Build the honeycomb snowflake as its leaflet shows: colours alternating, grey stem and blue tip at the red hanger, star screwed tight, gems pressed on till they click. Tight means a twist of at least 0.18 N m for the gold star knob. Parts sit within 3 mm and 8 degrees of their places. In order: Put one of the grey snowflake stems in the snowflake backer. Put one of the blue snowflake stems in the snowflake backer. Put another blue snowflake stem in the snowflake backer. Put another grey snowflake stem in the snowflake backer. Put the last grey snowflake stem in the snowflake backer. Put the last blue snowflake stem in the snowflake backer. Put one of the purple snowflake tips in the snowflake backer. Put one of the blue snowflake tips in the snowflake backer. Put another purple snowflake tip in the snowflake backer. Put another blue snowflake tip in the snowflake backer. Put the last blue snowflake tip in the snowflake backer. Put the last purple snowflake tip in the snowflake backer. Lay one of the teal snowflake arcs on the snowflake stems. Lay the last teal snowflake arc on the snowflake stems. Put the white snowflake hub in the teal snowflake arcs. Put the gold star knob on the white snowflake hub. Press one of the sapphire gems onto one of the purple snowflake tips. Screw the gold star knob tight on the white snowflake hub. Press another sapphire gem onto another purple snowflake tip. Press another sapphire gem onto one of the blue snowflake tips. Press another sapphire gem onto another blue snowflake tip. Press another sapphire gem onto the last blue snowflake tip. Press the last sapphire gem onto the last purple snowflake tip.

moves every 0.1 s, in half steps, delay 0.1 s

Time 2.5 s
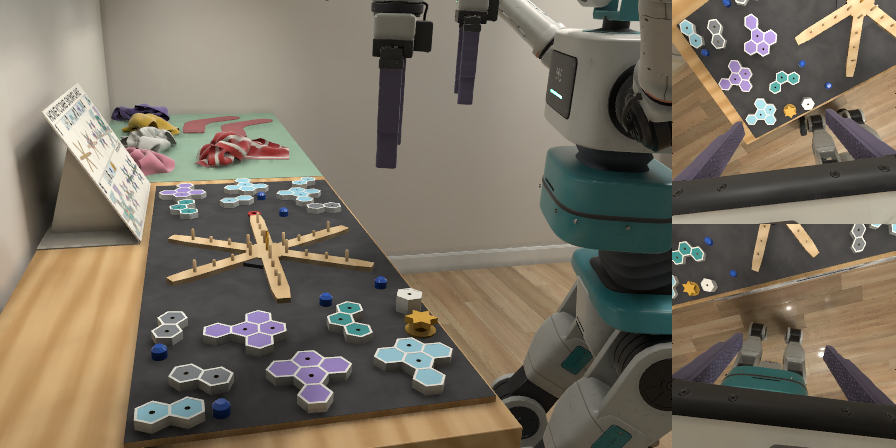C520 R555538528500600500514500599128e571482601 L516546448500600500514500599128e574484400

hold
B500500497
B500500488
B500500476
L499500503 B500500464
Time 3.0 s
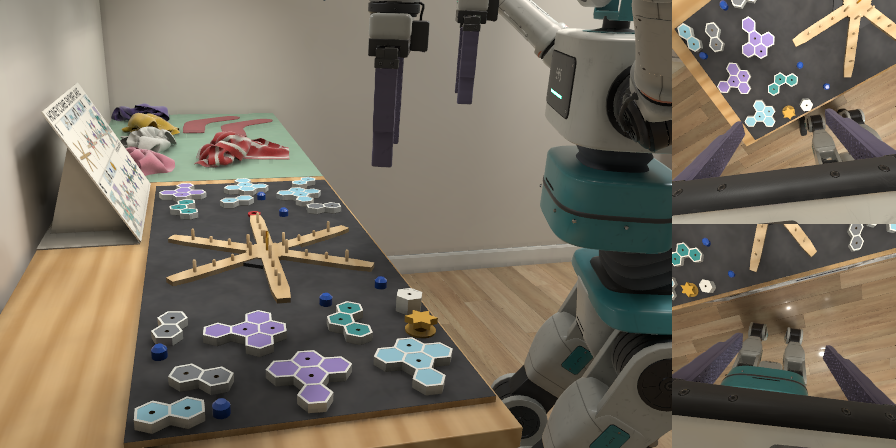C520 R556538530500600500516500599128e572482602 L515546451500600500516500599128e572484401

R501500502 B500500454
R501500502 B500500445
L501500502 B500500437
B500500431
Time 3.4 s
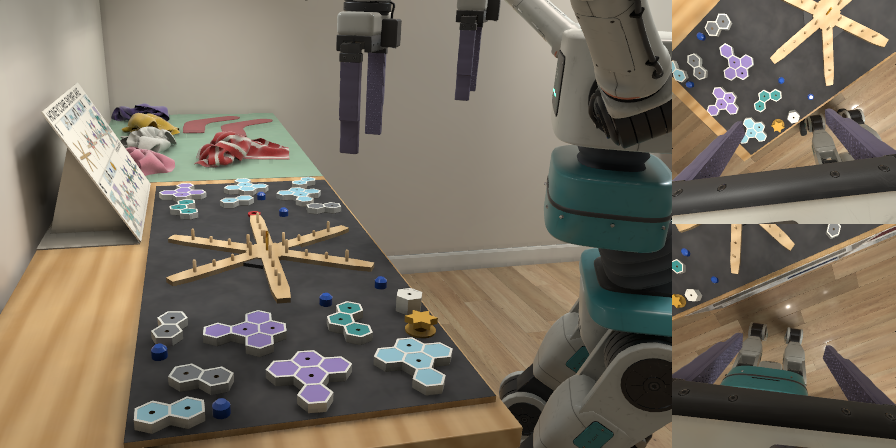C520 R560538541500600500531500595128e585482609 L507546469500600500531500595128e558484410

B500500427
B500500425
B500500424
B500500425
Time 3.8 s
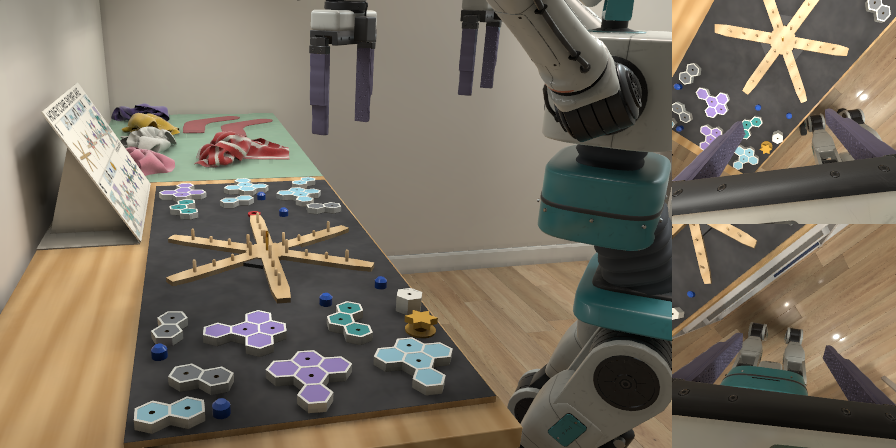C520 R568538556500600500552500586128e608482617 L501546498500600500551500586128e537484429

B500500428
B500500434
B500500441
R500500500 B500500449
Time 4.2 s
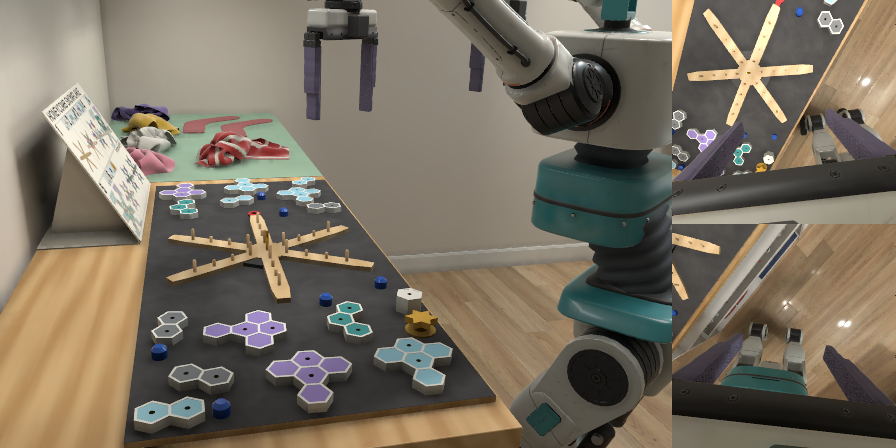C520 R579538568500600500569500573128e632482619 L501546526500600500569500573128e521484451

B500500458
B500500469
L499500498 B500500481
R499500498 B501500493
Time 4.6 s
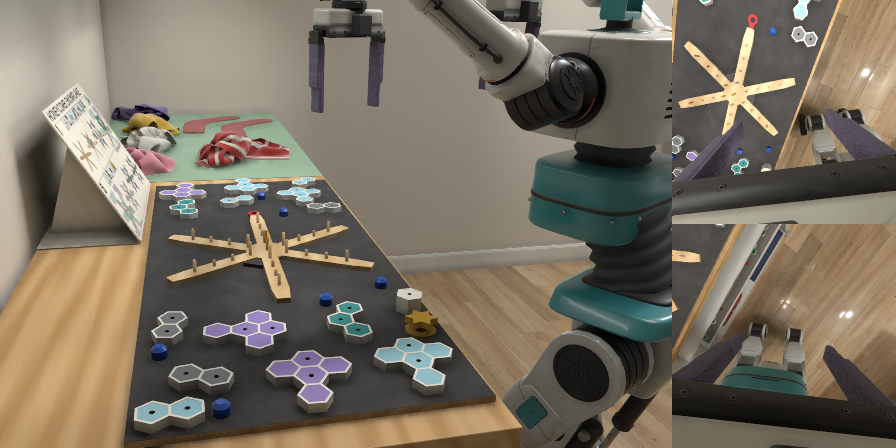C520 R586538574500600500577500564128e646482618 L504546541500600500577500564128e514484466

B509500499
R497500499 L497500499 B524500501
B540500501
B548500500
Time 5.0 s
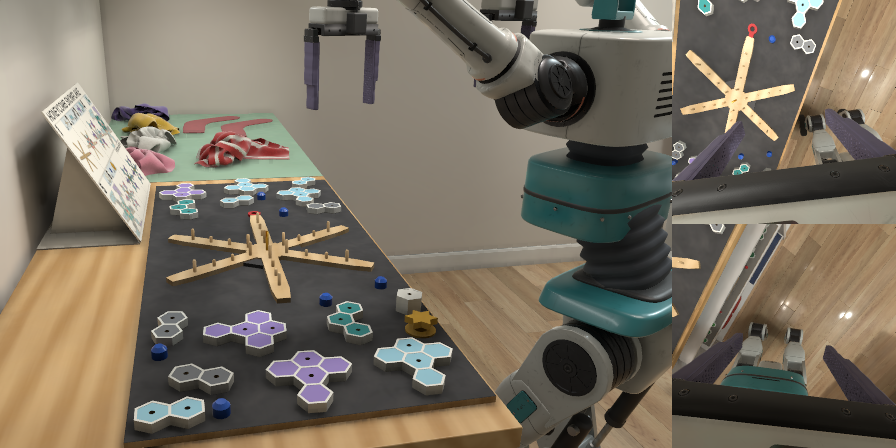C520 R583538579500600500577500564128e644482621 L500545546499600501577500564128e511484470

B548500500
B541500500
B527500500
B510500501
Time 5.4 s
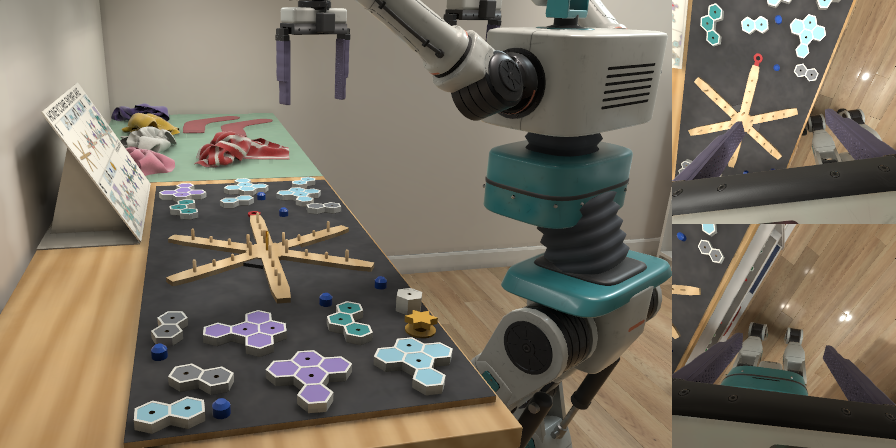C520 R569538595500600500577500564128e631482636 L486546562500600500577500564128e498484486

B502500509
B503500522
L499500498 B509500537
B514501550
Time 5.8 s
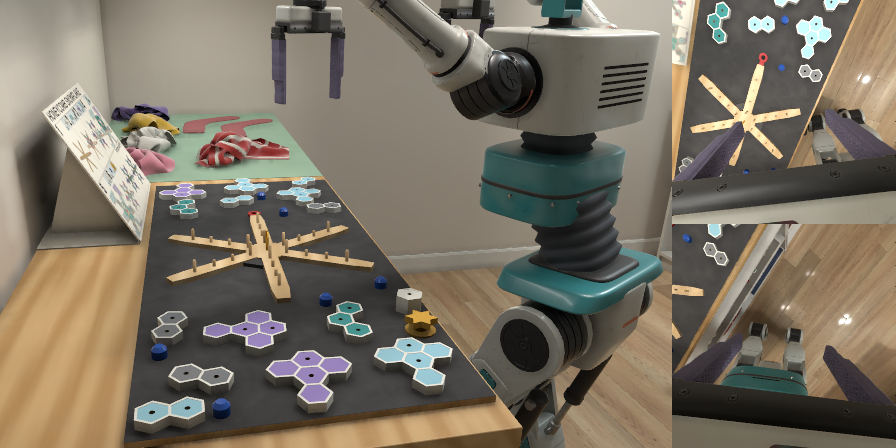C520 R566538594500600500574500567128e625482640 L484546557500600500574500567128e497484485

L497502499 B517501560
R499500498 B518501567
R499500498 B519501570
B519501570
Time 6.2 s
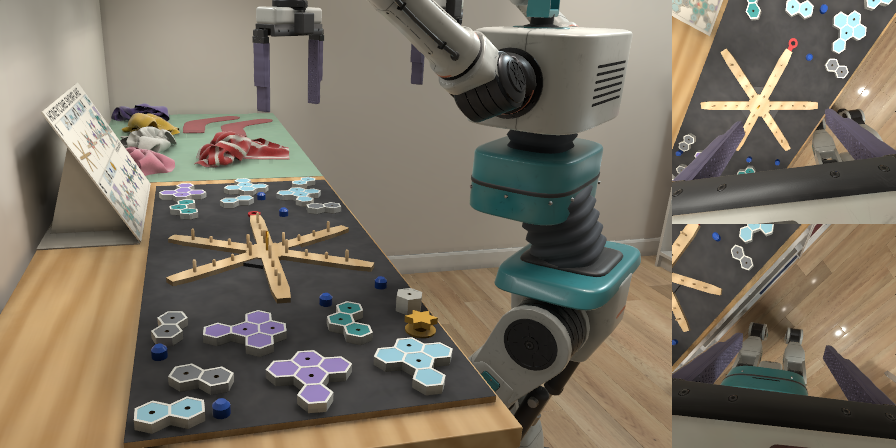C520 R549538589500600500560500580128e601482645 L476546538500600500560500580128e503484470

B518501568
B516501562
B514501552
B511501540
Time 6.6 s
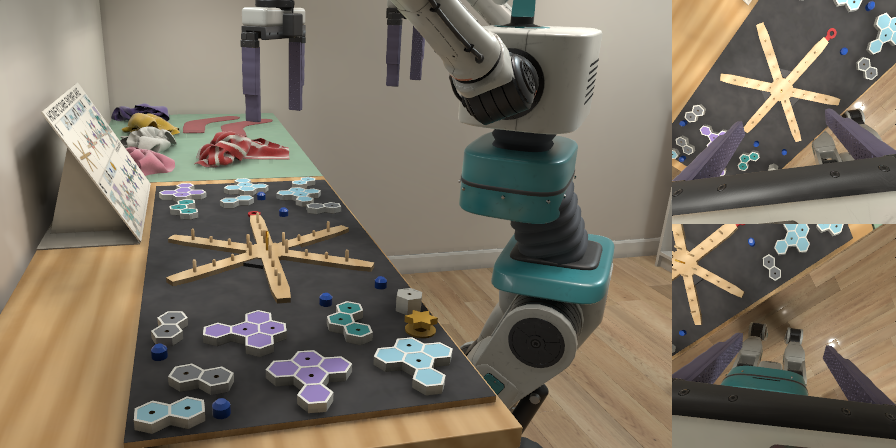C520 R533538581500600500543500590128e572482646 L472546516500600500543500590128e512484454

B507500527
B503500513
L502498504
B500500500
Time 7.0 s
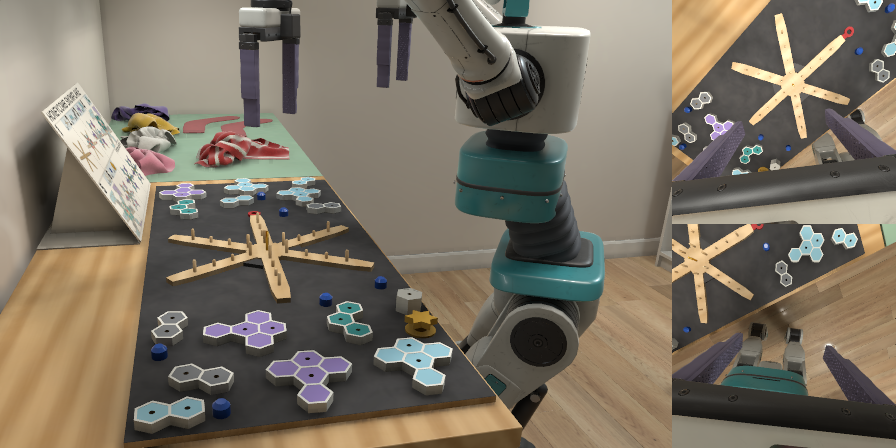C520 R528538577500600500536500593128e560482644 L472546508500600500536500593128e517484448

R501500502 B501500503
B502500505
B502500507
B502500508
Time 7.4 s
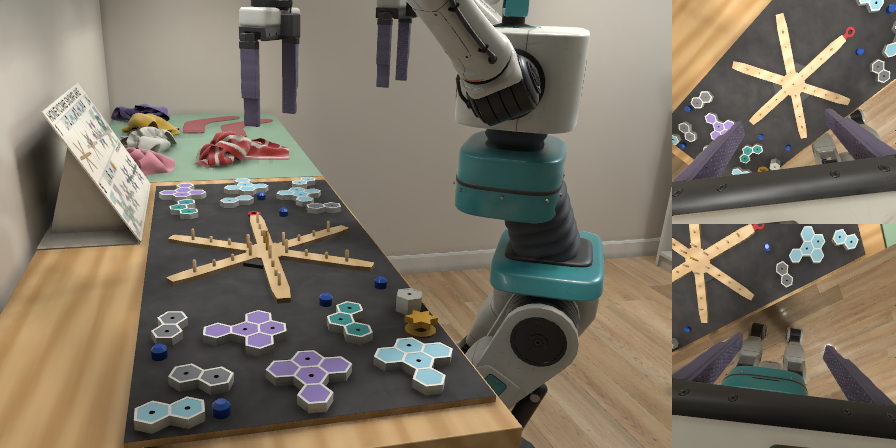C520 R528538577500600500535500594128e559482644 L472546507500600500535500594128e517484448

B502500509
B503500510
B503500512
B503500513
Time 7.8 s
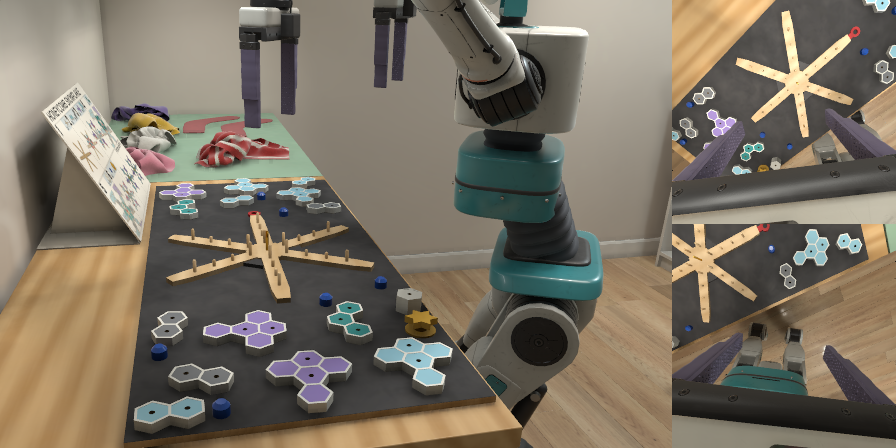C520 R526538575500600500533500595128e555482644 L472546504500600500533500595128e519484446

B504500514
B504500514
B504500515
B504500516
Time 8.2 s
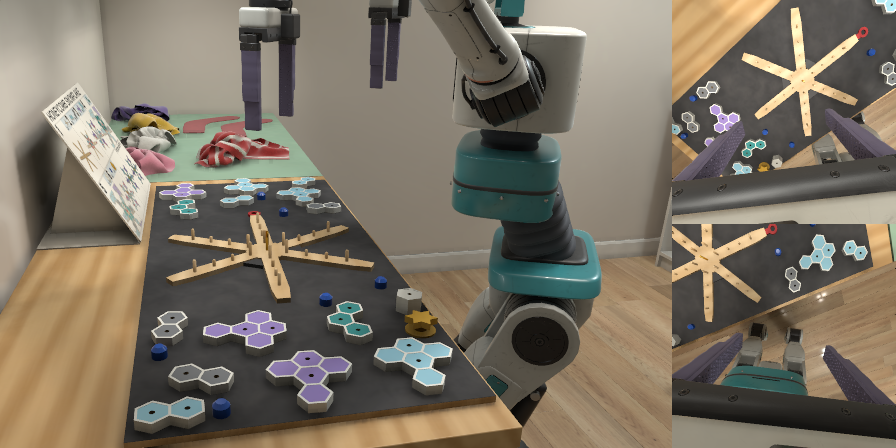C520 R522538572500600500528500596128e548482642 L472546499500600500528500596128e522484443

B504500517
B505500517
B505500517
B505500517
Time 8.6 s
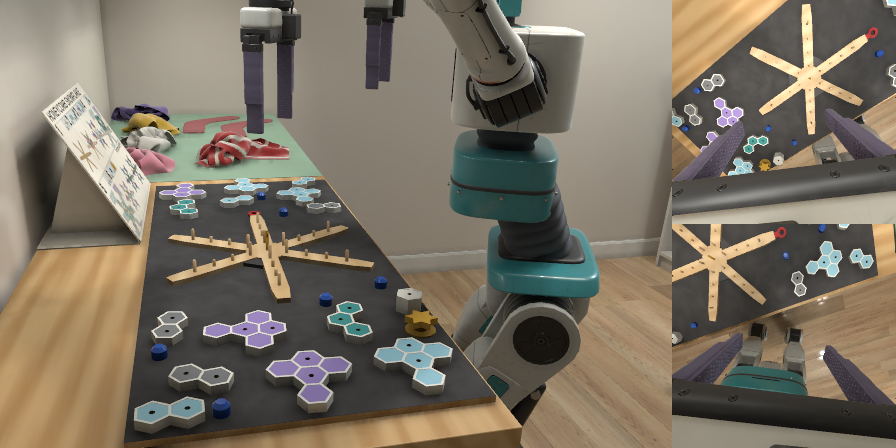C520 R520538570500600500523500597128e543482641 L473546494500600500523500597128e525484441

B504500517
B504500517
B504500517
B505500517
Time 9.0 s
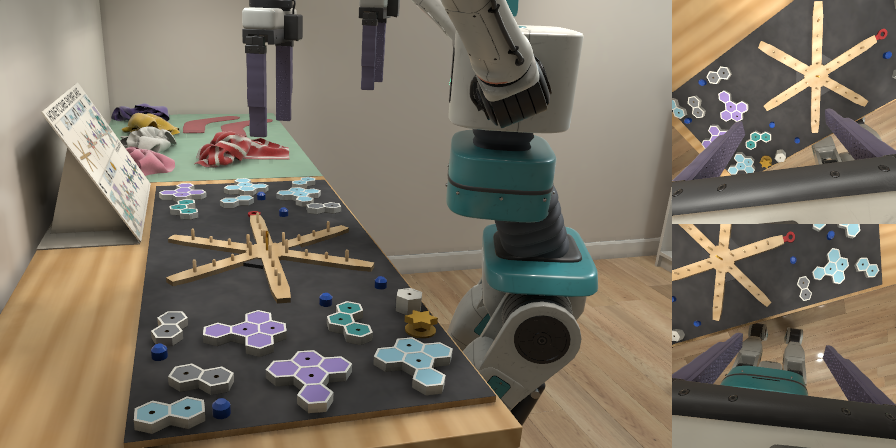C520 R516538566500600500518500598128e536482638 L474546488500600500518500598128e529484438

B505500516
B504500515
B503500515
B503500514
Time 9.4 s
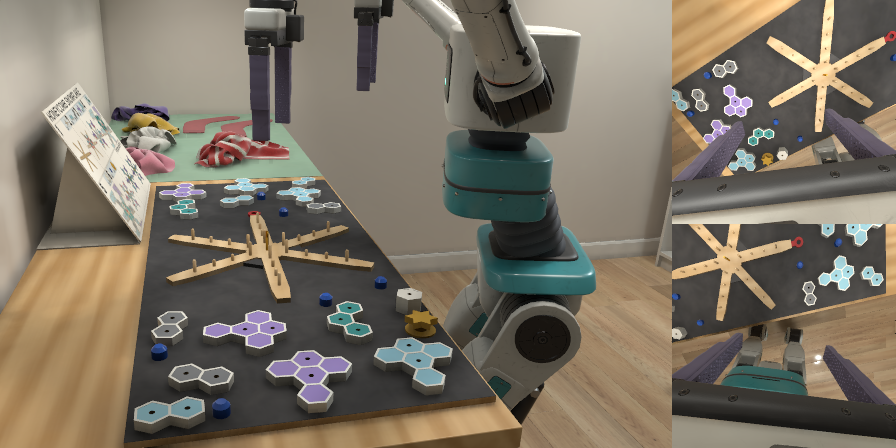C520 R514538563500600500513500599128e529482636 L475546483500600500513500599128e532484435

B504500513
B504500511
B503500510
B502500509
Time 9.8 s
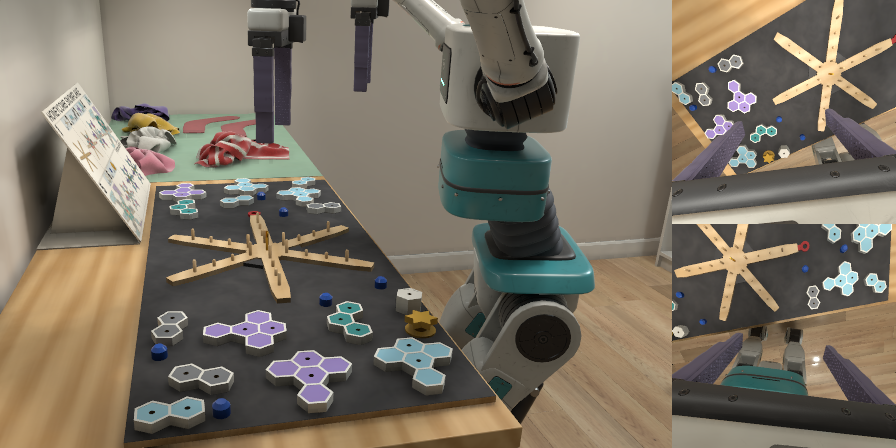C520 R511538560500600500510500600128e524482634 L475546478500600500510500600128e535484433

B502500508
B502500507
B501500505
B501500504
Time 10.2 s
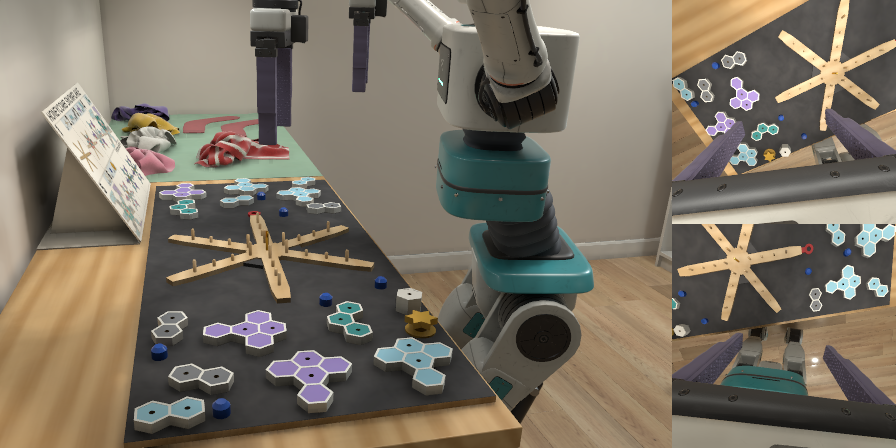C520 R510538558500600500507500600128e521482632 L476546476500600500507500600128e537484432

hold
hold
hold
hold
hold
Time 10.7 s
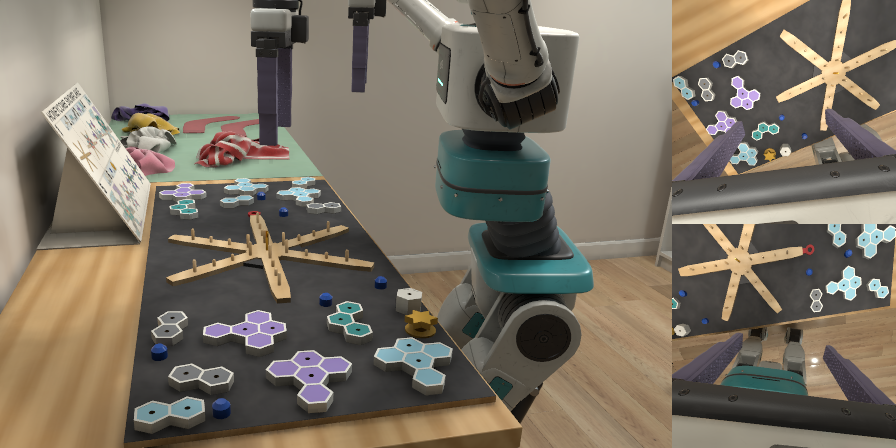C520 R510538558500600500507500600128e520482632 L477546475500600500507500600128e538484432

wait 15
L500500496500498500500
L501500487498494501500
L503498475499490503500
L507498465499486503500e524504486
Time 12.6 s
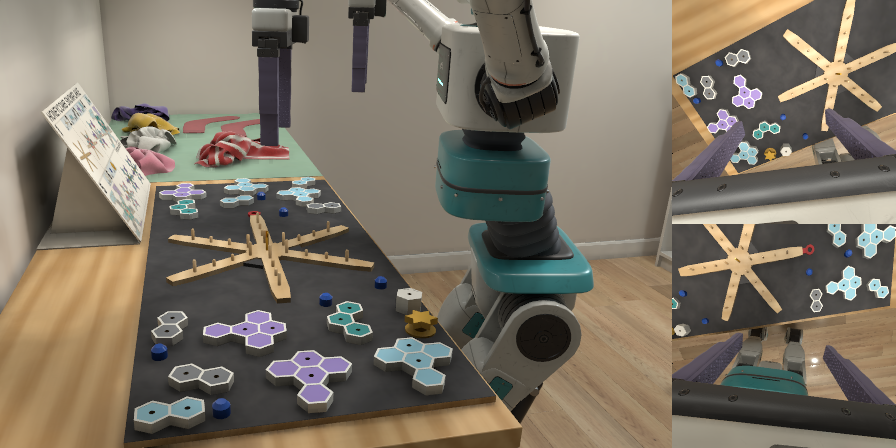C520 R510538558500600500507500600128e520482632 L477546473499600499504501600128e538484431

L510500455499480503500e530502483
L513502447499476503500e533506480
L516504439499472503500e538512476
L521508435498468501500e541518473
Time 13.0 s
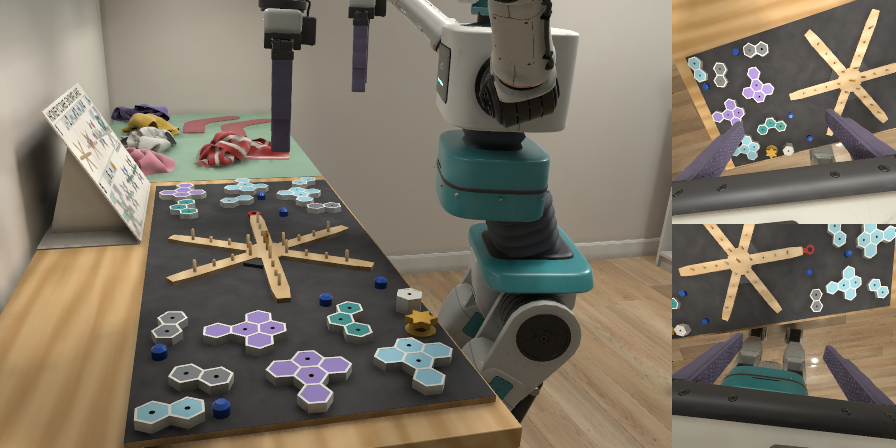C520 R510538558500600500507500600128e520482632 L479546463497600499488501599128e545485427

L525512434498466501500e543524472
L530518436501466502500e546530470
L532526441503464501500e546536470
L532532446504464498500e540542471
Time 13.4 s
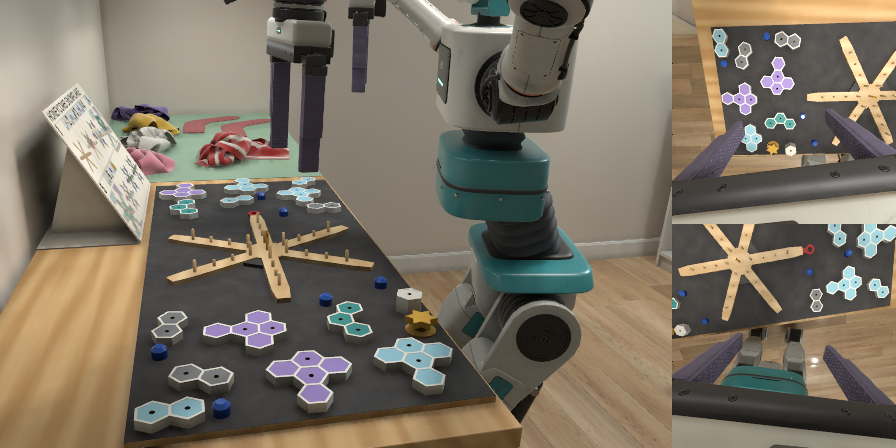C520 R510538558500600500507500600128e520482632 L485549449496600499462500593128e554491420

L533540454507466497500e536548472
L532548467507468497500e531554475
L528552480507470495500
L523556493509472494500
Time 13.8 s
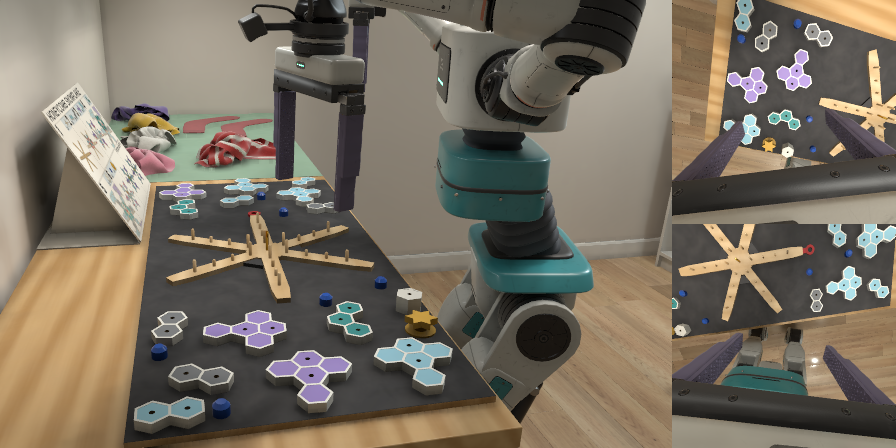C520 R510538558500600500507500600128e520482632 L492559440497600504440495579128e563503414

L517558506509476494500e502566484
L512556519508482493500e490568487
L506554530506486493500e484560492
L501550539504488494500e474560493
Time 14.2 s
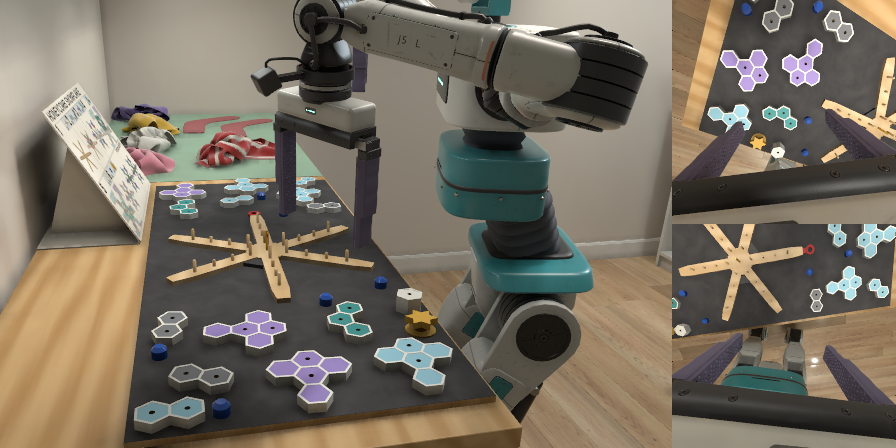C520 R510538558500600500507500600128e520482632 L495571442501599510427493568128e564517410

L495542545502492495500e467560498
L490536549500494496500e462552502
L490532549e458544504
L488524550497500499500e455532507
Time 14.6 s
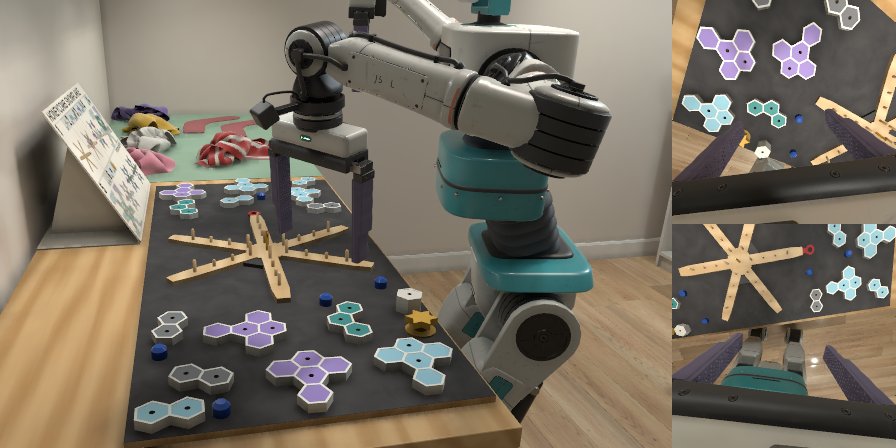C520 R510538558500600500507500600128e520482632 L494580452503599512422495563128e557529410

L485516549496500500500e454518508
L486512545494500500500e455516512
L488508539494502502500e461512511
L491506536494504502500e462504513
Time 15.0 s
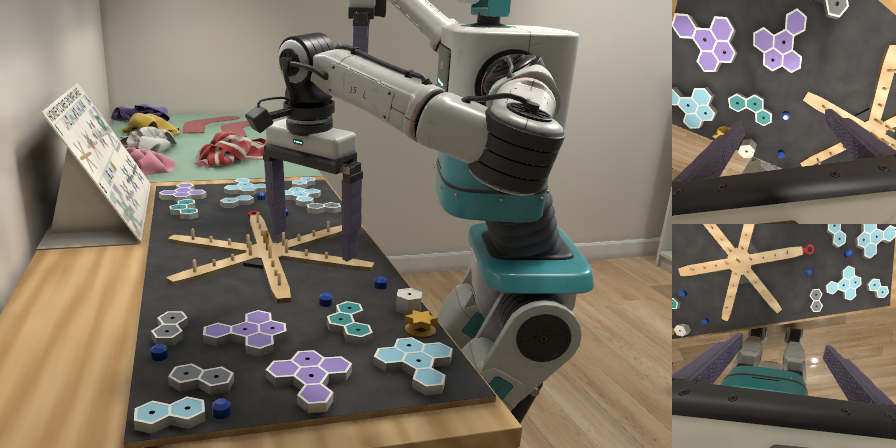C520 R510538558500600500507500600128e520482632 L491584463504600508423498563128e547535412

L489502531493502503500e464500513
L491502525493502503500e471496509
L492500518495502504500
L495498515495502504500
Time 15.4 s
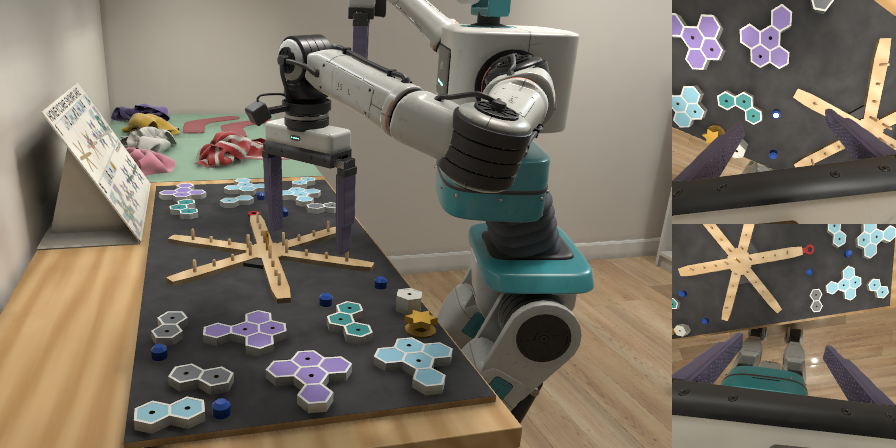C520 R510538558500600500507500600128e520482632 L489585469501600502424500565128e539535415

L496500510
L496500506498500501500
hold
hold
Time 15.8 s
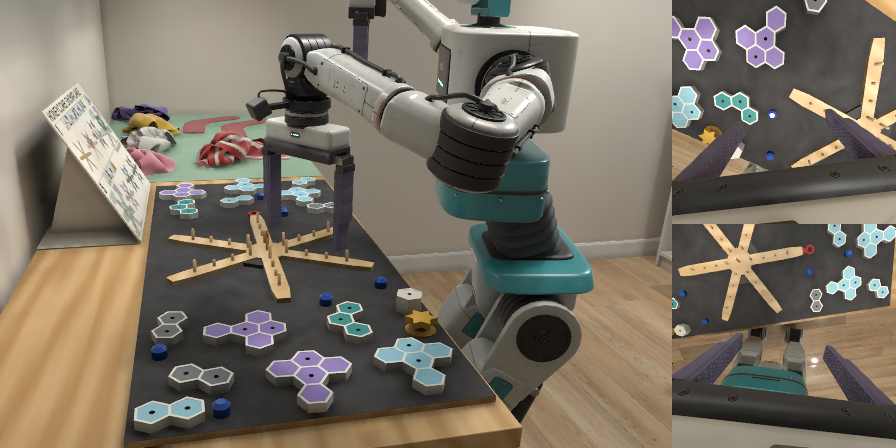C520 R510538558500600500507500600128e520483632 L488585471500600500424500565128e536536416

hold
R496506510500508500500 L494500496500498500500
R490512523500518500500 L488500492500494500500
R483524544500532500500 L475500486500488500500
R476534562500546500460 L463500478500482500460e493496503
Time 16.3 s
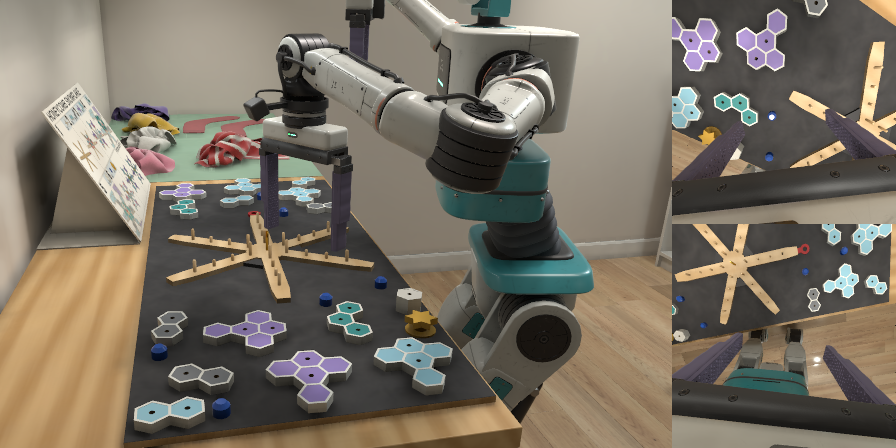C520 R509540561500600500513500599128e521483634 L487584470500600500423500563128e536536416

R468548576500556500460 L455500473500480500460
R467560583500562500460 L449500471500478500460
R466572587500564500500e530534568 L447502470500476500500
R465582588500564500460e530538563 L446502468499476503460
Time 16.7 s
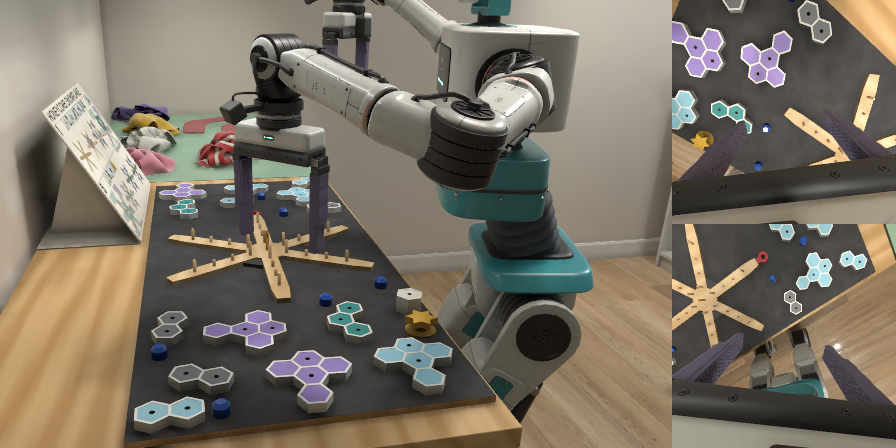C520 R503550576500600500552500585116e525489648 L477585464501600501414500551109e533536418

R464590586500564500460e526544558 L449508469499476503462
R464596586502566499462 L449516469498476501500
R465598588503566501500 L447528470498476501500
R466598587501564502500 L447538470499476503500
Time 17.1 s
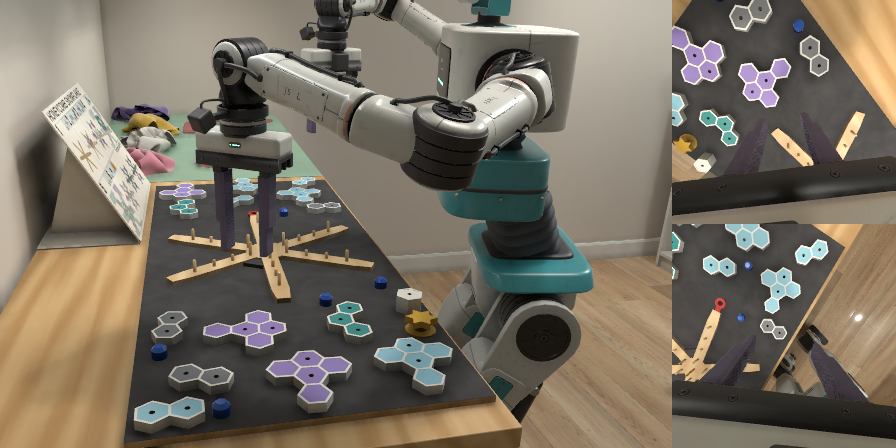C520 R495570596501600499587500550082e531498661 L465586458501600500406500534050e528537421

R466592587501564502500 L449544469501476502500
R465586588503564501500 L447548470501476502500
R464576586502564499500e521532524 L447552470498476501500
R466564585501564502500e520522518 L449550469498476501500
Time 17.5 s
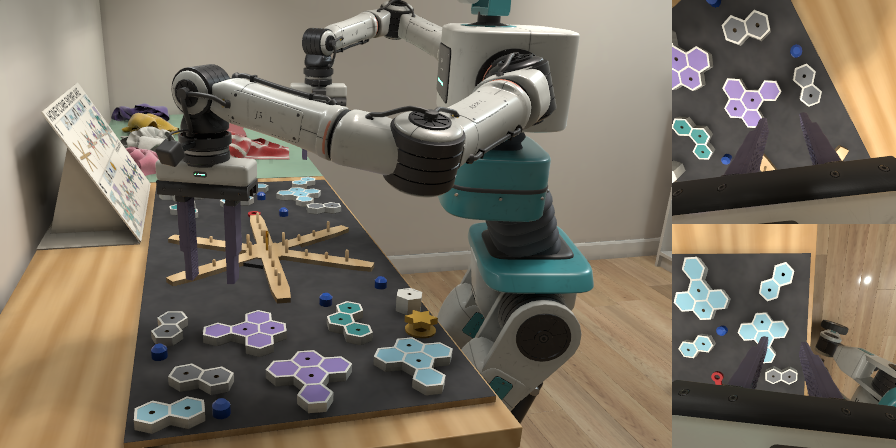C520 R487591615500600500600500502050e536510670 L454596451500600501401500516050e523540425

R467550578501560502500e520522518 L452542472499478503500
R472538568501550502500e511520511 L458532476499482503500
R481526549501536502500 L469522482499486503500
R489516531501522502500 L480512489499492503500
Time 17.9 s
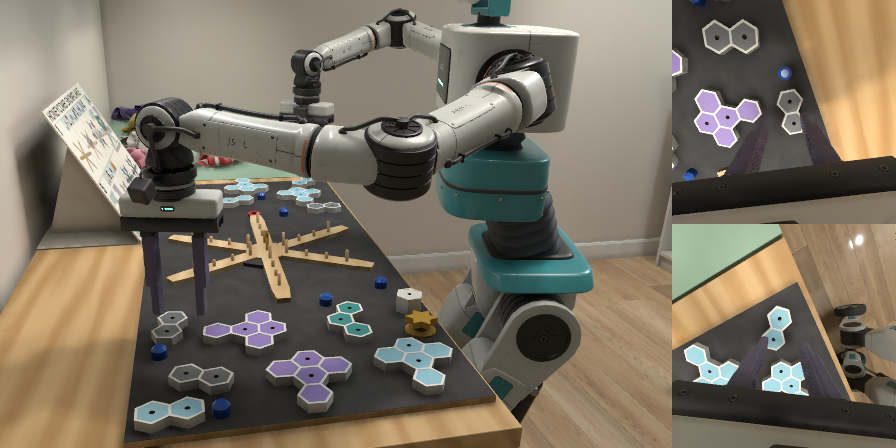C520 R481603632501600500591499458050e540515674 L443605445501600501400501499050e517543431

R495506513
R497500503502502499500 L497502499
hold
R500500500500500500500
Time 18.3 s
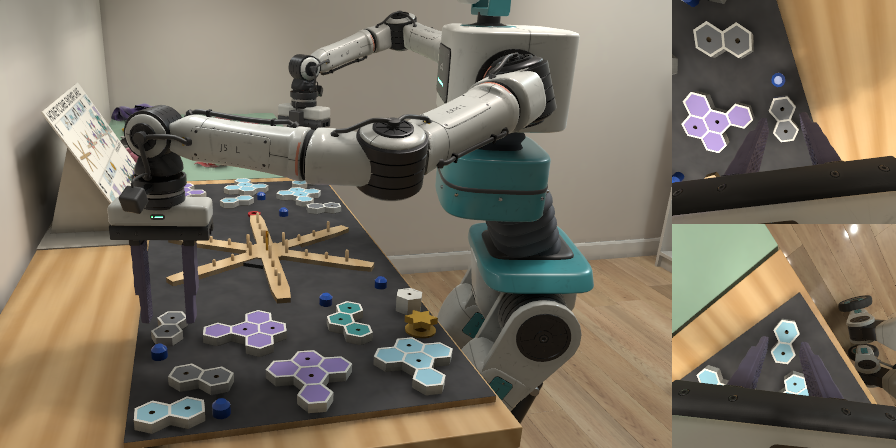C520 R479605636500600500586500449050e540516674 L441607444500600500400500496050e515544432

R500500500
hold
L500502500
L500506500
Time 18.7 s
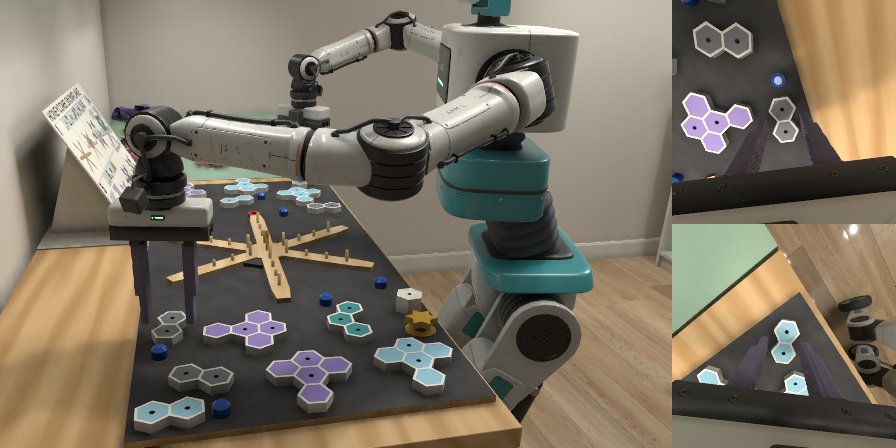C520 R479605636500600500586500449050e540516674 L441607443500600500400500496050e515544432

L500510500
L500512500
L500512500
L500512500
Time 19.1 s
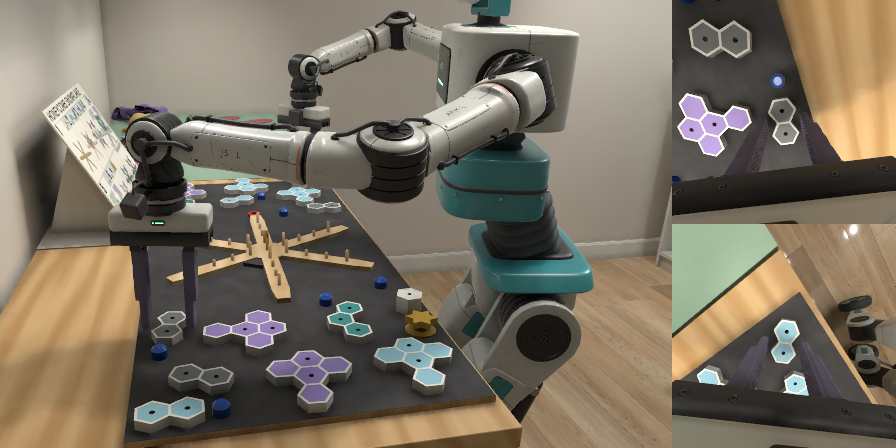C520 R479605636500600500586500449050e540516674 L441609443500600500400500496050e515544432

L500510500
L500508500
L500504500500498500460
L500502500500498500460
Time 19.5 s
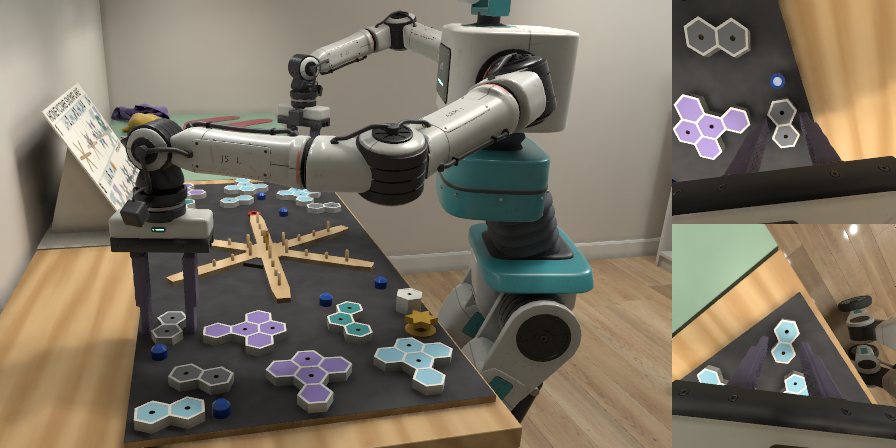C520 R479605636500600500586500449050e540516674 L441611444500600500400500496050e515545432

L500500500500500500460
L500500500500500500460
L500500500500500500466
hold
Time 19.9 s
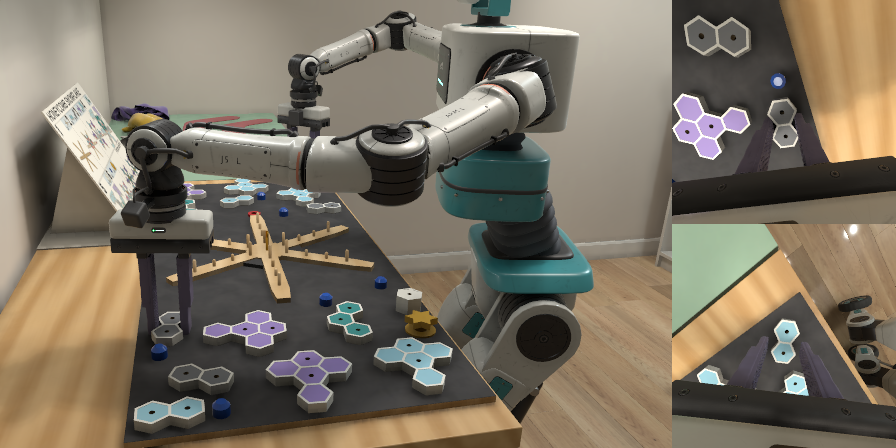C520 R479605636500600500586500449050e540516674 L441611443500600500400500495034e515545432

L501496502500502500500
L503472514500506500500
L508448529500510500500e500476494
L514446555500520500500
L521460582499530498500
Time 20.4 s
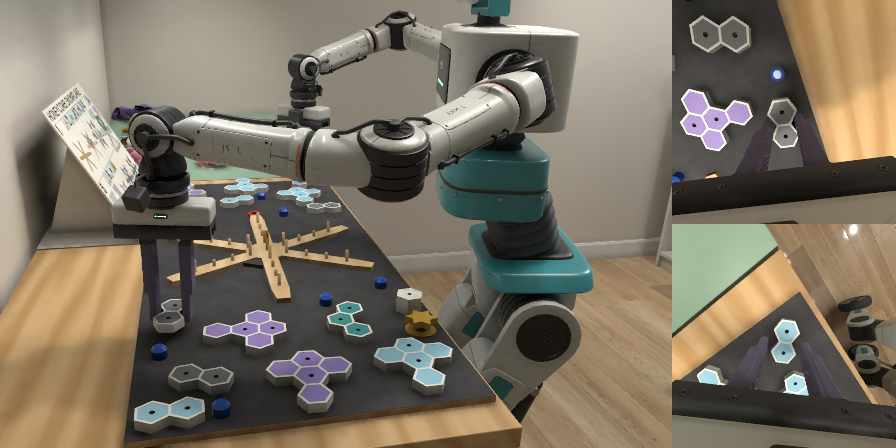C520 R479605636500600500586500449050e540516674 L442606447499600500400499499034e515543432

L524476602499538498500
L526490612502542499500
L529498613502544499500
L528502616501544497500
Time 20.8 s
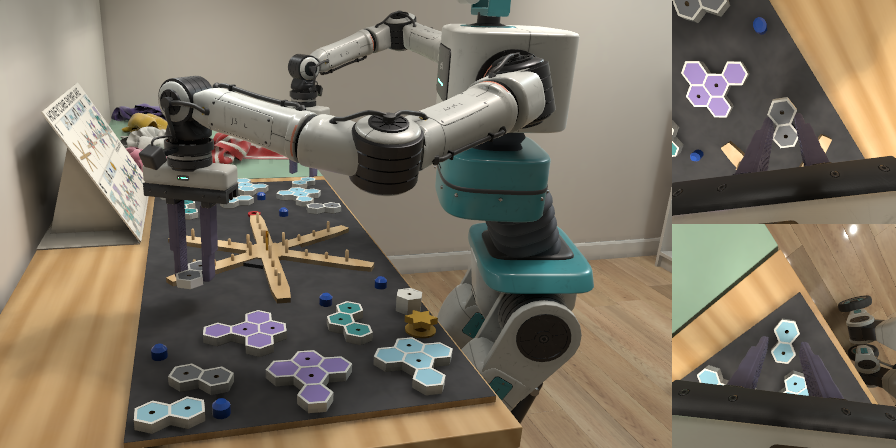C520 R479605636500600500586500449050e540516674 L448600471499600500405499531034e512543435

L528506616501544497500e468504539
L529508613502544499500
L525506604502540499500
L524506592500534500500
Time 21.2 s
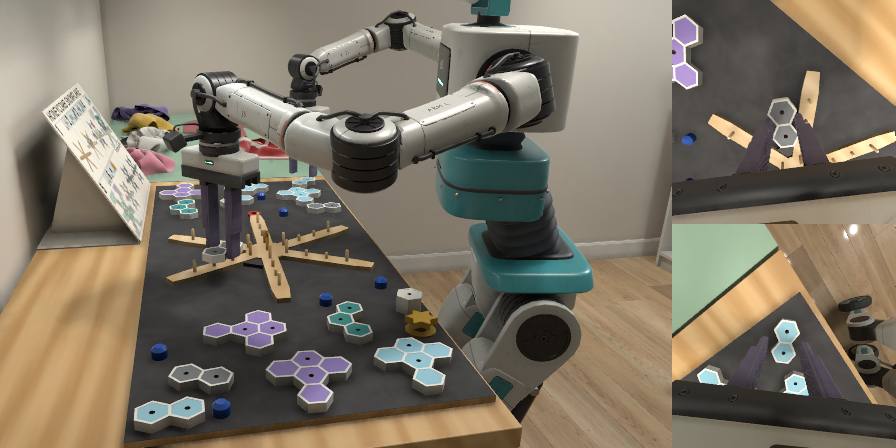C520 R479605636500600500586500449050e540516674 L453600493500600500418500557034e507544442

L516504565500524500500
L510502539502514499500
L504502516502506499500
hold
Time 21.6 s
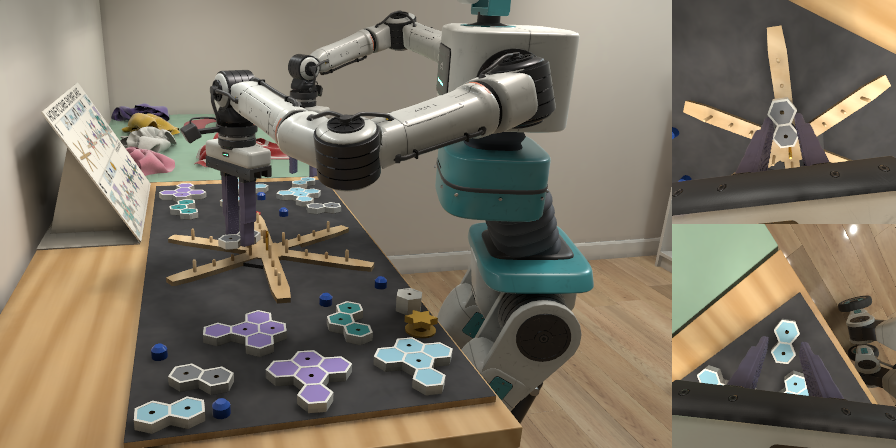C520 R479605636500600500586500449050e540516674 L457601508500600500431500572034e502546450

L500500500
hold
hold
R502502499 L498502501
R504506498 L498506501
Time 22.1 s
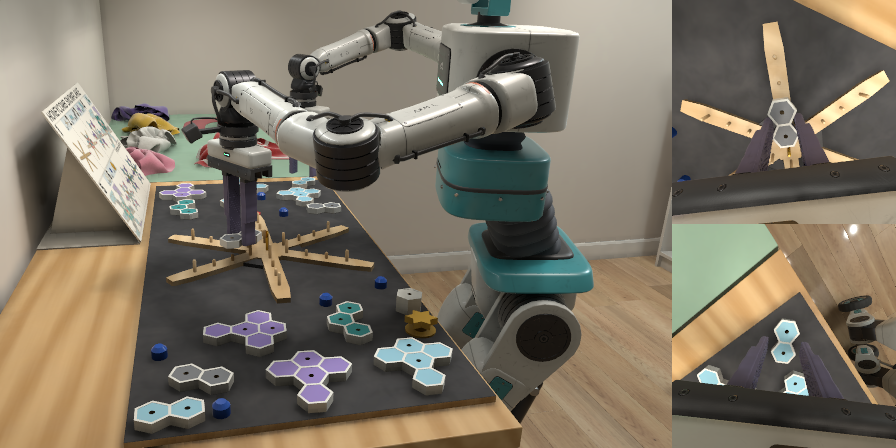C520 R479605636500600500586500449050e540516674 L457602509500600500431500573034e502546450

R502512499 L500512500
R500516500 L500518500
R500516500 L500520500
R500518500 L500522500
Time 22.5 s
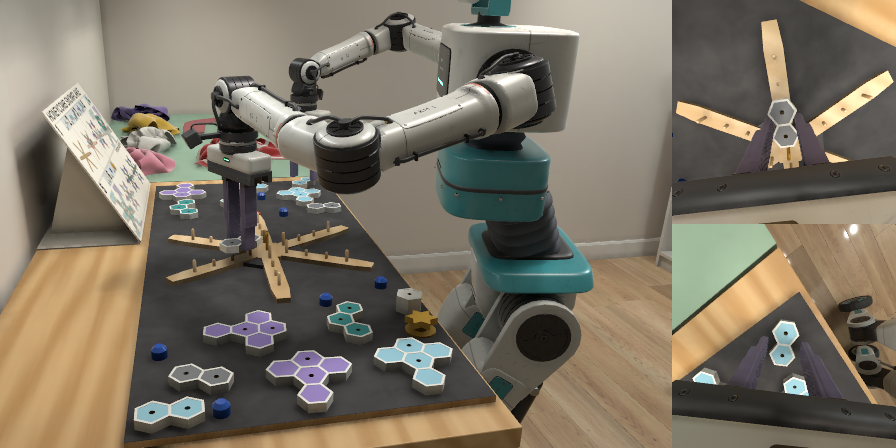C520 R479607636500600500586500449050e540517674 L457605509500600500431500573034e502547450

R500518500 L500520500
R500514500 L500516500
R500510500 L500512500
R500508500501500502460 L500508500500500500512
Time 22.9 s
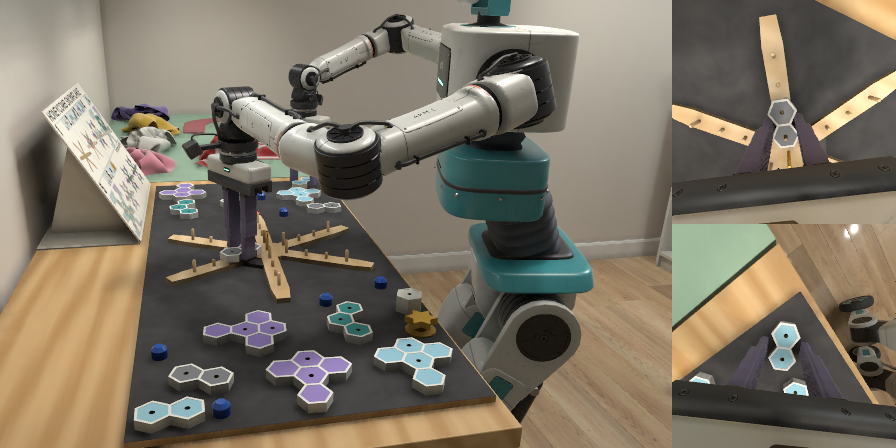C520 R479611636500600500586500449050e539518674 L457609509500600500431500573034e503549450

R500504500500500500460 L500504500
R500502500500500500460
hold
R500500500500500500460
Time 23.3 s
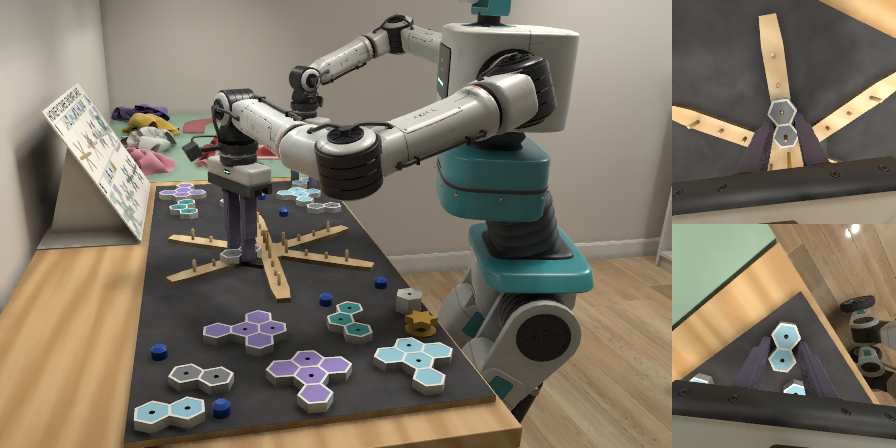C520 R479612636500600500586500449035e539518674 L457609509500600500431500573038e503550450

R500500500500500500490
R501496497500500500490 L500498500
R502472488500492500490 L500480500
R500450474500480500500 L501464497
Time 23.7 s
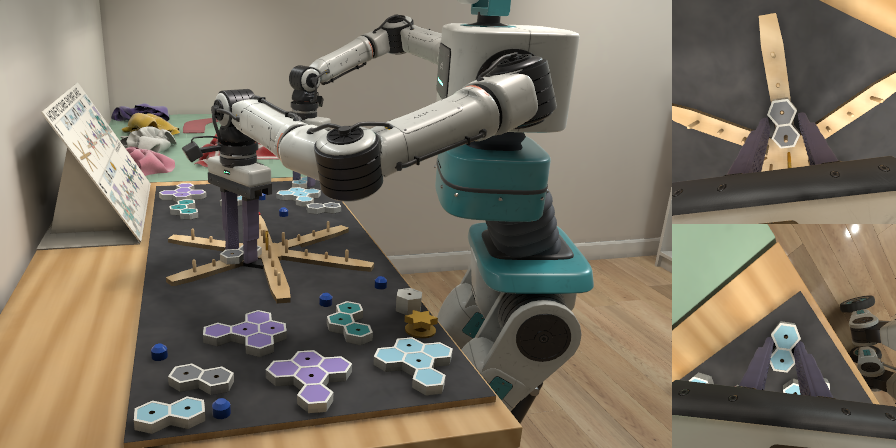C520 R479611636500600500586500450034e539518674 L457609509500600500431500573046e503550450

R499448449500460500500 L500466485501502502500
R499458423500442500500 L498478468500504500504
R498474406500430500500e453476463 L497490439500508500500e520484459
R499488397499422498500e444480452 L498496410500512500500e537482442
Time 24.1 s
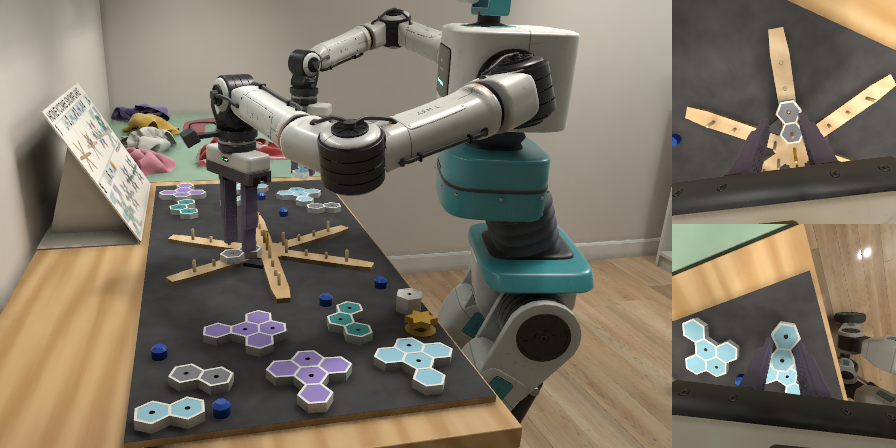C520 R479600623499600500598501482034e536514671 L457603504500600500433500574046e504547448

R499496392499418498500e439488447 L498500389500514500500
R499500392500418500500e443492445 L497502376500516500500
R498500395498420501500e445496440 L495500372500516500500
R500500394498420501500 L495500372499516498500
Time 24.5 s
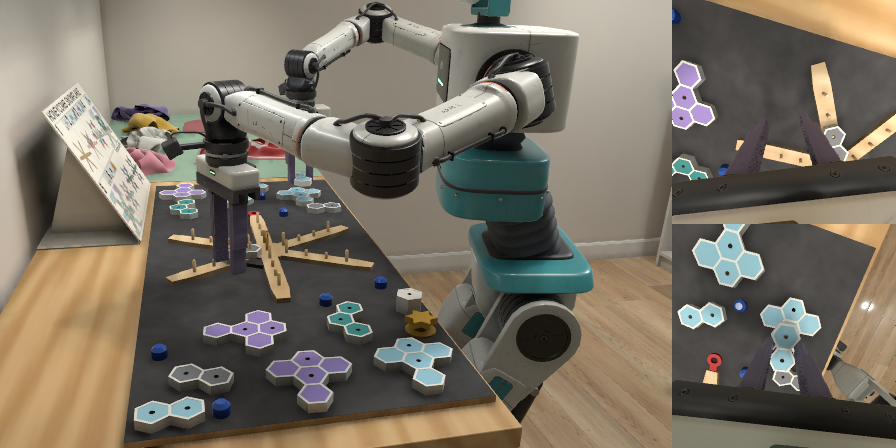C520 R479600599500600501590500544034e522511659 L456603478499600500442499581050e514544434

R497500393498418501500 L498500373499516498500
R497500393500418500500 L497500372498516501500
R500500394500418500500 L495500372498516501500
R500500394498418501500e461504414 L495500372498516501500
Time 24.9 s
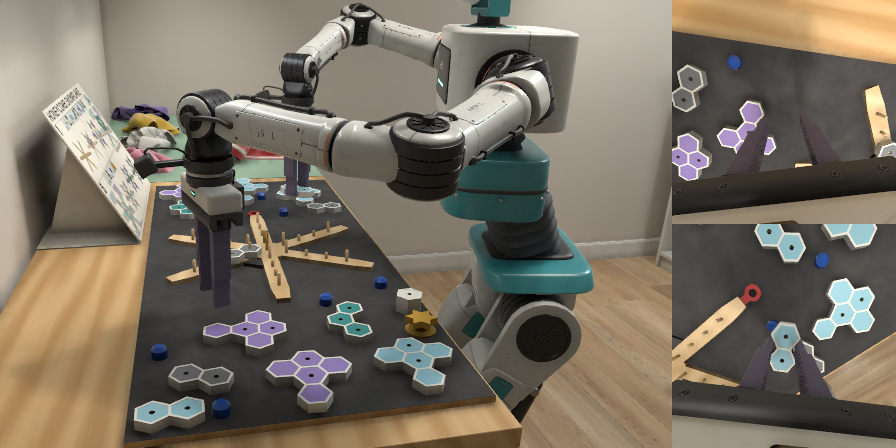C520 R479600575500600501547499588034e510512643 L455602450500600500452499588050e524541424

R498500395498420501500e466506412 L496502374498516501500
R497502393498420501500 L496502374500518500500
R497504393498418501500 L495504372500518500500
R499506397500418500500 L496506374498516501500
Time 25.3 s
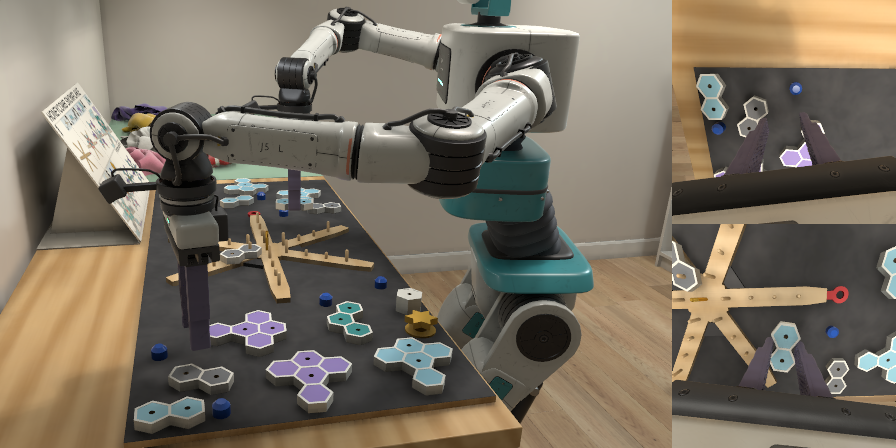C520 R478600549500600500479500598034e501516618 L454603418500600501465499594050e529539420

R499506403498426501500 L496506385496514502500
R500506416499436503500 L493506399496514502500
R499504440499454503500 L495504429498510501500
R499504466498472501500 L496502458498506501500
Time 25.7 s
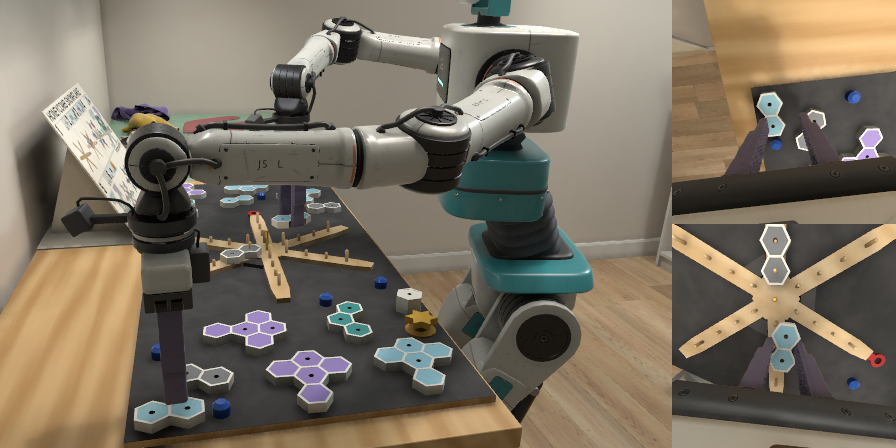C520 R478601532500600500438500579034e500519604 L454604398500600501474499597050e525539423

R498502486498486501500 L497500482
hold
hold
hold
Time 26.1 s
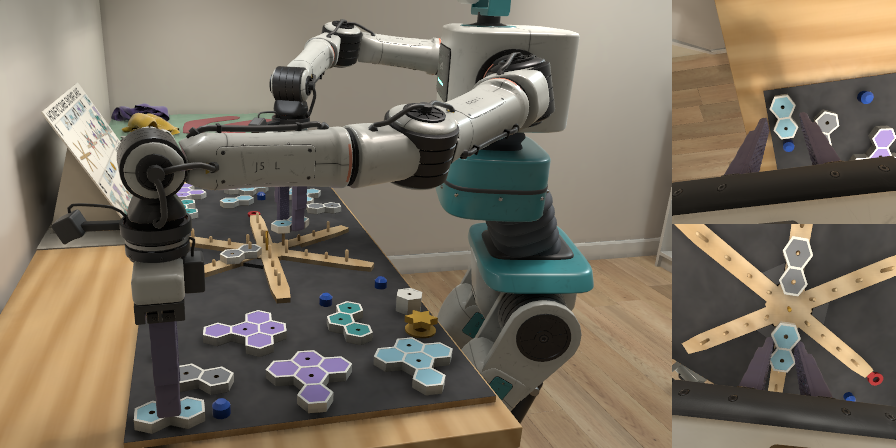C520 R478602529500600500431500572034e500521599 L453604394500600501476499597050e522538425

L500500500
hold
R502502499 L500502500
R503504501 L498504501
R503510501 L498508501
R500516500 L498512501
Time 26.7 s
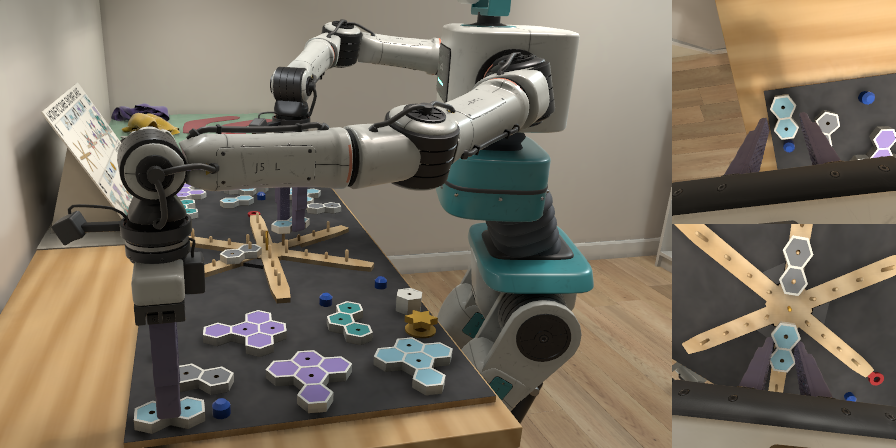C520 R478602529500600500431500573034e500521600 L453605394500600500475499597050e522538425

R500520500 L498516501
R500520500 L500518500
R500520500 L500518500
R500518500 L500516500
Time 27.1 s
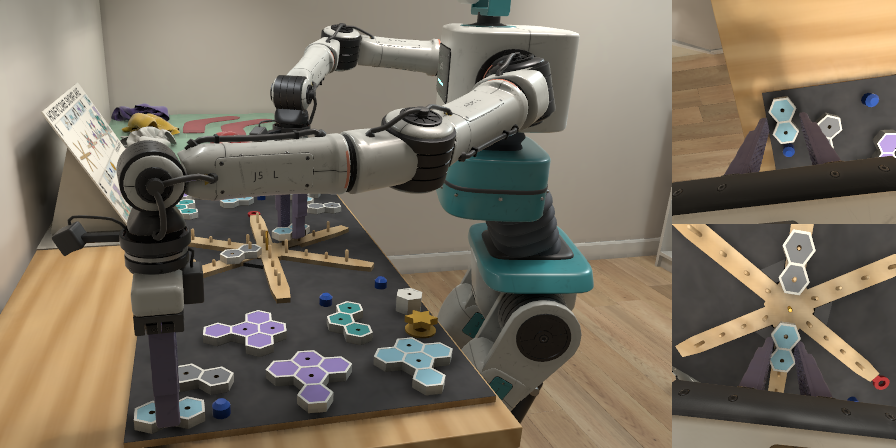C520 R478606529500600500431500573034e500523599 L453608394500600500476499597050e521539426

R500514500 L500512500
R500510500 L500510500
R500508500500500500512 L500506500500500500460
L500502500500500500460
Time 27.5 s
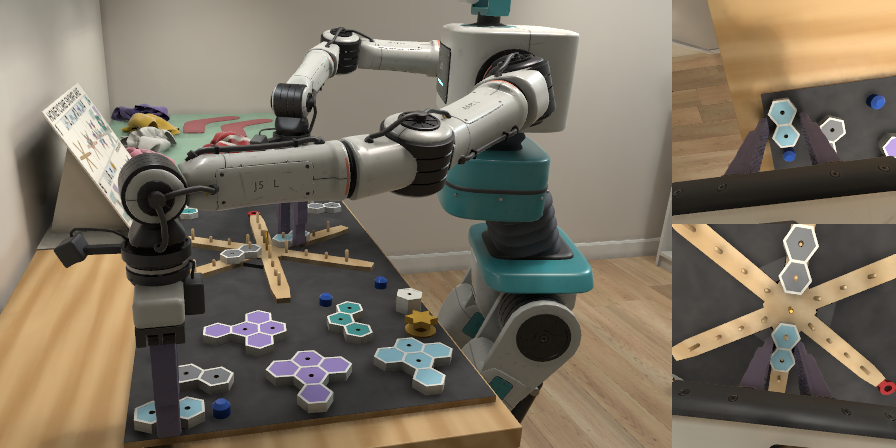C520 R479609529500600500431500573034e500525599 L453611394500600500476499597050e521541426

L500500500500500500460
L500500500499500498461
hold
hold
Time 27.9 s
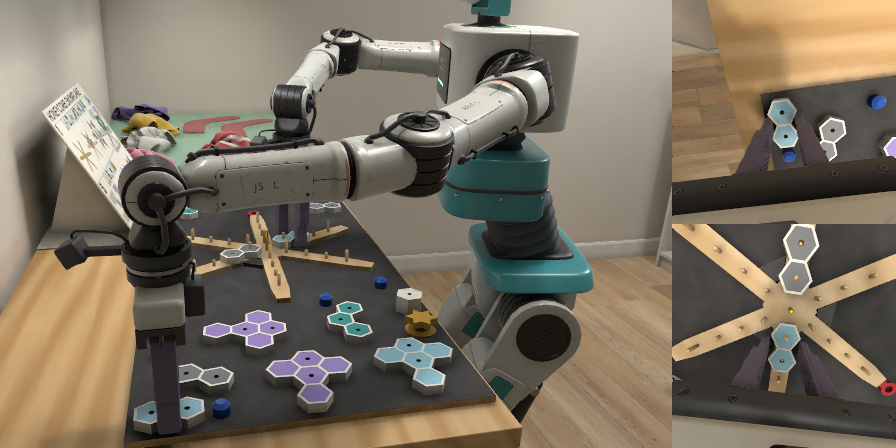C520 R478610529500600500431500573046e500525599 L453611394500600500476500597034e521541426

R500484500 L501486502
R501458502500502500500 L500460504e511478489
R502444510500504500500e503462514 L502442521501494502500e522474480
R507446523500506500500 L508440542500484500500
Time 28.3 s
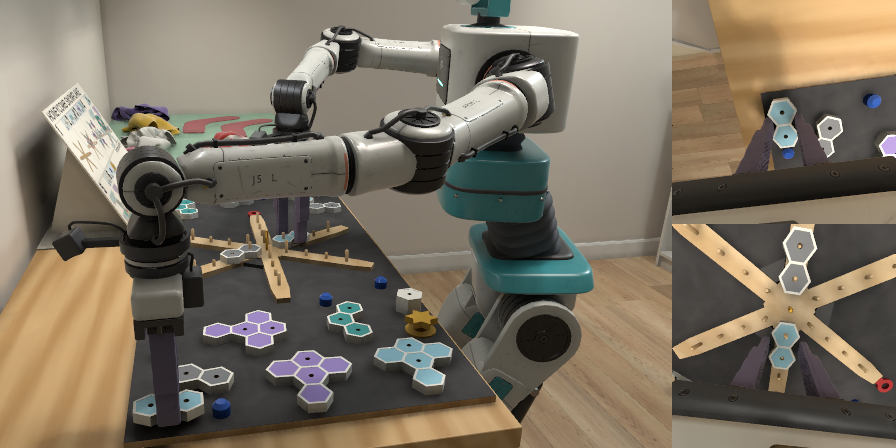C520 R478606529500600500432500573046e500523600 L453607395500600500476500597034e522538425

R510458535500510500504 L513452568500476500500
R513476549501514497500 L516466593502468499500
R512484556502516499500 L518476607502464499500
R515494559500516500500 L519488615502462499500
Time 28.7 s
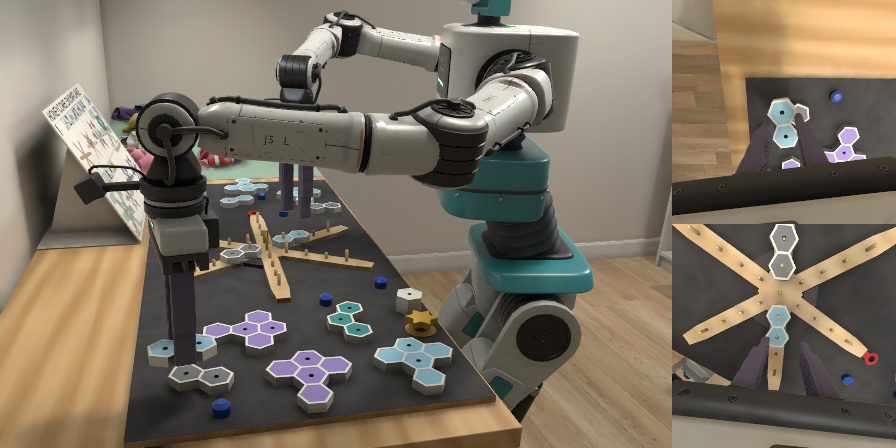C520 R480596536500600500437500578046e500516608 L455597409499600499459501591034e530536420

R515500559500516500500 L520496617504460498500
R513500559500516500500 L518500618504460498500e498500501
R513500559501516497500 L518500618504460498500
R515500559501518497500 L518500618502460499500
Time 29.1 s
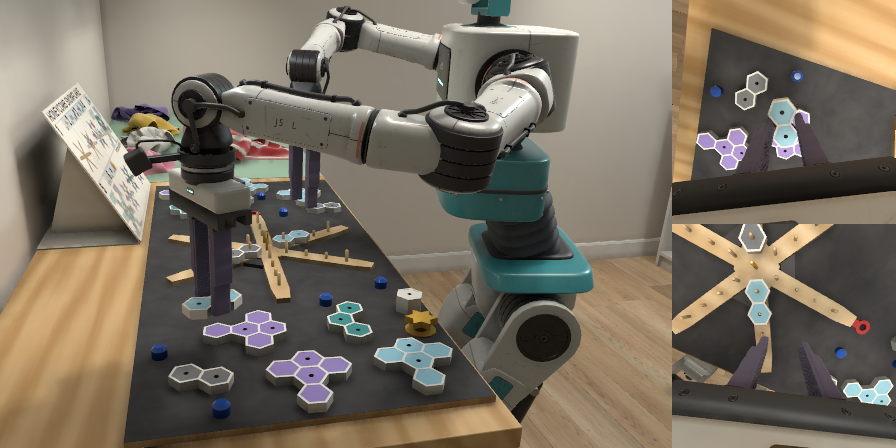C520 R484595549499600499448500585050e502513621 L460595434500600499434500575034e533537418

R515500559502518499500 L519502620502460499500
R515500559500516500500 L518500618502460499500
R515502559500516500500e523492556 L517500616502460499500
R514502561502516499500e524488548 L517502616502460499500
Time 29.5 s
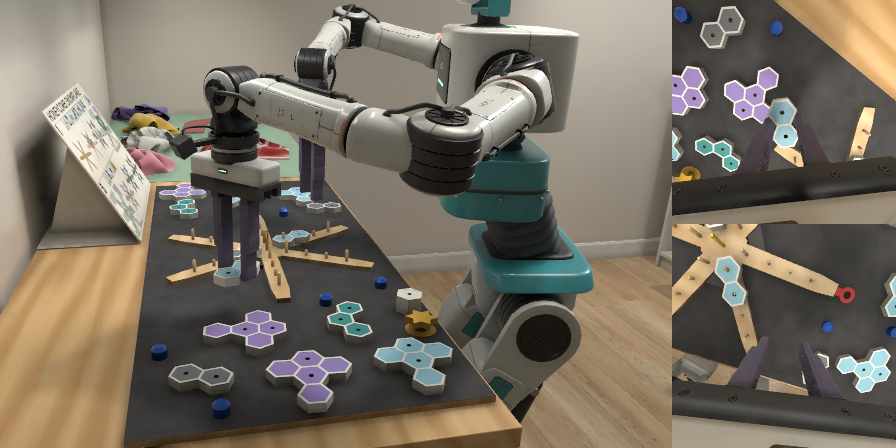C520 R487595562499600499459500591050e506513634 L464595460500600499414500552034e527539422

R515504559501516497500 L519504615502460499500
R515506559499516498500 L519506615502460499500
R515506557500516500500 L517506612502462499500e451510548
R512506551502514499500 L515506600500466500500
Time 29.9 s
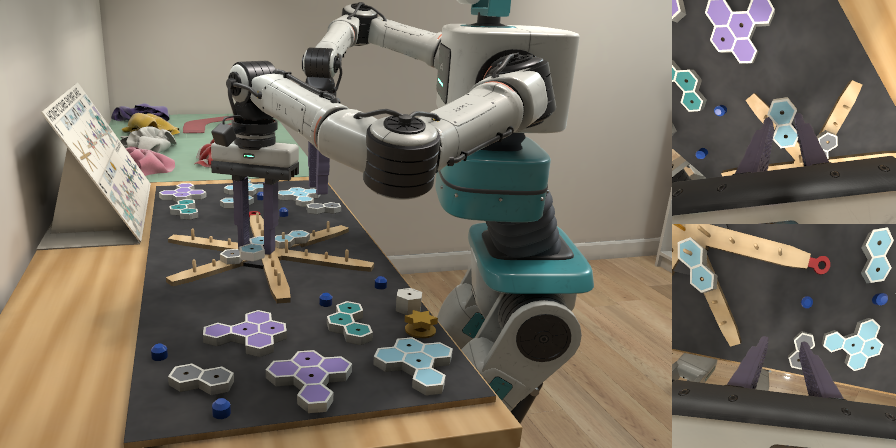C520 R490596575500600499471501596050e512512646 L468596486500600499403500524034e516543431

R510506539502512499500 L512506577501472502500
R507504527502508499500 L508506551503482501500
R503502514 L505502528502490499500
R502500504
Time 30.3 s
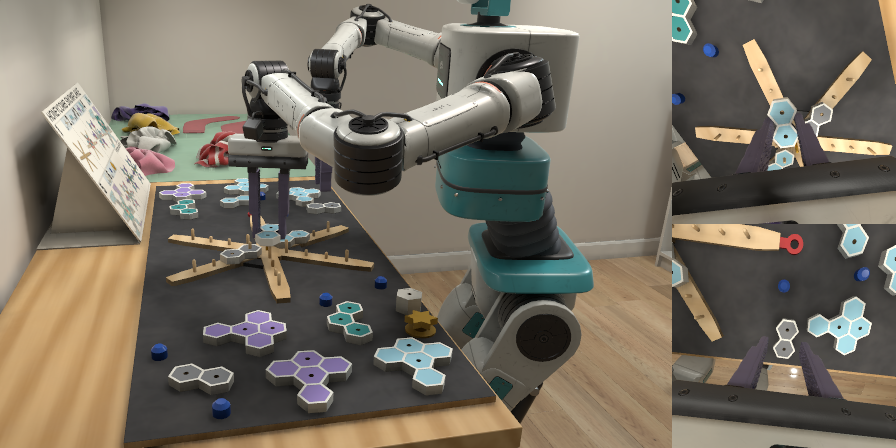C520 R493598585500600500480500598050e517512653 L471597503500600500400500503034e508545440

L499500503
R500500500
hold
R501500502500502500500
L499500503 B500500502
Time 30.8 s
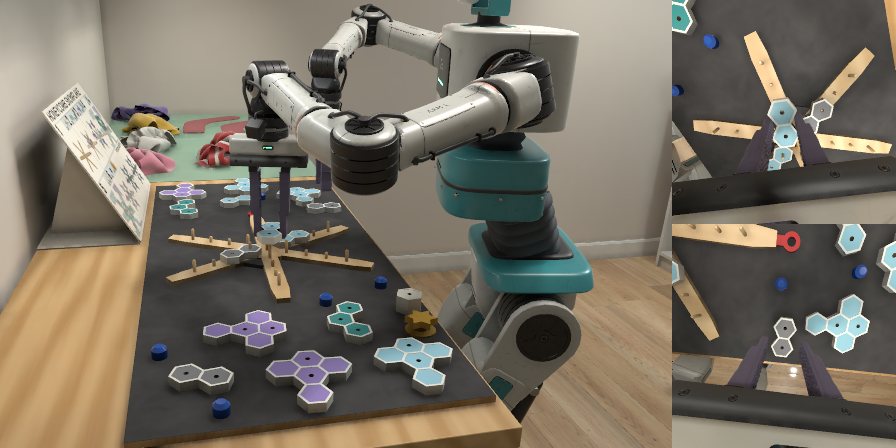C520 R493598585500600500480500598050e517512654 L471597505500600500400500501034e508545441

R502500504 L498500505500502500500 B500500505
R502500504 L498500505 B500500508
R503500507500502500500 L497500508500502500500 B500500511
R504500509500504500500 L496500510500502500500 B500500513
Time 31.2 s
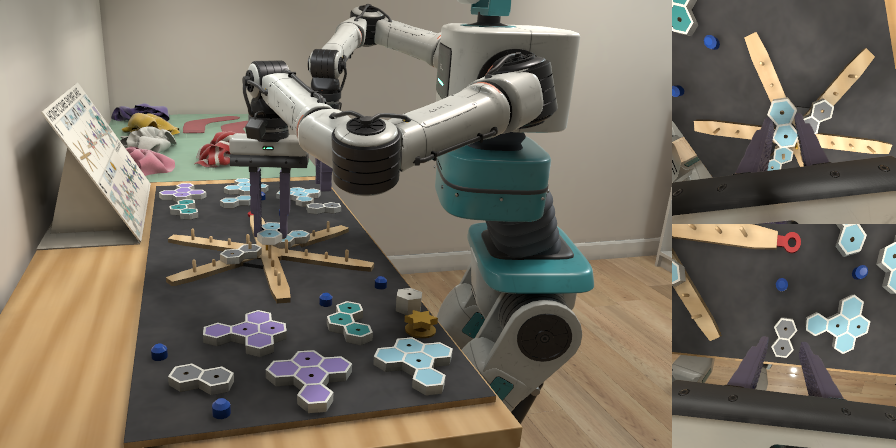C520 R493598585500600500479500598050e516513654 L471597504500600500400500501034e508545441

R505500513500504500500 L493500516500504500500 B500500515
R507500517500504500500 L493500520501506502500 B500500517
R508500519500506500500 L492500523501506502500 B500500519
R508500520500508500500 L489498526500506500500 B500500520
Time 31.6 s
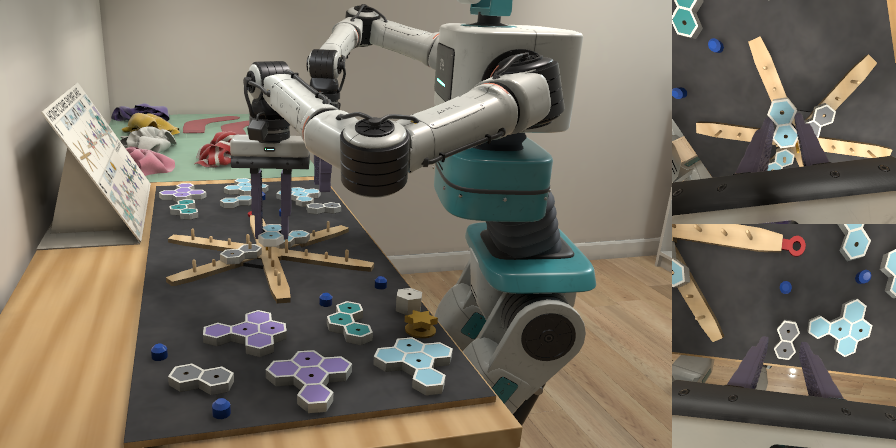C520 R492598583500600500478500598050e514513653 L472597502500600500400500499034e511545440

R510500524500508500500 L488500529500508500500 B500500521
R511500526500508500500 L489500532500508500500 B500500522
R511500526500508500500 L489500532500508500500 B500500522
R511500528500508500500 L488500533500508500500 B500500522
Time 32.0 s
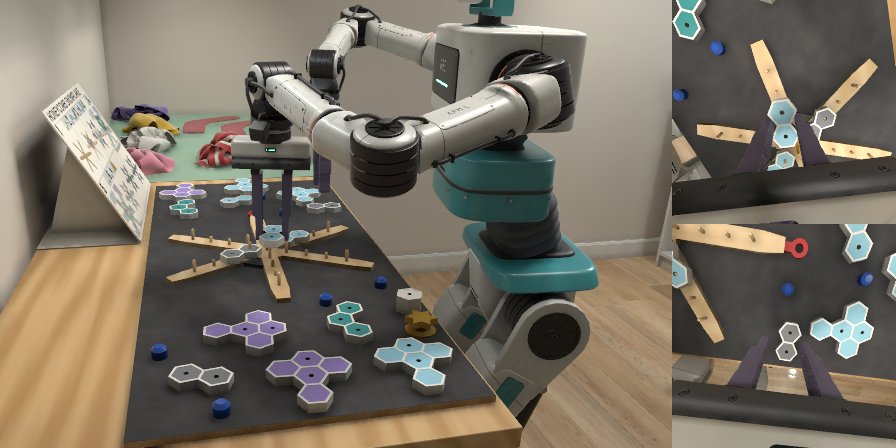C520 R492598582500600500477500597050e510513653 L472597501500600500400500498034e514545441

R512500530500508500500 L487500536500508500500 B500500523
R512500530500508500500 L487500536501508502500 B500500523
R511500528502508499500 L486500534501510502500 B500500522
R511500528502510499500e520498522 L486500534500510500500 B500500520
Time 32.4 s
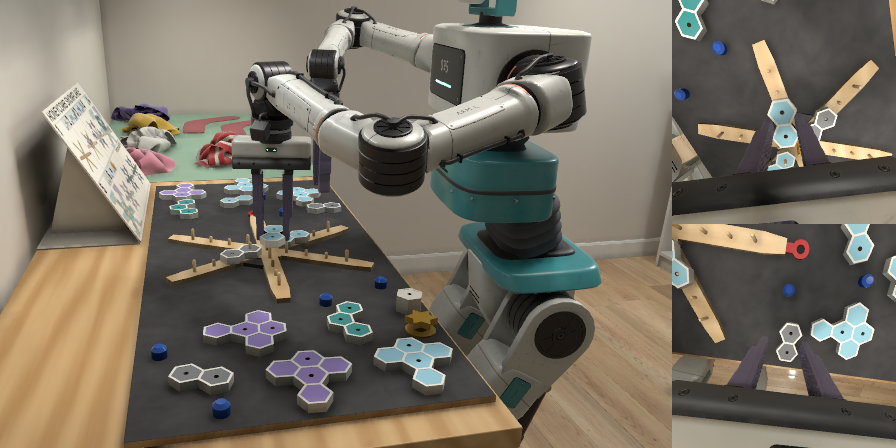C520 R492598582500600499477500597050e508514654 L472597501500600500400500498034e517545442

R511500528500510500500e522498523 L488500533500508500500 B500500519
R511500526500508500500 L489500532501508502500 B500500517
R510500524500506500500 L489500531501508502500 B500500515
R509500522500506500500 L489500526500506500500 B500500513
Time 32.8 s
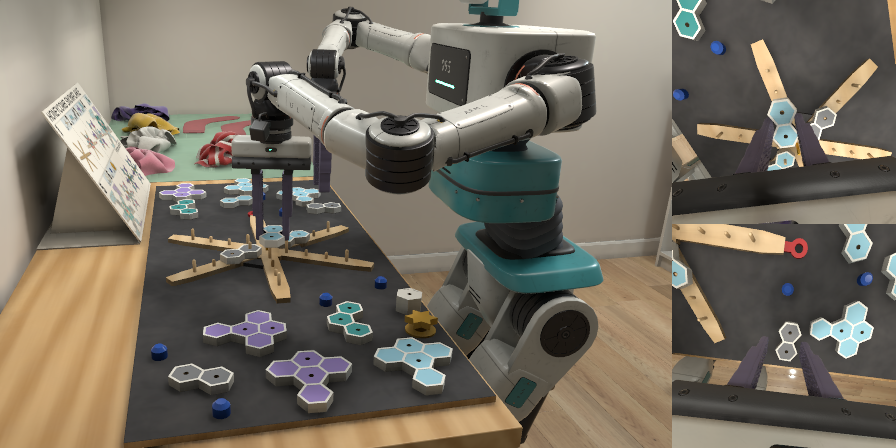C520 R492598582500600500478500597050e506515655 L472597501500600500400500499034e519545444

R508500520499506498500 L490500523500506500500 B500500512
R507500517499506498500 L491500521500506500500 B500500509
R506500515502504499500 L494500517500504500500 B500500506
R505500513502504499500 L495498515500504500500 B500500503
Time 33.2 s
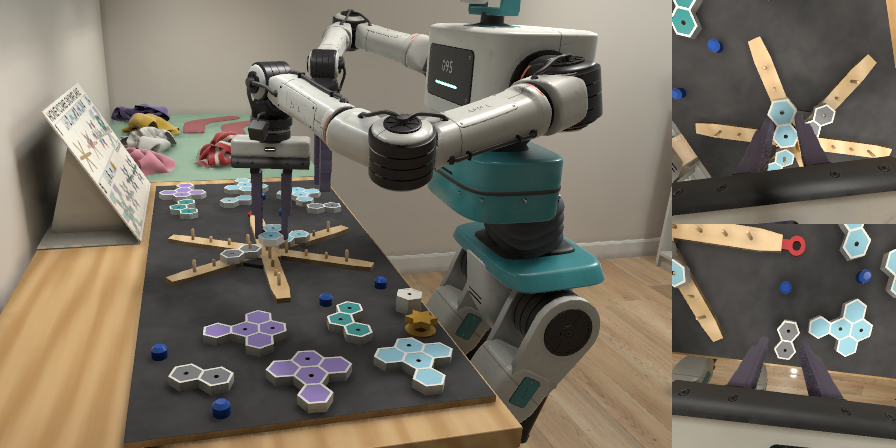C520 R492598583500600499479501598050e506516657 L472597502500600500400500500034e520545447

R504500509 L496498510
R503500507500502500500 L497500508
L498500505500502500500
R501500502 L499500503e496490502
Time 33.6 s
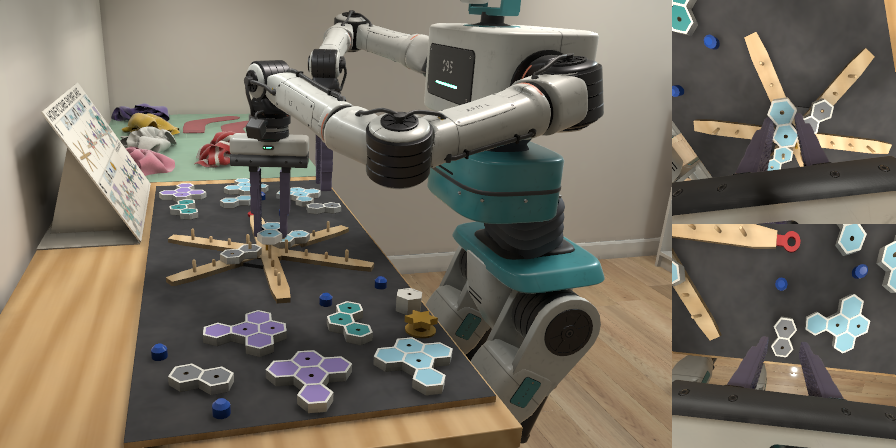C520 R493598585500600500480500598050e507517658 L471597504500600500400500501034e519544449

L499500503e499492498
hold
R500500500
hold
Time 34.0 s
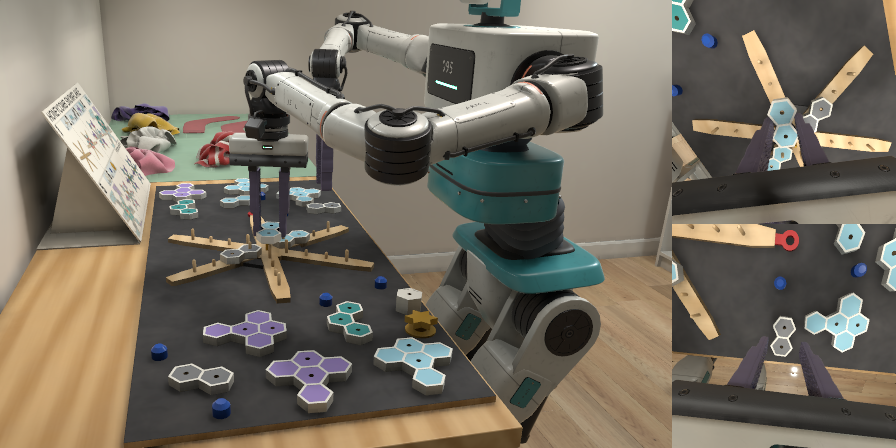C520 R493598586500600500481500598050e507517658 L471597505500600500400500502034e519543449

hold
R500506500 L500504500500494500500
R500514500 L500508500500486500500
R499524498 L501516497500476500500
R499528498 L501520497500470500500
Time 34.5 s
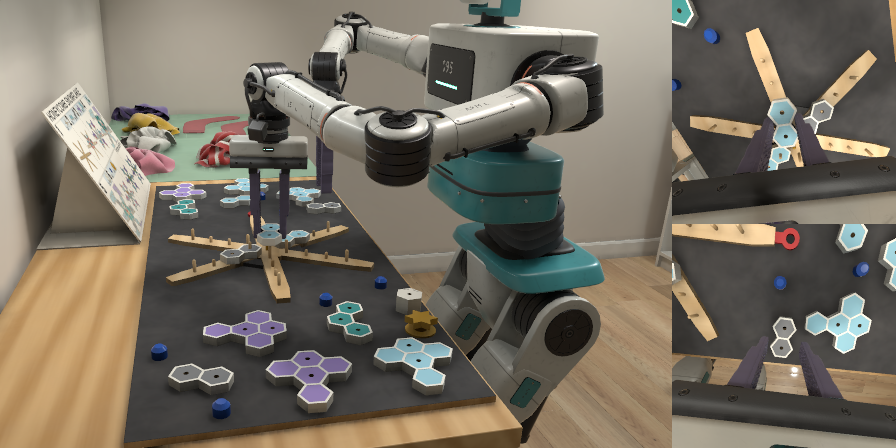C520 R493600586500600500481500598050e507517658 L471598505500600500400500495034e519544449

R499524498 L501516497500474500500
R499518498 L502510499500482500500
L500506500500490500500
R500502500
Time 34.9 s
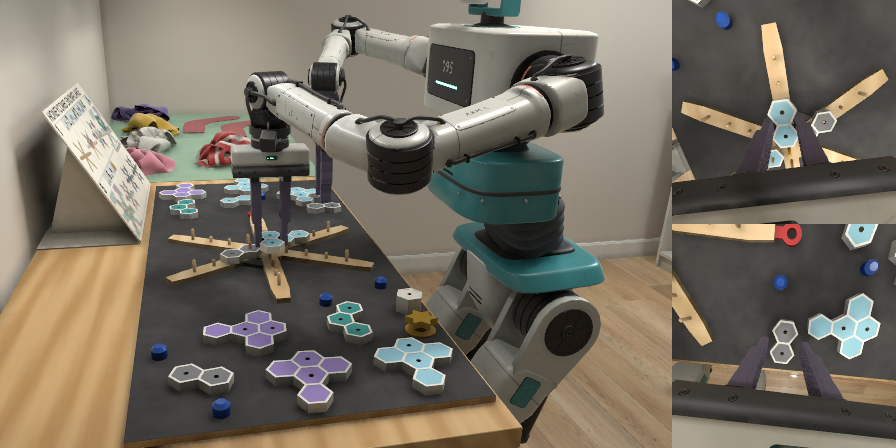C520 R493605585500600500481500598050e506519657 L471601505500600500403500477034e520547449

L500500500
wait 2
R502502499 L500502500
R503506501 L500506500
R503510501 L500512500
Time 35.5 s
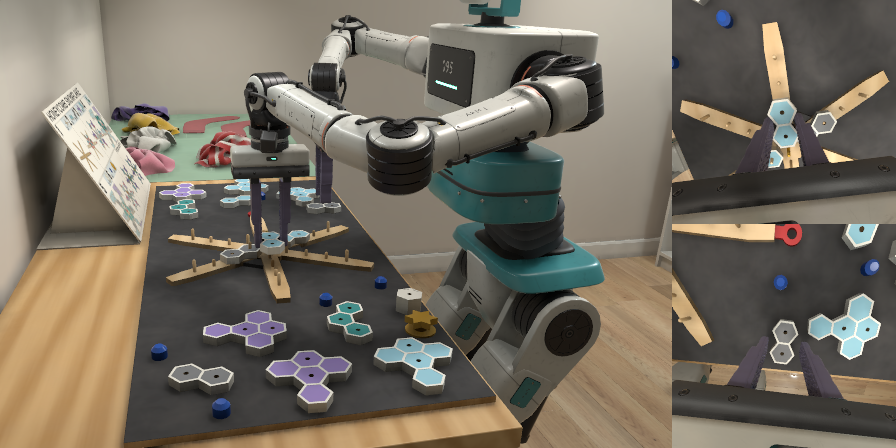C520 R493605585500600500481500598050e506520657 L471602505500600500403500477034e520547449

R502514499 L500516500
R499518498 L500520500
R500518500 L500520500
R500516500 L500520500
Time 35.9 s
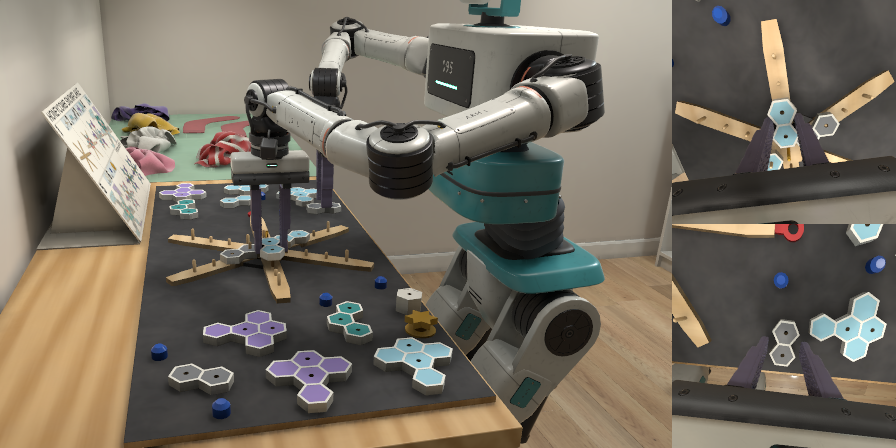C520 R493608585500600500480500598050e505521657 L471605505500600500403500477034e520549449

R500514500 L500516500
R500512500 L500512500
R500508500500500500460 L500508500500500500512
R500504500500498500460
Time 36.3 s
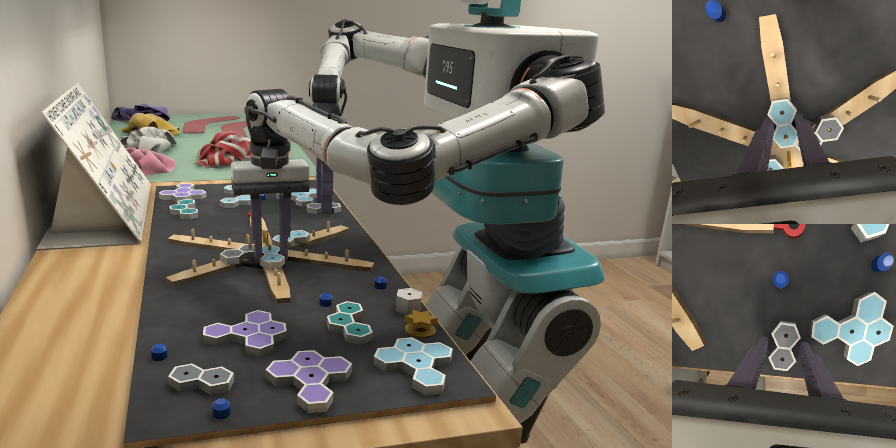C520 R493611585500600500480500598050e505522656 L471609505500600500403500477034e521550449

R500500500500500500460
hold
R500500500500500500465
hold
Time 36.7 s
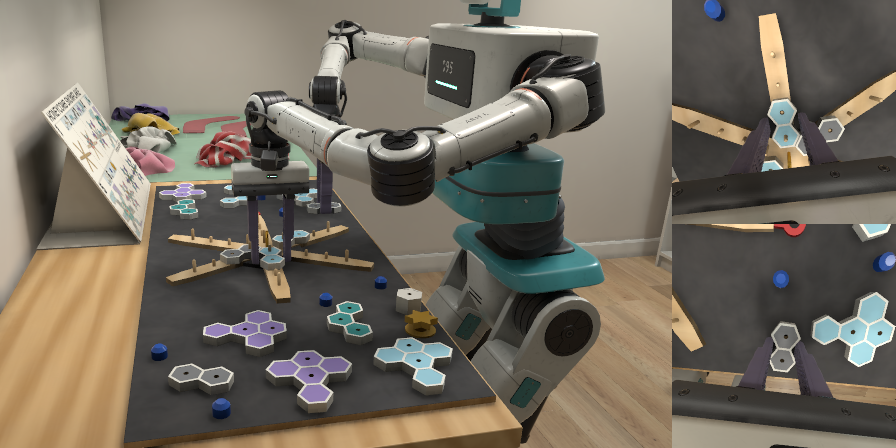C520 R493611585500600500480500598034e504522656 L471609505500600500403500477046e521551449

R500496500 L500498500
R496472495500506500500 L500480500
R492450486500512500500 L499462498500502500500
R486448471500524500500e484468476 L499464487501508502500
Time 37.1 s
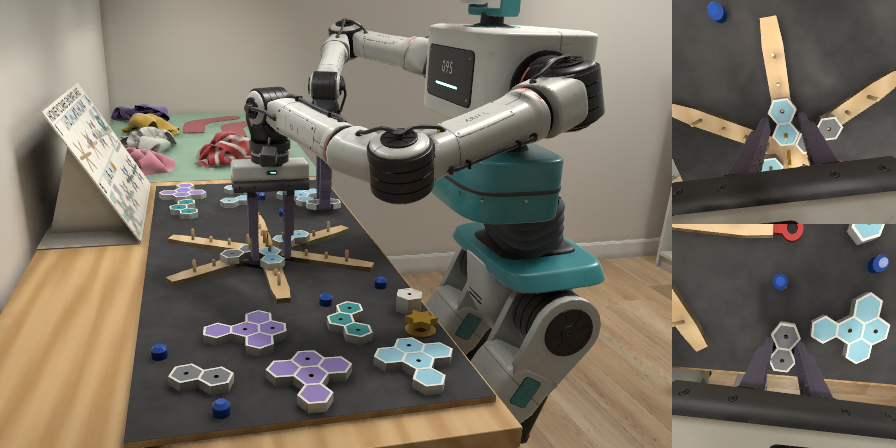C520 R493607584500600500483500599034e505521656 L471606504500600500403500477046e520550449

R476460458500534500500 L497478471500518500504
R470474447500542500500 L491490441500534500500e516482465
R468488444500548500500 L488496417500550500500e527480450
R470498441500548500500 L488500397500562500500
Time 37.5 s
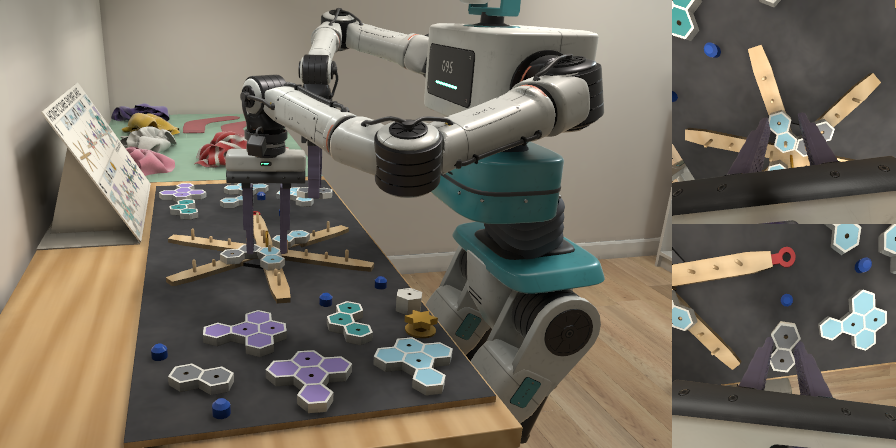C520 R487600575500600500511500599034e499515648 L470602495499600500400499497046e522546445

R469500439498548501500 L486502387500568500500
R468500442498550501500 L483500384500570500500
R468500442498550501500 L482500382500572500500
R468500442499548503500 L484500381500572500500
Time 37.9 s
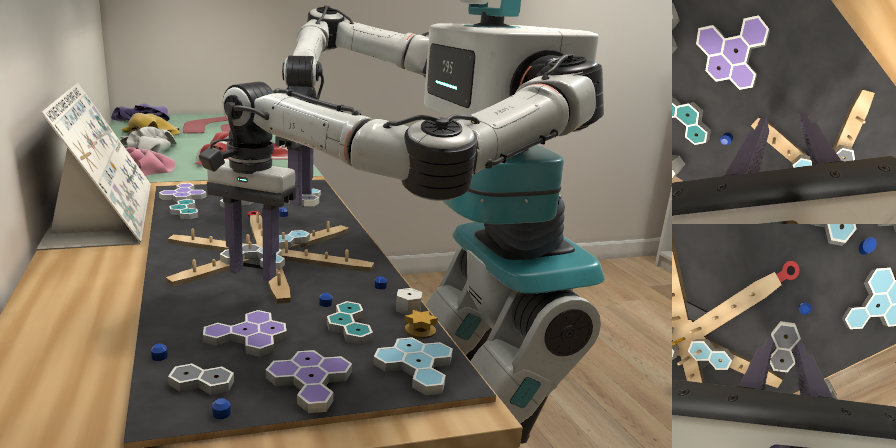C520 R480600562501600500547499588034e491514635 L466602470500600501412499547050e530543433

R468500442499548503500 L484500381498572501500
R468500442498548501500e483494442 L485500383498572501500
R468502442500548500500 L485502383498572501500
R468504442500548500500 L485506383498572501500
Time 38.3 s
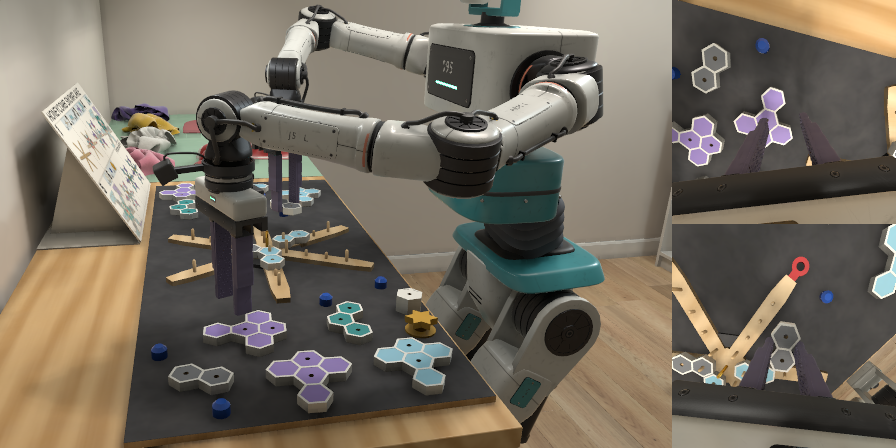C520 R473600549500600500576500565034e486514622 L463602444500600501449499586050e535541427

R468506444498548501500 L485508383498570501500e496482500
R470506447499544503500 L485510394498566501500
R475506454499538503500 L486508408496558502500
R482504466498528501500 L489506435496542502500
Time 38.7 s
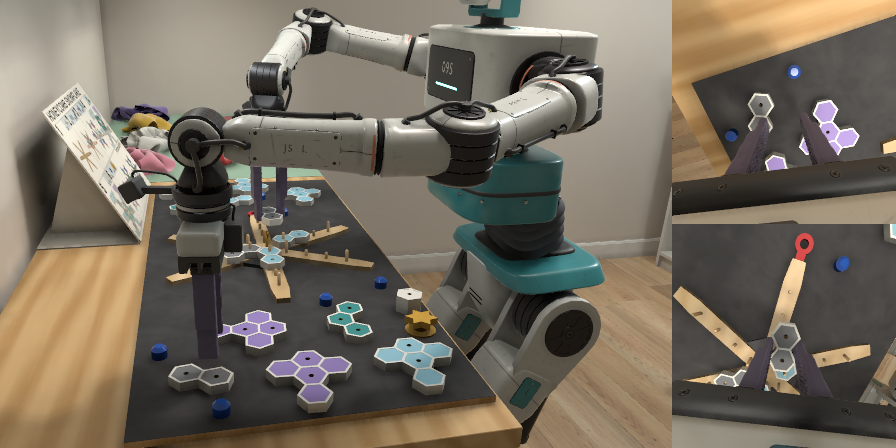C520 R466601537500600500594500534034e484515609 L460604420500600501497499600050e535538427

R490502480498518501500 L492502460498526501500
R494500491 L495500483498512501500
hold
R500500500
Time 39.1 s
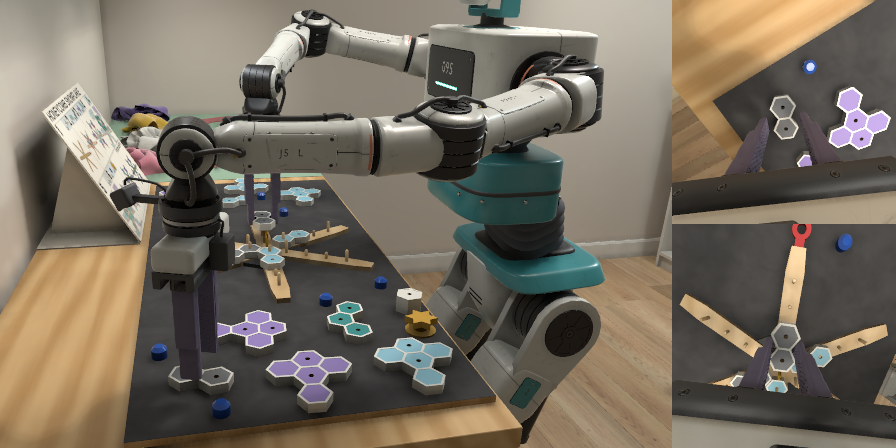C520 R464601533500600500597500523034e483516604 L458604412500600501514499599050e531537430

hold
hold
R501502502 L501504502
R501506502 L501506502
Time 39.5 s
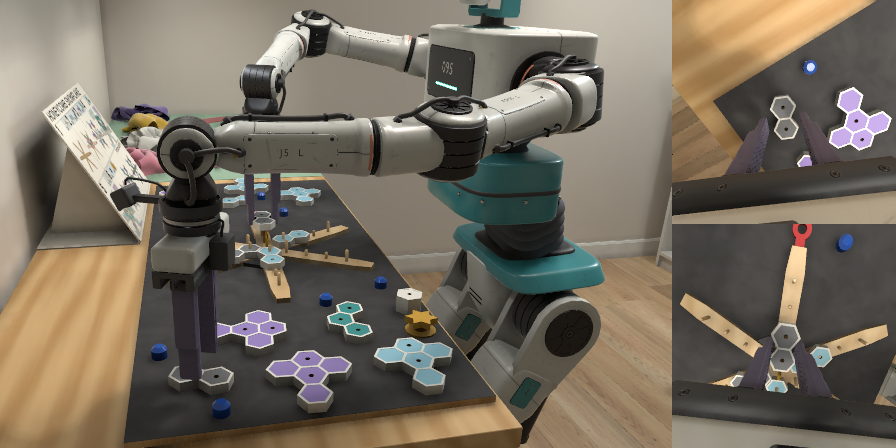C520 R464601533500600500597500524034e483516604 L458605412500600500514500599050e531537430

R501514502500502500500 L500510500
R500518500 L500514500
R500520500 L498518501
R500522500 L498518501
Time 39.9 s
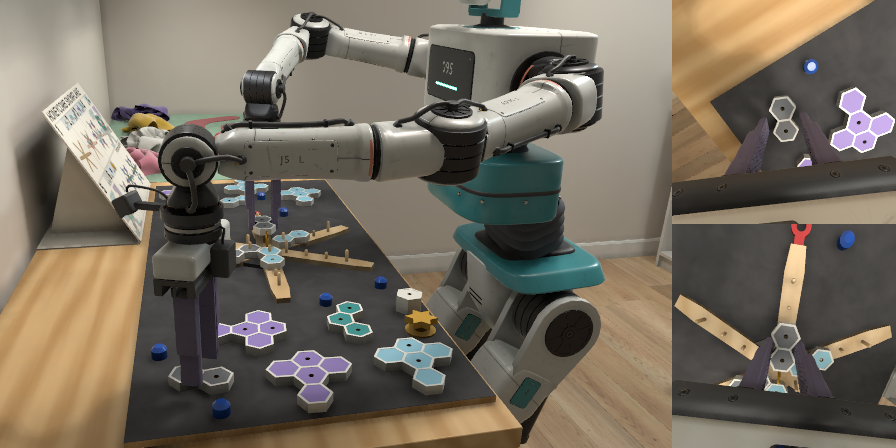C520 R464604533500600500597500523034e483517604 L458607412500600500514500599050e531538430

R500520500 L501518502
R500518500 L501516502
R500514500 L500510500
R500508500500500500512 L500506500500500500460
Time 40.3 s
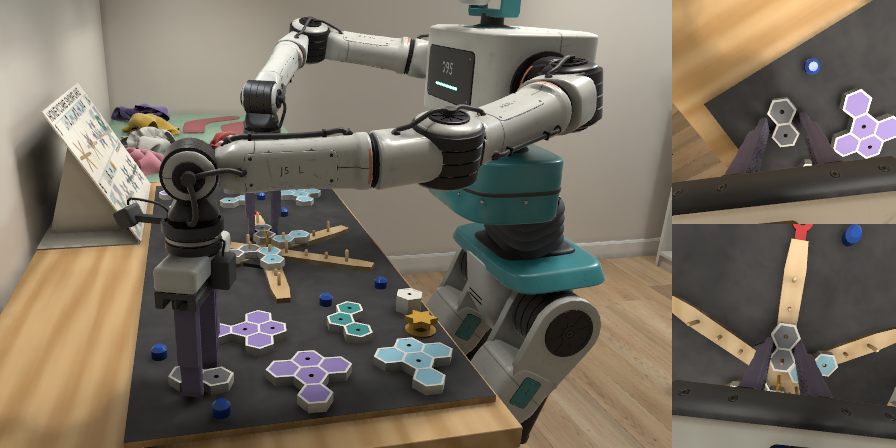C520 R465609533500600500597500523034e483519603 L458611412500600500514500599050e531540431

R500504500 L500504500500500500460
L500502500500500500460
L500500500500500500460
L500500500500500500490
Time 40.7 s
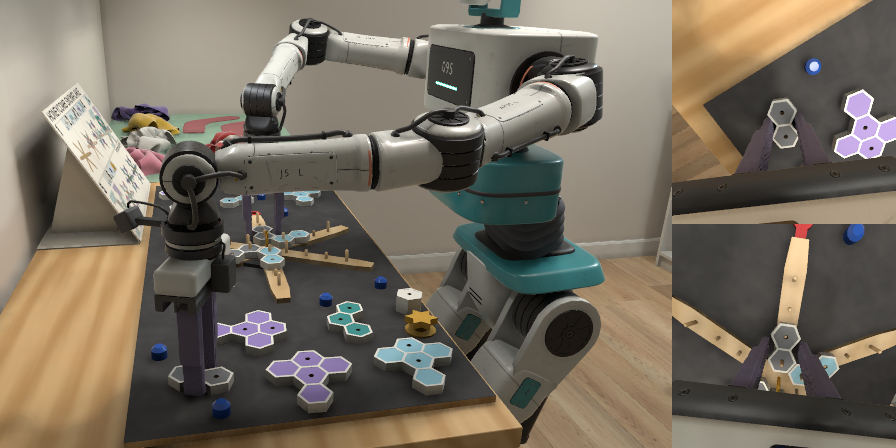C520 R464610533500600500597500523046e482520603 L458611412500600500514500599034e531540431

L500500500500500500490
R500496500 L501496502500500500490
R499478503 L503474514500502500500
R499462507500504500500 L505450528
R495464519500510500500 L512446556500502500500
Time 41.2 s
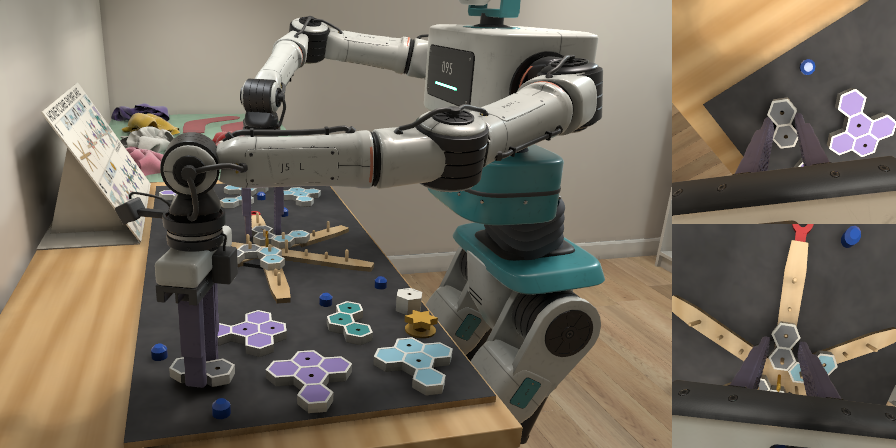C520 R464606533500600500597500522046e483519603 L459608415500600500515500599034e532540430

R488476533502518499504e504478526 L518458581502504499500e527488476
R479488550500530500500 L523476599501504497500e517492484
R476496564500536500500 L528490610501504497500
R475500571500540500500 L527498614502504499500
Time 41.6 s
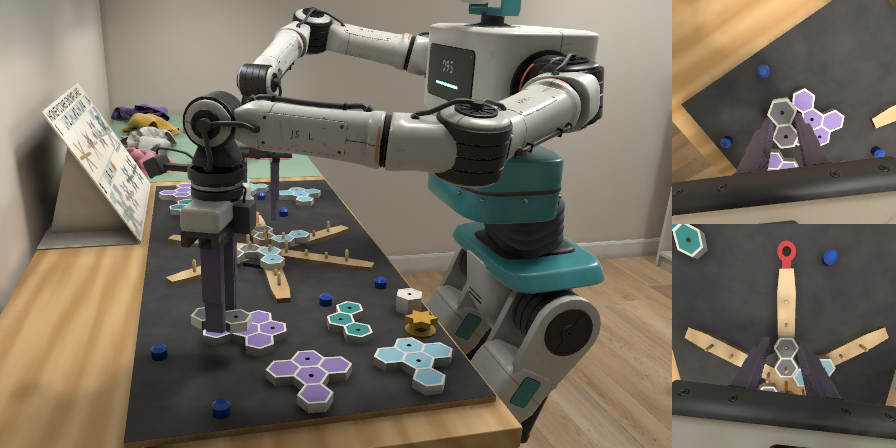C520 R461602542500600500600500505046e484515610 L463600433500600499517501599034e537537425

R473500571500540500500 L525500615502506499500
R473500571502540499500 L526500617
R473500571502540499500 L526500617501504497500
R473500571500542500500 L527502614503506497500e475504523
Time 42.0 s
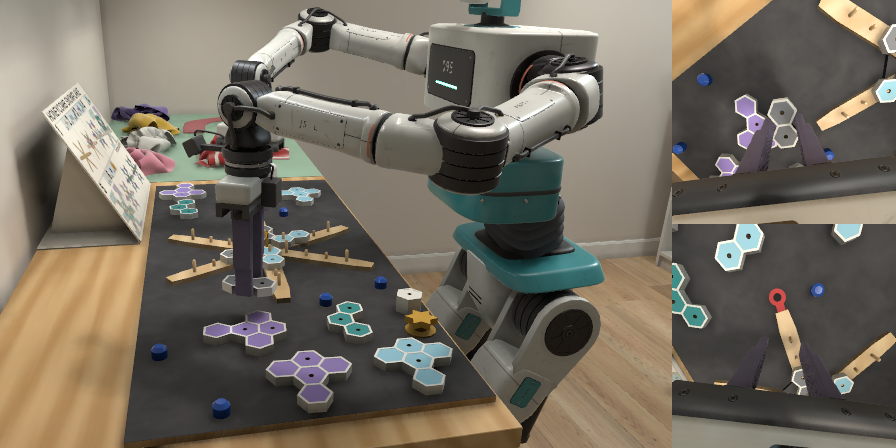C520 R455602558500600500597500474050e486515622 L469599458499600499520501598034e537539425

R473502571500542500500 L525502615502506499500e472502527
R473502571500540500500 L525500615502504499500e465506536
R473502571502540499500 L527502614502504499500e463506541
R472504570502540499500 L525504615502506499500e461510548
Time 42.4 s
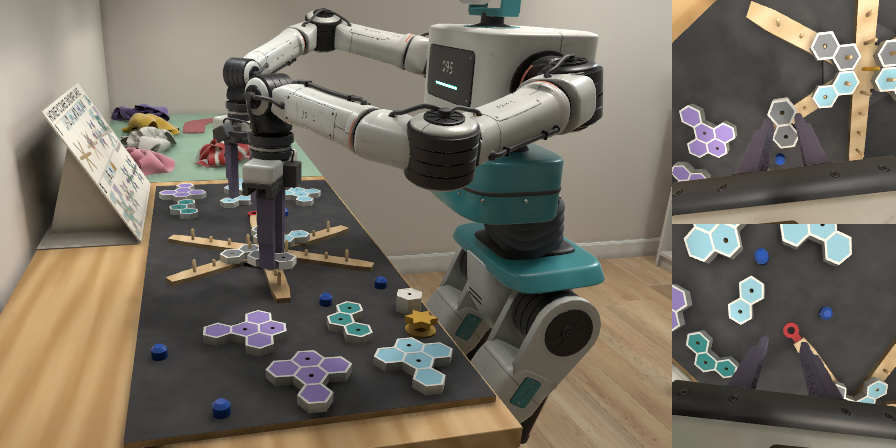C520 R449602574500600499584500445050e490515633 L475600484500600500524500597034e530540432

R472508570501540502500 L524506611502506499500e460512555
R474510564501538502500 L523508603502504499500e463510556
R478508557500532500500 L521506589500504500500
R486506540500522500500 L515504563
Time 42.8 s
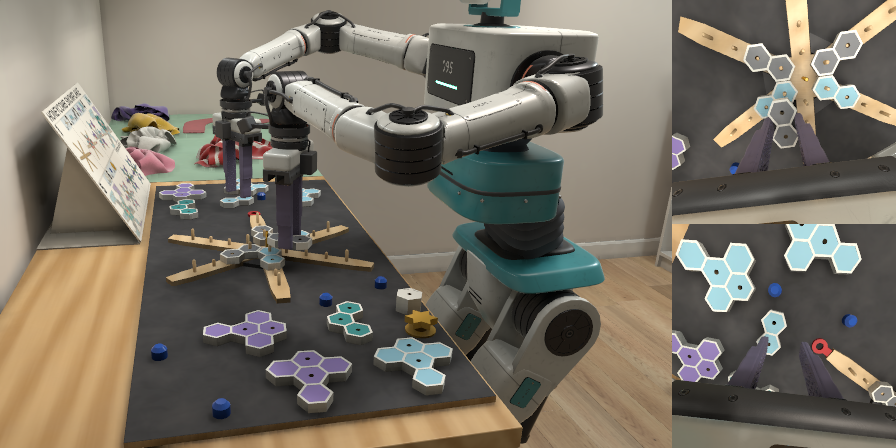C520 R444604589500600500564500423050e493516641 L480601507500600500528500596034e522542444

R493504525502514499500 L509502537
R496502510 L503502518
hold
hold
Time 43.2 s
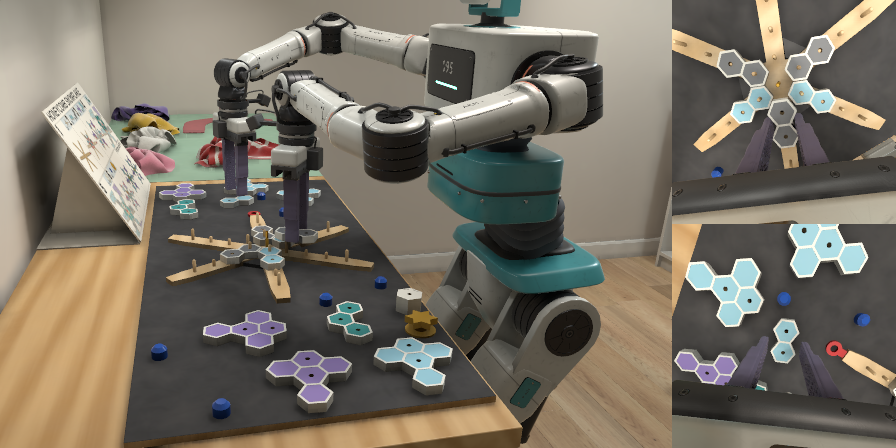C520 R442605593501600500557500418050e495517643 L482602515500600500528500596034e518543450

hold
R502502499 L501502497500502500500
R504504500499500503500 L501506497
R503510501 L500512500
R500514500500500500500e498498496 L500516500
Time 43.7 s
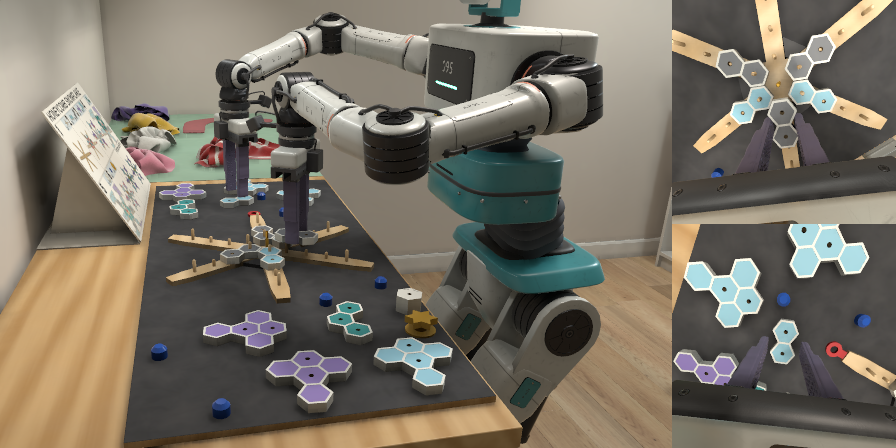C520 R442605593499600500557500418050e495517643 L482603514500600500529500596034e519544450

R500518500 L500520500
R499518498 L500522500
R500518500 L500520500
R500514500 L500516500
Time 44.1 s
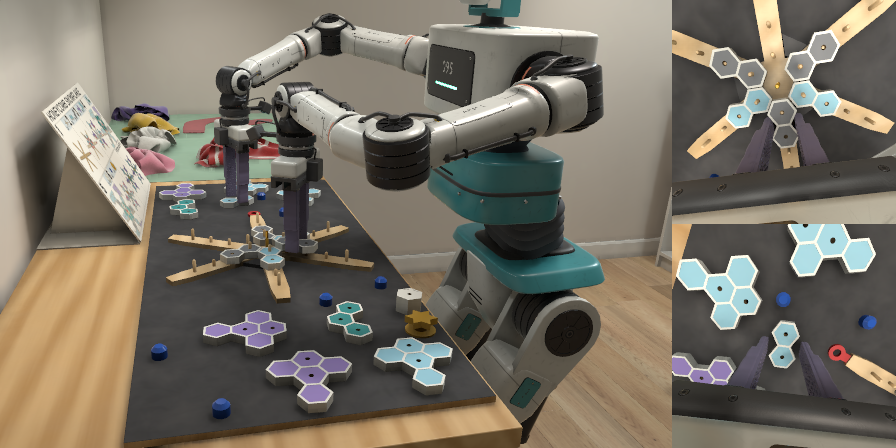C520 R442609593500600500557500418050e494518642 L482607514500600500529500596034e519546450

R500510500 L500512500
R500508500500500500460 L500510500500500500512
R500504500500500500460
R500502500500500500460
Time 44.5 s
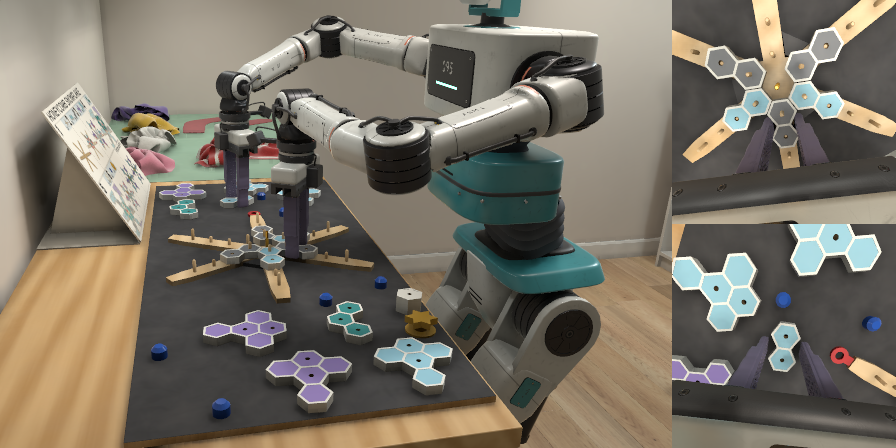C520 R442611593500600500557500418050e494519642 L482609514500600500529500596045e519547450

hold
R501500502500500500465
hold
R501496497 L500496500
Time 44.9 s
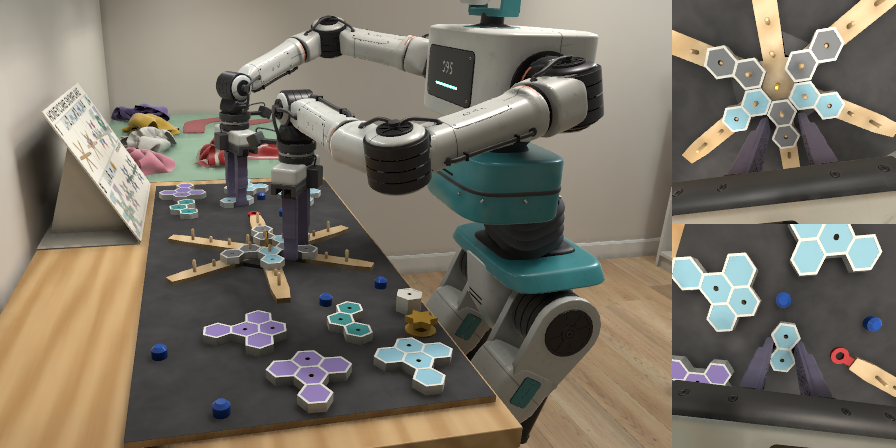C520 R442611593500600500557500418034e494519642 L482610514500600500529500596046e519547450

R502472488500504500500 L500476500
R504448477500508500500 L499458498
R508446456500516500500 L497460488500498500500
R511460437500524500500 L493474473500496500504
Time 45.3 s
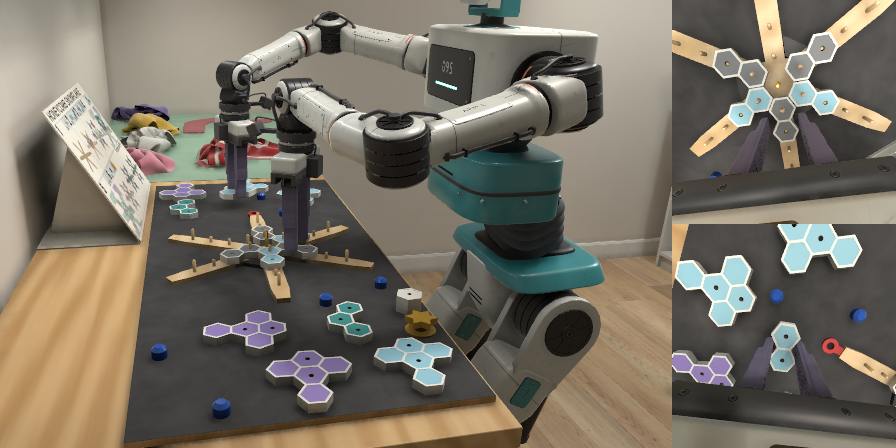C520 R443604590500600500553500415034e494517642 L482604514500600500529500596046e519545450

R511476422500528500500 L486488445502492499500
R514488412500530500500e476484441 L481496421500486500500e528490452
R515496410500532500500e475486434 L476500404500484500500e535490447
R513500410498532501500e478492436 L474500394500482500500e537492448
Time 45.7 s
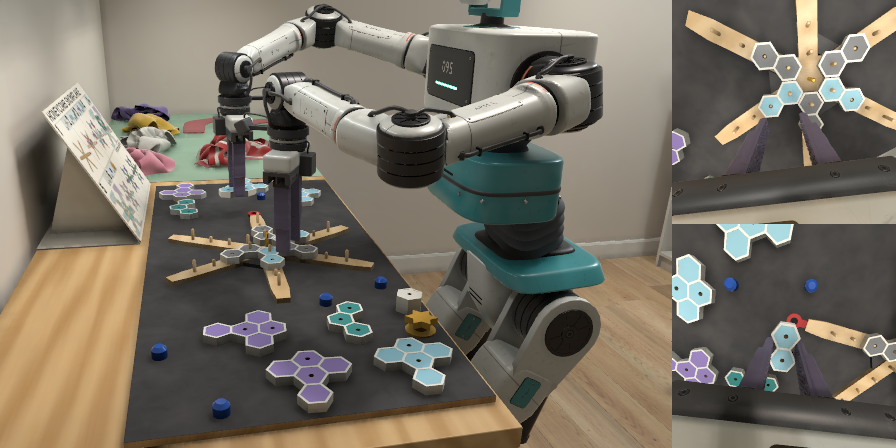C520 R446599572500600501533501406034e490513632 L478601500500600500521500598050e522543443

R513500410498532501500 L473502392500482500500e537494453
R515500410500532500500 L473502392500482500500e536492457
R515502410500532500500 L472502390498482501500
R514502412498532501500 L472502390498482501500
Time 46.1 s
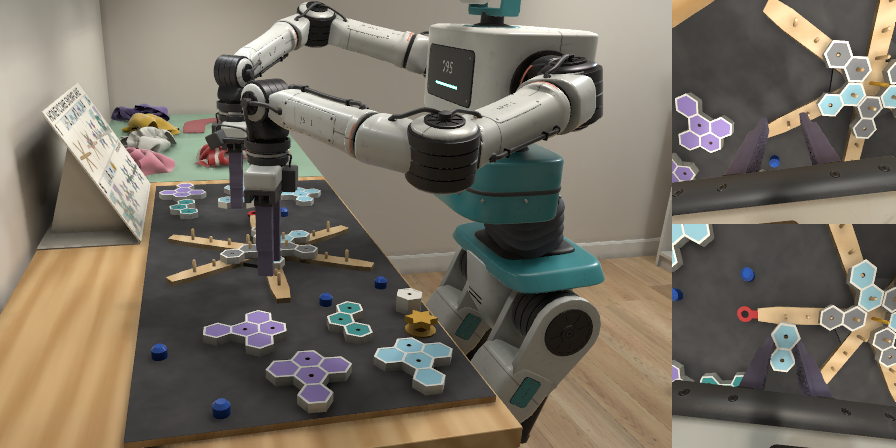C520 R449599552500600501508501400034e485511617 L472601476500600501507499600050e531541432

R514504412498532501500 L473506392500480500500
R514506412498532501500 L474510394500480500500
R512508419500530500500 L474512400498484501500
R510506429500526500500 L477512412498486501500
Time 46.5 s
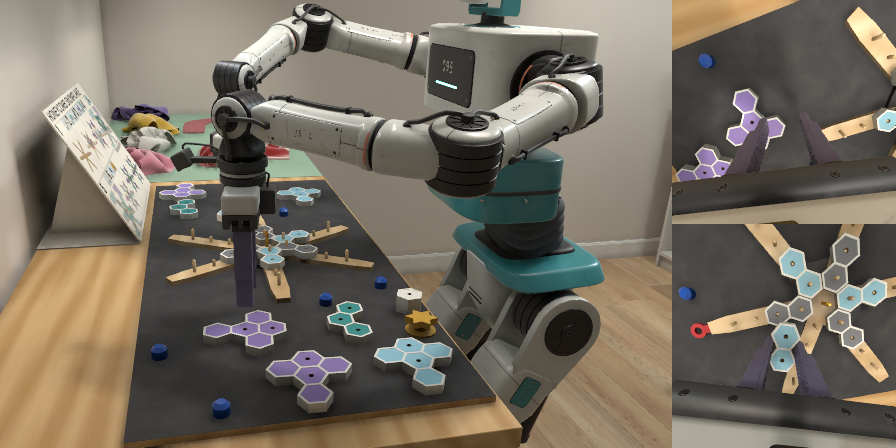C520 R452601533500600500484500401034e484513600 L466603453501600501493499600050e536541427

R507504449498518501500 L484508440498490501500
R505502470498510501500 L492504464498494501500
R504502488 L496502484
R501500497 L498500494
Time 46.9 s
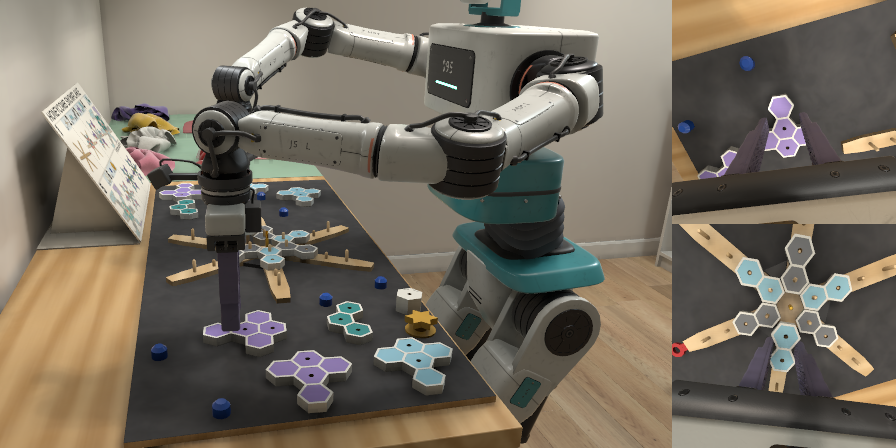C520 R454601523500600500472500404034e484514589 L463605441501600501486499599050e537541426

hold
R498500501500502500500
R500500500
hold
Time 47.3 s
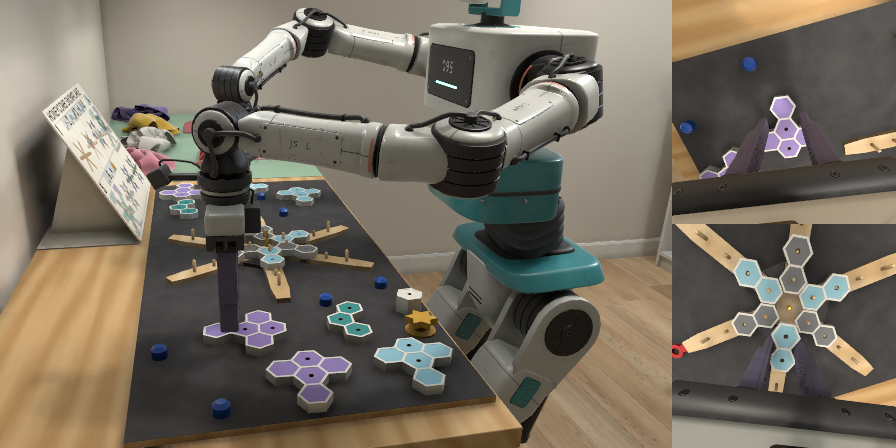C520 R454601523500600500471500404034e484515589 L463605440500600500486500599050e537541426

hold
R500502500 L501502502
R501506502 L501506502
R501512502 L500512500
R500516500 L500516500
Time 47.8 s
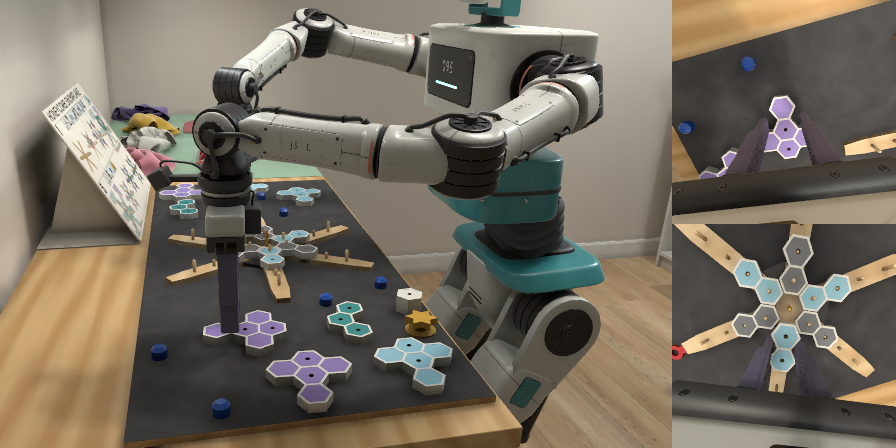C520 R454602523500600500471500404034e484515589 L463605441500600500486500599050e537541426

R500520500 L500518500
R500522500 L500518500
R500520500 L500516500
R500516500 L500514500
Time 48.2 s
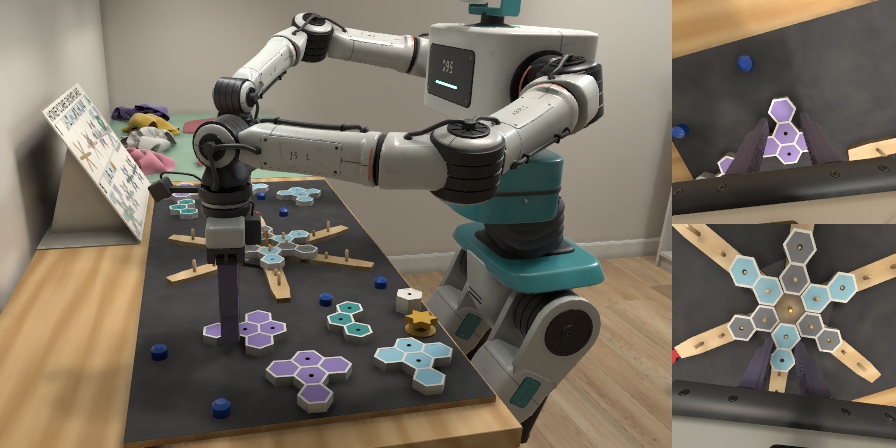C520 R454607523500600500471500404034e484517588 L463609441500600500486500599050e537543426

R500512500 L500512500
R500508500500498500512 L500508500500500500460
R500504500 L500504500500500500460
R500502500500500500500 L500500500500500500460
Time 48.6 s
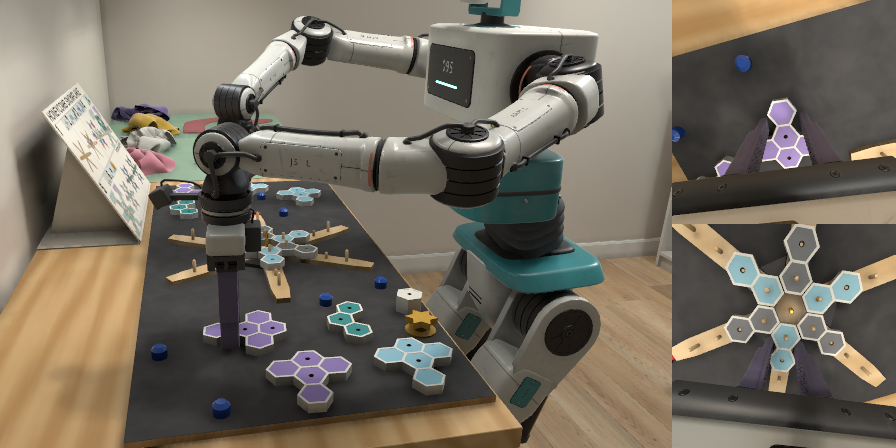C520 R454609523500600500472500404034e484519588 L463611441500600500487500599050e537544427

hold
hold
L500500500500500500465
R500496500 L500496500500498500500
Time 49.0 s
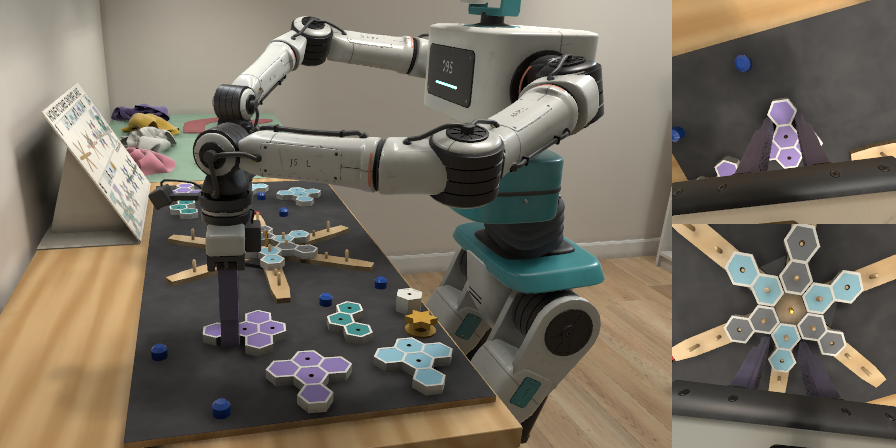C520 R454609523500600500472500404046e484519588 L463611441500600500487500599034e537544427

R500478500 L502474506500492500500e502482495
R501458502 L505450511501484502500
R505460513500504500500 L511448521500472500500
R509474529500512500504 L514462533500458500500
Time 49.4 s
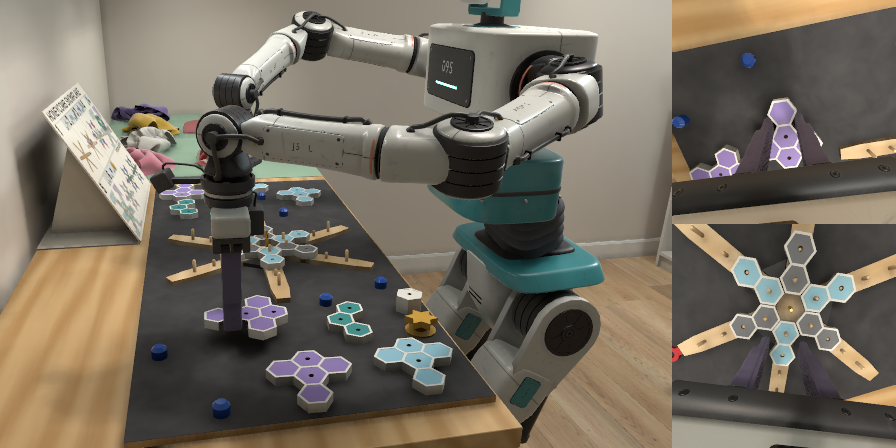C520 R454603523500600500471500404046e484516589 L464604442499600500477500597034e537541425

R516488556500520500500e501466556 L514480540500448500500
R526496584500528500500 L517494543501442497500
R533498603500536500500 L521500546501438497500
R537500612501540497500 L519500546500438500500
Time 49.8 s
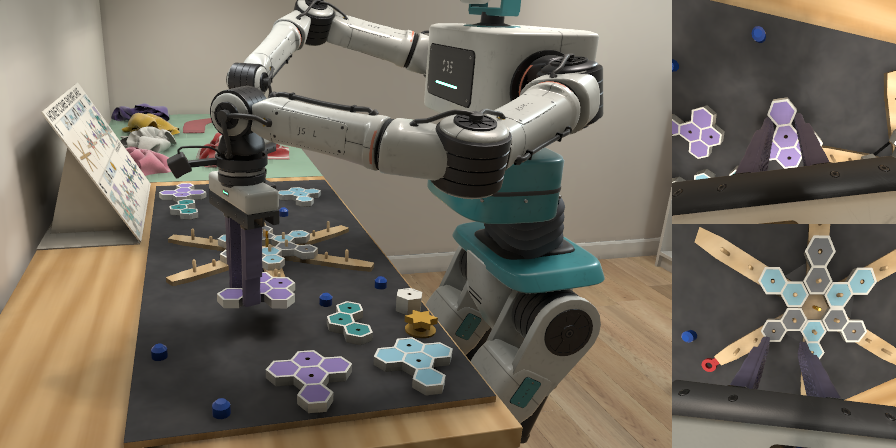C520 R459601538499600500455499411048e484509601 L467601451500600500440500580034e538540425

R539500616501542497500 L518500544500440500500
R539502616502542499500 L518500544502440499500
R539502618502542499500e540504613 L519500546502438499500e497502503
R539504618501542497500e547522619 L519502546500438500500
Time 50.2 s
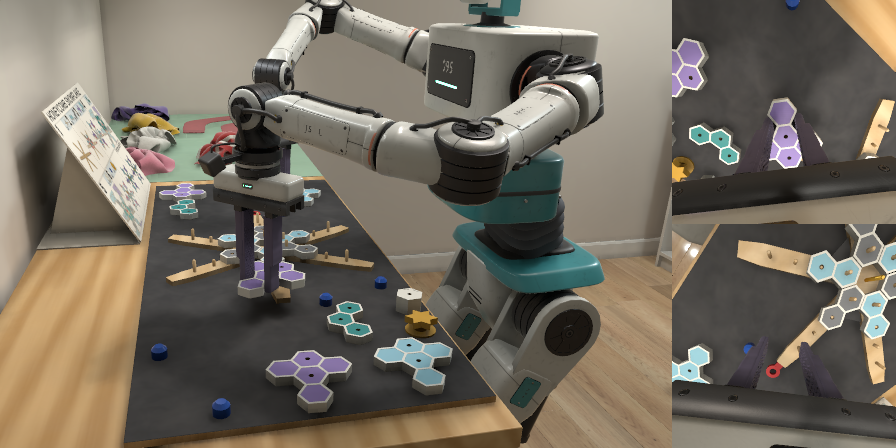C520 R467601563499600500429499430050e490504625 L472601461500600500411500545034e537543426

R538508619501542497500e557536619 L518502544500440500500
R537510617502542499500e565552612 L518504544502440499500
R535512607502538499500e571556599 L517506541502444499500
R530512594502532499500e571548579 L514504535502452499500
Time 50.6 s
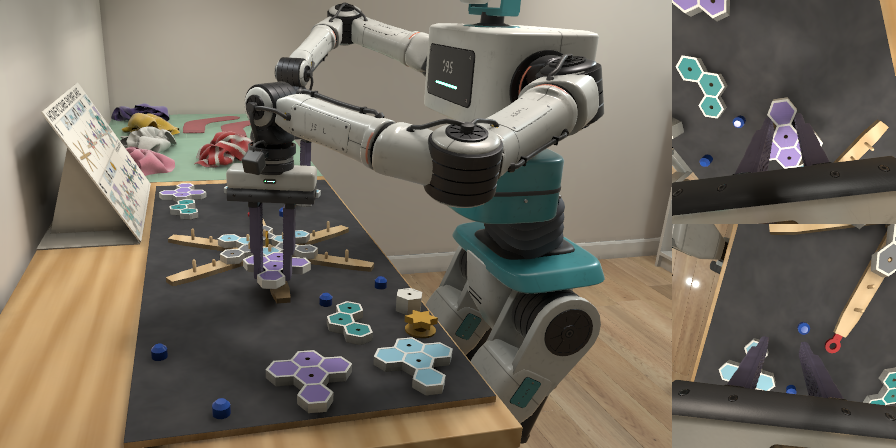C520 R476603588499600499410499456050e503512652 L476602471500600500400500500034e536544427

R521510567502524499500e557538555 L510504524500466500500
R513504542504514498500e534522531 L506502515500478500500
R505502522504506498500
L501500502
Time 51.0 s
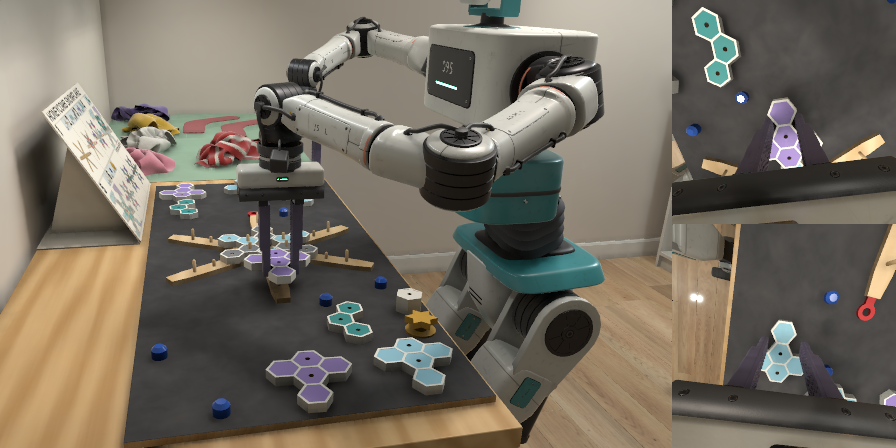C520 R480604601499600500405499470050e516520665 L478602476500600500403500477034e535545428

hold
hold
R502502499 L500502500500498500500
R502506499 L500506500
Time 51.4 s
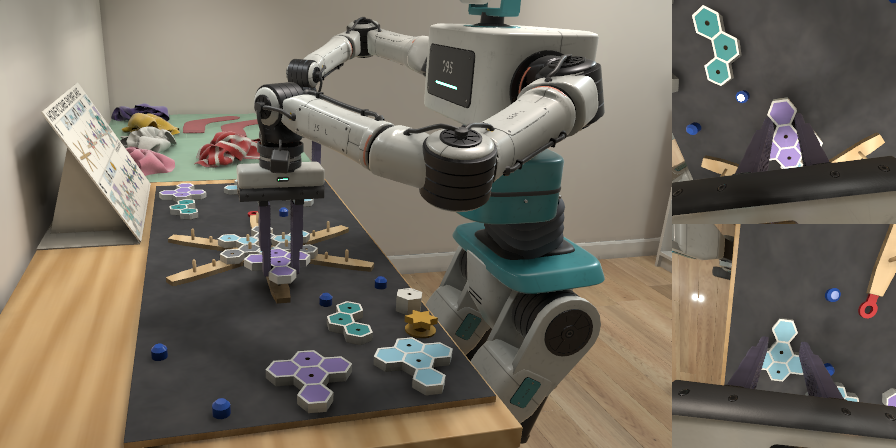C520 R480605602500600500405500470050e516520665 L478602476500600500403500477034e535545428

R502510499 L500512500
R500514500 L500516500
R500518500 L500518500
R500520500 L500520500
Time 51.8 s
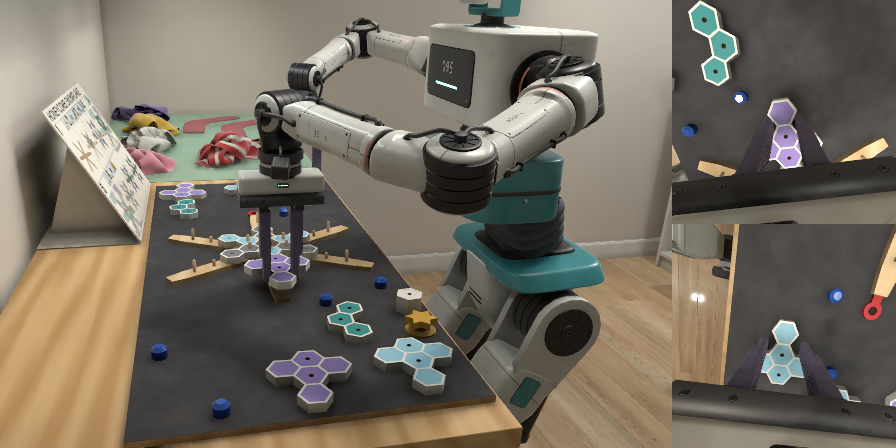C520 R480607601500600500405500470050e515521665 L478605476500600500403500476034e535546428

R500516500 L500518500
R500514500 L500516500
R500512500 L500512500
R500508500500500500460 L500508500500500500512
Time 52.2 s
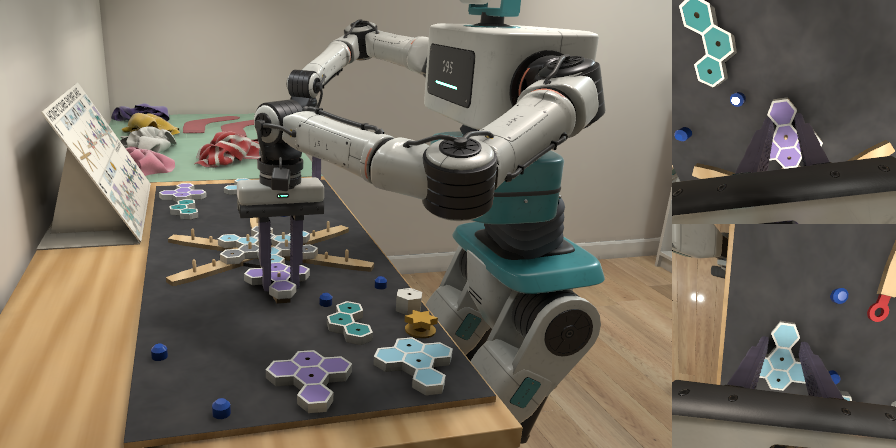C520 R480611601500600500405500470050e515522665 L478609476500600500403500476034e536548429

R500504500500500500460
R500500500500500500460
R500500500
R500500500500500500460
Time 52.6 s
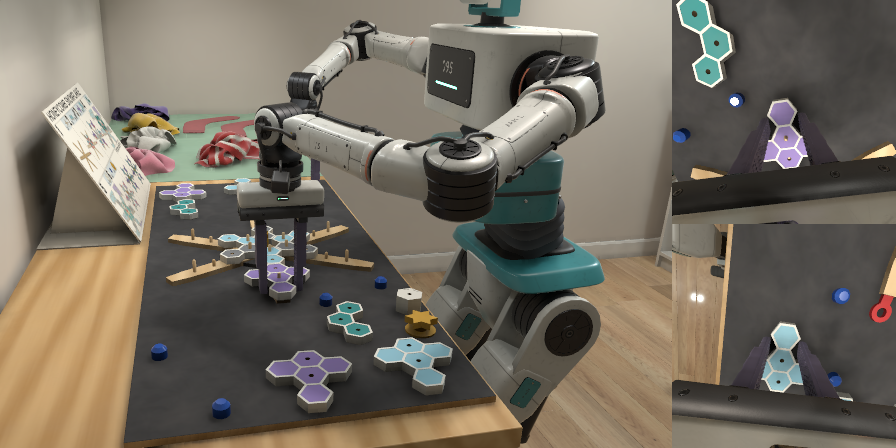C520 R480611601500600500405500470035e514522665 L478610476500600500403500476046e536549429

R500500500500500500490 L500500500
R501496497500500500490 L500496500
R505472487500496500490 L500480500
R509450470500492500500 L501464497
R517450441500482500500 L504466488
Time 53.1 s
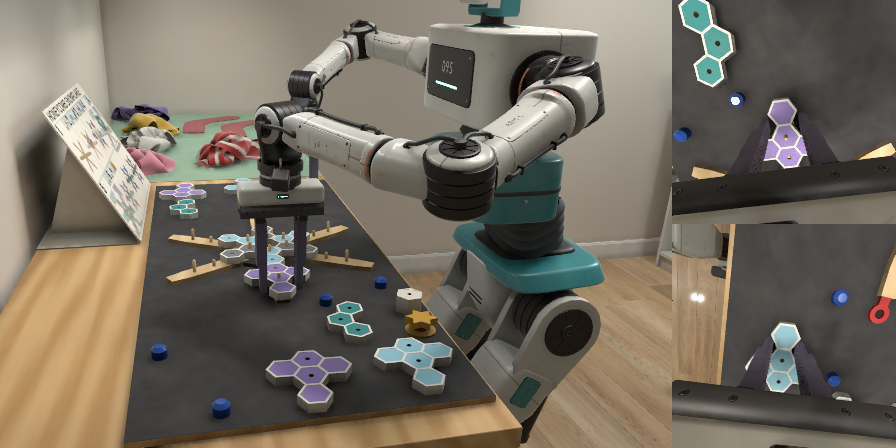C520 R481609600500600500405500469034e514522664 L478608476500600500403500476046e536548429

R525462414499474498500e446464447 L505478474500500500504
R532478394499470498500e430462423 L510490451500502500500
R537490383500466500500e424468404 L516498429
R539498378498464501500e428478391 L521500414500504500500
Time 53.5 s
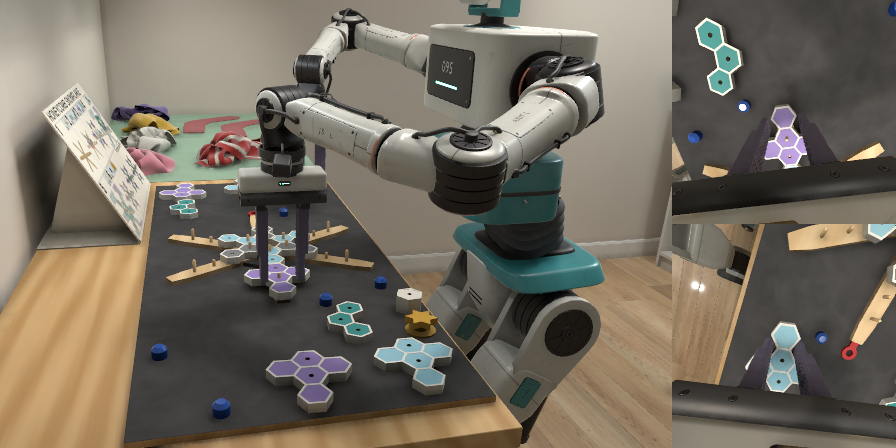C520 R486600583500600501412500453034e503514653 L479603470500600500403500477050e539545425

R539500378497464499500e437486383 L523500404
R538500376497464499500e446492379 L524500400500502500500
R538500376497464499500e458496377 L524502400499502498500
R536500377497464499500 L524502400499504498500
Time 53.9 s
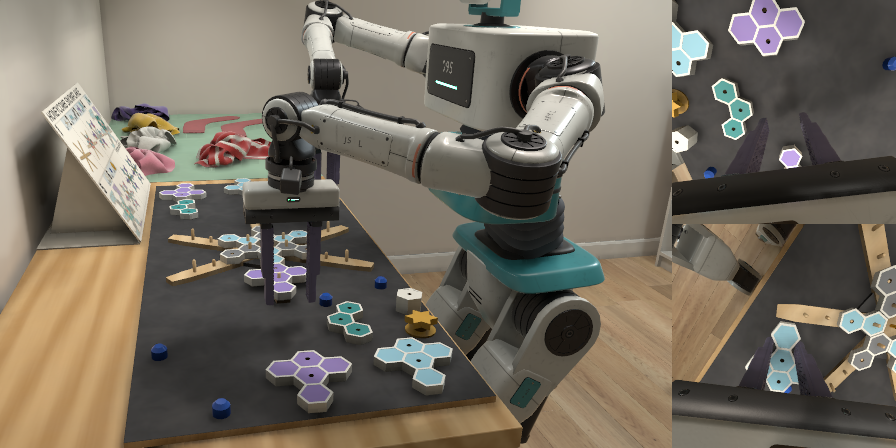C520 R494600556500600501428501430034e488510627 L484603449499600500402499479050e551543416

R537502379498464501500 L522502400500504500500
R537504379498464501500 L522504400
R535506380498466501500 L523506402500502500500
R532508388497468499500 L522506411
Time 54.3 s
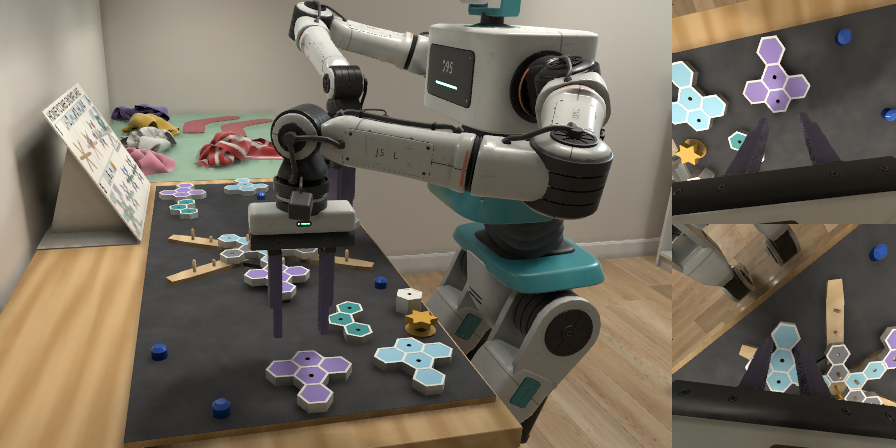C520 R503601529500600501450501413034e484512598 L489603427500600501402500482050e562541411

R527506403497472499500 L520506423498502501500
R518504432496480502500 L514504445498502501500
R509502458496488502500 L507502465
R501502482 L502502484
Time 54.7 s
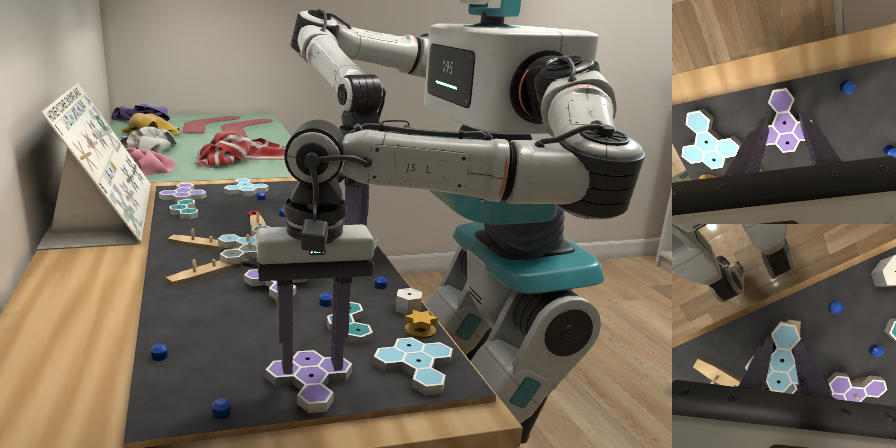C520 R509602509500600501469501405034e487515577 L493605410500600501401500483050e568540410

R498500496
hold
hold
R497502499 L501502502
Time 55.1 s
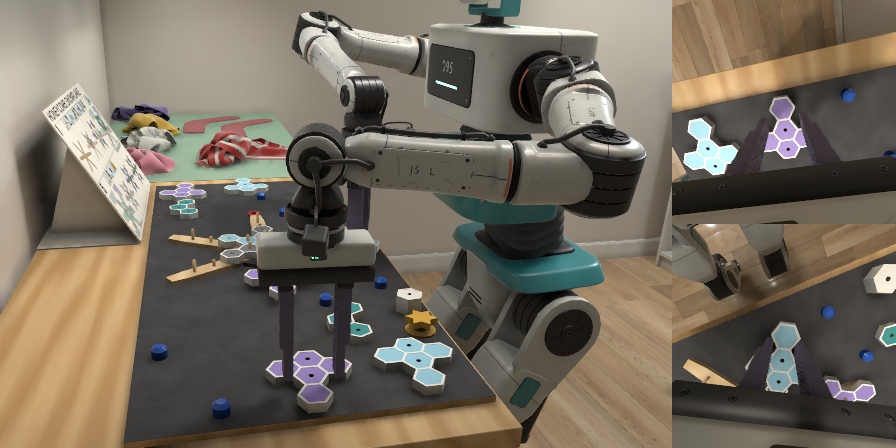C520 R510602506500600500471500404034e488516576 L493605408500600500401500483050e569540410

R497506499 L501504502500502500500
R500512500 L501510502
R500516500 L501516502
R500518500 L500518500e500500500
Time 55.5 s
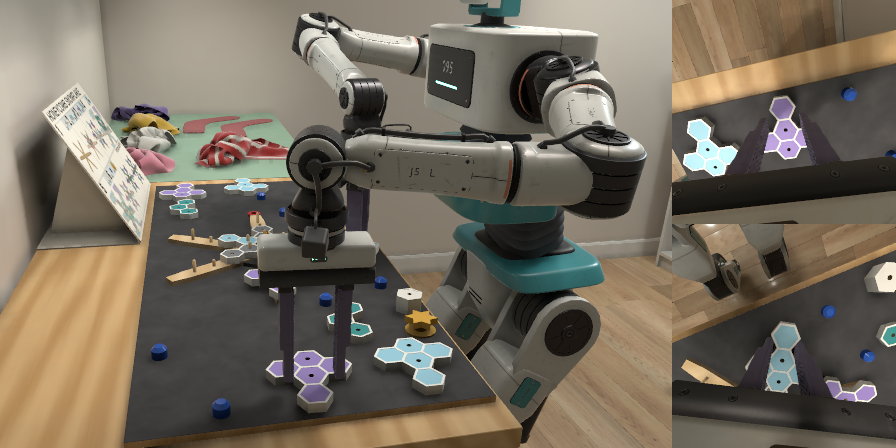C520 R510604506500600500471500404034e488517575 L493606409500600500401500484050e569541410

R500518500 L498516501e500498500
R500518500 L498514501
R500516500 L500514500
R500512500 L500512500
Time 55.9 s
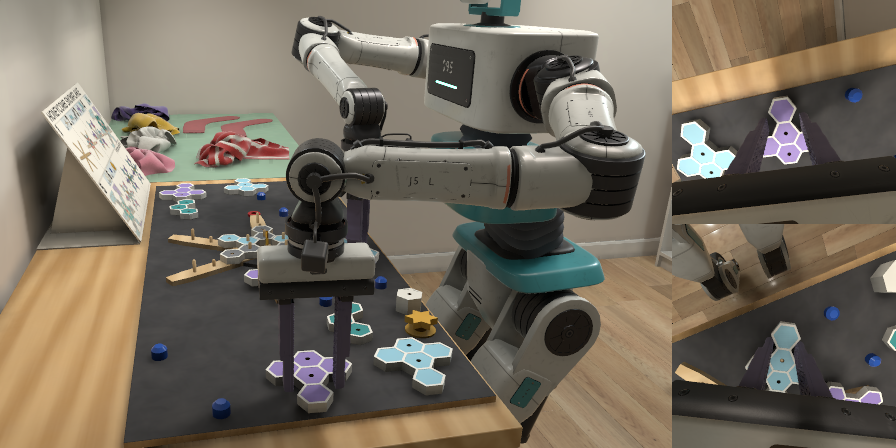C520 R510608506500600500471500404034e487519575 L493610409500600500401500484050e569541410

R500508500500500500512 L500508500500500500460
L500502500500500500460
L500500500500500500460
hold
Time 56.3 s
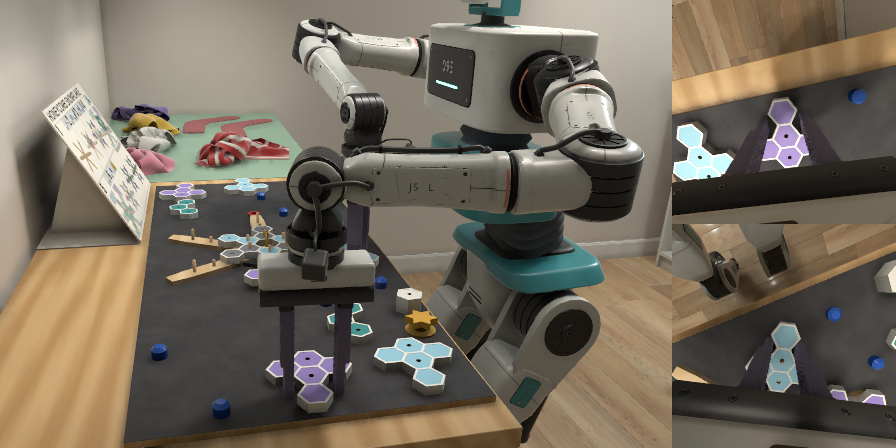C520 R510609506500600500471500404034e488520574 L493611409500600500401500484050e569541410

L500500500500500500460
R500500500500500500500
R500496500 L501496502500502500500
R500478500 L501474513500510500500
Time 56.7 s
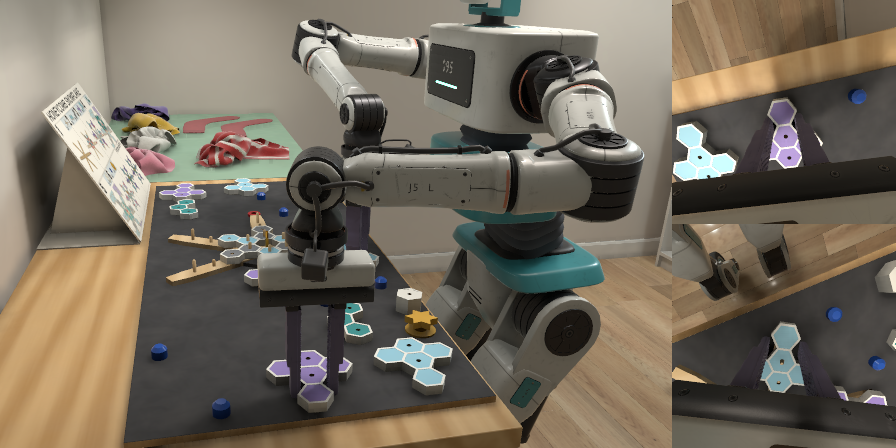C520 R510610506500600500471500404046e487520574 L493611409500600500401500484034e569542410

R499462503500498500500 L501450528500524500500
R493464514500494500500 L501448556500546500500
R483476528500486500504 L503462581499568498500
R469488551500474500500 L503478598499584498500
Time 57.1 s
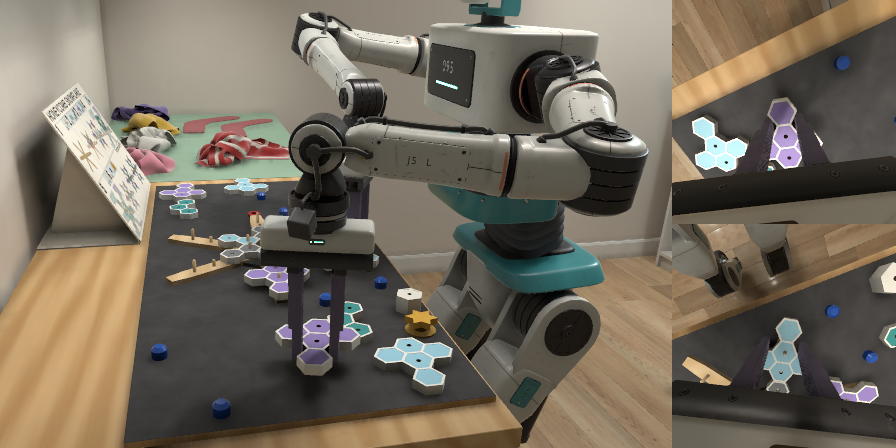C520 R509603508500600500475500403046e487516577 L494602418500600500401500511034e569540409

R457496576500462500500 L504490611502592499500e478498505
R446500595500452500500e483494602 L504498615502594499500
R440500607502446499500 L506500614502596499500
R439500609502446499500 L506500614502596499500
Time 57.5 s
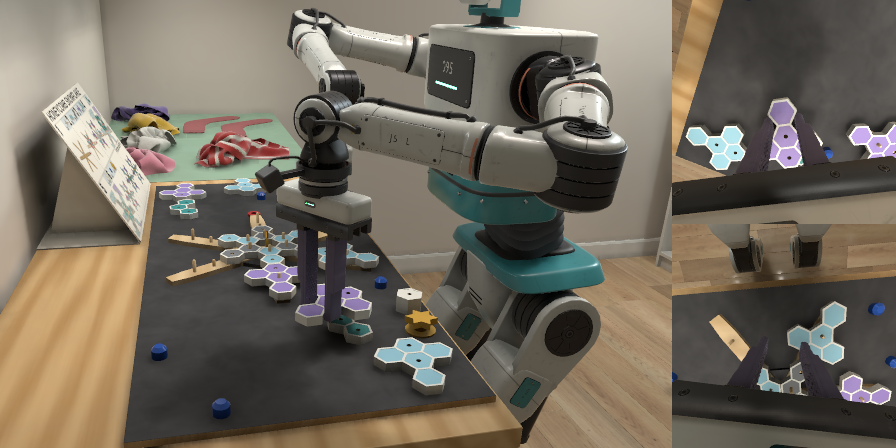C520 R498602526500600499506499400050e484515594 L495600442500600499432500573034e564539411

R439502609502444499500 L506502614502596499500
R439500609502444499500 L504500615500596500500
R439500611502444499500 L503500613500596500500
R439500609501444502500e535502600 L503498613502596499500
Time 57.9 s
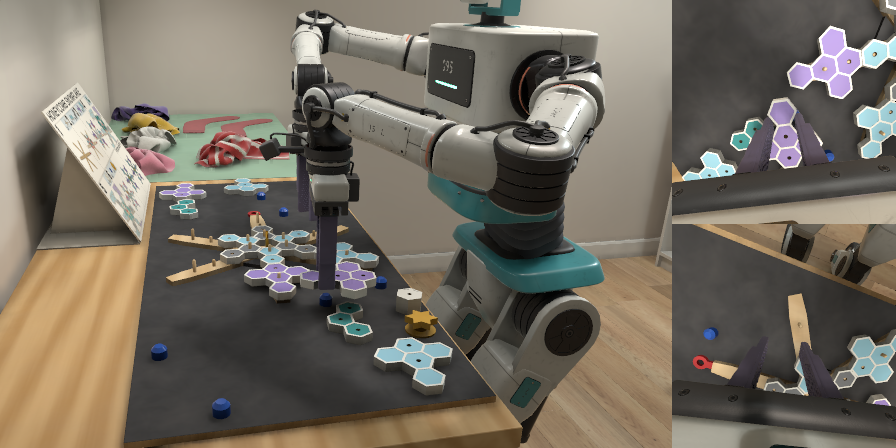C520 R485602550500600500546499411050e485516620 L496600467500600500499500600034e553542416

R438500607501444502500 L506498614502594499500
R439500609502444499500 L506500614500594500500
R437500610502444499500 L503500613500596500500
R439502609503444501500 L505500613500596500500e429494570
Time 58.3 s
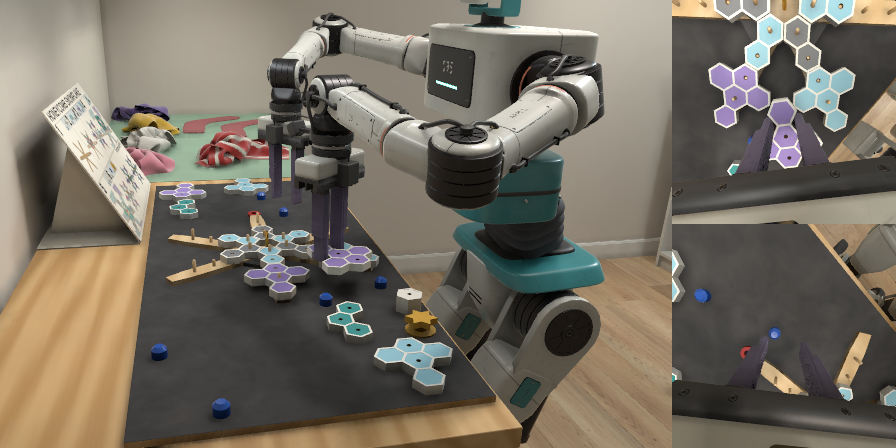C520 R471602574501600499579499438050e494518642 L497600493500600500567500575034e536544427

R439500609501444502500 L505500613502596499500
R439500609501444502500 L505500613502596499500
R439504609502444499500e531506535 L506502614502596499500
R438506607502444499500e526504526 L504504615503596501500
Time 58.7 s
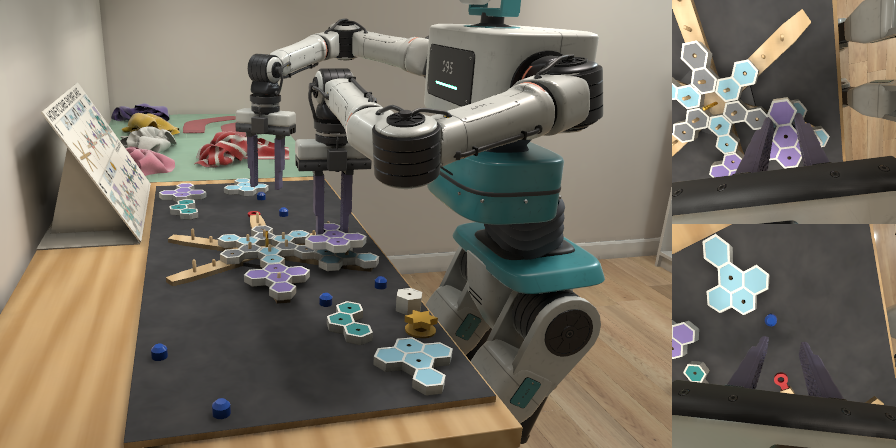C520 R458602599500600499597500476050e504522655 L498600518501600499600499510034e521543444

R438506607501446502500e518506518 L502506611503594501500
R443508599501450502500 L503506602501586502500
R450508585501454502500 L504506589501576502500
R466506559503466501500 L502504564503556501500
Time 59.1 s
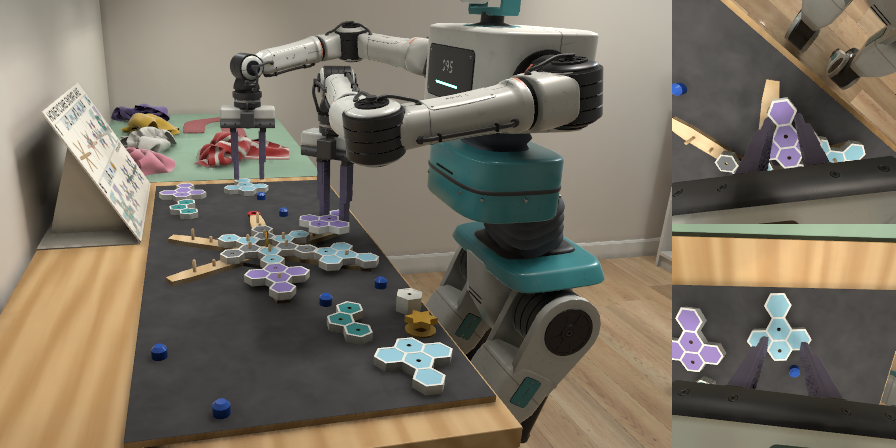C520 R445604622501600499599500515050e508523660 L499602541500600499583499444034e512542466

R478504535503480501500 L501502539503534501500
R489500515 L500500517
R497500503501498502500 L500500504500504500500
hold
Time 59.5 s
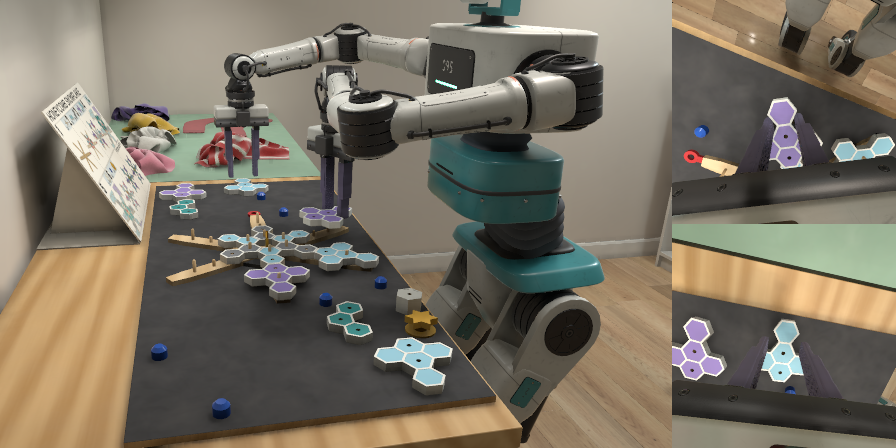C520 R441604629500600500596500528050e508524660 L499602549500600500569500427034e510542475

hold
R500502500 L502502499
R502504499 L502506499
R502510499 L501510497
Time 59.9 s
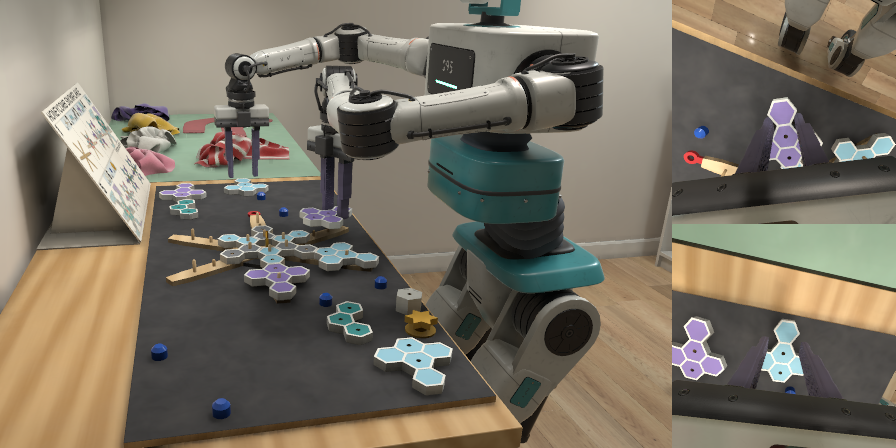C520 R441605629500600500596500528050e508524660 L500603549500600500568500427034e510542475

R502516499 L499514498
R500518500 L500518500
R500518500 L500520500
R500516500 L500518500
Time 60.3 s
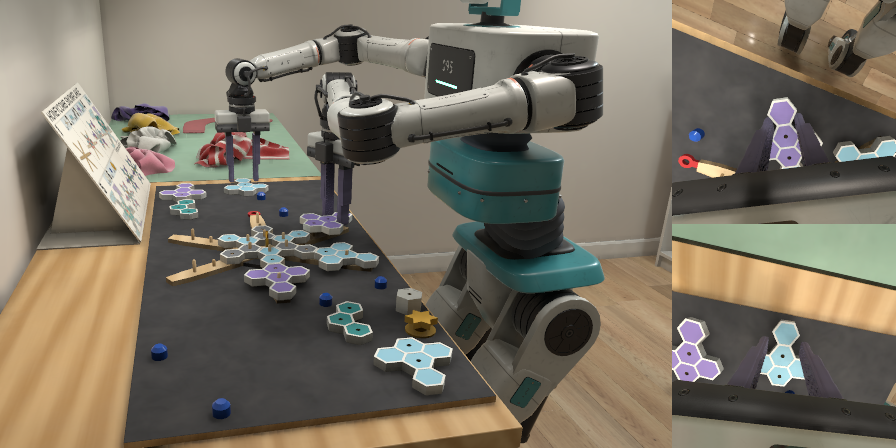C520 R441608629500600500596500528050e508525660 L500606549500600500568500427034e511543475

R500514500 L500514500
R500512500 L500512500
R500508500500500500460 L500508500500500500512
R500504500500500500460 L500504500
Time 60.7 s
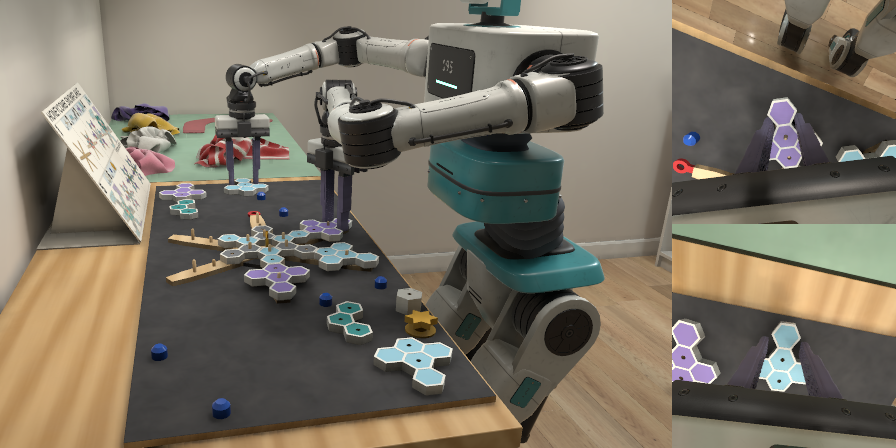C520 R441611629500600500596500528050e508526660 L500609549500600500568500427034e511545475

R500502500500500500460
hold
R500500500500500500461
hold
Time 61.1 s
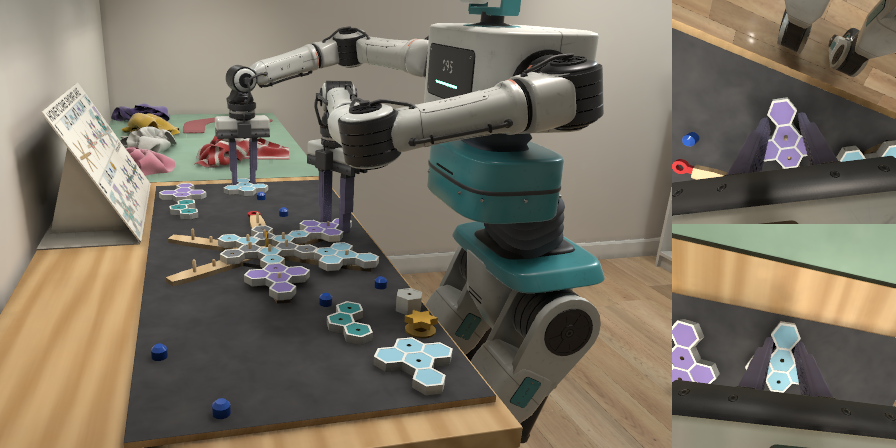C520 R441611629500600500596500528034e508526659 L500609549500600500568500427046e511545475

R499494498 L500496500
R501472493 L500480500
R504450483 L502462499
R508450471 L503464497500498500500
R511462459 L503476490500494500500
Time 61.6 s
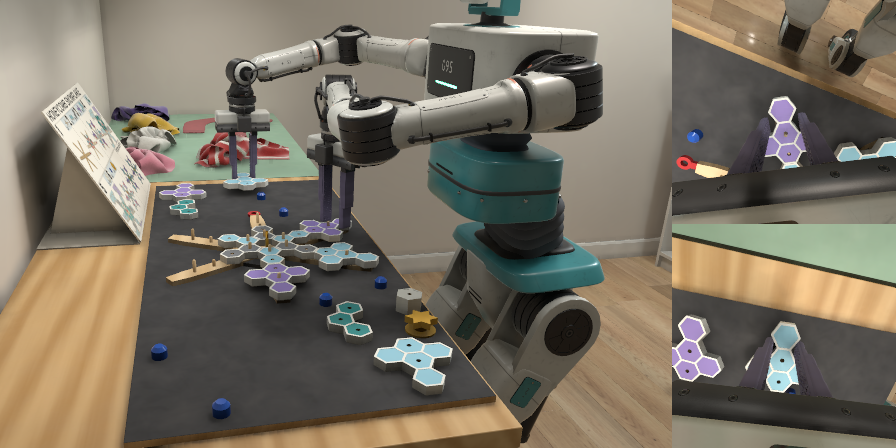C520 R442606627500600500596500528034e508525660 L500605549500600500569500427046e511543475

R511478448e488486487 L508488471500480500500
R514490440500502500500e485488485 L516496448500466500500
R516496437e485494485 L524500421500452500500
R514500440e481492480 L531500401500438500500
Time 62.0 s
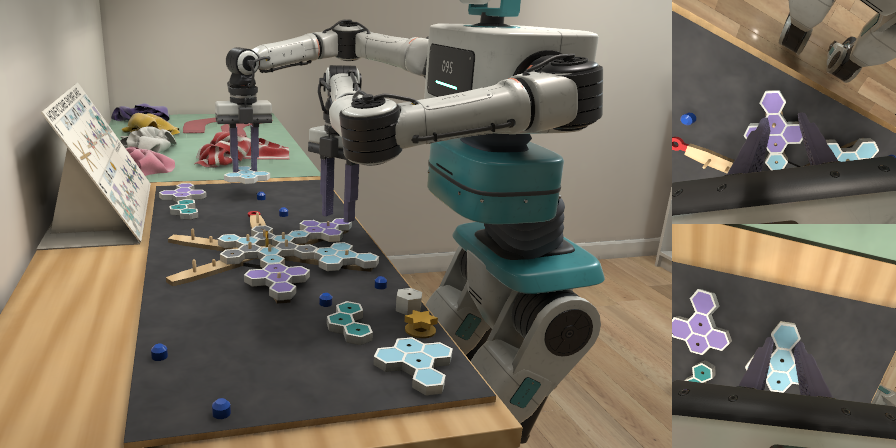C520 R444600616500600501596500527034e506522658 L502602542500600500579500438046e512543468

R514502440499502498500 L533500391499432498500
R514500440 L533500389499430498500
R514500440 L534502387499430498500e565498394
R514498440498502501500 L534502387499430498500
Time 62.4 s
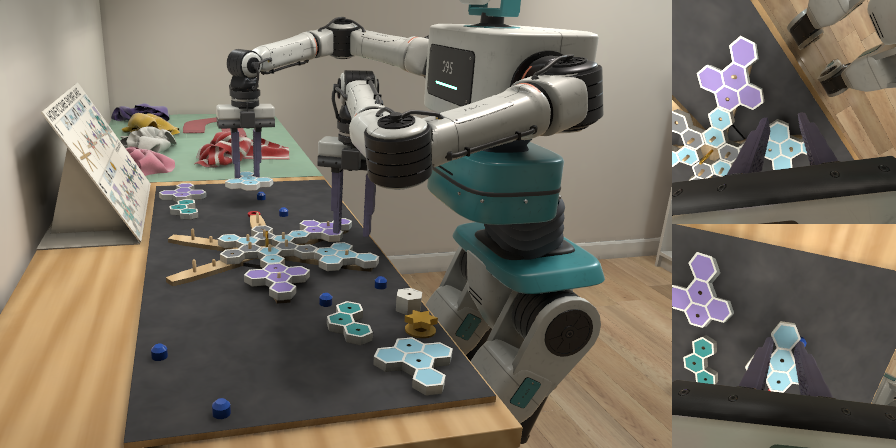C520 R448600603500600501597500526034e502521653 L508602519499600500599501483046e521545446

R514498440 L534500387499428498500
R514500440 L535500389499428498500
R514502440 L535500389499430498500
R514500440 L534500387499430498500
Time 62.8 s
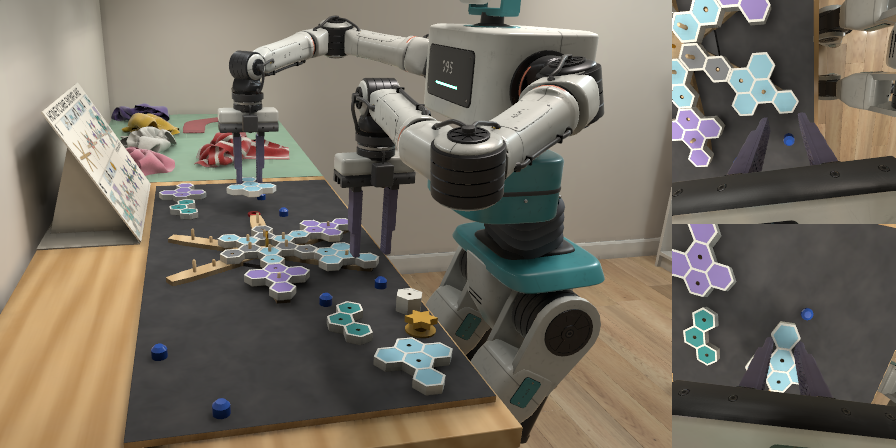C520 R451600589500600500597500525034e497520647 L516602495499600501593500537046e541544423

R514500440500502500500 L535502389499430498500
R514502440 L535502389499430498500
R514504440498502501500 L535502389499430498500
R514506440e482492462 L533502389497430499500
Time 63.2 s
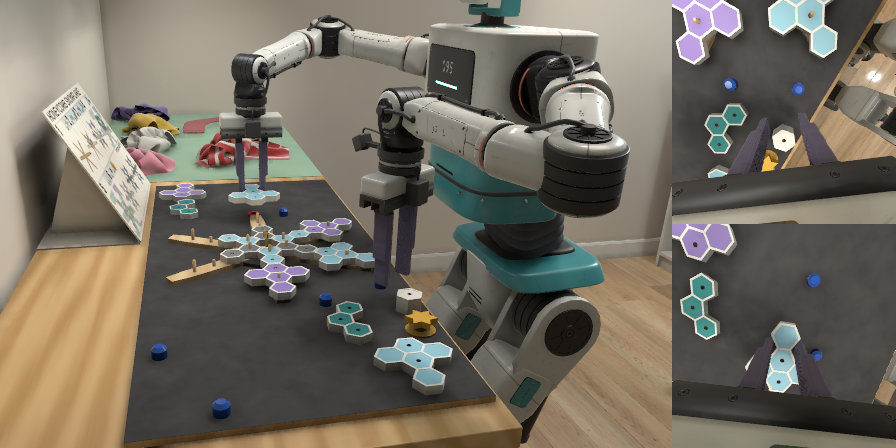C520 R454600576500600501597500524034e492519639 L523602470499600501560499580046e569540409

R513506447e481496458 L533504389497430499500
R511506452e486498465 L533508389499432498500
R508504467e489502474 L531510397499438498500
R505502481500502500500 L526508411498446501500
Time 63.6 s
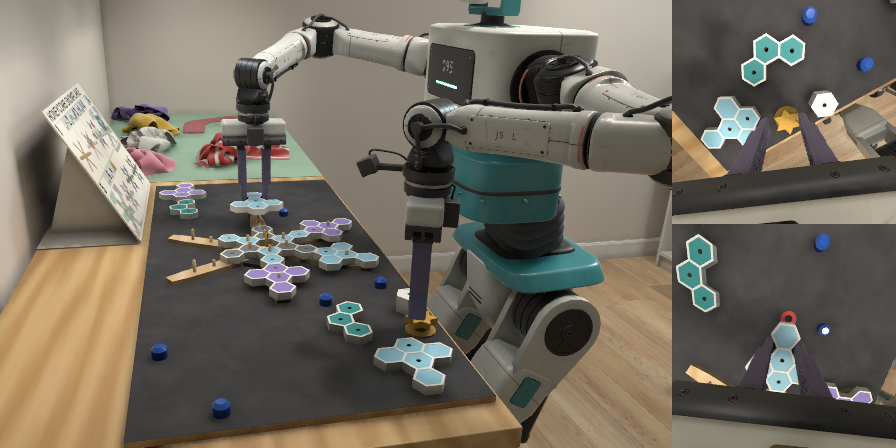C520 R457602564500600500597500524034e488519630 L531603445500600501511499599046e595531407

L520504438498460501500
R501502497 L513504462499476498500
L504502483499490498500
R500500500
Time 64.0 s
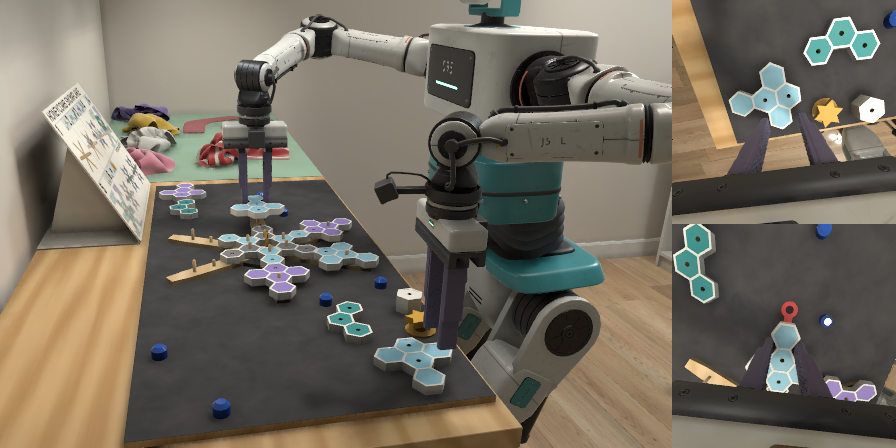C520 R457602561500600500597500523034e487519628 L535604431500600501480499598046e606527409

L500500500498500501500
L500500500
hold
R501502502 L500502500
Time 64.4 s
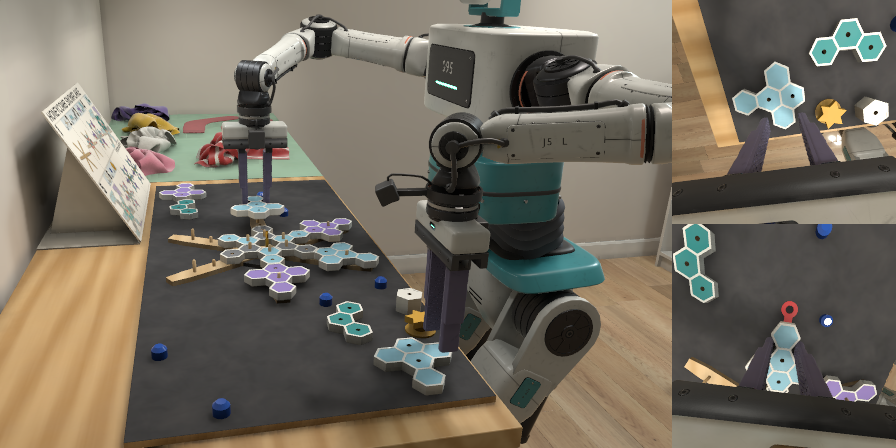C520 R457602561500600500597500523034e487519628 L535605430500600500478500598046e607527409

R503506501 L500506500
R503512501 L500510500
R503516501 L500514500
R500518500 L500518500
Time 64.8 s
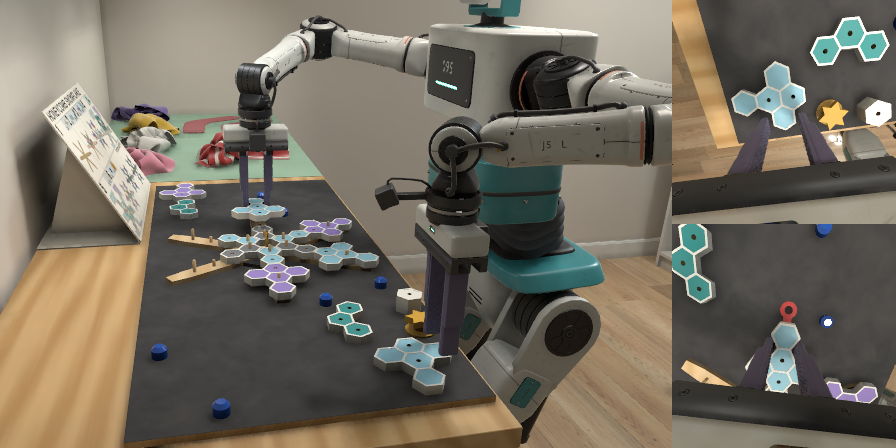C520 R458604561500600500597500523034e487520629 L535606430500600500478500598046e606527409

R500518500 L500518500
R500516500 L500516500
R500514500 L498514501
R500512500 L500512500
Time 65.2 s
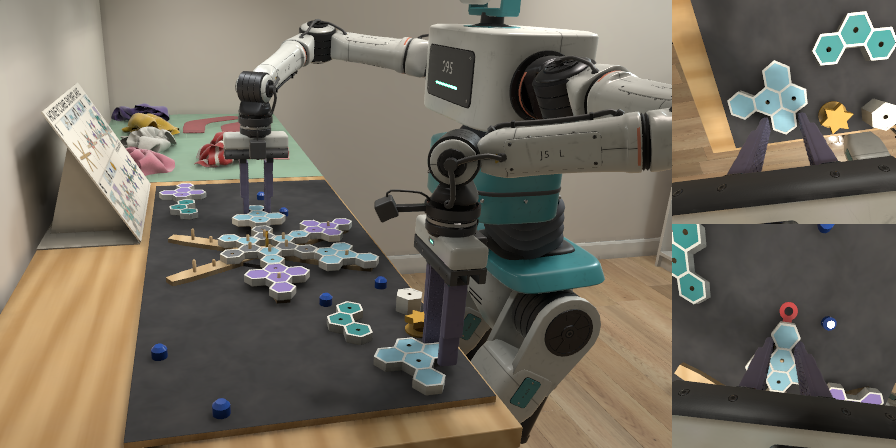C520 R458608562500600500597500523034e487521628 L535610430500600500478500598046e606527409

R500508500500500500512 L500508500500500500460
R500504500 L500502500500500500460
L500500500500500500460
hold
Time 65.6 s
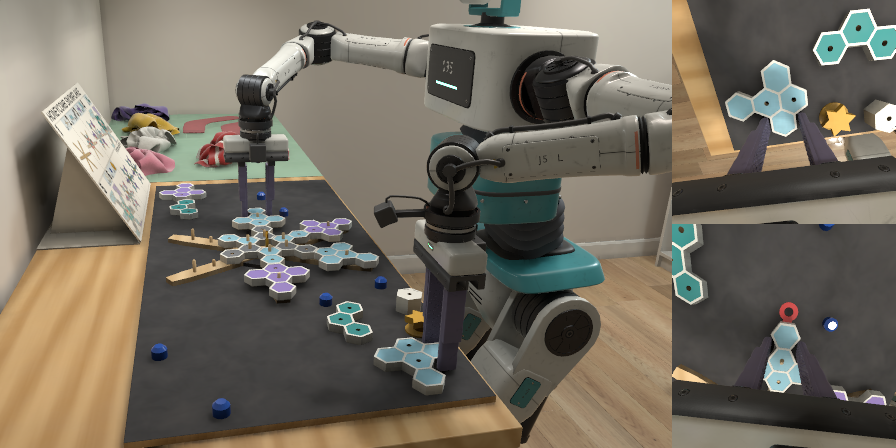C520 R458609562500600500597500523046e487522628 L535611430500600500478500598037e605527409

L500500500500500500490
L500500500500500500490
R500496500 L498496501500500500490
R500480500 L488474507500504500500
R498466501 L474450517500508500500
R494468507500506500500 L455450532500516500500
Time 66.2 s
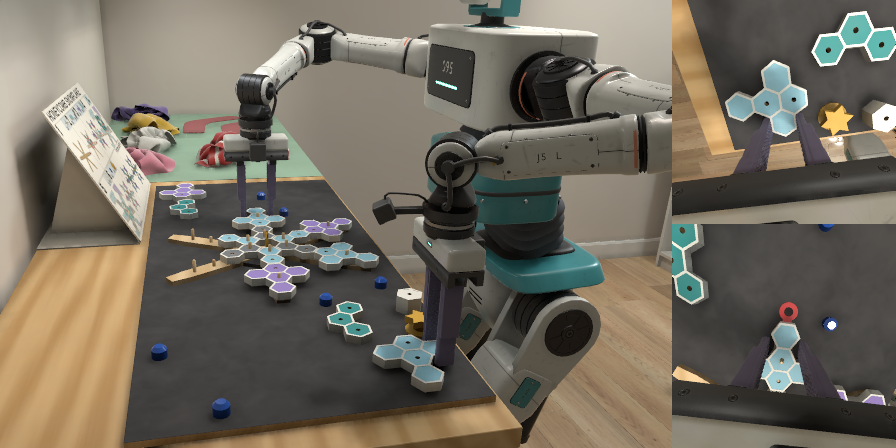C520 R458608561500600500597500523046e487522628 L534609431500600500479500598037e604528409

R488478513500516500500 L432462545500524500500
R474490526500530500500 L415478556500530500500e390532491
R462496539499544498500 L407492564500532500500
R453500549499554498500 L404498565500532500500
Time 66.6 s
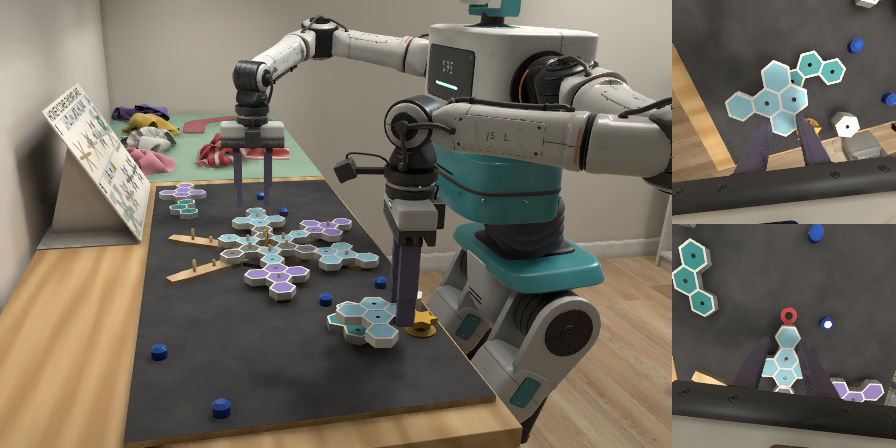C520 R455603565499600500599501511046e488520631 L520601440500600500496500600037e587534407

R448502553500558500500 L404500565501532502500
R447500556503560501500e504498509 L404500565501532502500
R447500556503562501500e506496510 L404500565501534502500
R447500554500562500500e502502506 L404500565499534503500
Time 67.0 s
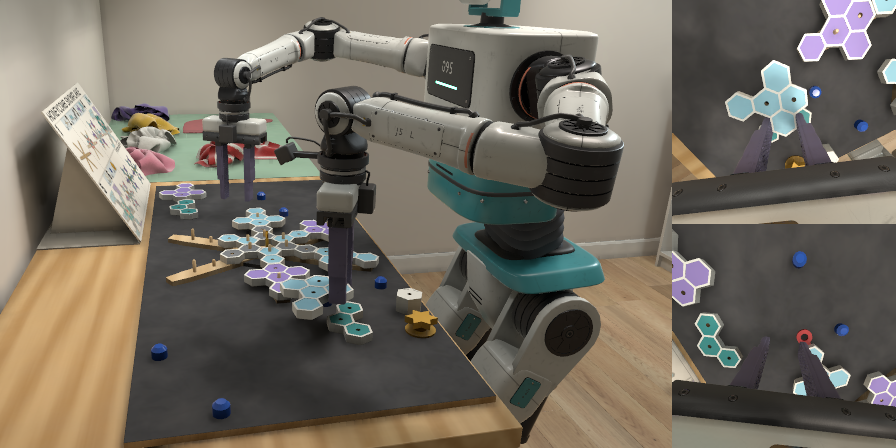C520 R444603576500600500595500467046e489520634 L499600455501600500521500598037e560539412

R447500556500560500500e502504504 L404500565499532503500
R447500556501560502500e501502502 L404500565501532502500
R449502555501560502500 L403502563502532504500
R448504553501560502500 L403504563500532504500
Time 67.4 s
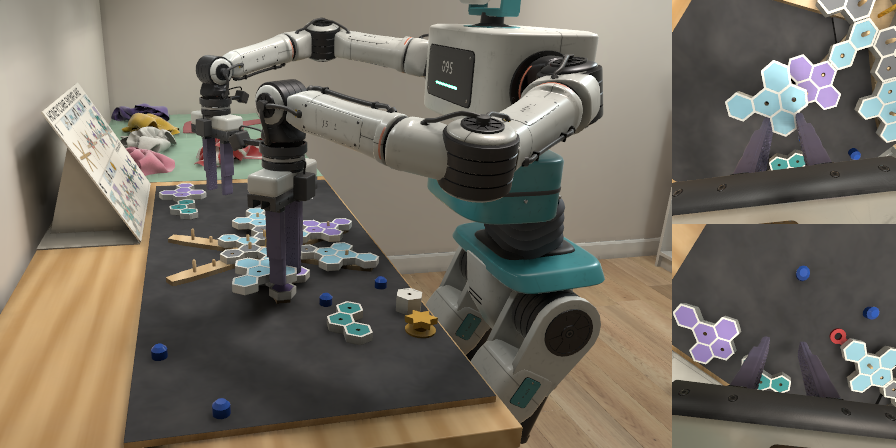C520 R432602589500600500569500428046e490521635 L478600469502600500545499589037e537541425

R448506553501560502500 L405506563500532504500
R451506550500556500500 L411508558501530502500
R459506543500548500500 L423508549501526502500
R469506530501534502500 L443504536500520504500
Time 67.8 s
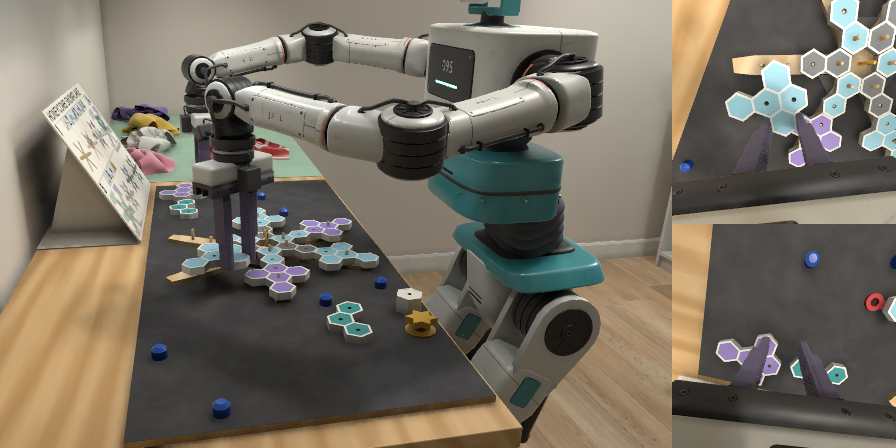C520 R420604602501600499526499403046e487524630 L456602485502600500567498574037e518539449

R482502518501520502500 L465502521500512504500
R492500507501508502500 L483502507
R497500503503502501500
L499500498
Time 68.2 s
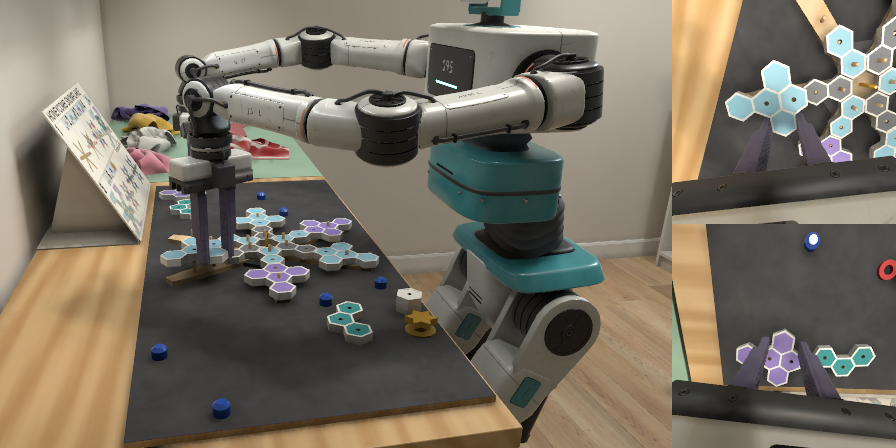C520 R417604605500600499512499401046e487525629 L449602489500600500573500569037e516539455

hold
hold
R503502501 L500502500
R504506500 L500506500500502500500
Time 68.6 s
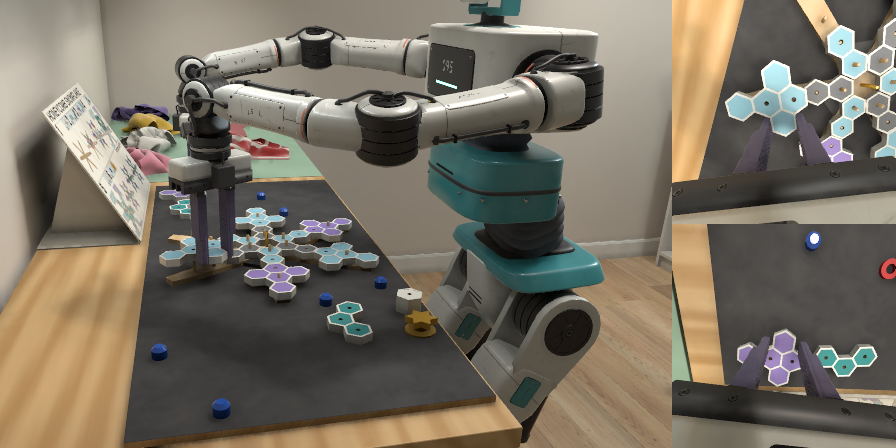C520 R417604605500600500512500401046e487525629 L449602489500600500573500569037e516539454

R503510501 L500512500
R502516499 L500516500
R500518500 L500518500
R500518500 L500518500
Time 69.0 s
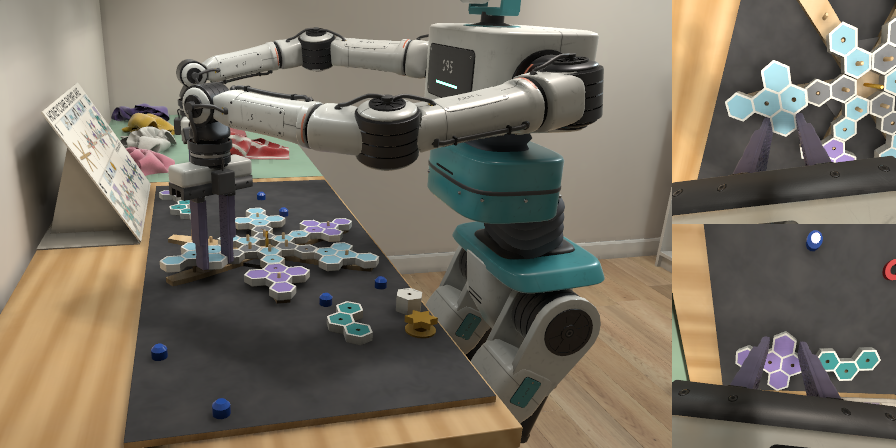C520 R417607605500600500512500401046e487526629 L449605489500600500573500568037e516540454

R500516500 L500518500
R499514498 L500516500
R499512498 L500512500
R500508500498500501460 L500508500500500500510
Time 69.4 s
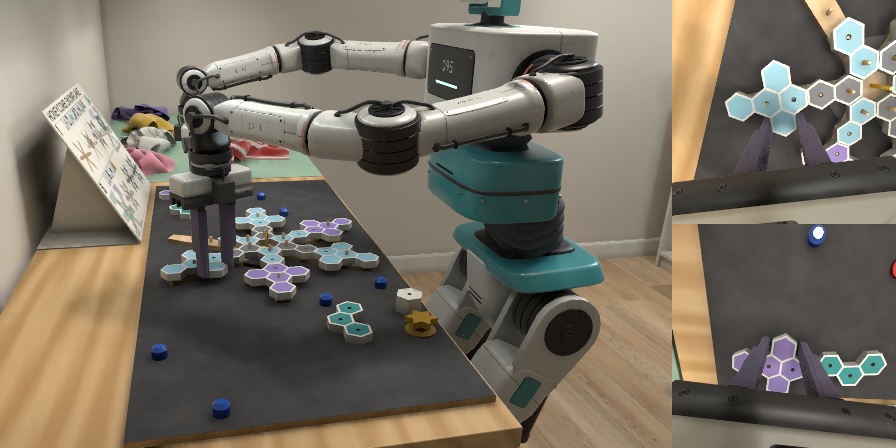C520 R417611605500600500512500401046e487528629 L449609489500600500573500568037e516542455

R501504502500500500460 L500504500500500500507
R501502502500500500460
hold
R500500500500500500490
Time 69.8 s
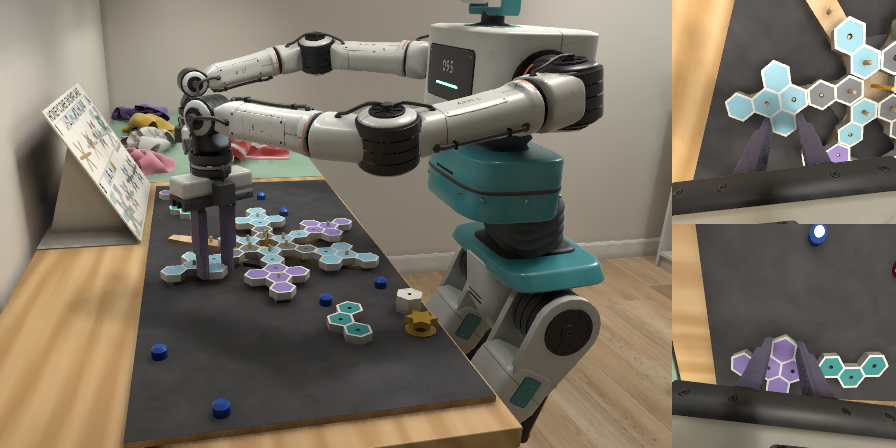C520 R417611605500600500512500401037e487528629 L449609489500600500573500568044e516542455

R500500500500500500490
R501496497500500500490 L500496500
R504474488500496500500 L502478499
R507450475500488500500 L509460494500502500500
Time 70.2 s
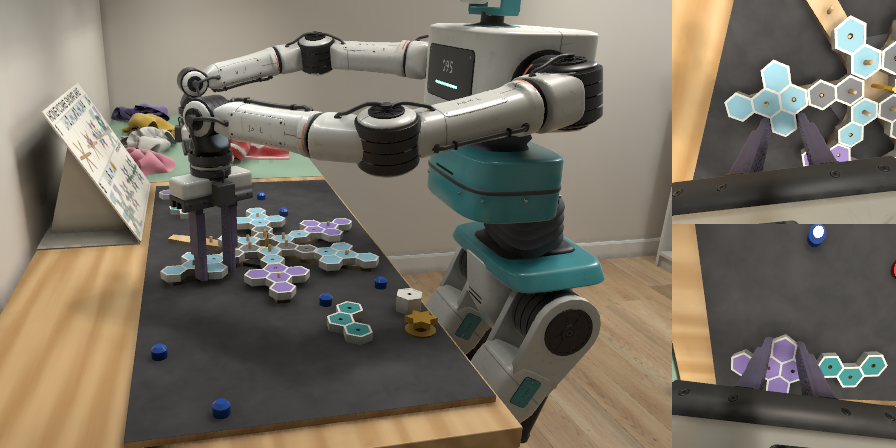C520 R417611605500600500513500401037e487528629 L449609489500600500573500568044e516543455

R515446451500476500500 L524462484500508500500
R523460428500464500500 L540476471500512500503e524488447
R526478410500456500500 L560490456500518500500
R527492403500454500500e490486465 L576496443500524500500
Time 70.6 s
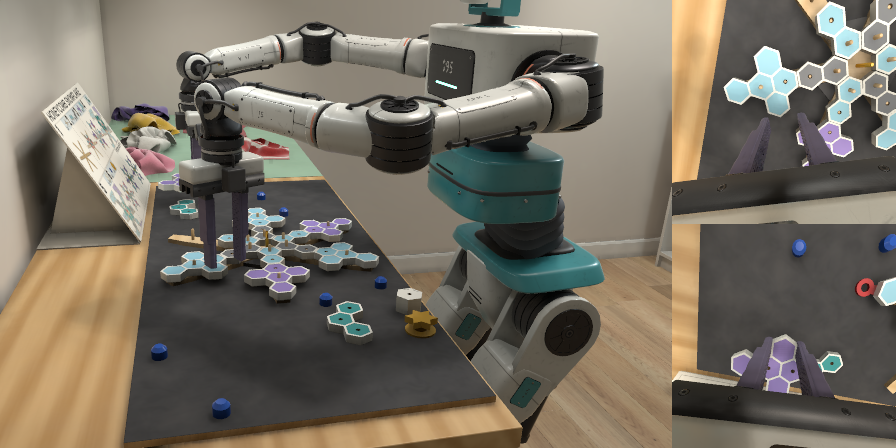C520 R421601592499600500534500406037e487523628 L455602484499600500578501563044e519540448

R530498399499452498500 L585500439501526497500
R530498399499450498500 L585502439501528497500
R530502399500450500500 L585504439501528497500
R532504398500452500500 L586504437501528497500
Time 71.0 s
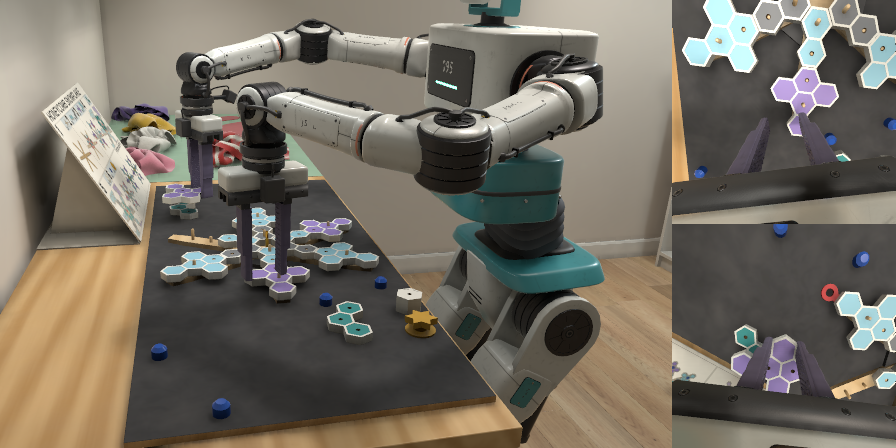C520 R427600570500600500566500425037e484521619 L474602471499600500589501546047e533541429

R532504398498452501500 L586506437499528498500
R529506402498452501500 L585508439499526498500
R528506409498456501500 L579508444501524497500
R523506419500462500500 L568510450501522497500
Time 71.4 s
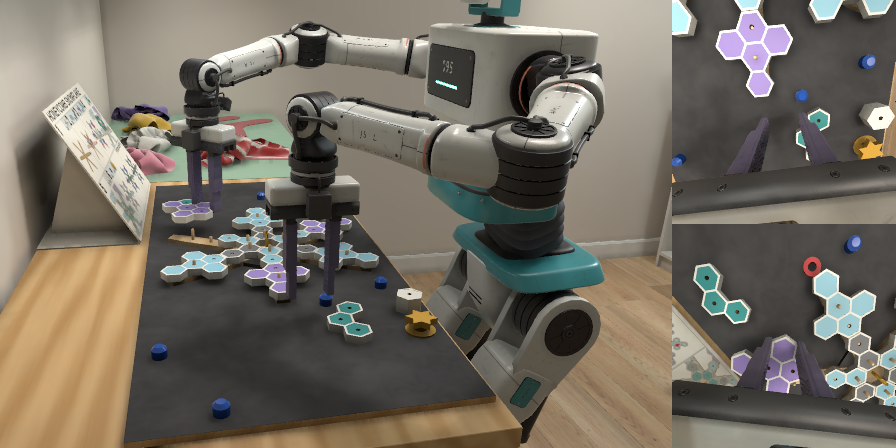C520 R434601548500600500589500454037e482522606 L492603457499600500596501527047e552540416

R516504444500472500500 L548506465499516498500
R511504468498484501500 L530504479499510498500
R503502486498494501500 L514502492
hold
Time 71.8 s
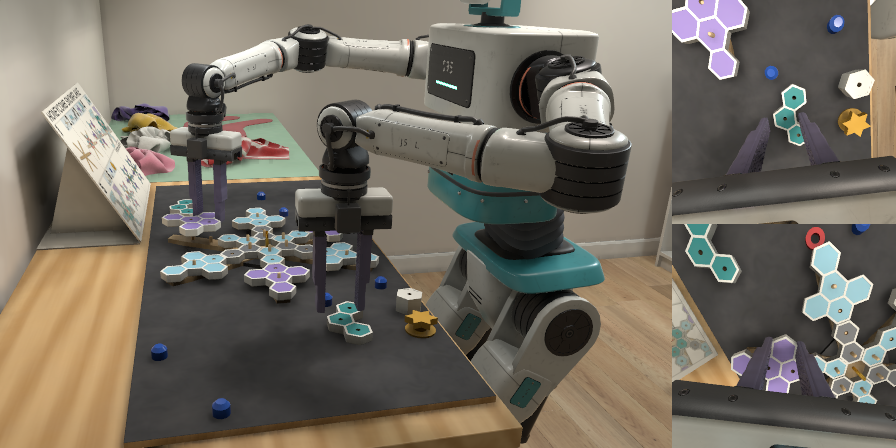C520 R437602537500600500596500471037e482524597 L502604450500600500599500516047e565539410

hold
hold
R503502501 L499502498
R503504501 L499506498
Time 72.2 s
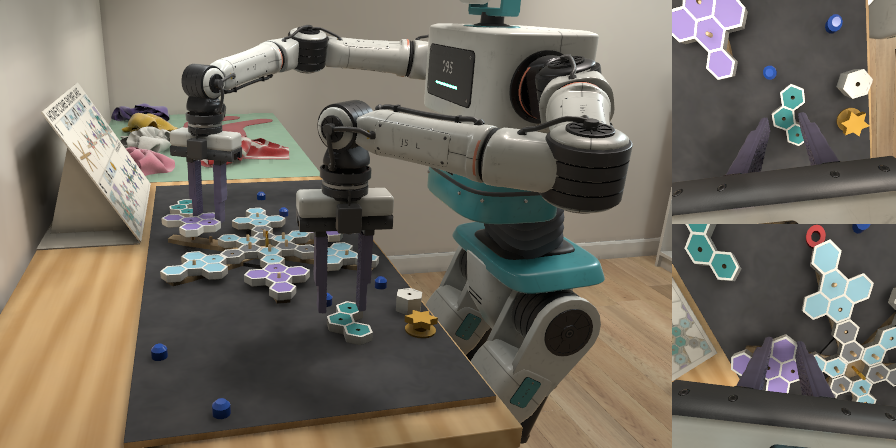C520 R437602537500600500596500471037e482524596 L502604450500600500599500516047e565539410

R501510502500498500500 L500512500
R501516502 L500514500
R500518500 L500516500
R500518500 L500518500e500500500
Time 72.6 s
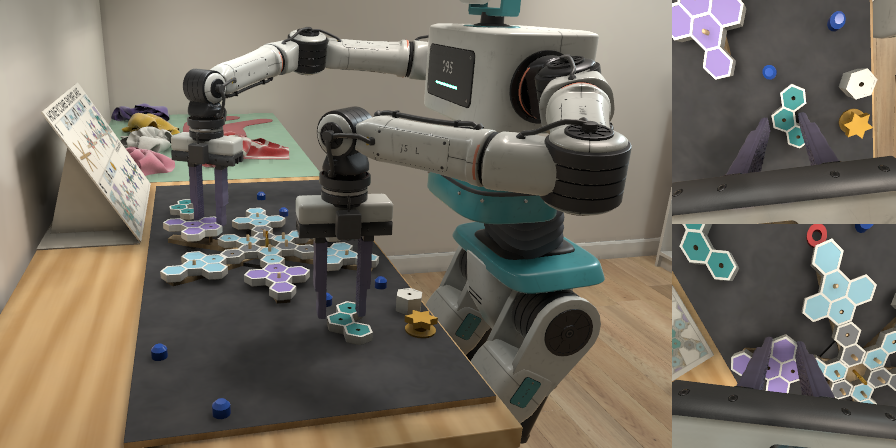C520 R438605537500600500596500472037e482525597 L502607450500600500599500516047e566540410

R500516500 L500518500e500500500
R500514500 L498514501
R500512500 L500510500
R500508500500500500510 L500508500500500500460
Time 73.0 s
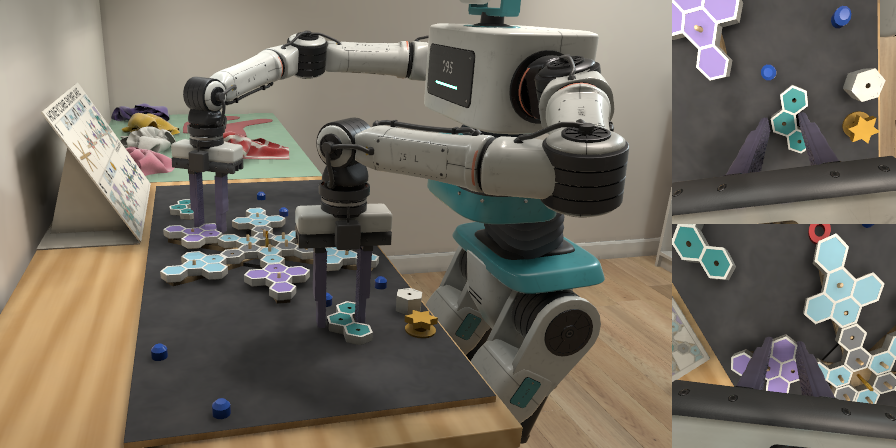C520 R438609537500600500596500472037e482527596 L502611450500600500599500516047e565540410

R500504500500500500507 L500504500500500500460
L500500500500500500460
hold
L500500500500500500460
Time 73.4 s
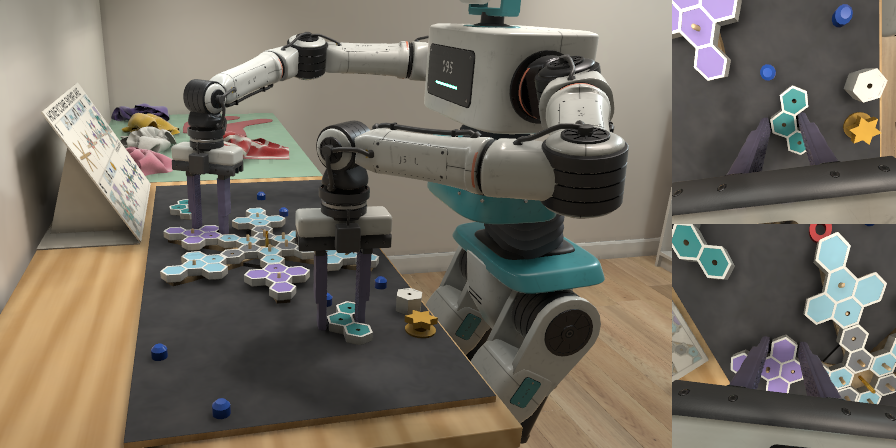C520 R438609537500600500596500472047e482527596 L502611450500600500599500516038e565541410

L500500500500500500462
R500496500 L498496501
R500482500 L495472509500490500500
R500466500 L491448521500474500500
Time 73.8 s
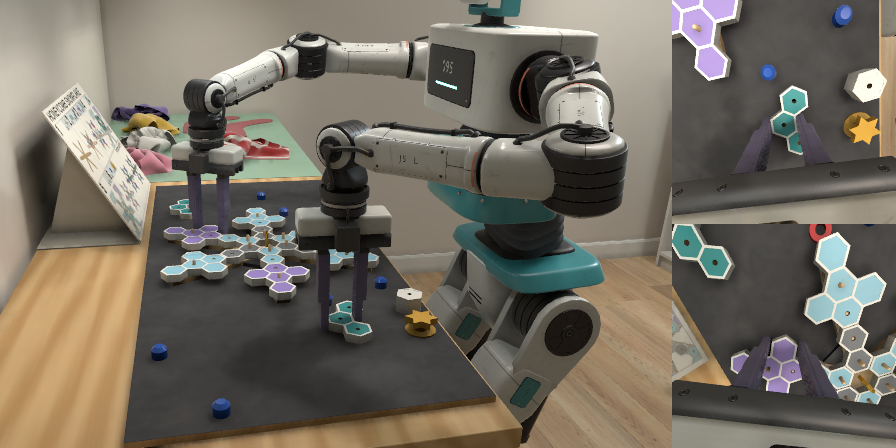C520 R438609537500600500596500472044e482527596 L502610450500600500598500517037e565541410

R496468506500498500500 L487442542500452500500
R491478515500494500503 L478450558500432500500
R480490530500488500500 L471464572499416498500e430496529
R472498542500482500500 L468476580500406500500e426496535
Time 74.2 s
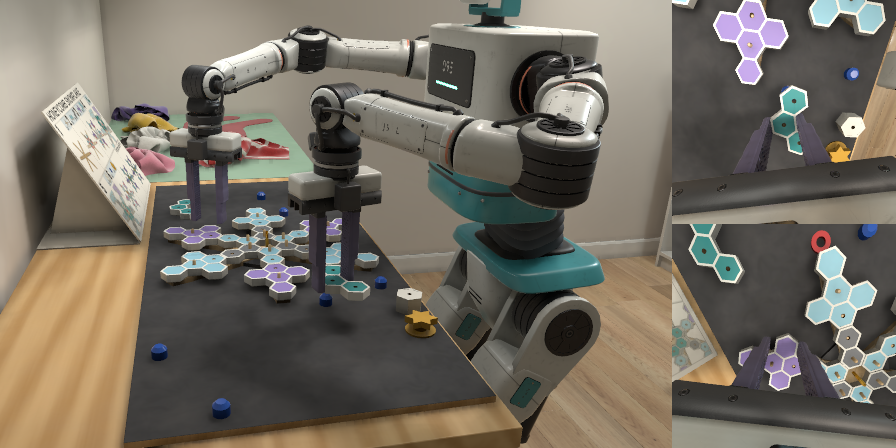C520 R436603539500600500597500475044e482524598 L498599461500600500583500556037e558539413

R467502550500478500500 L468486585500402500500e426500541
R464500556500476500500 L469496584502400499500
R461498557500476500500 L469500584502400499500
R461500557502476499500 L469502584501400502500
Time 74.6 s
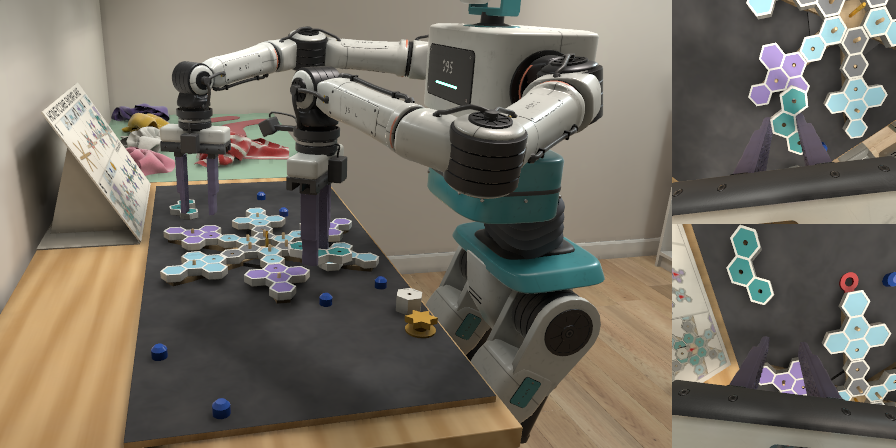C520 R429603551500600500600500492047e482525603 L491596479501600500522500597037e541539422

R463502556502474499500 L467500583501400502500
R463504556500474500500 L467502583501402502500
R463504558500476500500 L469504584500402500500e446506568
R463504556500476500500 L469506582501402502500e452504567
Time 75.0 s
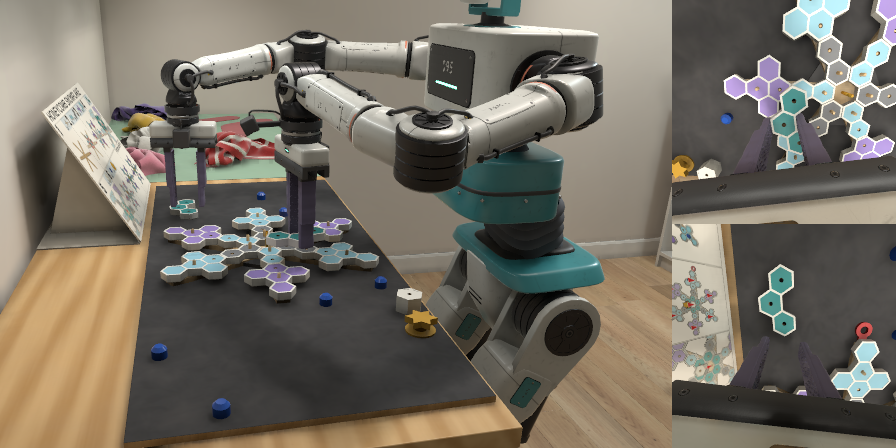C520 R420603564500600500599500511047e482527605 L484597498501600500450501586037e527542435

R465506551501476502500 L470506575501410502500e461506563
R471506544501480502500 L474506564501422502500
R479504532501486502500 L482504546501442502500
R486502519500492500500 L488502529501464502500
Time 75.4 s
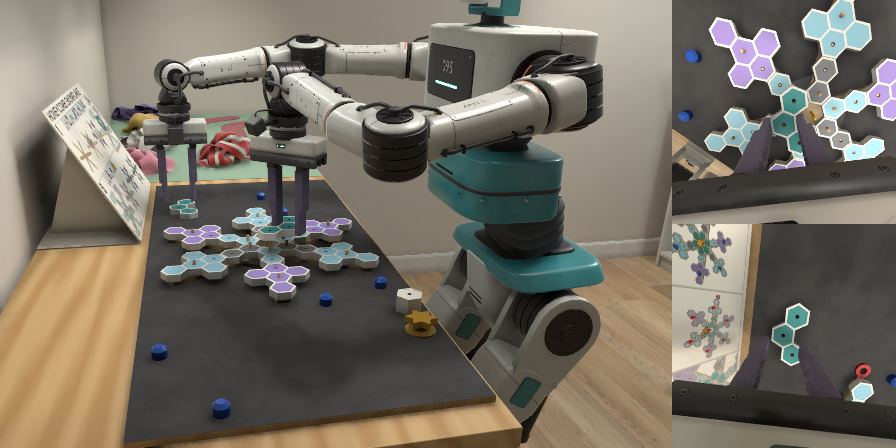C520 R413604574500600500596500527047e482529605 L478598513501600499408501539037e518543450

R492502507 L495502513503484501500
hold
R500500500
hold
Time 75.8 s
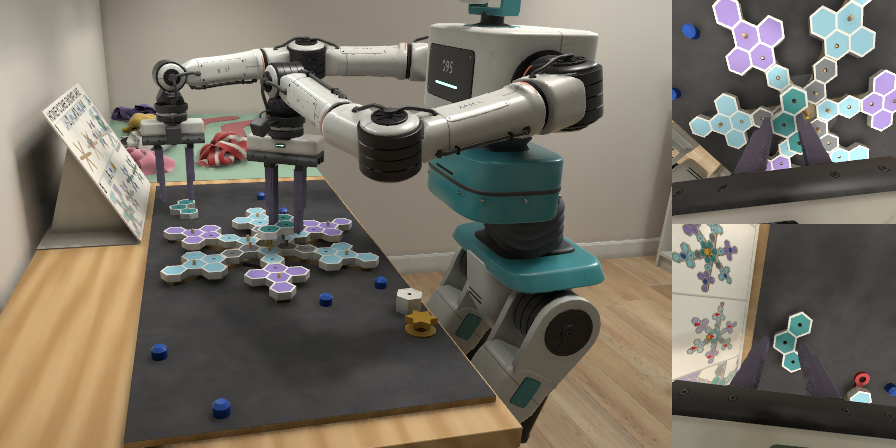C520 R412605576500600500596500529047e482530603 L477598516500600500404500529037e517544453

hold
R503502501 L500502500
R503506501 L501506502
R501510502 L501512502
R502516499 L500516500
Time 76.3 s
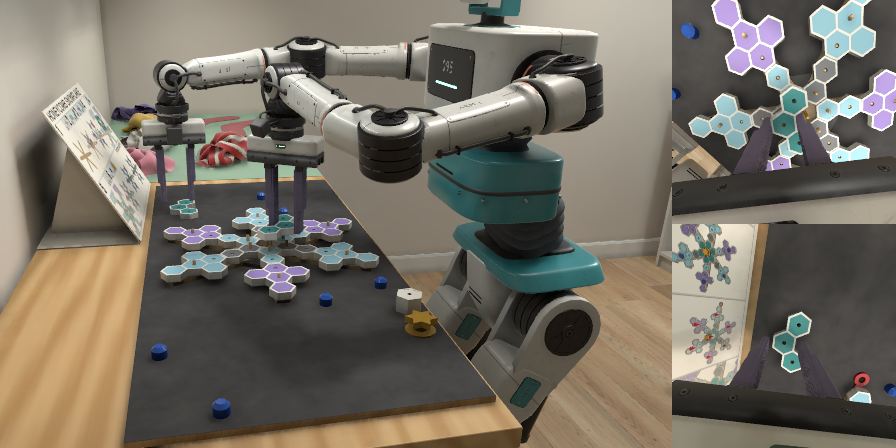C520 R412605576500600500596500529047e482530604 L477599516500600500404500529037e517544453

R499518498 L500518500
R500518500 L500518500
R500516500 L500518500
R500514500 L500516500
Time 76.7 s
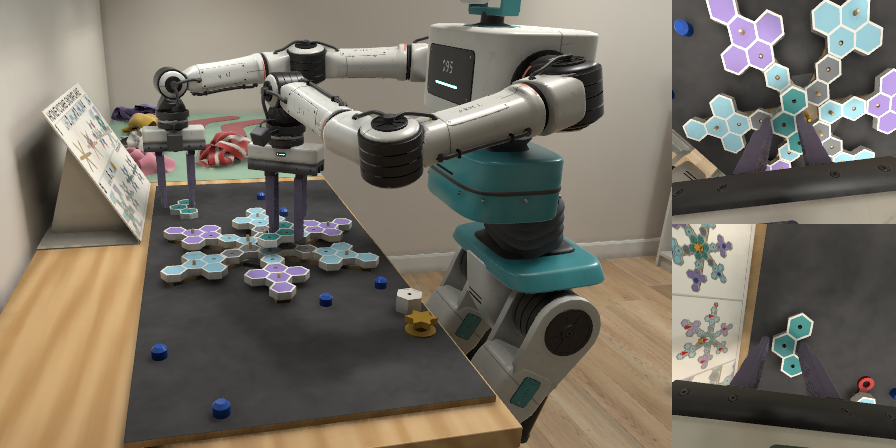C520 R412609576500600500596500529047e482532603 L477603516500600500404500529037e517546454

R499512498 L500512500
R500508500501498502460 L500508500500500500510
R500502500501500502460 L500504500500500500506
R498500501500500500460
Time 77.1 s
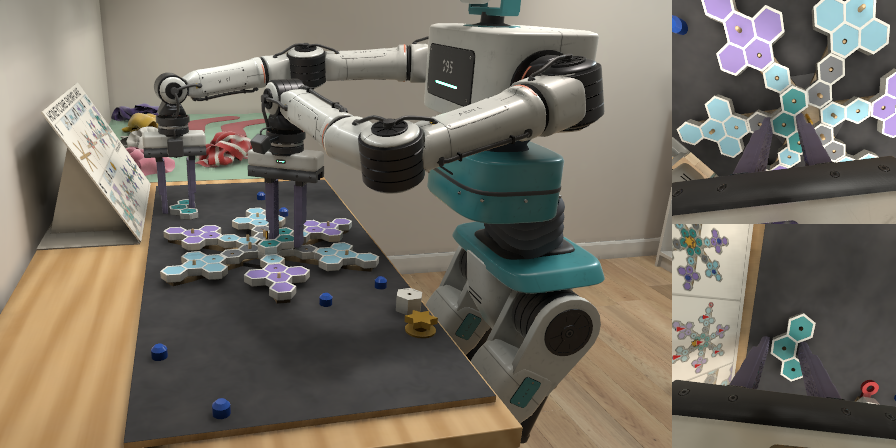C520 R413611576500600500595500530047e482533603 L477606516500600500404500529037e518548454

R500500500
R502500499500500500460 L498502501
R500500500500500500490
R500496500500500500490 L500496500
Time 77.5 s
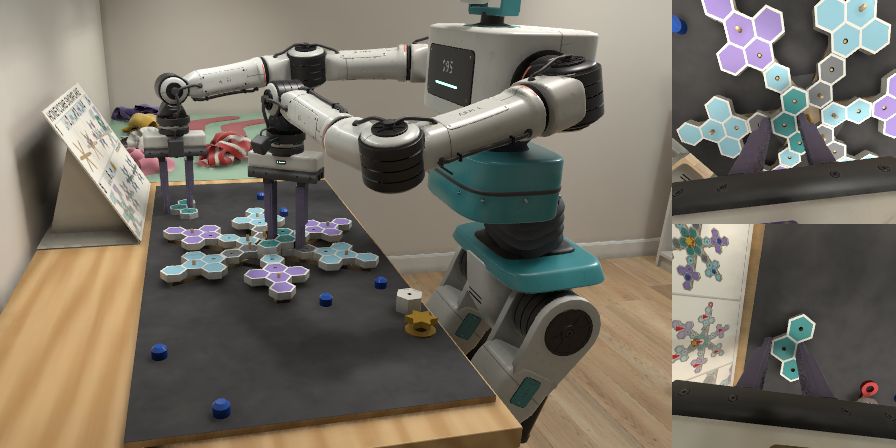C520 R413611576500600500595500530037e482533603 L477606516500600500404500529043e518548454

R507472491500504500490 L500476500
R516448481500508500500 L502456499500502500500
R534442460500512500500 L511458491500512500500
R550450443499516498500 L522472476500526500509
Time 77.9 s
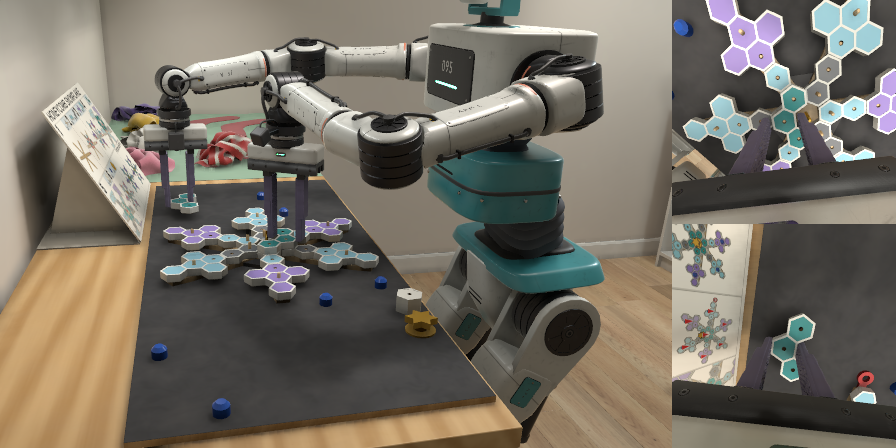C520 R414605574500600500596500527037e482530606 L477601516500600500404500529043e517546453

R560462430499520498500e503462512 L544488454500550500500e526490446
R565474422499524498500 L565496437500572500500e543492424
R568488418500526500500 L580500422500588500500e560496413
R570496417500526500500 L588502414499598498500e573498410
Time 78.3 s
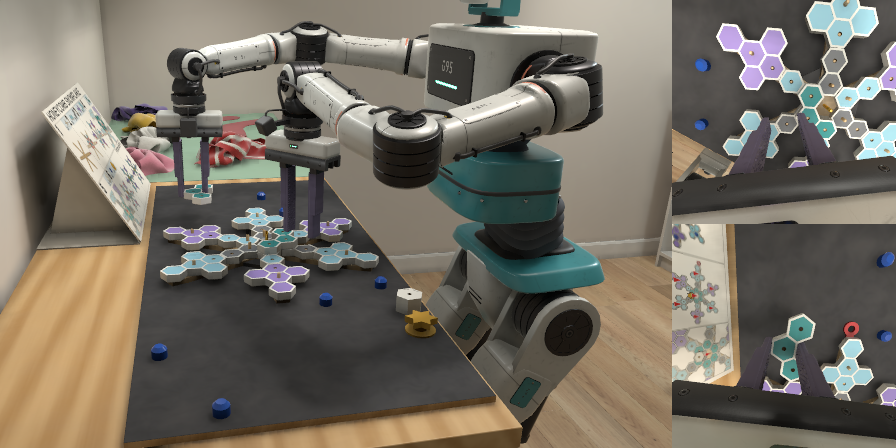C520 R426597559500600500599500512037e483522609 L486597507499600500421499561043e523543442

R569500420499526498500 L593502410499602498500e587494411
R567502421499526498500 L595504409499602498500e599490414
R568504418499524498500 L595506409499602498500
R569506420497524499500 L591506411499600498500
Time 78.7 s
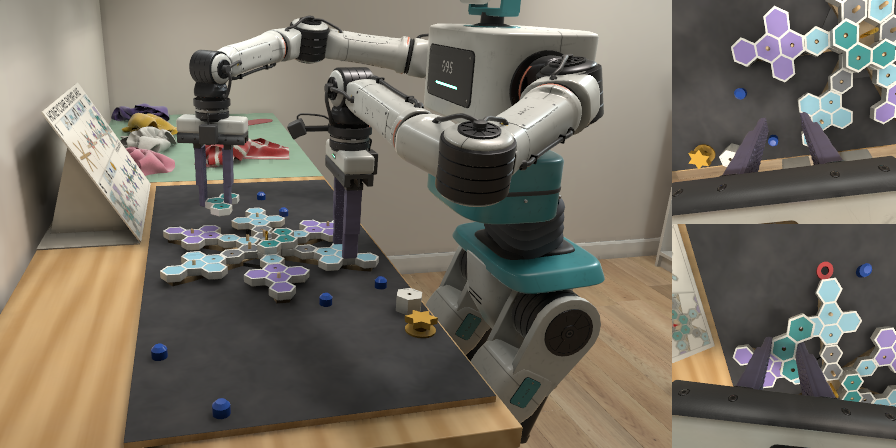C520 R441597541500600501600500492037e483519603 L506597487499600501485499599052e542542422

R563506427498524501500 L585506418497594499500
R552506438500520500500 L573506429497582499500
R538506454499514498500 L552506448498558496500
R524504473499508498500 L531504470499534498500
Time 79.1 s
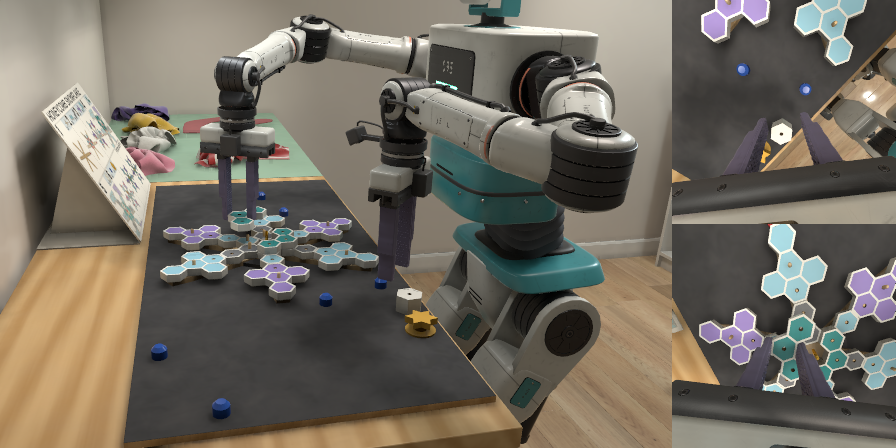C520 R455598525500600501597501475037e483518594 L524599470499600500553500585052e569538409

R508502488500504500500 L514502488499516498500
R503500497 L505500496
hold
hold
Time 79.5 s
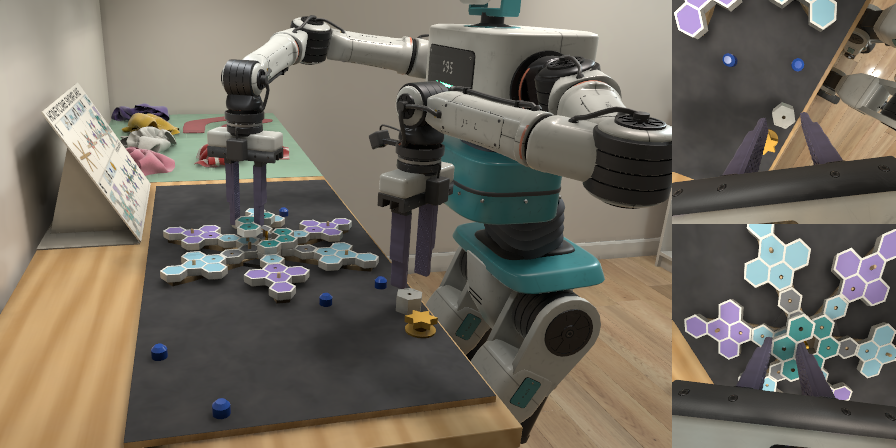C520 R458598521500600501596500471037e483519591 L529599465500600500566500575052e577537408

R498502501 L500502500
R498506501 L500506500
R500512500 L498512501
R500516500 L498516501
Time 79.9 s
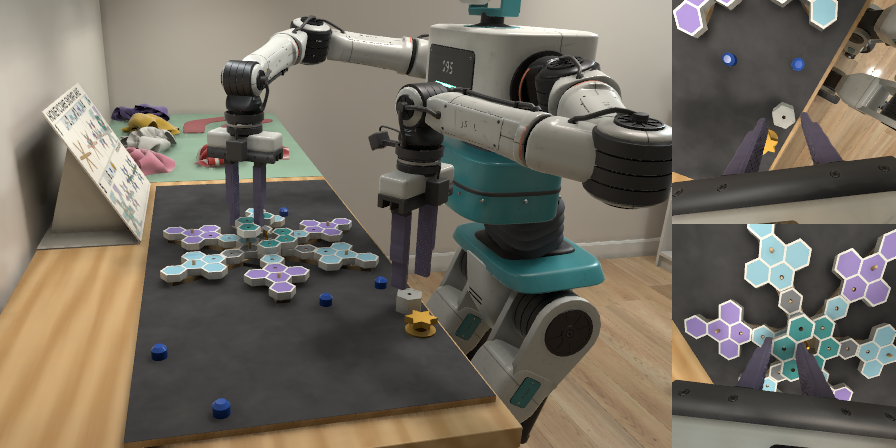C520 R458599522500600501596500471037e483519591 L529600465500600500566500575052e577537408

R500518500 L500518500
R500518500 L502518499
R501518502 L499516498
R501516502 L500514500
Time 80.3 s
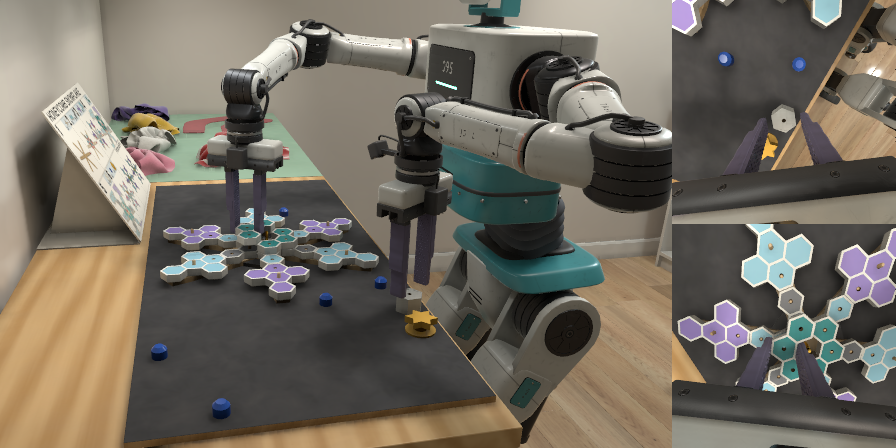C520 R458603522500600501596500471037e483521591 L529604465500600500566500575052e577538408

R498512501 L500510500
R498508501500500500510 L500508500500502500460
R500504500500500500506 L500504500500500500460
L500500500500500500460
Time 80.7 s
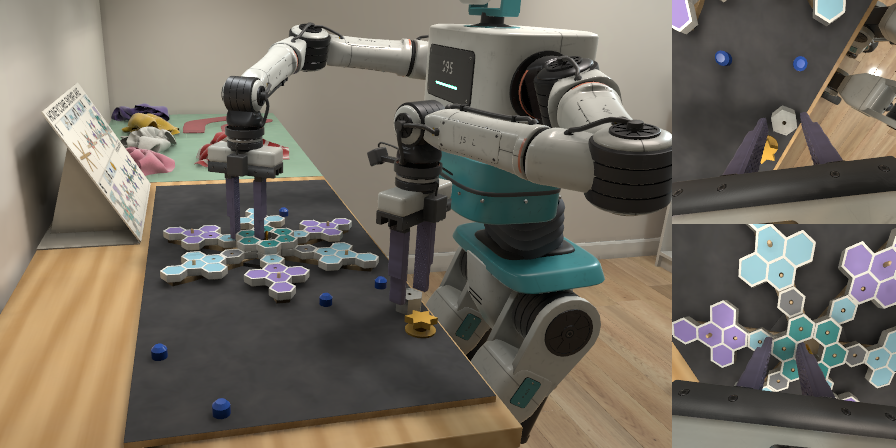C520 R458605522500600500596500471037e483522591 L529606465500600500566500575052e577539408

R500502500500500500500 L500500500
L499500498498500501490
L500500500498500501490
R500498500 L498496501500498500490
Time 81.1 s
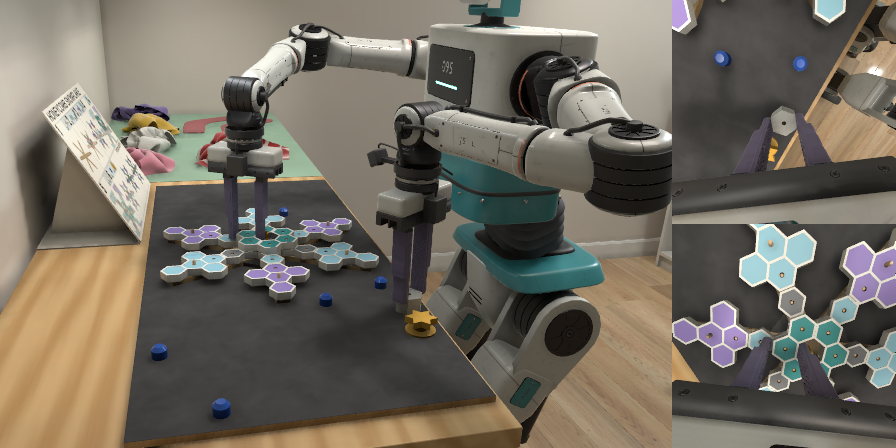C520 R458606522500600500596500471043e483522591 L529606465500600500566500575037e577539408

R500486500 L492472507500492500500
R500474500 L483448516500484500500
R500476504 L466444529500470500500e441490509
R500484511500498500492 L452450541500456500500
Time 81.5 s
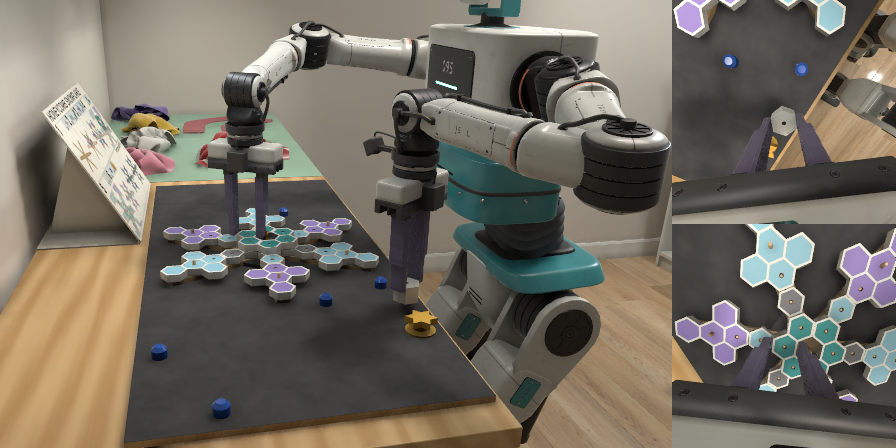C520 R458603522500600500596500471043e483521591 L527600467500600500561500579037e573538408

R499492529500492500500 L441464552500444500500
R496496554500488500500 L433476558500438500500
R495500582500482500500 L432488560500436500500
R496500601500476500500e504486595 L432496560501436502500
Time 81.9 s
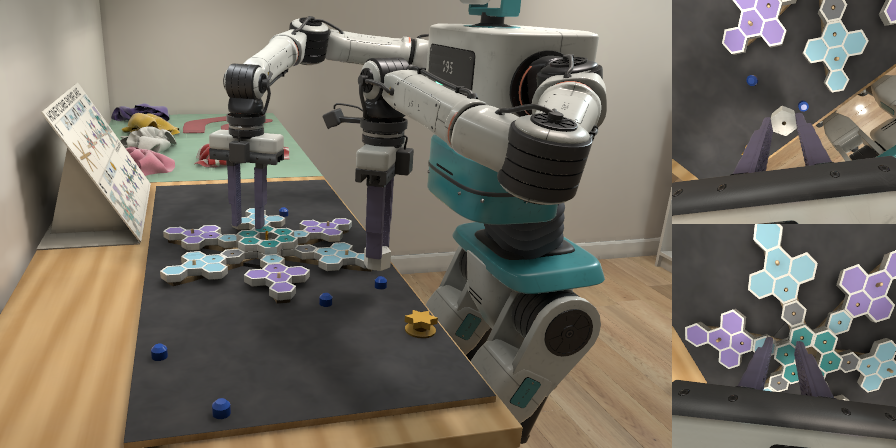C520 R458601528500600500597500476035e483519598 L514592478500600500525500597037e552538415

R496500612499474498500 L431498558501436502500
R495500614501474497500 L431500558501436502500
R495502614502474499500 L432502560501436502500
R495500614502474499500 L431500558501436502500
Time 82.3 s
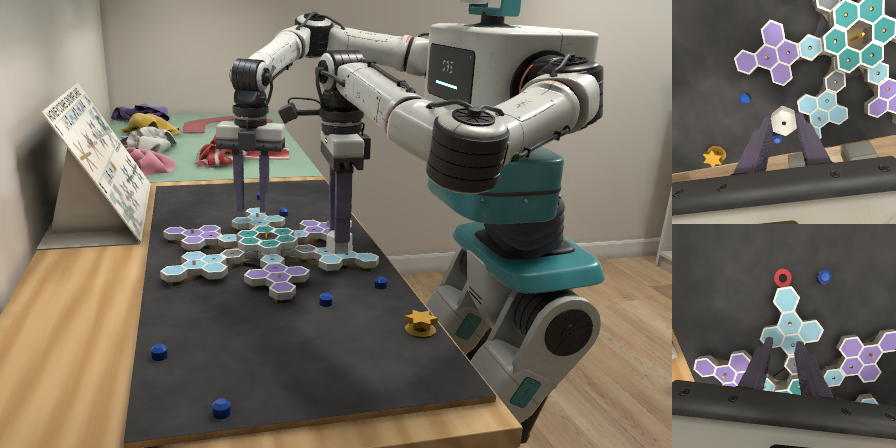C520 R457601552500600499600500495035e485518620 L499591491501600500477501597037e535539427

R495502614502474499500 L433500558501436502500e447492561
R495504614502474499500 L431502558501436502500
R497508614502474499500 L431504558499436503500
R496510612502474499500e548506571 L433506558500436504500
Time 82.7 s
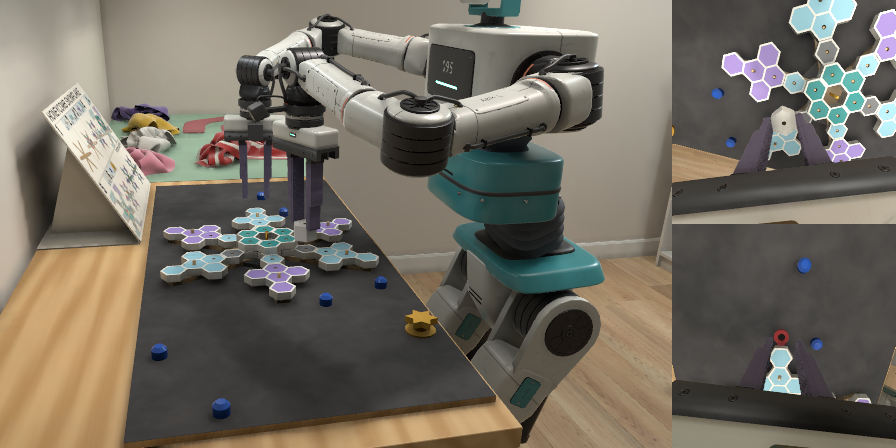C520 R456601577499600500599501516035e493519641 L484591504501600500433501575037e522538442

R495512604501476497500 L438506554502440504500
R495512588501480497500 L445506544501448502500
R498510564502486499500 L459506532501464502500
R499506539501492502500 L475504519502478504500
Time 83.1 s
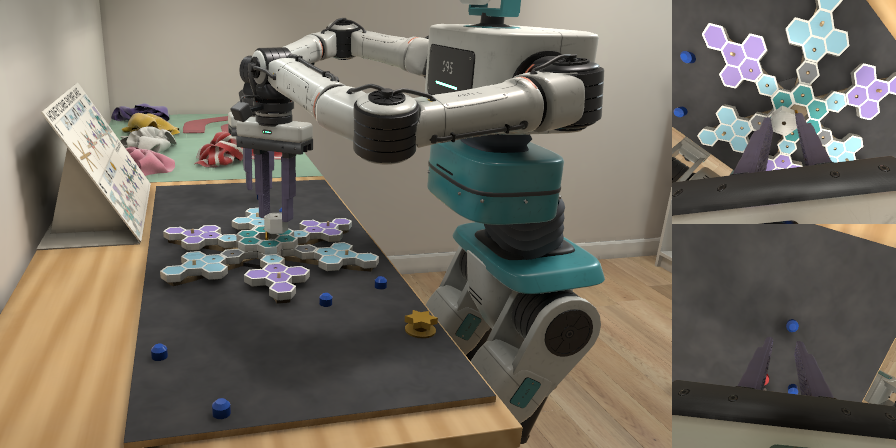C520 R455604600500600500594500533035e504521655 L471593516501600500408501538037e514538457

R499502518500496500500 L488502507
R500500504502498499500
R500500500 L500500500500500500500
hold
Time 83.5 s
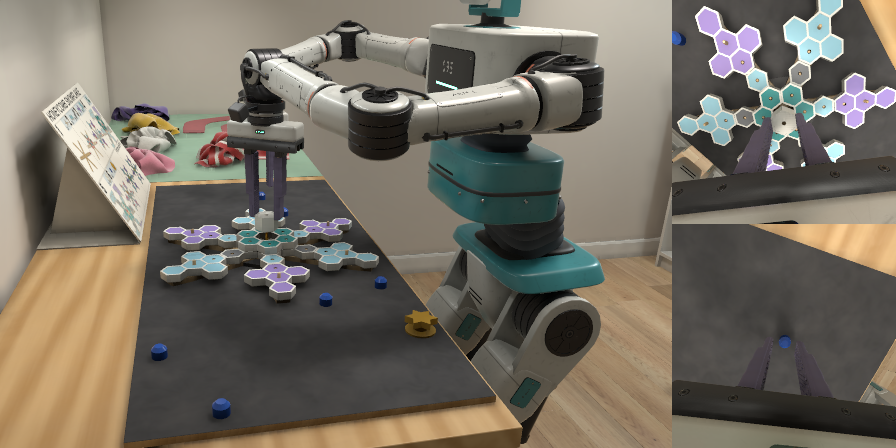C520 R455604605500600500593500537035e506522658 L468593519500600500404500529037e513538460

hold
L500504500
L500508500
L500512500
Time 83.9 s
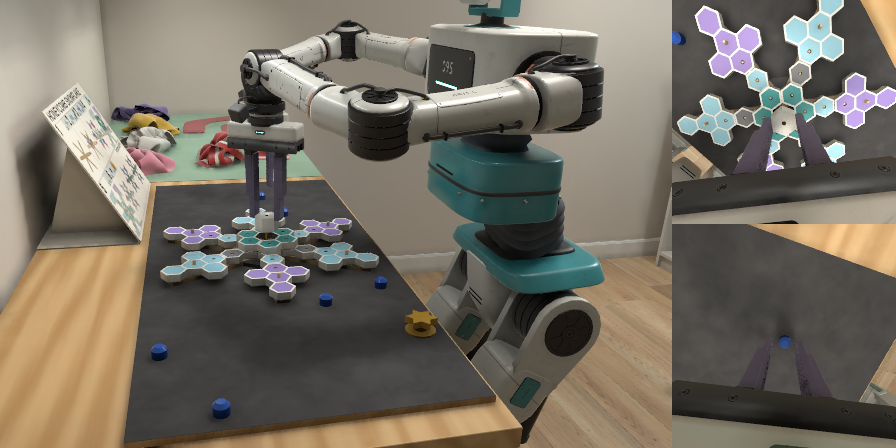C520 R455604605500600500593500537035e506522658 L468594519500600500404500529037e513538460

L500512500
L500510500
L500510500
L500512500
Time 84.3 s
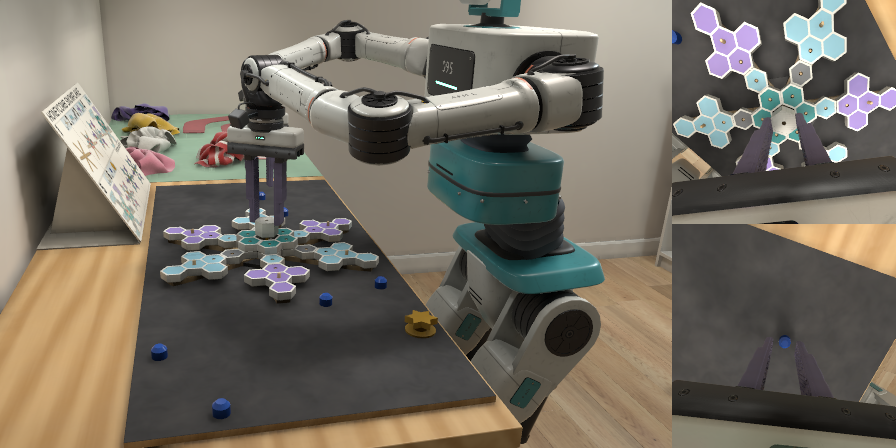C520 R455604605500600500593500537035e506522658 L468596519500600500404500529037e513540460

L500512500
L500510500
L500510500
L500510500
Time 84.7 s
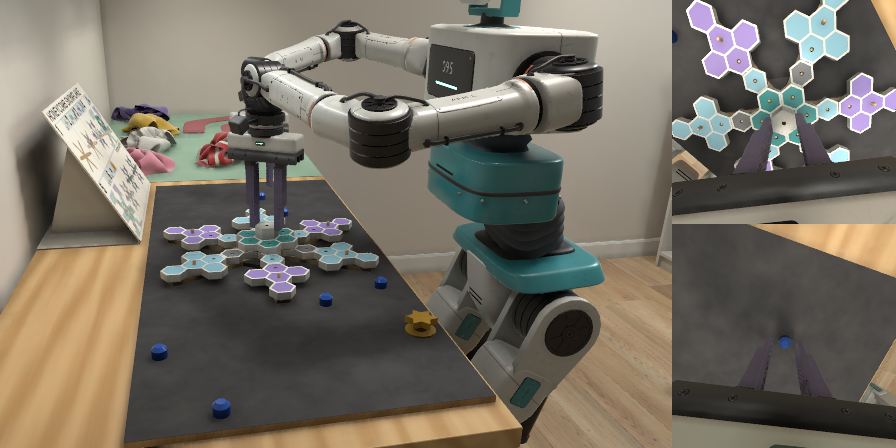C520 R455604605500600500593500537035e506522658 L468599519500600500404500529037e514541460

L499510498
L499510498
L500512500
L500512500
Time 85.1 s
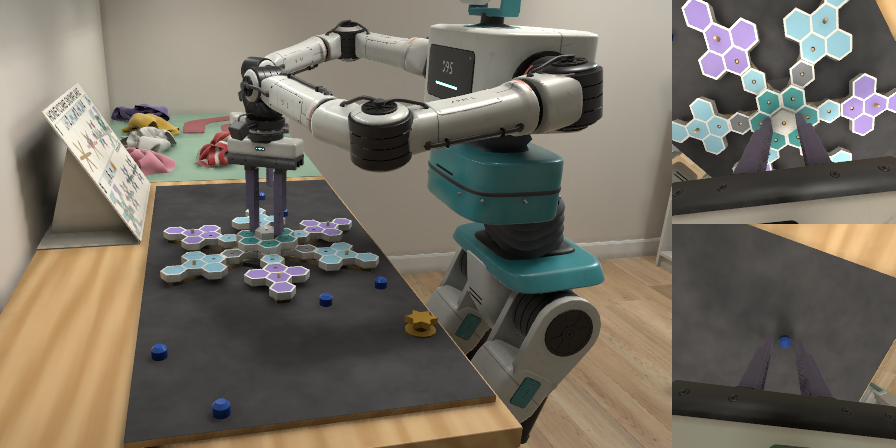C520 R455604605500600500593500537035e506522658 L468601519500600500404500529037e514543460

L500510500500500500510
L500506500500500500509
hold
hold
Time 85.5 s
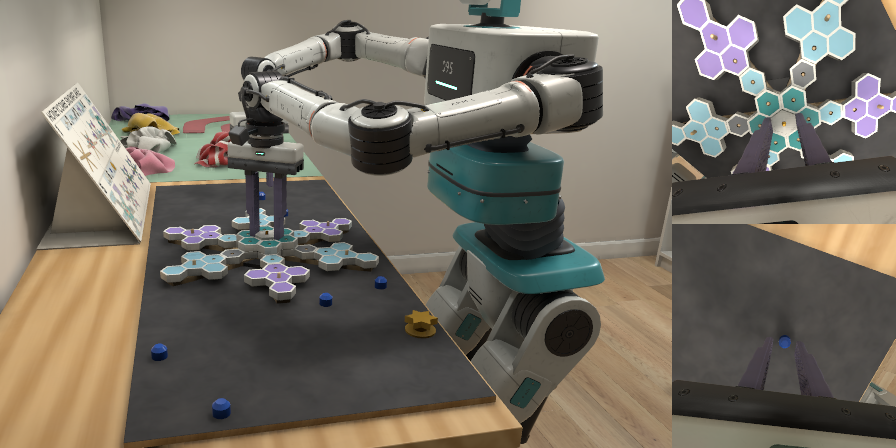C520 R455604605500600500593500537035e506522658 L468603519500600500404500529038e514543460

hold
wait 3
L500488500
L502476499
L510476492e503484486
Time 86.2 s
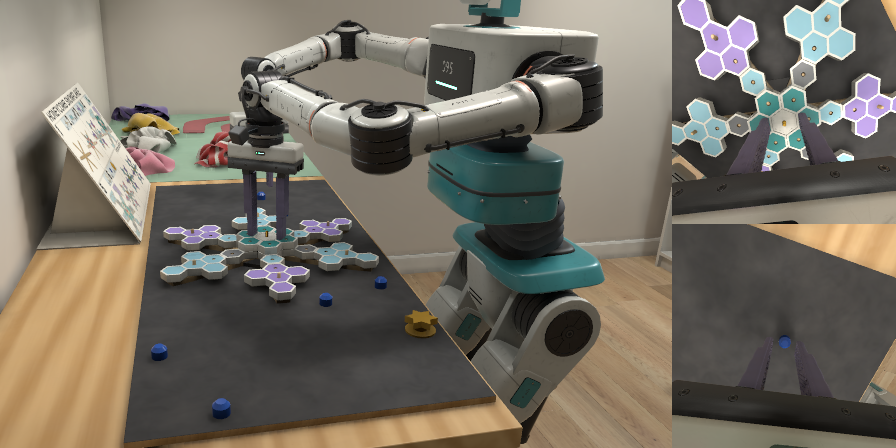C520 R455604605500600500593500537035e506522658 L468602518500600500404500529046e514543460

L521484478500502500514
L538492456500506500500
L557498438499510498500
L570502422499510498500
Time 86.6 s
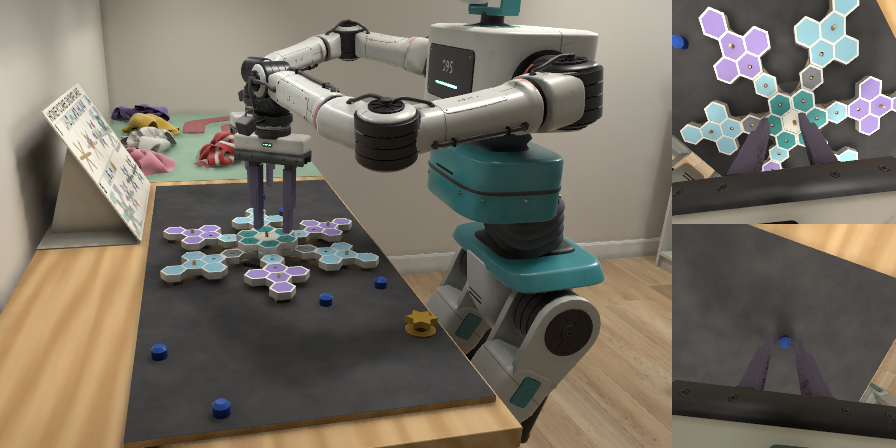C520 R455604605500600500593500537035e506522658 L472598513499600500405499531046e516541453

L579502414499510498500
L583500412499512498500e571500409
L583500412499512498500e580494411
L582502410499512498500
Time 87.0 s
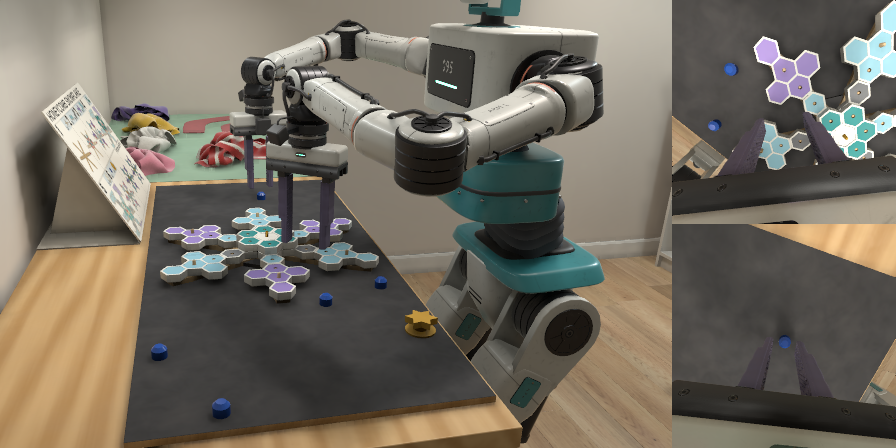C520 R455604605500600500593500537035e506522658 L489598495499600500408499539060e530543433

L582502410501512497500
L583504412501512497500
L583508412499512498500
L582514410498512496500
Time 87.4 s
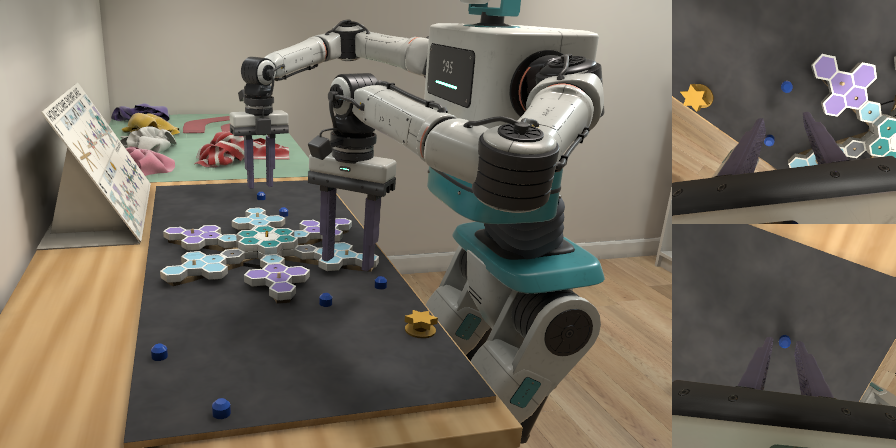C520 R455604605500600500593500537035e506522658 L507598476499600501412499547060e552541416

L581518413498510496500
L575520420499510498500
L565520430499510498500
L545516451499506498500
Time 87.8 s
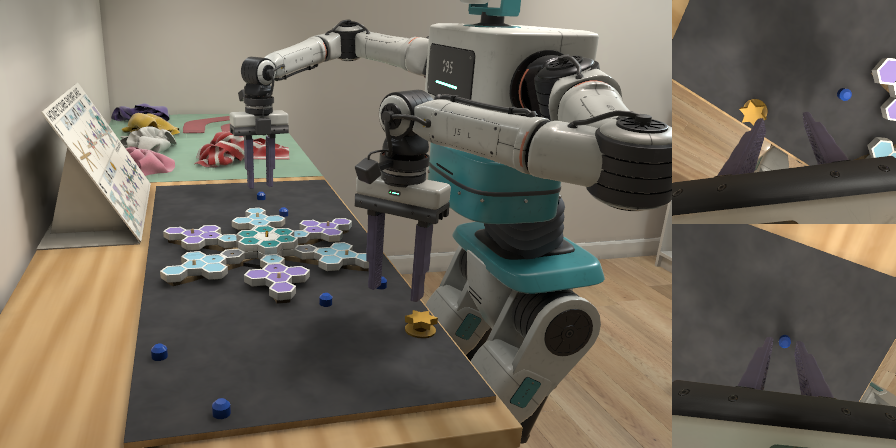C520 R455604605500600500593500537035e506522658 L524602457500600500416499554060e581536407

L527510470
L514504486500502500500
hold
hold
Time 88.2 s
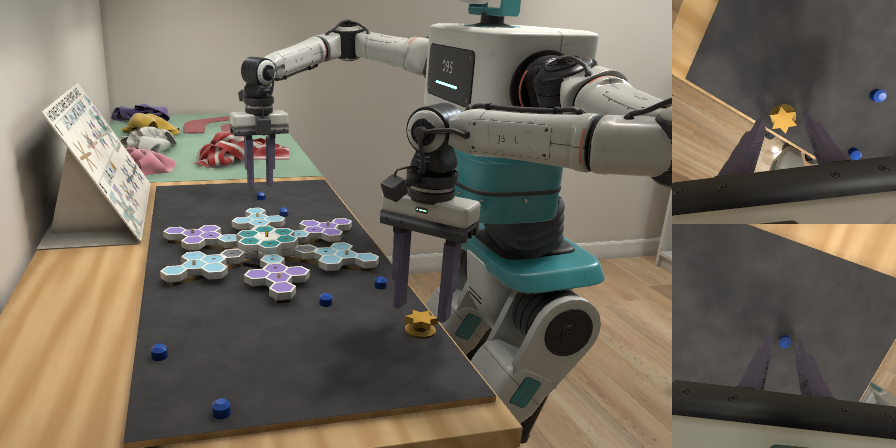C520 R455604605500600500593500537035e506522658 L531604449500600500418500557060e594532407

hold
L497502499
L497504499
L500508500
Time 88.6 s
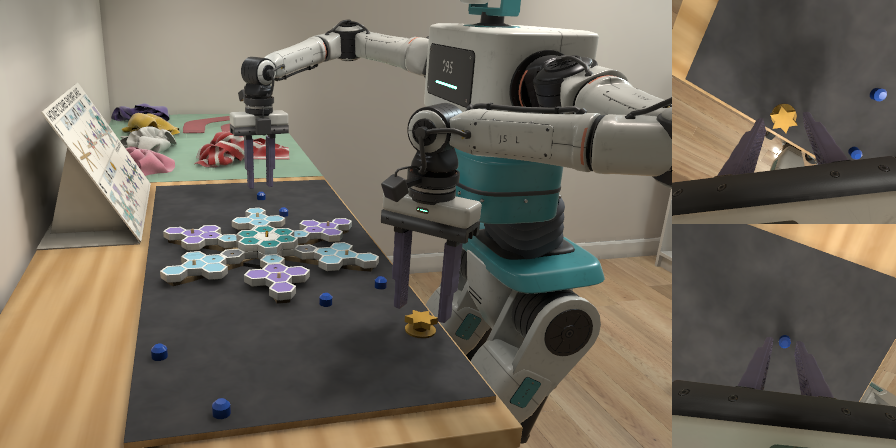C520 R455604605500600500593500537035e506522658 L531605449500600500418500557060e594532407

L500510500
L500512500
L500512500
L500512500
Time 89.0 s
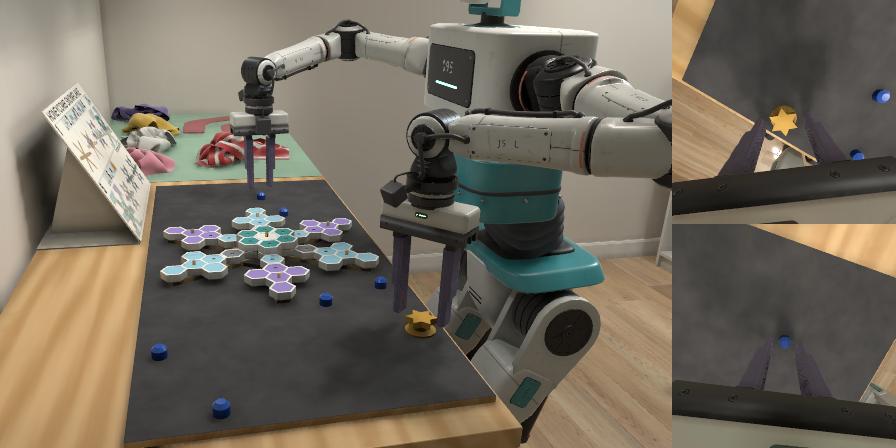C520 R455604605500600500593500537035e506522658 L531607449500600500418500557060e593533407

L500510500
L500508500
L500506500500500500460
L500502500500500500460
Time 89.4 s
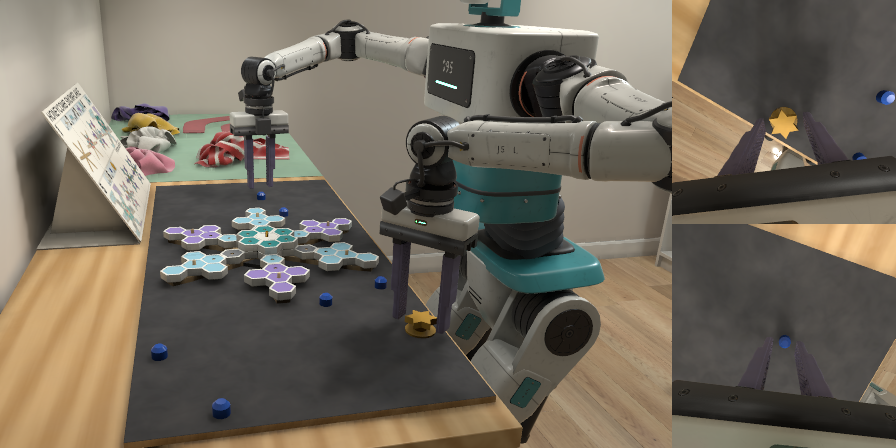C520 R455604605500600500593500537035e506522658 L531609449500600500418500557060e593533407

L500500500500500500460
hold
L500500500500500500460
L500500500500500500490
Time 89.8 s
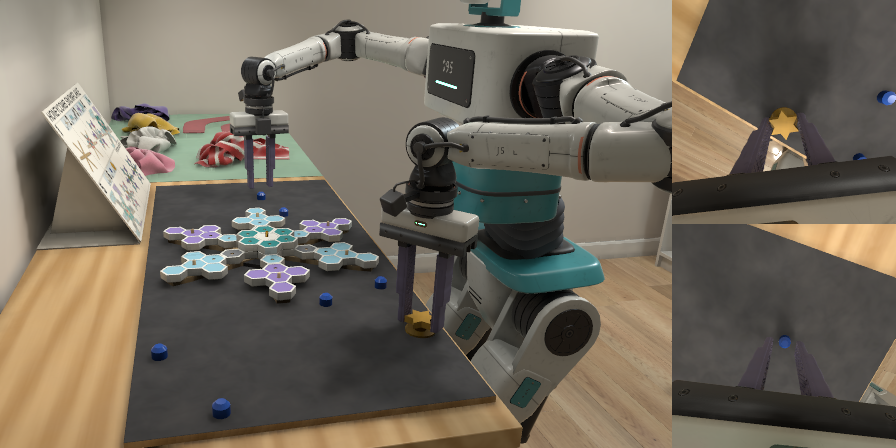C520 R455604605500600500593500537035e506522658 L531609449500600500418500557041e593533407

L499496503500500500490
L491472510500496500490
L479448522500492500500
L461444542499486498500
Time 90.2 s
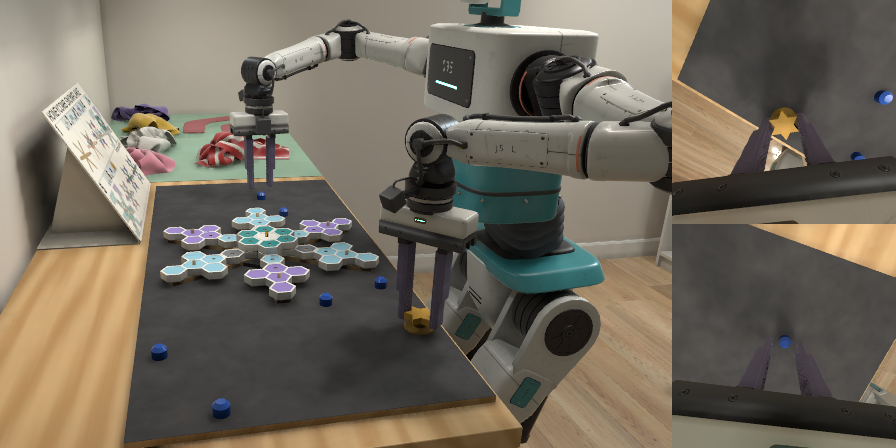C520 R455604605500600500593500537035e506522658 L530607450500600500417499556040e592533407

L443450562499480498500e388518507
L428464577500474500500e368518519
L420476584500470500500e364518532
L420488589500470500500
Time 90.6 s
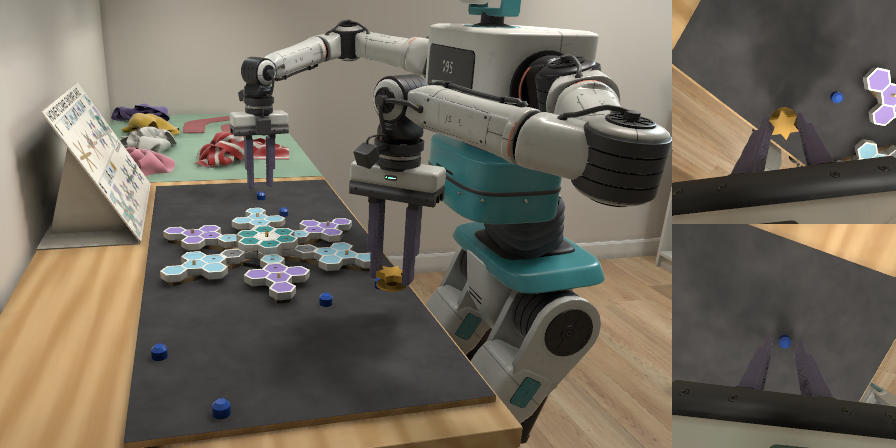C520 R455604605500600500593500537035e506522658 L516595465501600500409501540040e562538411

L420496589501470502500
L420500589501470502500
L417500588501470502500
L417502588502470504500
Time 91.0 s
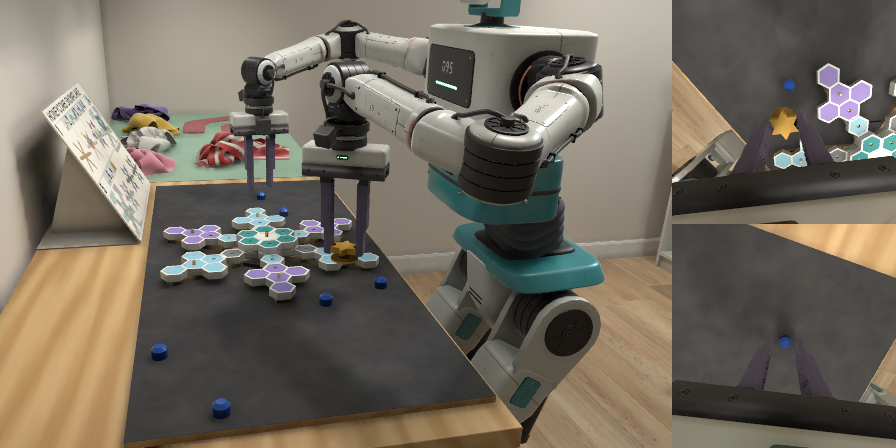C520 R455604605500600501593500537035e506522658 L501594482501600500402501521040e542541422

L417504588500470504500
L417504588499470503500e429494585
L419506587501470502500
L425508580502472504500
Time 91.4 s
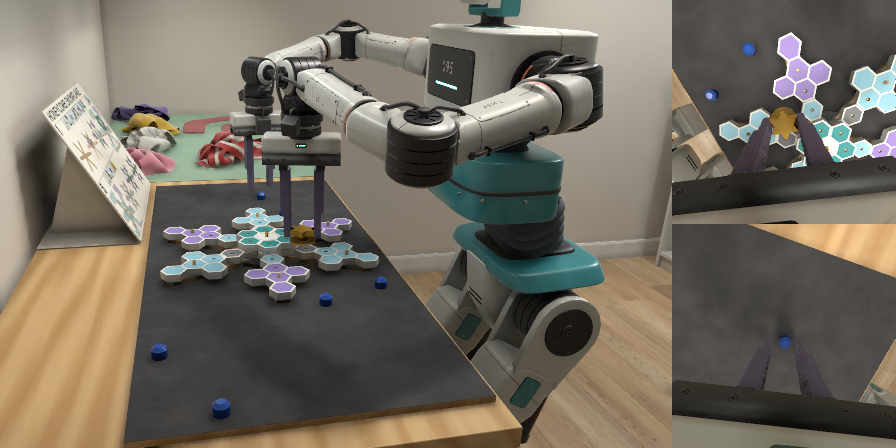C520 R455604605500600501593500537035e506522658 L483595502501600499400501498040e523541441

L433508568502476504500
L451504548502482504500
L471504529502490504500
L486502512
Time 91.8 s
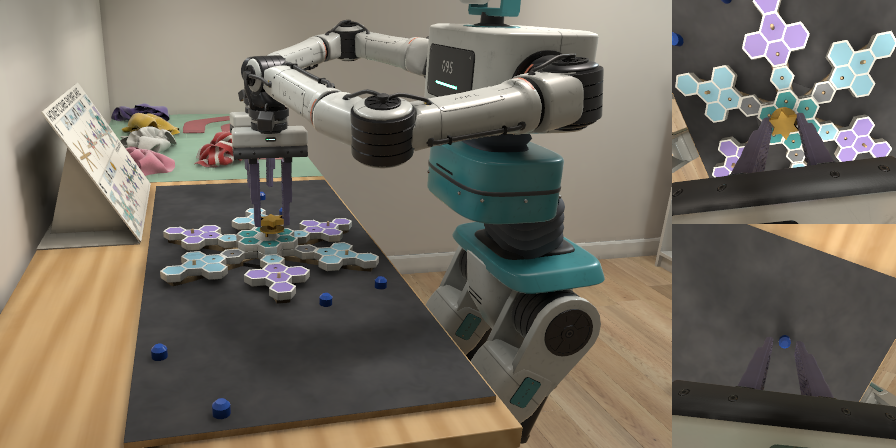C520 R455604605500600500593500537035e506522658 L469596517501600499402501480040e514540459

hold
hold
hold
R500502500 L499504498
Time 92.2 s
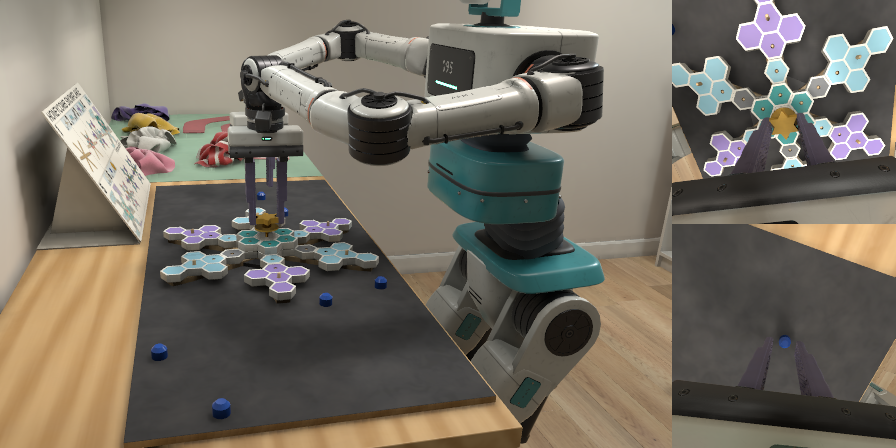C520 R455604605500600500593500537035e506522658 L468596519500600500402500478040e513540460

R500506500 L499508498
R502510499 L499510498
R502510499 L500510500
R503510501 L500508500
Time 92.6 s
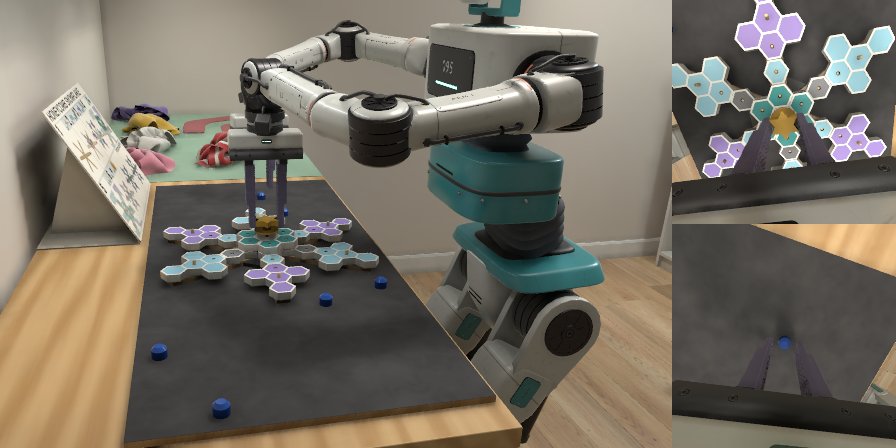C520 R455605605500600500593500537035e506523658 L468598518500600500402500478040e514541460

R500510500 L500508500
R500510500 L500508500
R500510500
R500512500
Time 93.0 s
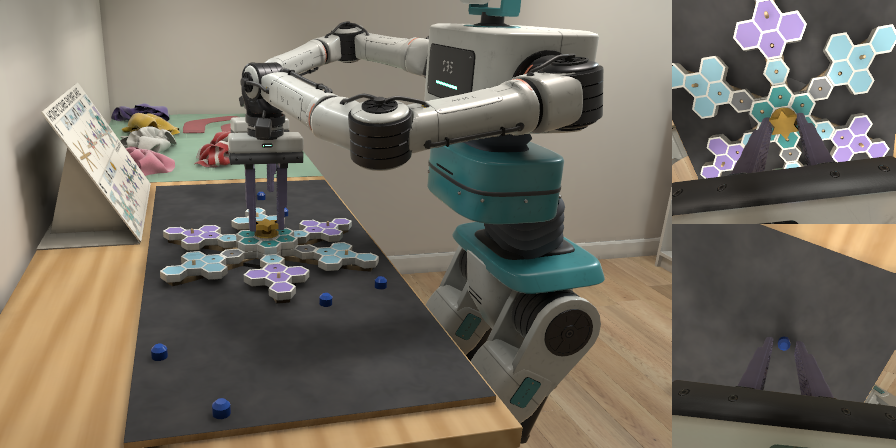C520 R455608605500600500593500537035e506523658 L468599519500600500402500478040e514542460

R498512501
R498510501
R500510500
R500508500
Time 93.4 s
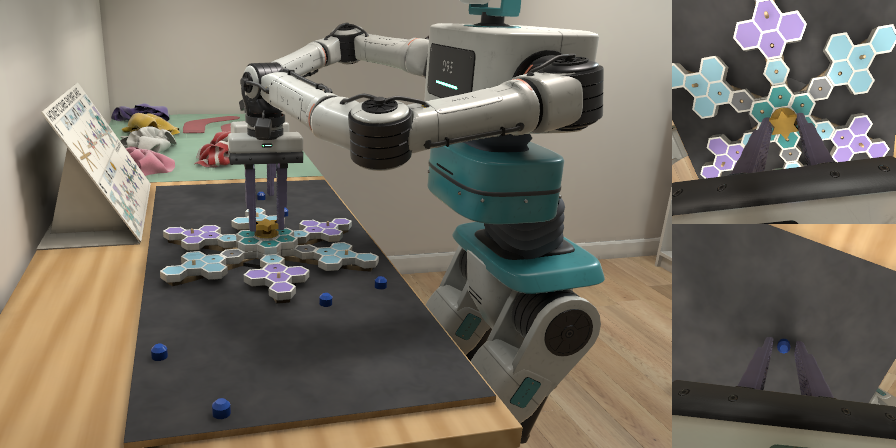C520 R455610605500600500593500537035e506524658 L468599519500600500402500478040e514542460

hold
hold
R500500500500500500465
hold
hold
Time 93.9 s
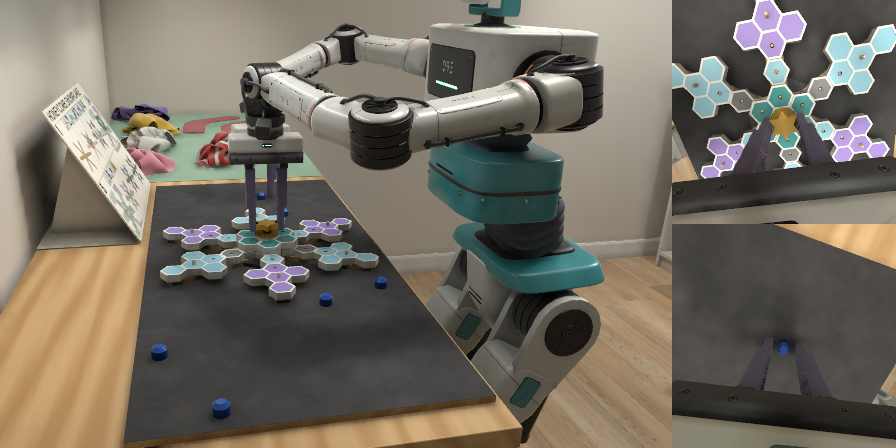C520 R455611605500600500593500537035e506524657 L468599519500600500402500478040e514542460

hold
hold
hold
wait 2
L500504500500544500500
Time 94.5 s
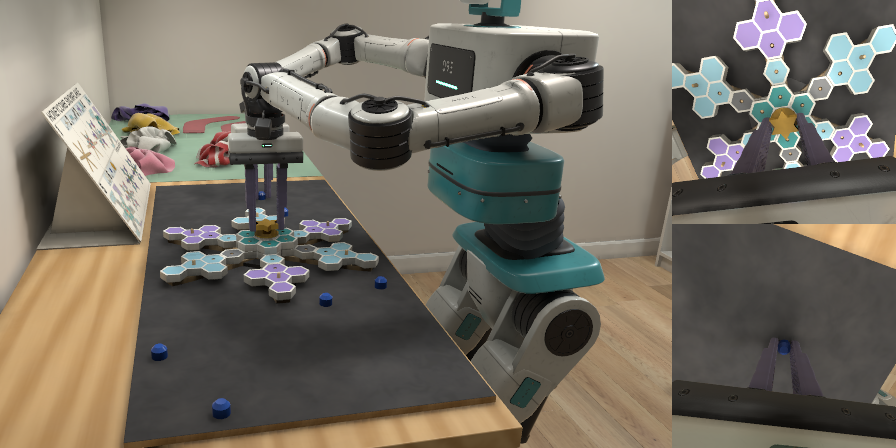C520 R455611605500600500593500537020e506524658 L468599519500600500402500478040e514542460

L500504500500590500500e497486499
L500504500500606500500
L500504500500606500500
L502504499500606500500
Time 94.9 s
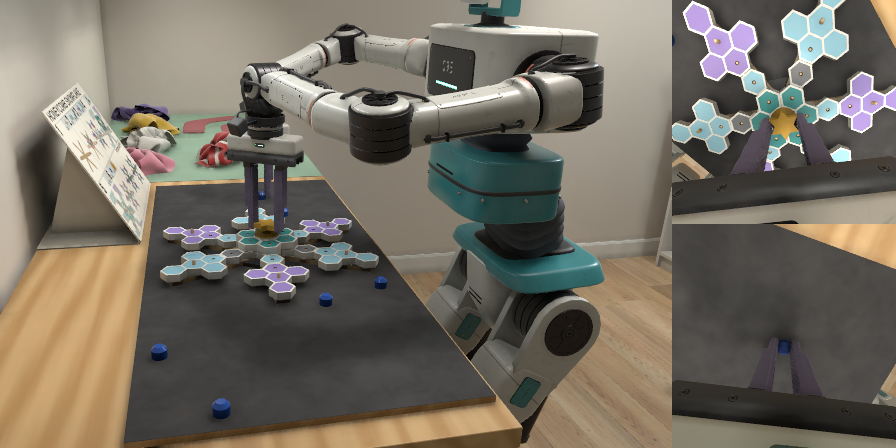C520 R455611605500600500593500537020e506524658 L467599519500600500408500540040e514540460

L502504499500608500500
L502504499500608500500
L502504499500608500500e499490498
L502504499500608500500
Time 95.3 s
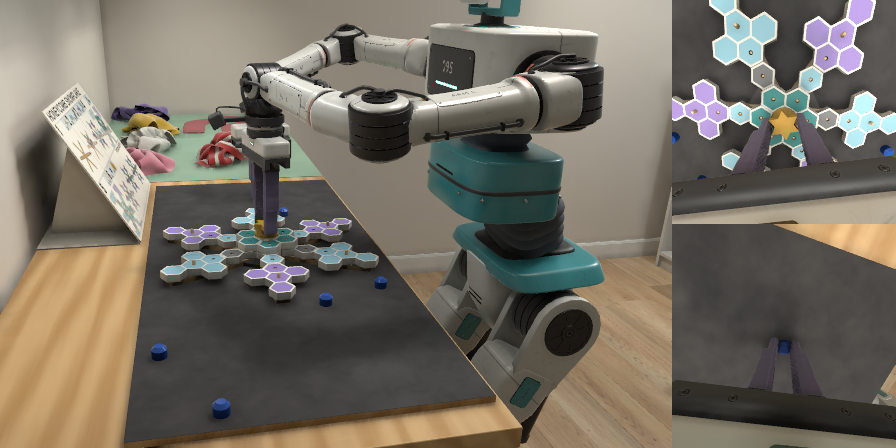C520 R455611606500600500593500537020e506524658 L467599519500600500466500594040e514539460

L501504497500606500500
L503504497500606500500
L503504497500608500500e500492496
L503504497500608500500
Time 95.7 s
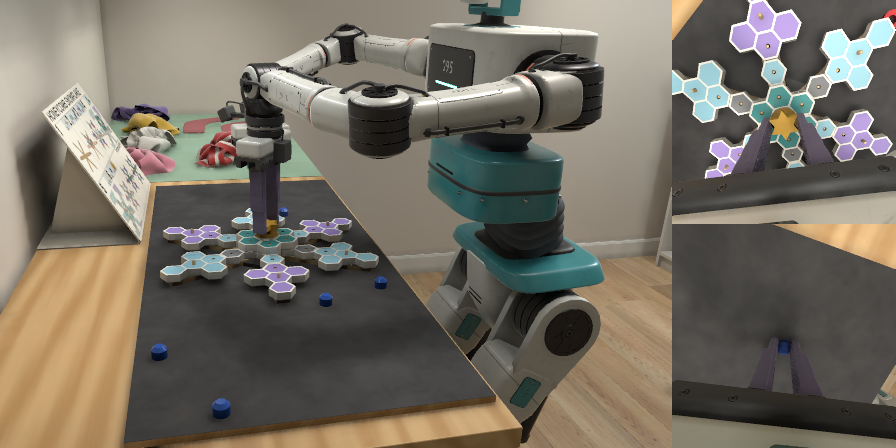C520 R455611606500600500593500537020e506524658 L467599519500600500545500589040e513537459

L503504497500606500500
L502504495500606500500
L500504496498608501500
L500504496498608501500e501494497
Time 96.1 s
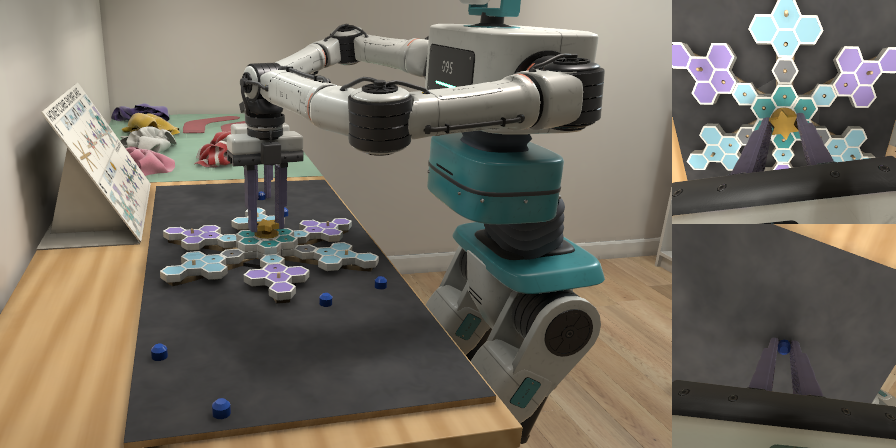C520 R455611606500600500593500537020e506525658 L467599519500600501596500529040e513536459

L500504496498606501500
L500504496498606501500
L500504496498608501500
L500504496498608501500e502492495
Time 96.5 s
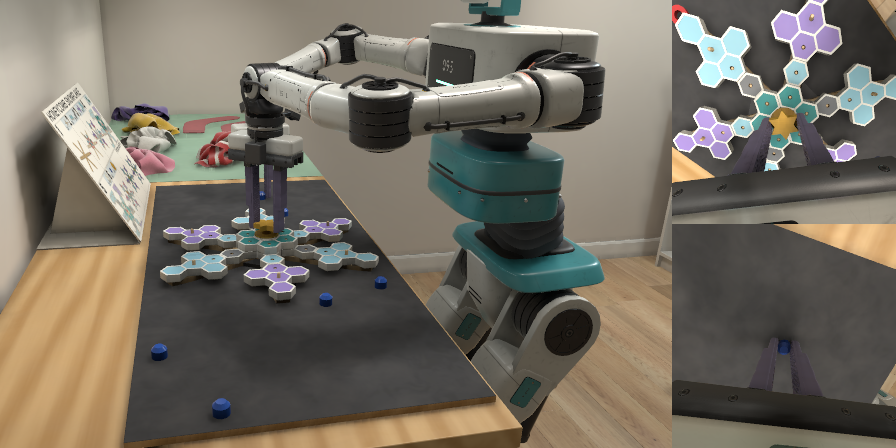C520 R455611605500600500593500537020e506524657 L468599519500600500581500442040e513535459

L498504496500606500500
L498504496500606500500
L498504496501608502500
L498504496501608502500e500492496
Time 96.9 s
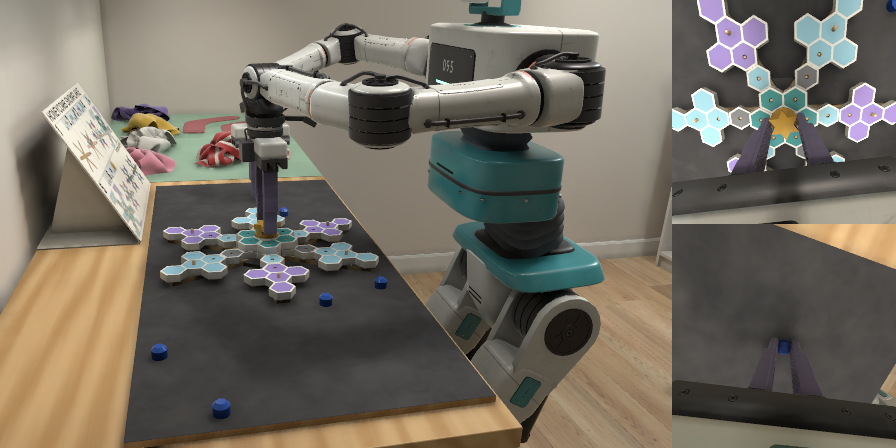C520 R455611605500600500593500537020e506524657 L468599519501600500524500403040e513534459

L498504496501602502500
L498504496501580502500
L499504498500556500514
L499504498500530500500
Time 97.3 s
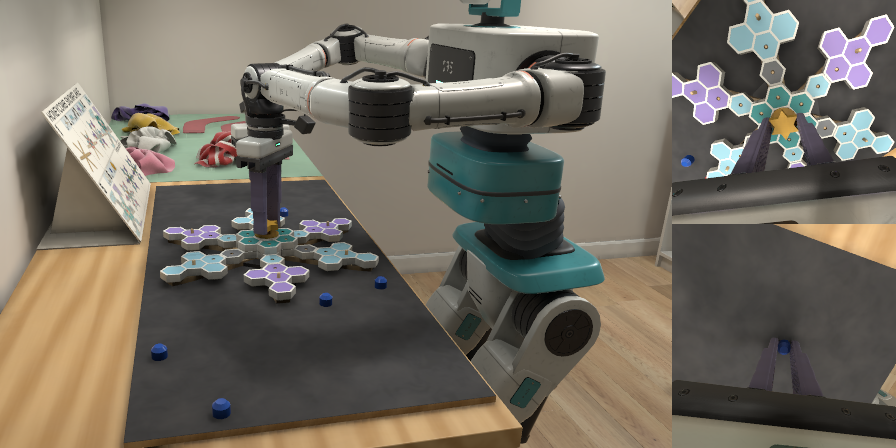C520 R455611605500600500593500537020e506524658 L468599519500600500454500411040e513533459

hold
hold
L500500500500492500500
L500500500500452500500
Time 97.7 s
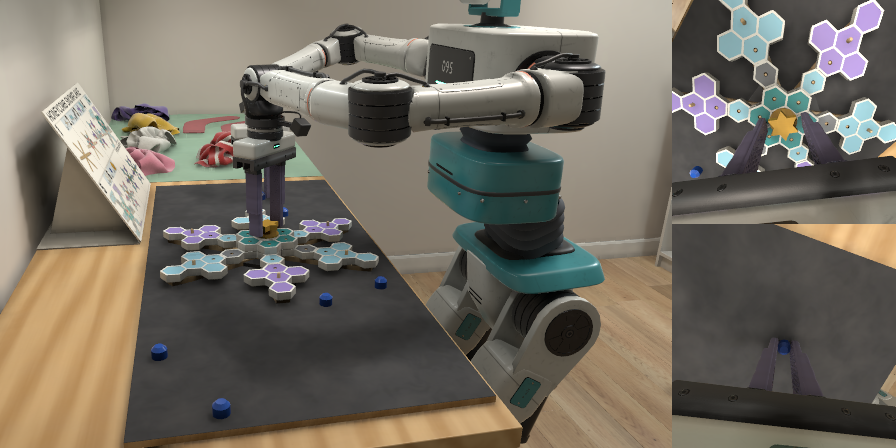C520 R455611605500600500593500537020e506524658 L468600518500600500451500413054e513533459

L500500500500412500500
L500500500500394500500e500500500
L498500501500390500500
L498500501500390500500
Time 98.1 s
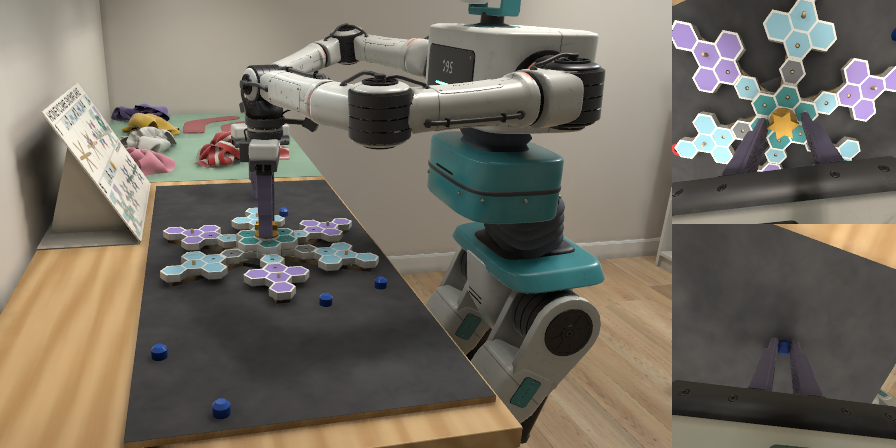C520 R455611605500600500593500537020e506524658 L468600518500600500515500401054e513534459

L500500500500392500500
L500500500498392501500e500496500
L500500500498390501500
L500500500500390500500
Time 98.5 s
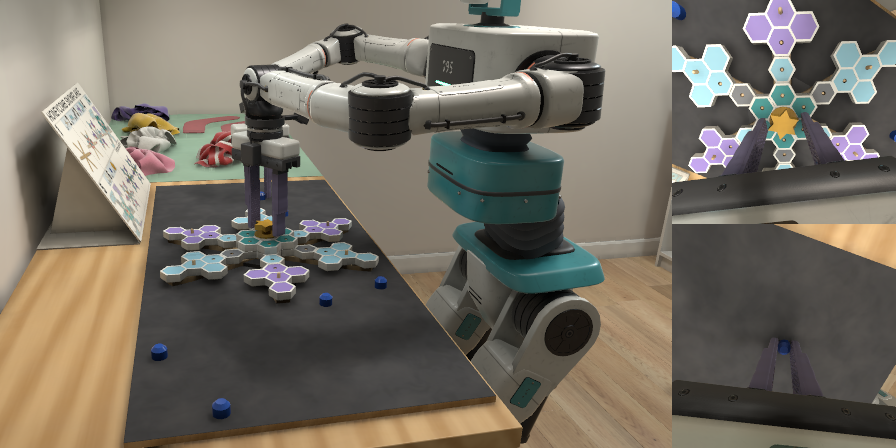C520 R455611605500600500593500537020e506524658 L468600518500600500583500444054e513535459

L500500500500390500500
L500500500500390500500
L501500502500390500500e499502503
L500500500500392500500
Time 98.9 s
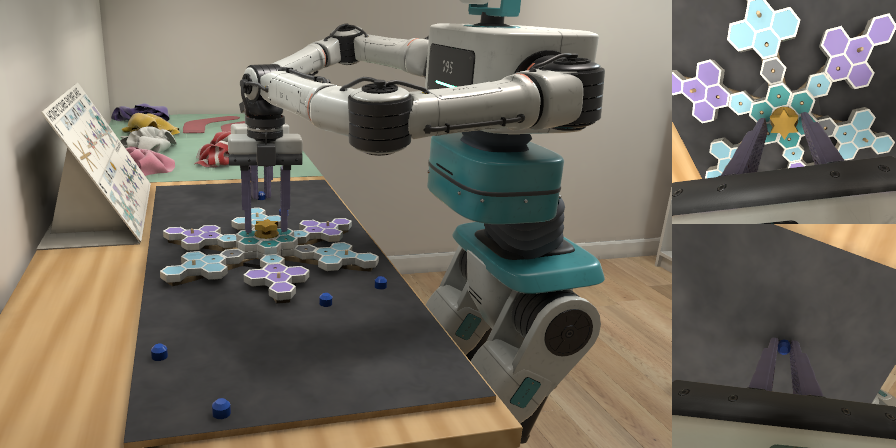C520 R455611605500600500593500537020e506524658 L467600519500600500597500525054e513536459

L500500500500392500500
L502502499500390500500
L500500500500390500500e500500500
L500500500500390500500
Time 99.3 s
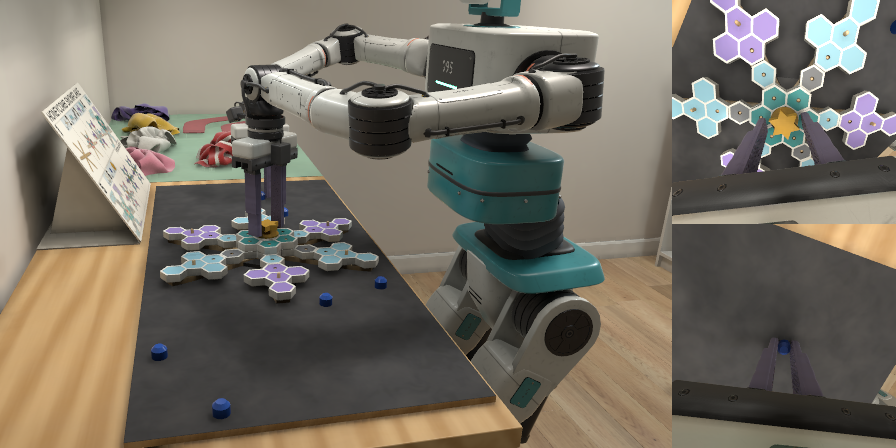C520 R455611605500600500593500537020e506524658 L468600519500600500546500589054e514537459

L500500500500390500500
L500500500502392499500
L500500500500392500500e502506499
L500500500500390500500
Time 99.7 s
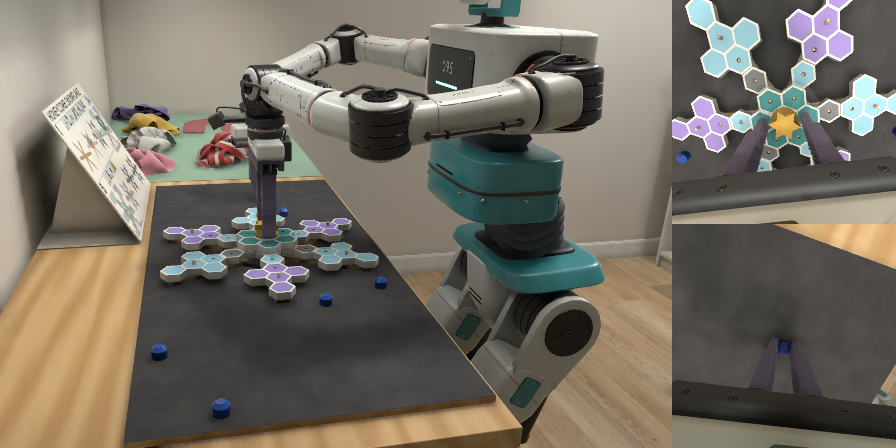C520 R455611605500600500593500537020e506525658 L468600518500600500465500594054e514539459

L500500500500390500500
L500500500500390500500e502506499
L500500500500394500500
L500500500500414500500
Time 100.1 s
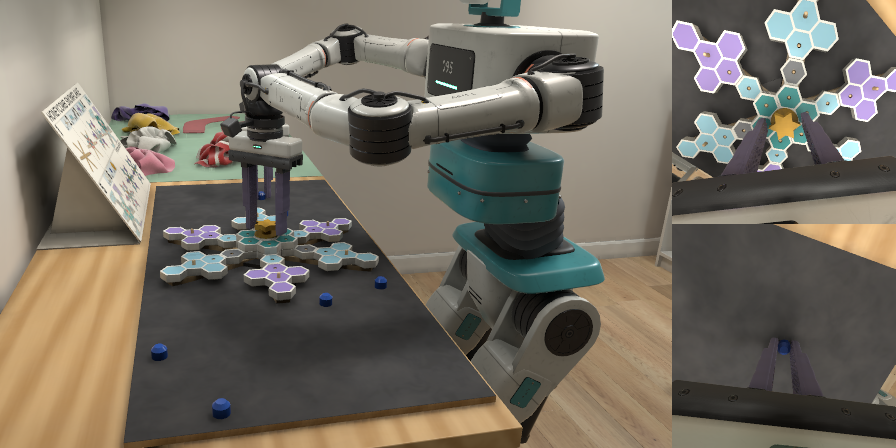C520 R455611605500600500593500537020e506524658 L467600518500600500407500537054e514540460

L500500500500438500500
L500500500500468500500
L500500500500490500500
hold
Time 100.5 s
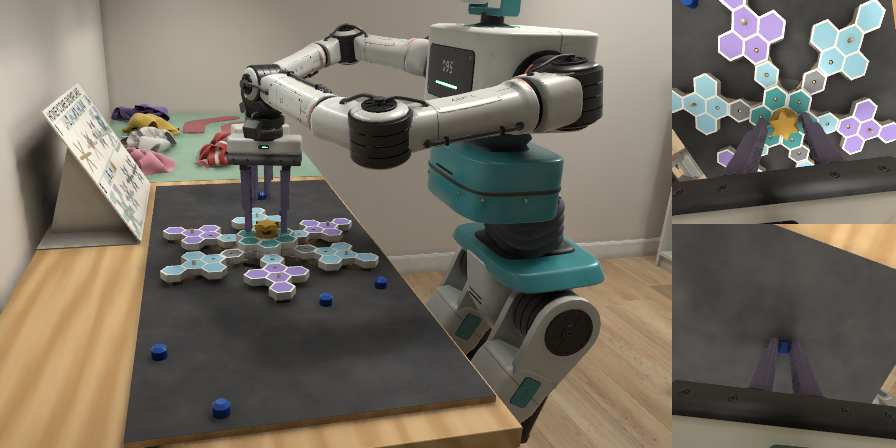C520 R455611605500600500593500537020e506524658 L468600518500600500400500499054e514541460

L500500500500502500460
L500500500500502500460
L500500500500500500460
hold
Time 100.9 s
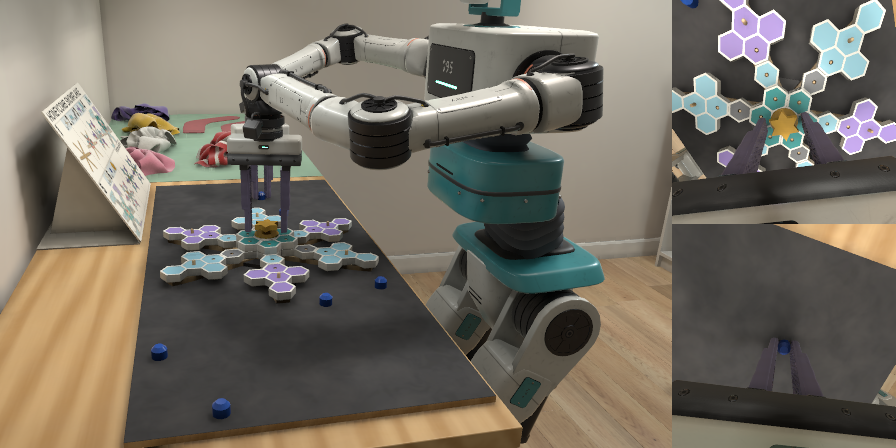C520 R455611605500600500593500537020e506524658 L468600518500600500400500499044e514541460

L500500500500500500490
L500500500500500500490
L500500500500500500490
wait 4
L500500500500544500500e499492498
L500500500500586500500
L500500500500600500500
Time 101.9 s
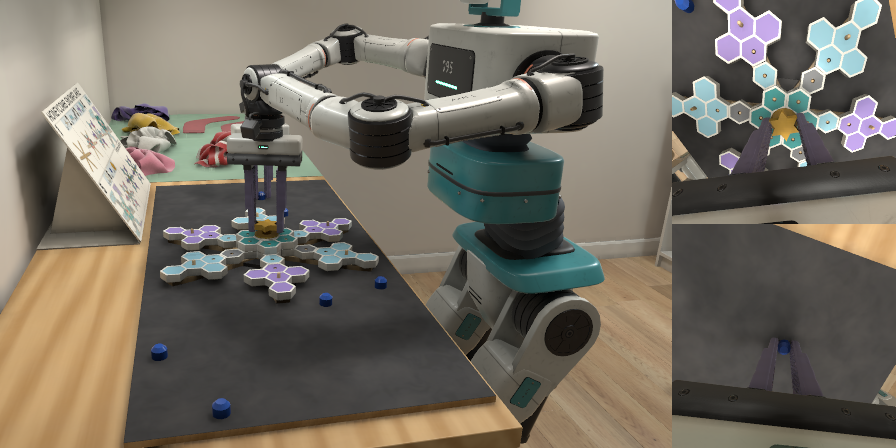C520 R455611605500600500593500537020e506524658 L467600518500600500402500522040e514540460

L500500500500602500500e499490498
L500500500500602500500
L502500499500602500500
L502500499500602500500
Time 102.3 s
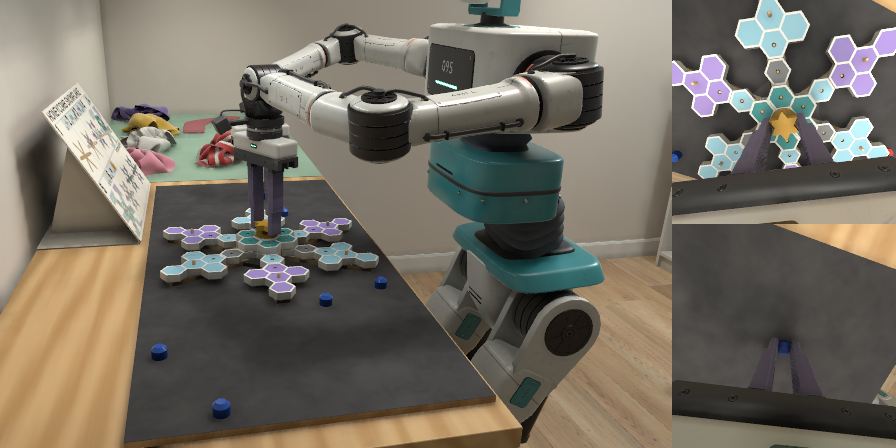C520 R455611605500600500593500537020e506524658 L467600519500600500438500578040e513539460

L502500499500602500500e499492498
L502500499500602500500
L502500499500602500500
L504500498500602500500e499494498
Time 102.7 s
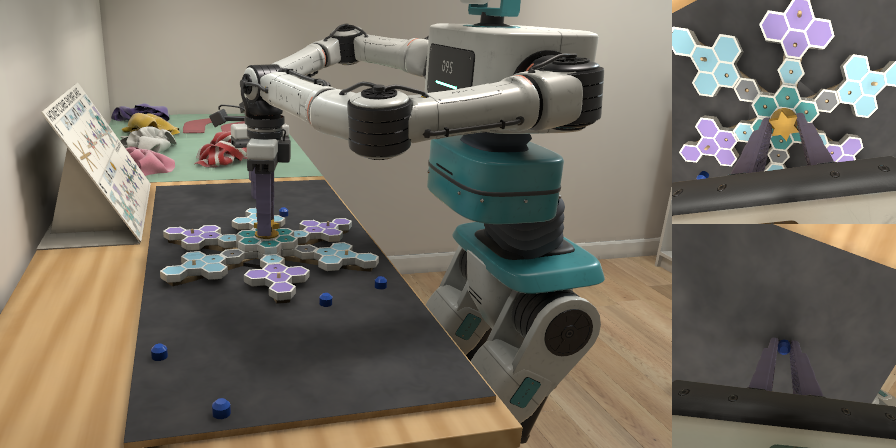C520 R455611605500600500593500537020e506524658 L467600519500600500511500599040e513538460

L503500497500602500500
L501500497499602498500
L501500497499600498500e501490497
L501500497500600500500
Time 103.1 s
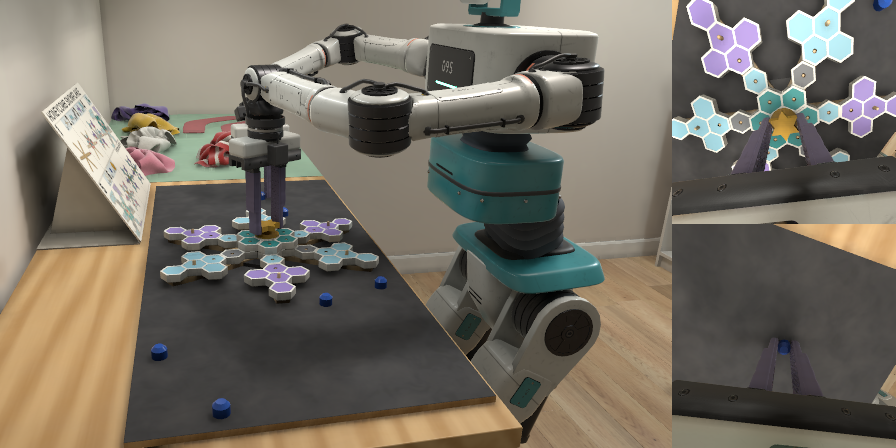C520 R455611606500600500593500537020e506524658 L467600519500600500578500563040e513537459

L500500496500602500500
L500500496500602500500
L498500496500602500500
L498500496500602500500e498492501
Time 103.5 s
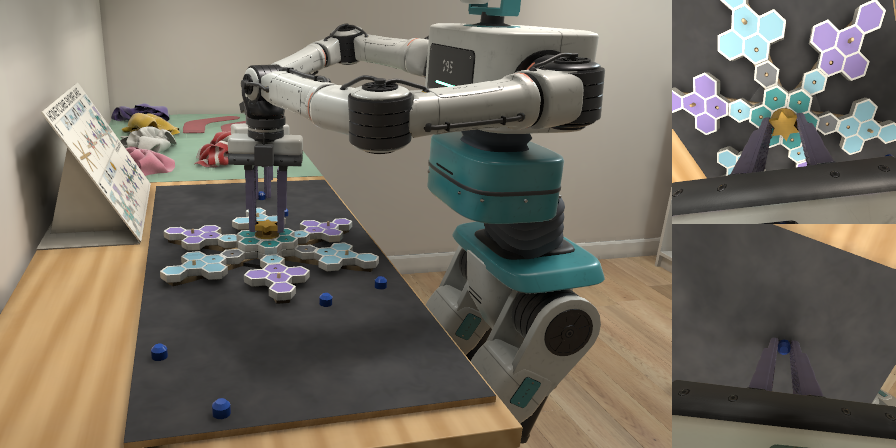C520 R455611606500600500593500537020e506524658 L468600519500600500600500491040e513536459

L498500496500602500500
L498500496500600500500
L497500497500600500500
L497502497500602500500e500496500
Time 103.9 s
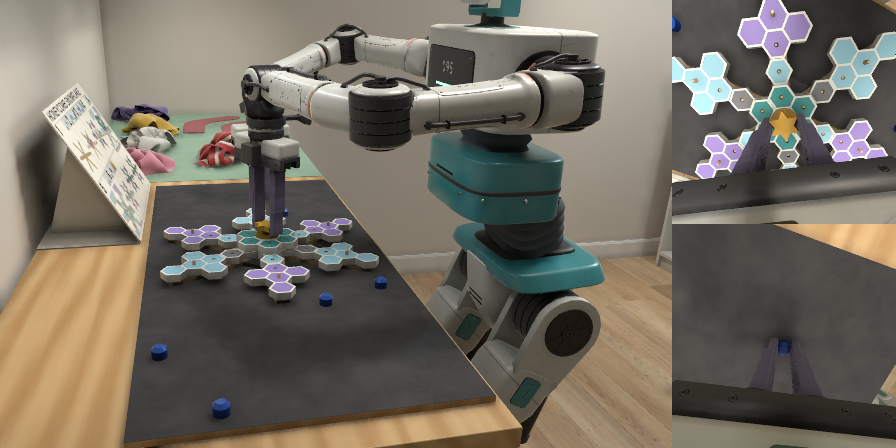C520 R455611605500600500593500537020e506525658 L468600519500600500565500424040e513535459

L497502497500602500500
L497502497498602501500
L496502500500598500500
L496502500500578500500e500492500
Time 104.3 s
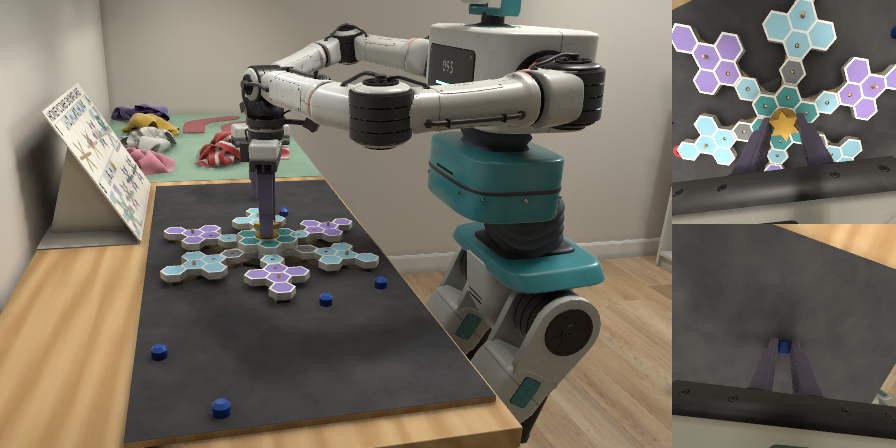C520 R455611605500600500593500537020e506524658 L468600519500600500492500400040e513534459

L496500500501552502514
L496500500501528502500
hold
hold
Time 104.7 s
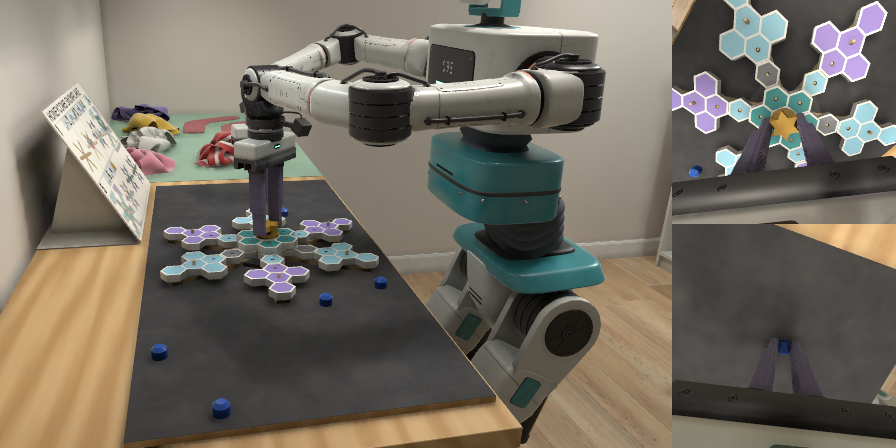C520 R455611605500600500593500537020e506525658 L468600518501600500451500413040e513533459

hold
hold
L500502500500492500500
L500502500500452500500
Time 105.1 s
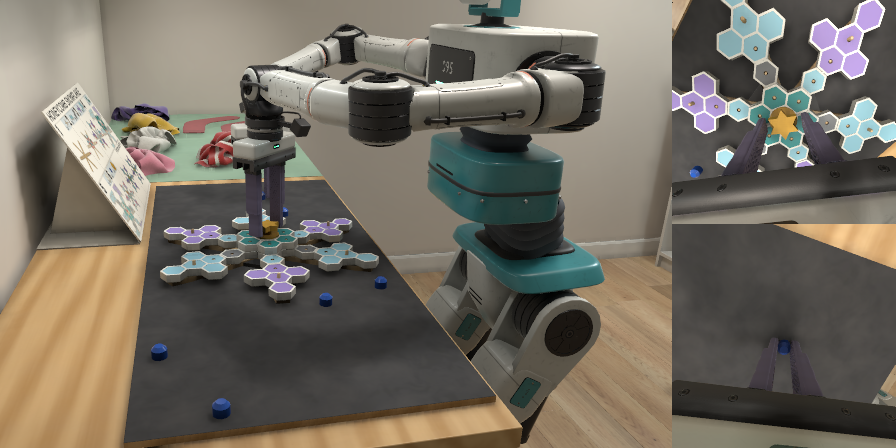C520 R455611605500600500593500537020e506525658 L467600518500600500451500413054e513533459

L500500500500412500500
L500500500500394500500
L500500500500390500500e500500500
L500500500500390500500
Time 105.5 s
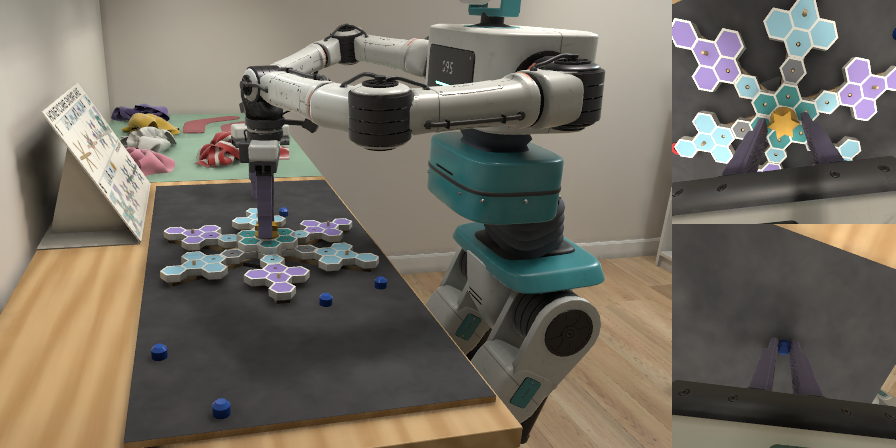C520 R455611605500600500593500537020e506525658 L468600518500600500515500401054e513535459

L500498500500392500500
L500500500500392500500
L500500500500390500500e500500500
L500500500500390500500
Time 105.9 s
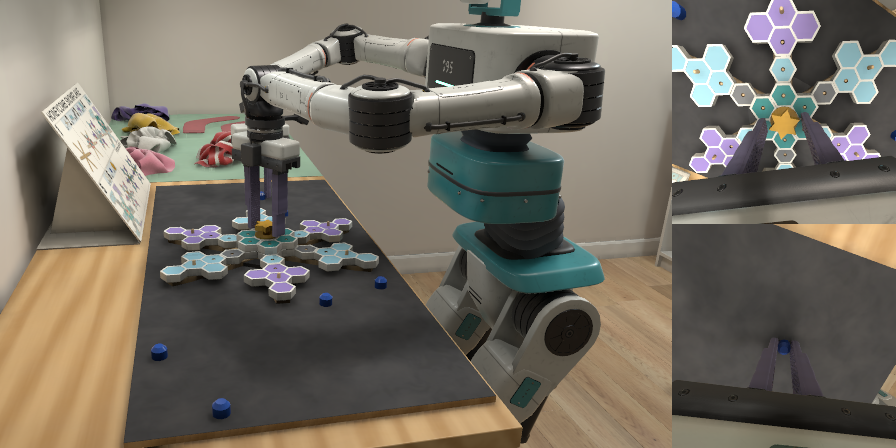C520 R455611605500600500593500537020e506524658 L467600518500600500583500444054e513535459

L500500500500390500500
L501502502499390498500
L500500500499390498500e499498503
L500500500500392500500
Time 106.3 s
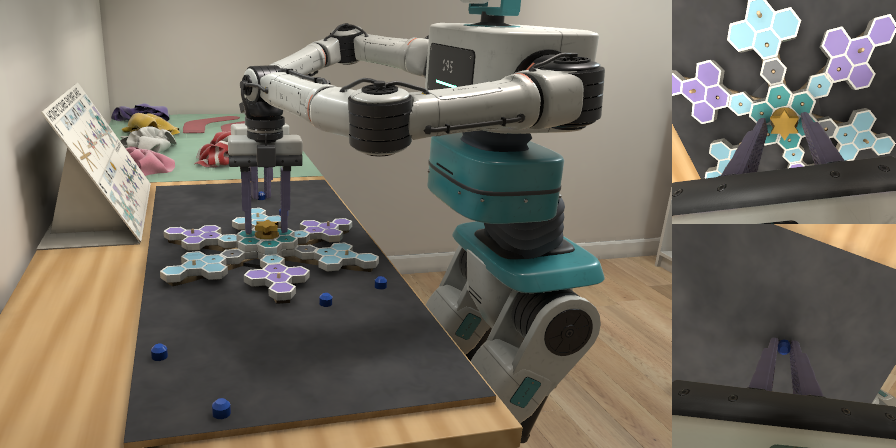C520 R455611605500600500593500537020e506524657 L468600519500600500597500525054e513536459

L500498500500392500500
L502500499500390500500
L500500500500390500500
L500500500500390500500e499502503
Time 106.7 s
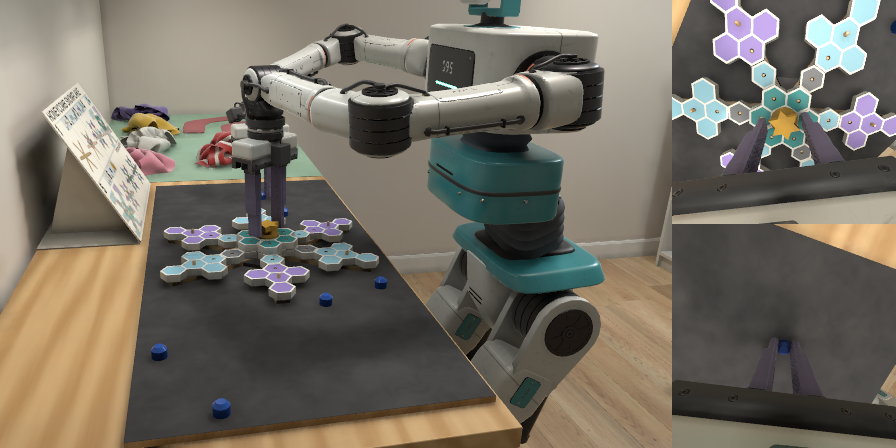C520 R455611605500600500593500537020e506525658 L468600518500600500546500589054e514537459

L500500500500390500500
L500500500500392500500
L500502500500392500500
L500500500500390500500e502506499
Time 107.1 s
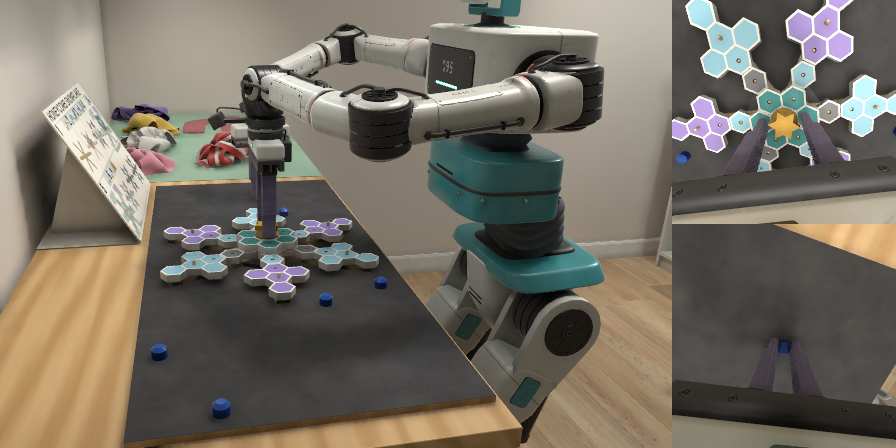C520 R455611605500600500593500537020e506524658 L468600518500600500466500594054e514538459

L500500500500390500500
L500500500500390500500
L501500502500394500500e502506499
L500500500500414500500
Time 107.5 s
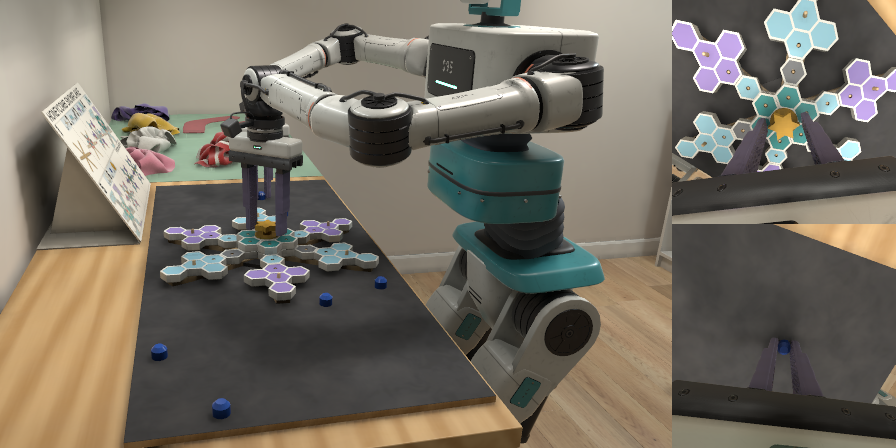C520 R455611605500600500593500537020e506524658 L468600518500600500407500537054e514540460

L500500500500438500500
L500500500500468500500
L500500500501490502500
hold
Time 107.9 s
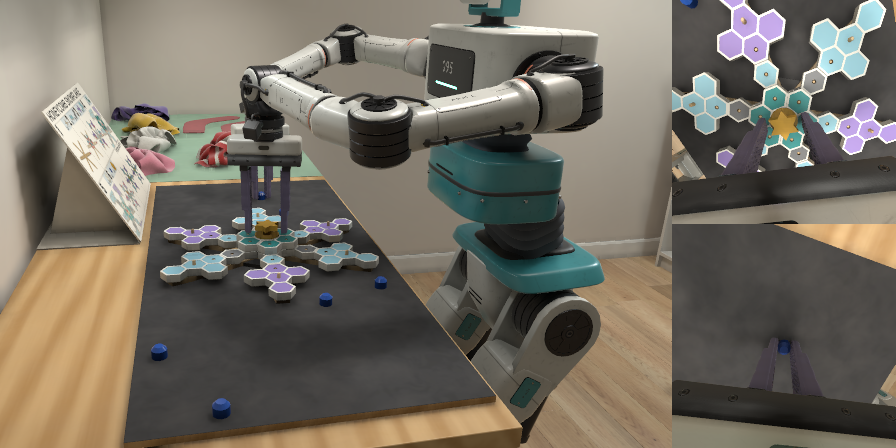C520 R455611605500600500593500537020e506524658 L468600518500600500400500499054e514541460

L500500500500502500460
L500500500500502500460
L500500500500500500460
hold
hold
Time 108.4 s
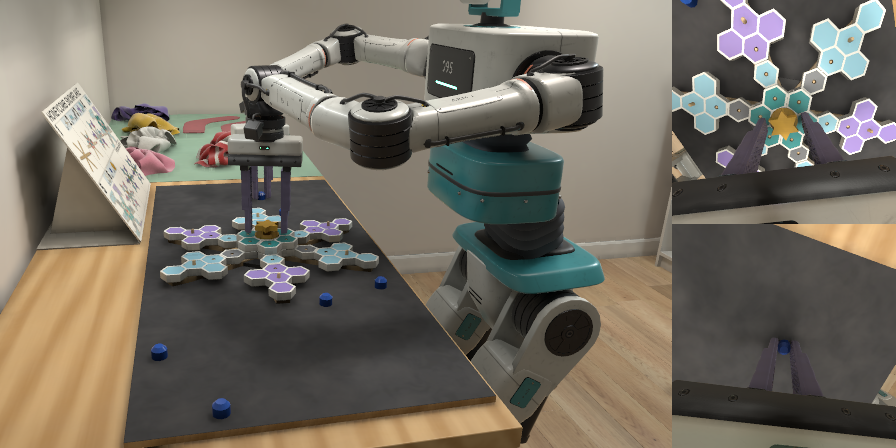C520 R455611605500600500593500537020e506524658 L468600518500600500400500499054e514541460

hold
hold
L500500500500500500460
L498500501500500500490
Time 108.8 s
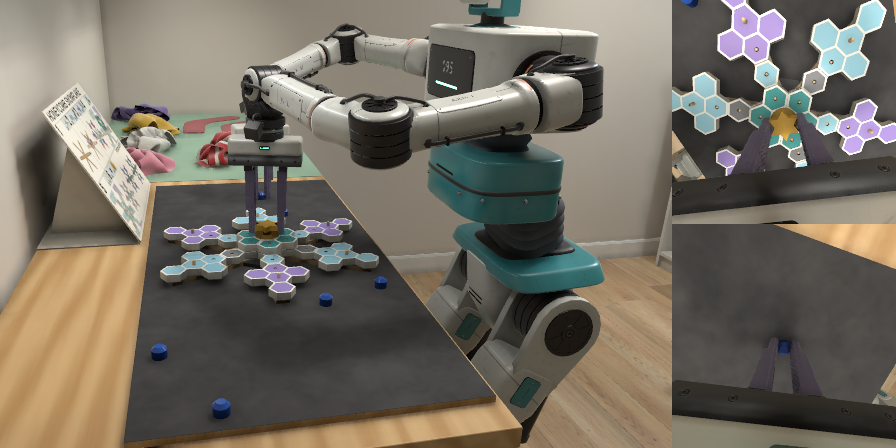C520 R455611605500600500593500537020e506524658 L468600518500600500400500499040e514541460

L498500501500500500490
L498500501500500500490
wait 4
L498500501500544500500
L498500501500586500500e499488498
L500500500500600500500
L500500500500602500500
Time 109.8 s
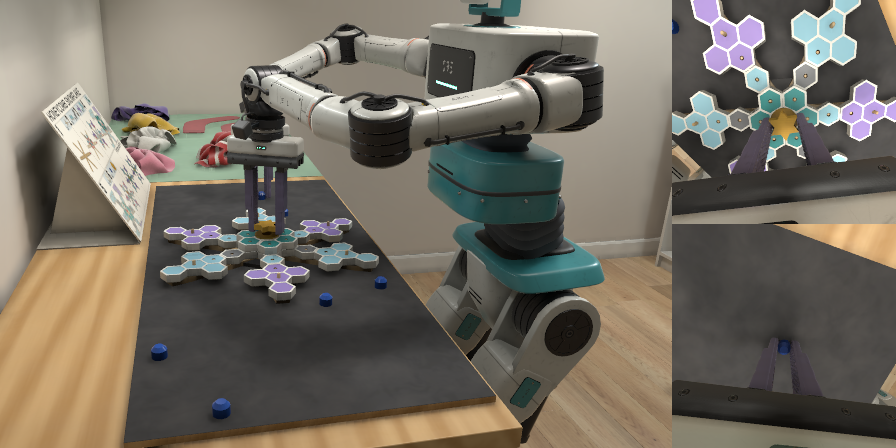C520 R455611605500600500593500537020e506524658 L468600518500600500405500530040e514540460

L500500500500604500500
L500500500500602500500
L500500500500602500500e496486502
L500500500500602500500
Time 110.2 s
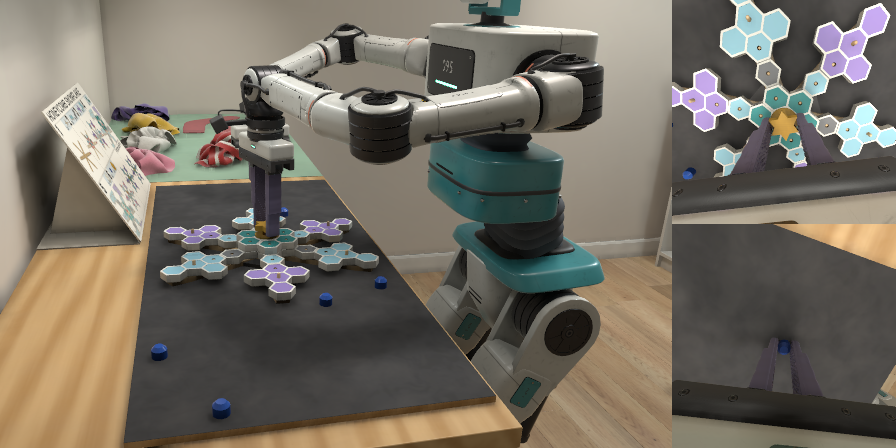C520 R455611605500600500593500537020e506524658 L467600518500600500454500589040e514539459

L500500500500602500500
L500500500500602500500
L500500500500602500500
L500500500500602500500e498490501
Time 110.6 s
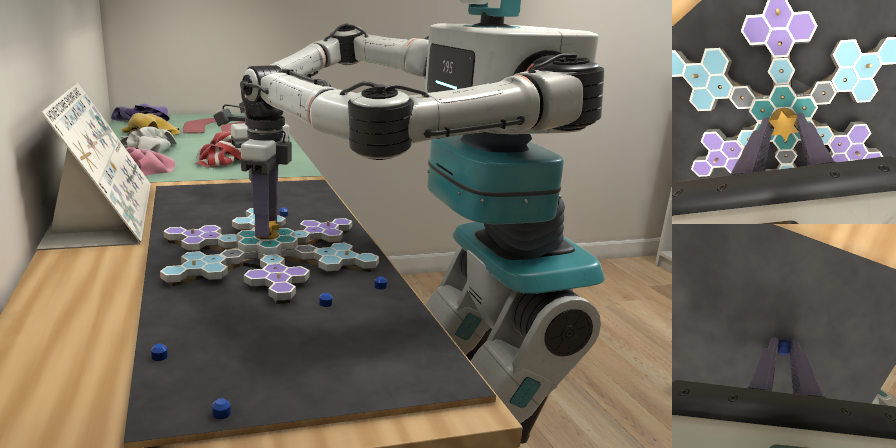C520 R455611605500600500593500537020e506524658 L467600519500600500530500595040e514538459

L499500498500602500500
L499500498500602500500
L499500498500600500500
L499500498500600500500
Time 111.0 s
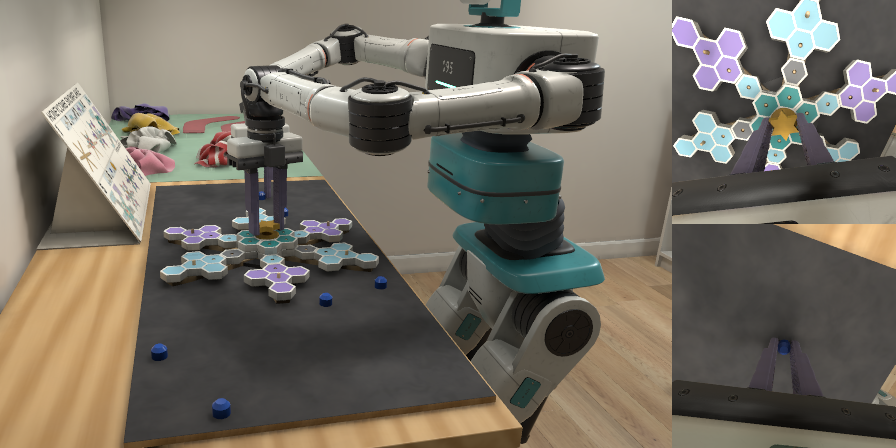C520 R455611605500600500593500537020e506525658 L468600519500600500588500547040e513536459

L499500498500602500500e498490501
L499500498500602500500
L499500498500602500500
L499500498500602500500
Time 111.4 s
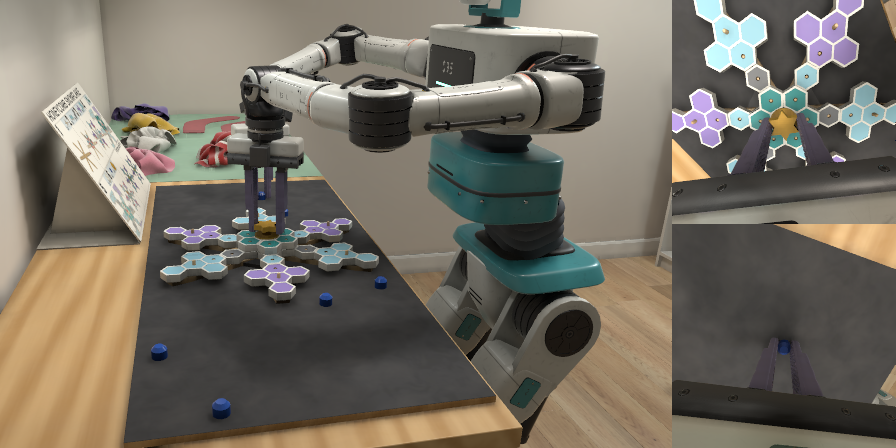C520 R455611606500600500593500537020e506525658 L468600519500600500596500472040e513535459

L499500498500602500500
L497500499500602500500e500492500
L497500499500602500500
L497500499500602500500
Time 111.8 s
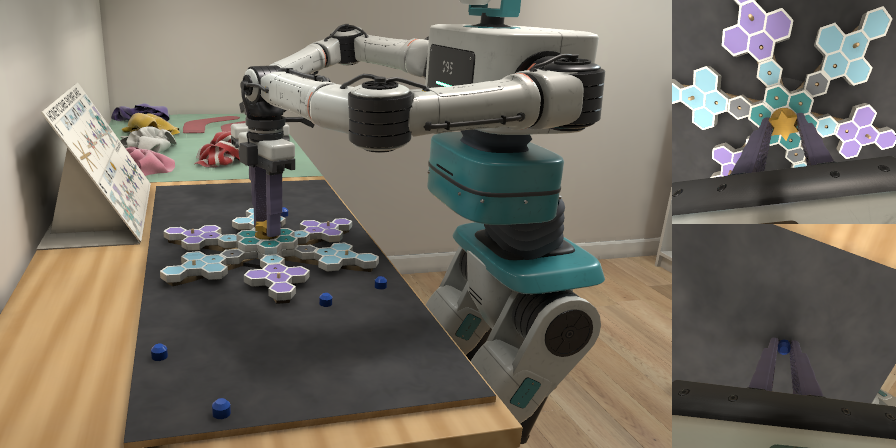C520 R455611605500600500593500537020e506524658 L468600519500600500548500412040e513535459

L497500499500602500500
L497500499500598500500e501494497
L497500499500578500500
L497500499500552500514
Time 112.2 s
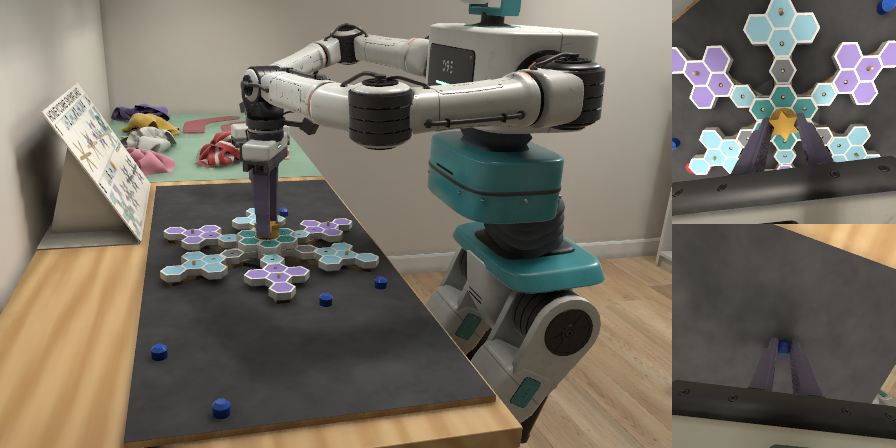C520 R455611605500600500593500537020e506524658 L468600519500600500474500404040e513534459

L497500499500526500500
L498500501500508500500
hold
L501500502500492500500
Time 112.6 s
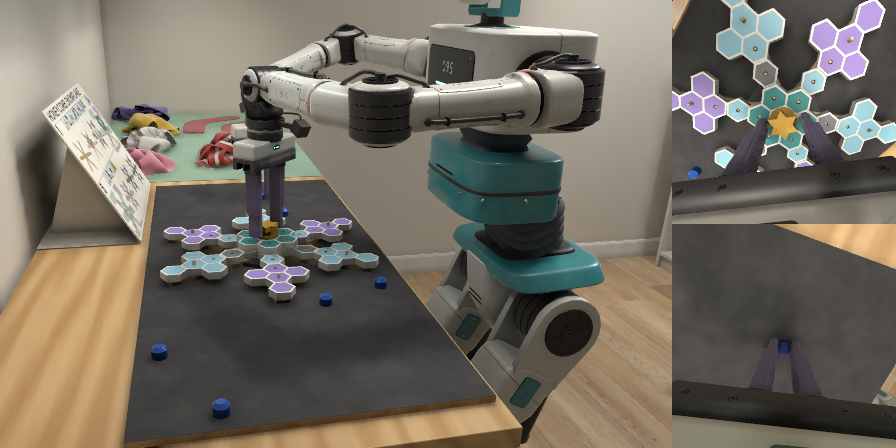C520 R455611605500600500593500537020e506525658 L467600518500600500451500413054e513534459

L500500500500454500500
L500502500500412500500e500500500
L500500500500394500500
L500500500500390500500
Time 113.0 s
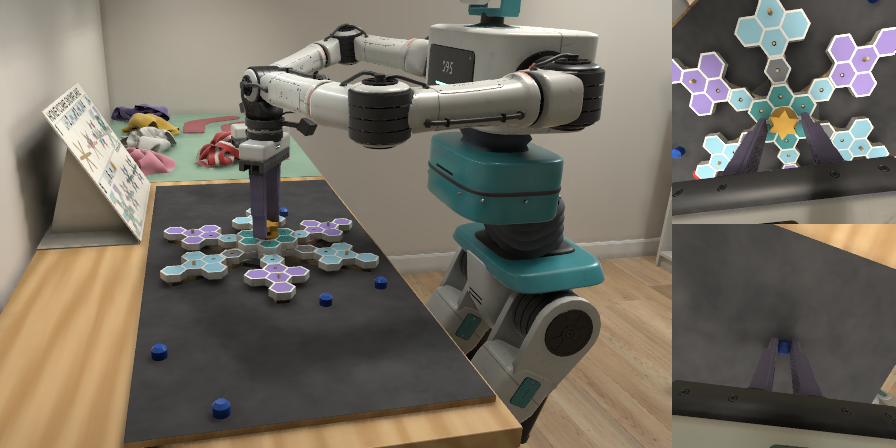C520 R455611605500600500593500537020e506525658 L468601519500600500483500401054e513534459

L500500500500390500500
L500500500500390500500e500500500
L500500500500390500500
L500500500500392500500
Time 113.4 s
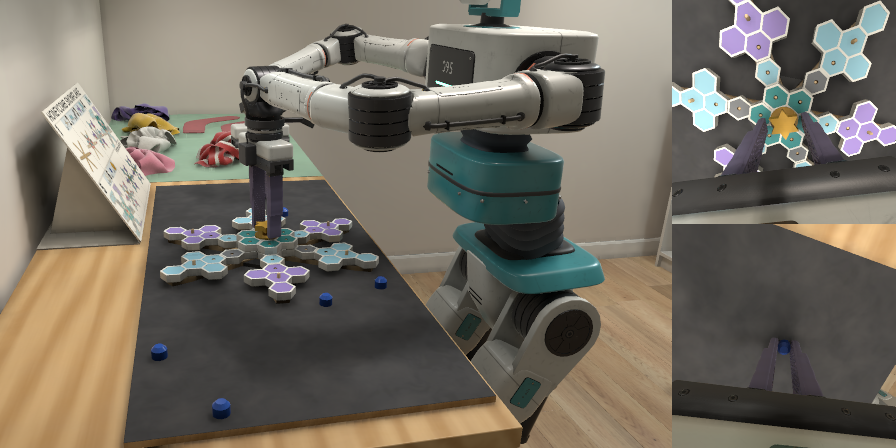C520 R455611605500600500593500537020e506524658 L468601519500600500562500422054e513535459

L500500500500392500500
L500500500500390500500e500500500
L500500500500390500500
L500500500500390500500
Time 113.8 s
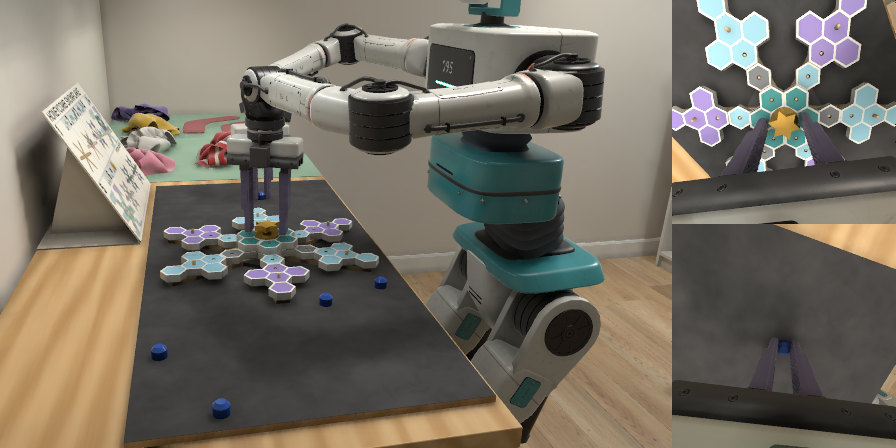C520 R455611605500600500593500537020e506524658 L467601519500600500600500494054e513536459

L500502500499390498500
L500500500499392498500e499498503
L500500500500392500500
L500498500500390500500
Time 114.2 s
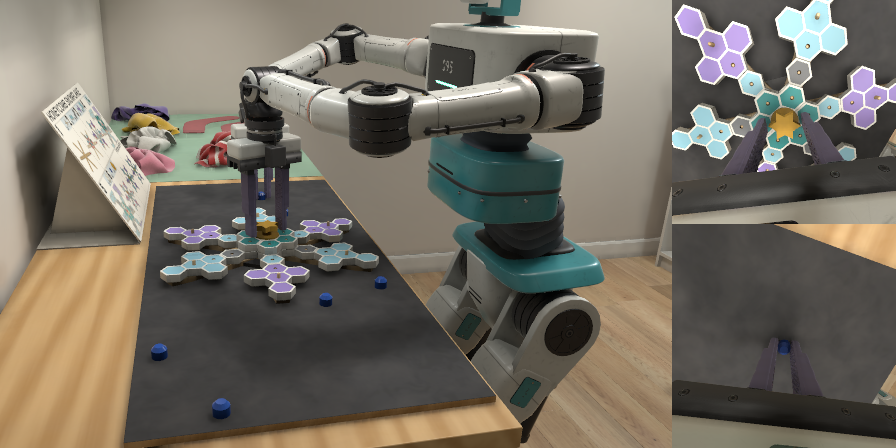C520 R455611605500600500593500537020e506524658 L467601519500600500572500570054e513537459

L502500499500390500500
L500500500500390500500
L500500500500390500500e499504503
L500500500500390500500
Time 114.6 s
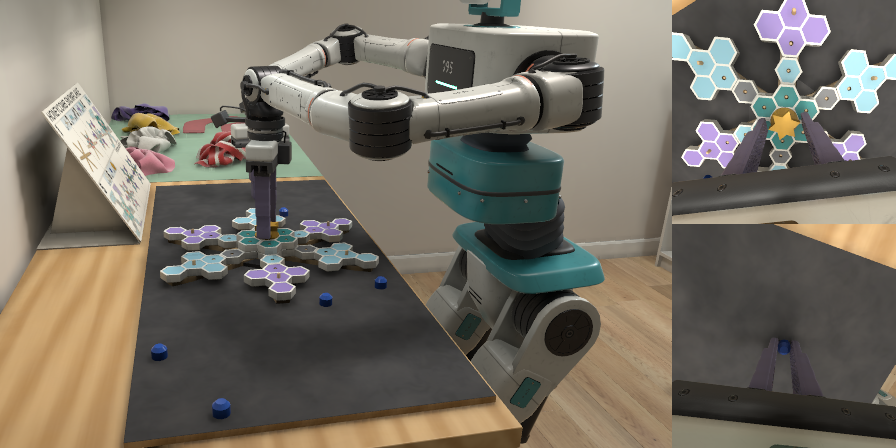C520 R455611605500600500593500537020e506524658 L467600518500600500496500600054e514538459

L500500500500392500500
L500502500500392500500
L500500500500390500500e502506499
L500500500500394500500
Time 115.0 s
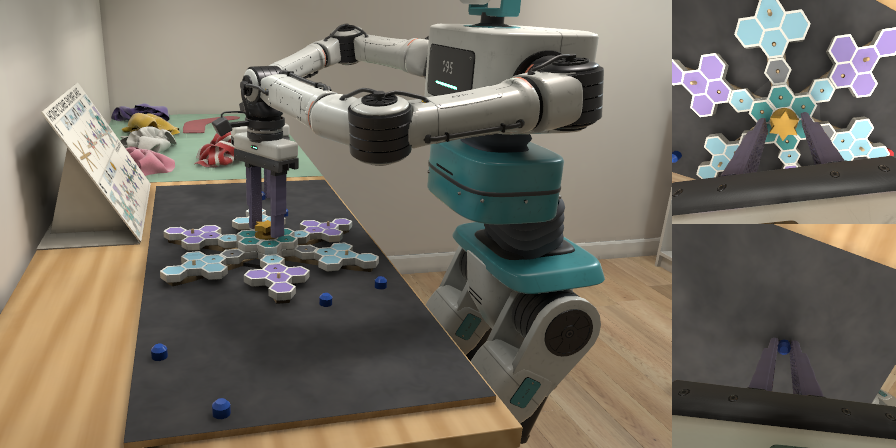C520 R455611605500600500593500537020e506524658 L467601518500600500423500564054e514540460

L500500500500414500500
L501500502500438500500
L500500500500466500500
L500500500e499492498
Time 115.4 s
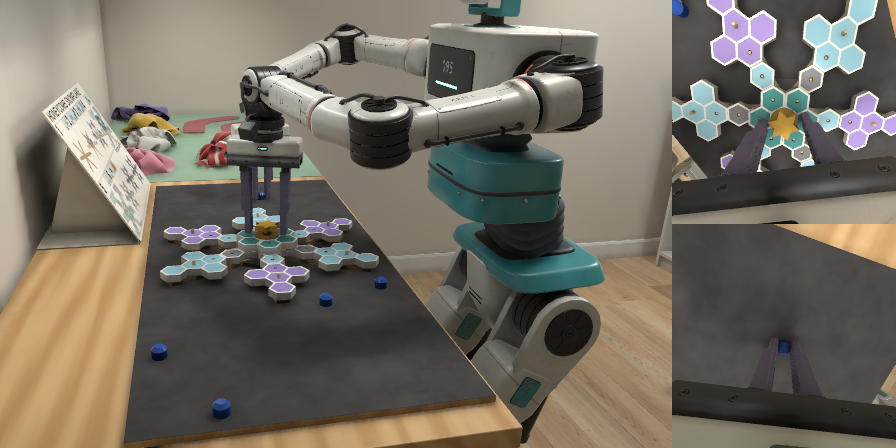C520 R455611605500600500593500537020e506524658 L468600518500600500400500504054e514542460

Le499492498
L500500500500502500460
L500500500500502500460
L500500500500500500460
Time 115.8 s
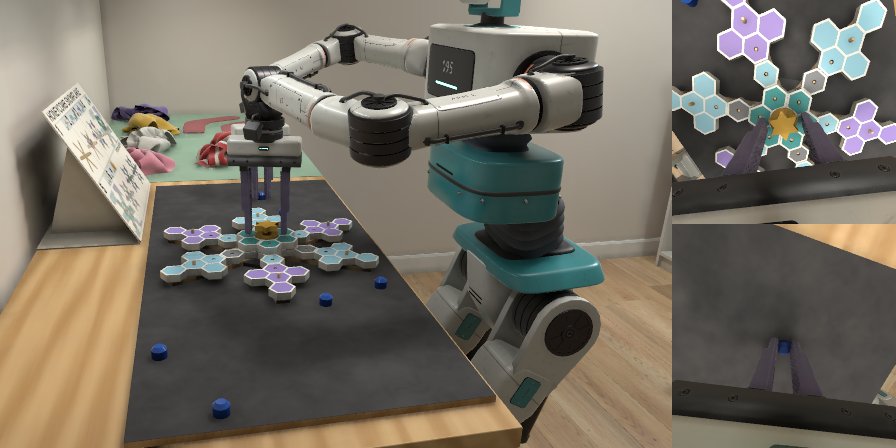C520 R455611605500600500593500537020e506524658 L468601518500600500400500499054e514541460

hold
L500500500500500500490
L500500500500500500490
L500500500501500502490
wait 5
L500500500500544500500
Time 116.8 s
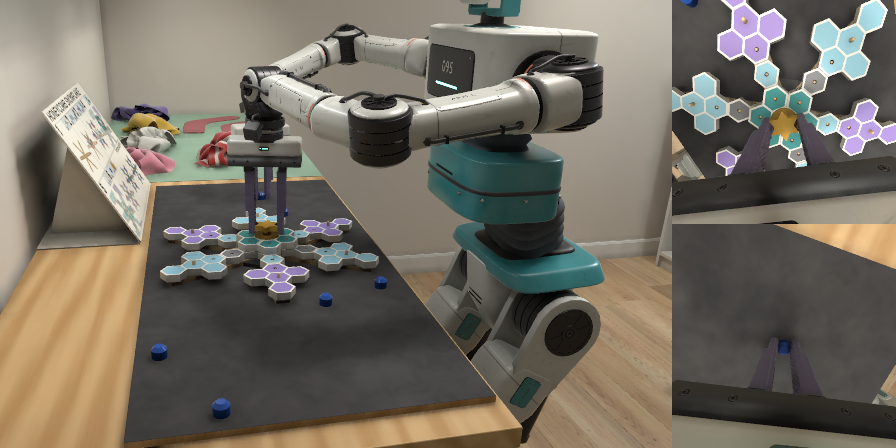C520 R455611605500600500593500537020e506524658 L468601518500600500400500499040e514541460

L500500500500586500500
L500500500500600500500
L500500500502602499500
L500500500502602499500e500488496
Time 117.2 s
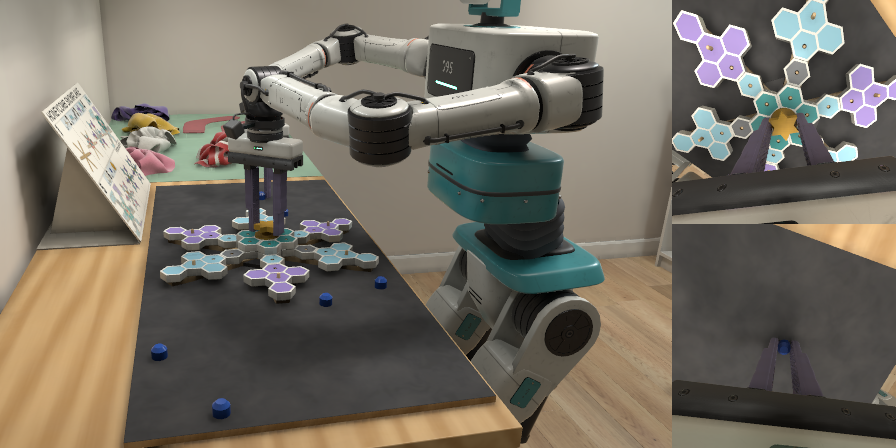C520 R455611605500600500593500537020e506524658 L467601518500600500418500557040e514540460

L500500500500602500500
L500500500500602500500
L500500500500602500500
L500500500500602500500
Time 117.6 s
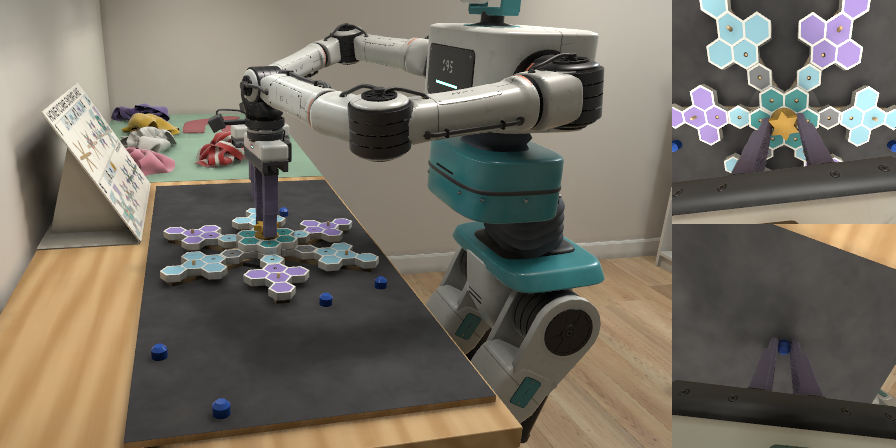C520 R455611605500600500593500537020e506524658 L467601519500600500472500596040e514538460

L502500499500602500500e500490496
L502500499500602500500
L502500499500602500500
L502500499500602500500
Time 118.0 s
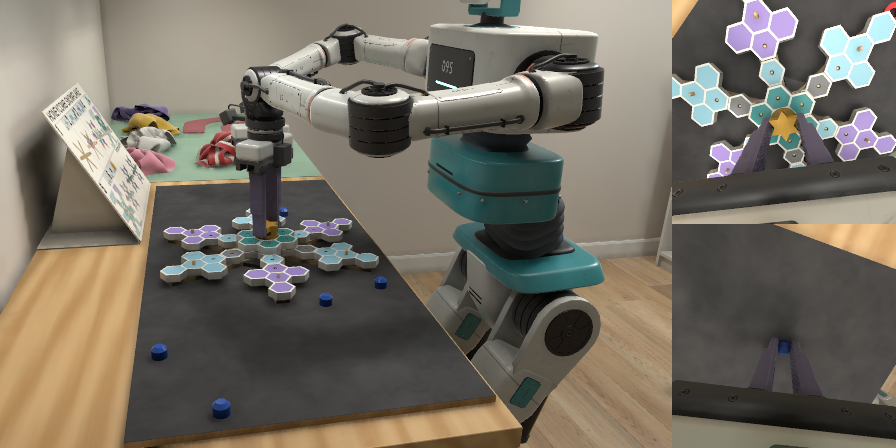C520 R455611606500600500593500537020e506524658 L467601519500600500548500588040e513537459

L501500497500602500500
L501500497500602500500e499490498
L499500498500600500500
L499500498500600500500
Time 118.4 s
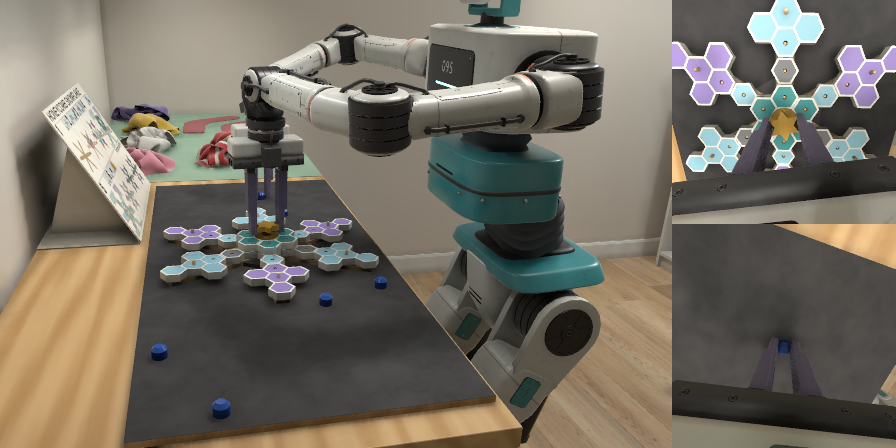C520 R455611605500600500593500537020e506524658 L468601519500600500596500529040e513536459

L499500498500602500500
L499500498500602500500
L499500498500602500500e498490501
L499500498500602500500
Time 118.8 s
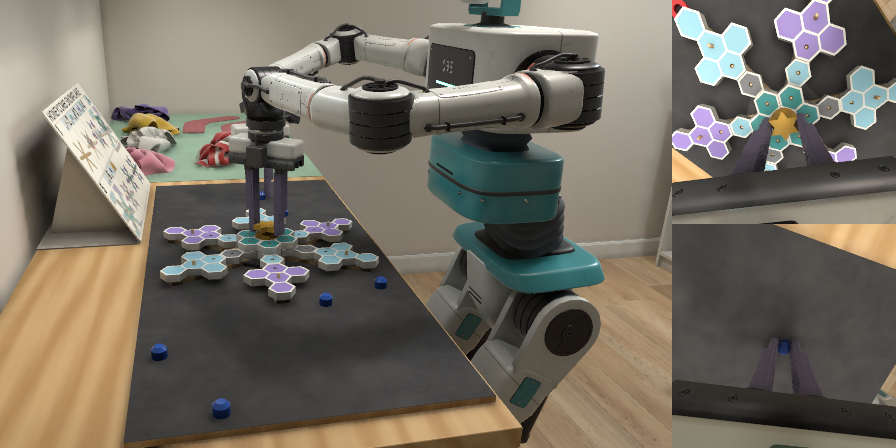C520 R455611605500600500593500537020e506524658 L468601519500600500589500454040e513536459

L499500498500602500500
L499500498500602500500
L497500499500602500500
L497500499500602500500e500492500
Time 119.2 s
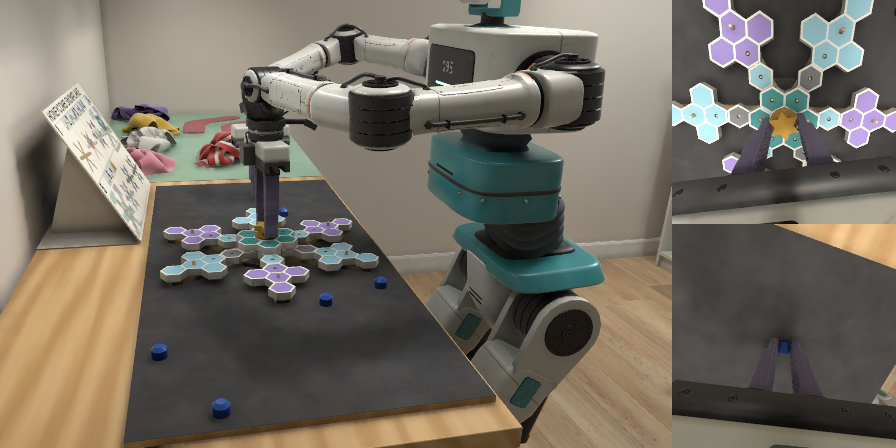C520 R455611605500600500593500537020e506524658 L468601519500600500530500405040e513535459

L497500499500598500500
L497500499500576500500
L497500499500552500514
L498500501500528500500
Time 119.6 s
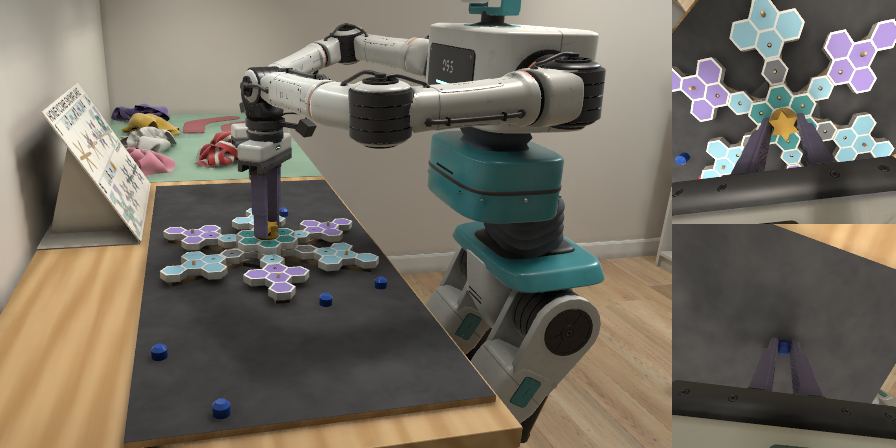C520 R455611605500600500593500537020e506524657 L468601519500600500462500408040e513534459

hold
hold
L500500500500492500500
L500500500500454500500
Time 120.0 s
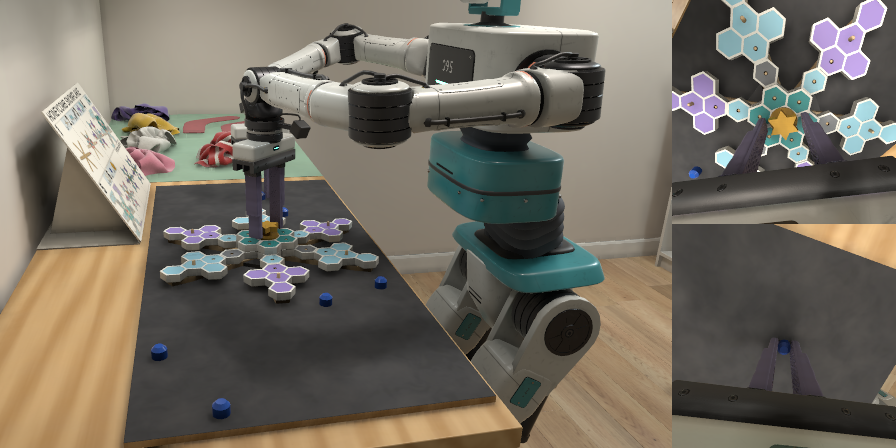C520 R455611605500600500593500537020e506524657 L467601519500600500451500413054e513534459

L500500500500412500500e501498497
L500500500500394500500
L500500500500390500500
L502502499500390500500
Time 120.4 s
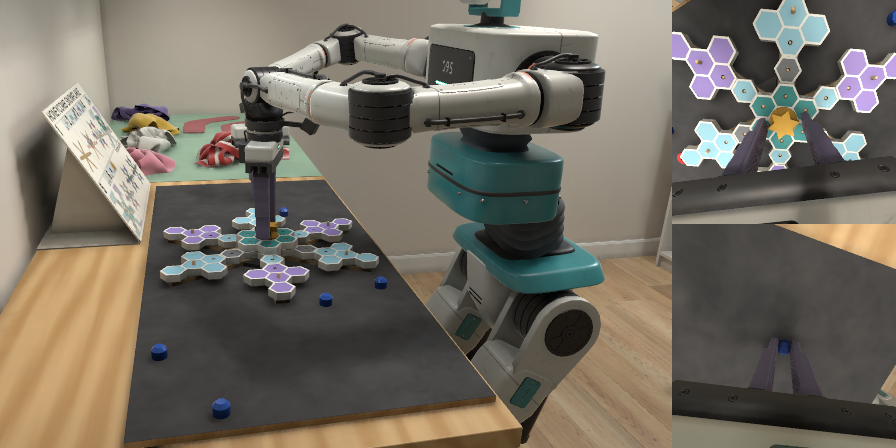C520 R455611605500600500593500537020e506525658 L467601518500600500504500400054e513534459

L500500500500390500500e500500500
L500500500500390500500
L500500500499392498500
L500500500499392498500
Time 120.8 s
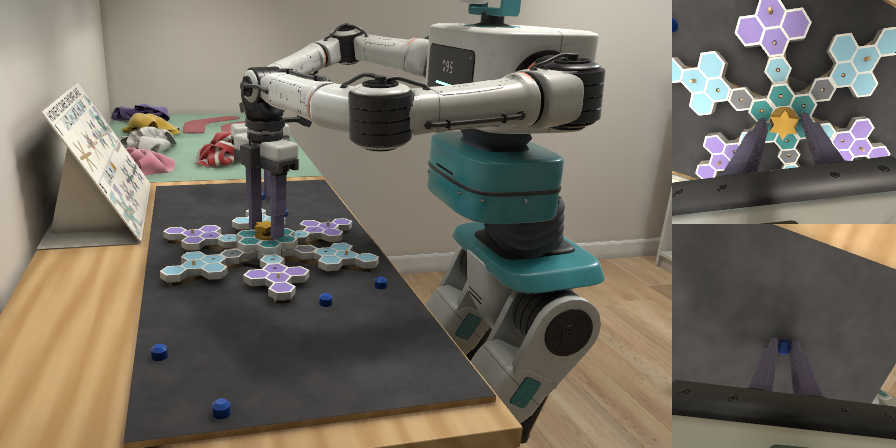C520 R455611605500600500593500537020e506524658 L467601518500600500577501436054e513535459

L501500502500390500500e500500500
L500500500500390500500
L500500500500390500500
L500502500500390500500
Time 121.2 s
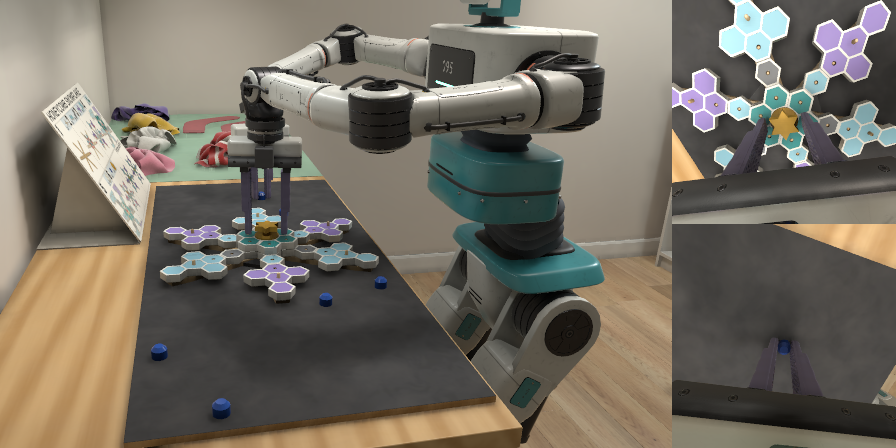C520 R455611605500600500593500537020e506524658 L467601518500600500599500514054e513536459

L500500500500392500500e499504503
L500500500499392498500
L500500500499390498500
L500500500500390500500e500502500
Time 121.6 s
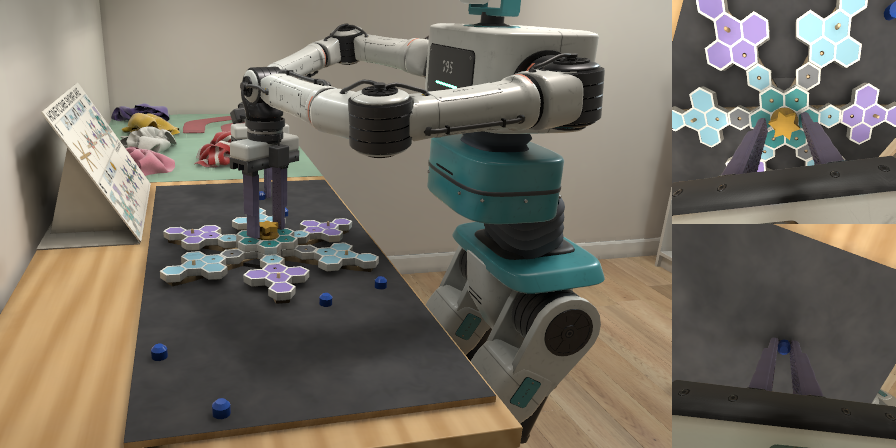C520 R455611605500600500593500537020e506524658 L467601518500600500556500583054e513537459

L500500500500390500500
L500500500500390500500
L501500502500390500500
L500500500500392500500e499504503
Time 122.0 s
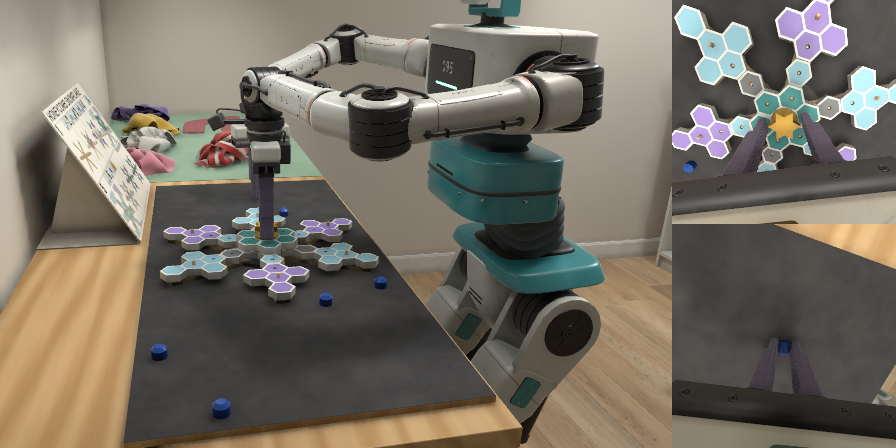C520 R455611605500600500593500537020e506525658 L467601518500600500475500597054e514539459

L500500500500392500500
L500500500500390500500
L500500500500394500500e502506499
L500500500500414500500
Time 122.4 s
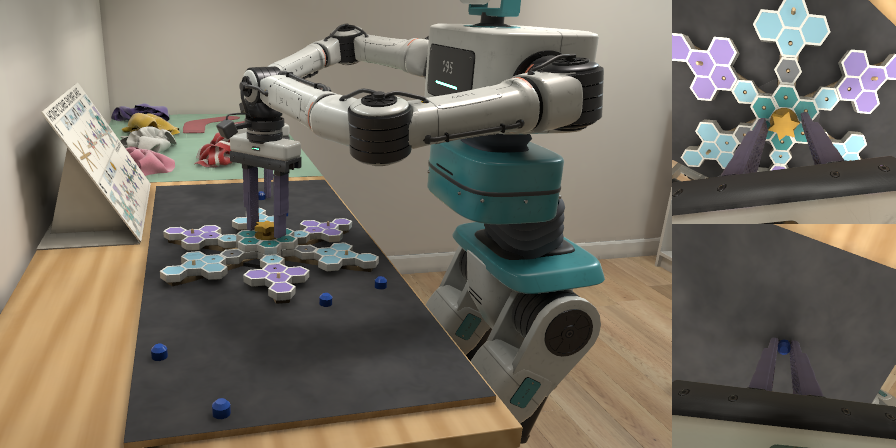C520 R455611605500600500593500537020e506524658 L467601519500600500411500546054e514540460

L500500500500438500500
L500500500500468500500
L500500500500490500500
hold
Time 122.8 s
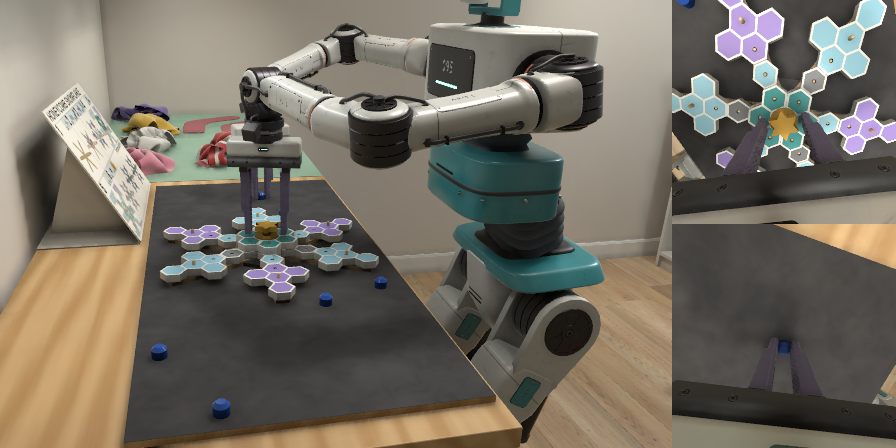C520 R455611605500600500593500537020e506524658 L467601518500600500400500500054e514541460

L500500500500500500460
L500500500500500500460
L500500500500500500460
L500500500501502502460
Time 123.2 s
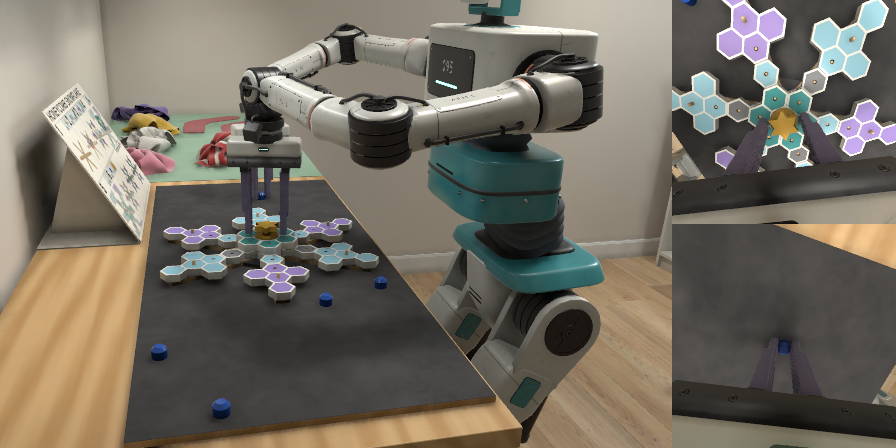C520 R455611605500600500593500537020e506524658 L468601518501600500400501499042e514541460

L500500500501502502490
L500500500500500500490
L500500500500500500490
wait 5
L500500500500542500500
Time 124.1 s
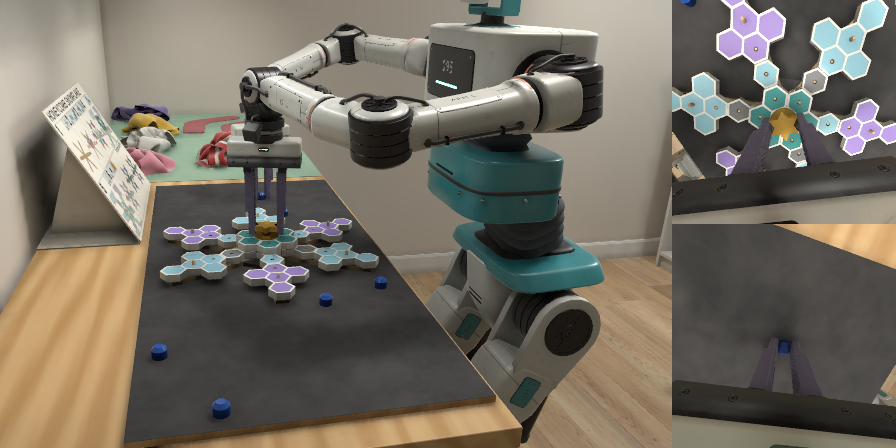C520 R455611605500600500593500537020e506524658 L468601518500600500400500500040e514541460

L500500500500584500500
L500500500500596500500e500488496
L500500500501598502500
L500500500501598502500
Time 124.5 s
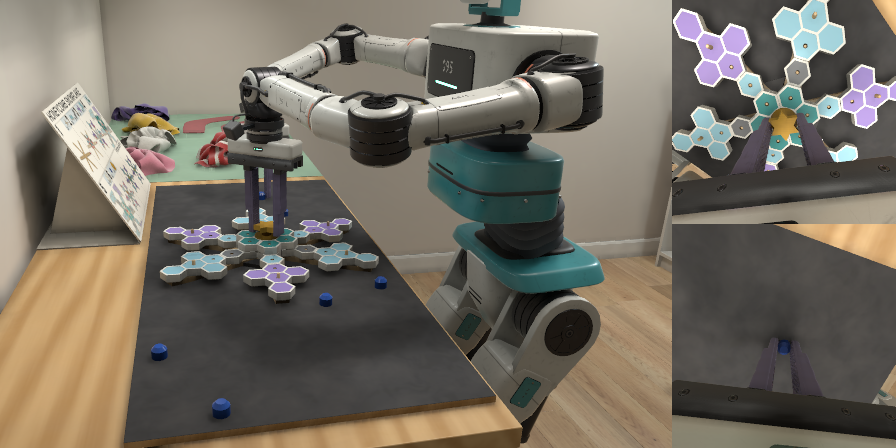C520 R455611605500600500593500537020e506524658 L467601518500600500412500547040e514540460

L500500500500598500500
L500500500500600500500
L500500500500600500500e502492495
L500500500500598500500
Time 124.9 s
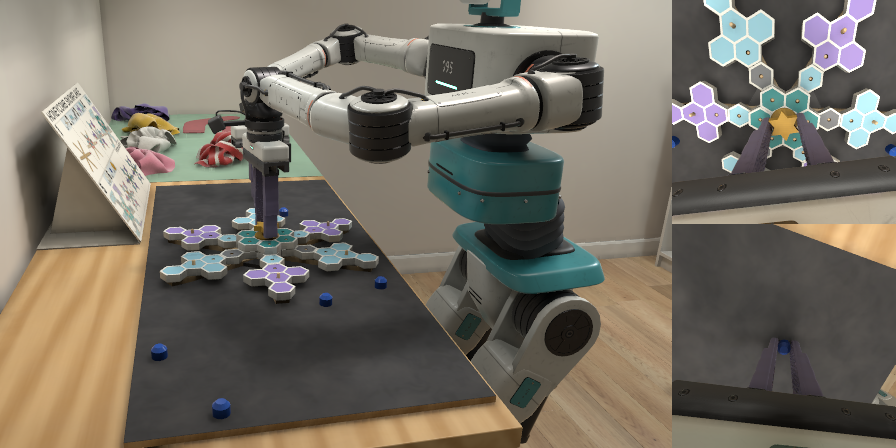C520 R455611605500600500593500537020e506524658 L467601519500600500468500595040e513539460

L502500499500598500500
L502500499502598499500e500492496
L502500499502598499500
L502500499502600499500
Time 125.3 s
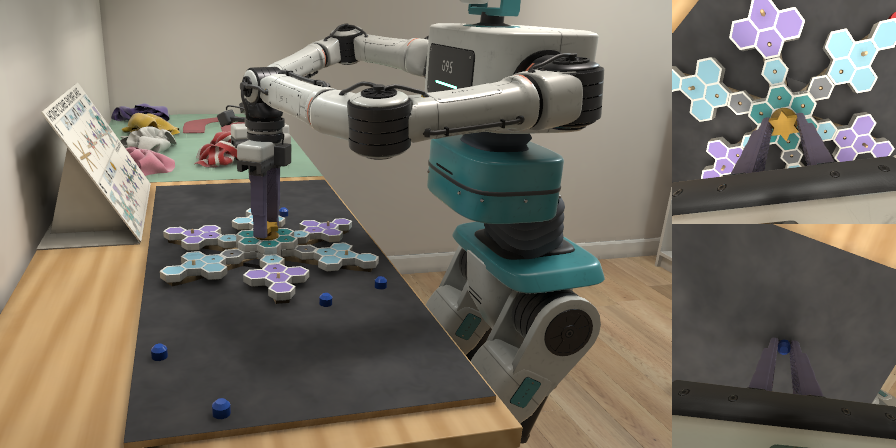C520 R455611606500600500593500537020e506524658 L467601519500600500550500587040e513537459

L502500499502600499500
L501500497502598499500e500490496
L501500497500598500500
L499500498500598500500
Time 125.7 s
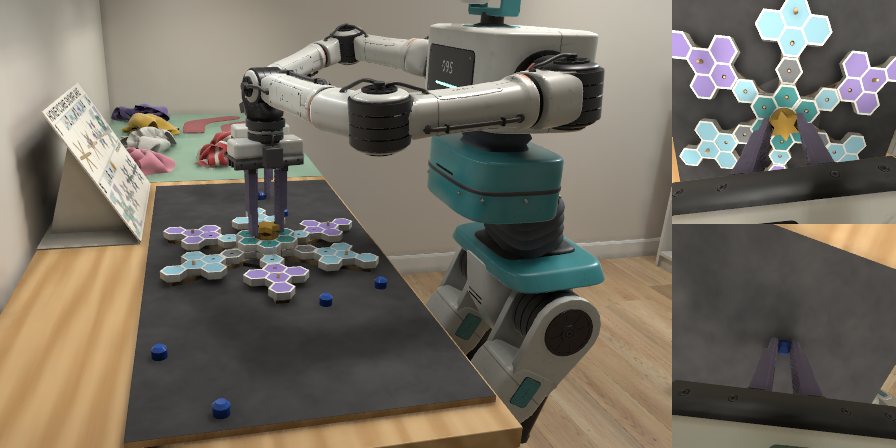C520 R455611605500600500593500537020e506524658 L468601519500600500593500537040e513536459

L499500498499598498500
L499500498499598498500
L499500498499596498500
L499500498499584498500e500492500
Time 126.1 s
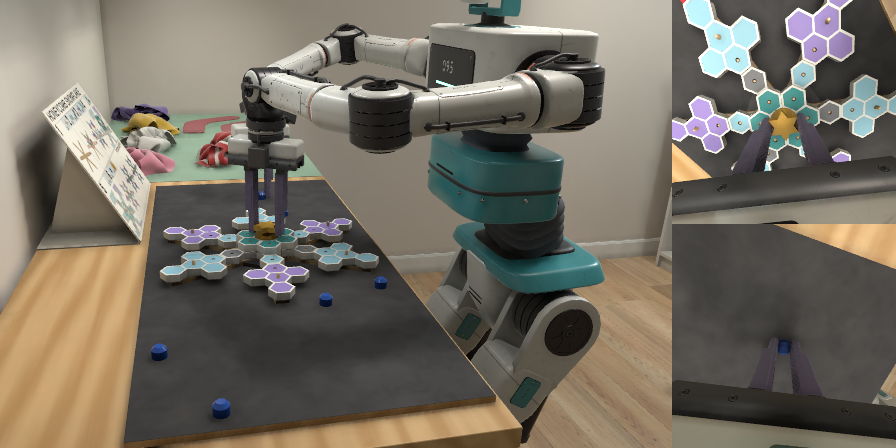C520 R455611605500600500593500537020e506524658 L468601519500600500590500455040e513536459

L499500498499570498500
L499500498499556498500
L499500498500546500500
L499500498500538500500
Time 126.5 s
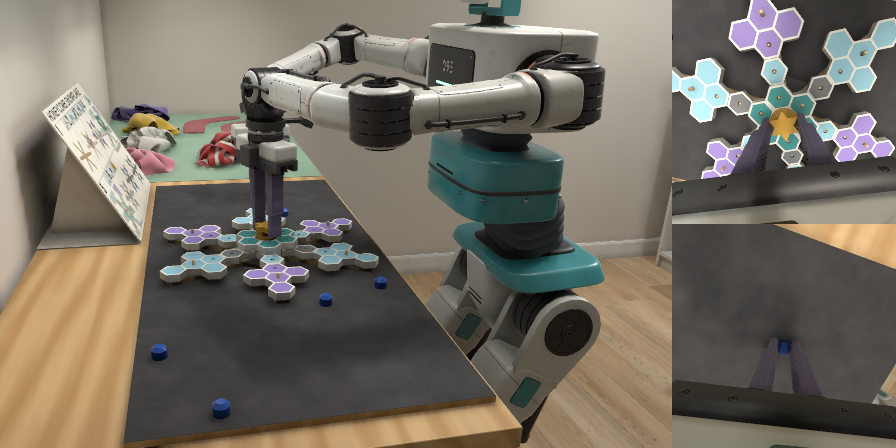C520 R455611605500600500593500537020e506524658 L468601519500600500561500421040e513535459

L499500498500530500500
L499500498500520500500
L499500498500514500500
L499500498500510500500
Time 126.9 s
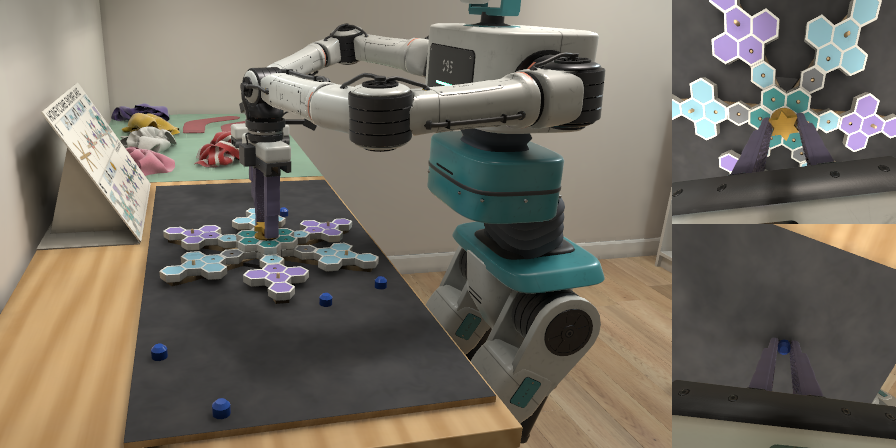C520 R455611605500600500593500537020e506524658 L468601519500600500544500410040e513535459

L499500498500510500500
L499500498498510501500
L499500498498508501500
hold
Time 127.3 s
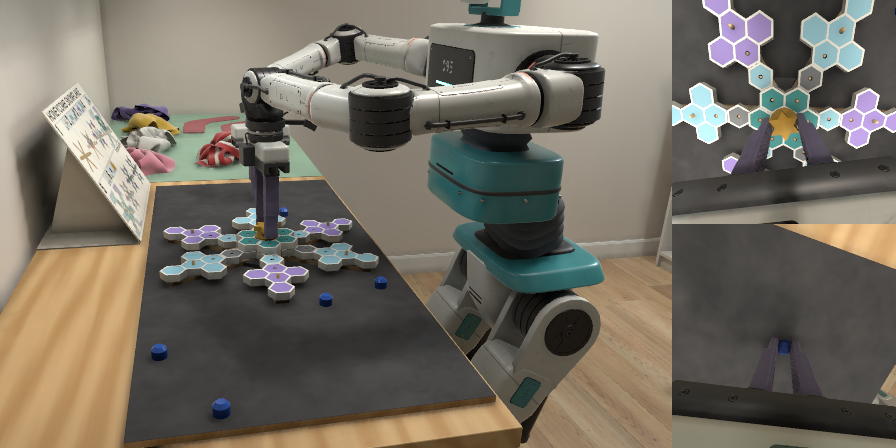C520 R455611605500600500593500537020e506524658 L468601519500600500539500408040e513535459

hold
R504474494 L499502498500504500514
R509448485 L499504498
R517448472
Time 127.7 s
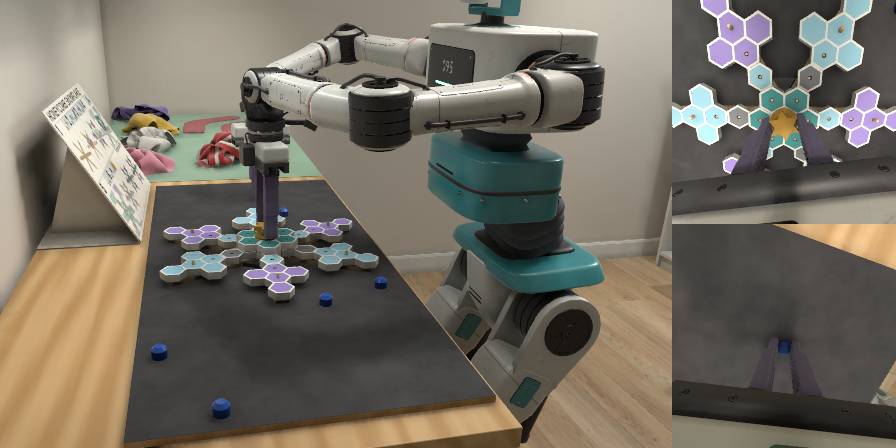C520 R456609605500600500593500537020e506524658 L468601519500600500538500407040e513535459

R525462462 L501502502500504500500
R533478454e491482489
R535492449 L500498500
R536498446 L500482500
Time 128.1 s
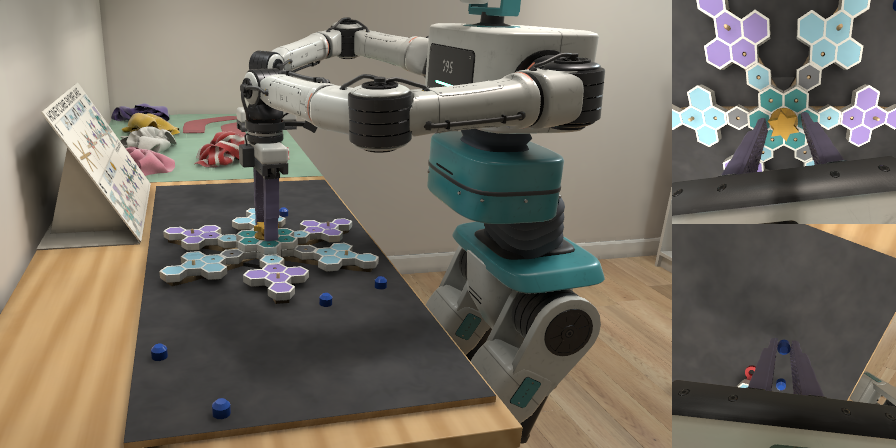C520 R461600597500600501593500537021e505520656 L468602518500600500536500407054e513535459

R536500446 L498466501
R536500446 L499468498500496500500
R536500446 L500478494500490500481
R536500446 L496490484500474500500e501488493
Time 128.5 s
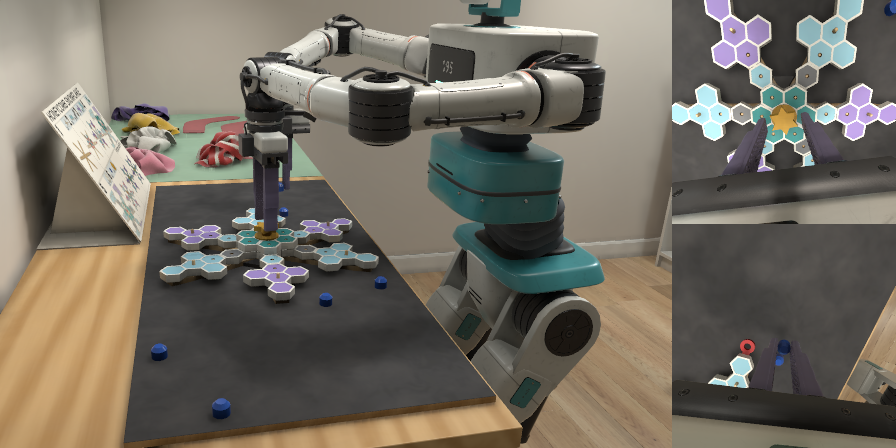C520 R469600585500600501593500537020e501519652 L467596518500600500537500407054e513533459

R536502446 L491496473498452501500e507492484
R536502446 L487500458499428503500e508496477
R536500446 L484502446497408503500
R536498446 L482500440496400502500
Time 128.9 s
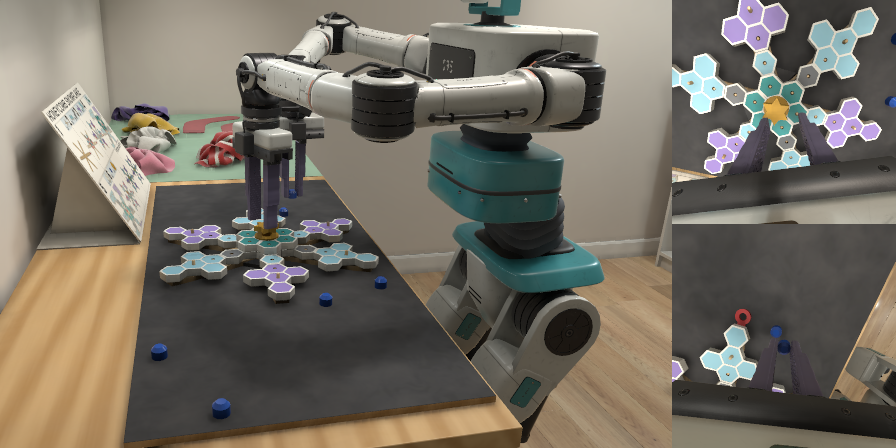C520 R477600573500600501593500537020e495517644 L466595512499600499567500426036e515531455

R536500446 L482500440496398502500
R537502448e478490453 L482500440496396502500
R536502446e480488450 L483500438496396500500e508494488
R536504446 L484500440496396500500e504492490
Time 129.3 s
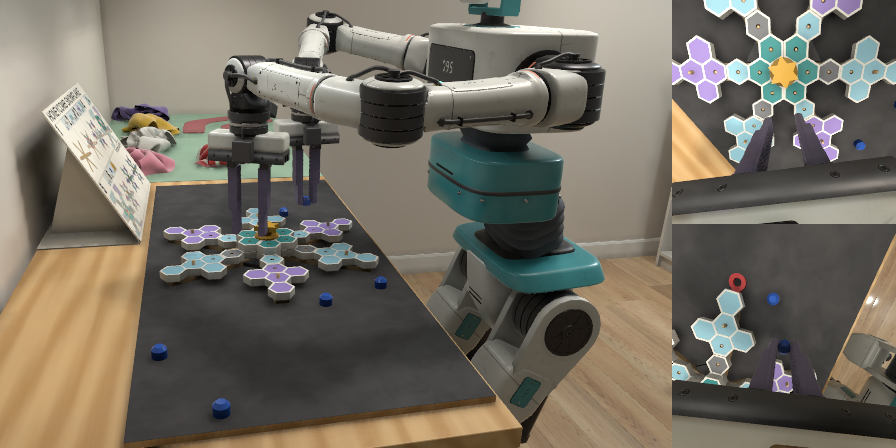C520 R486600560500600501593500537020e489515631 L461595497500600496600500505035e517531450

R537506448 L482500440496396500500
R532506452 L482500440497396497500
R528506456 L482500440498396496500
R519506468 L482500440497398497500
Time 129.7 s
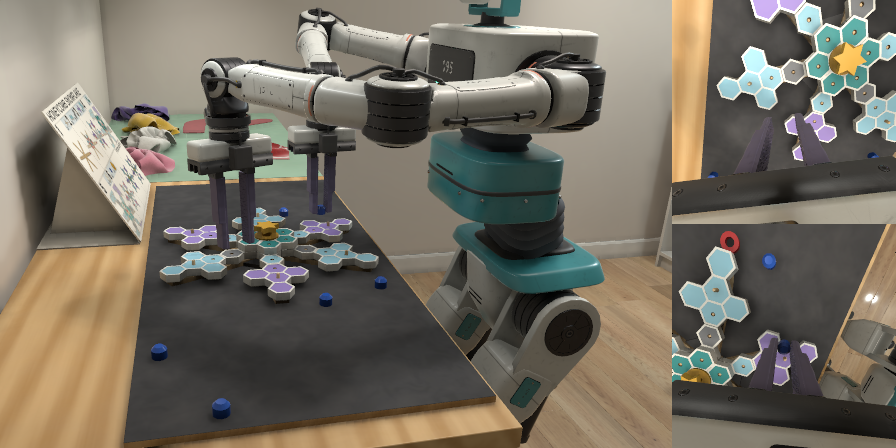C520 R493601550500600501593500537020e486515622 L458595486505600495573500568035e518531448

R512504482 L484500440497398497500e504498494
R506500493 L482500440498396496500e501494497
L481500438499396498500e500496496
R500500500 L482500440499398498500
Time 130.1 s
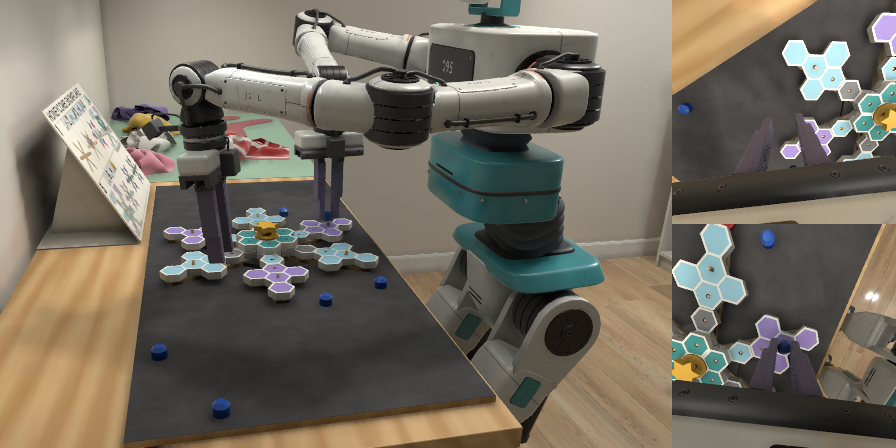C520 R496602545500600500593500537020e485516617 L454595472510599500503500600035e518531448

L482500440501398497500
L482502440501396497500
L481500438501396497500
L481500438502396499500
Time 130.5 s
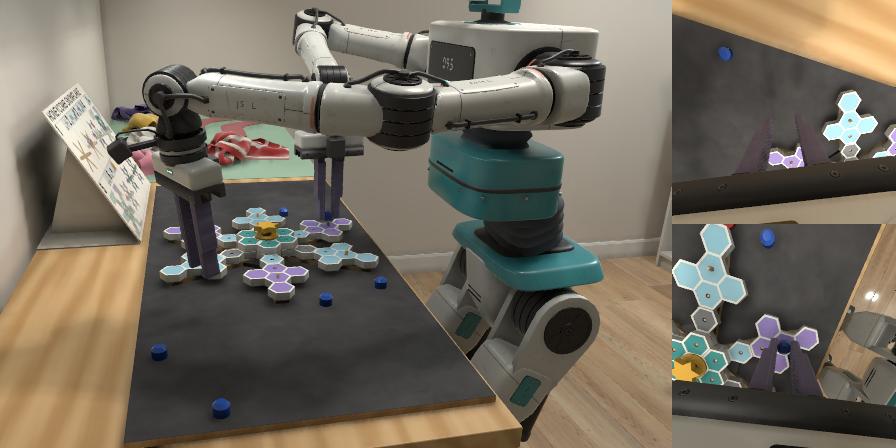C520 R496602545500600500593500537020e484515617 L450595459509599509430500572035e519532447

L482500440502396499500
L482504440504398498500
L481510438503398501500e517502474
L481522438503396501500e523504467
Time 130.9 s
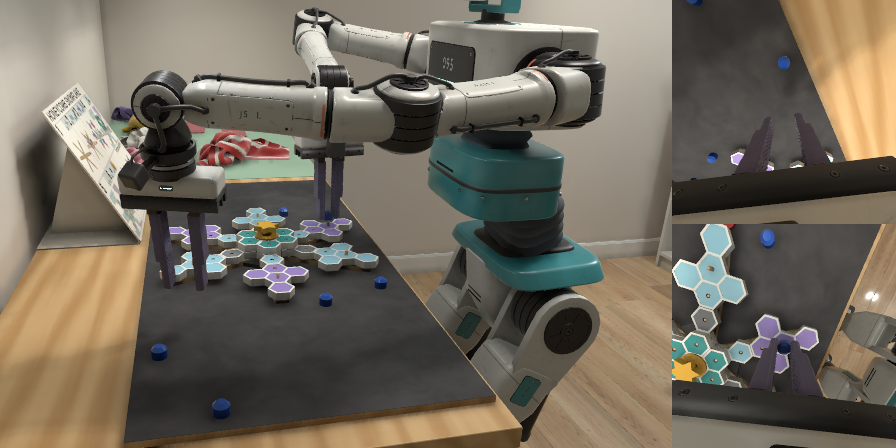C520 R496602545500600500593500537020e484515617 L446595446501599516400501500035e520532444

Re501502502 L482528440503398503500e521514468
L484530444502406504500e519520473
L485528452502418504500e514514481
L491526467501440502500
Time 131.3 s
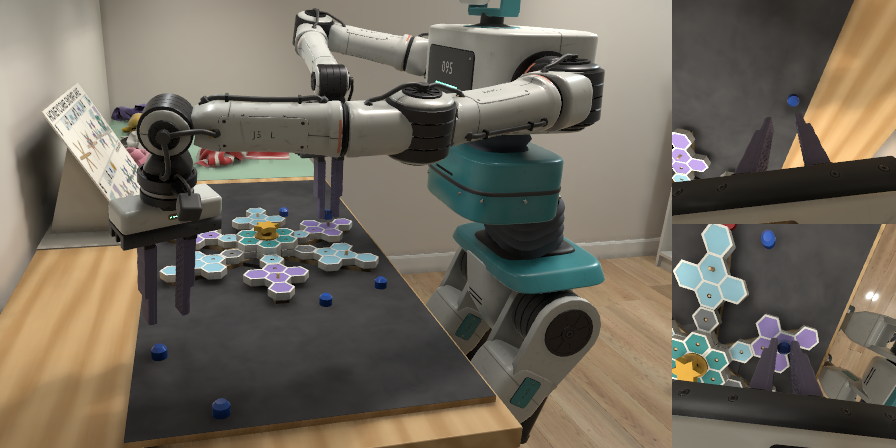C520 R496602545500600500593500537020e485515617 L442601433488598513427500431035e524535438

L492516481501464502500
L496506491501484502500
hold
hold
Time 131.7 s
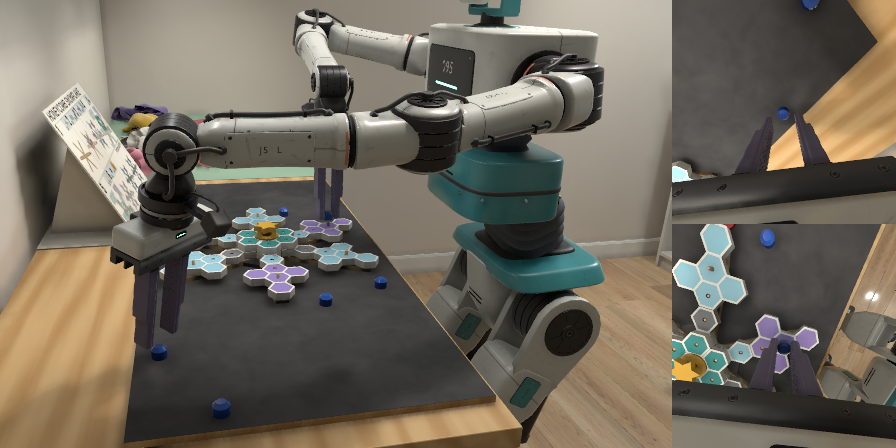C520 R496602545500600500593500537020e485516617 L441604428483598510453500412035e526536437

hold
R502504499 L501502502
R501506497 L501506502
R501510497 L501510502
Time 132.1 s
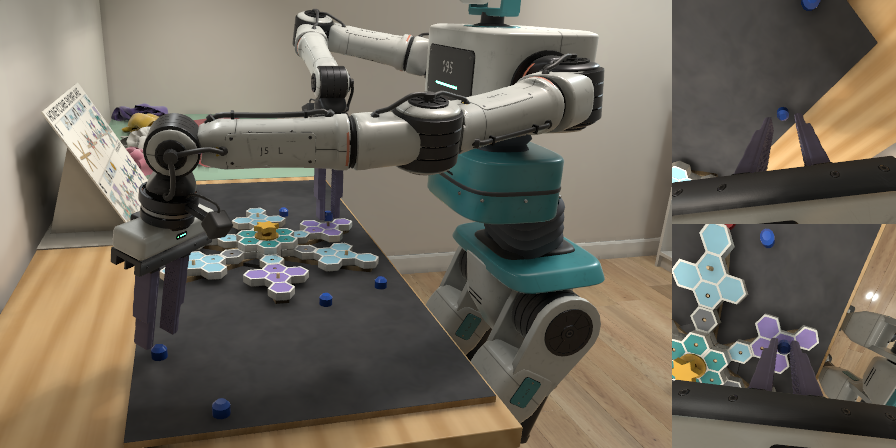C520 R496602545500600500593500537020e485516617 L441605428483598509452500412035e526537436

R502512499 L501514502
R502514499 L500516500
R500514500 L500516500
R500514500 L500516500
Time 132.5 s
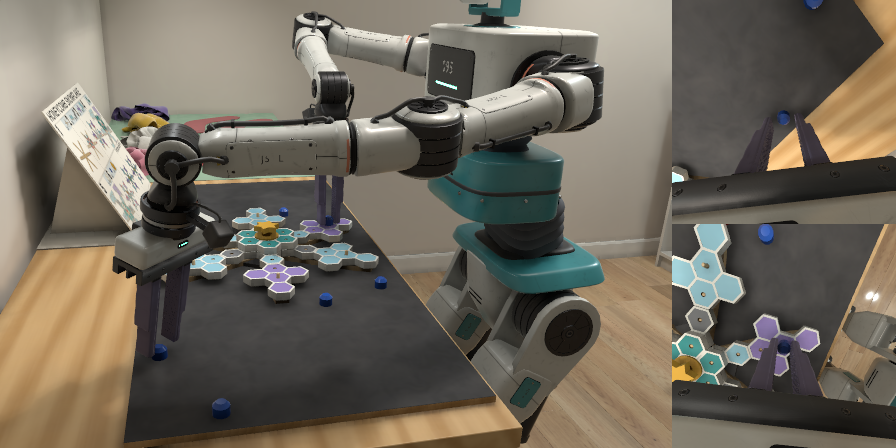C520 R496605545500600501593500537020e484517616 L441608428483598509452500412035e526538437

R500516500 L500514500
R500522500 L498512501
R500524500 L497508499499500498465
R500526500
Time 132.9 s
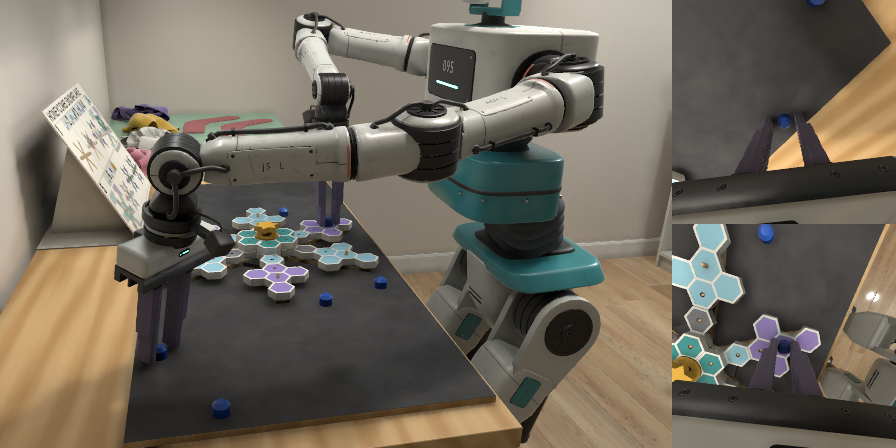C520 R496605545500600501593500537020e484518616 L441610428483598509452500412035e526539437

L497502499
hold
hold
L498502501
R500520500499500498512 L498498501500500500500
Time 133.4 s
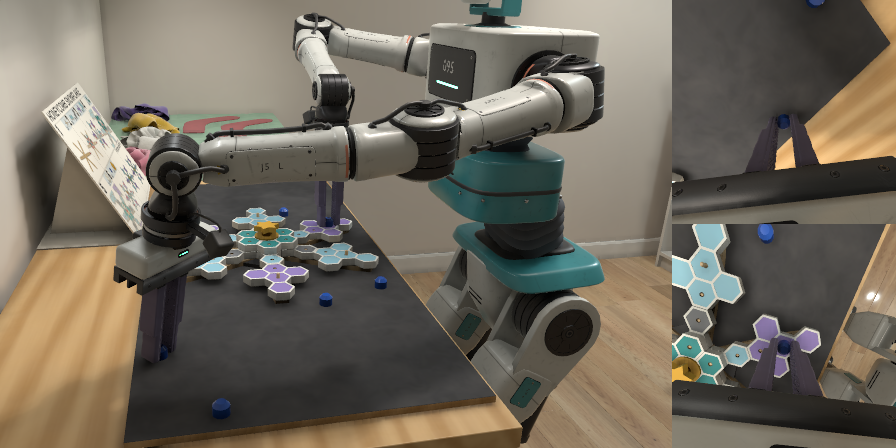C520 R496606545499600500593500537020e484518616 L441611428483598509452500412020e525540438

R500512500 L502476506500502500500
R500504500 L507452512500506500500
L517450526500514500500
R500502500 L526462537500520500500
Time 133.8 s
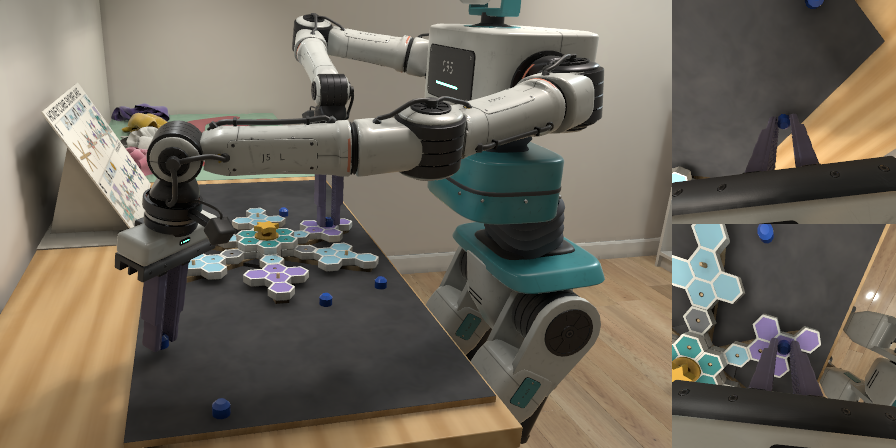C520 R496606545500600500593500537020e484518616 L442605429483598509451499413020e527538435

L532478545502526499500e525490470
R500500500 L534492551502528499500
R500482500 L535500555501528497500
R500462500 L535502555501528497500
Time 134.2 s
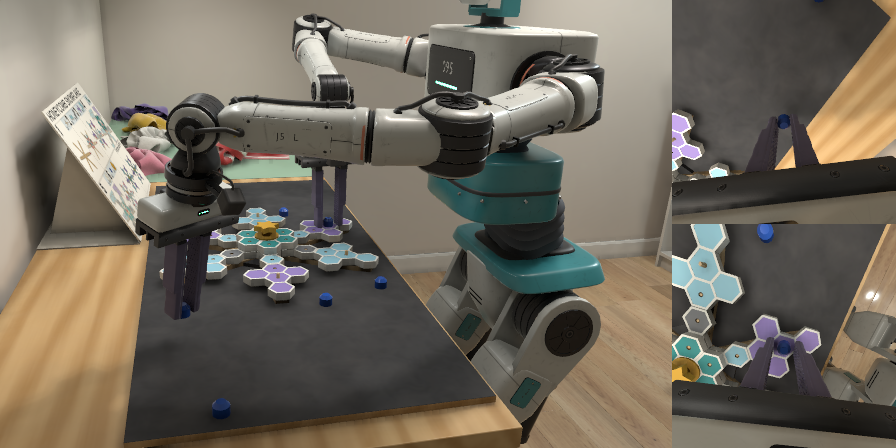C520 R496606545500600500593500537032e484517617 L449600440485598512434499425020e535536427

R501464497 L535502555502530499500
R503478490498502501503 L536500552502530499500
R511490468495506498500 L536500552502528499500
R522498443492510497500e493498457 L536502552502528499500
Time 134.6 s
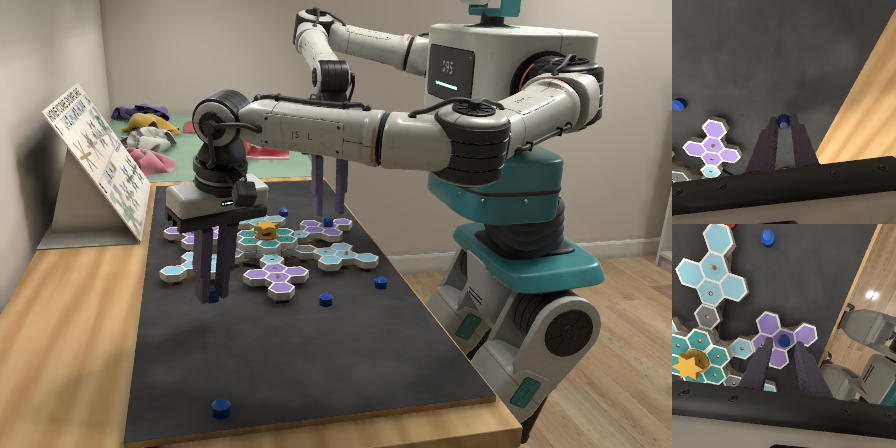C520 R496599544500600499593500537035e485515617 L456600451488598515420499440020e537537425

R533502417488514496500e491504441 L535502553501528497500
R539500395483516496500e493506429 L535500553499528498500
R542502386481518495500 L535502555500528500500
R545506382481520495500 L536504552502528499500
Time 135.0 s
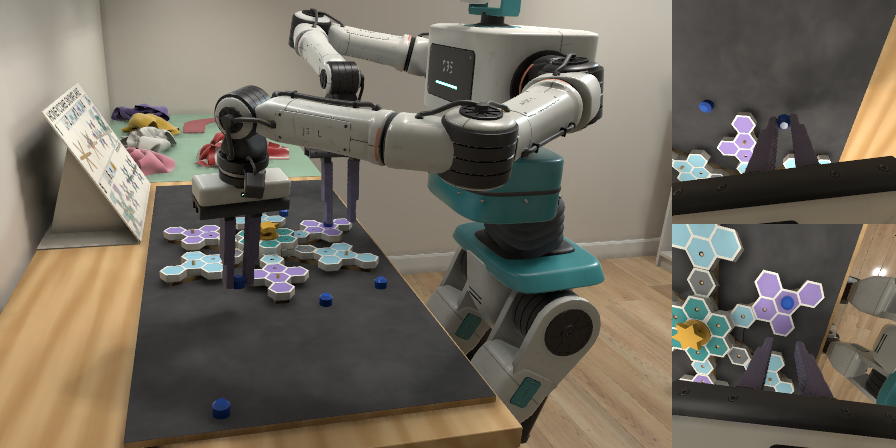C520 R503599527502600490596500527035e483516604 L464600462492598517409500458020e539538423

R547510382479520496500 L536504550502528499500e498498501
R546514384477520496500 L535506553500528500500
R540516393480518498500 L531506550500526500500
R535516406482516499500 L528508543501522497500
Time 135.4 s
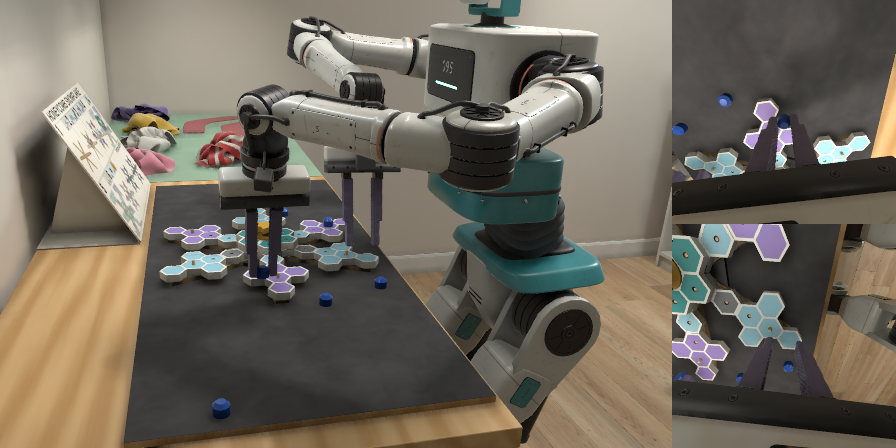C520 R513601501503597476599500512035e484520586 L472601474495598518402499479020e539538423

R524512432487512499500 L520506528501516497500
R514508460491506499500 L512502519500510500500
R506504483
R502500495498502501500 L501500502502502499500
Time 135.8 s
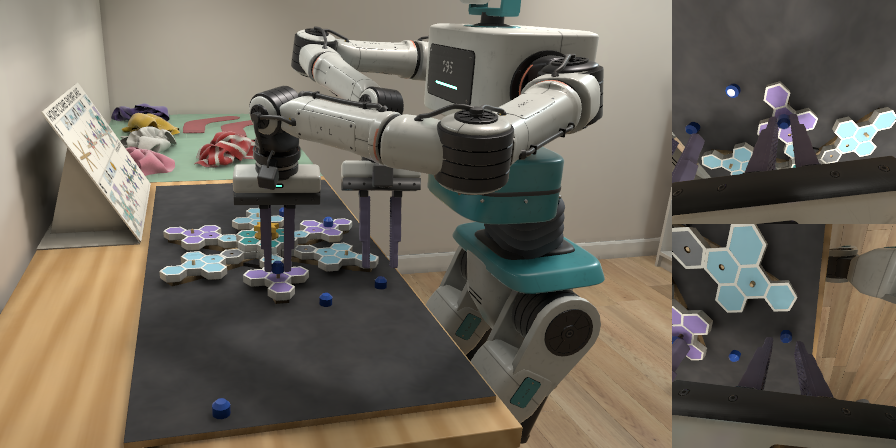C520 R519604486502594467600499504035e487524575 L476602481498598518400500492020e538539424

hold
R498500501 L500502500500500500500
L500500500
L500500500
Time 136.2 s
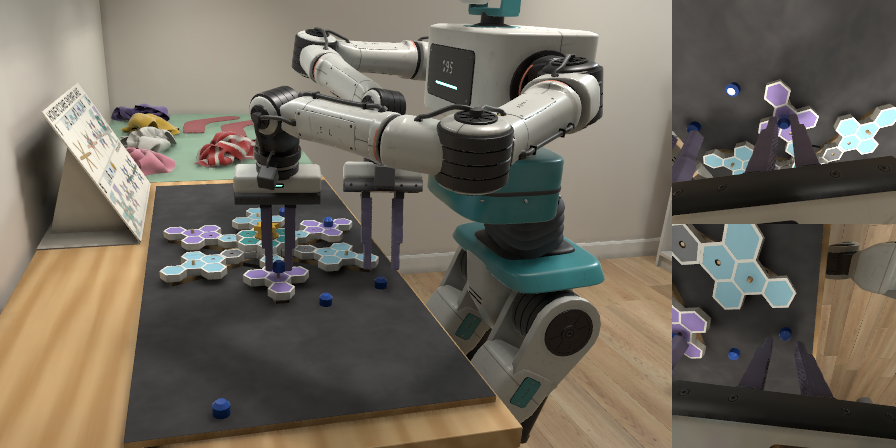C520 R519604485501594466600500503035e487524574 L477602481499598519400500492020e538539424

hold
R500502500 L499502498
R503504501 L497504499
R503508501 L497508499
R502514499 L497510499
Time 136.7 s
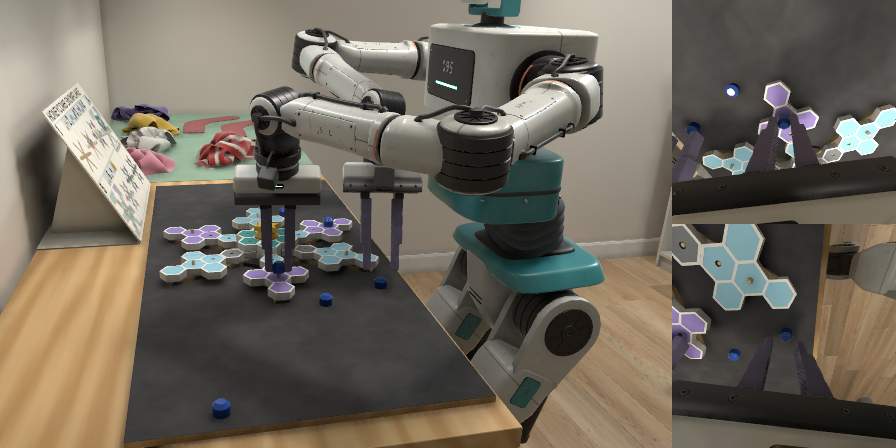C520 R519604485501594466600500503035e487524574 L476602481499598519400500492020e538539424

R500516500 L500512500
R500518500 L500514500
R500518500 L500514500
R500516500 L500514500
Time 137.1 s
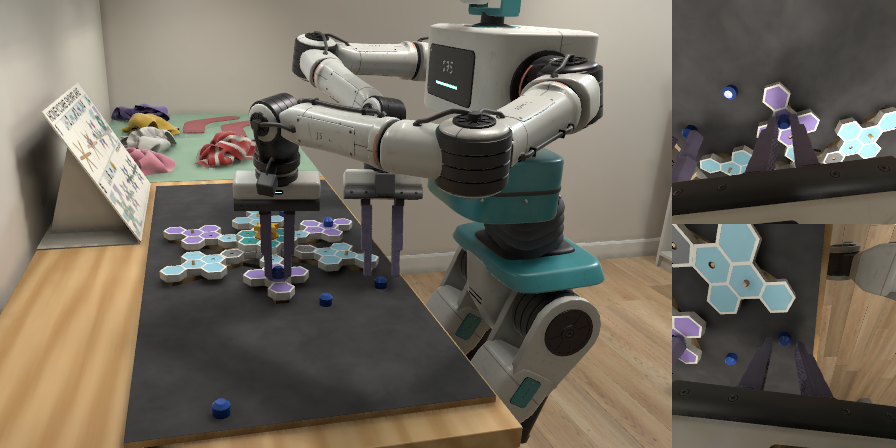C520 R519607485501594466600500503035e487526574 L476605481499598519400500492020e538540424

R498514501 L500520500
R497510499 L500524500
R497506499500500500465 L500526500
hold
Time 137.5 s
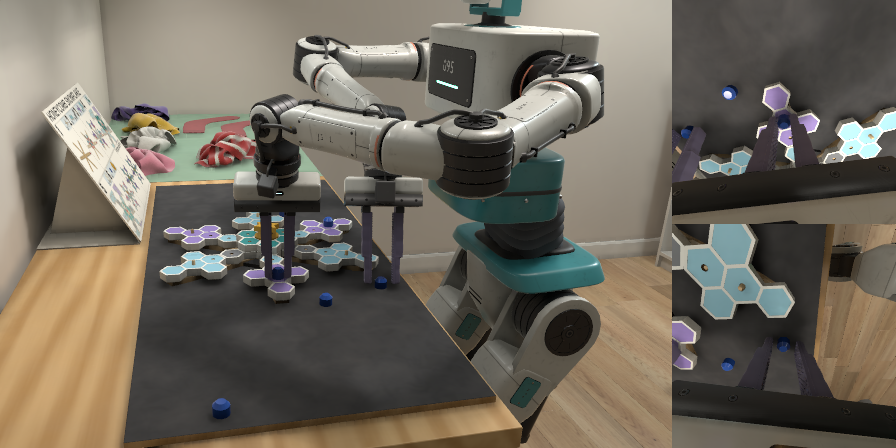C520 R519610485501594466600500503035e487528574 L476605481498598519400500492020e538541424

hold
hold
hold
hold
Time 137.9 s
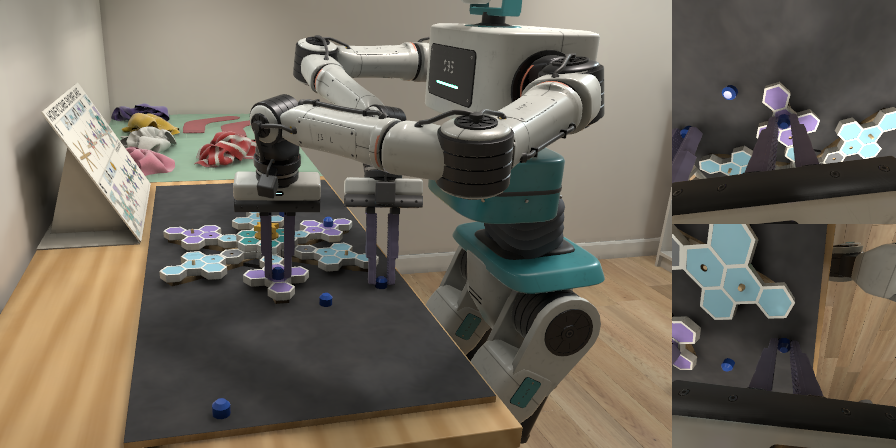C520 R520611485501594466600500503020e487528574 L476605481498598519400500492020e538541424

L500522500500500500512
L500514500
L498510501
L498508501
hold
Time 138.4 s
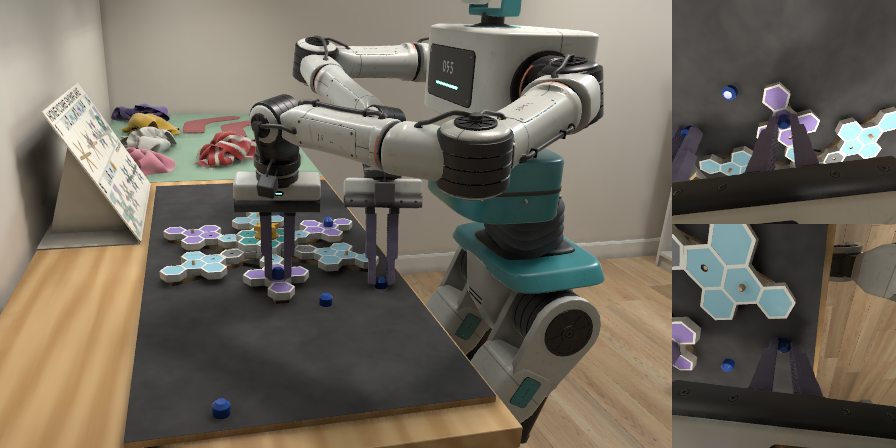C520 R519611485501594466600500503020e487528574 L476605481499598519400500493020e538541424

L500502500
L500492500
L500476500
L499466498
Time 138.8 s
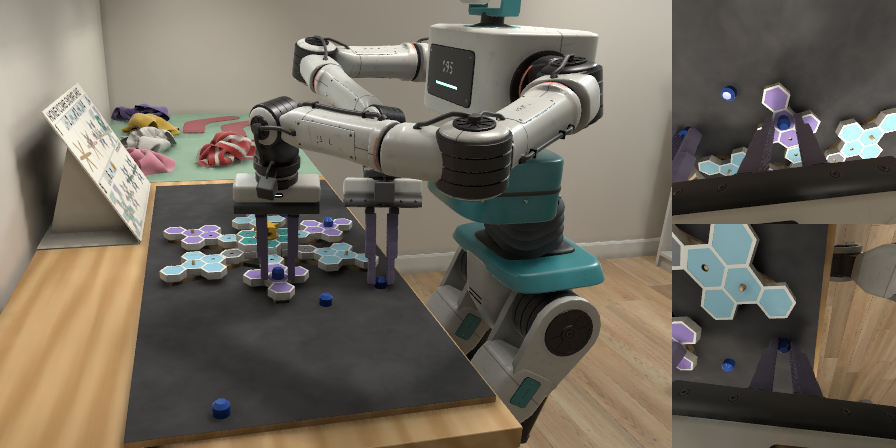C520 R519611485501594466600500503020e487528574 L476605481499598519400500493032e538541424

L498472496500504500500
R494486500 L497484482497516499503
R481462501 L494494459496532500500
R456450503e493470525 L494500431496552500500e503490497
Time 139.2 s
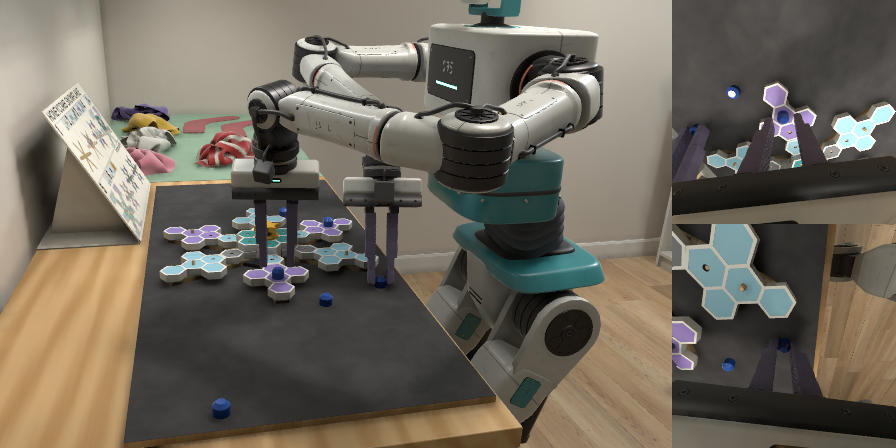C520 R519609485501594466600500503020e487527574 L476600479500598518400500498032e538538424

R429456505e491476532 L491500409494572500500e503486497
R405470506e488492539 L487500395494586502500e501488497
R391486508 L486502387493592505500e501490497
R382496507 L487502384493592505500e505488496
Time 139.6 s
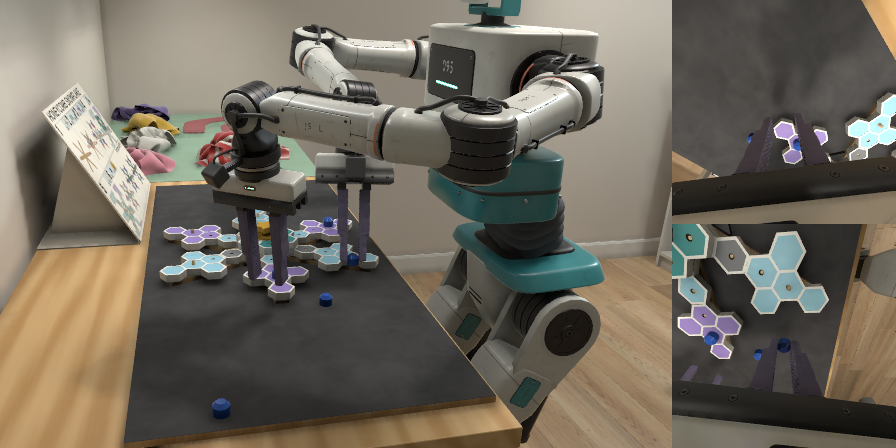C520 R504600486501594466600500503020e485523581 L474599460507599513412500547035e539536424

R380500508 L490500385493592505500e507490495
R381502510 L488500386494592507500e510492494
R382502507 L488504386495592509500e510492492
R382504507499500503500 L488510386497592510500e511496491
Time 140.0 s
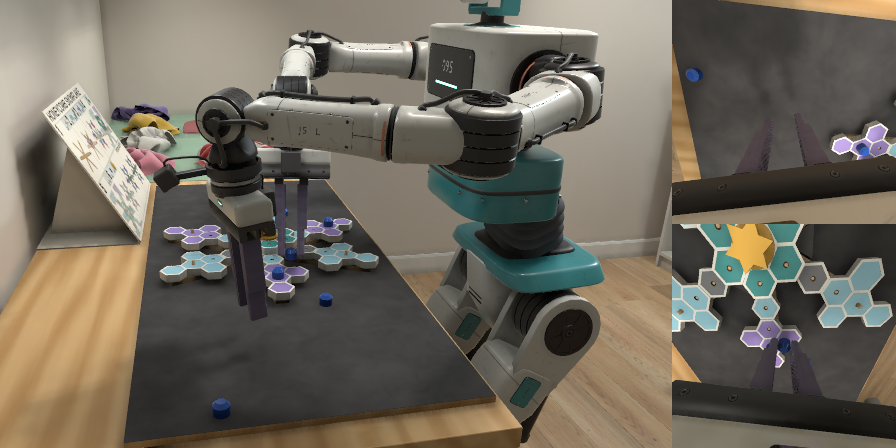C520 R478600488502594466600499503020e484526585 L471599435508600504463499593035e540534423

R382506507 L485514385499592509500e503498497
R386504507 L488514391499588507500
R397506507 L488516401499580507500
R418506505 L490514422500564506500
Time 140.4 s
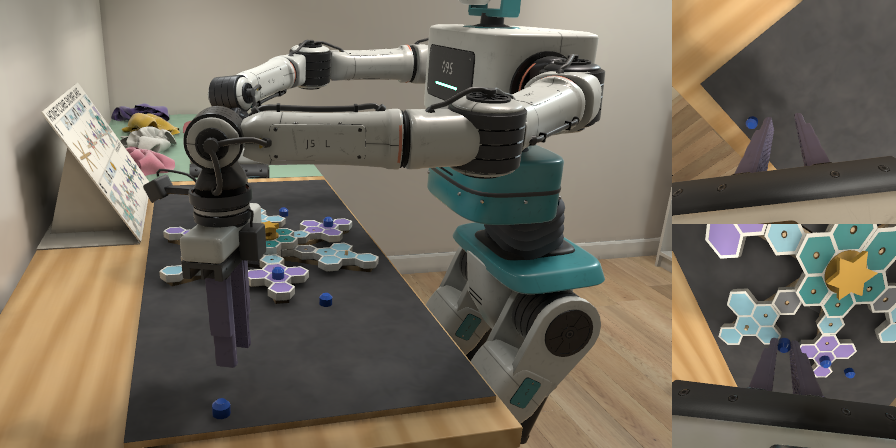C520 R449601490502594466600499503020e486532577 L468602408503600500537499593035e539534423

R445506503 L492510449500544504500
R470502501 L496506474499524503500
hold
R497500499 L499500498498502501500
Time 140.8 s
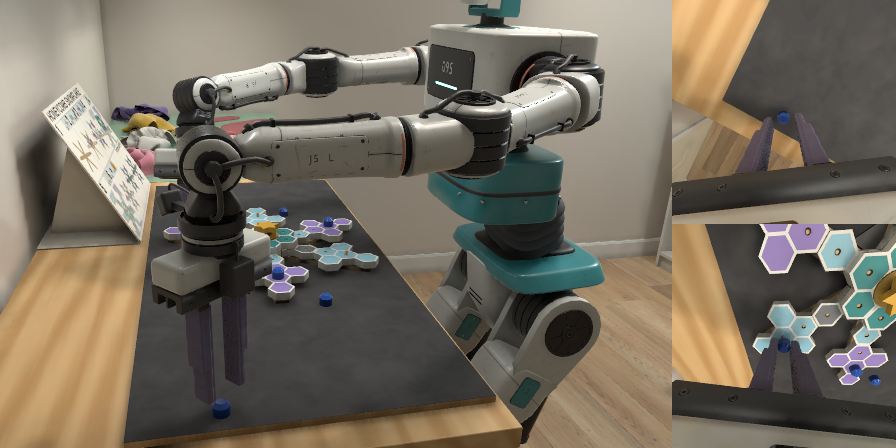C520 R439601491501594466600500503020e489534570 L467604398500600500561499579035e537534425

hold
hold
R500502500 L498504501
R499506503 L498506501
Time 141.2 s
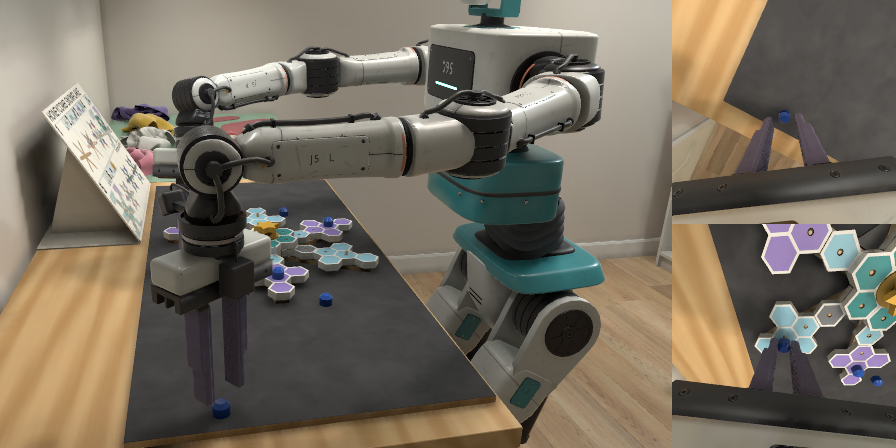C520 R439601491501594466600500503020e489533570 L467604398500600500562500578035e537534425

R498510501 L498510501
R500512500 L500516500
R502514499 L500518500
R500514500 L500518500
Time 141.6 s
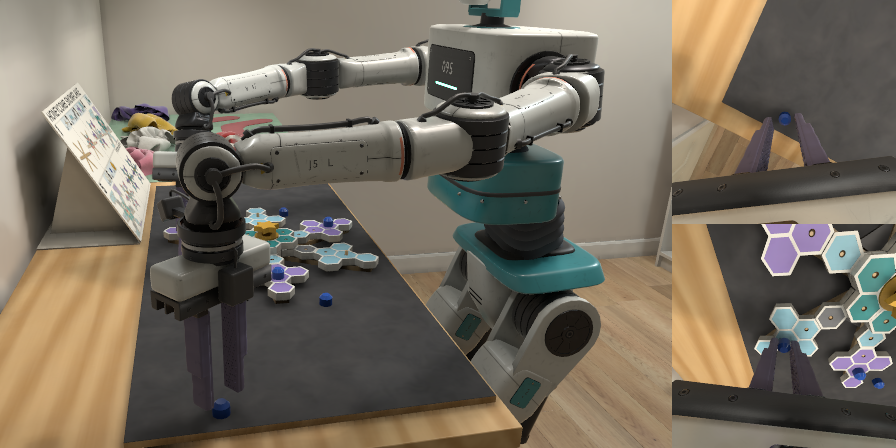C520 R439603491501594466600500503020e489534570 L467607398500600500562500578035e537536425

R500514500 L501516502
R500514500 L500514500
R498520501 L497512499
R498524501 L497510499500500500465
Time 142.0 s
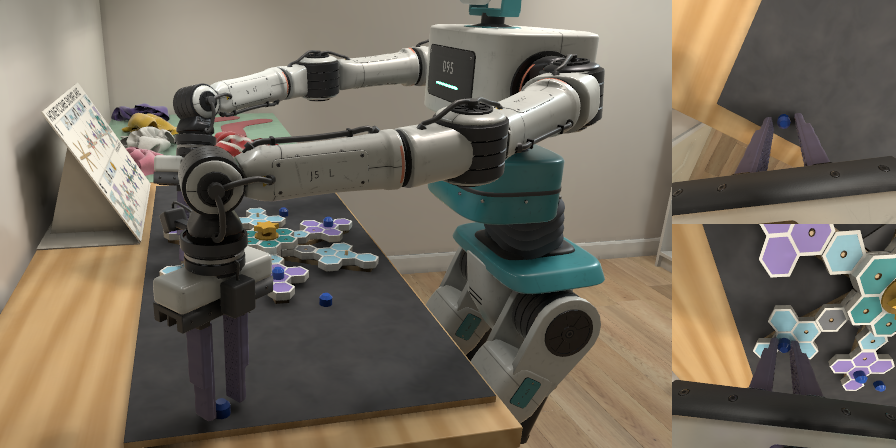C520 R439605491501594465600501503020e489535570 L467610398500600499562500578035e536537426

hold
L497504499
hold
hold
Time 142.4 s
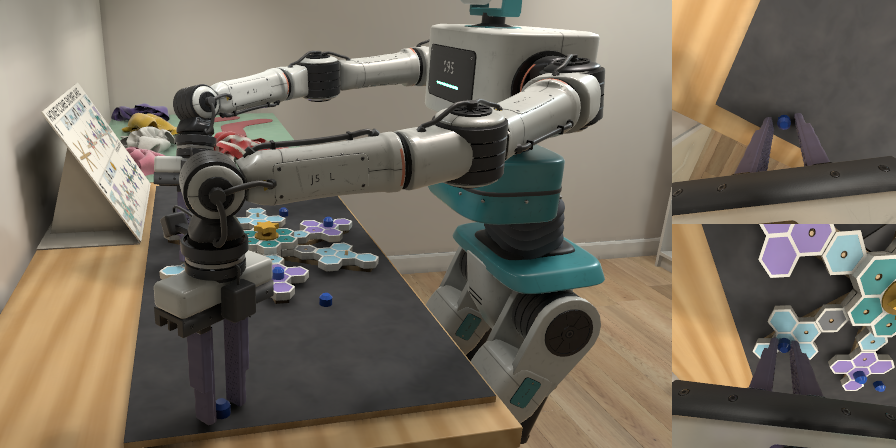C520 R439605491501594465600500503020e489536570 L467611398500600499562501579035e536538425

hold
R498522501502500499512 L498498501
R498514501 L502476510502504499500
R498506501 L506454521502510499500
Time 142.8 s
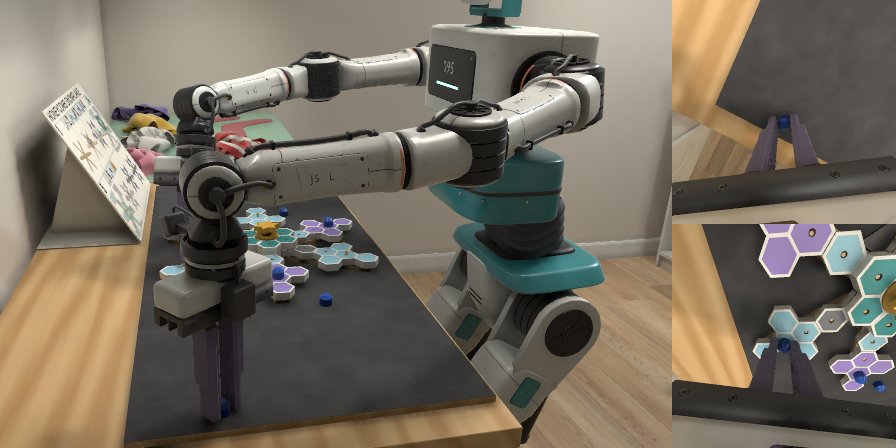C520 R439605491501594465600500503020e489536570 L467611398500600499562501579020e537538425

L513450542500520500500
L521462563500528500500e541480468
L527478577502532499500
R499498498 L531494587504536498500
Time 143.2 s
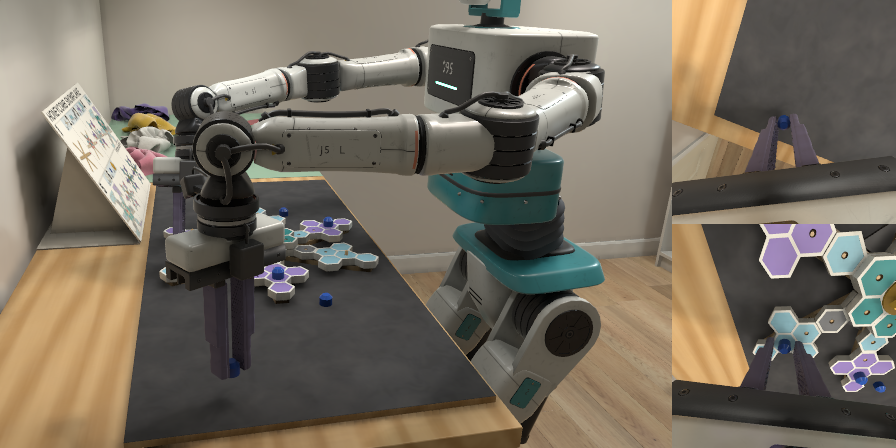C520 R439605491501594466600500503032e489536569 L470601407499600499572501569020e545534419

R499484498 L533502590501540497500
R500468500 L531502591501540497500
R502468504 L531500591502538499500
R505478511502498499503 L531502591502538499500
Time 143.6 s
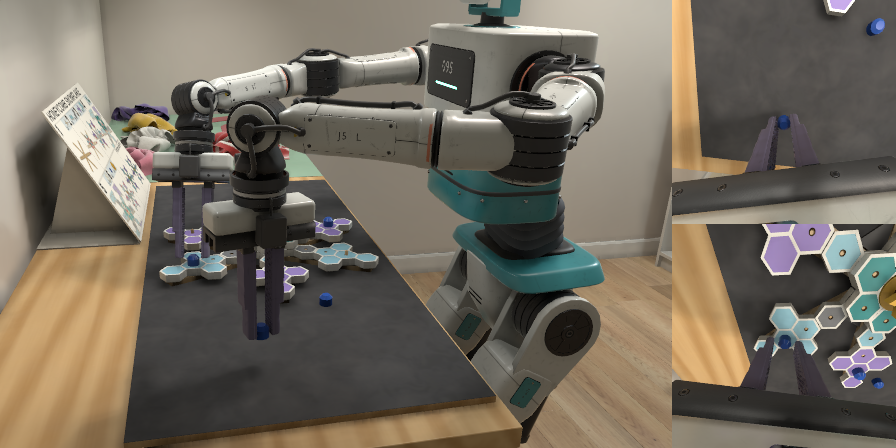C520 R439602491501594466600500503032e489534570 L477600426500600499589501545020e551534415

R510490530504490500500 L531502591501540497500e500498500
R518496555507482501500 L531502591503540497500e494494502
R530500583509476501500 L531500591502538499500
R540500603511470500500 L530502589502538499500
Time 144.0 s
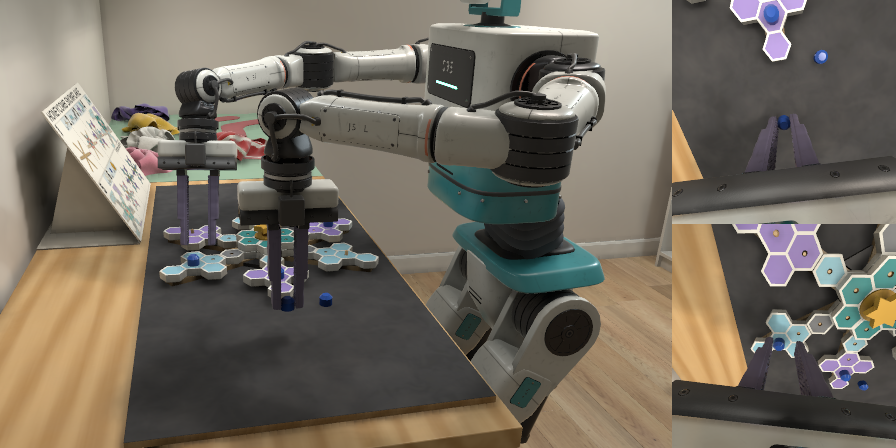C520 R441599498503595469599501510035e485531578 L484600446500600499599500517020e552533415

R542500614513466501500 L530502589502538499500
R543500616514466503500 L530500589501538497500
R543502616514466503500 L532500589501540497500
R543500616514464503500 L530500589502540499500
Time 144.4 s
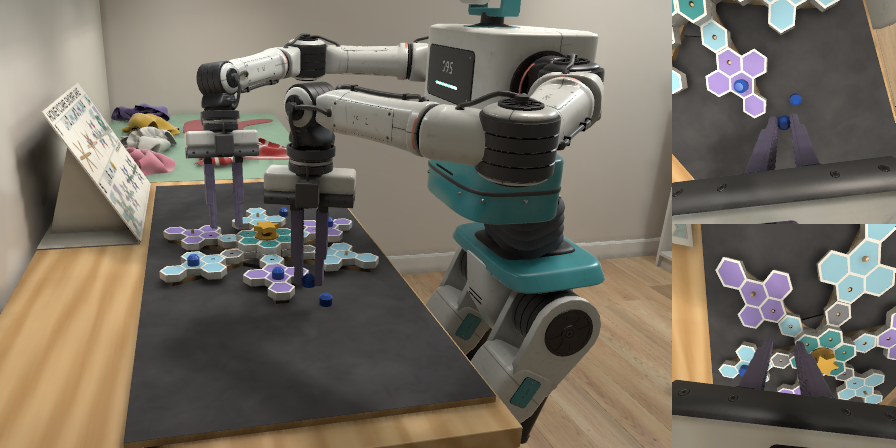C520 R450599522506598479594501534035e482528602 L490600466500600499599500488020e547534417

R544500618514464503500 L530502589500538500500
R544502618513464505500e521482593 L530502589500538500500e456500531
R544506618511464506500 L532504589502538499500e456502535
R542510614511466506500 L531506587502538499500e454504540
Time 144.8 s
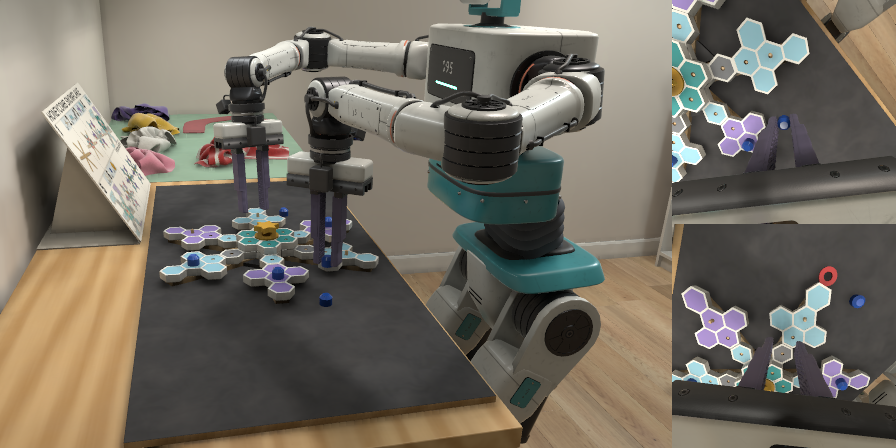C520 R460599548506599490582501557035e485525624 L497600486500600499591500459020e539535423

R539518605511468506500 L529508581502534499500
R534524594511472506500 L522506571500530500500
R525520567508480503500 L517506552500522500500
R514514540505488502500 L510504530502514499500
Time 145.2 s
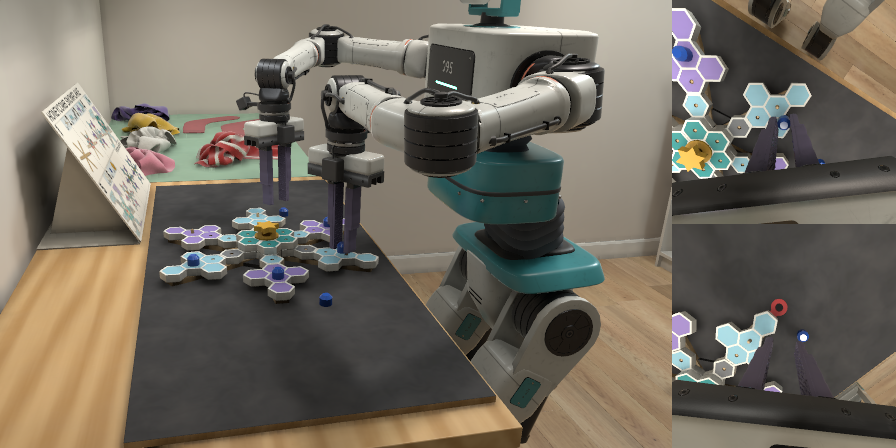C520 R468603571501600498566501575035e493525642 L503602503500600499577500436020e529536433

R505508517 L505502513
hold
R501500502
hold
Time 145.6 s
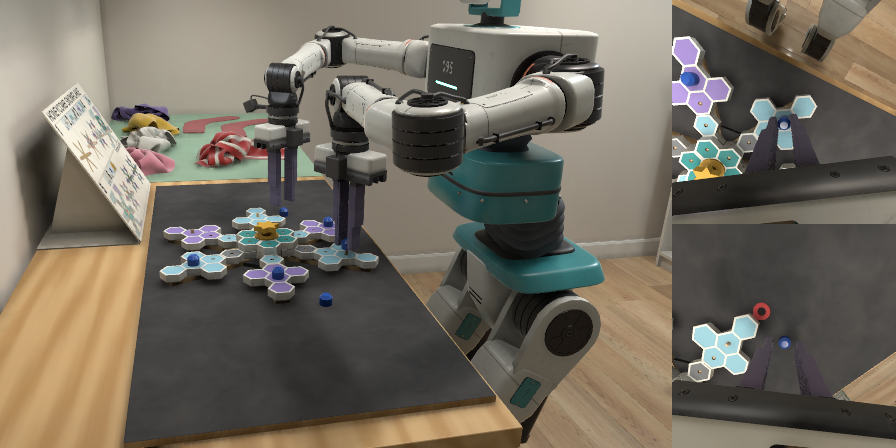C520 R471604576500600500562500579035e496526646 L505602508500600500573500432020e527537436

hold
R502502499 L499502498
R502506499 L498506496
R502510499 L498510496
R500514500 L499512498
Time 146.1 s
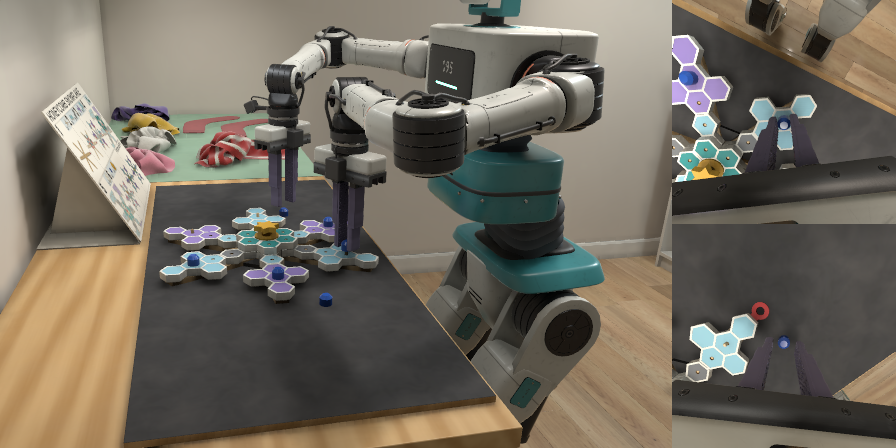C520 R471605576500600500562500579035e496526646 L505603507500600500573500432020e527537435

R500518500 L500512500
R500518500 L500512500
R500516500 L500512500
R500514500 L500518500
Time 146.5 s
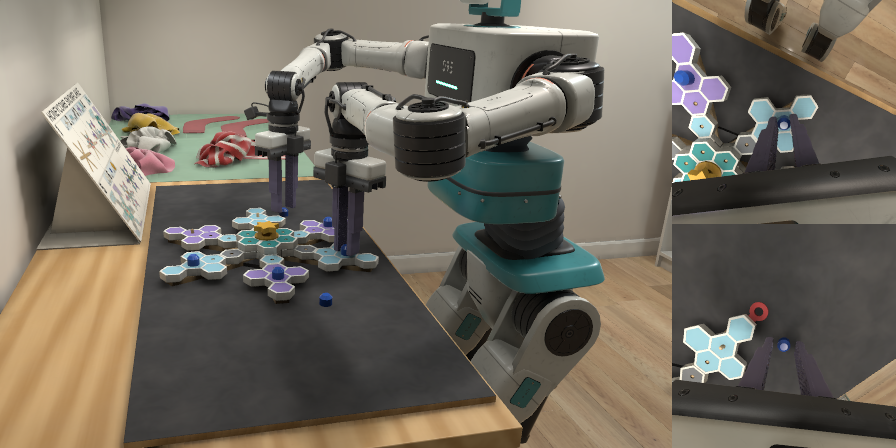C520 R471609576500600500562500579035e495527646 L505605507500600500573500432020e527538435

R500512500 L500522500
R498510501500500500465 L500526500
hold
hold
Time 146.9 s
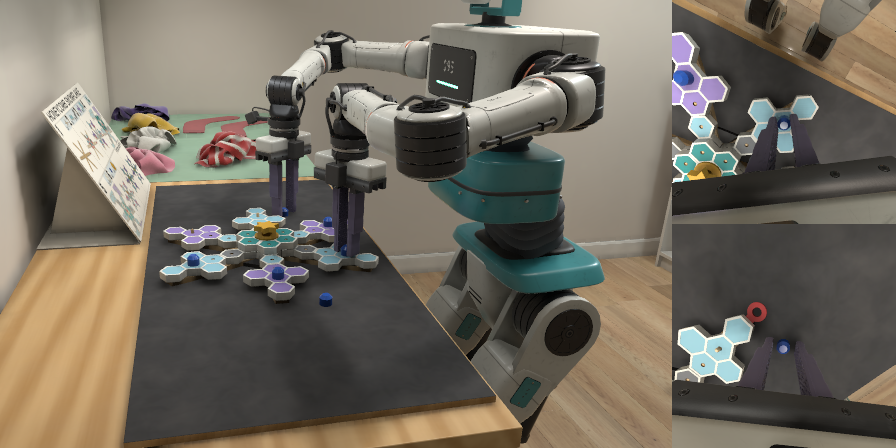C520 R471611576500600500562500579035e495528646 L505605507500600500573500432020e527539435

R499500498
hold
hold
hold
hold
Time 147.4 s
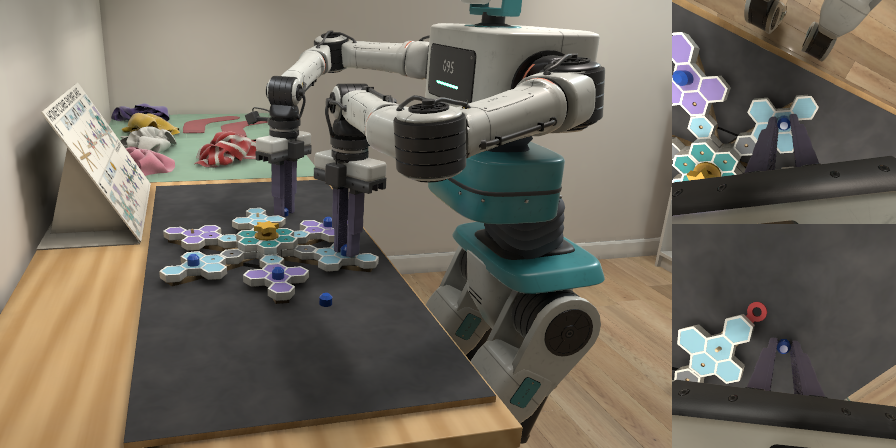C520 R471611576500600500562500579020e495529646 L505606507500600500573500432020e527539435

R497496499 L500522500500500500512
R497474497 L500516500
R493454494 L500508500
R491454489e496474491 L498502501
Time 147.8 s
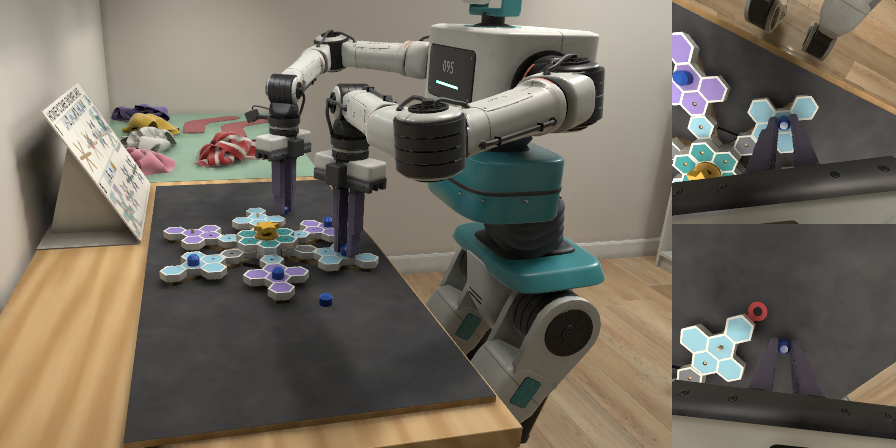C520 R471609576500600500562500579020e495528646 L505606507500600500573500432028e527539435

R489466483 L498500501e500498500
R485482478 Le500492500
R483496474 L500498500
R485502474 L500480500
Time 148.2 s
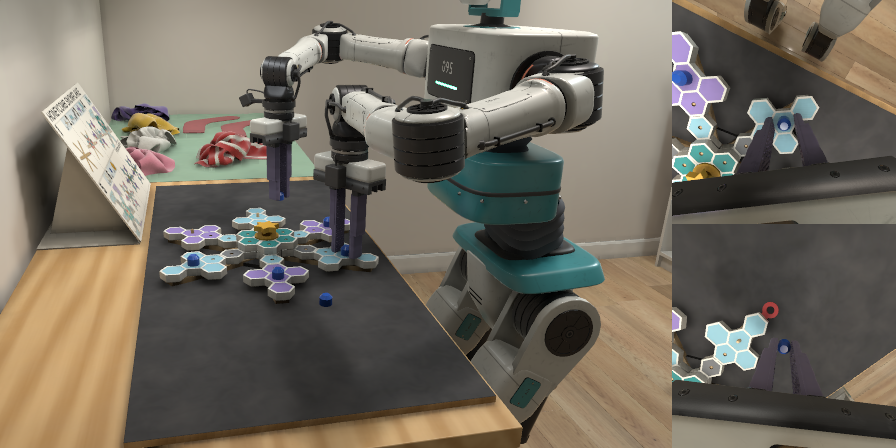C520 R468601572500600500562500578020e494523642 L505606507500600500573500432032e527539435

R483500474 L499462498
R484500476 L498466496500502500500
R486502476 L497478493498506501503
R486502476 L492488475495518504500
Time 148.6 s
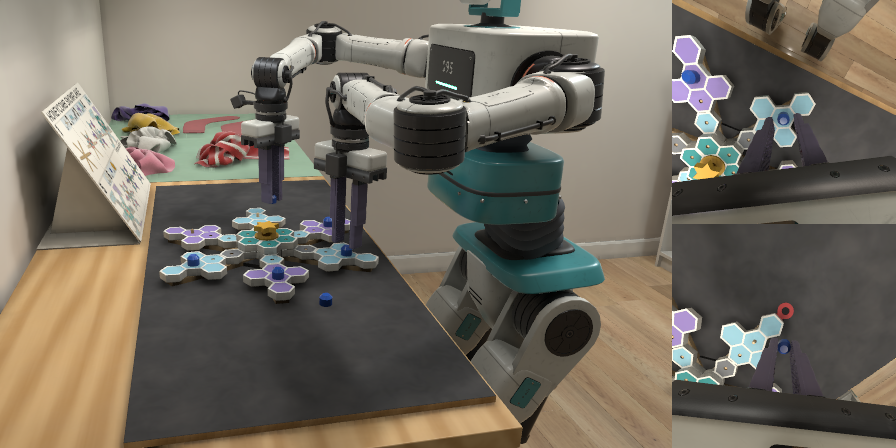C520 R465601567500600500562500578020e490523636 L505600507500600500573500431032e527536435

R483502474 L490498454492532507500
R483502474 L485504433491548515500
R484502476 L480506415489562520500
R486502477 L477510408489568522500
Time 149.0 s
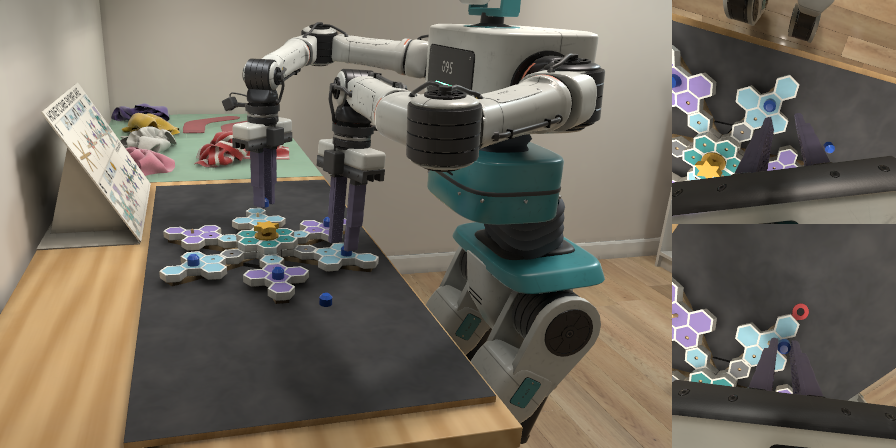C520 R461602561500600500562500579020e488523631 L502599497492600496554501416035e532534429

R487504479 L477514408492568523500
R490504487 L480516413495562524500
R494502491 L482516425498554520500
L487512447499540513500
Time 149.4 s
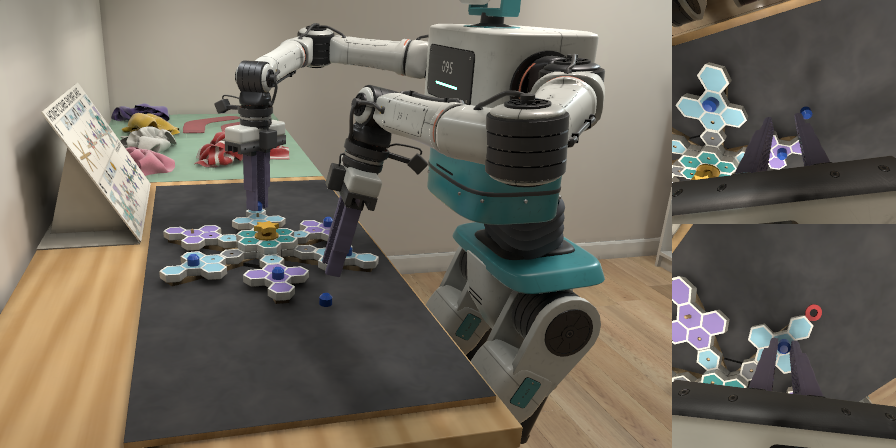C520 R459602557500600500562500579020e486524626 L497602477473596498507500400035e554534414

L491506467499526509500
L496502484500512504500
hold
hold
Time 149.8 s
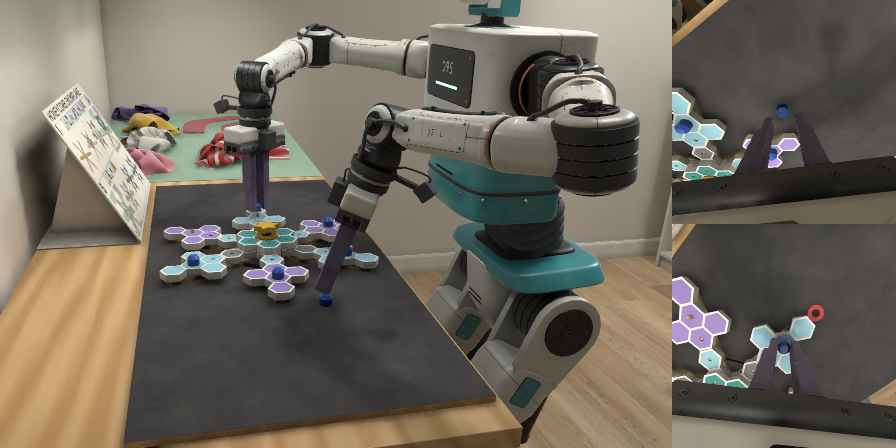C520 R458602557500600500562500579020e486524626 L495604469466594505486500401035e567534409

hold
R504500498 L501502502
R506502500
L501504502
R500506500 L500504500
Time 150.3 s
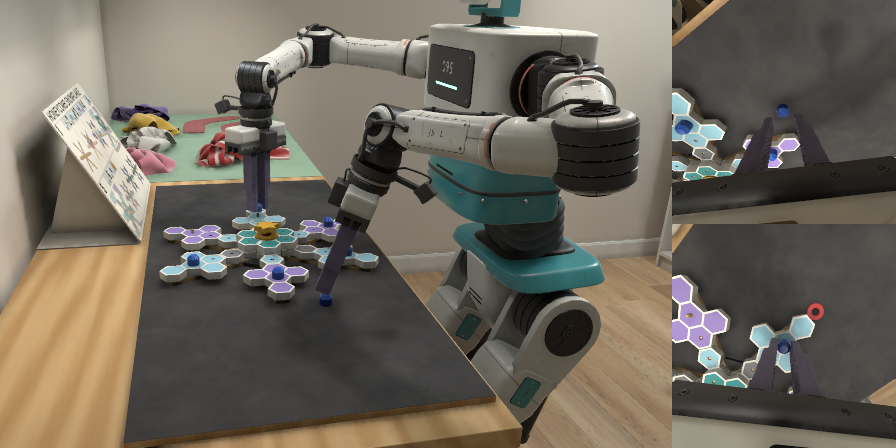C520 R459602556500600500562500579020e486524626 L495604469466594505486500401035e567534409

R500510500 L500510500
R500512500 L500516500
R500512500 L500518500
R500512500 L500518500
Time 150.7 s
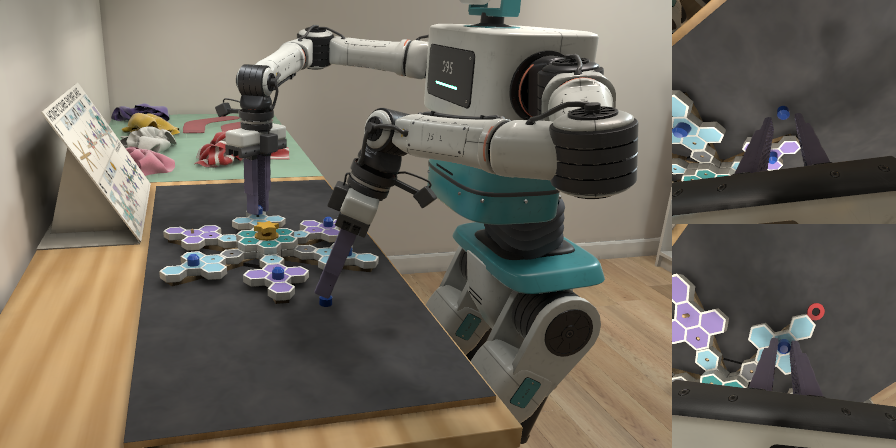C520 R459604556500600500562500579020e486525626 L495606469466594505486500401035e567535409

R500512500 L500516500e501498497
R500514500 L500514500
R500520500 L499510498
R500524500 L500510500500500500465
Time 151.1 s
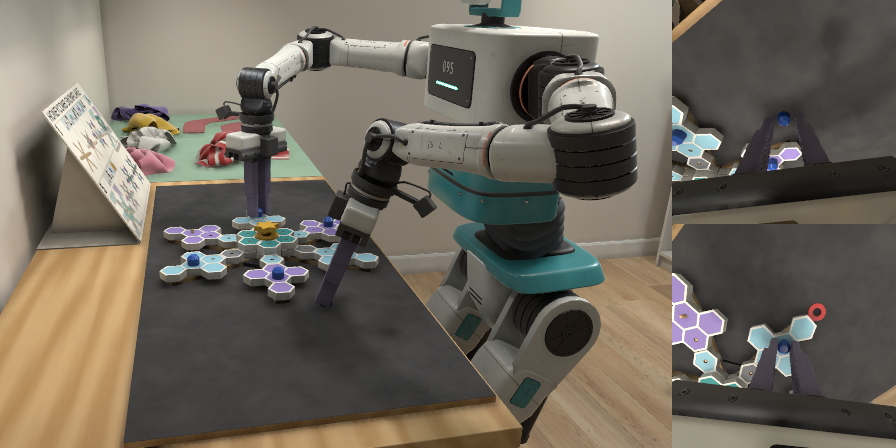C520 R459605556500600500562500579020e486526626 L496609469466594505486500401035e566535409

R501524502 L498506501
hold
hold
hold
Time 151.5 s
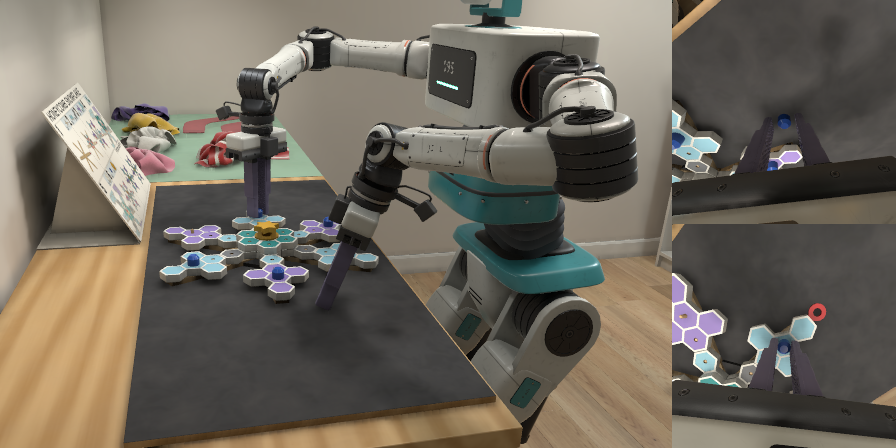C520 R459605556499600500562500579020e486526626 L496611469466594504486500401035e566536410

hold
R501522502499500498512 L496496502
R501516502 L490474506
R501508502 L479452517
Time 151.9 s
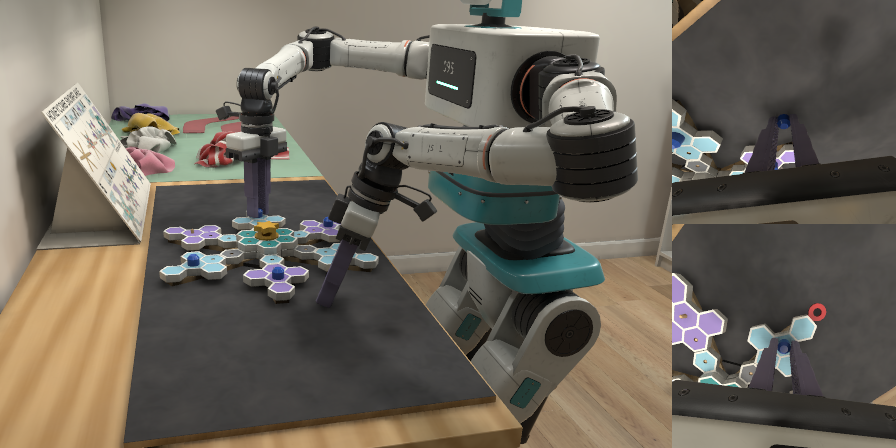C520 R459605556500600500562501579020e486526626 L496610469466594505486500401020e566536410

R500504500 L463450532
L448460547
L435476559
R500494500 L430492565
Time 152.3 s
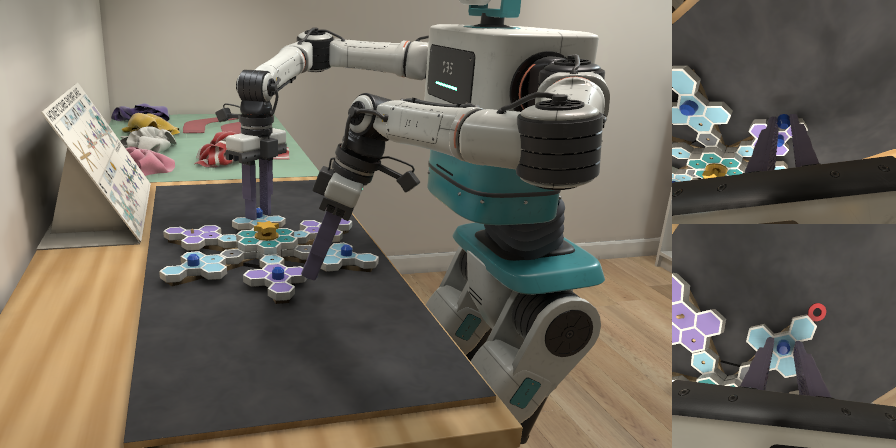C520 R459606557500600500562500579032e486526626 L488600476466594505486500401020e556533413

R500470500 L426498567
R499446503 L426500567
R500440511 L426500567e425496565
R502446525 L426500567
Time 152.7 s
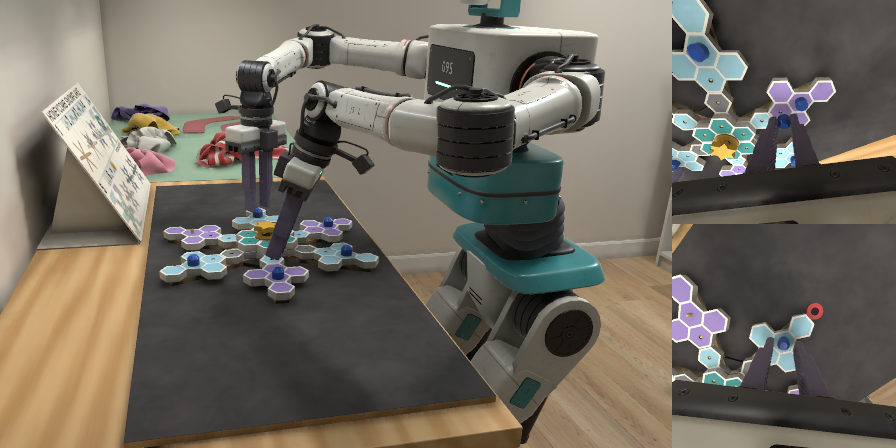C520 R459600557500600500562500579032e486524627 L472599491467594504486500401020e536534425

R501458549 L426500567
R502470573 L426502567
R502480590 L426502567
R503492598 L426504567
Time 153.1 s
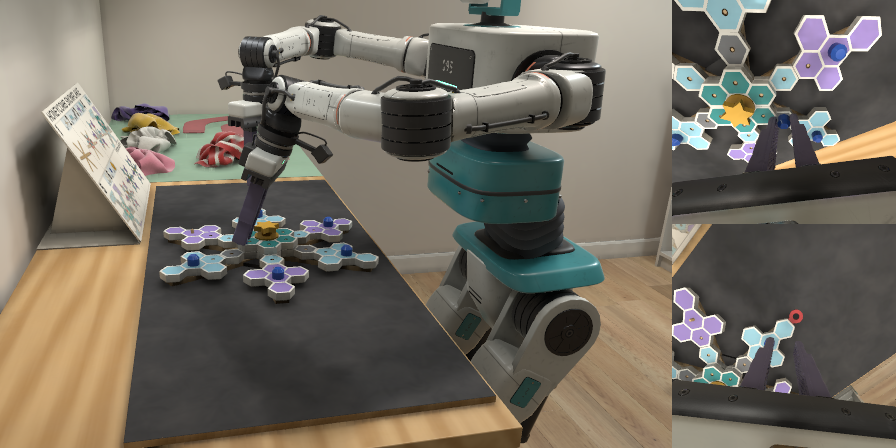C520 R459590567500600499562501578032e490520636 L456599506467594504486500401020e522534442

R503502602 L426506567
R502506601502500499500 L425508565
R503506592 L432508560
R503506581 L439506553
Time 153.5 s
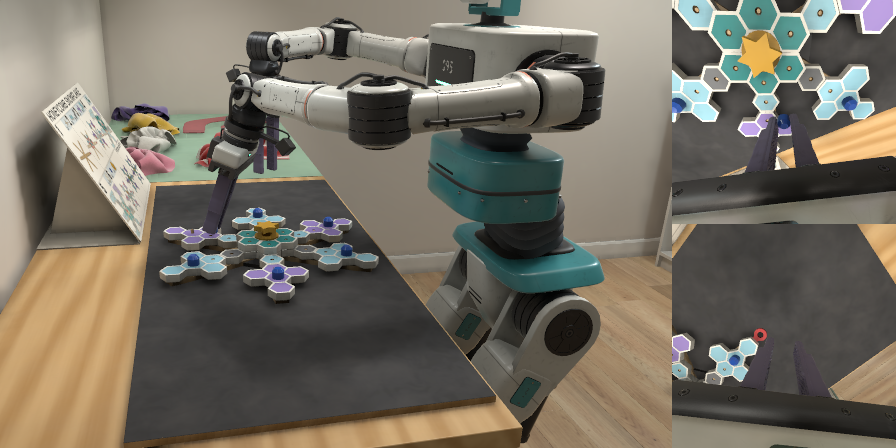C520 R460590589500600499562501579032e501522653 L440600521467594504486500401020e512535462

R502506558 L456506535
R501504534 L472504520
R502500514 L485504506
hold
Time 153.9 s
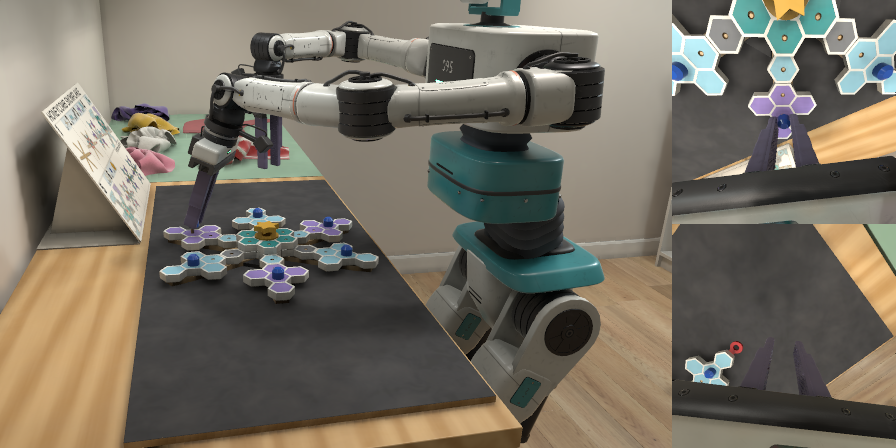C520 R460591602500600499562500579032e509524660 L430601530467594504486500401020e509536478

R500500500
hold
hold
L502502499
L503506501
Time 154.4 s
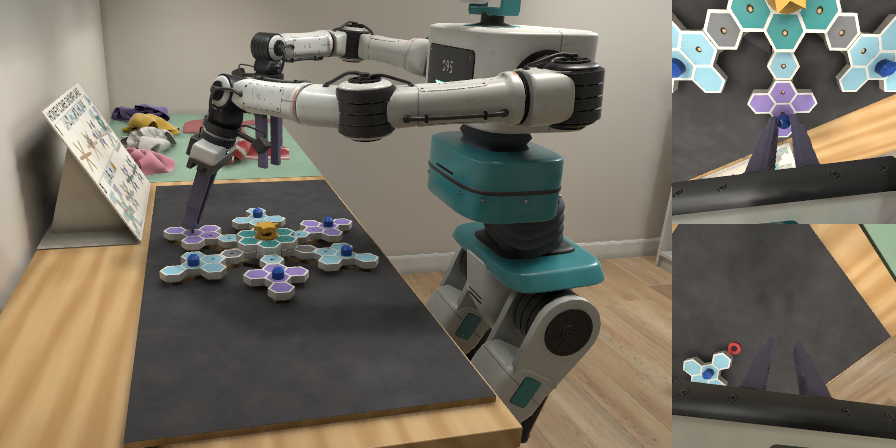C520 R461591603500600500562500579032e509524660 L429602530466594505486500401020e509536478

L503510501
L500512500
L500512500
L500512500
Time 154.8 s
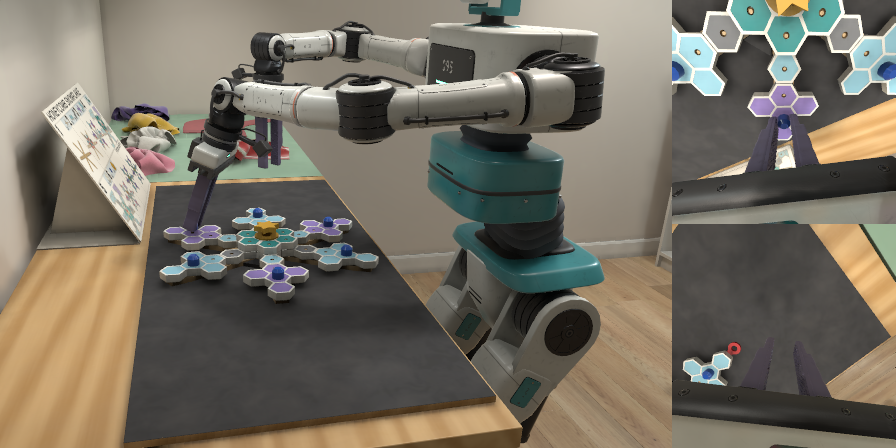C520 R461591603500600500562500579032e509524660 L430604530466594504486500401020e510537478

L500510500
L500514500
L500518500
R498502501 L500522500
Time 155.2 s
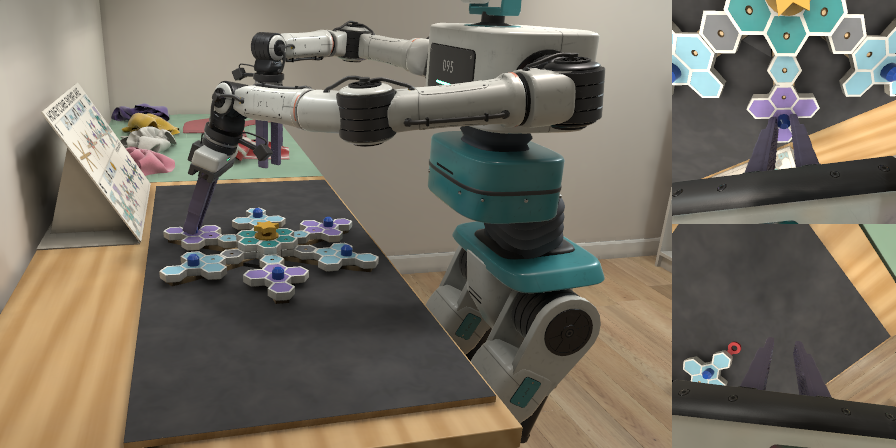C520 R461591603500600500562500579032e509524660 L430605530466594505486500401020e510538478

L500524500
hold
hold
L500520500501500497512
L500512500
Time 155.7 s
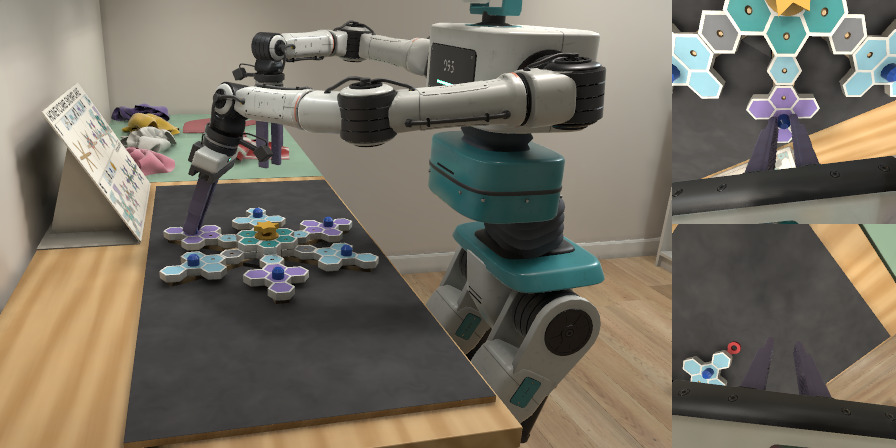C520 R461591603500600500562500579032e509524660 L430605530465594505486500401020e510538478

L500506500
L500504500
hold
hold
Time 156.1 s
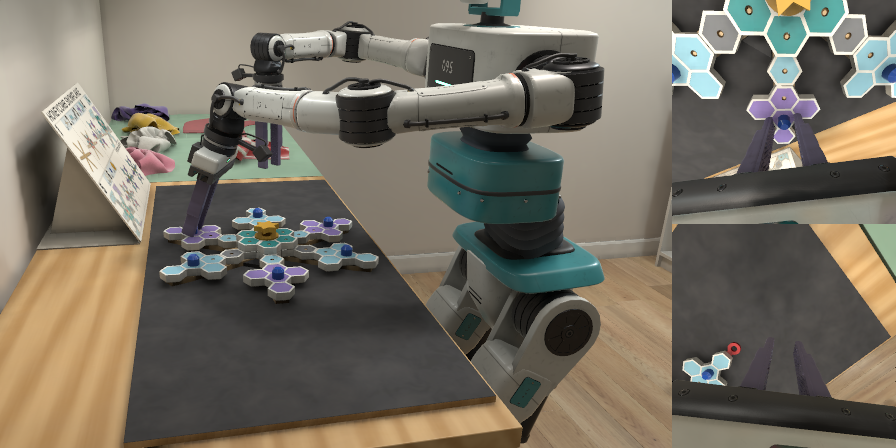C520 R461591603500600500562500579032e509524660 L430605530466594505486500401032e510538478

L500496500
L500472500e498478496
L501448497
L508440488499500498500
L520446475498498496500
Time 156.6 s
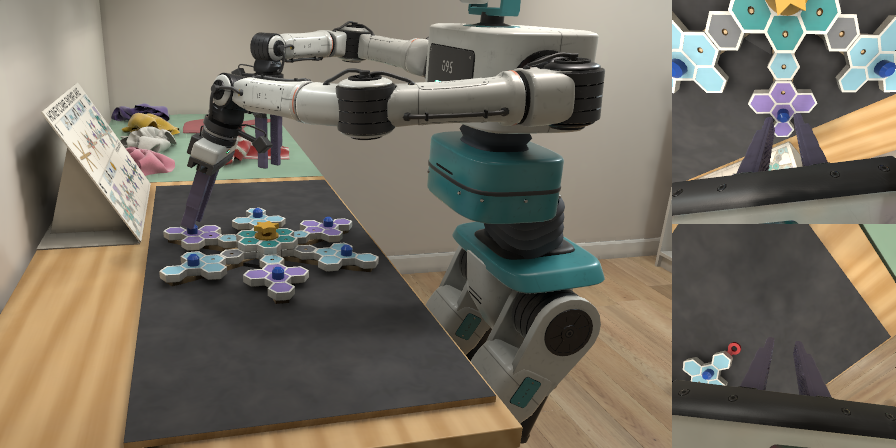C520 R461591603500600500562500579032e509524660 L430599530466594505486500401032e509534477

L537458453500496494500
L554470431499494492500
L568482412500494489500
Re500502500 L575492403499492487500e536490399
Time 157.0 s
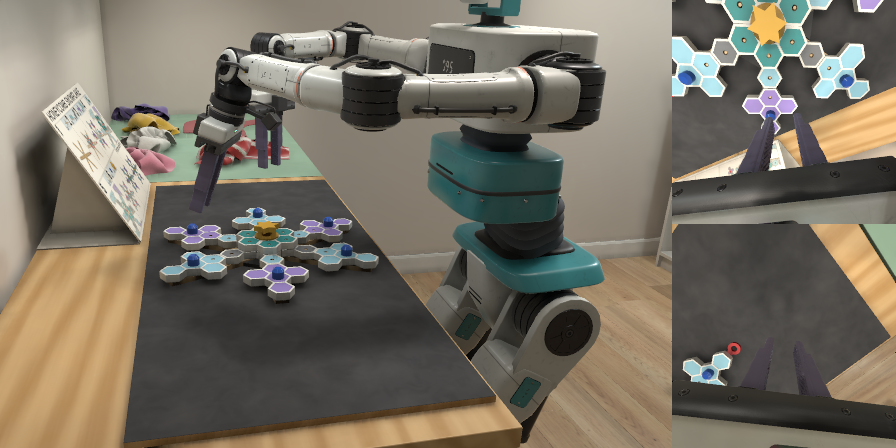C520 R461591603500600500562500579032e509524660 L438590520469595503489500401032e511529465

Re499494498 L578500399499492487500e543494400
L578502399499492487500e551496408
L580502398498492486500
L580502398498492486500
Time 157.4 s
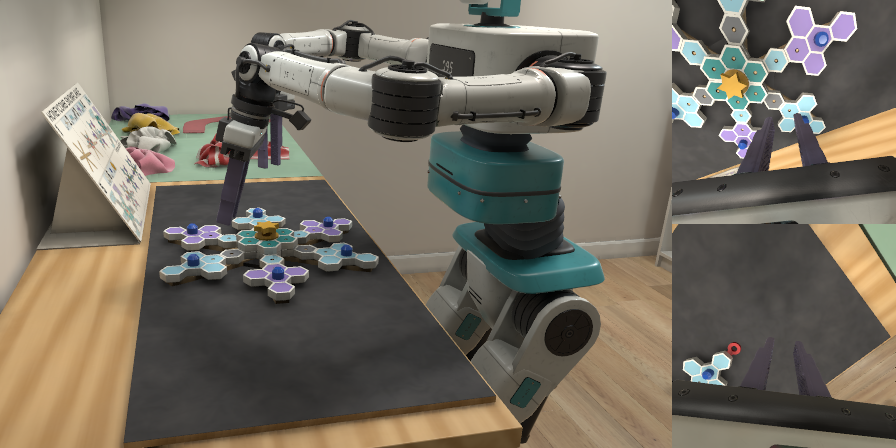C520 R460591603500600500562500579032e509523660 L454589498476597501495500400032e521528442

L580502398500492485500
L580502398501492487500
L578504399499492487500
L580506398498492486500e582498443
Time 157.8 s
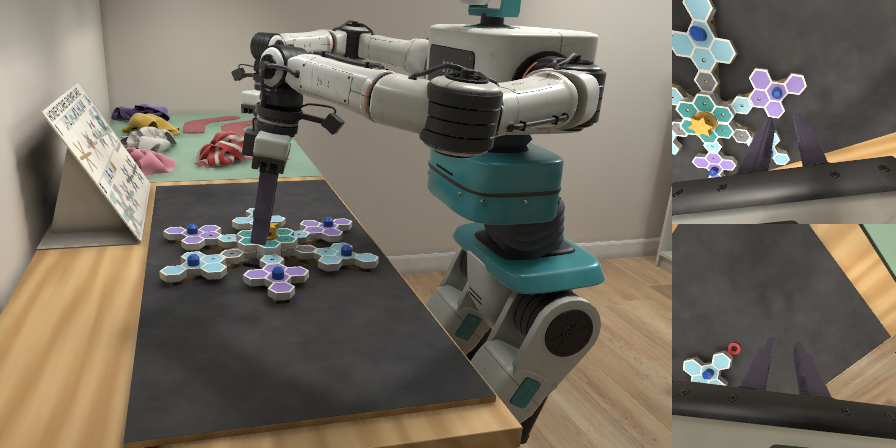C520 R461591603500600500562500579032e509523660 L471588476485599500501501400032e537529425

L577506397500492485500e582494452
L578506399501492487500
L573508408500492489500
L561506421500494489500
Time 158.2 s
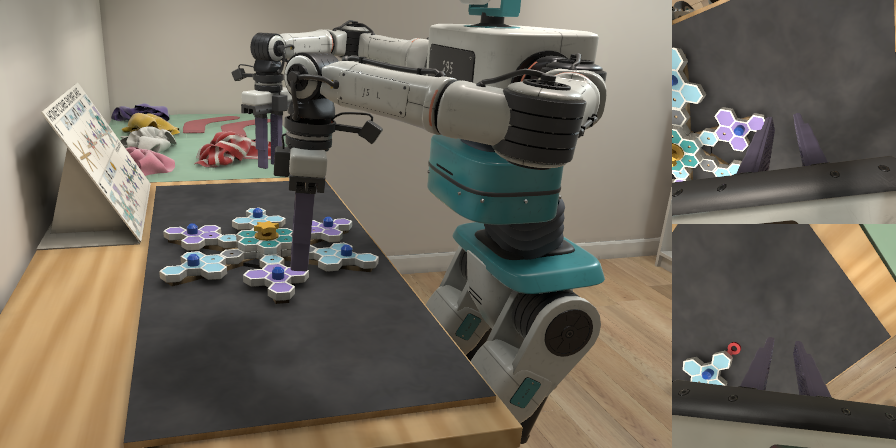C520 R461591603500600500562500579032e509523660 L488590453494600500507500400032e555529413

L544506443501496491500
L525504466
L511502485498498496500
hold
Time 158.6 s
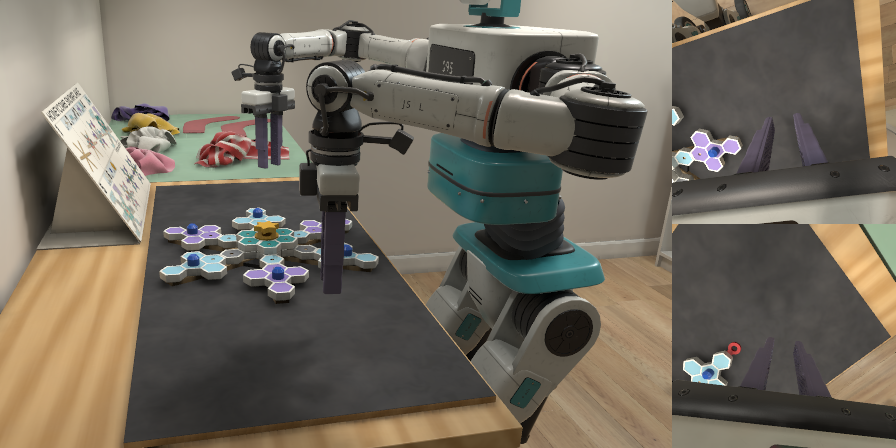C520 R461591603500600500562500579032e509523660 L498591440499600501510501400032e567530409

L500500500
hold
hold
hold
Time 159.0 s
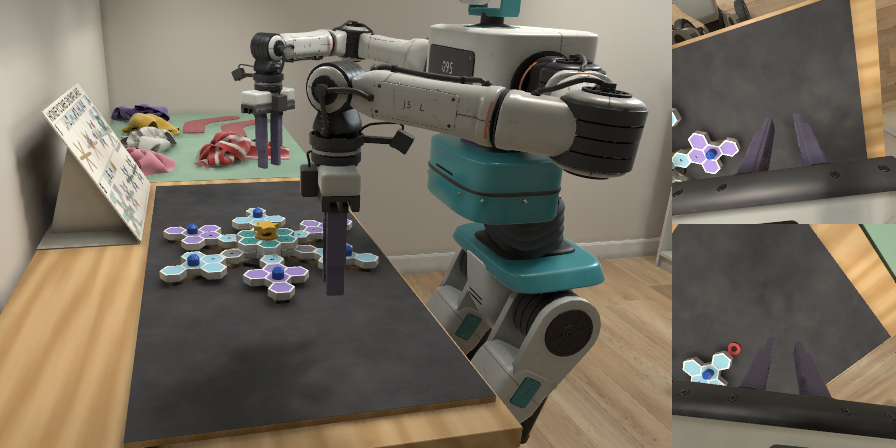C520 R461591603500600500562500579032e509523660 L499591440500600500511500401032e567530409

hold
hold
hold
hold
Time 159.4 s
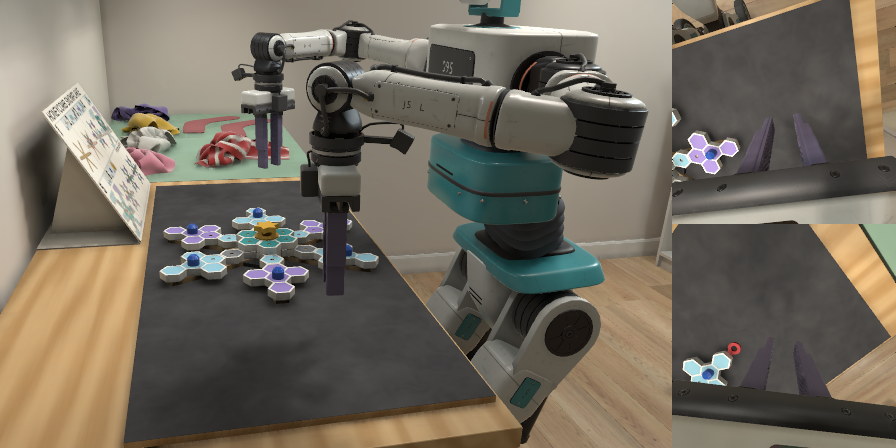C520 R461591603500600500562500579032e509523660 L499591440500600500511500401032e567530409

hold
hold
hold
hold
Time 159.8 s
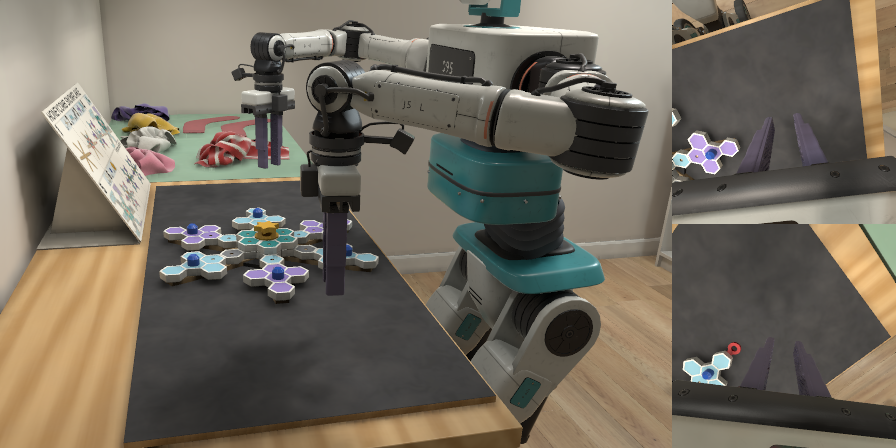C520 R461591603500600500562500579032e509523660 L499591440500600500511500401032e567529409

done
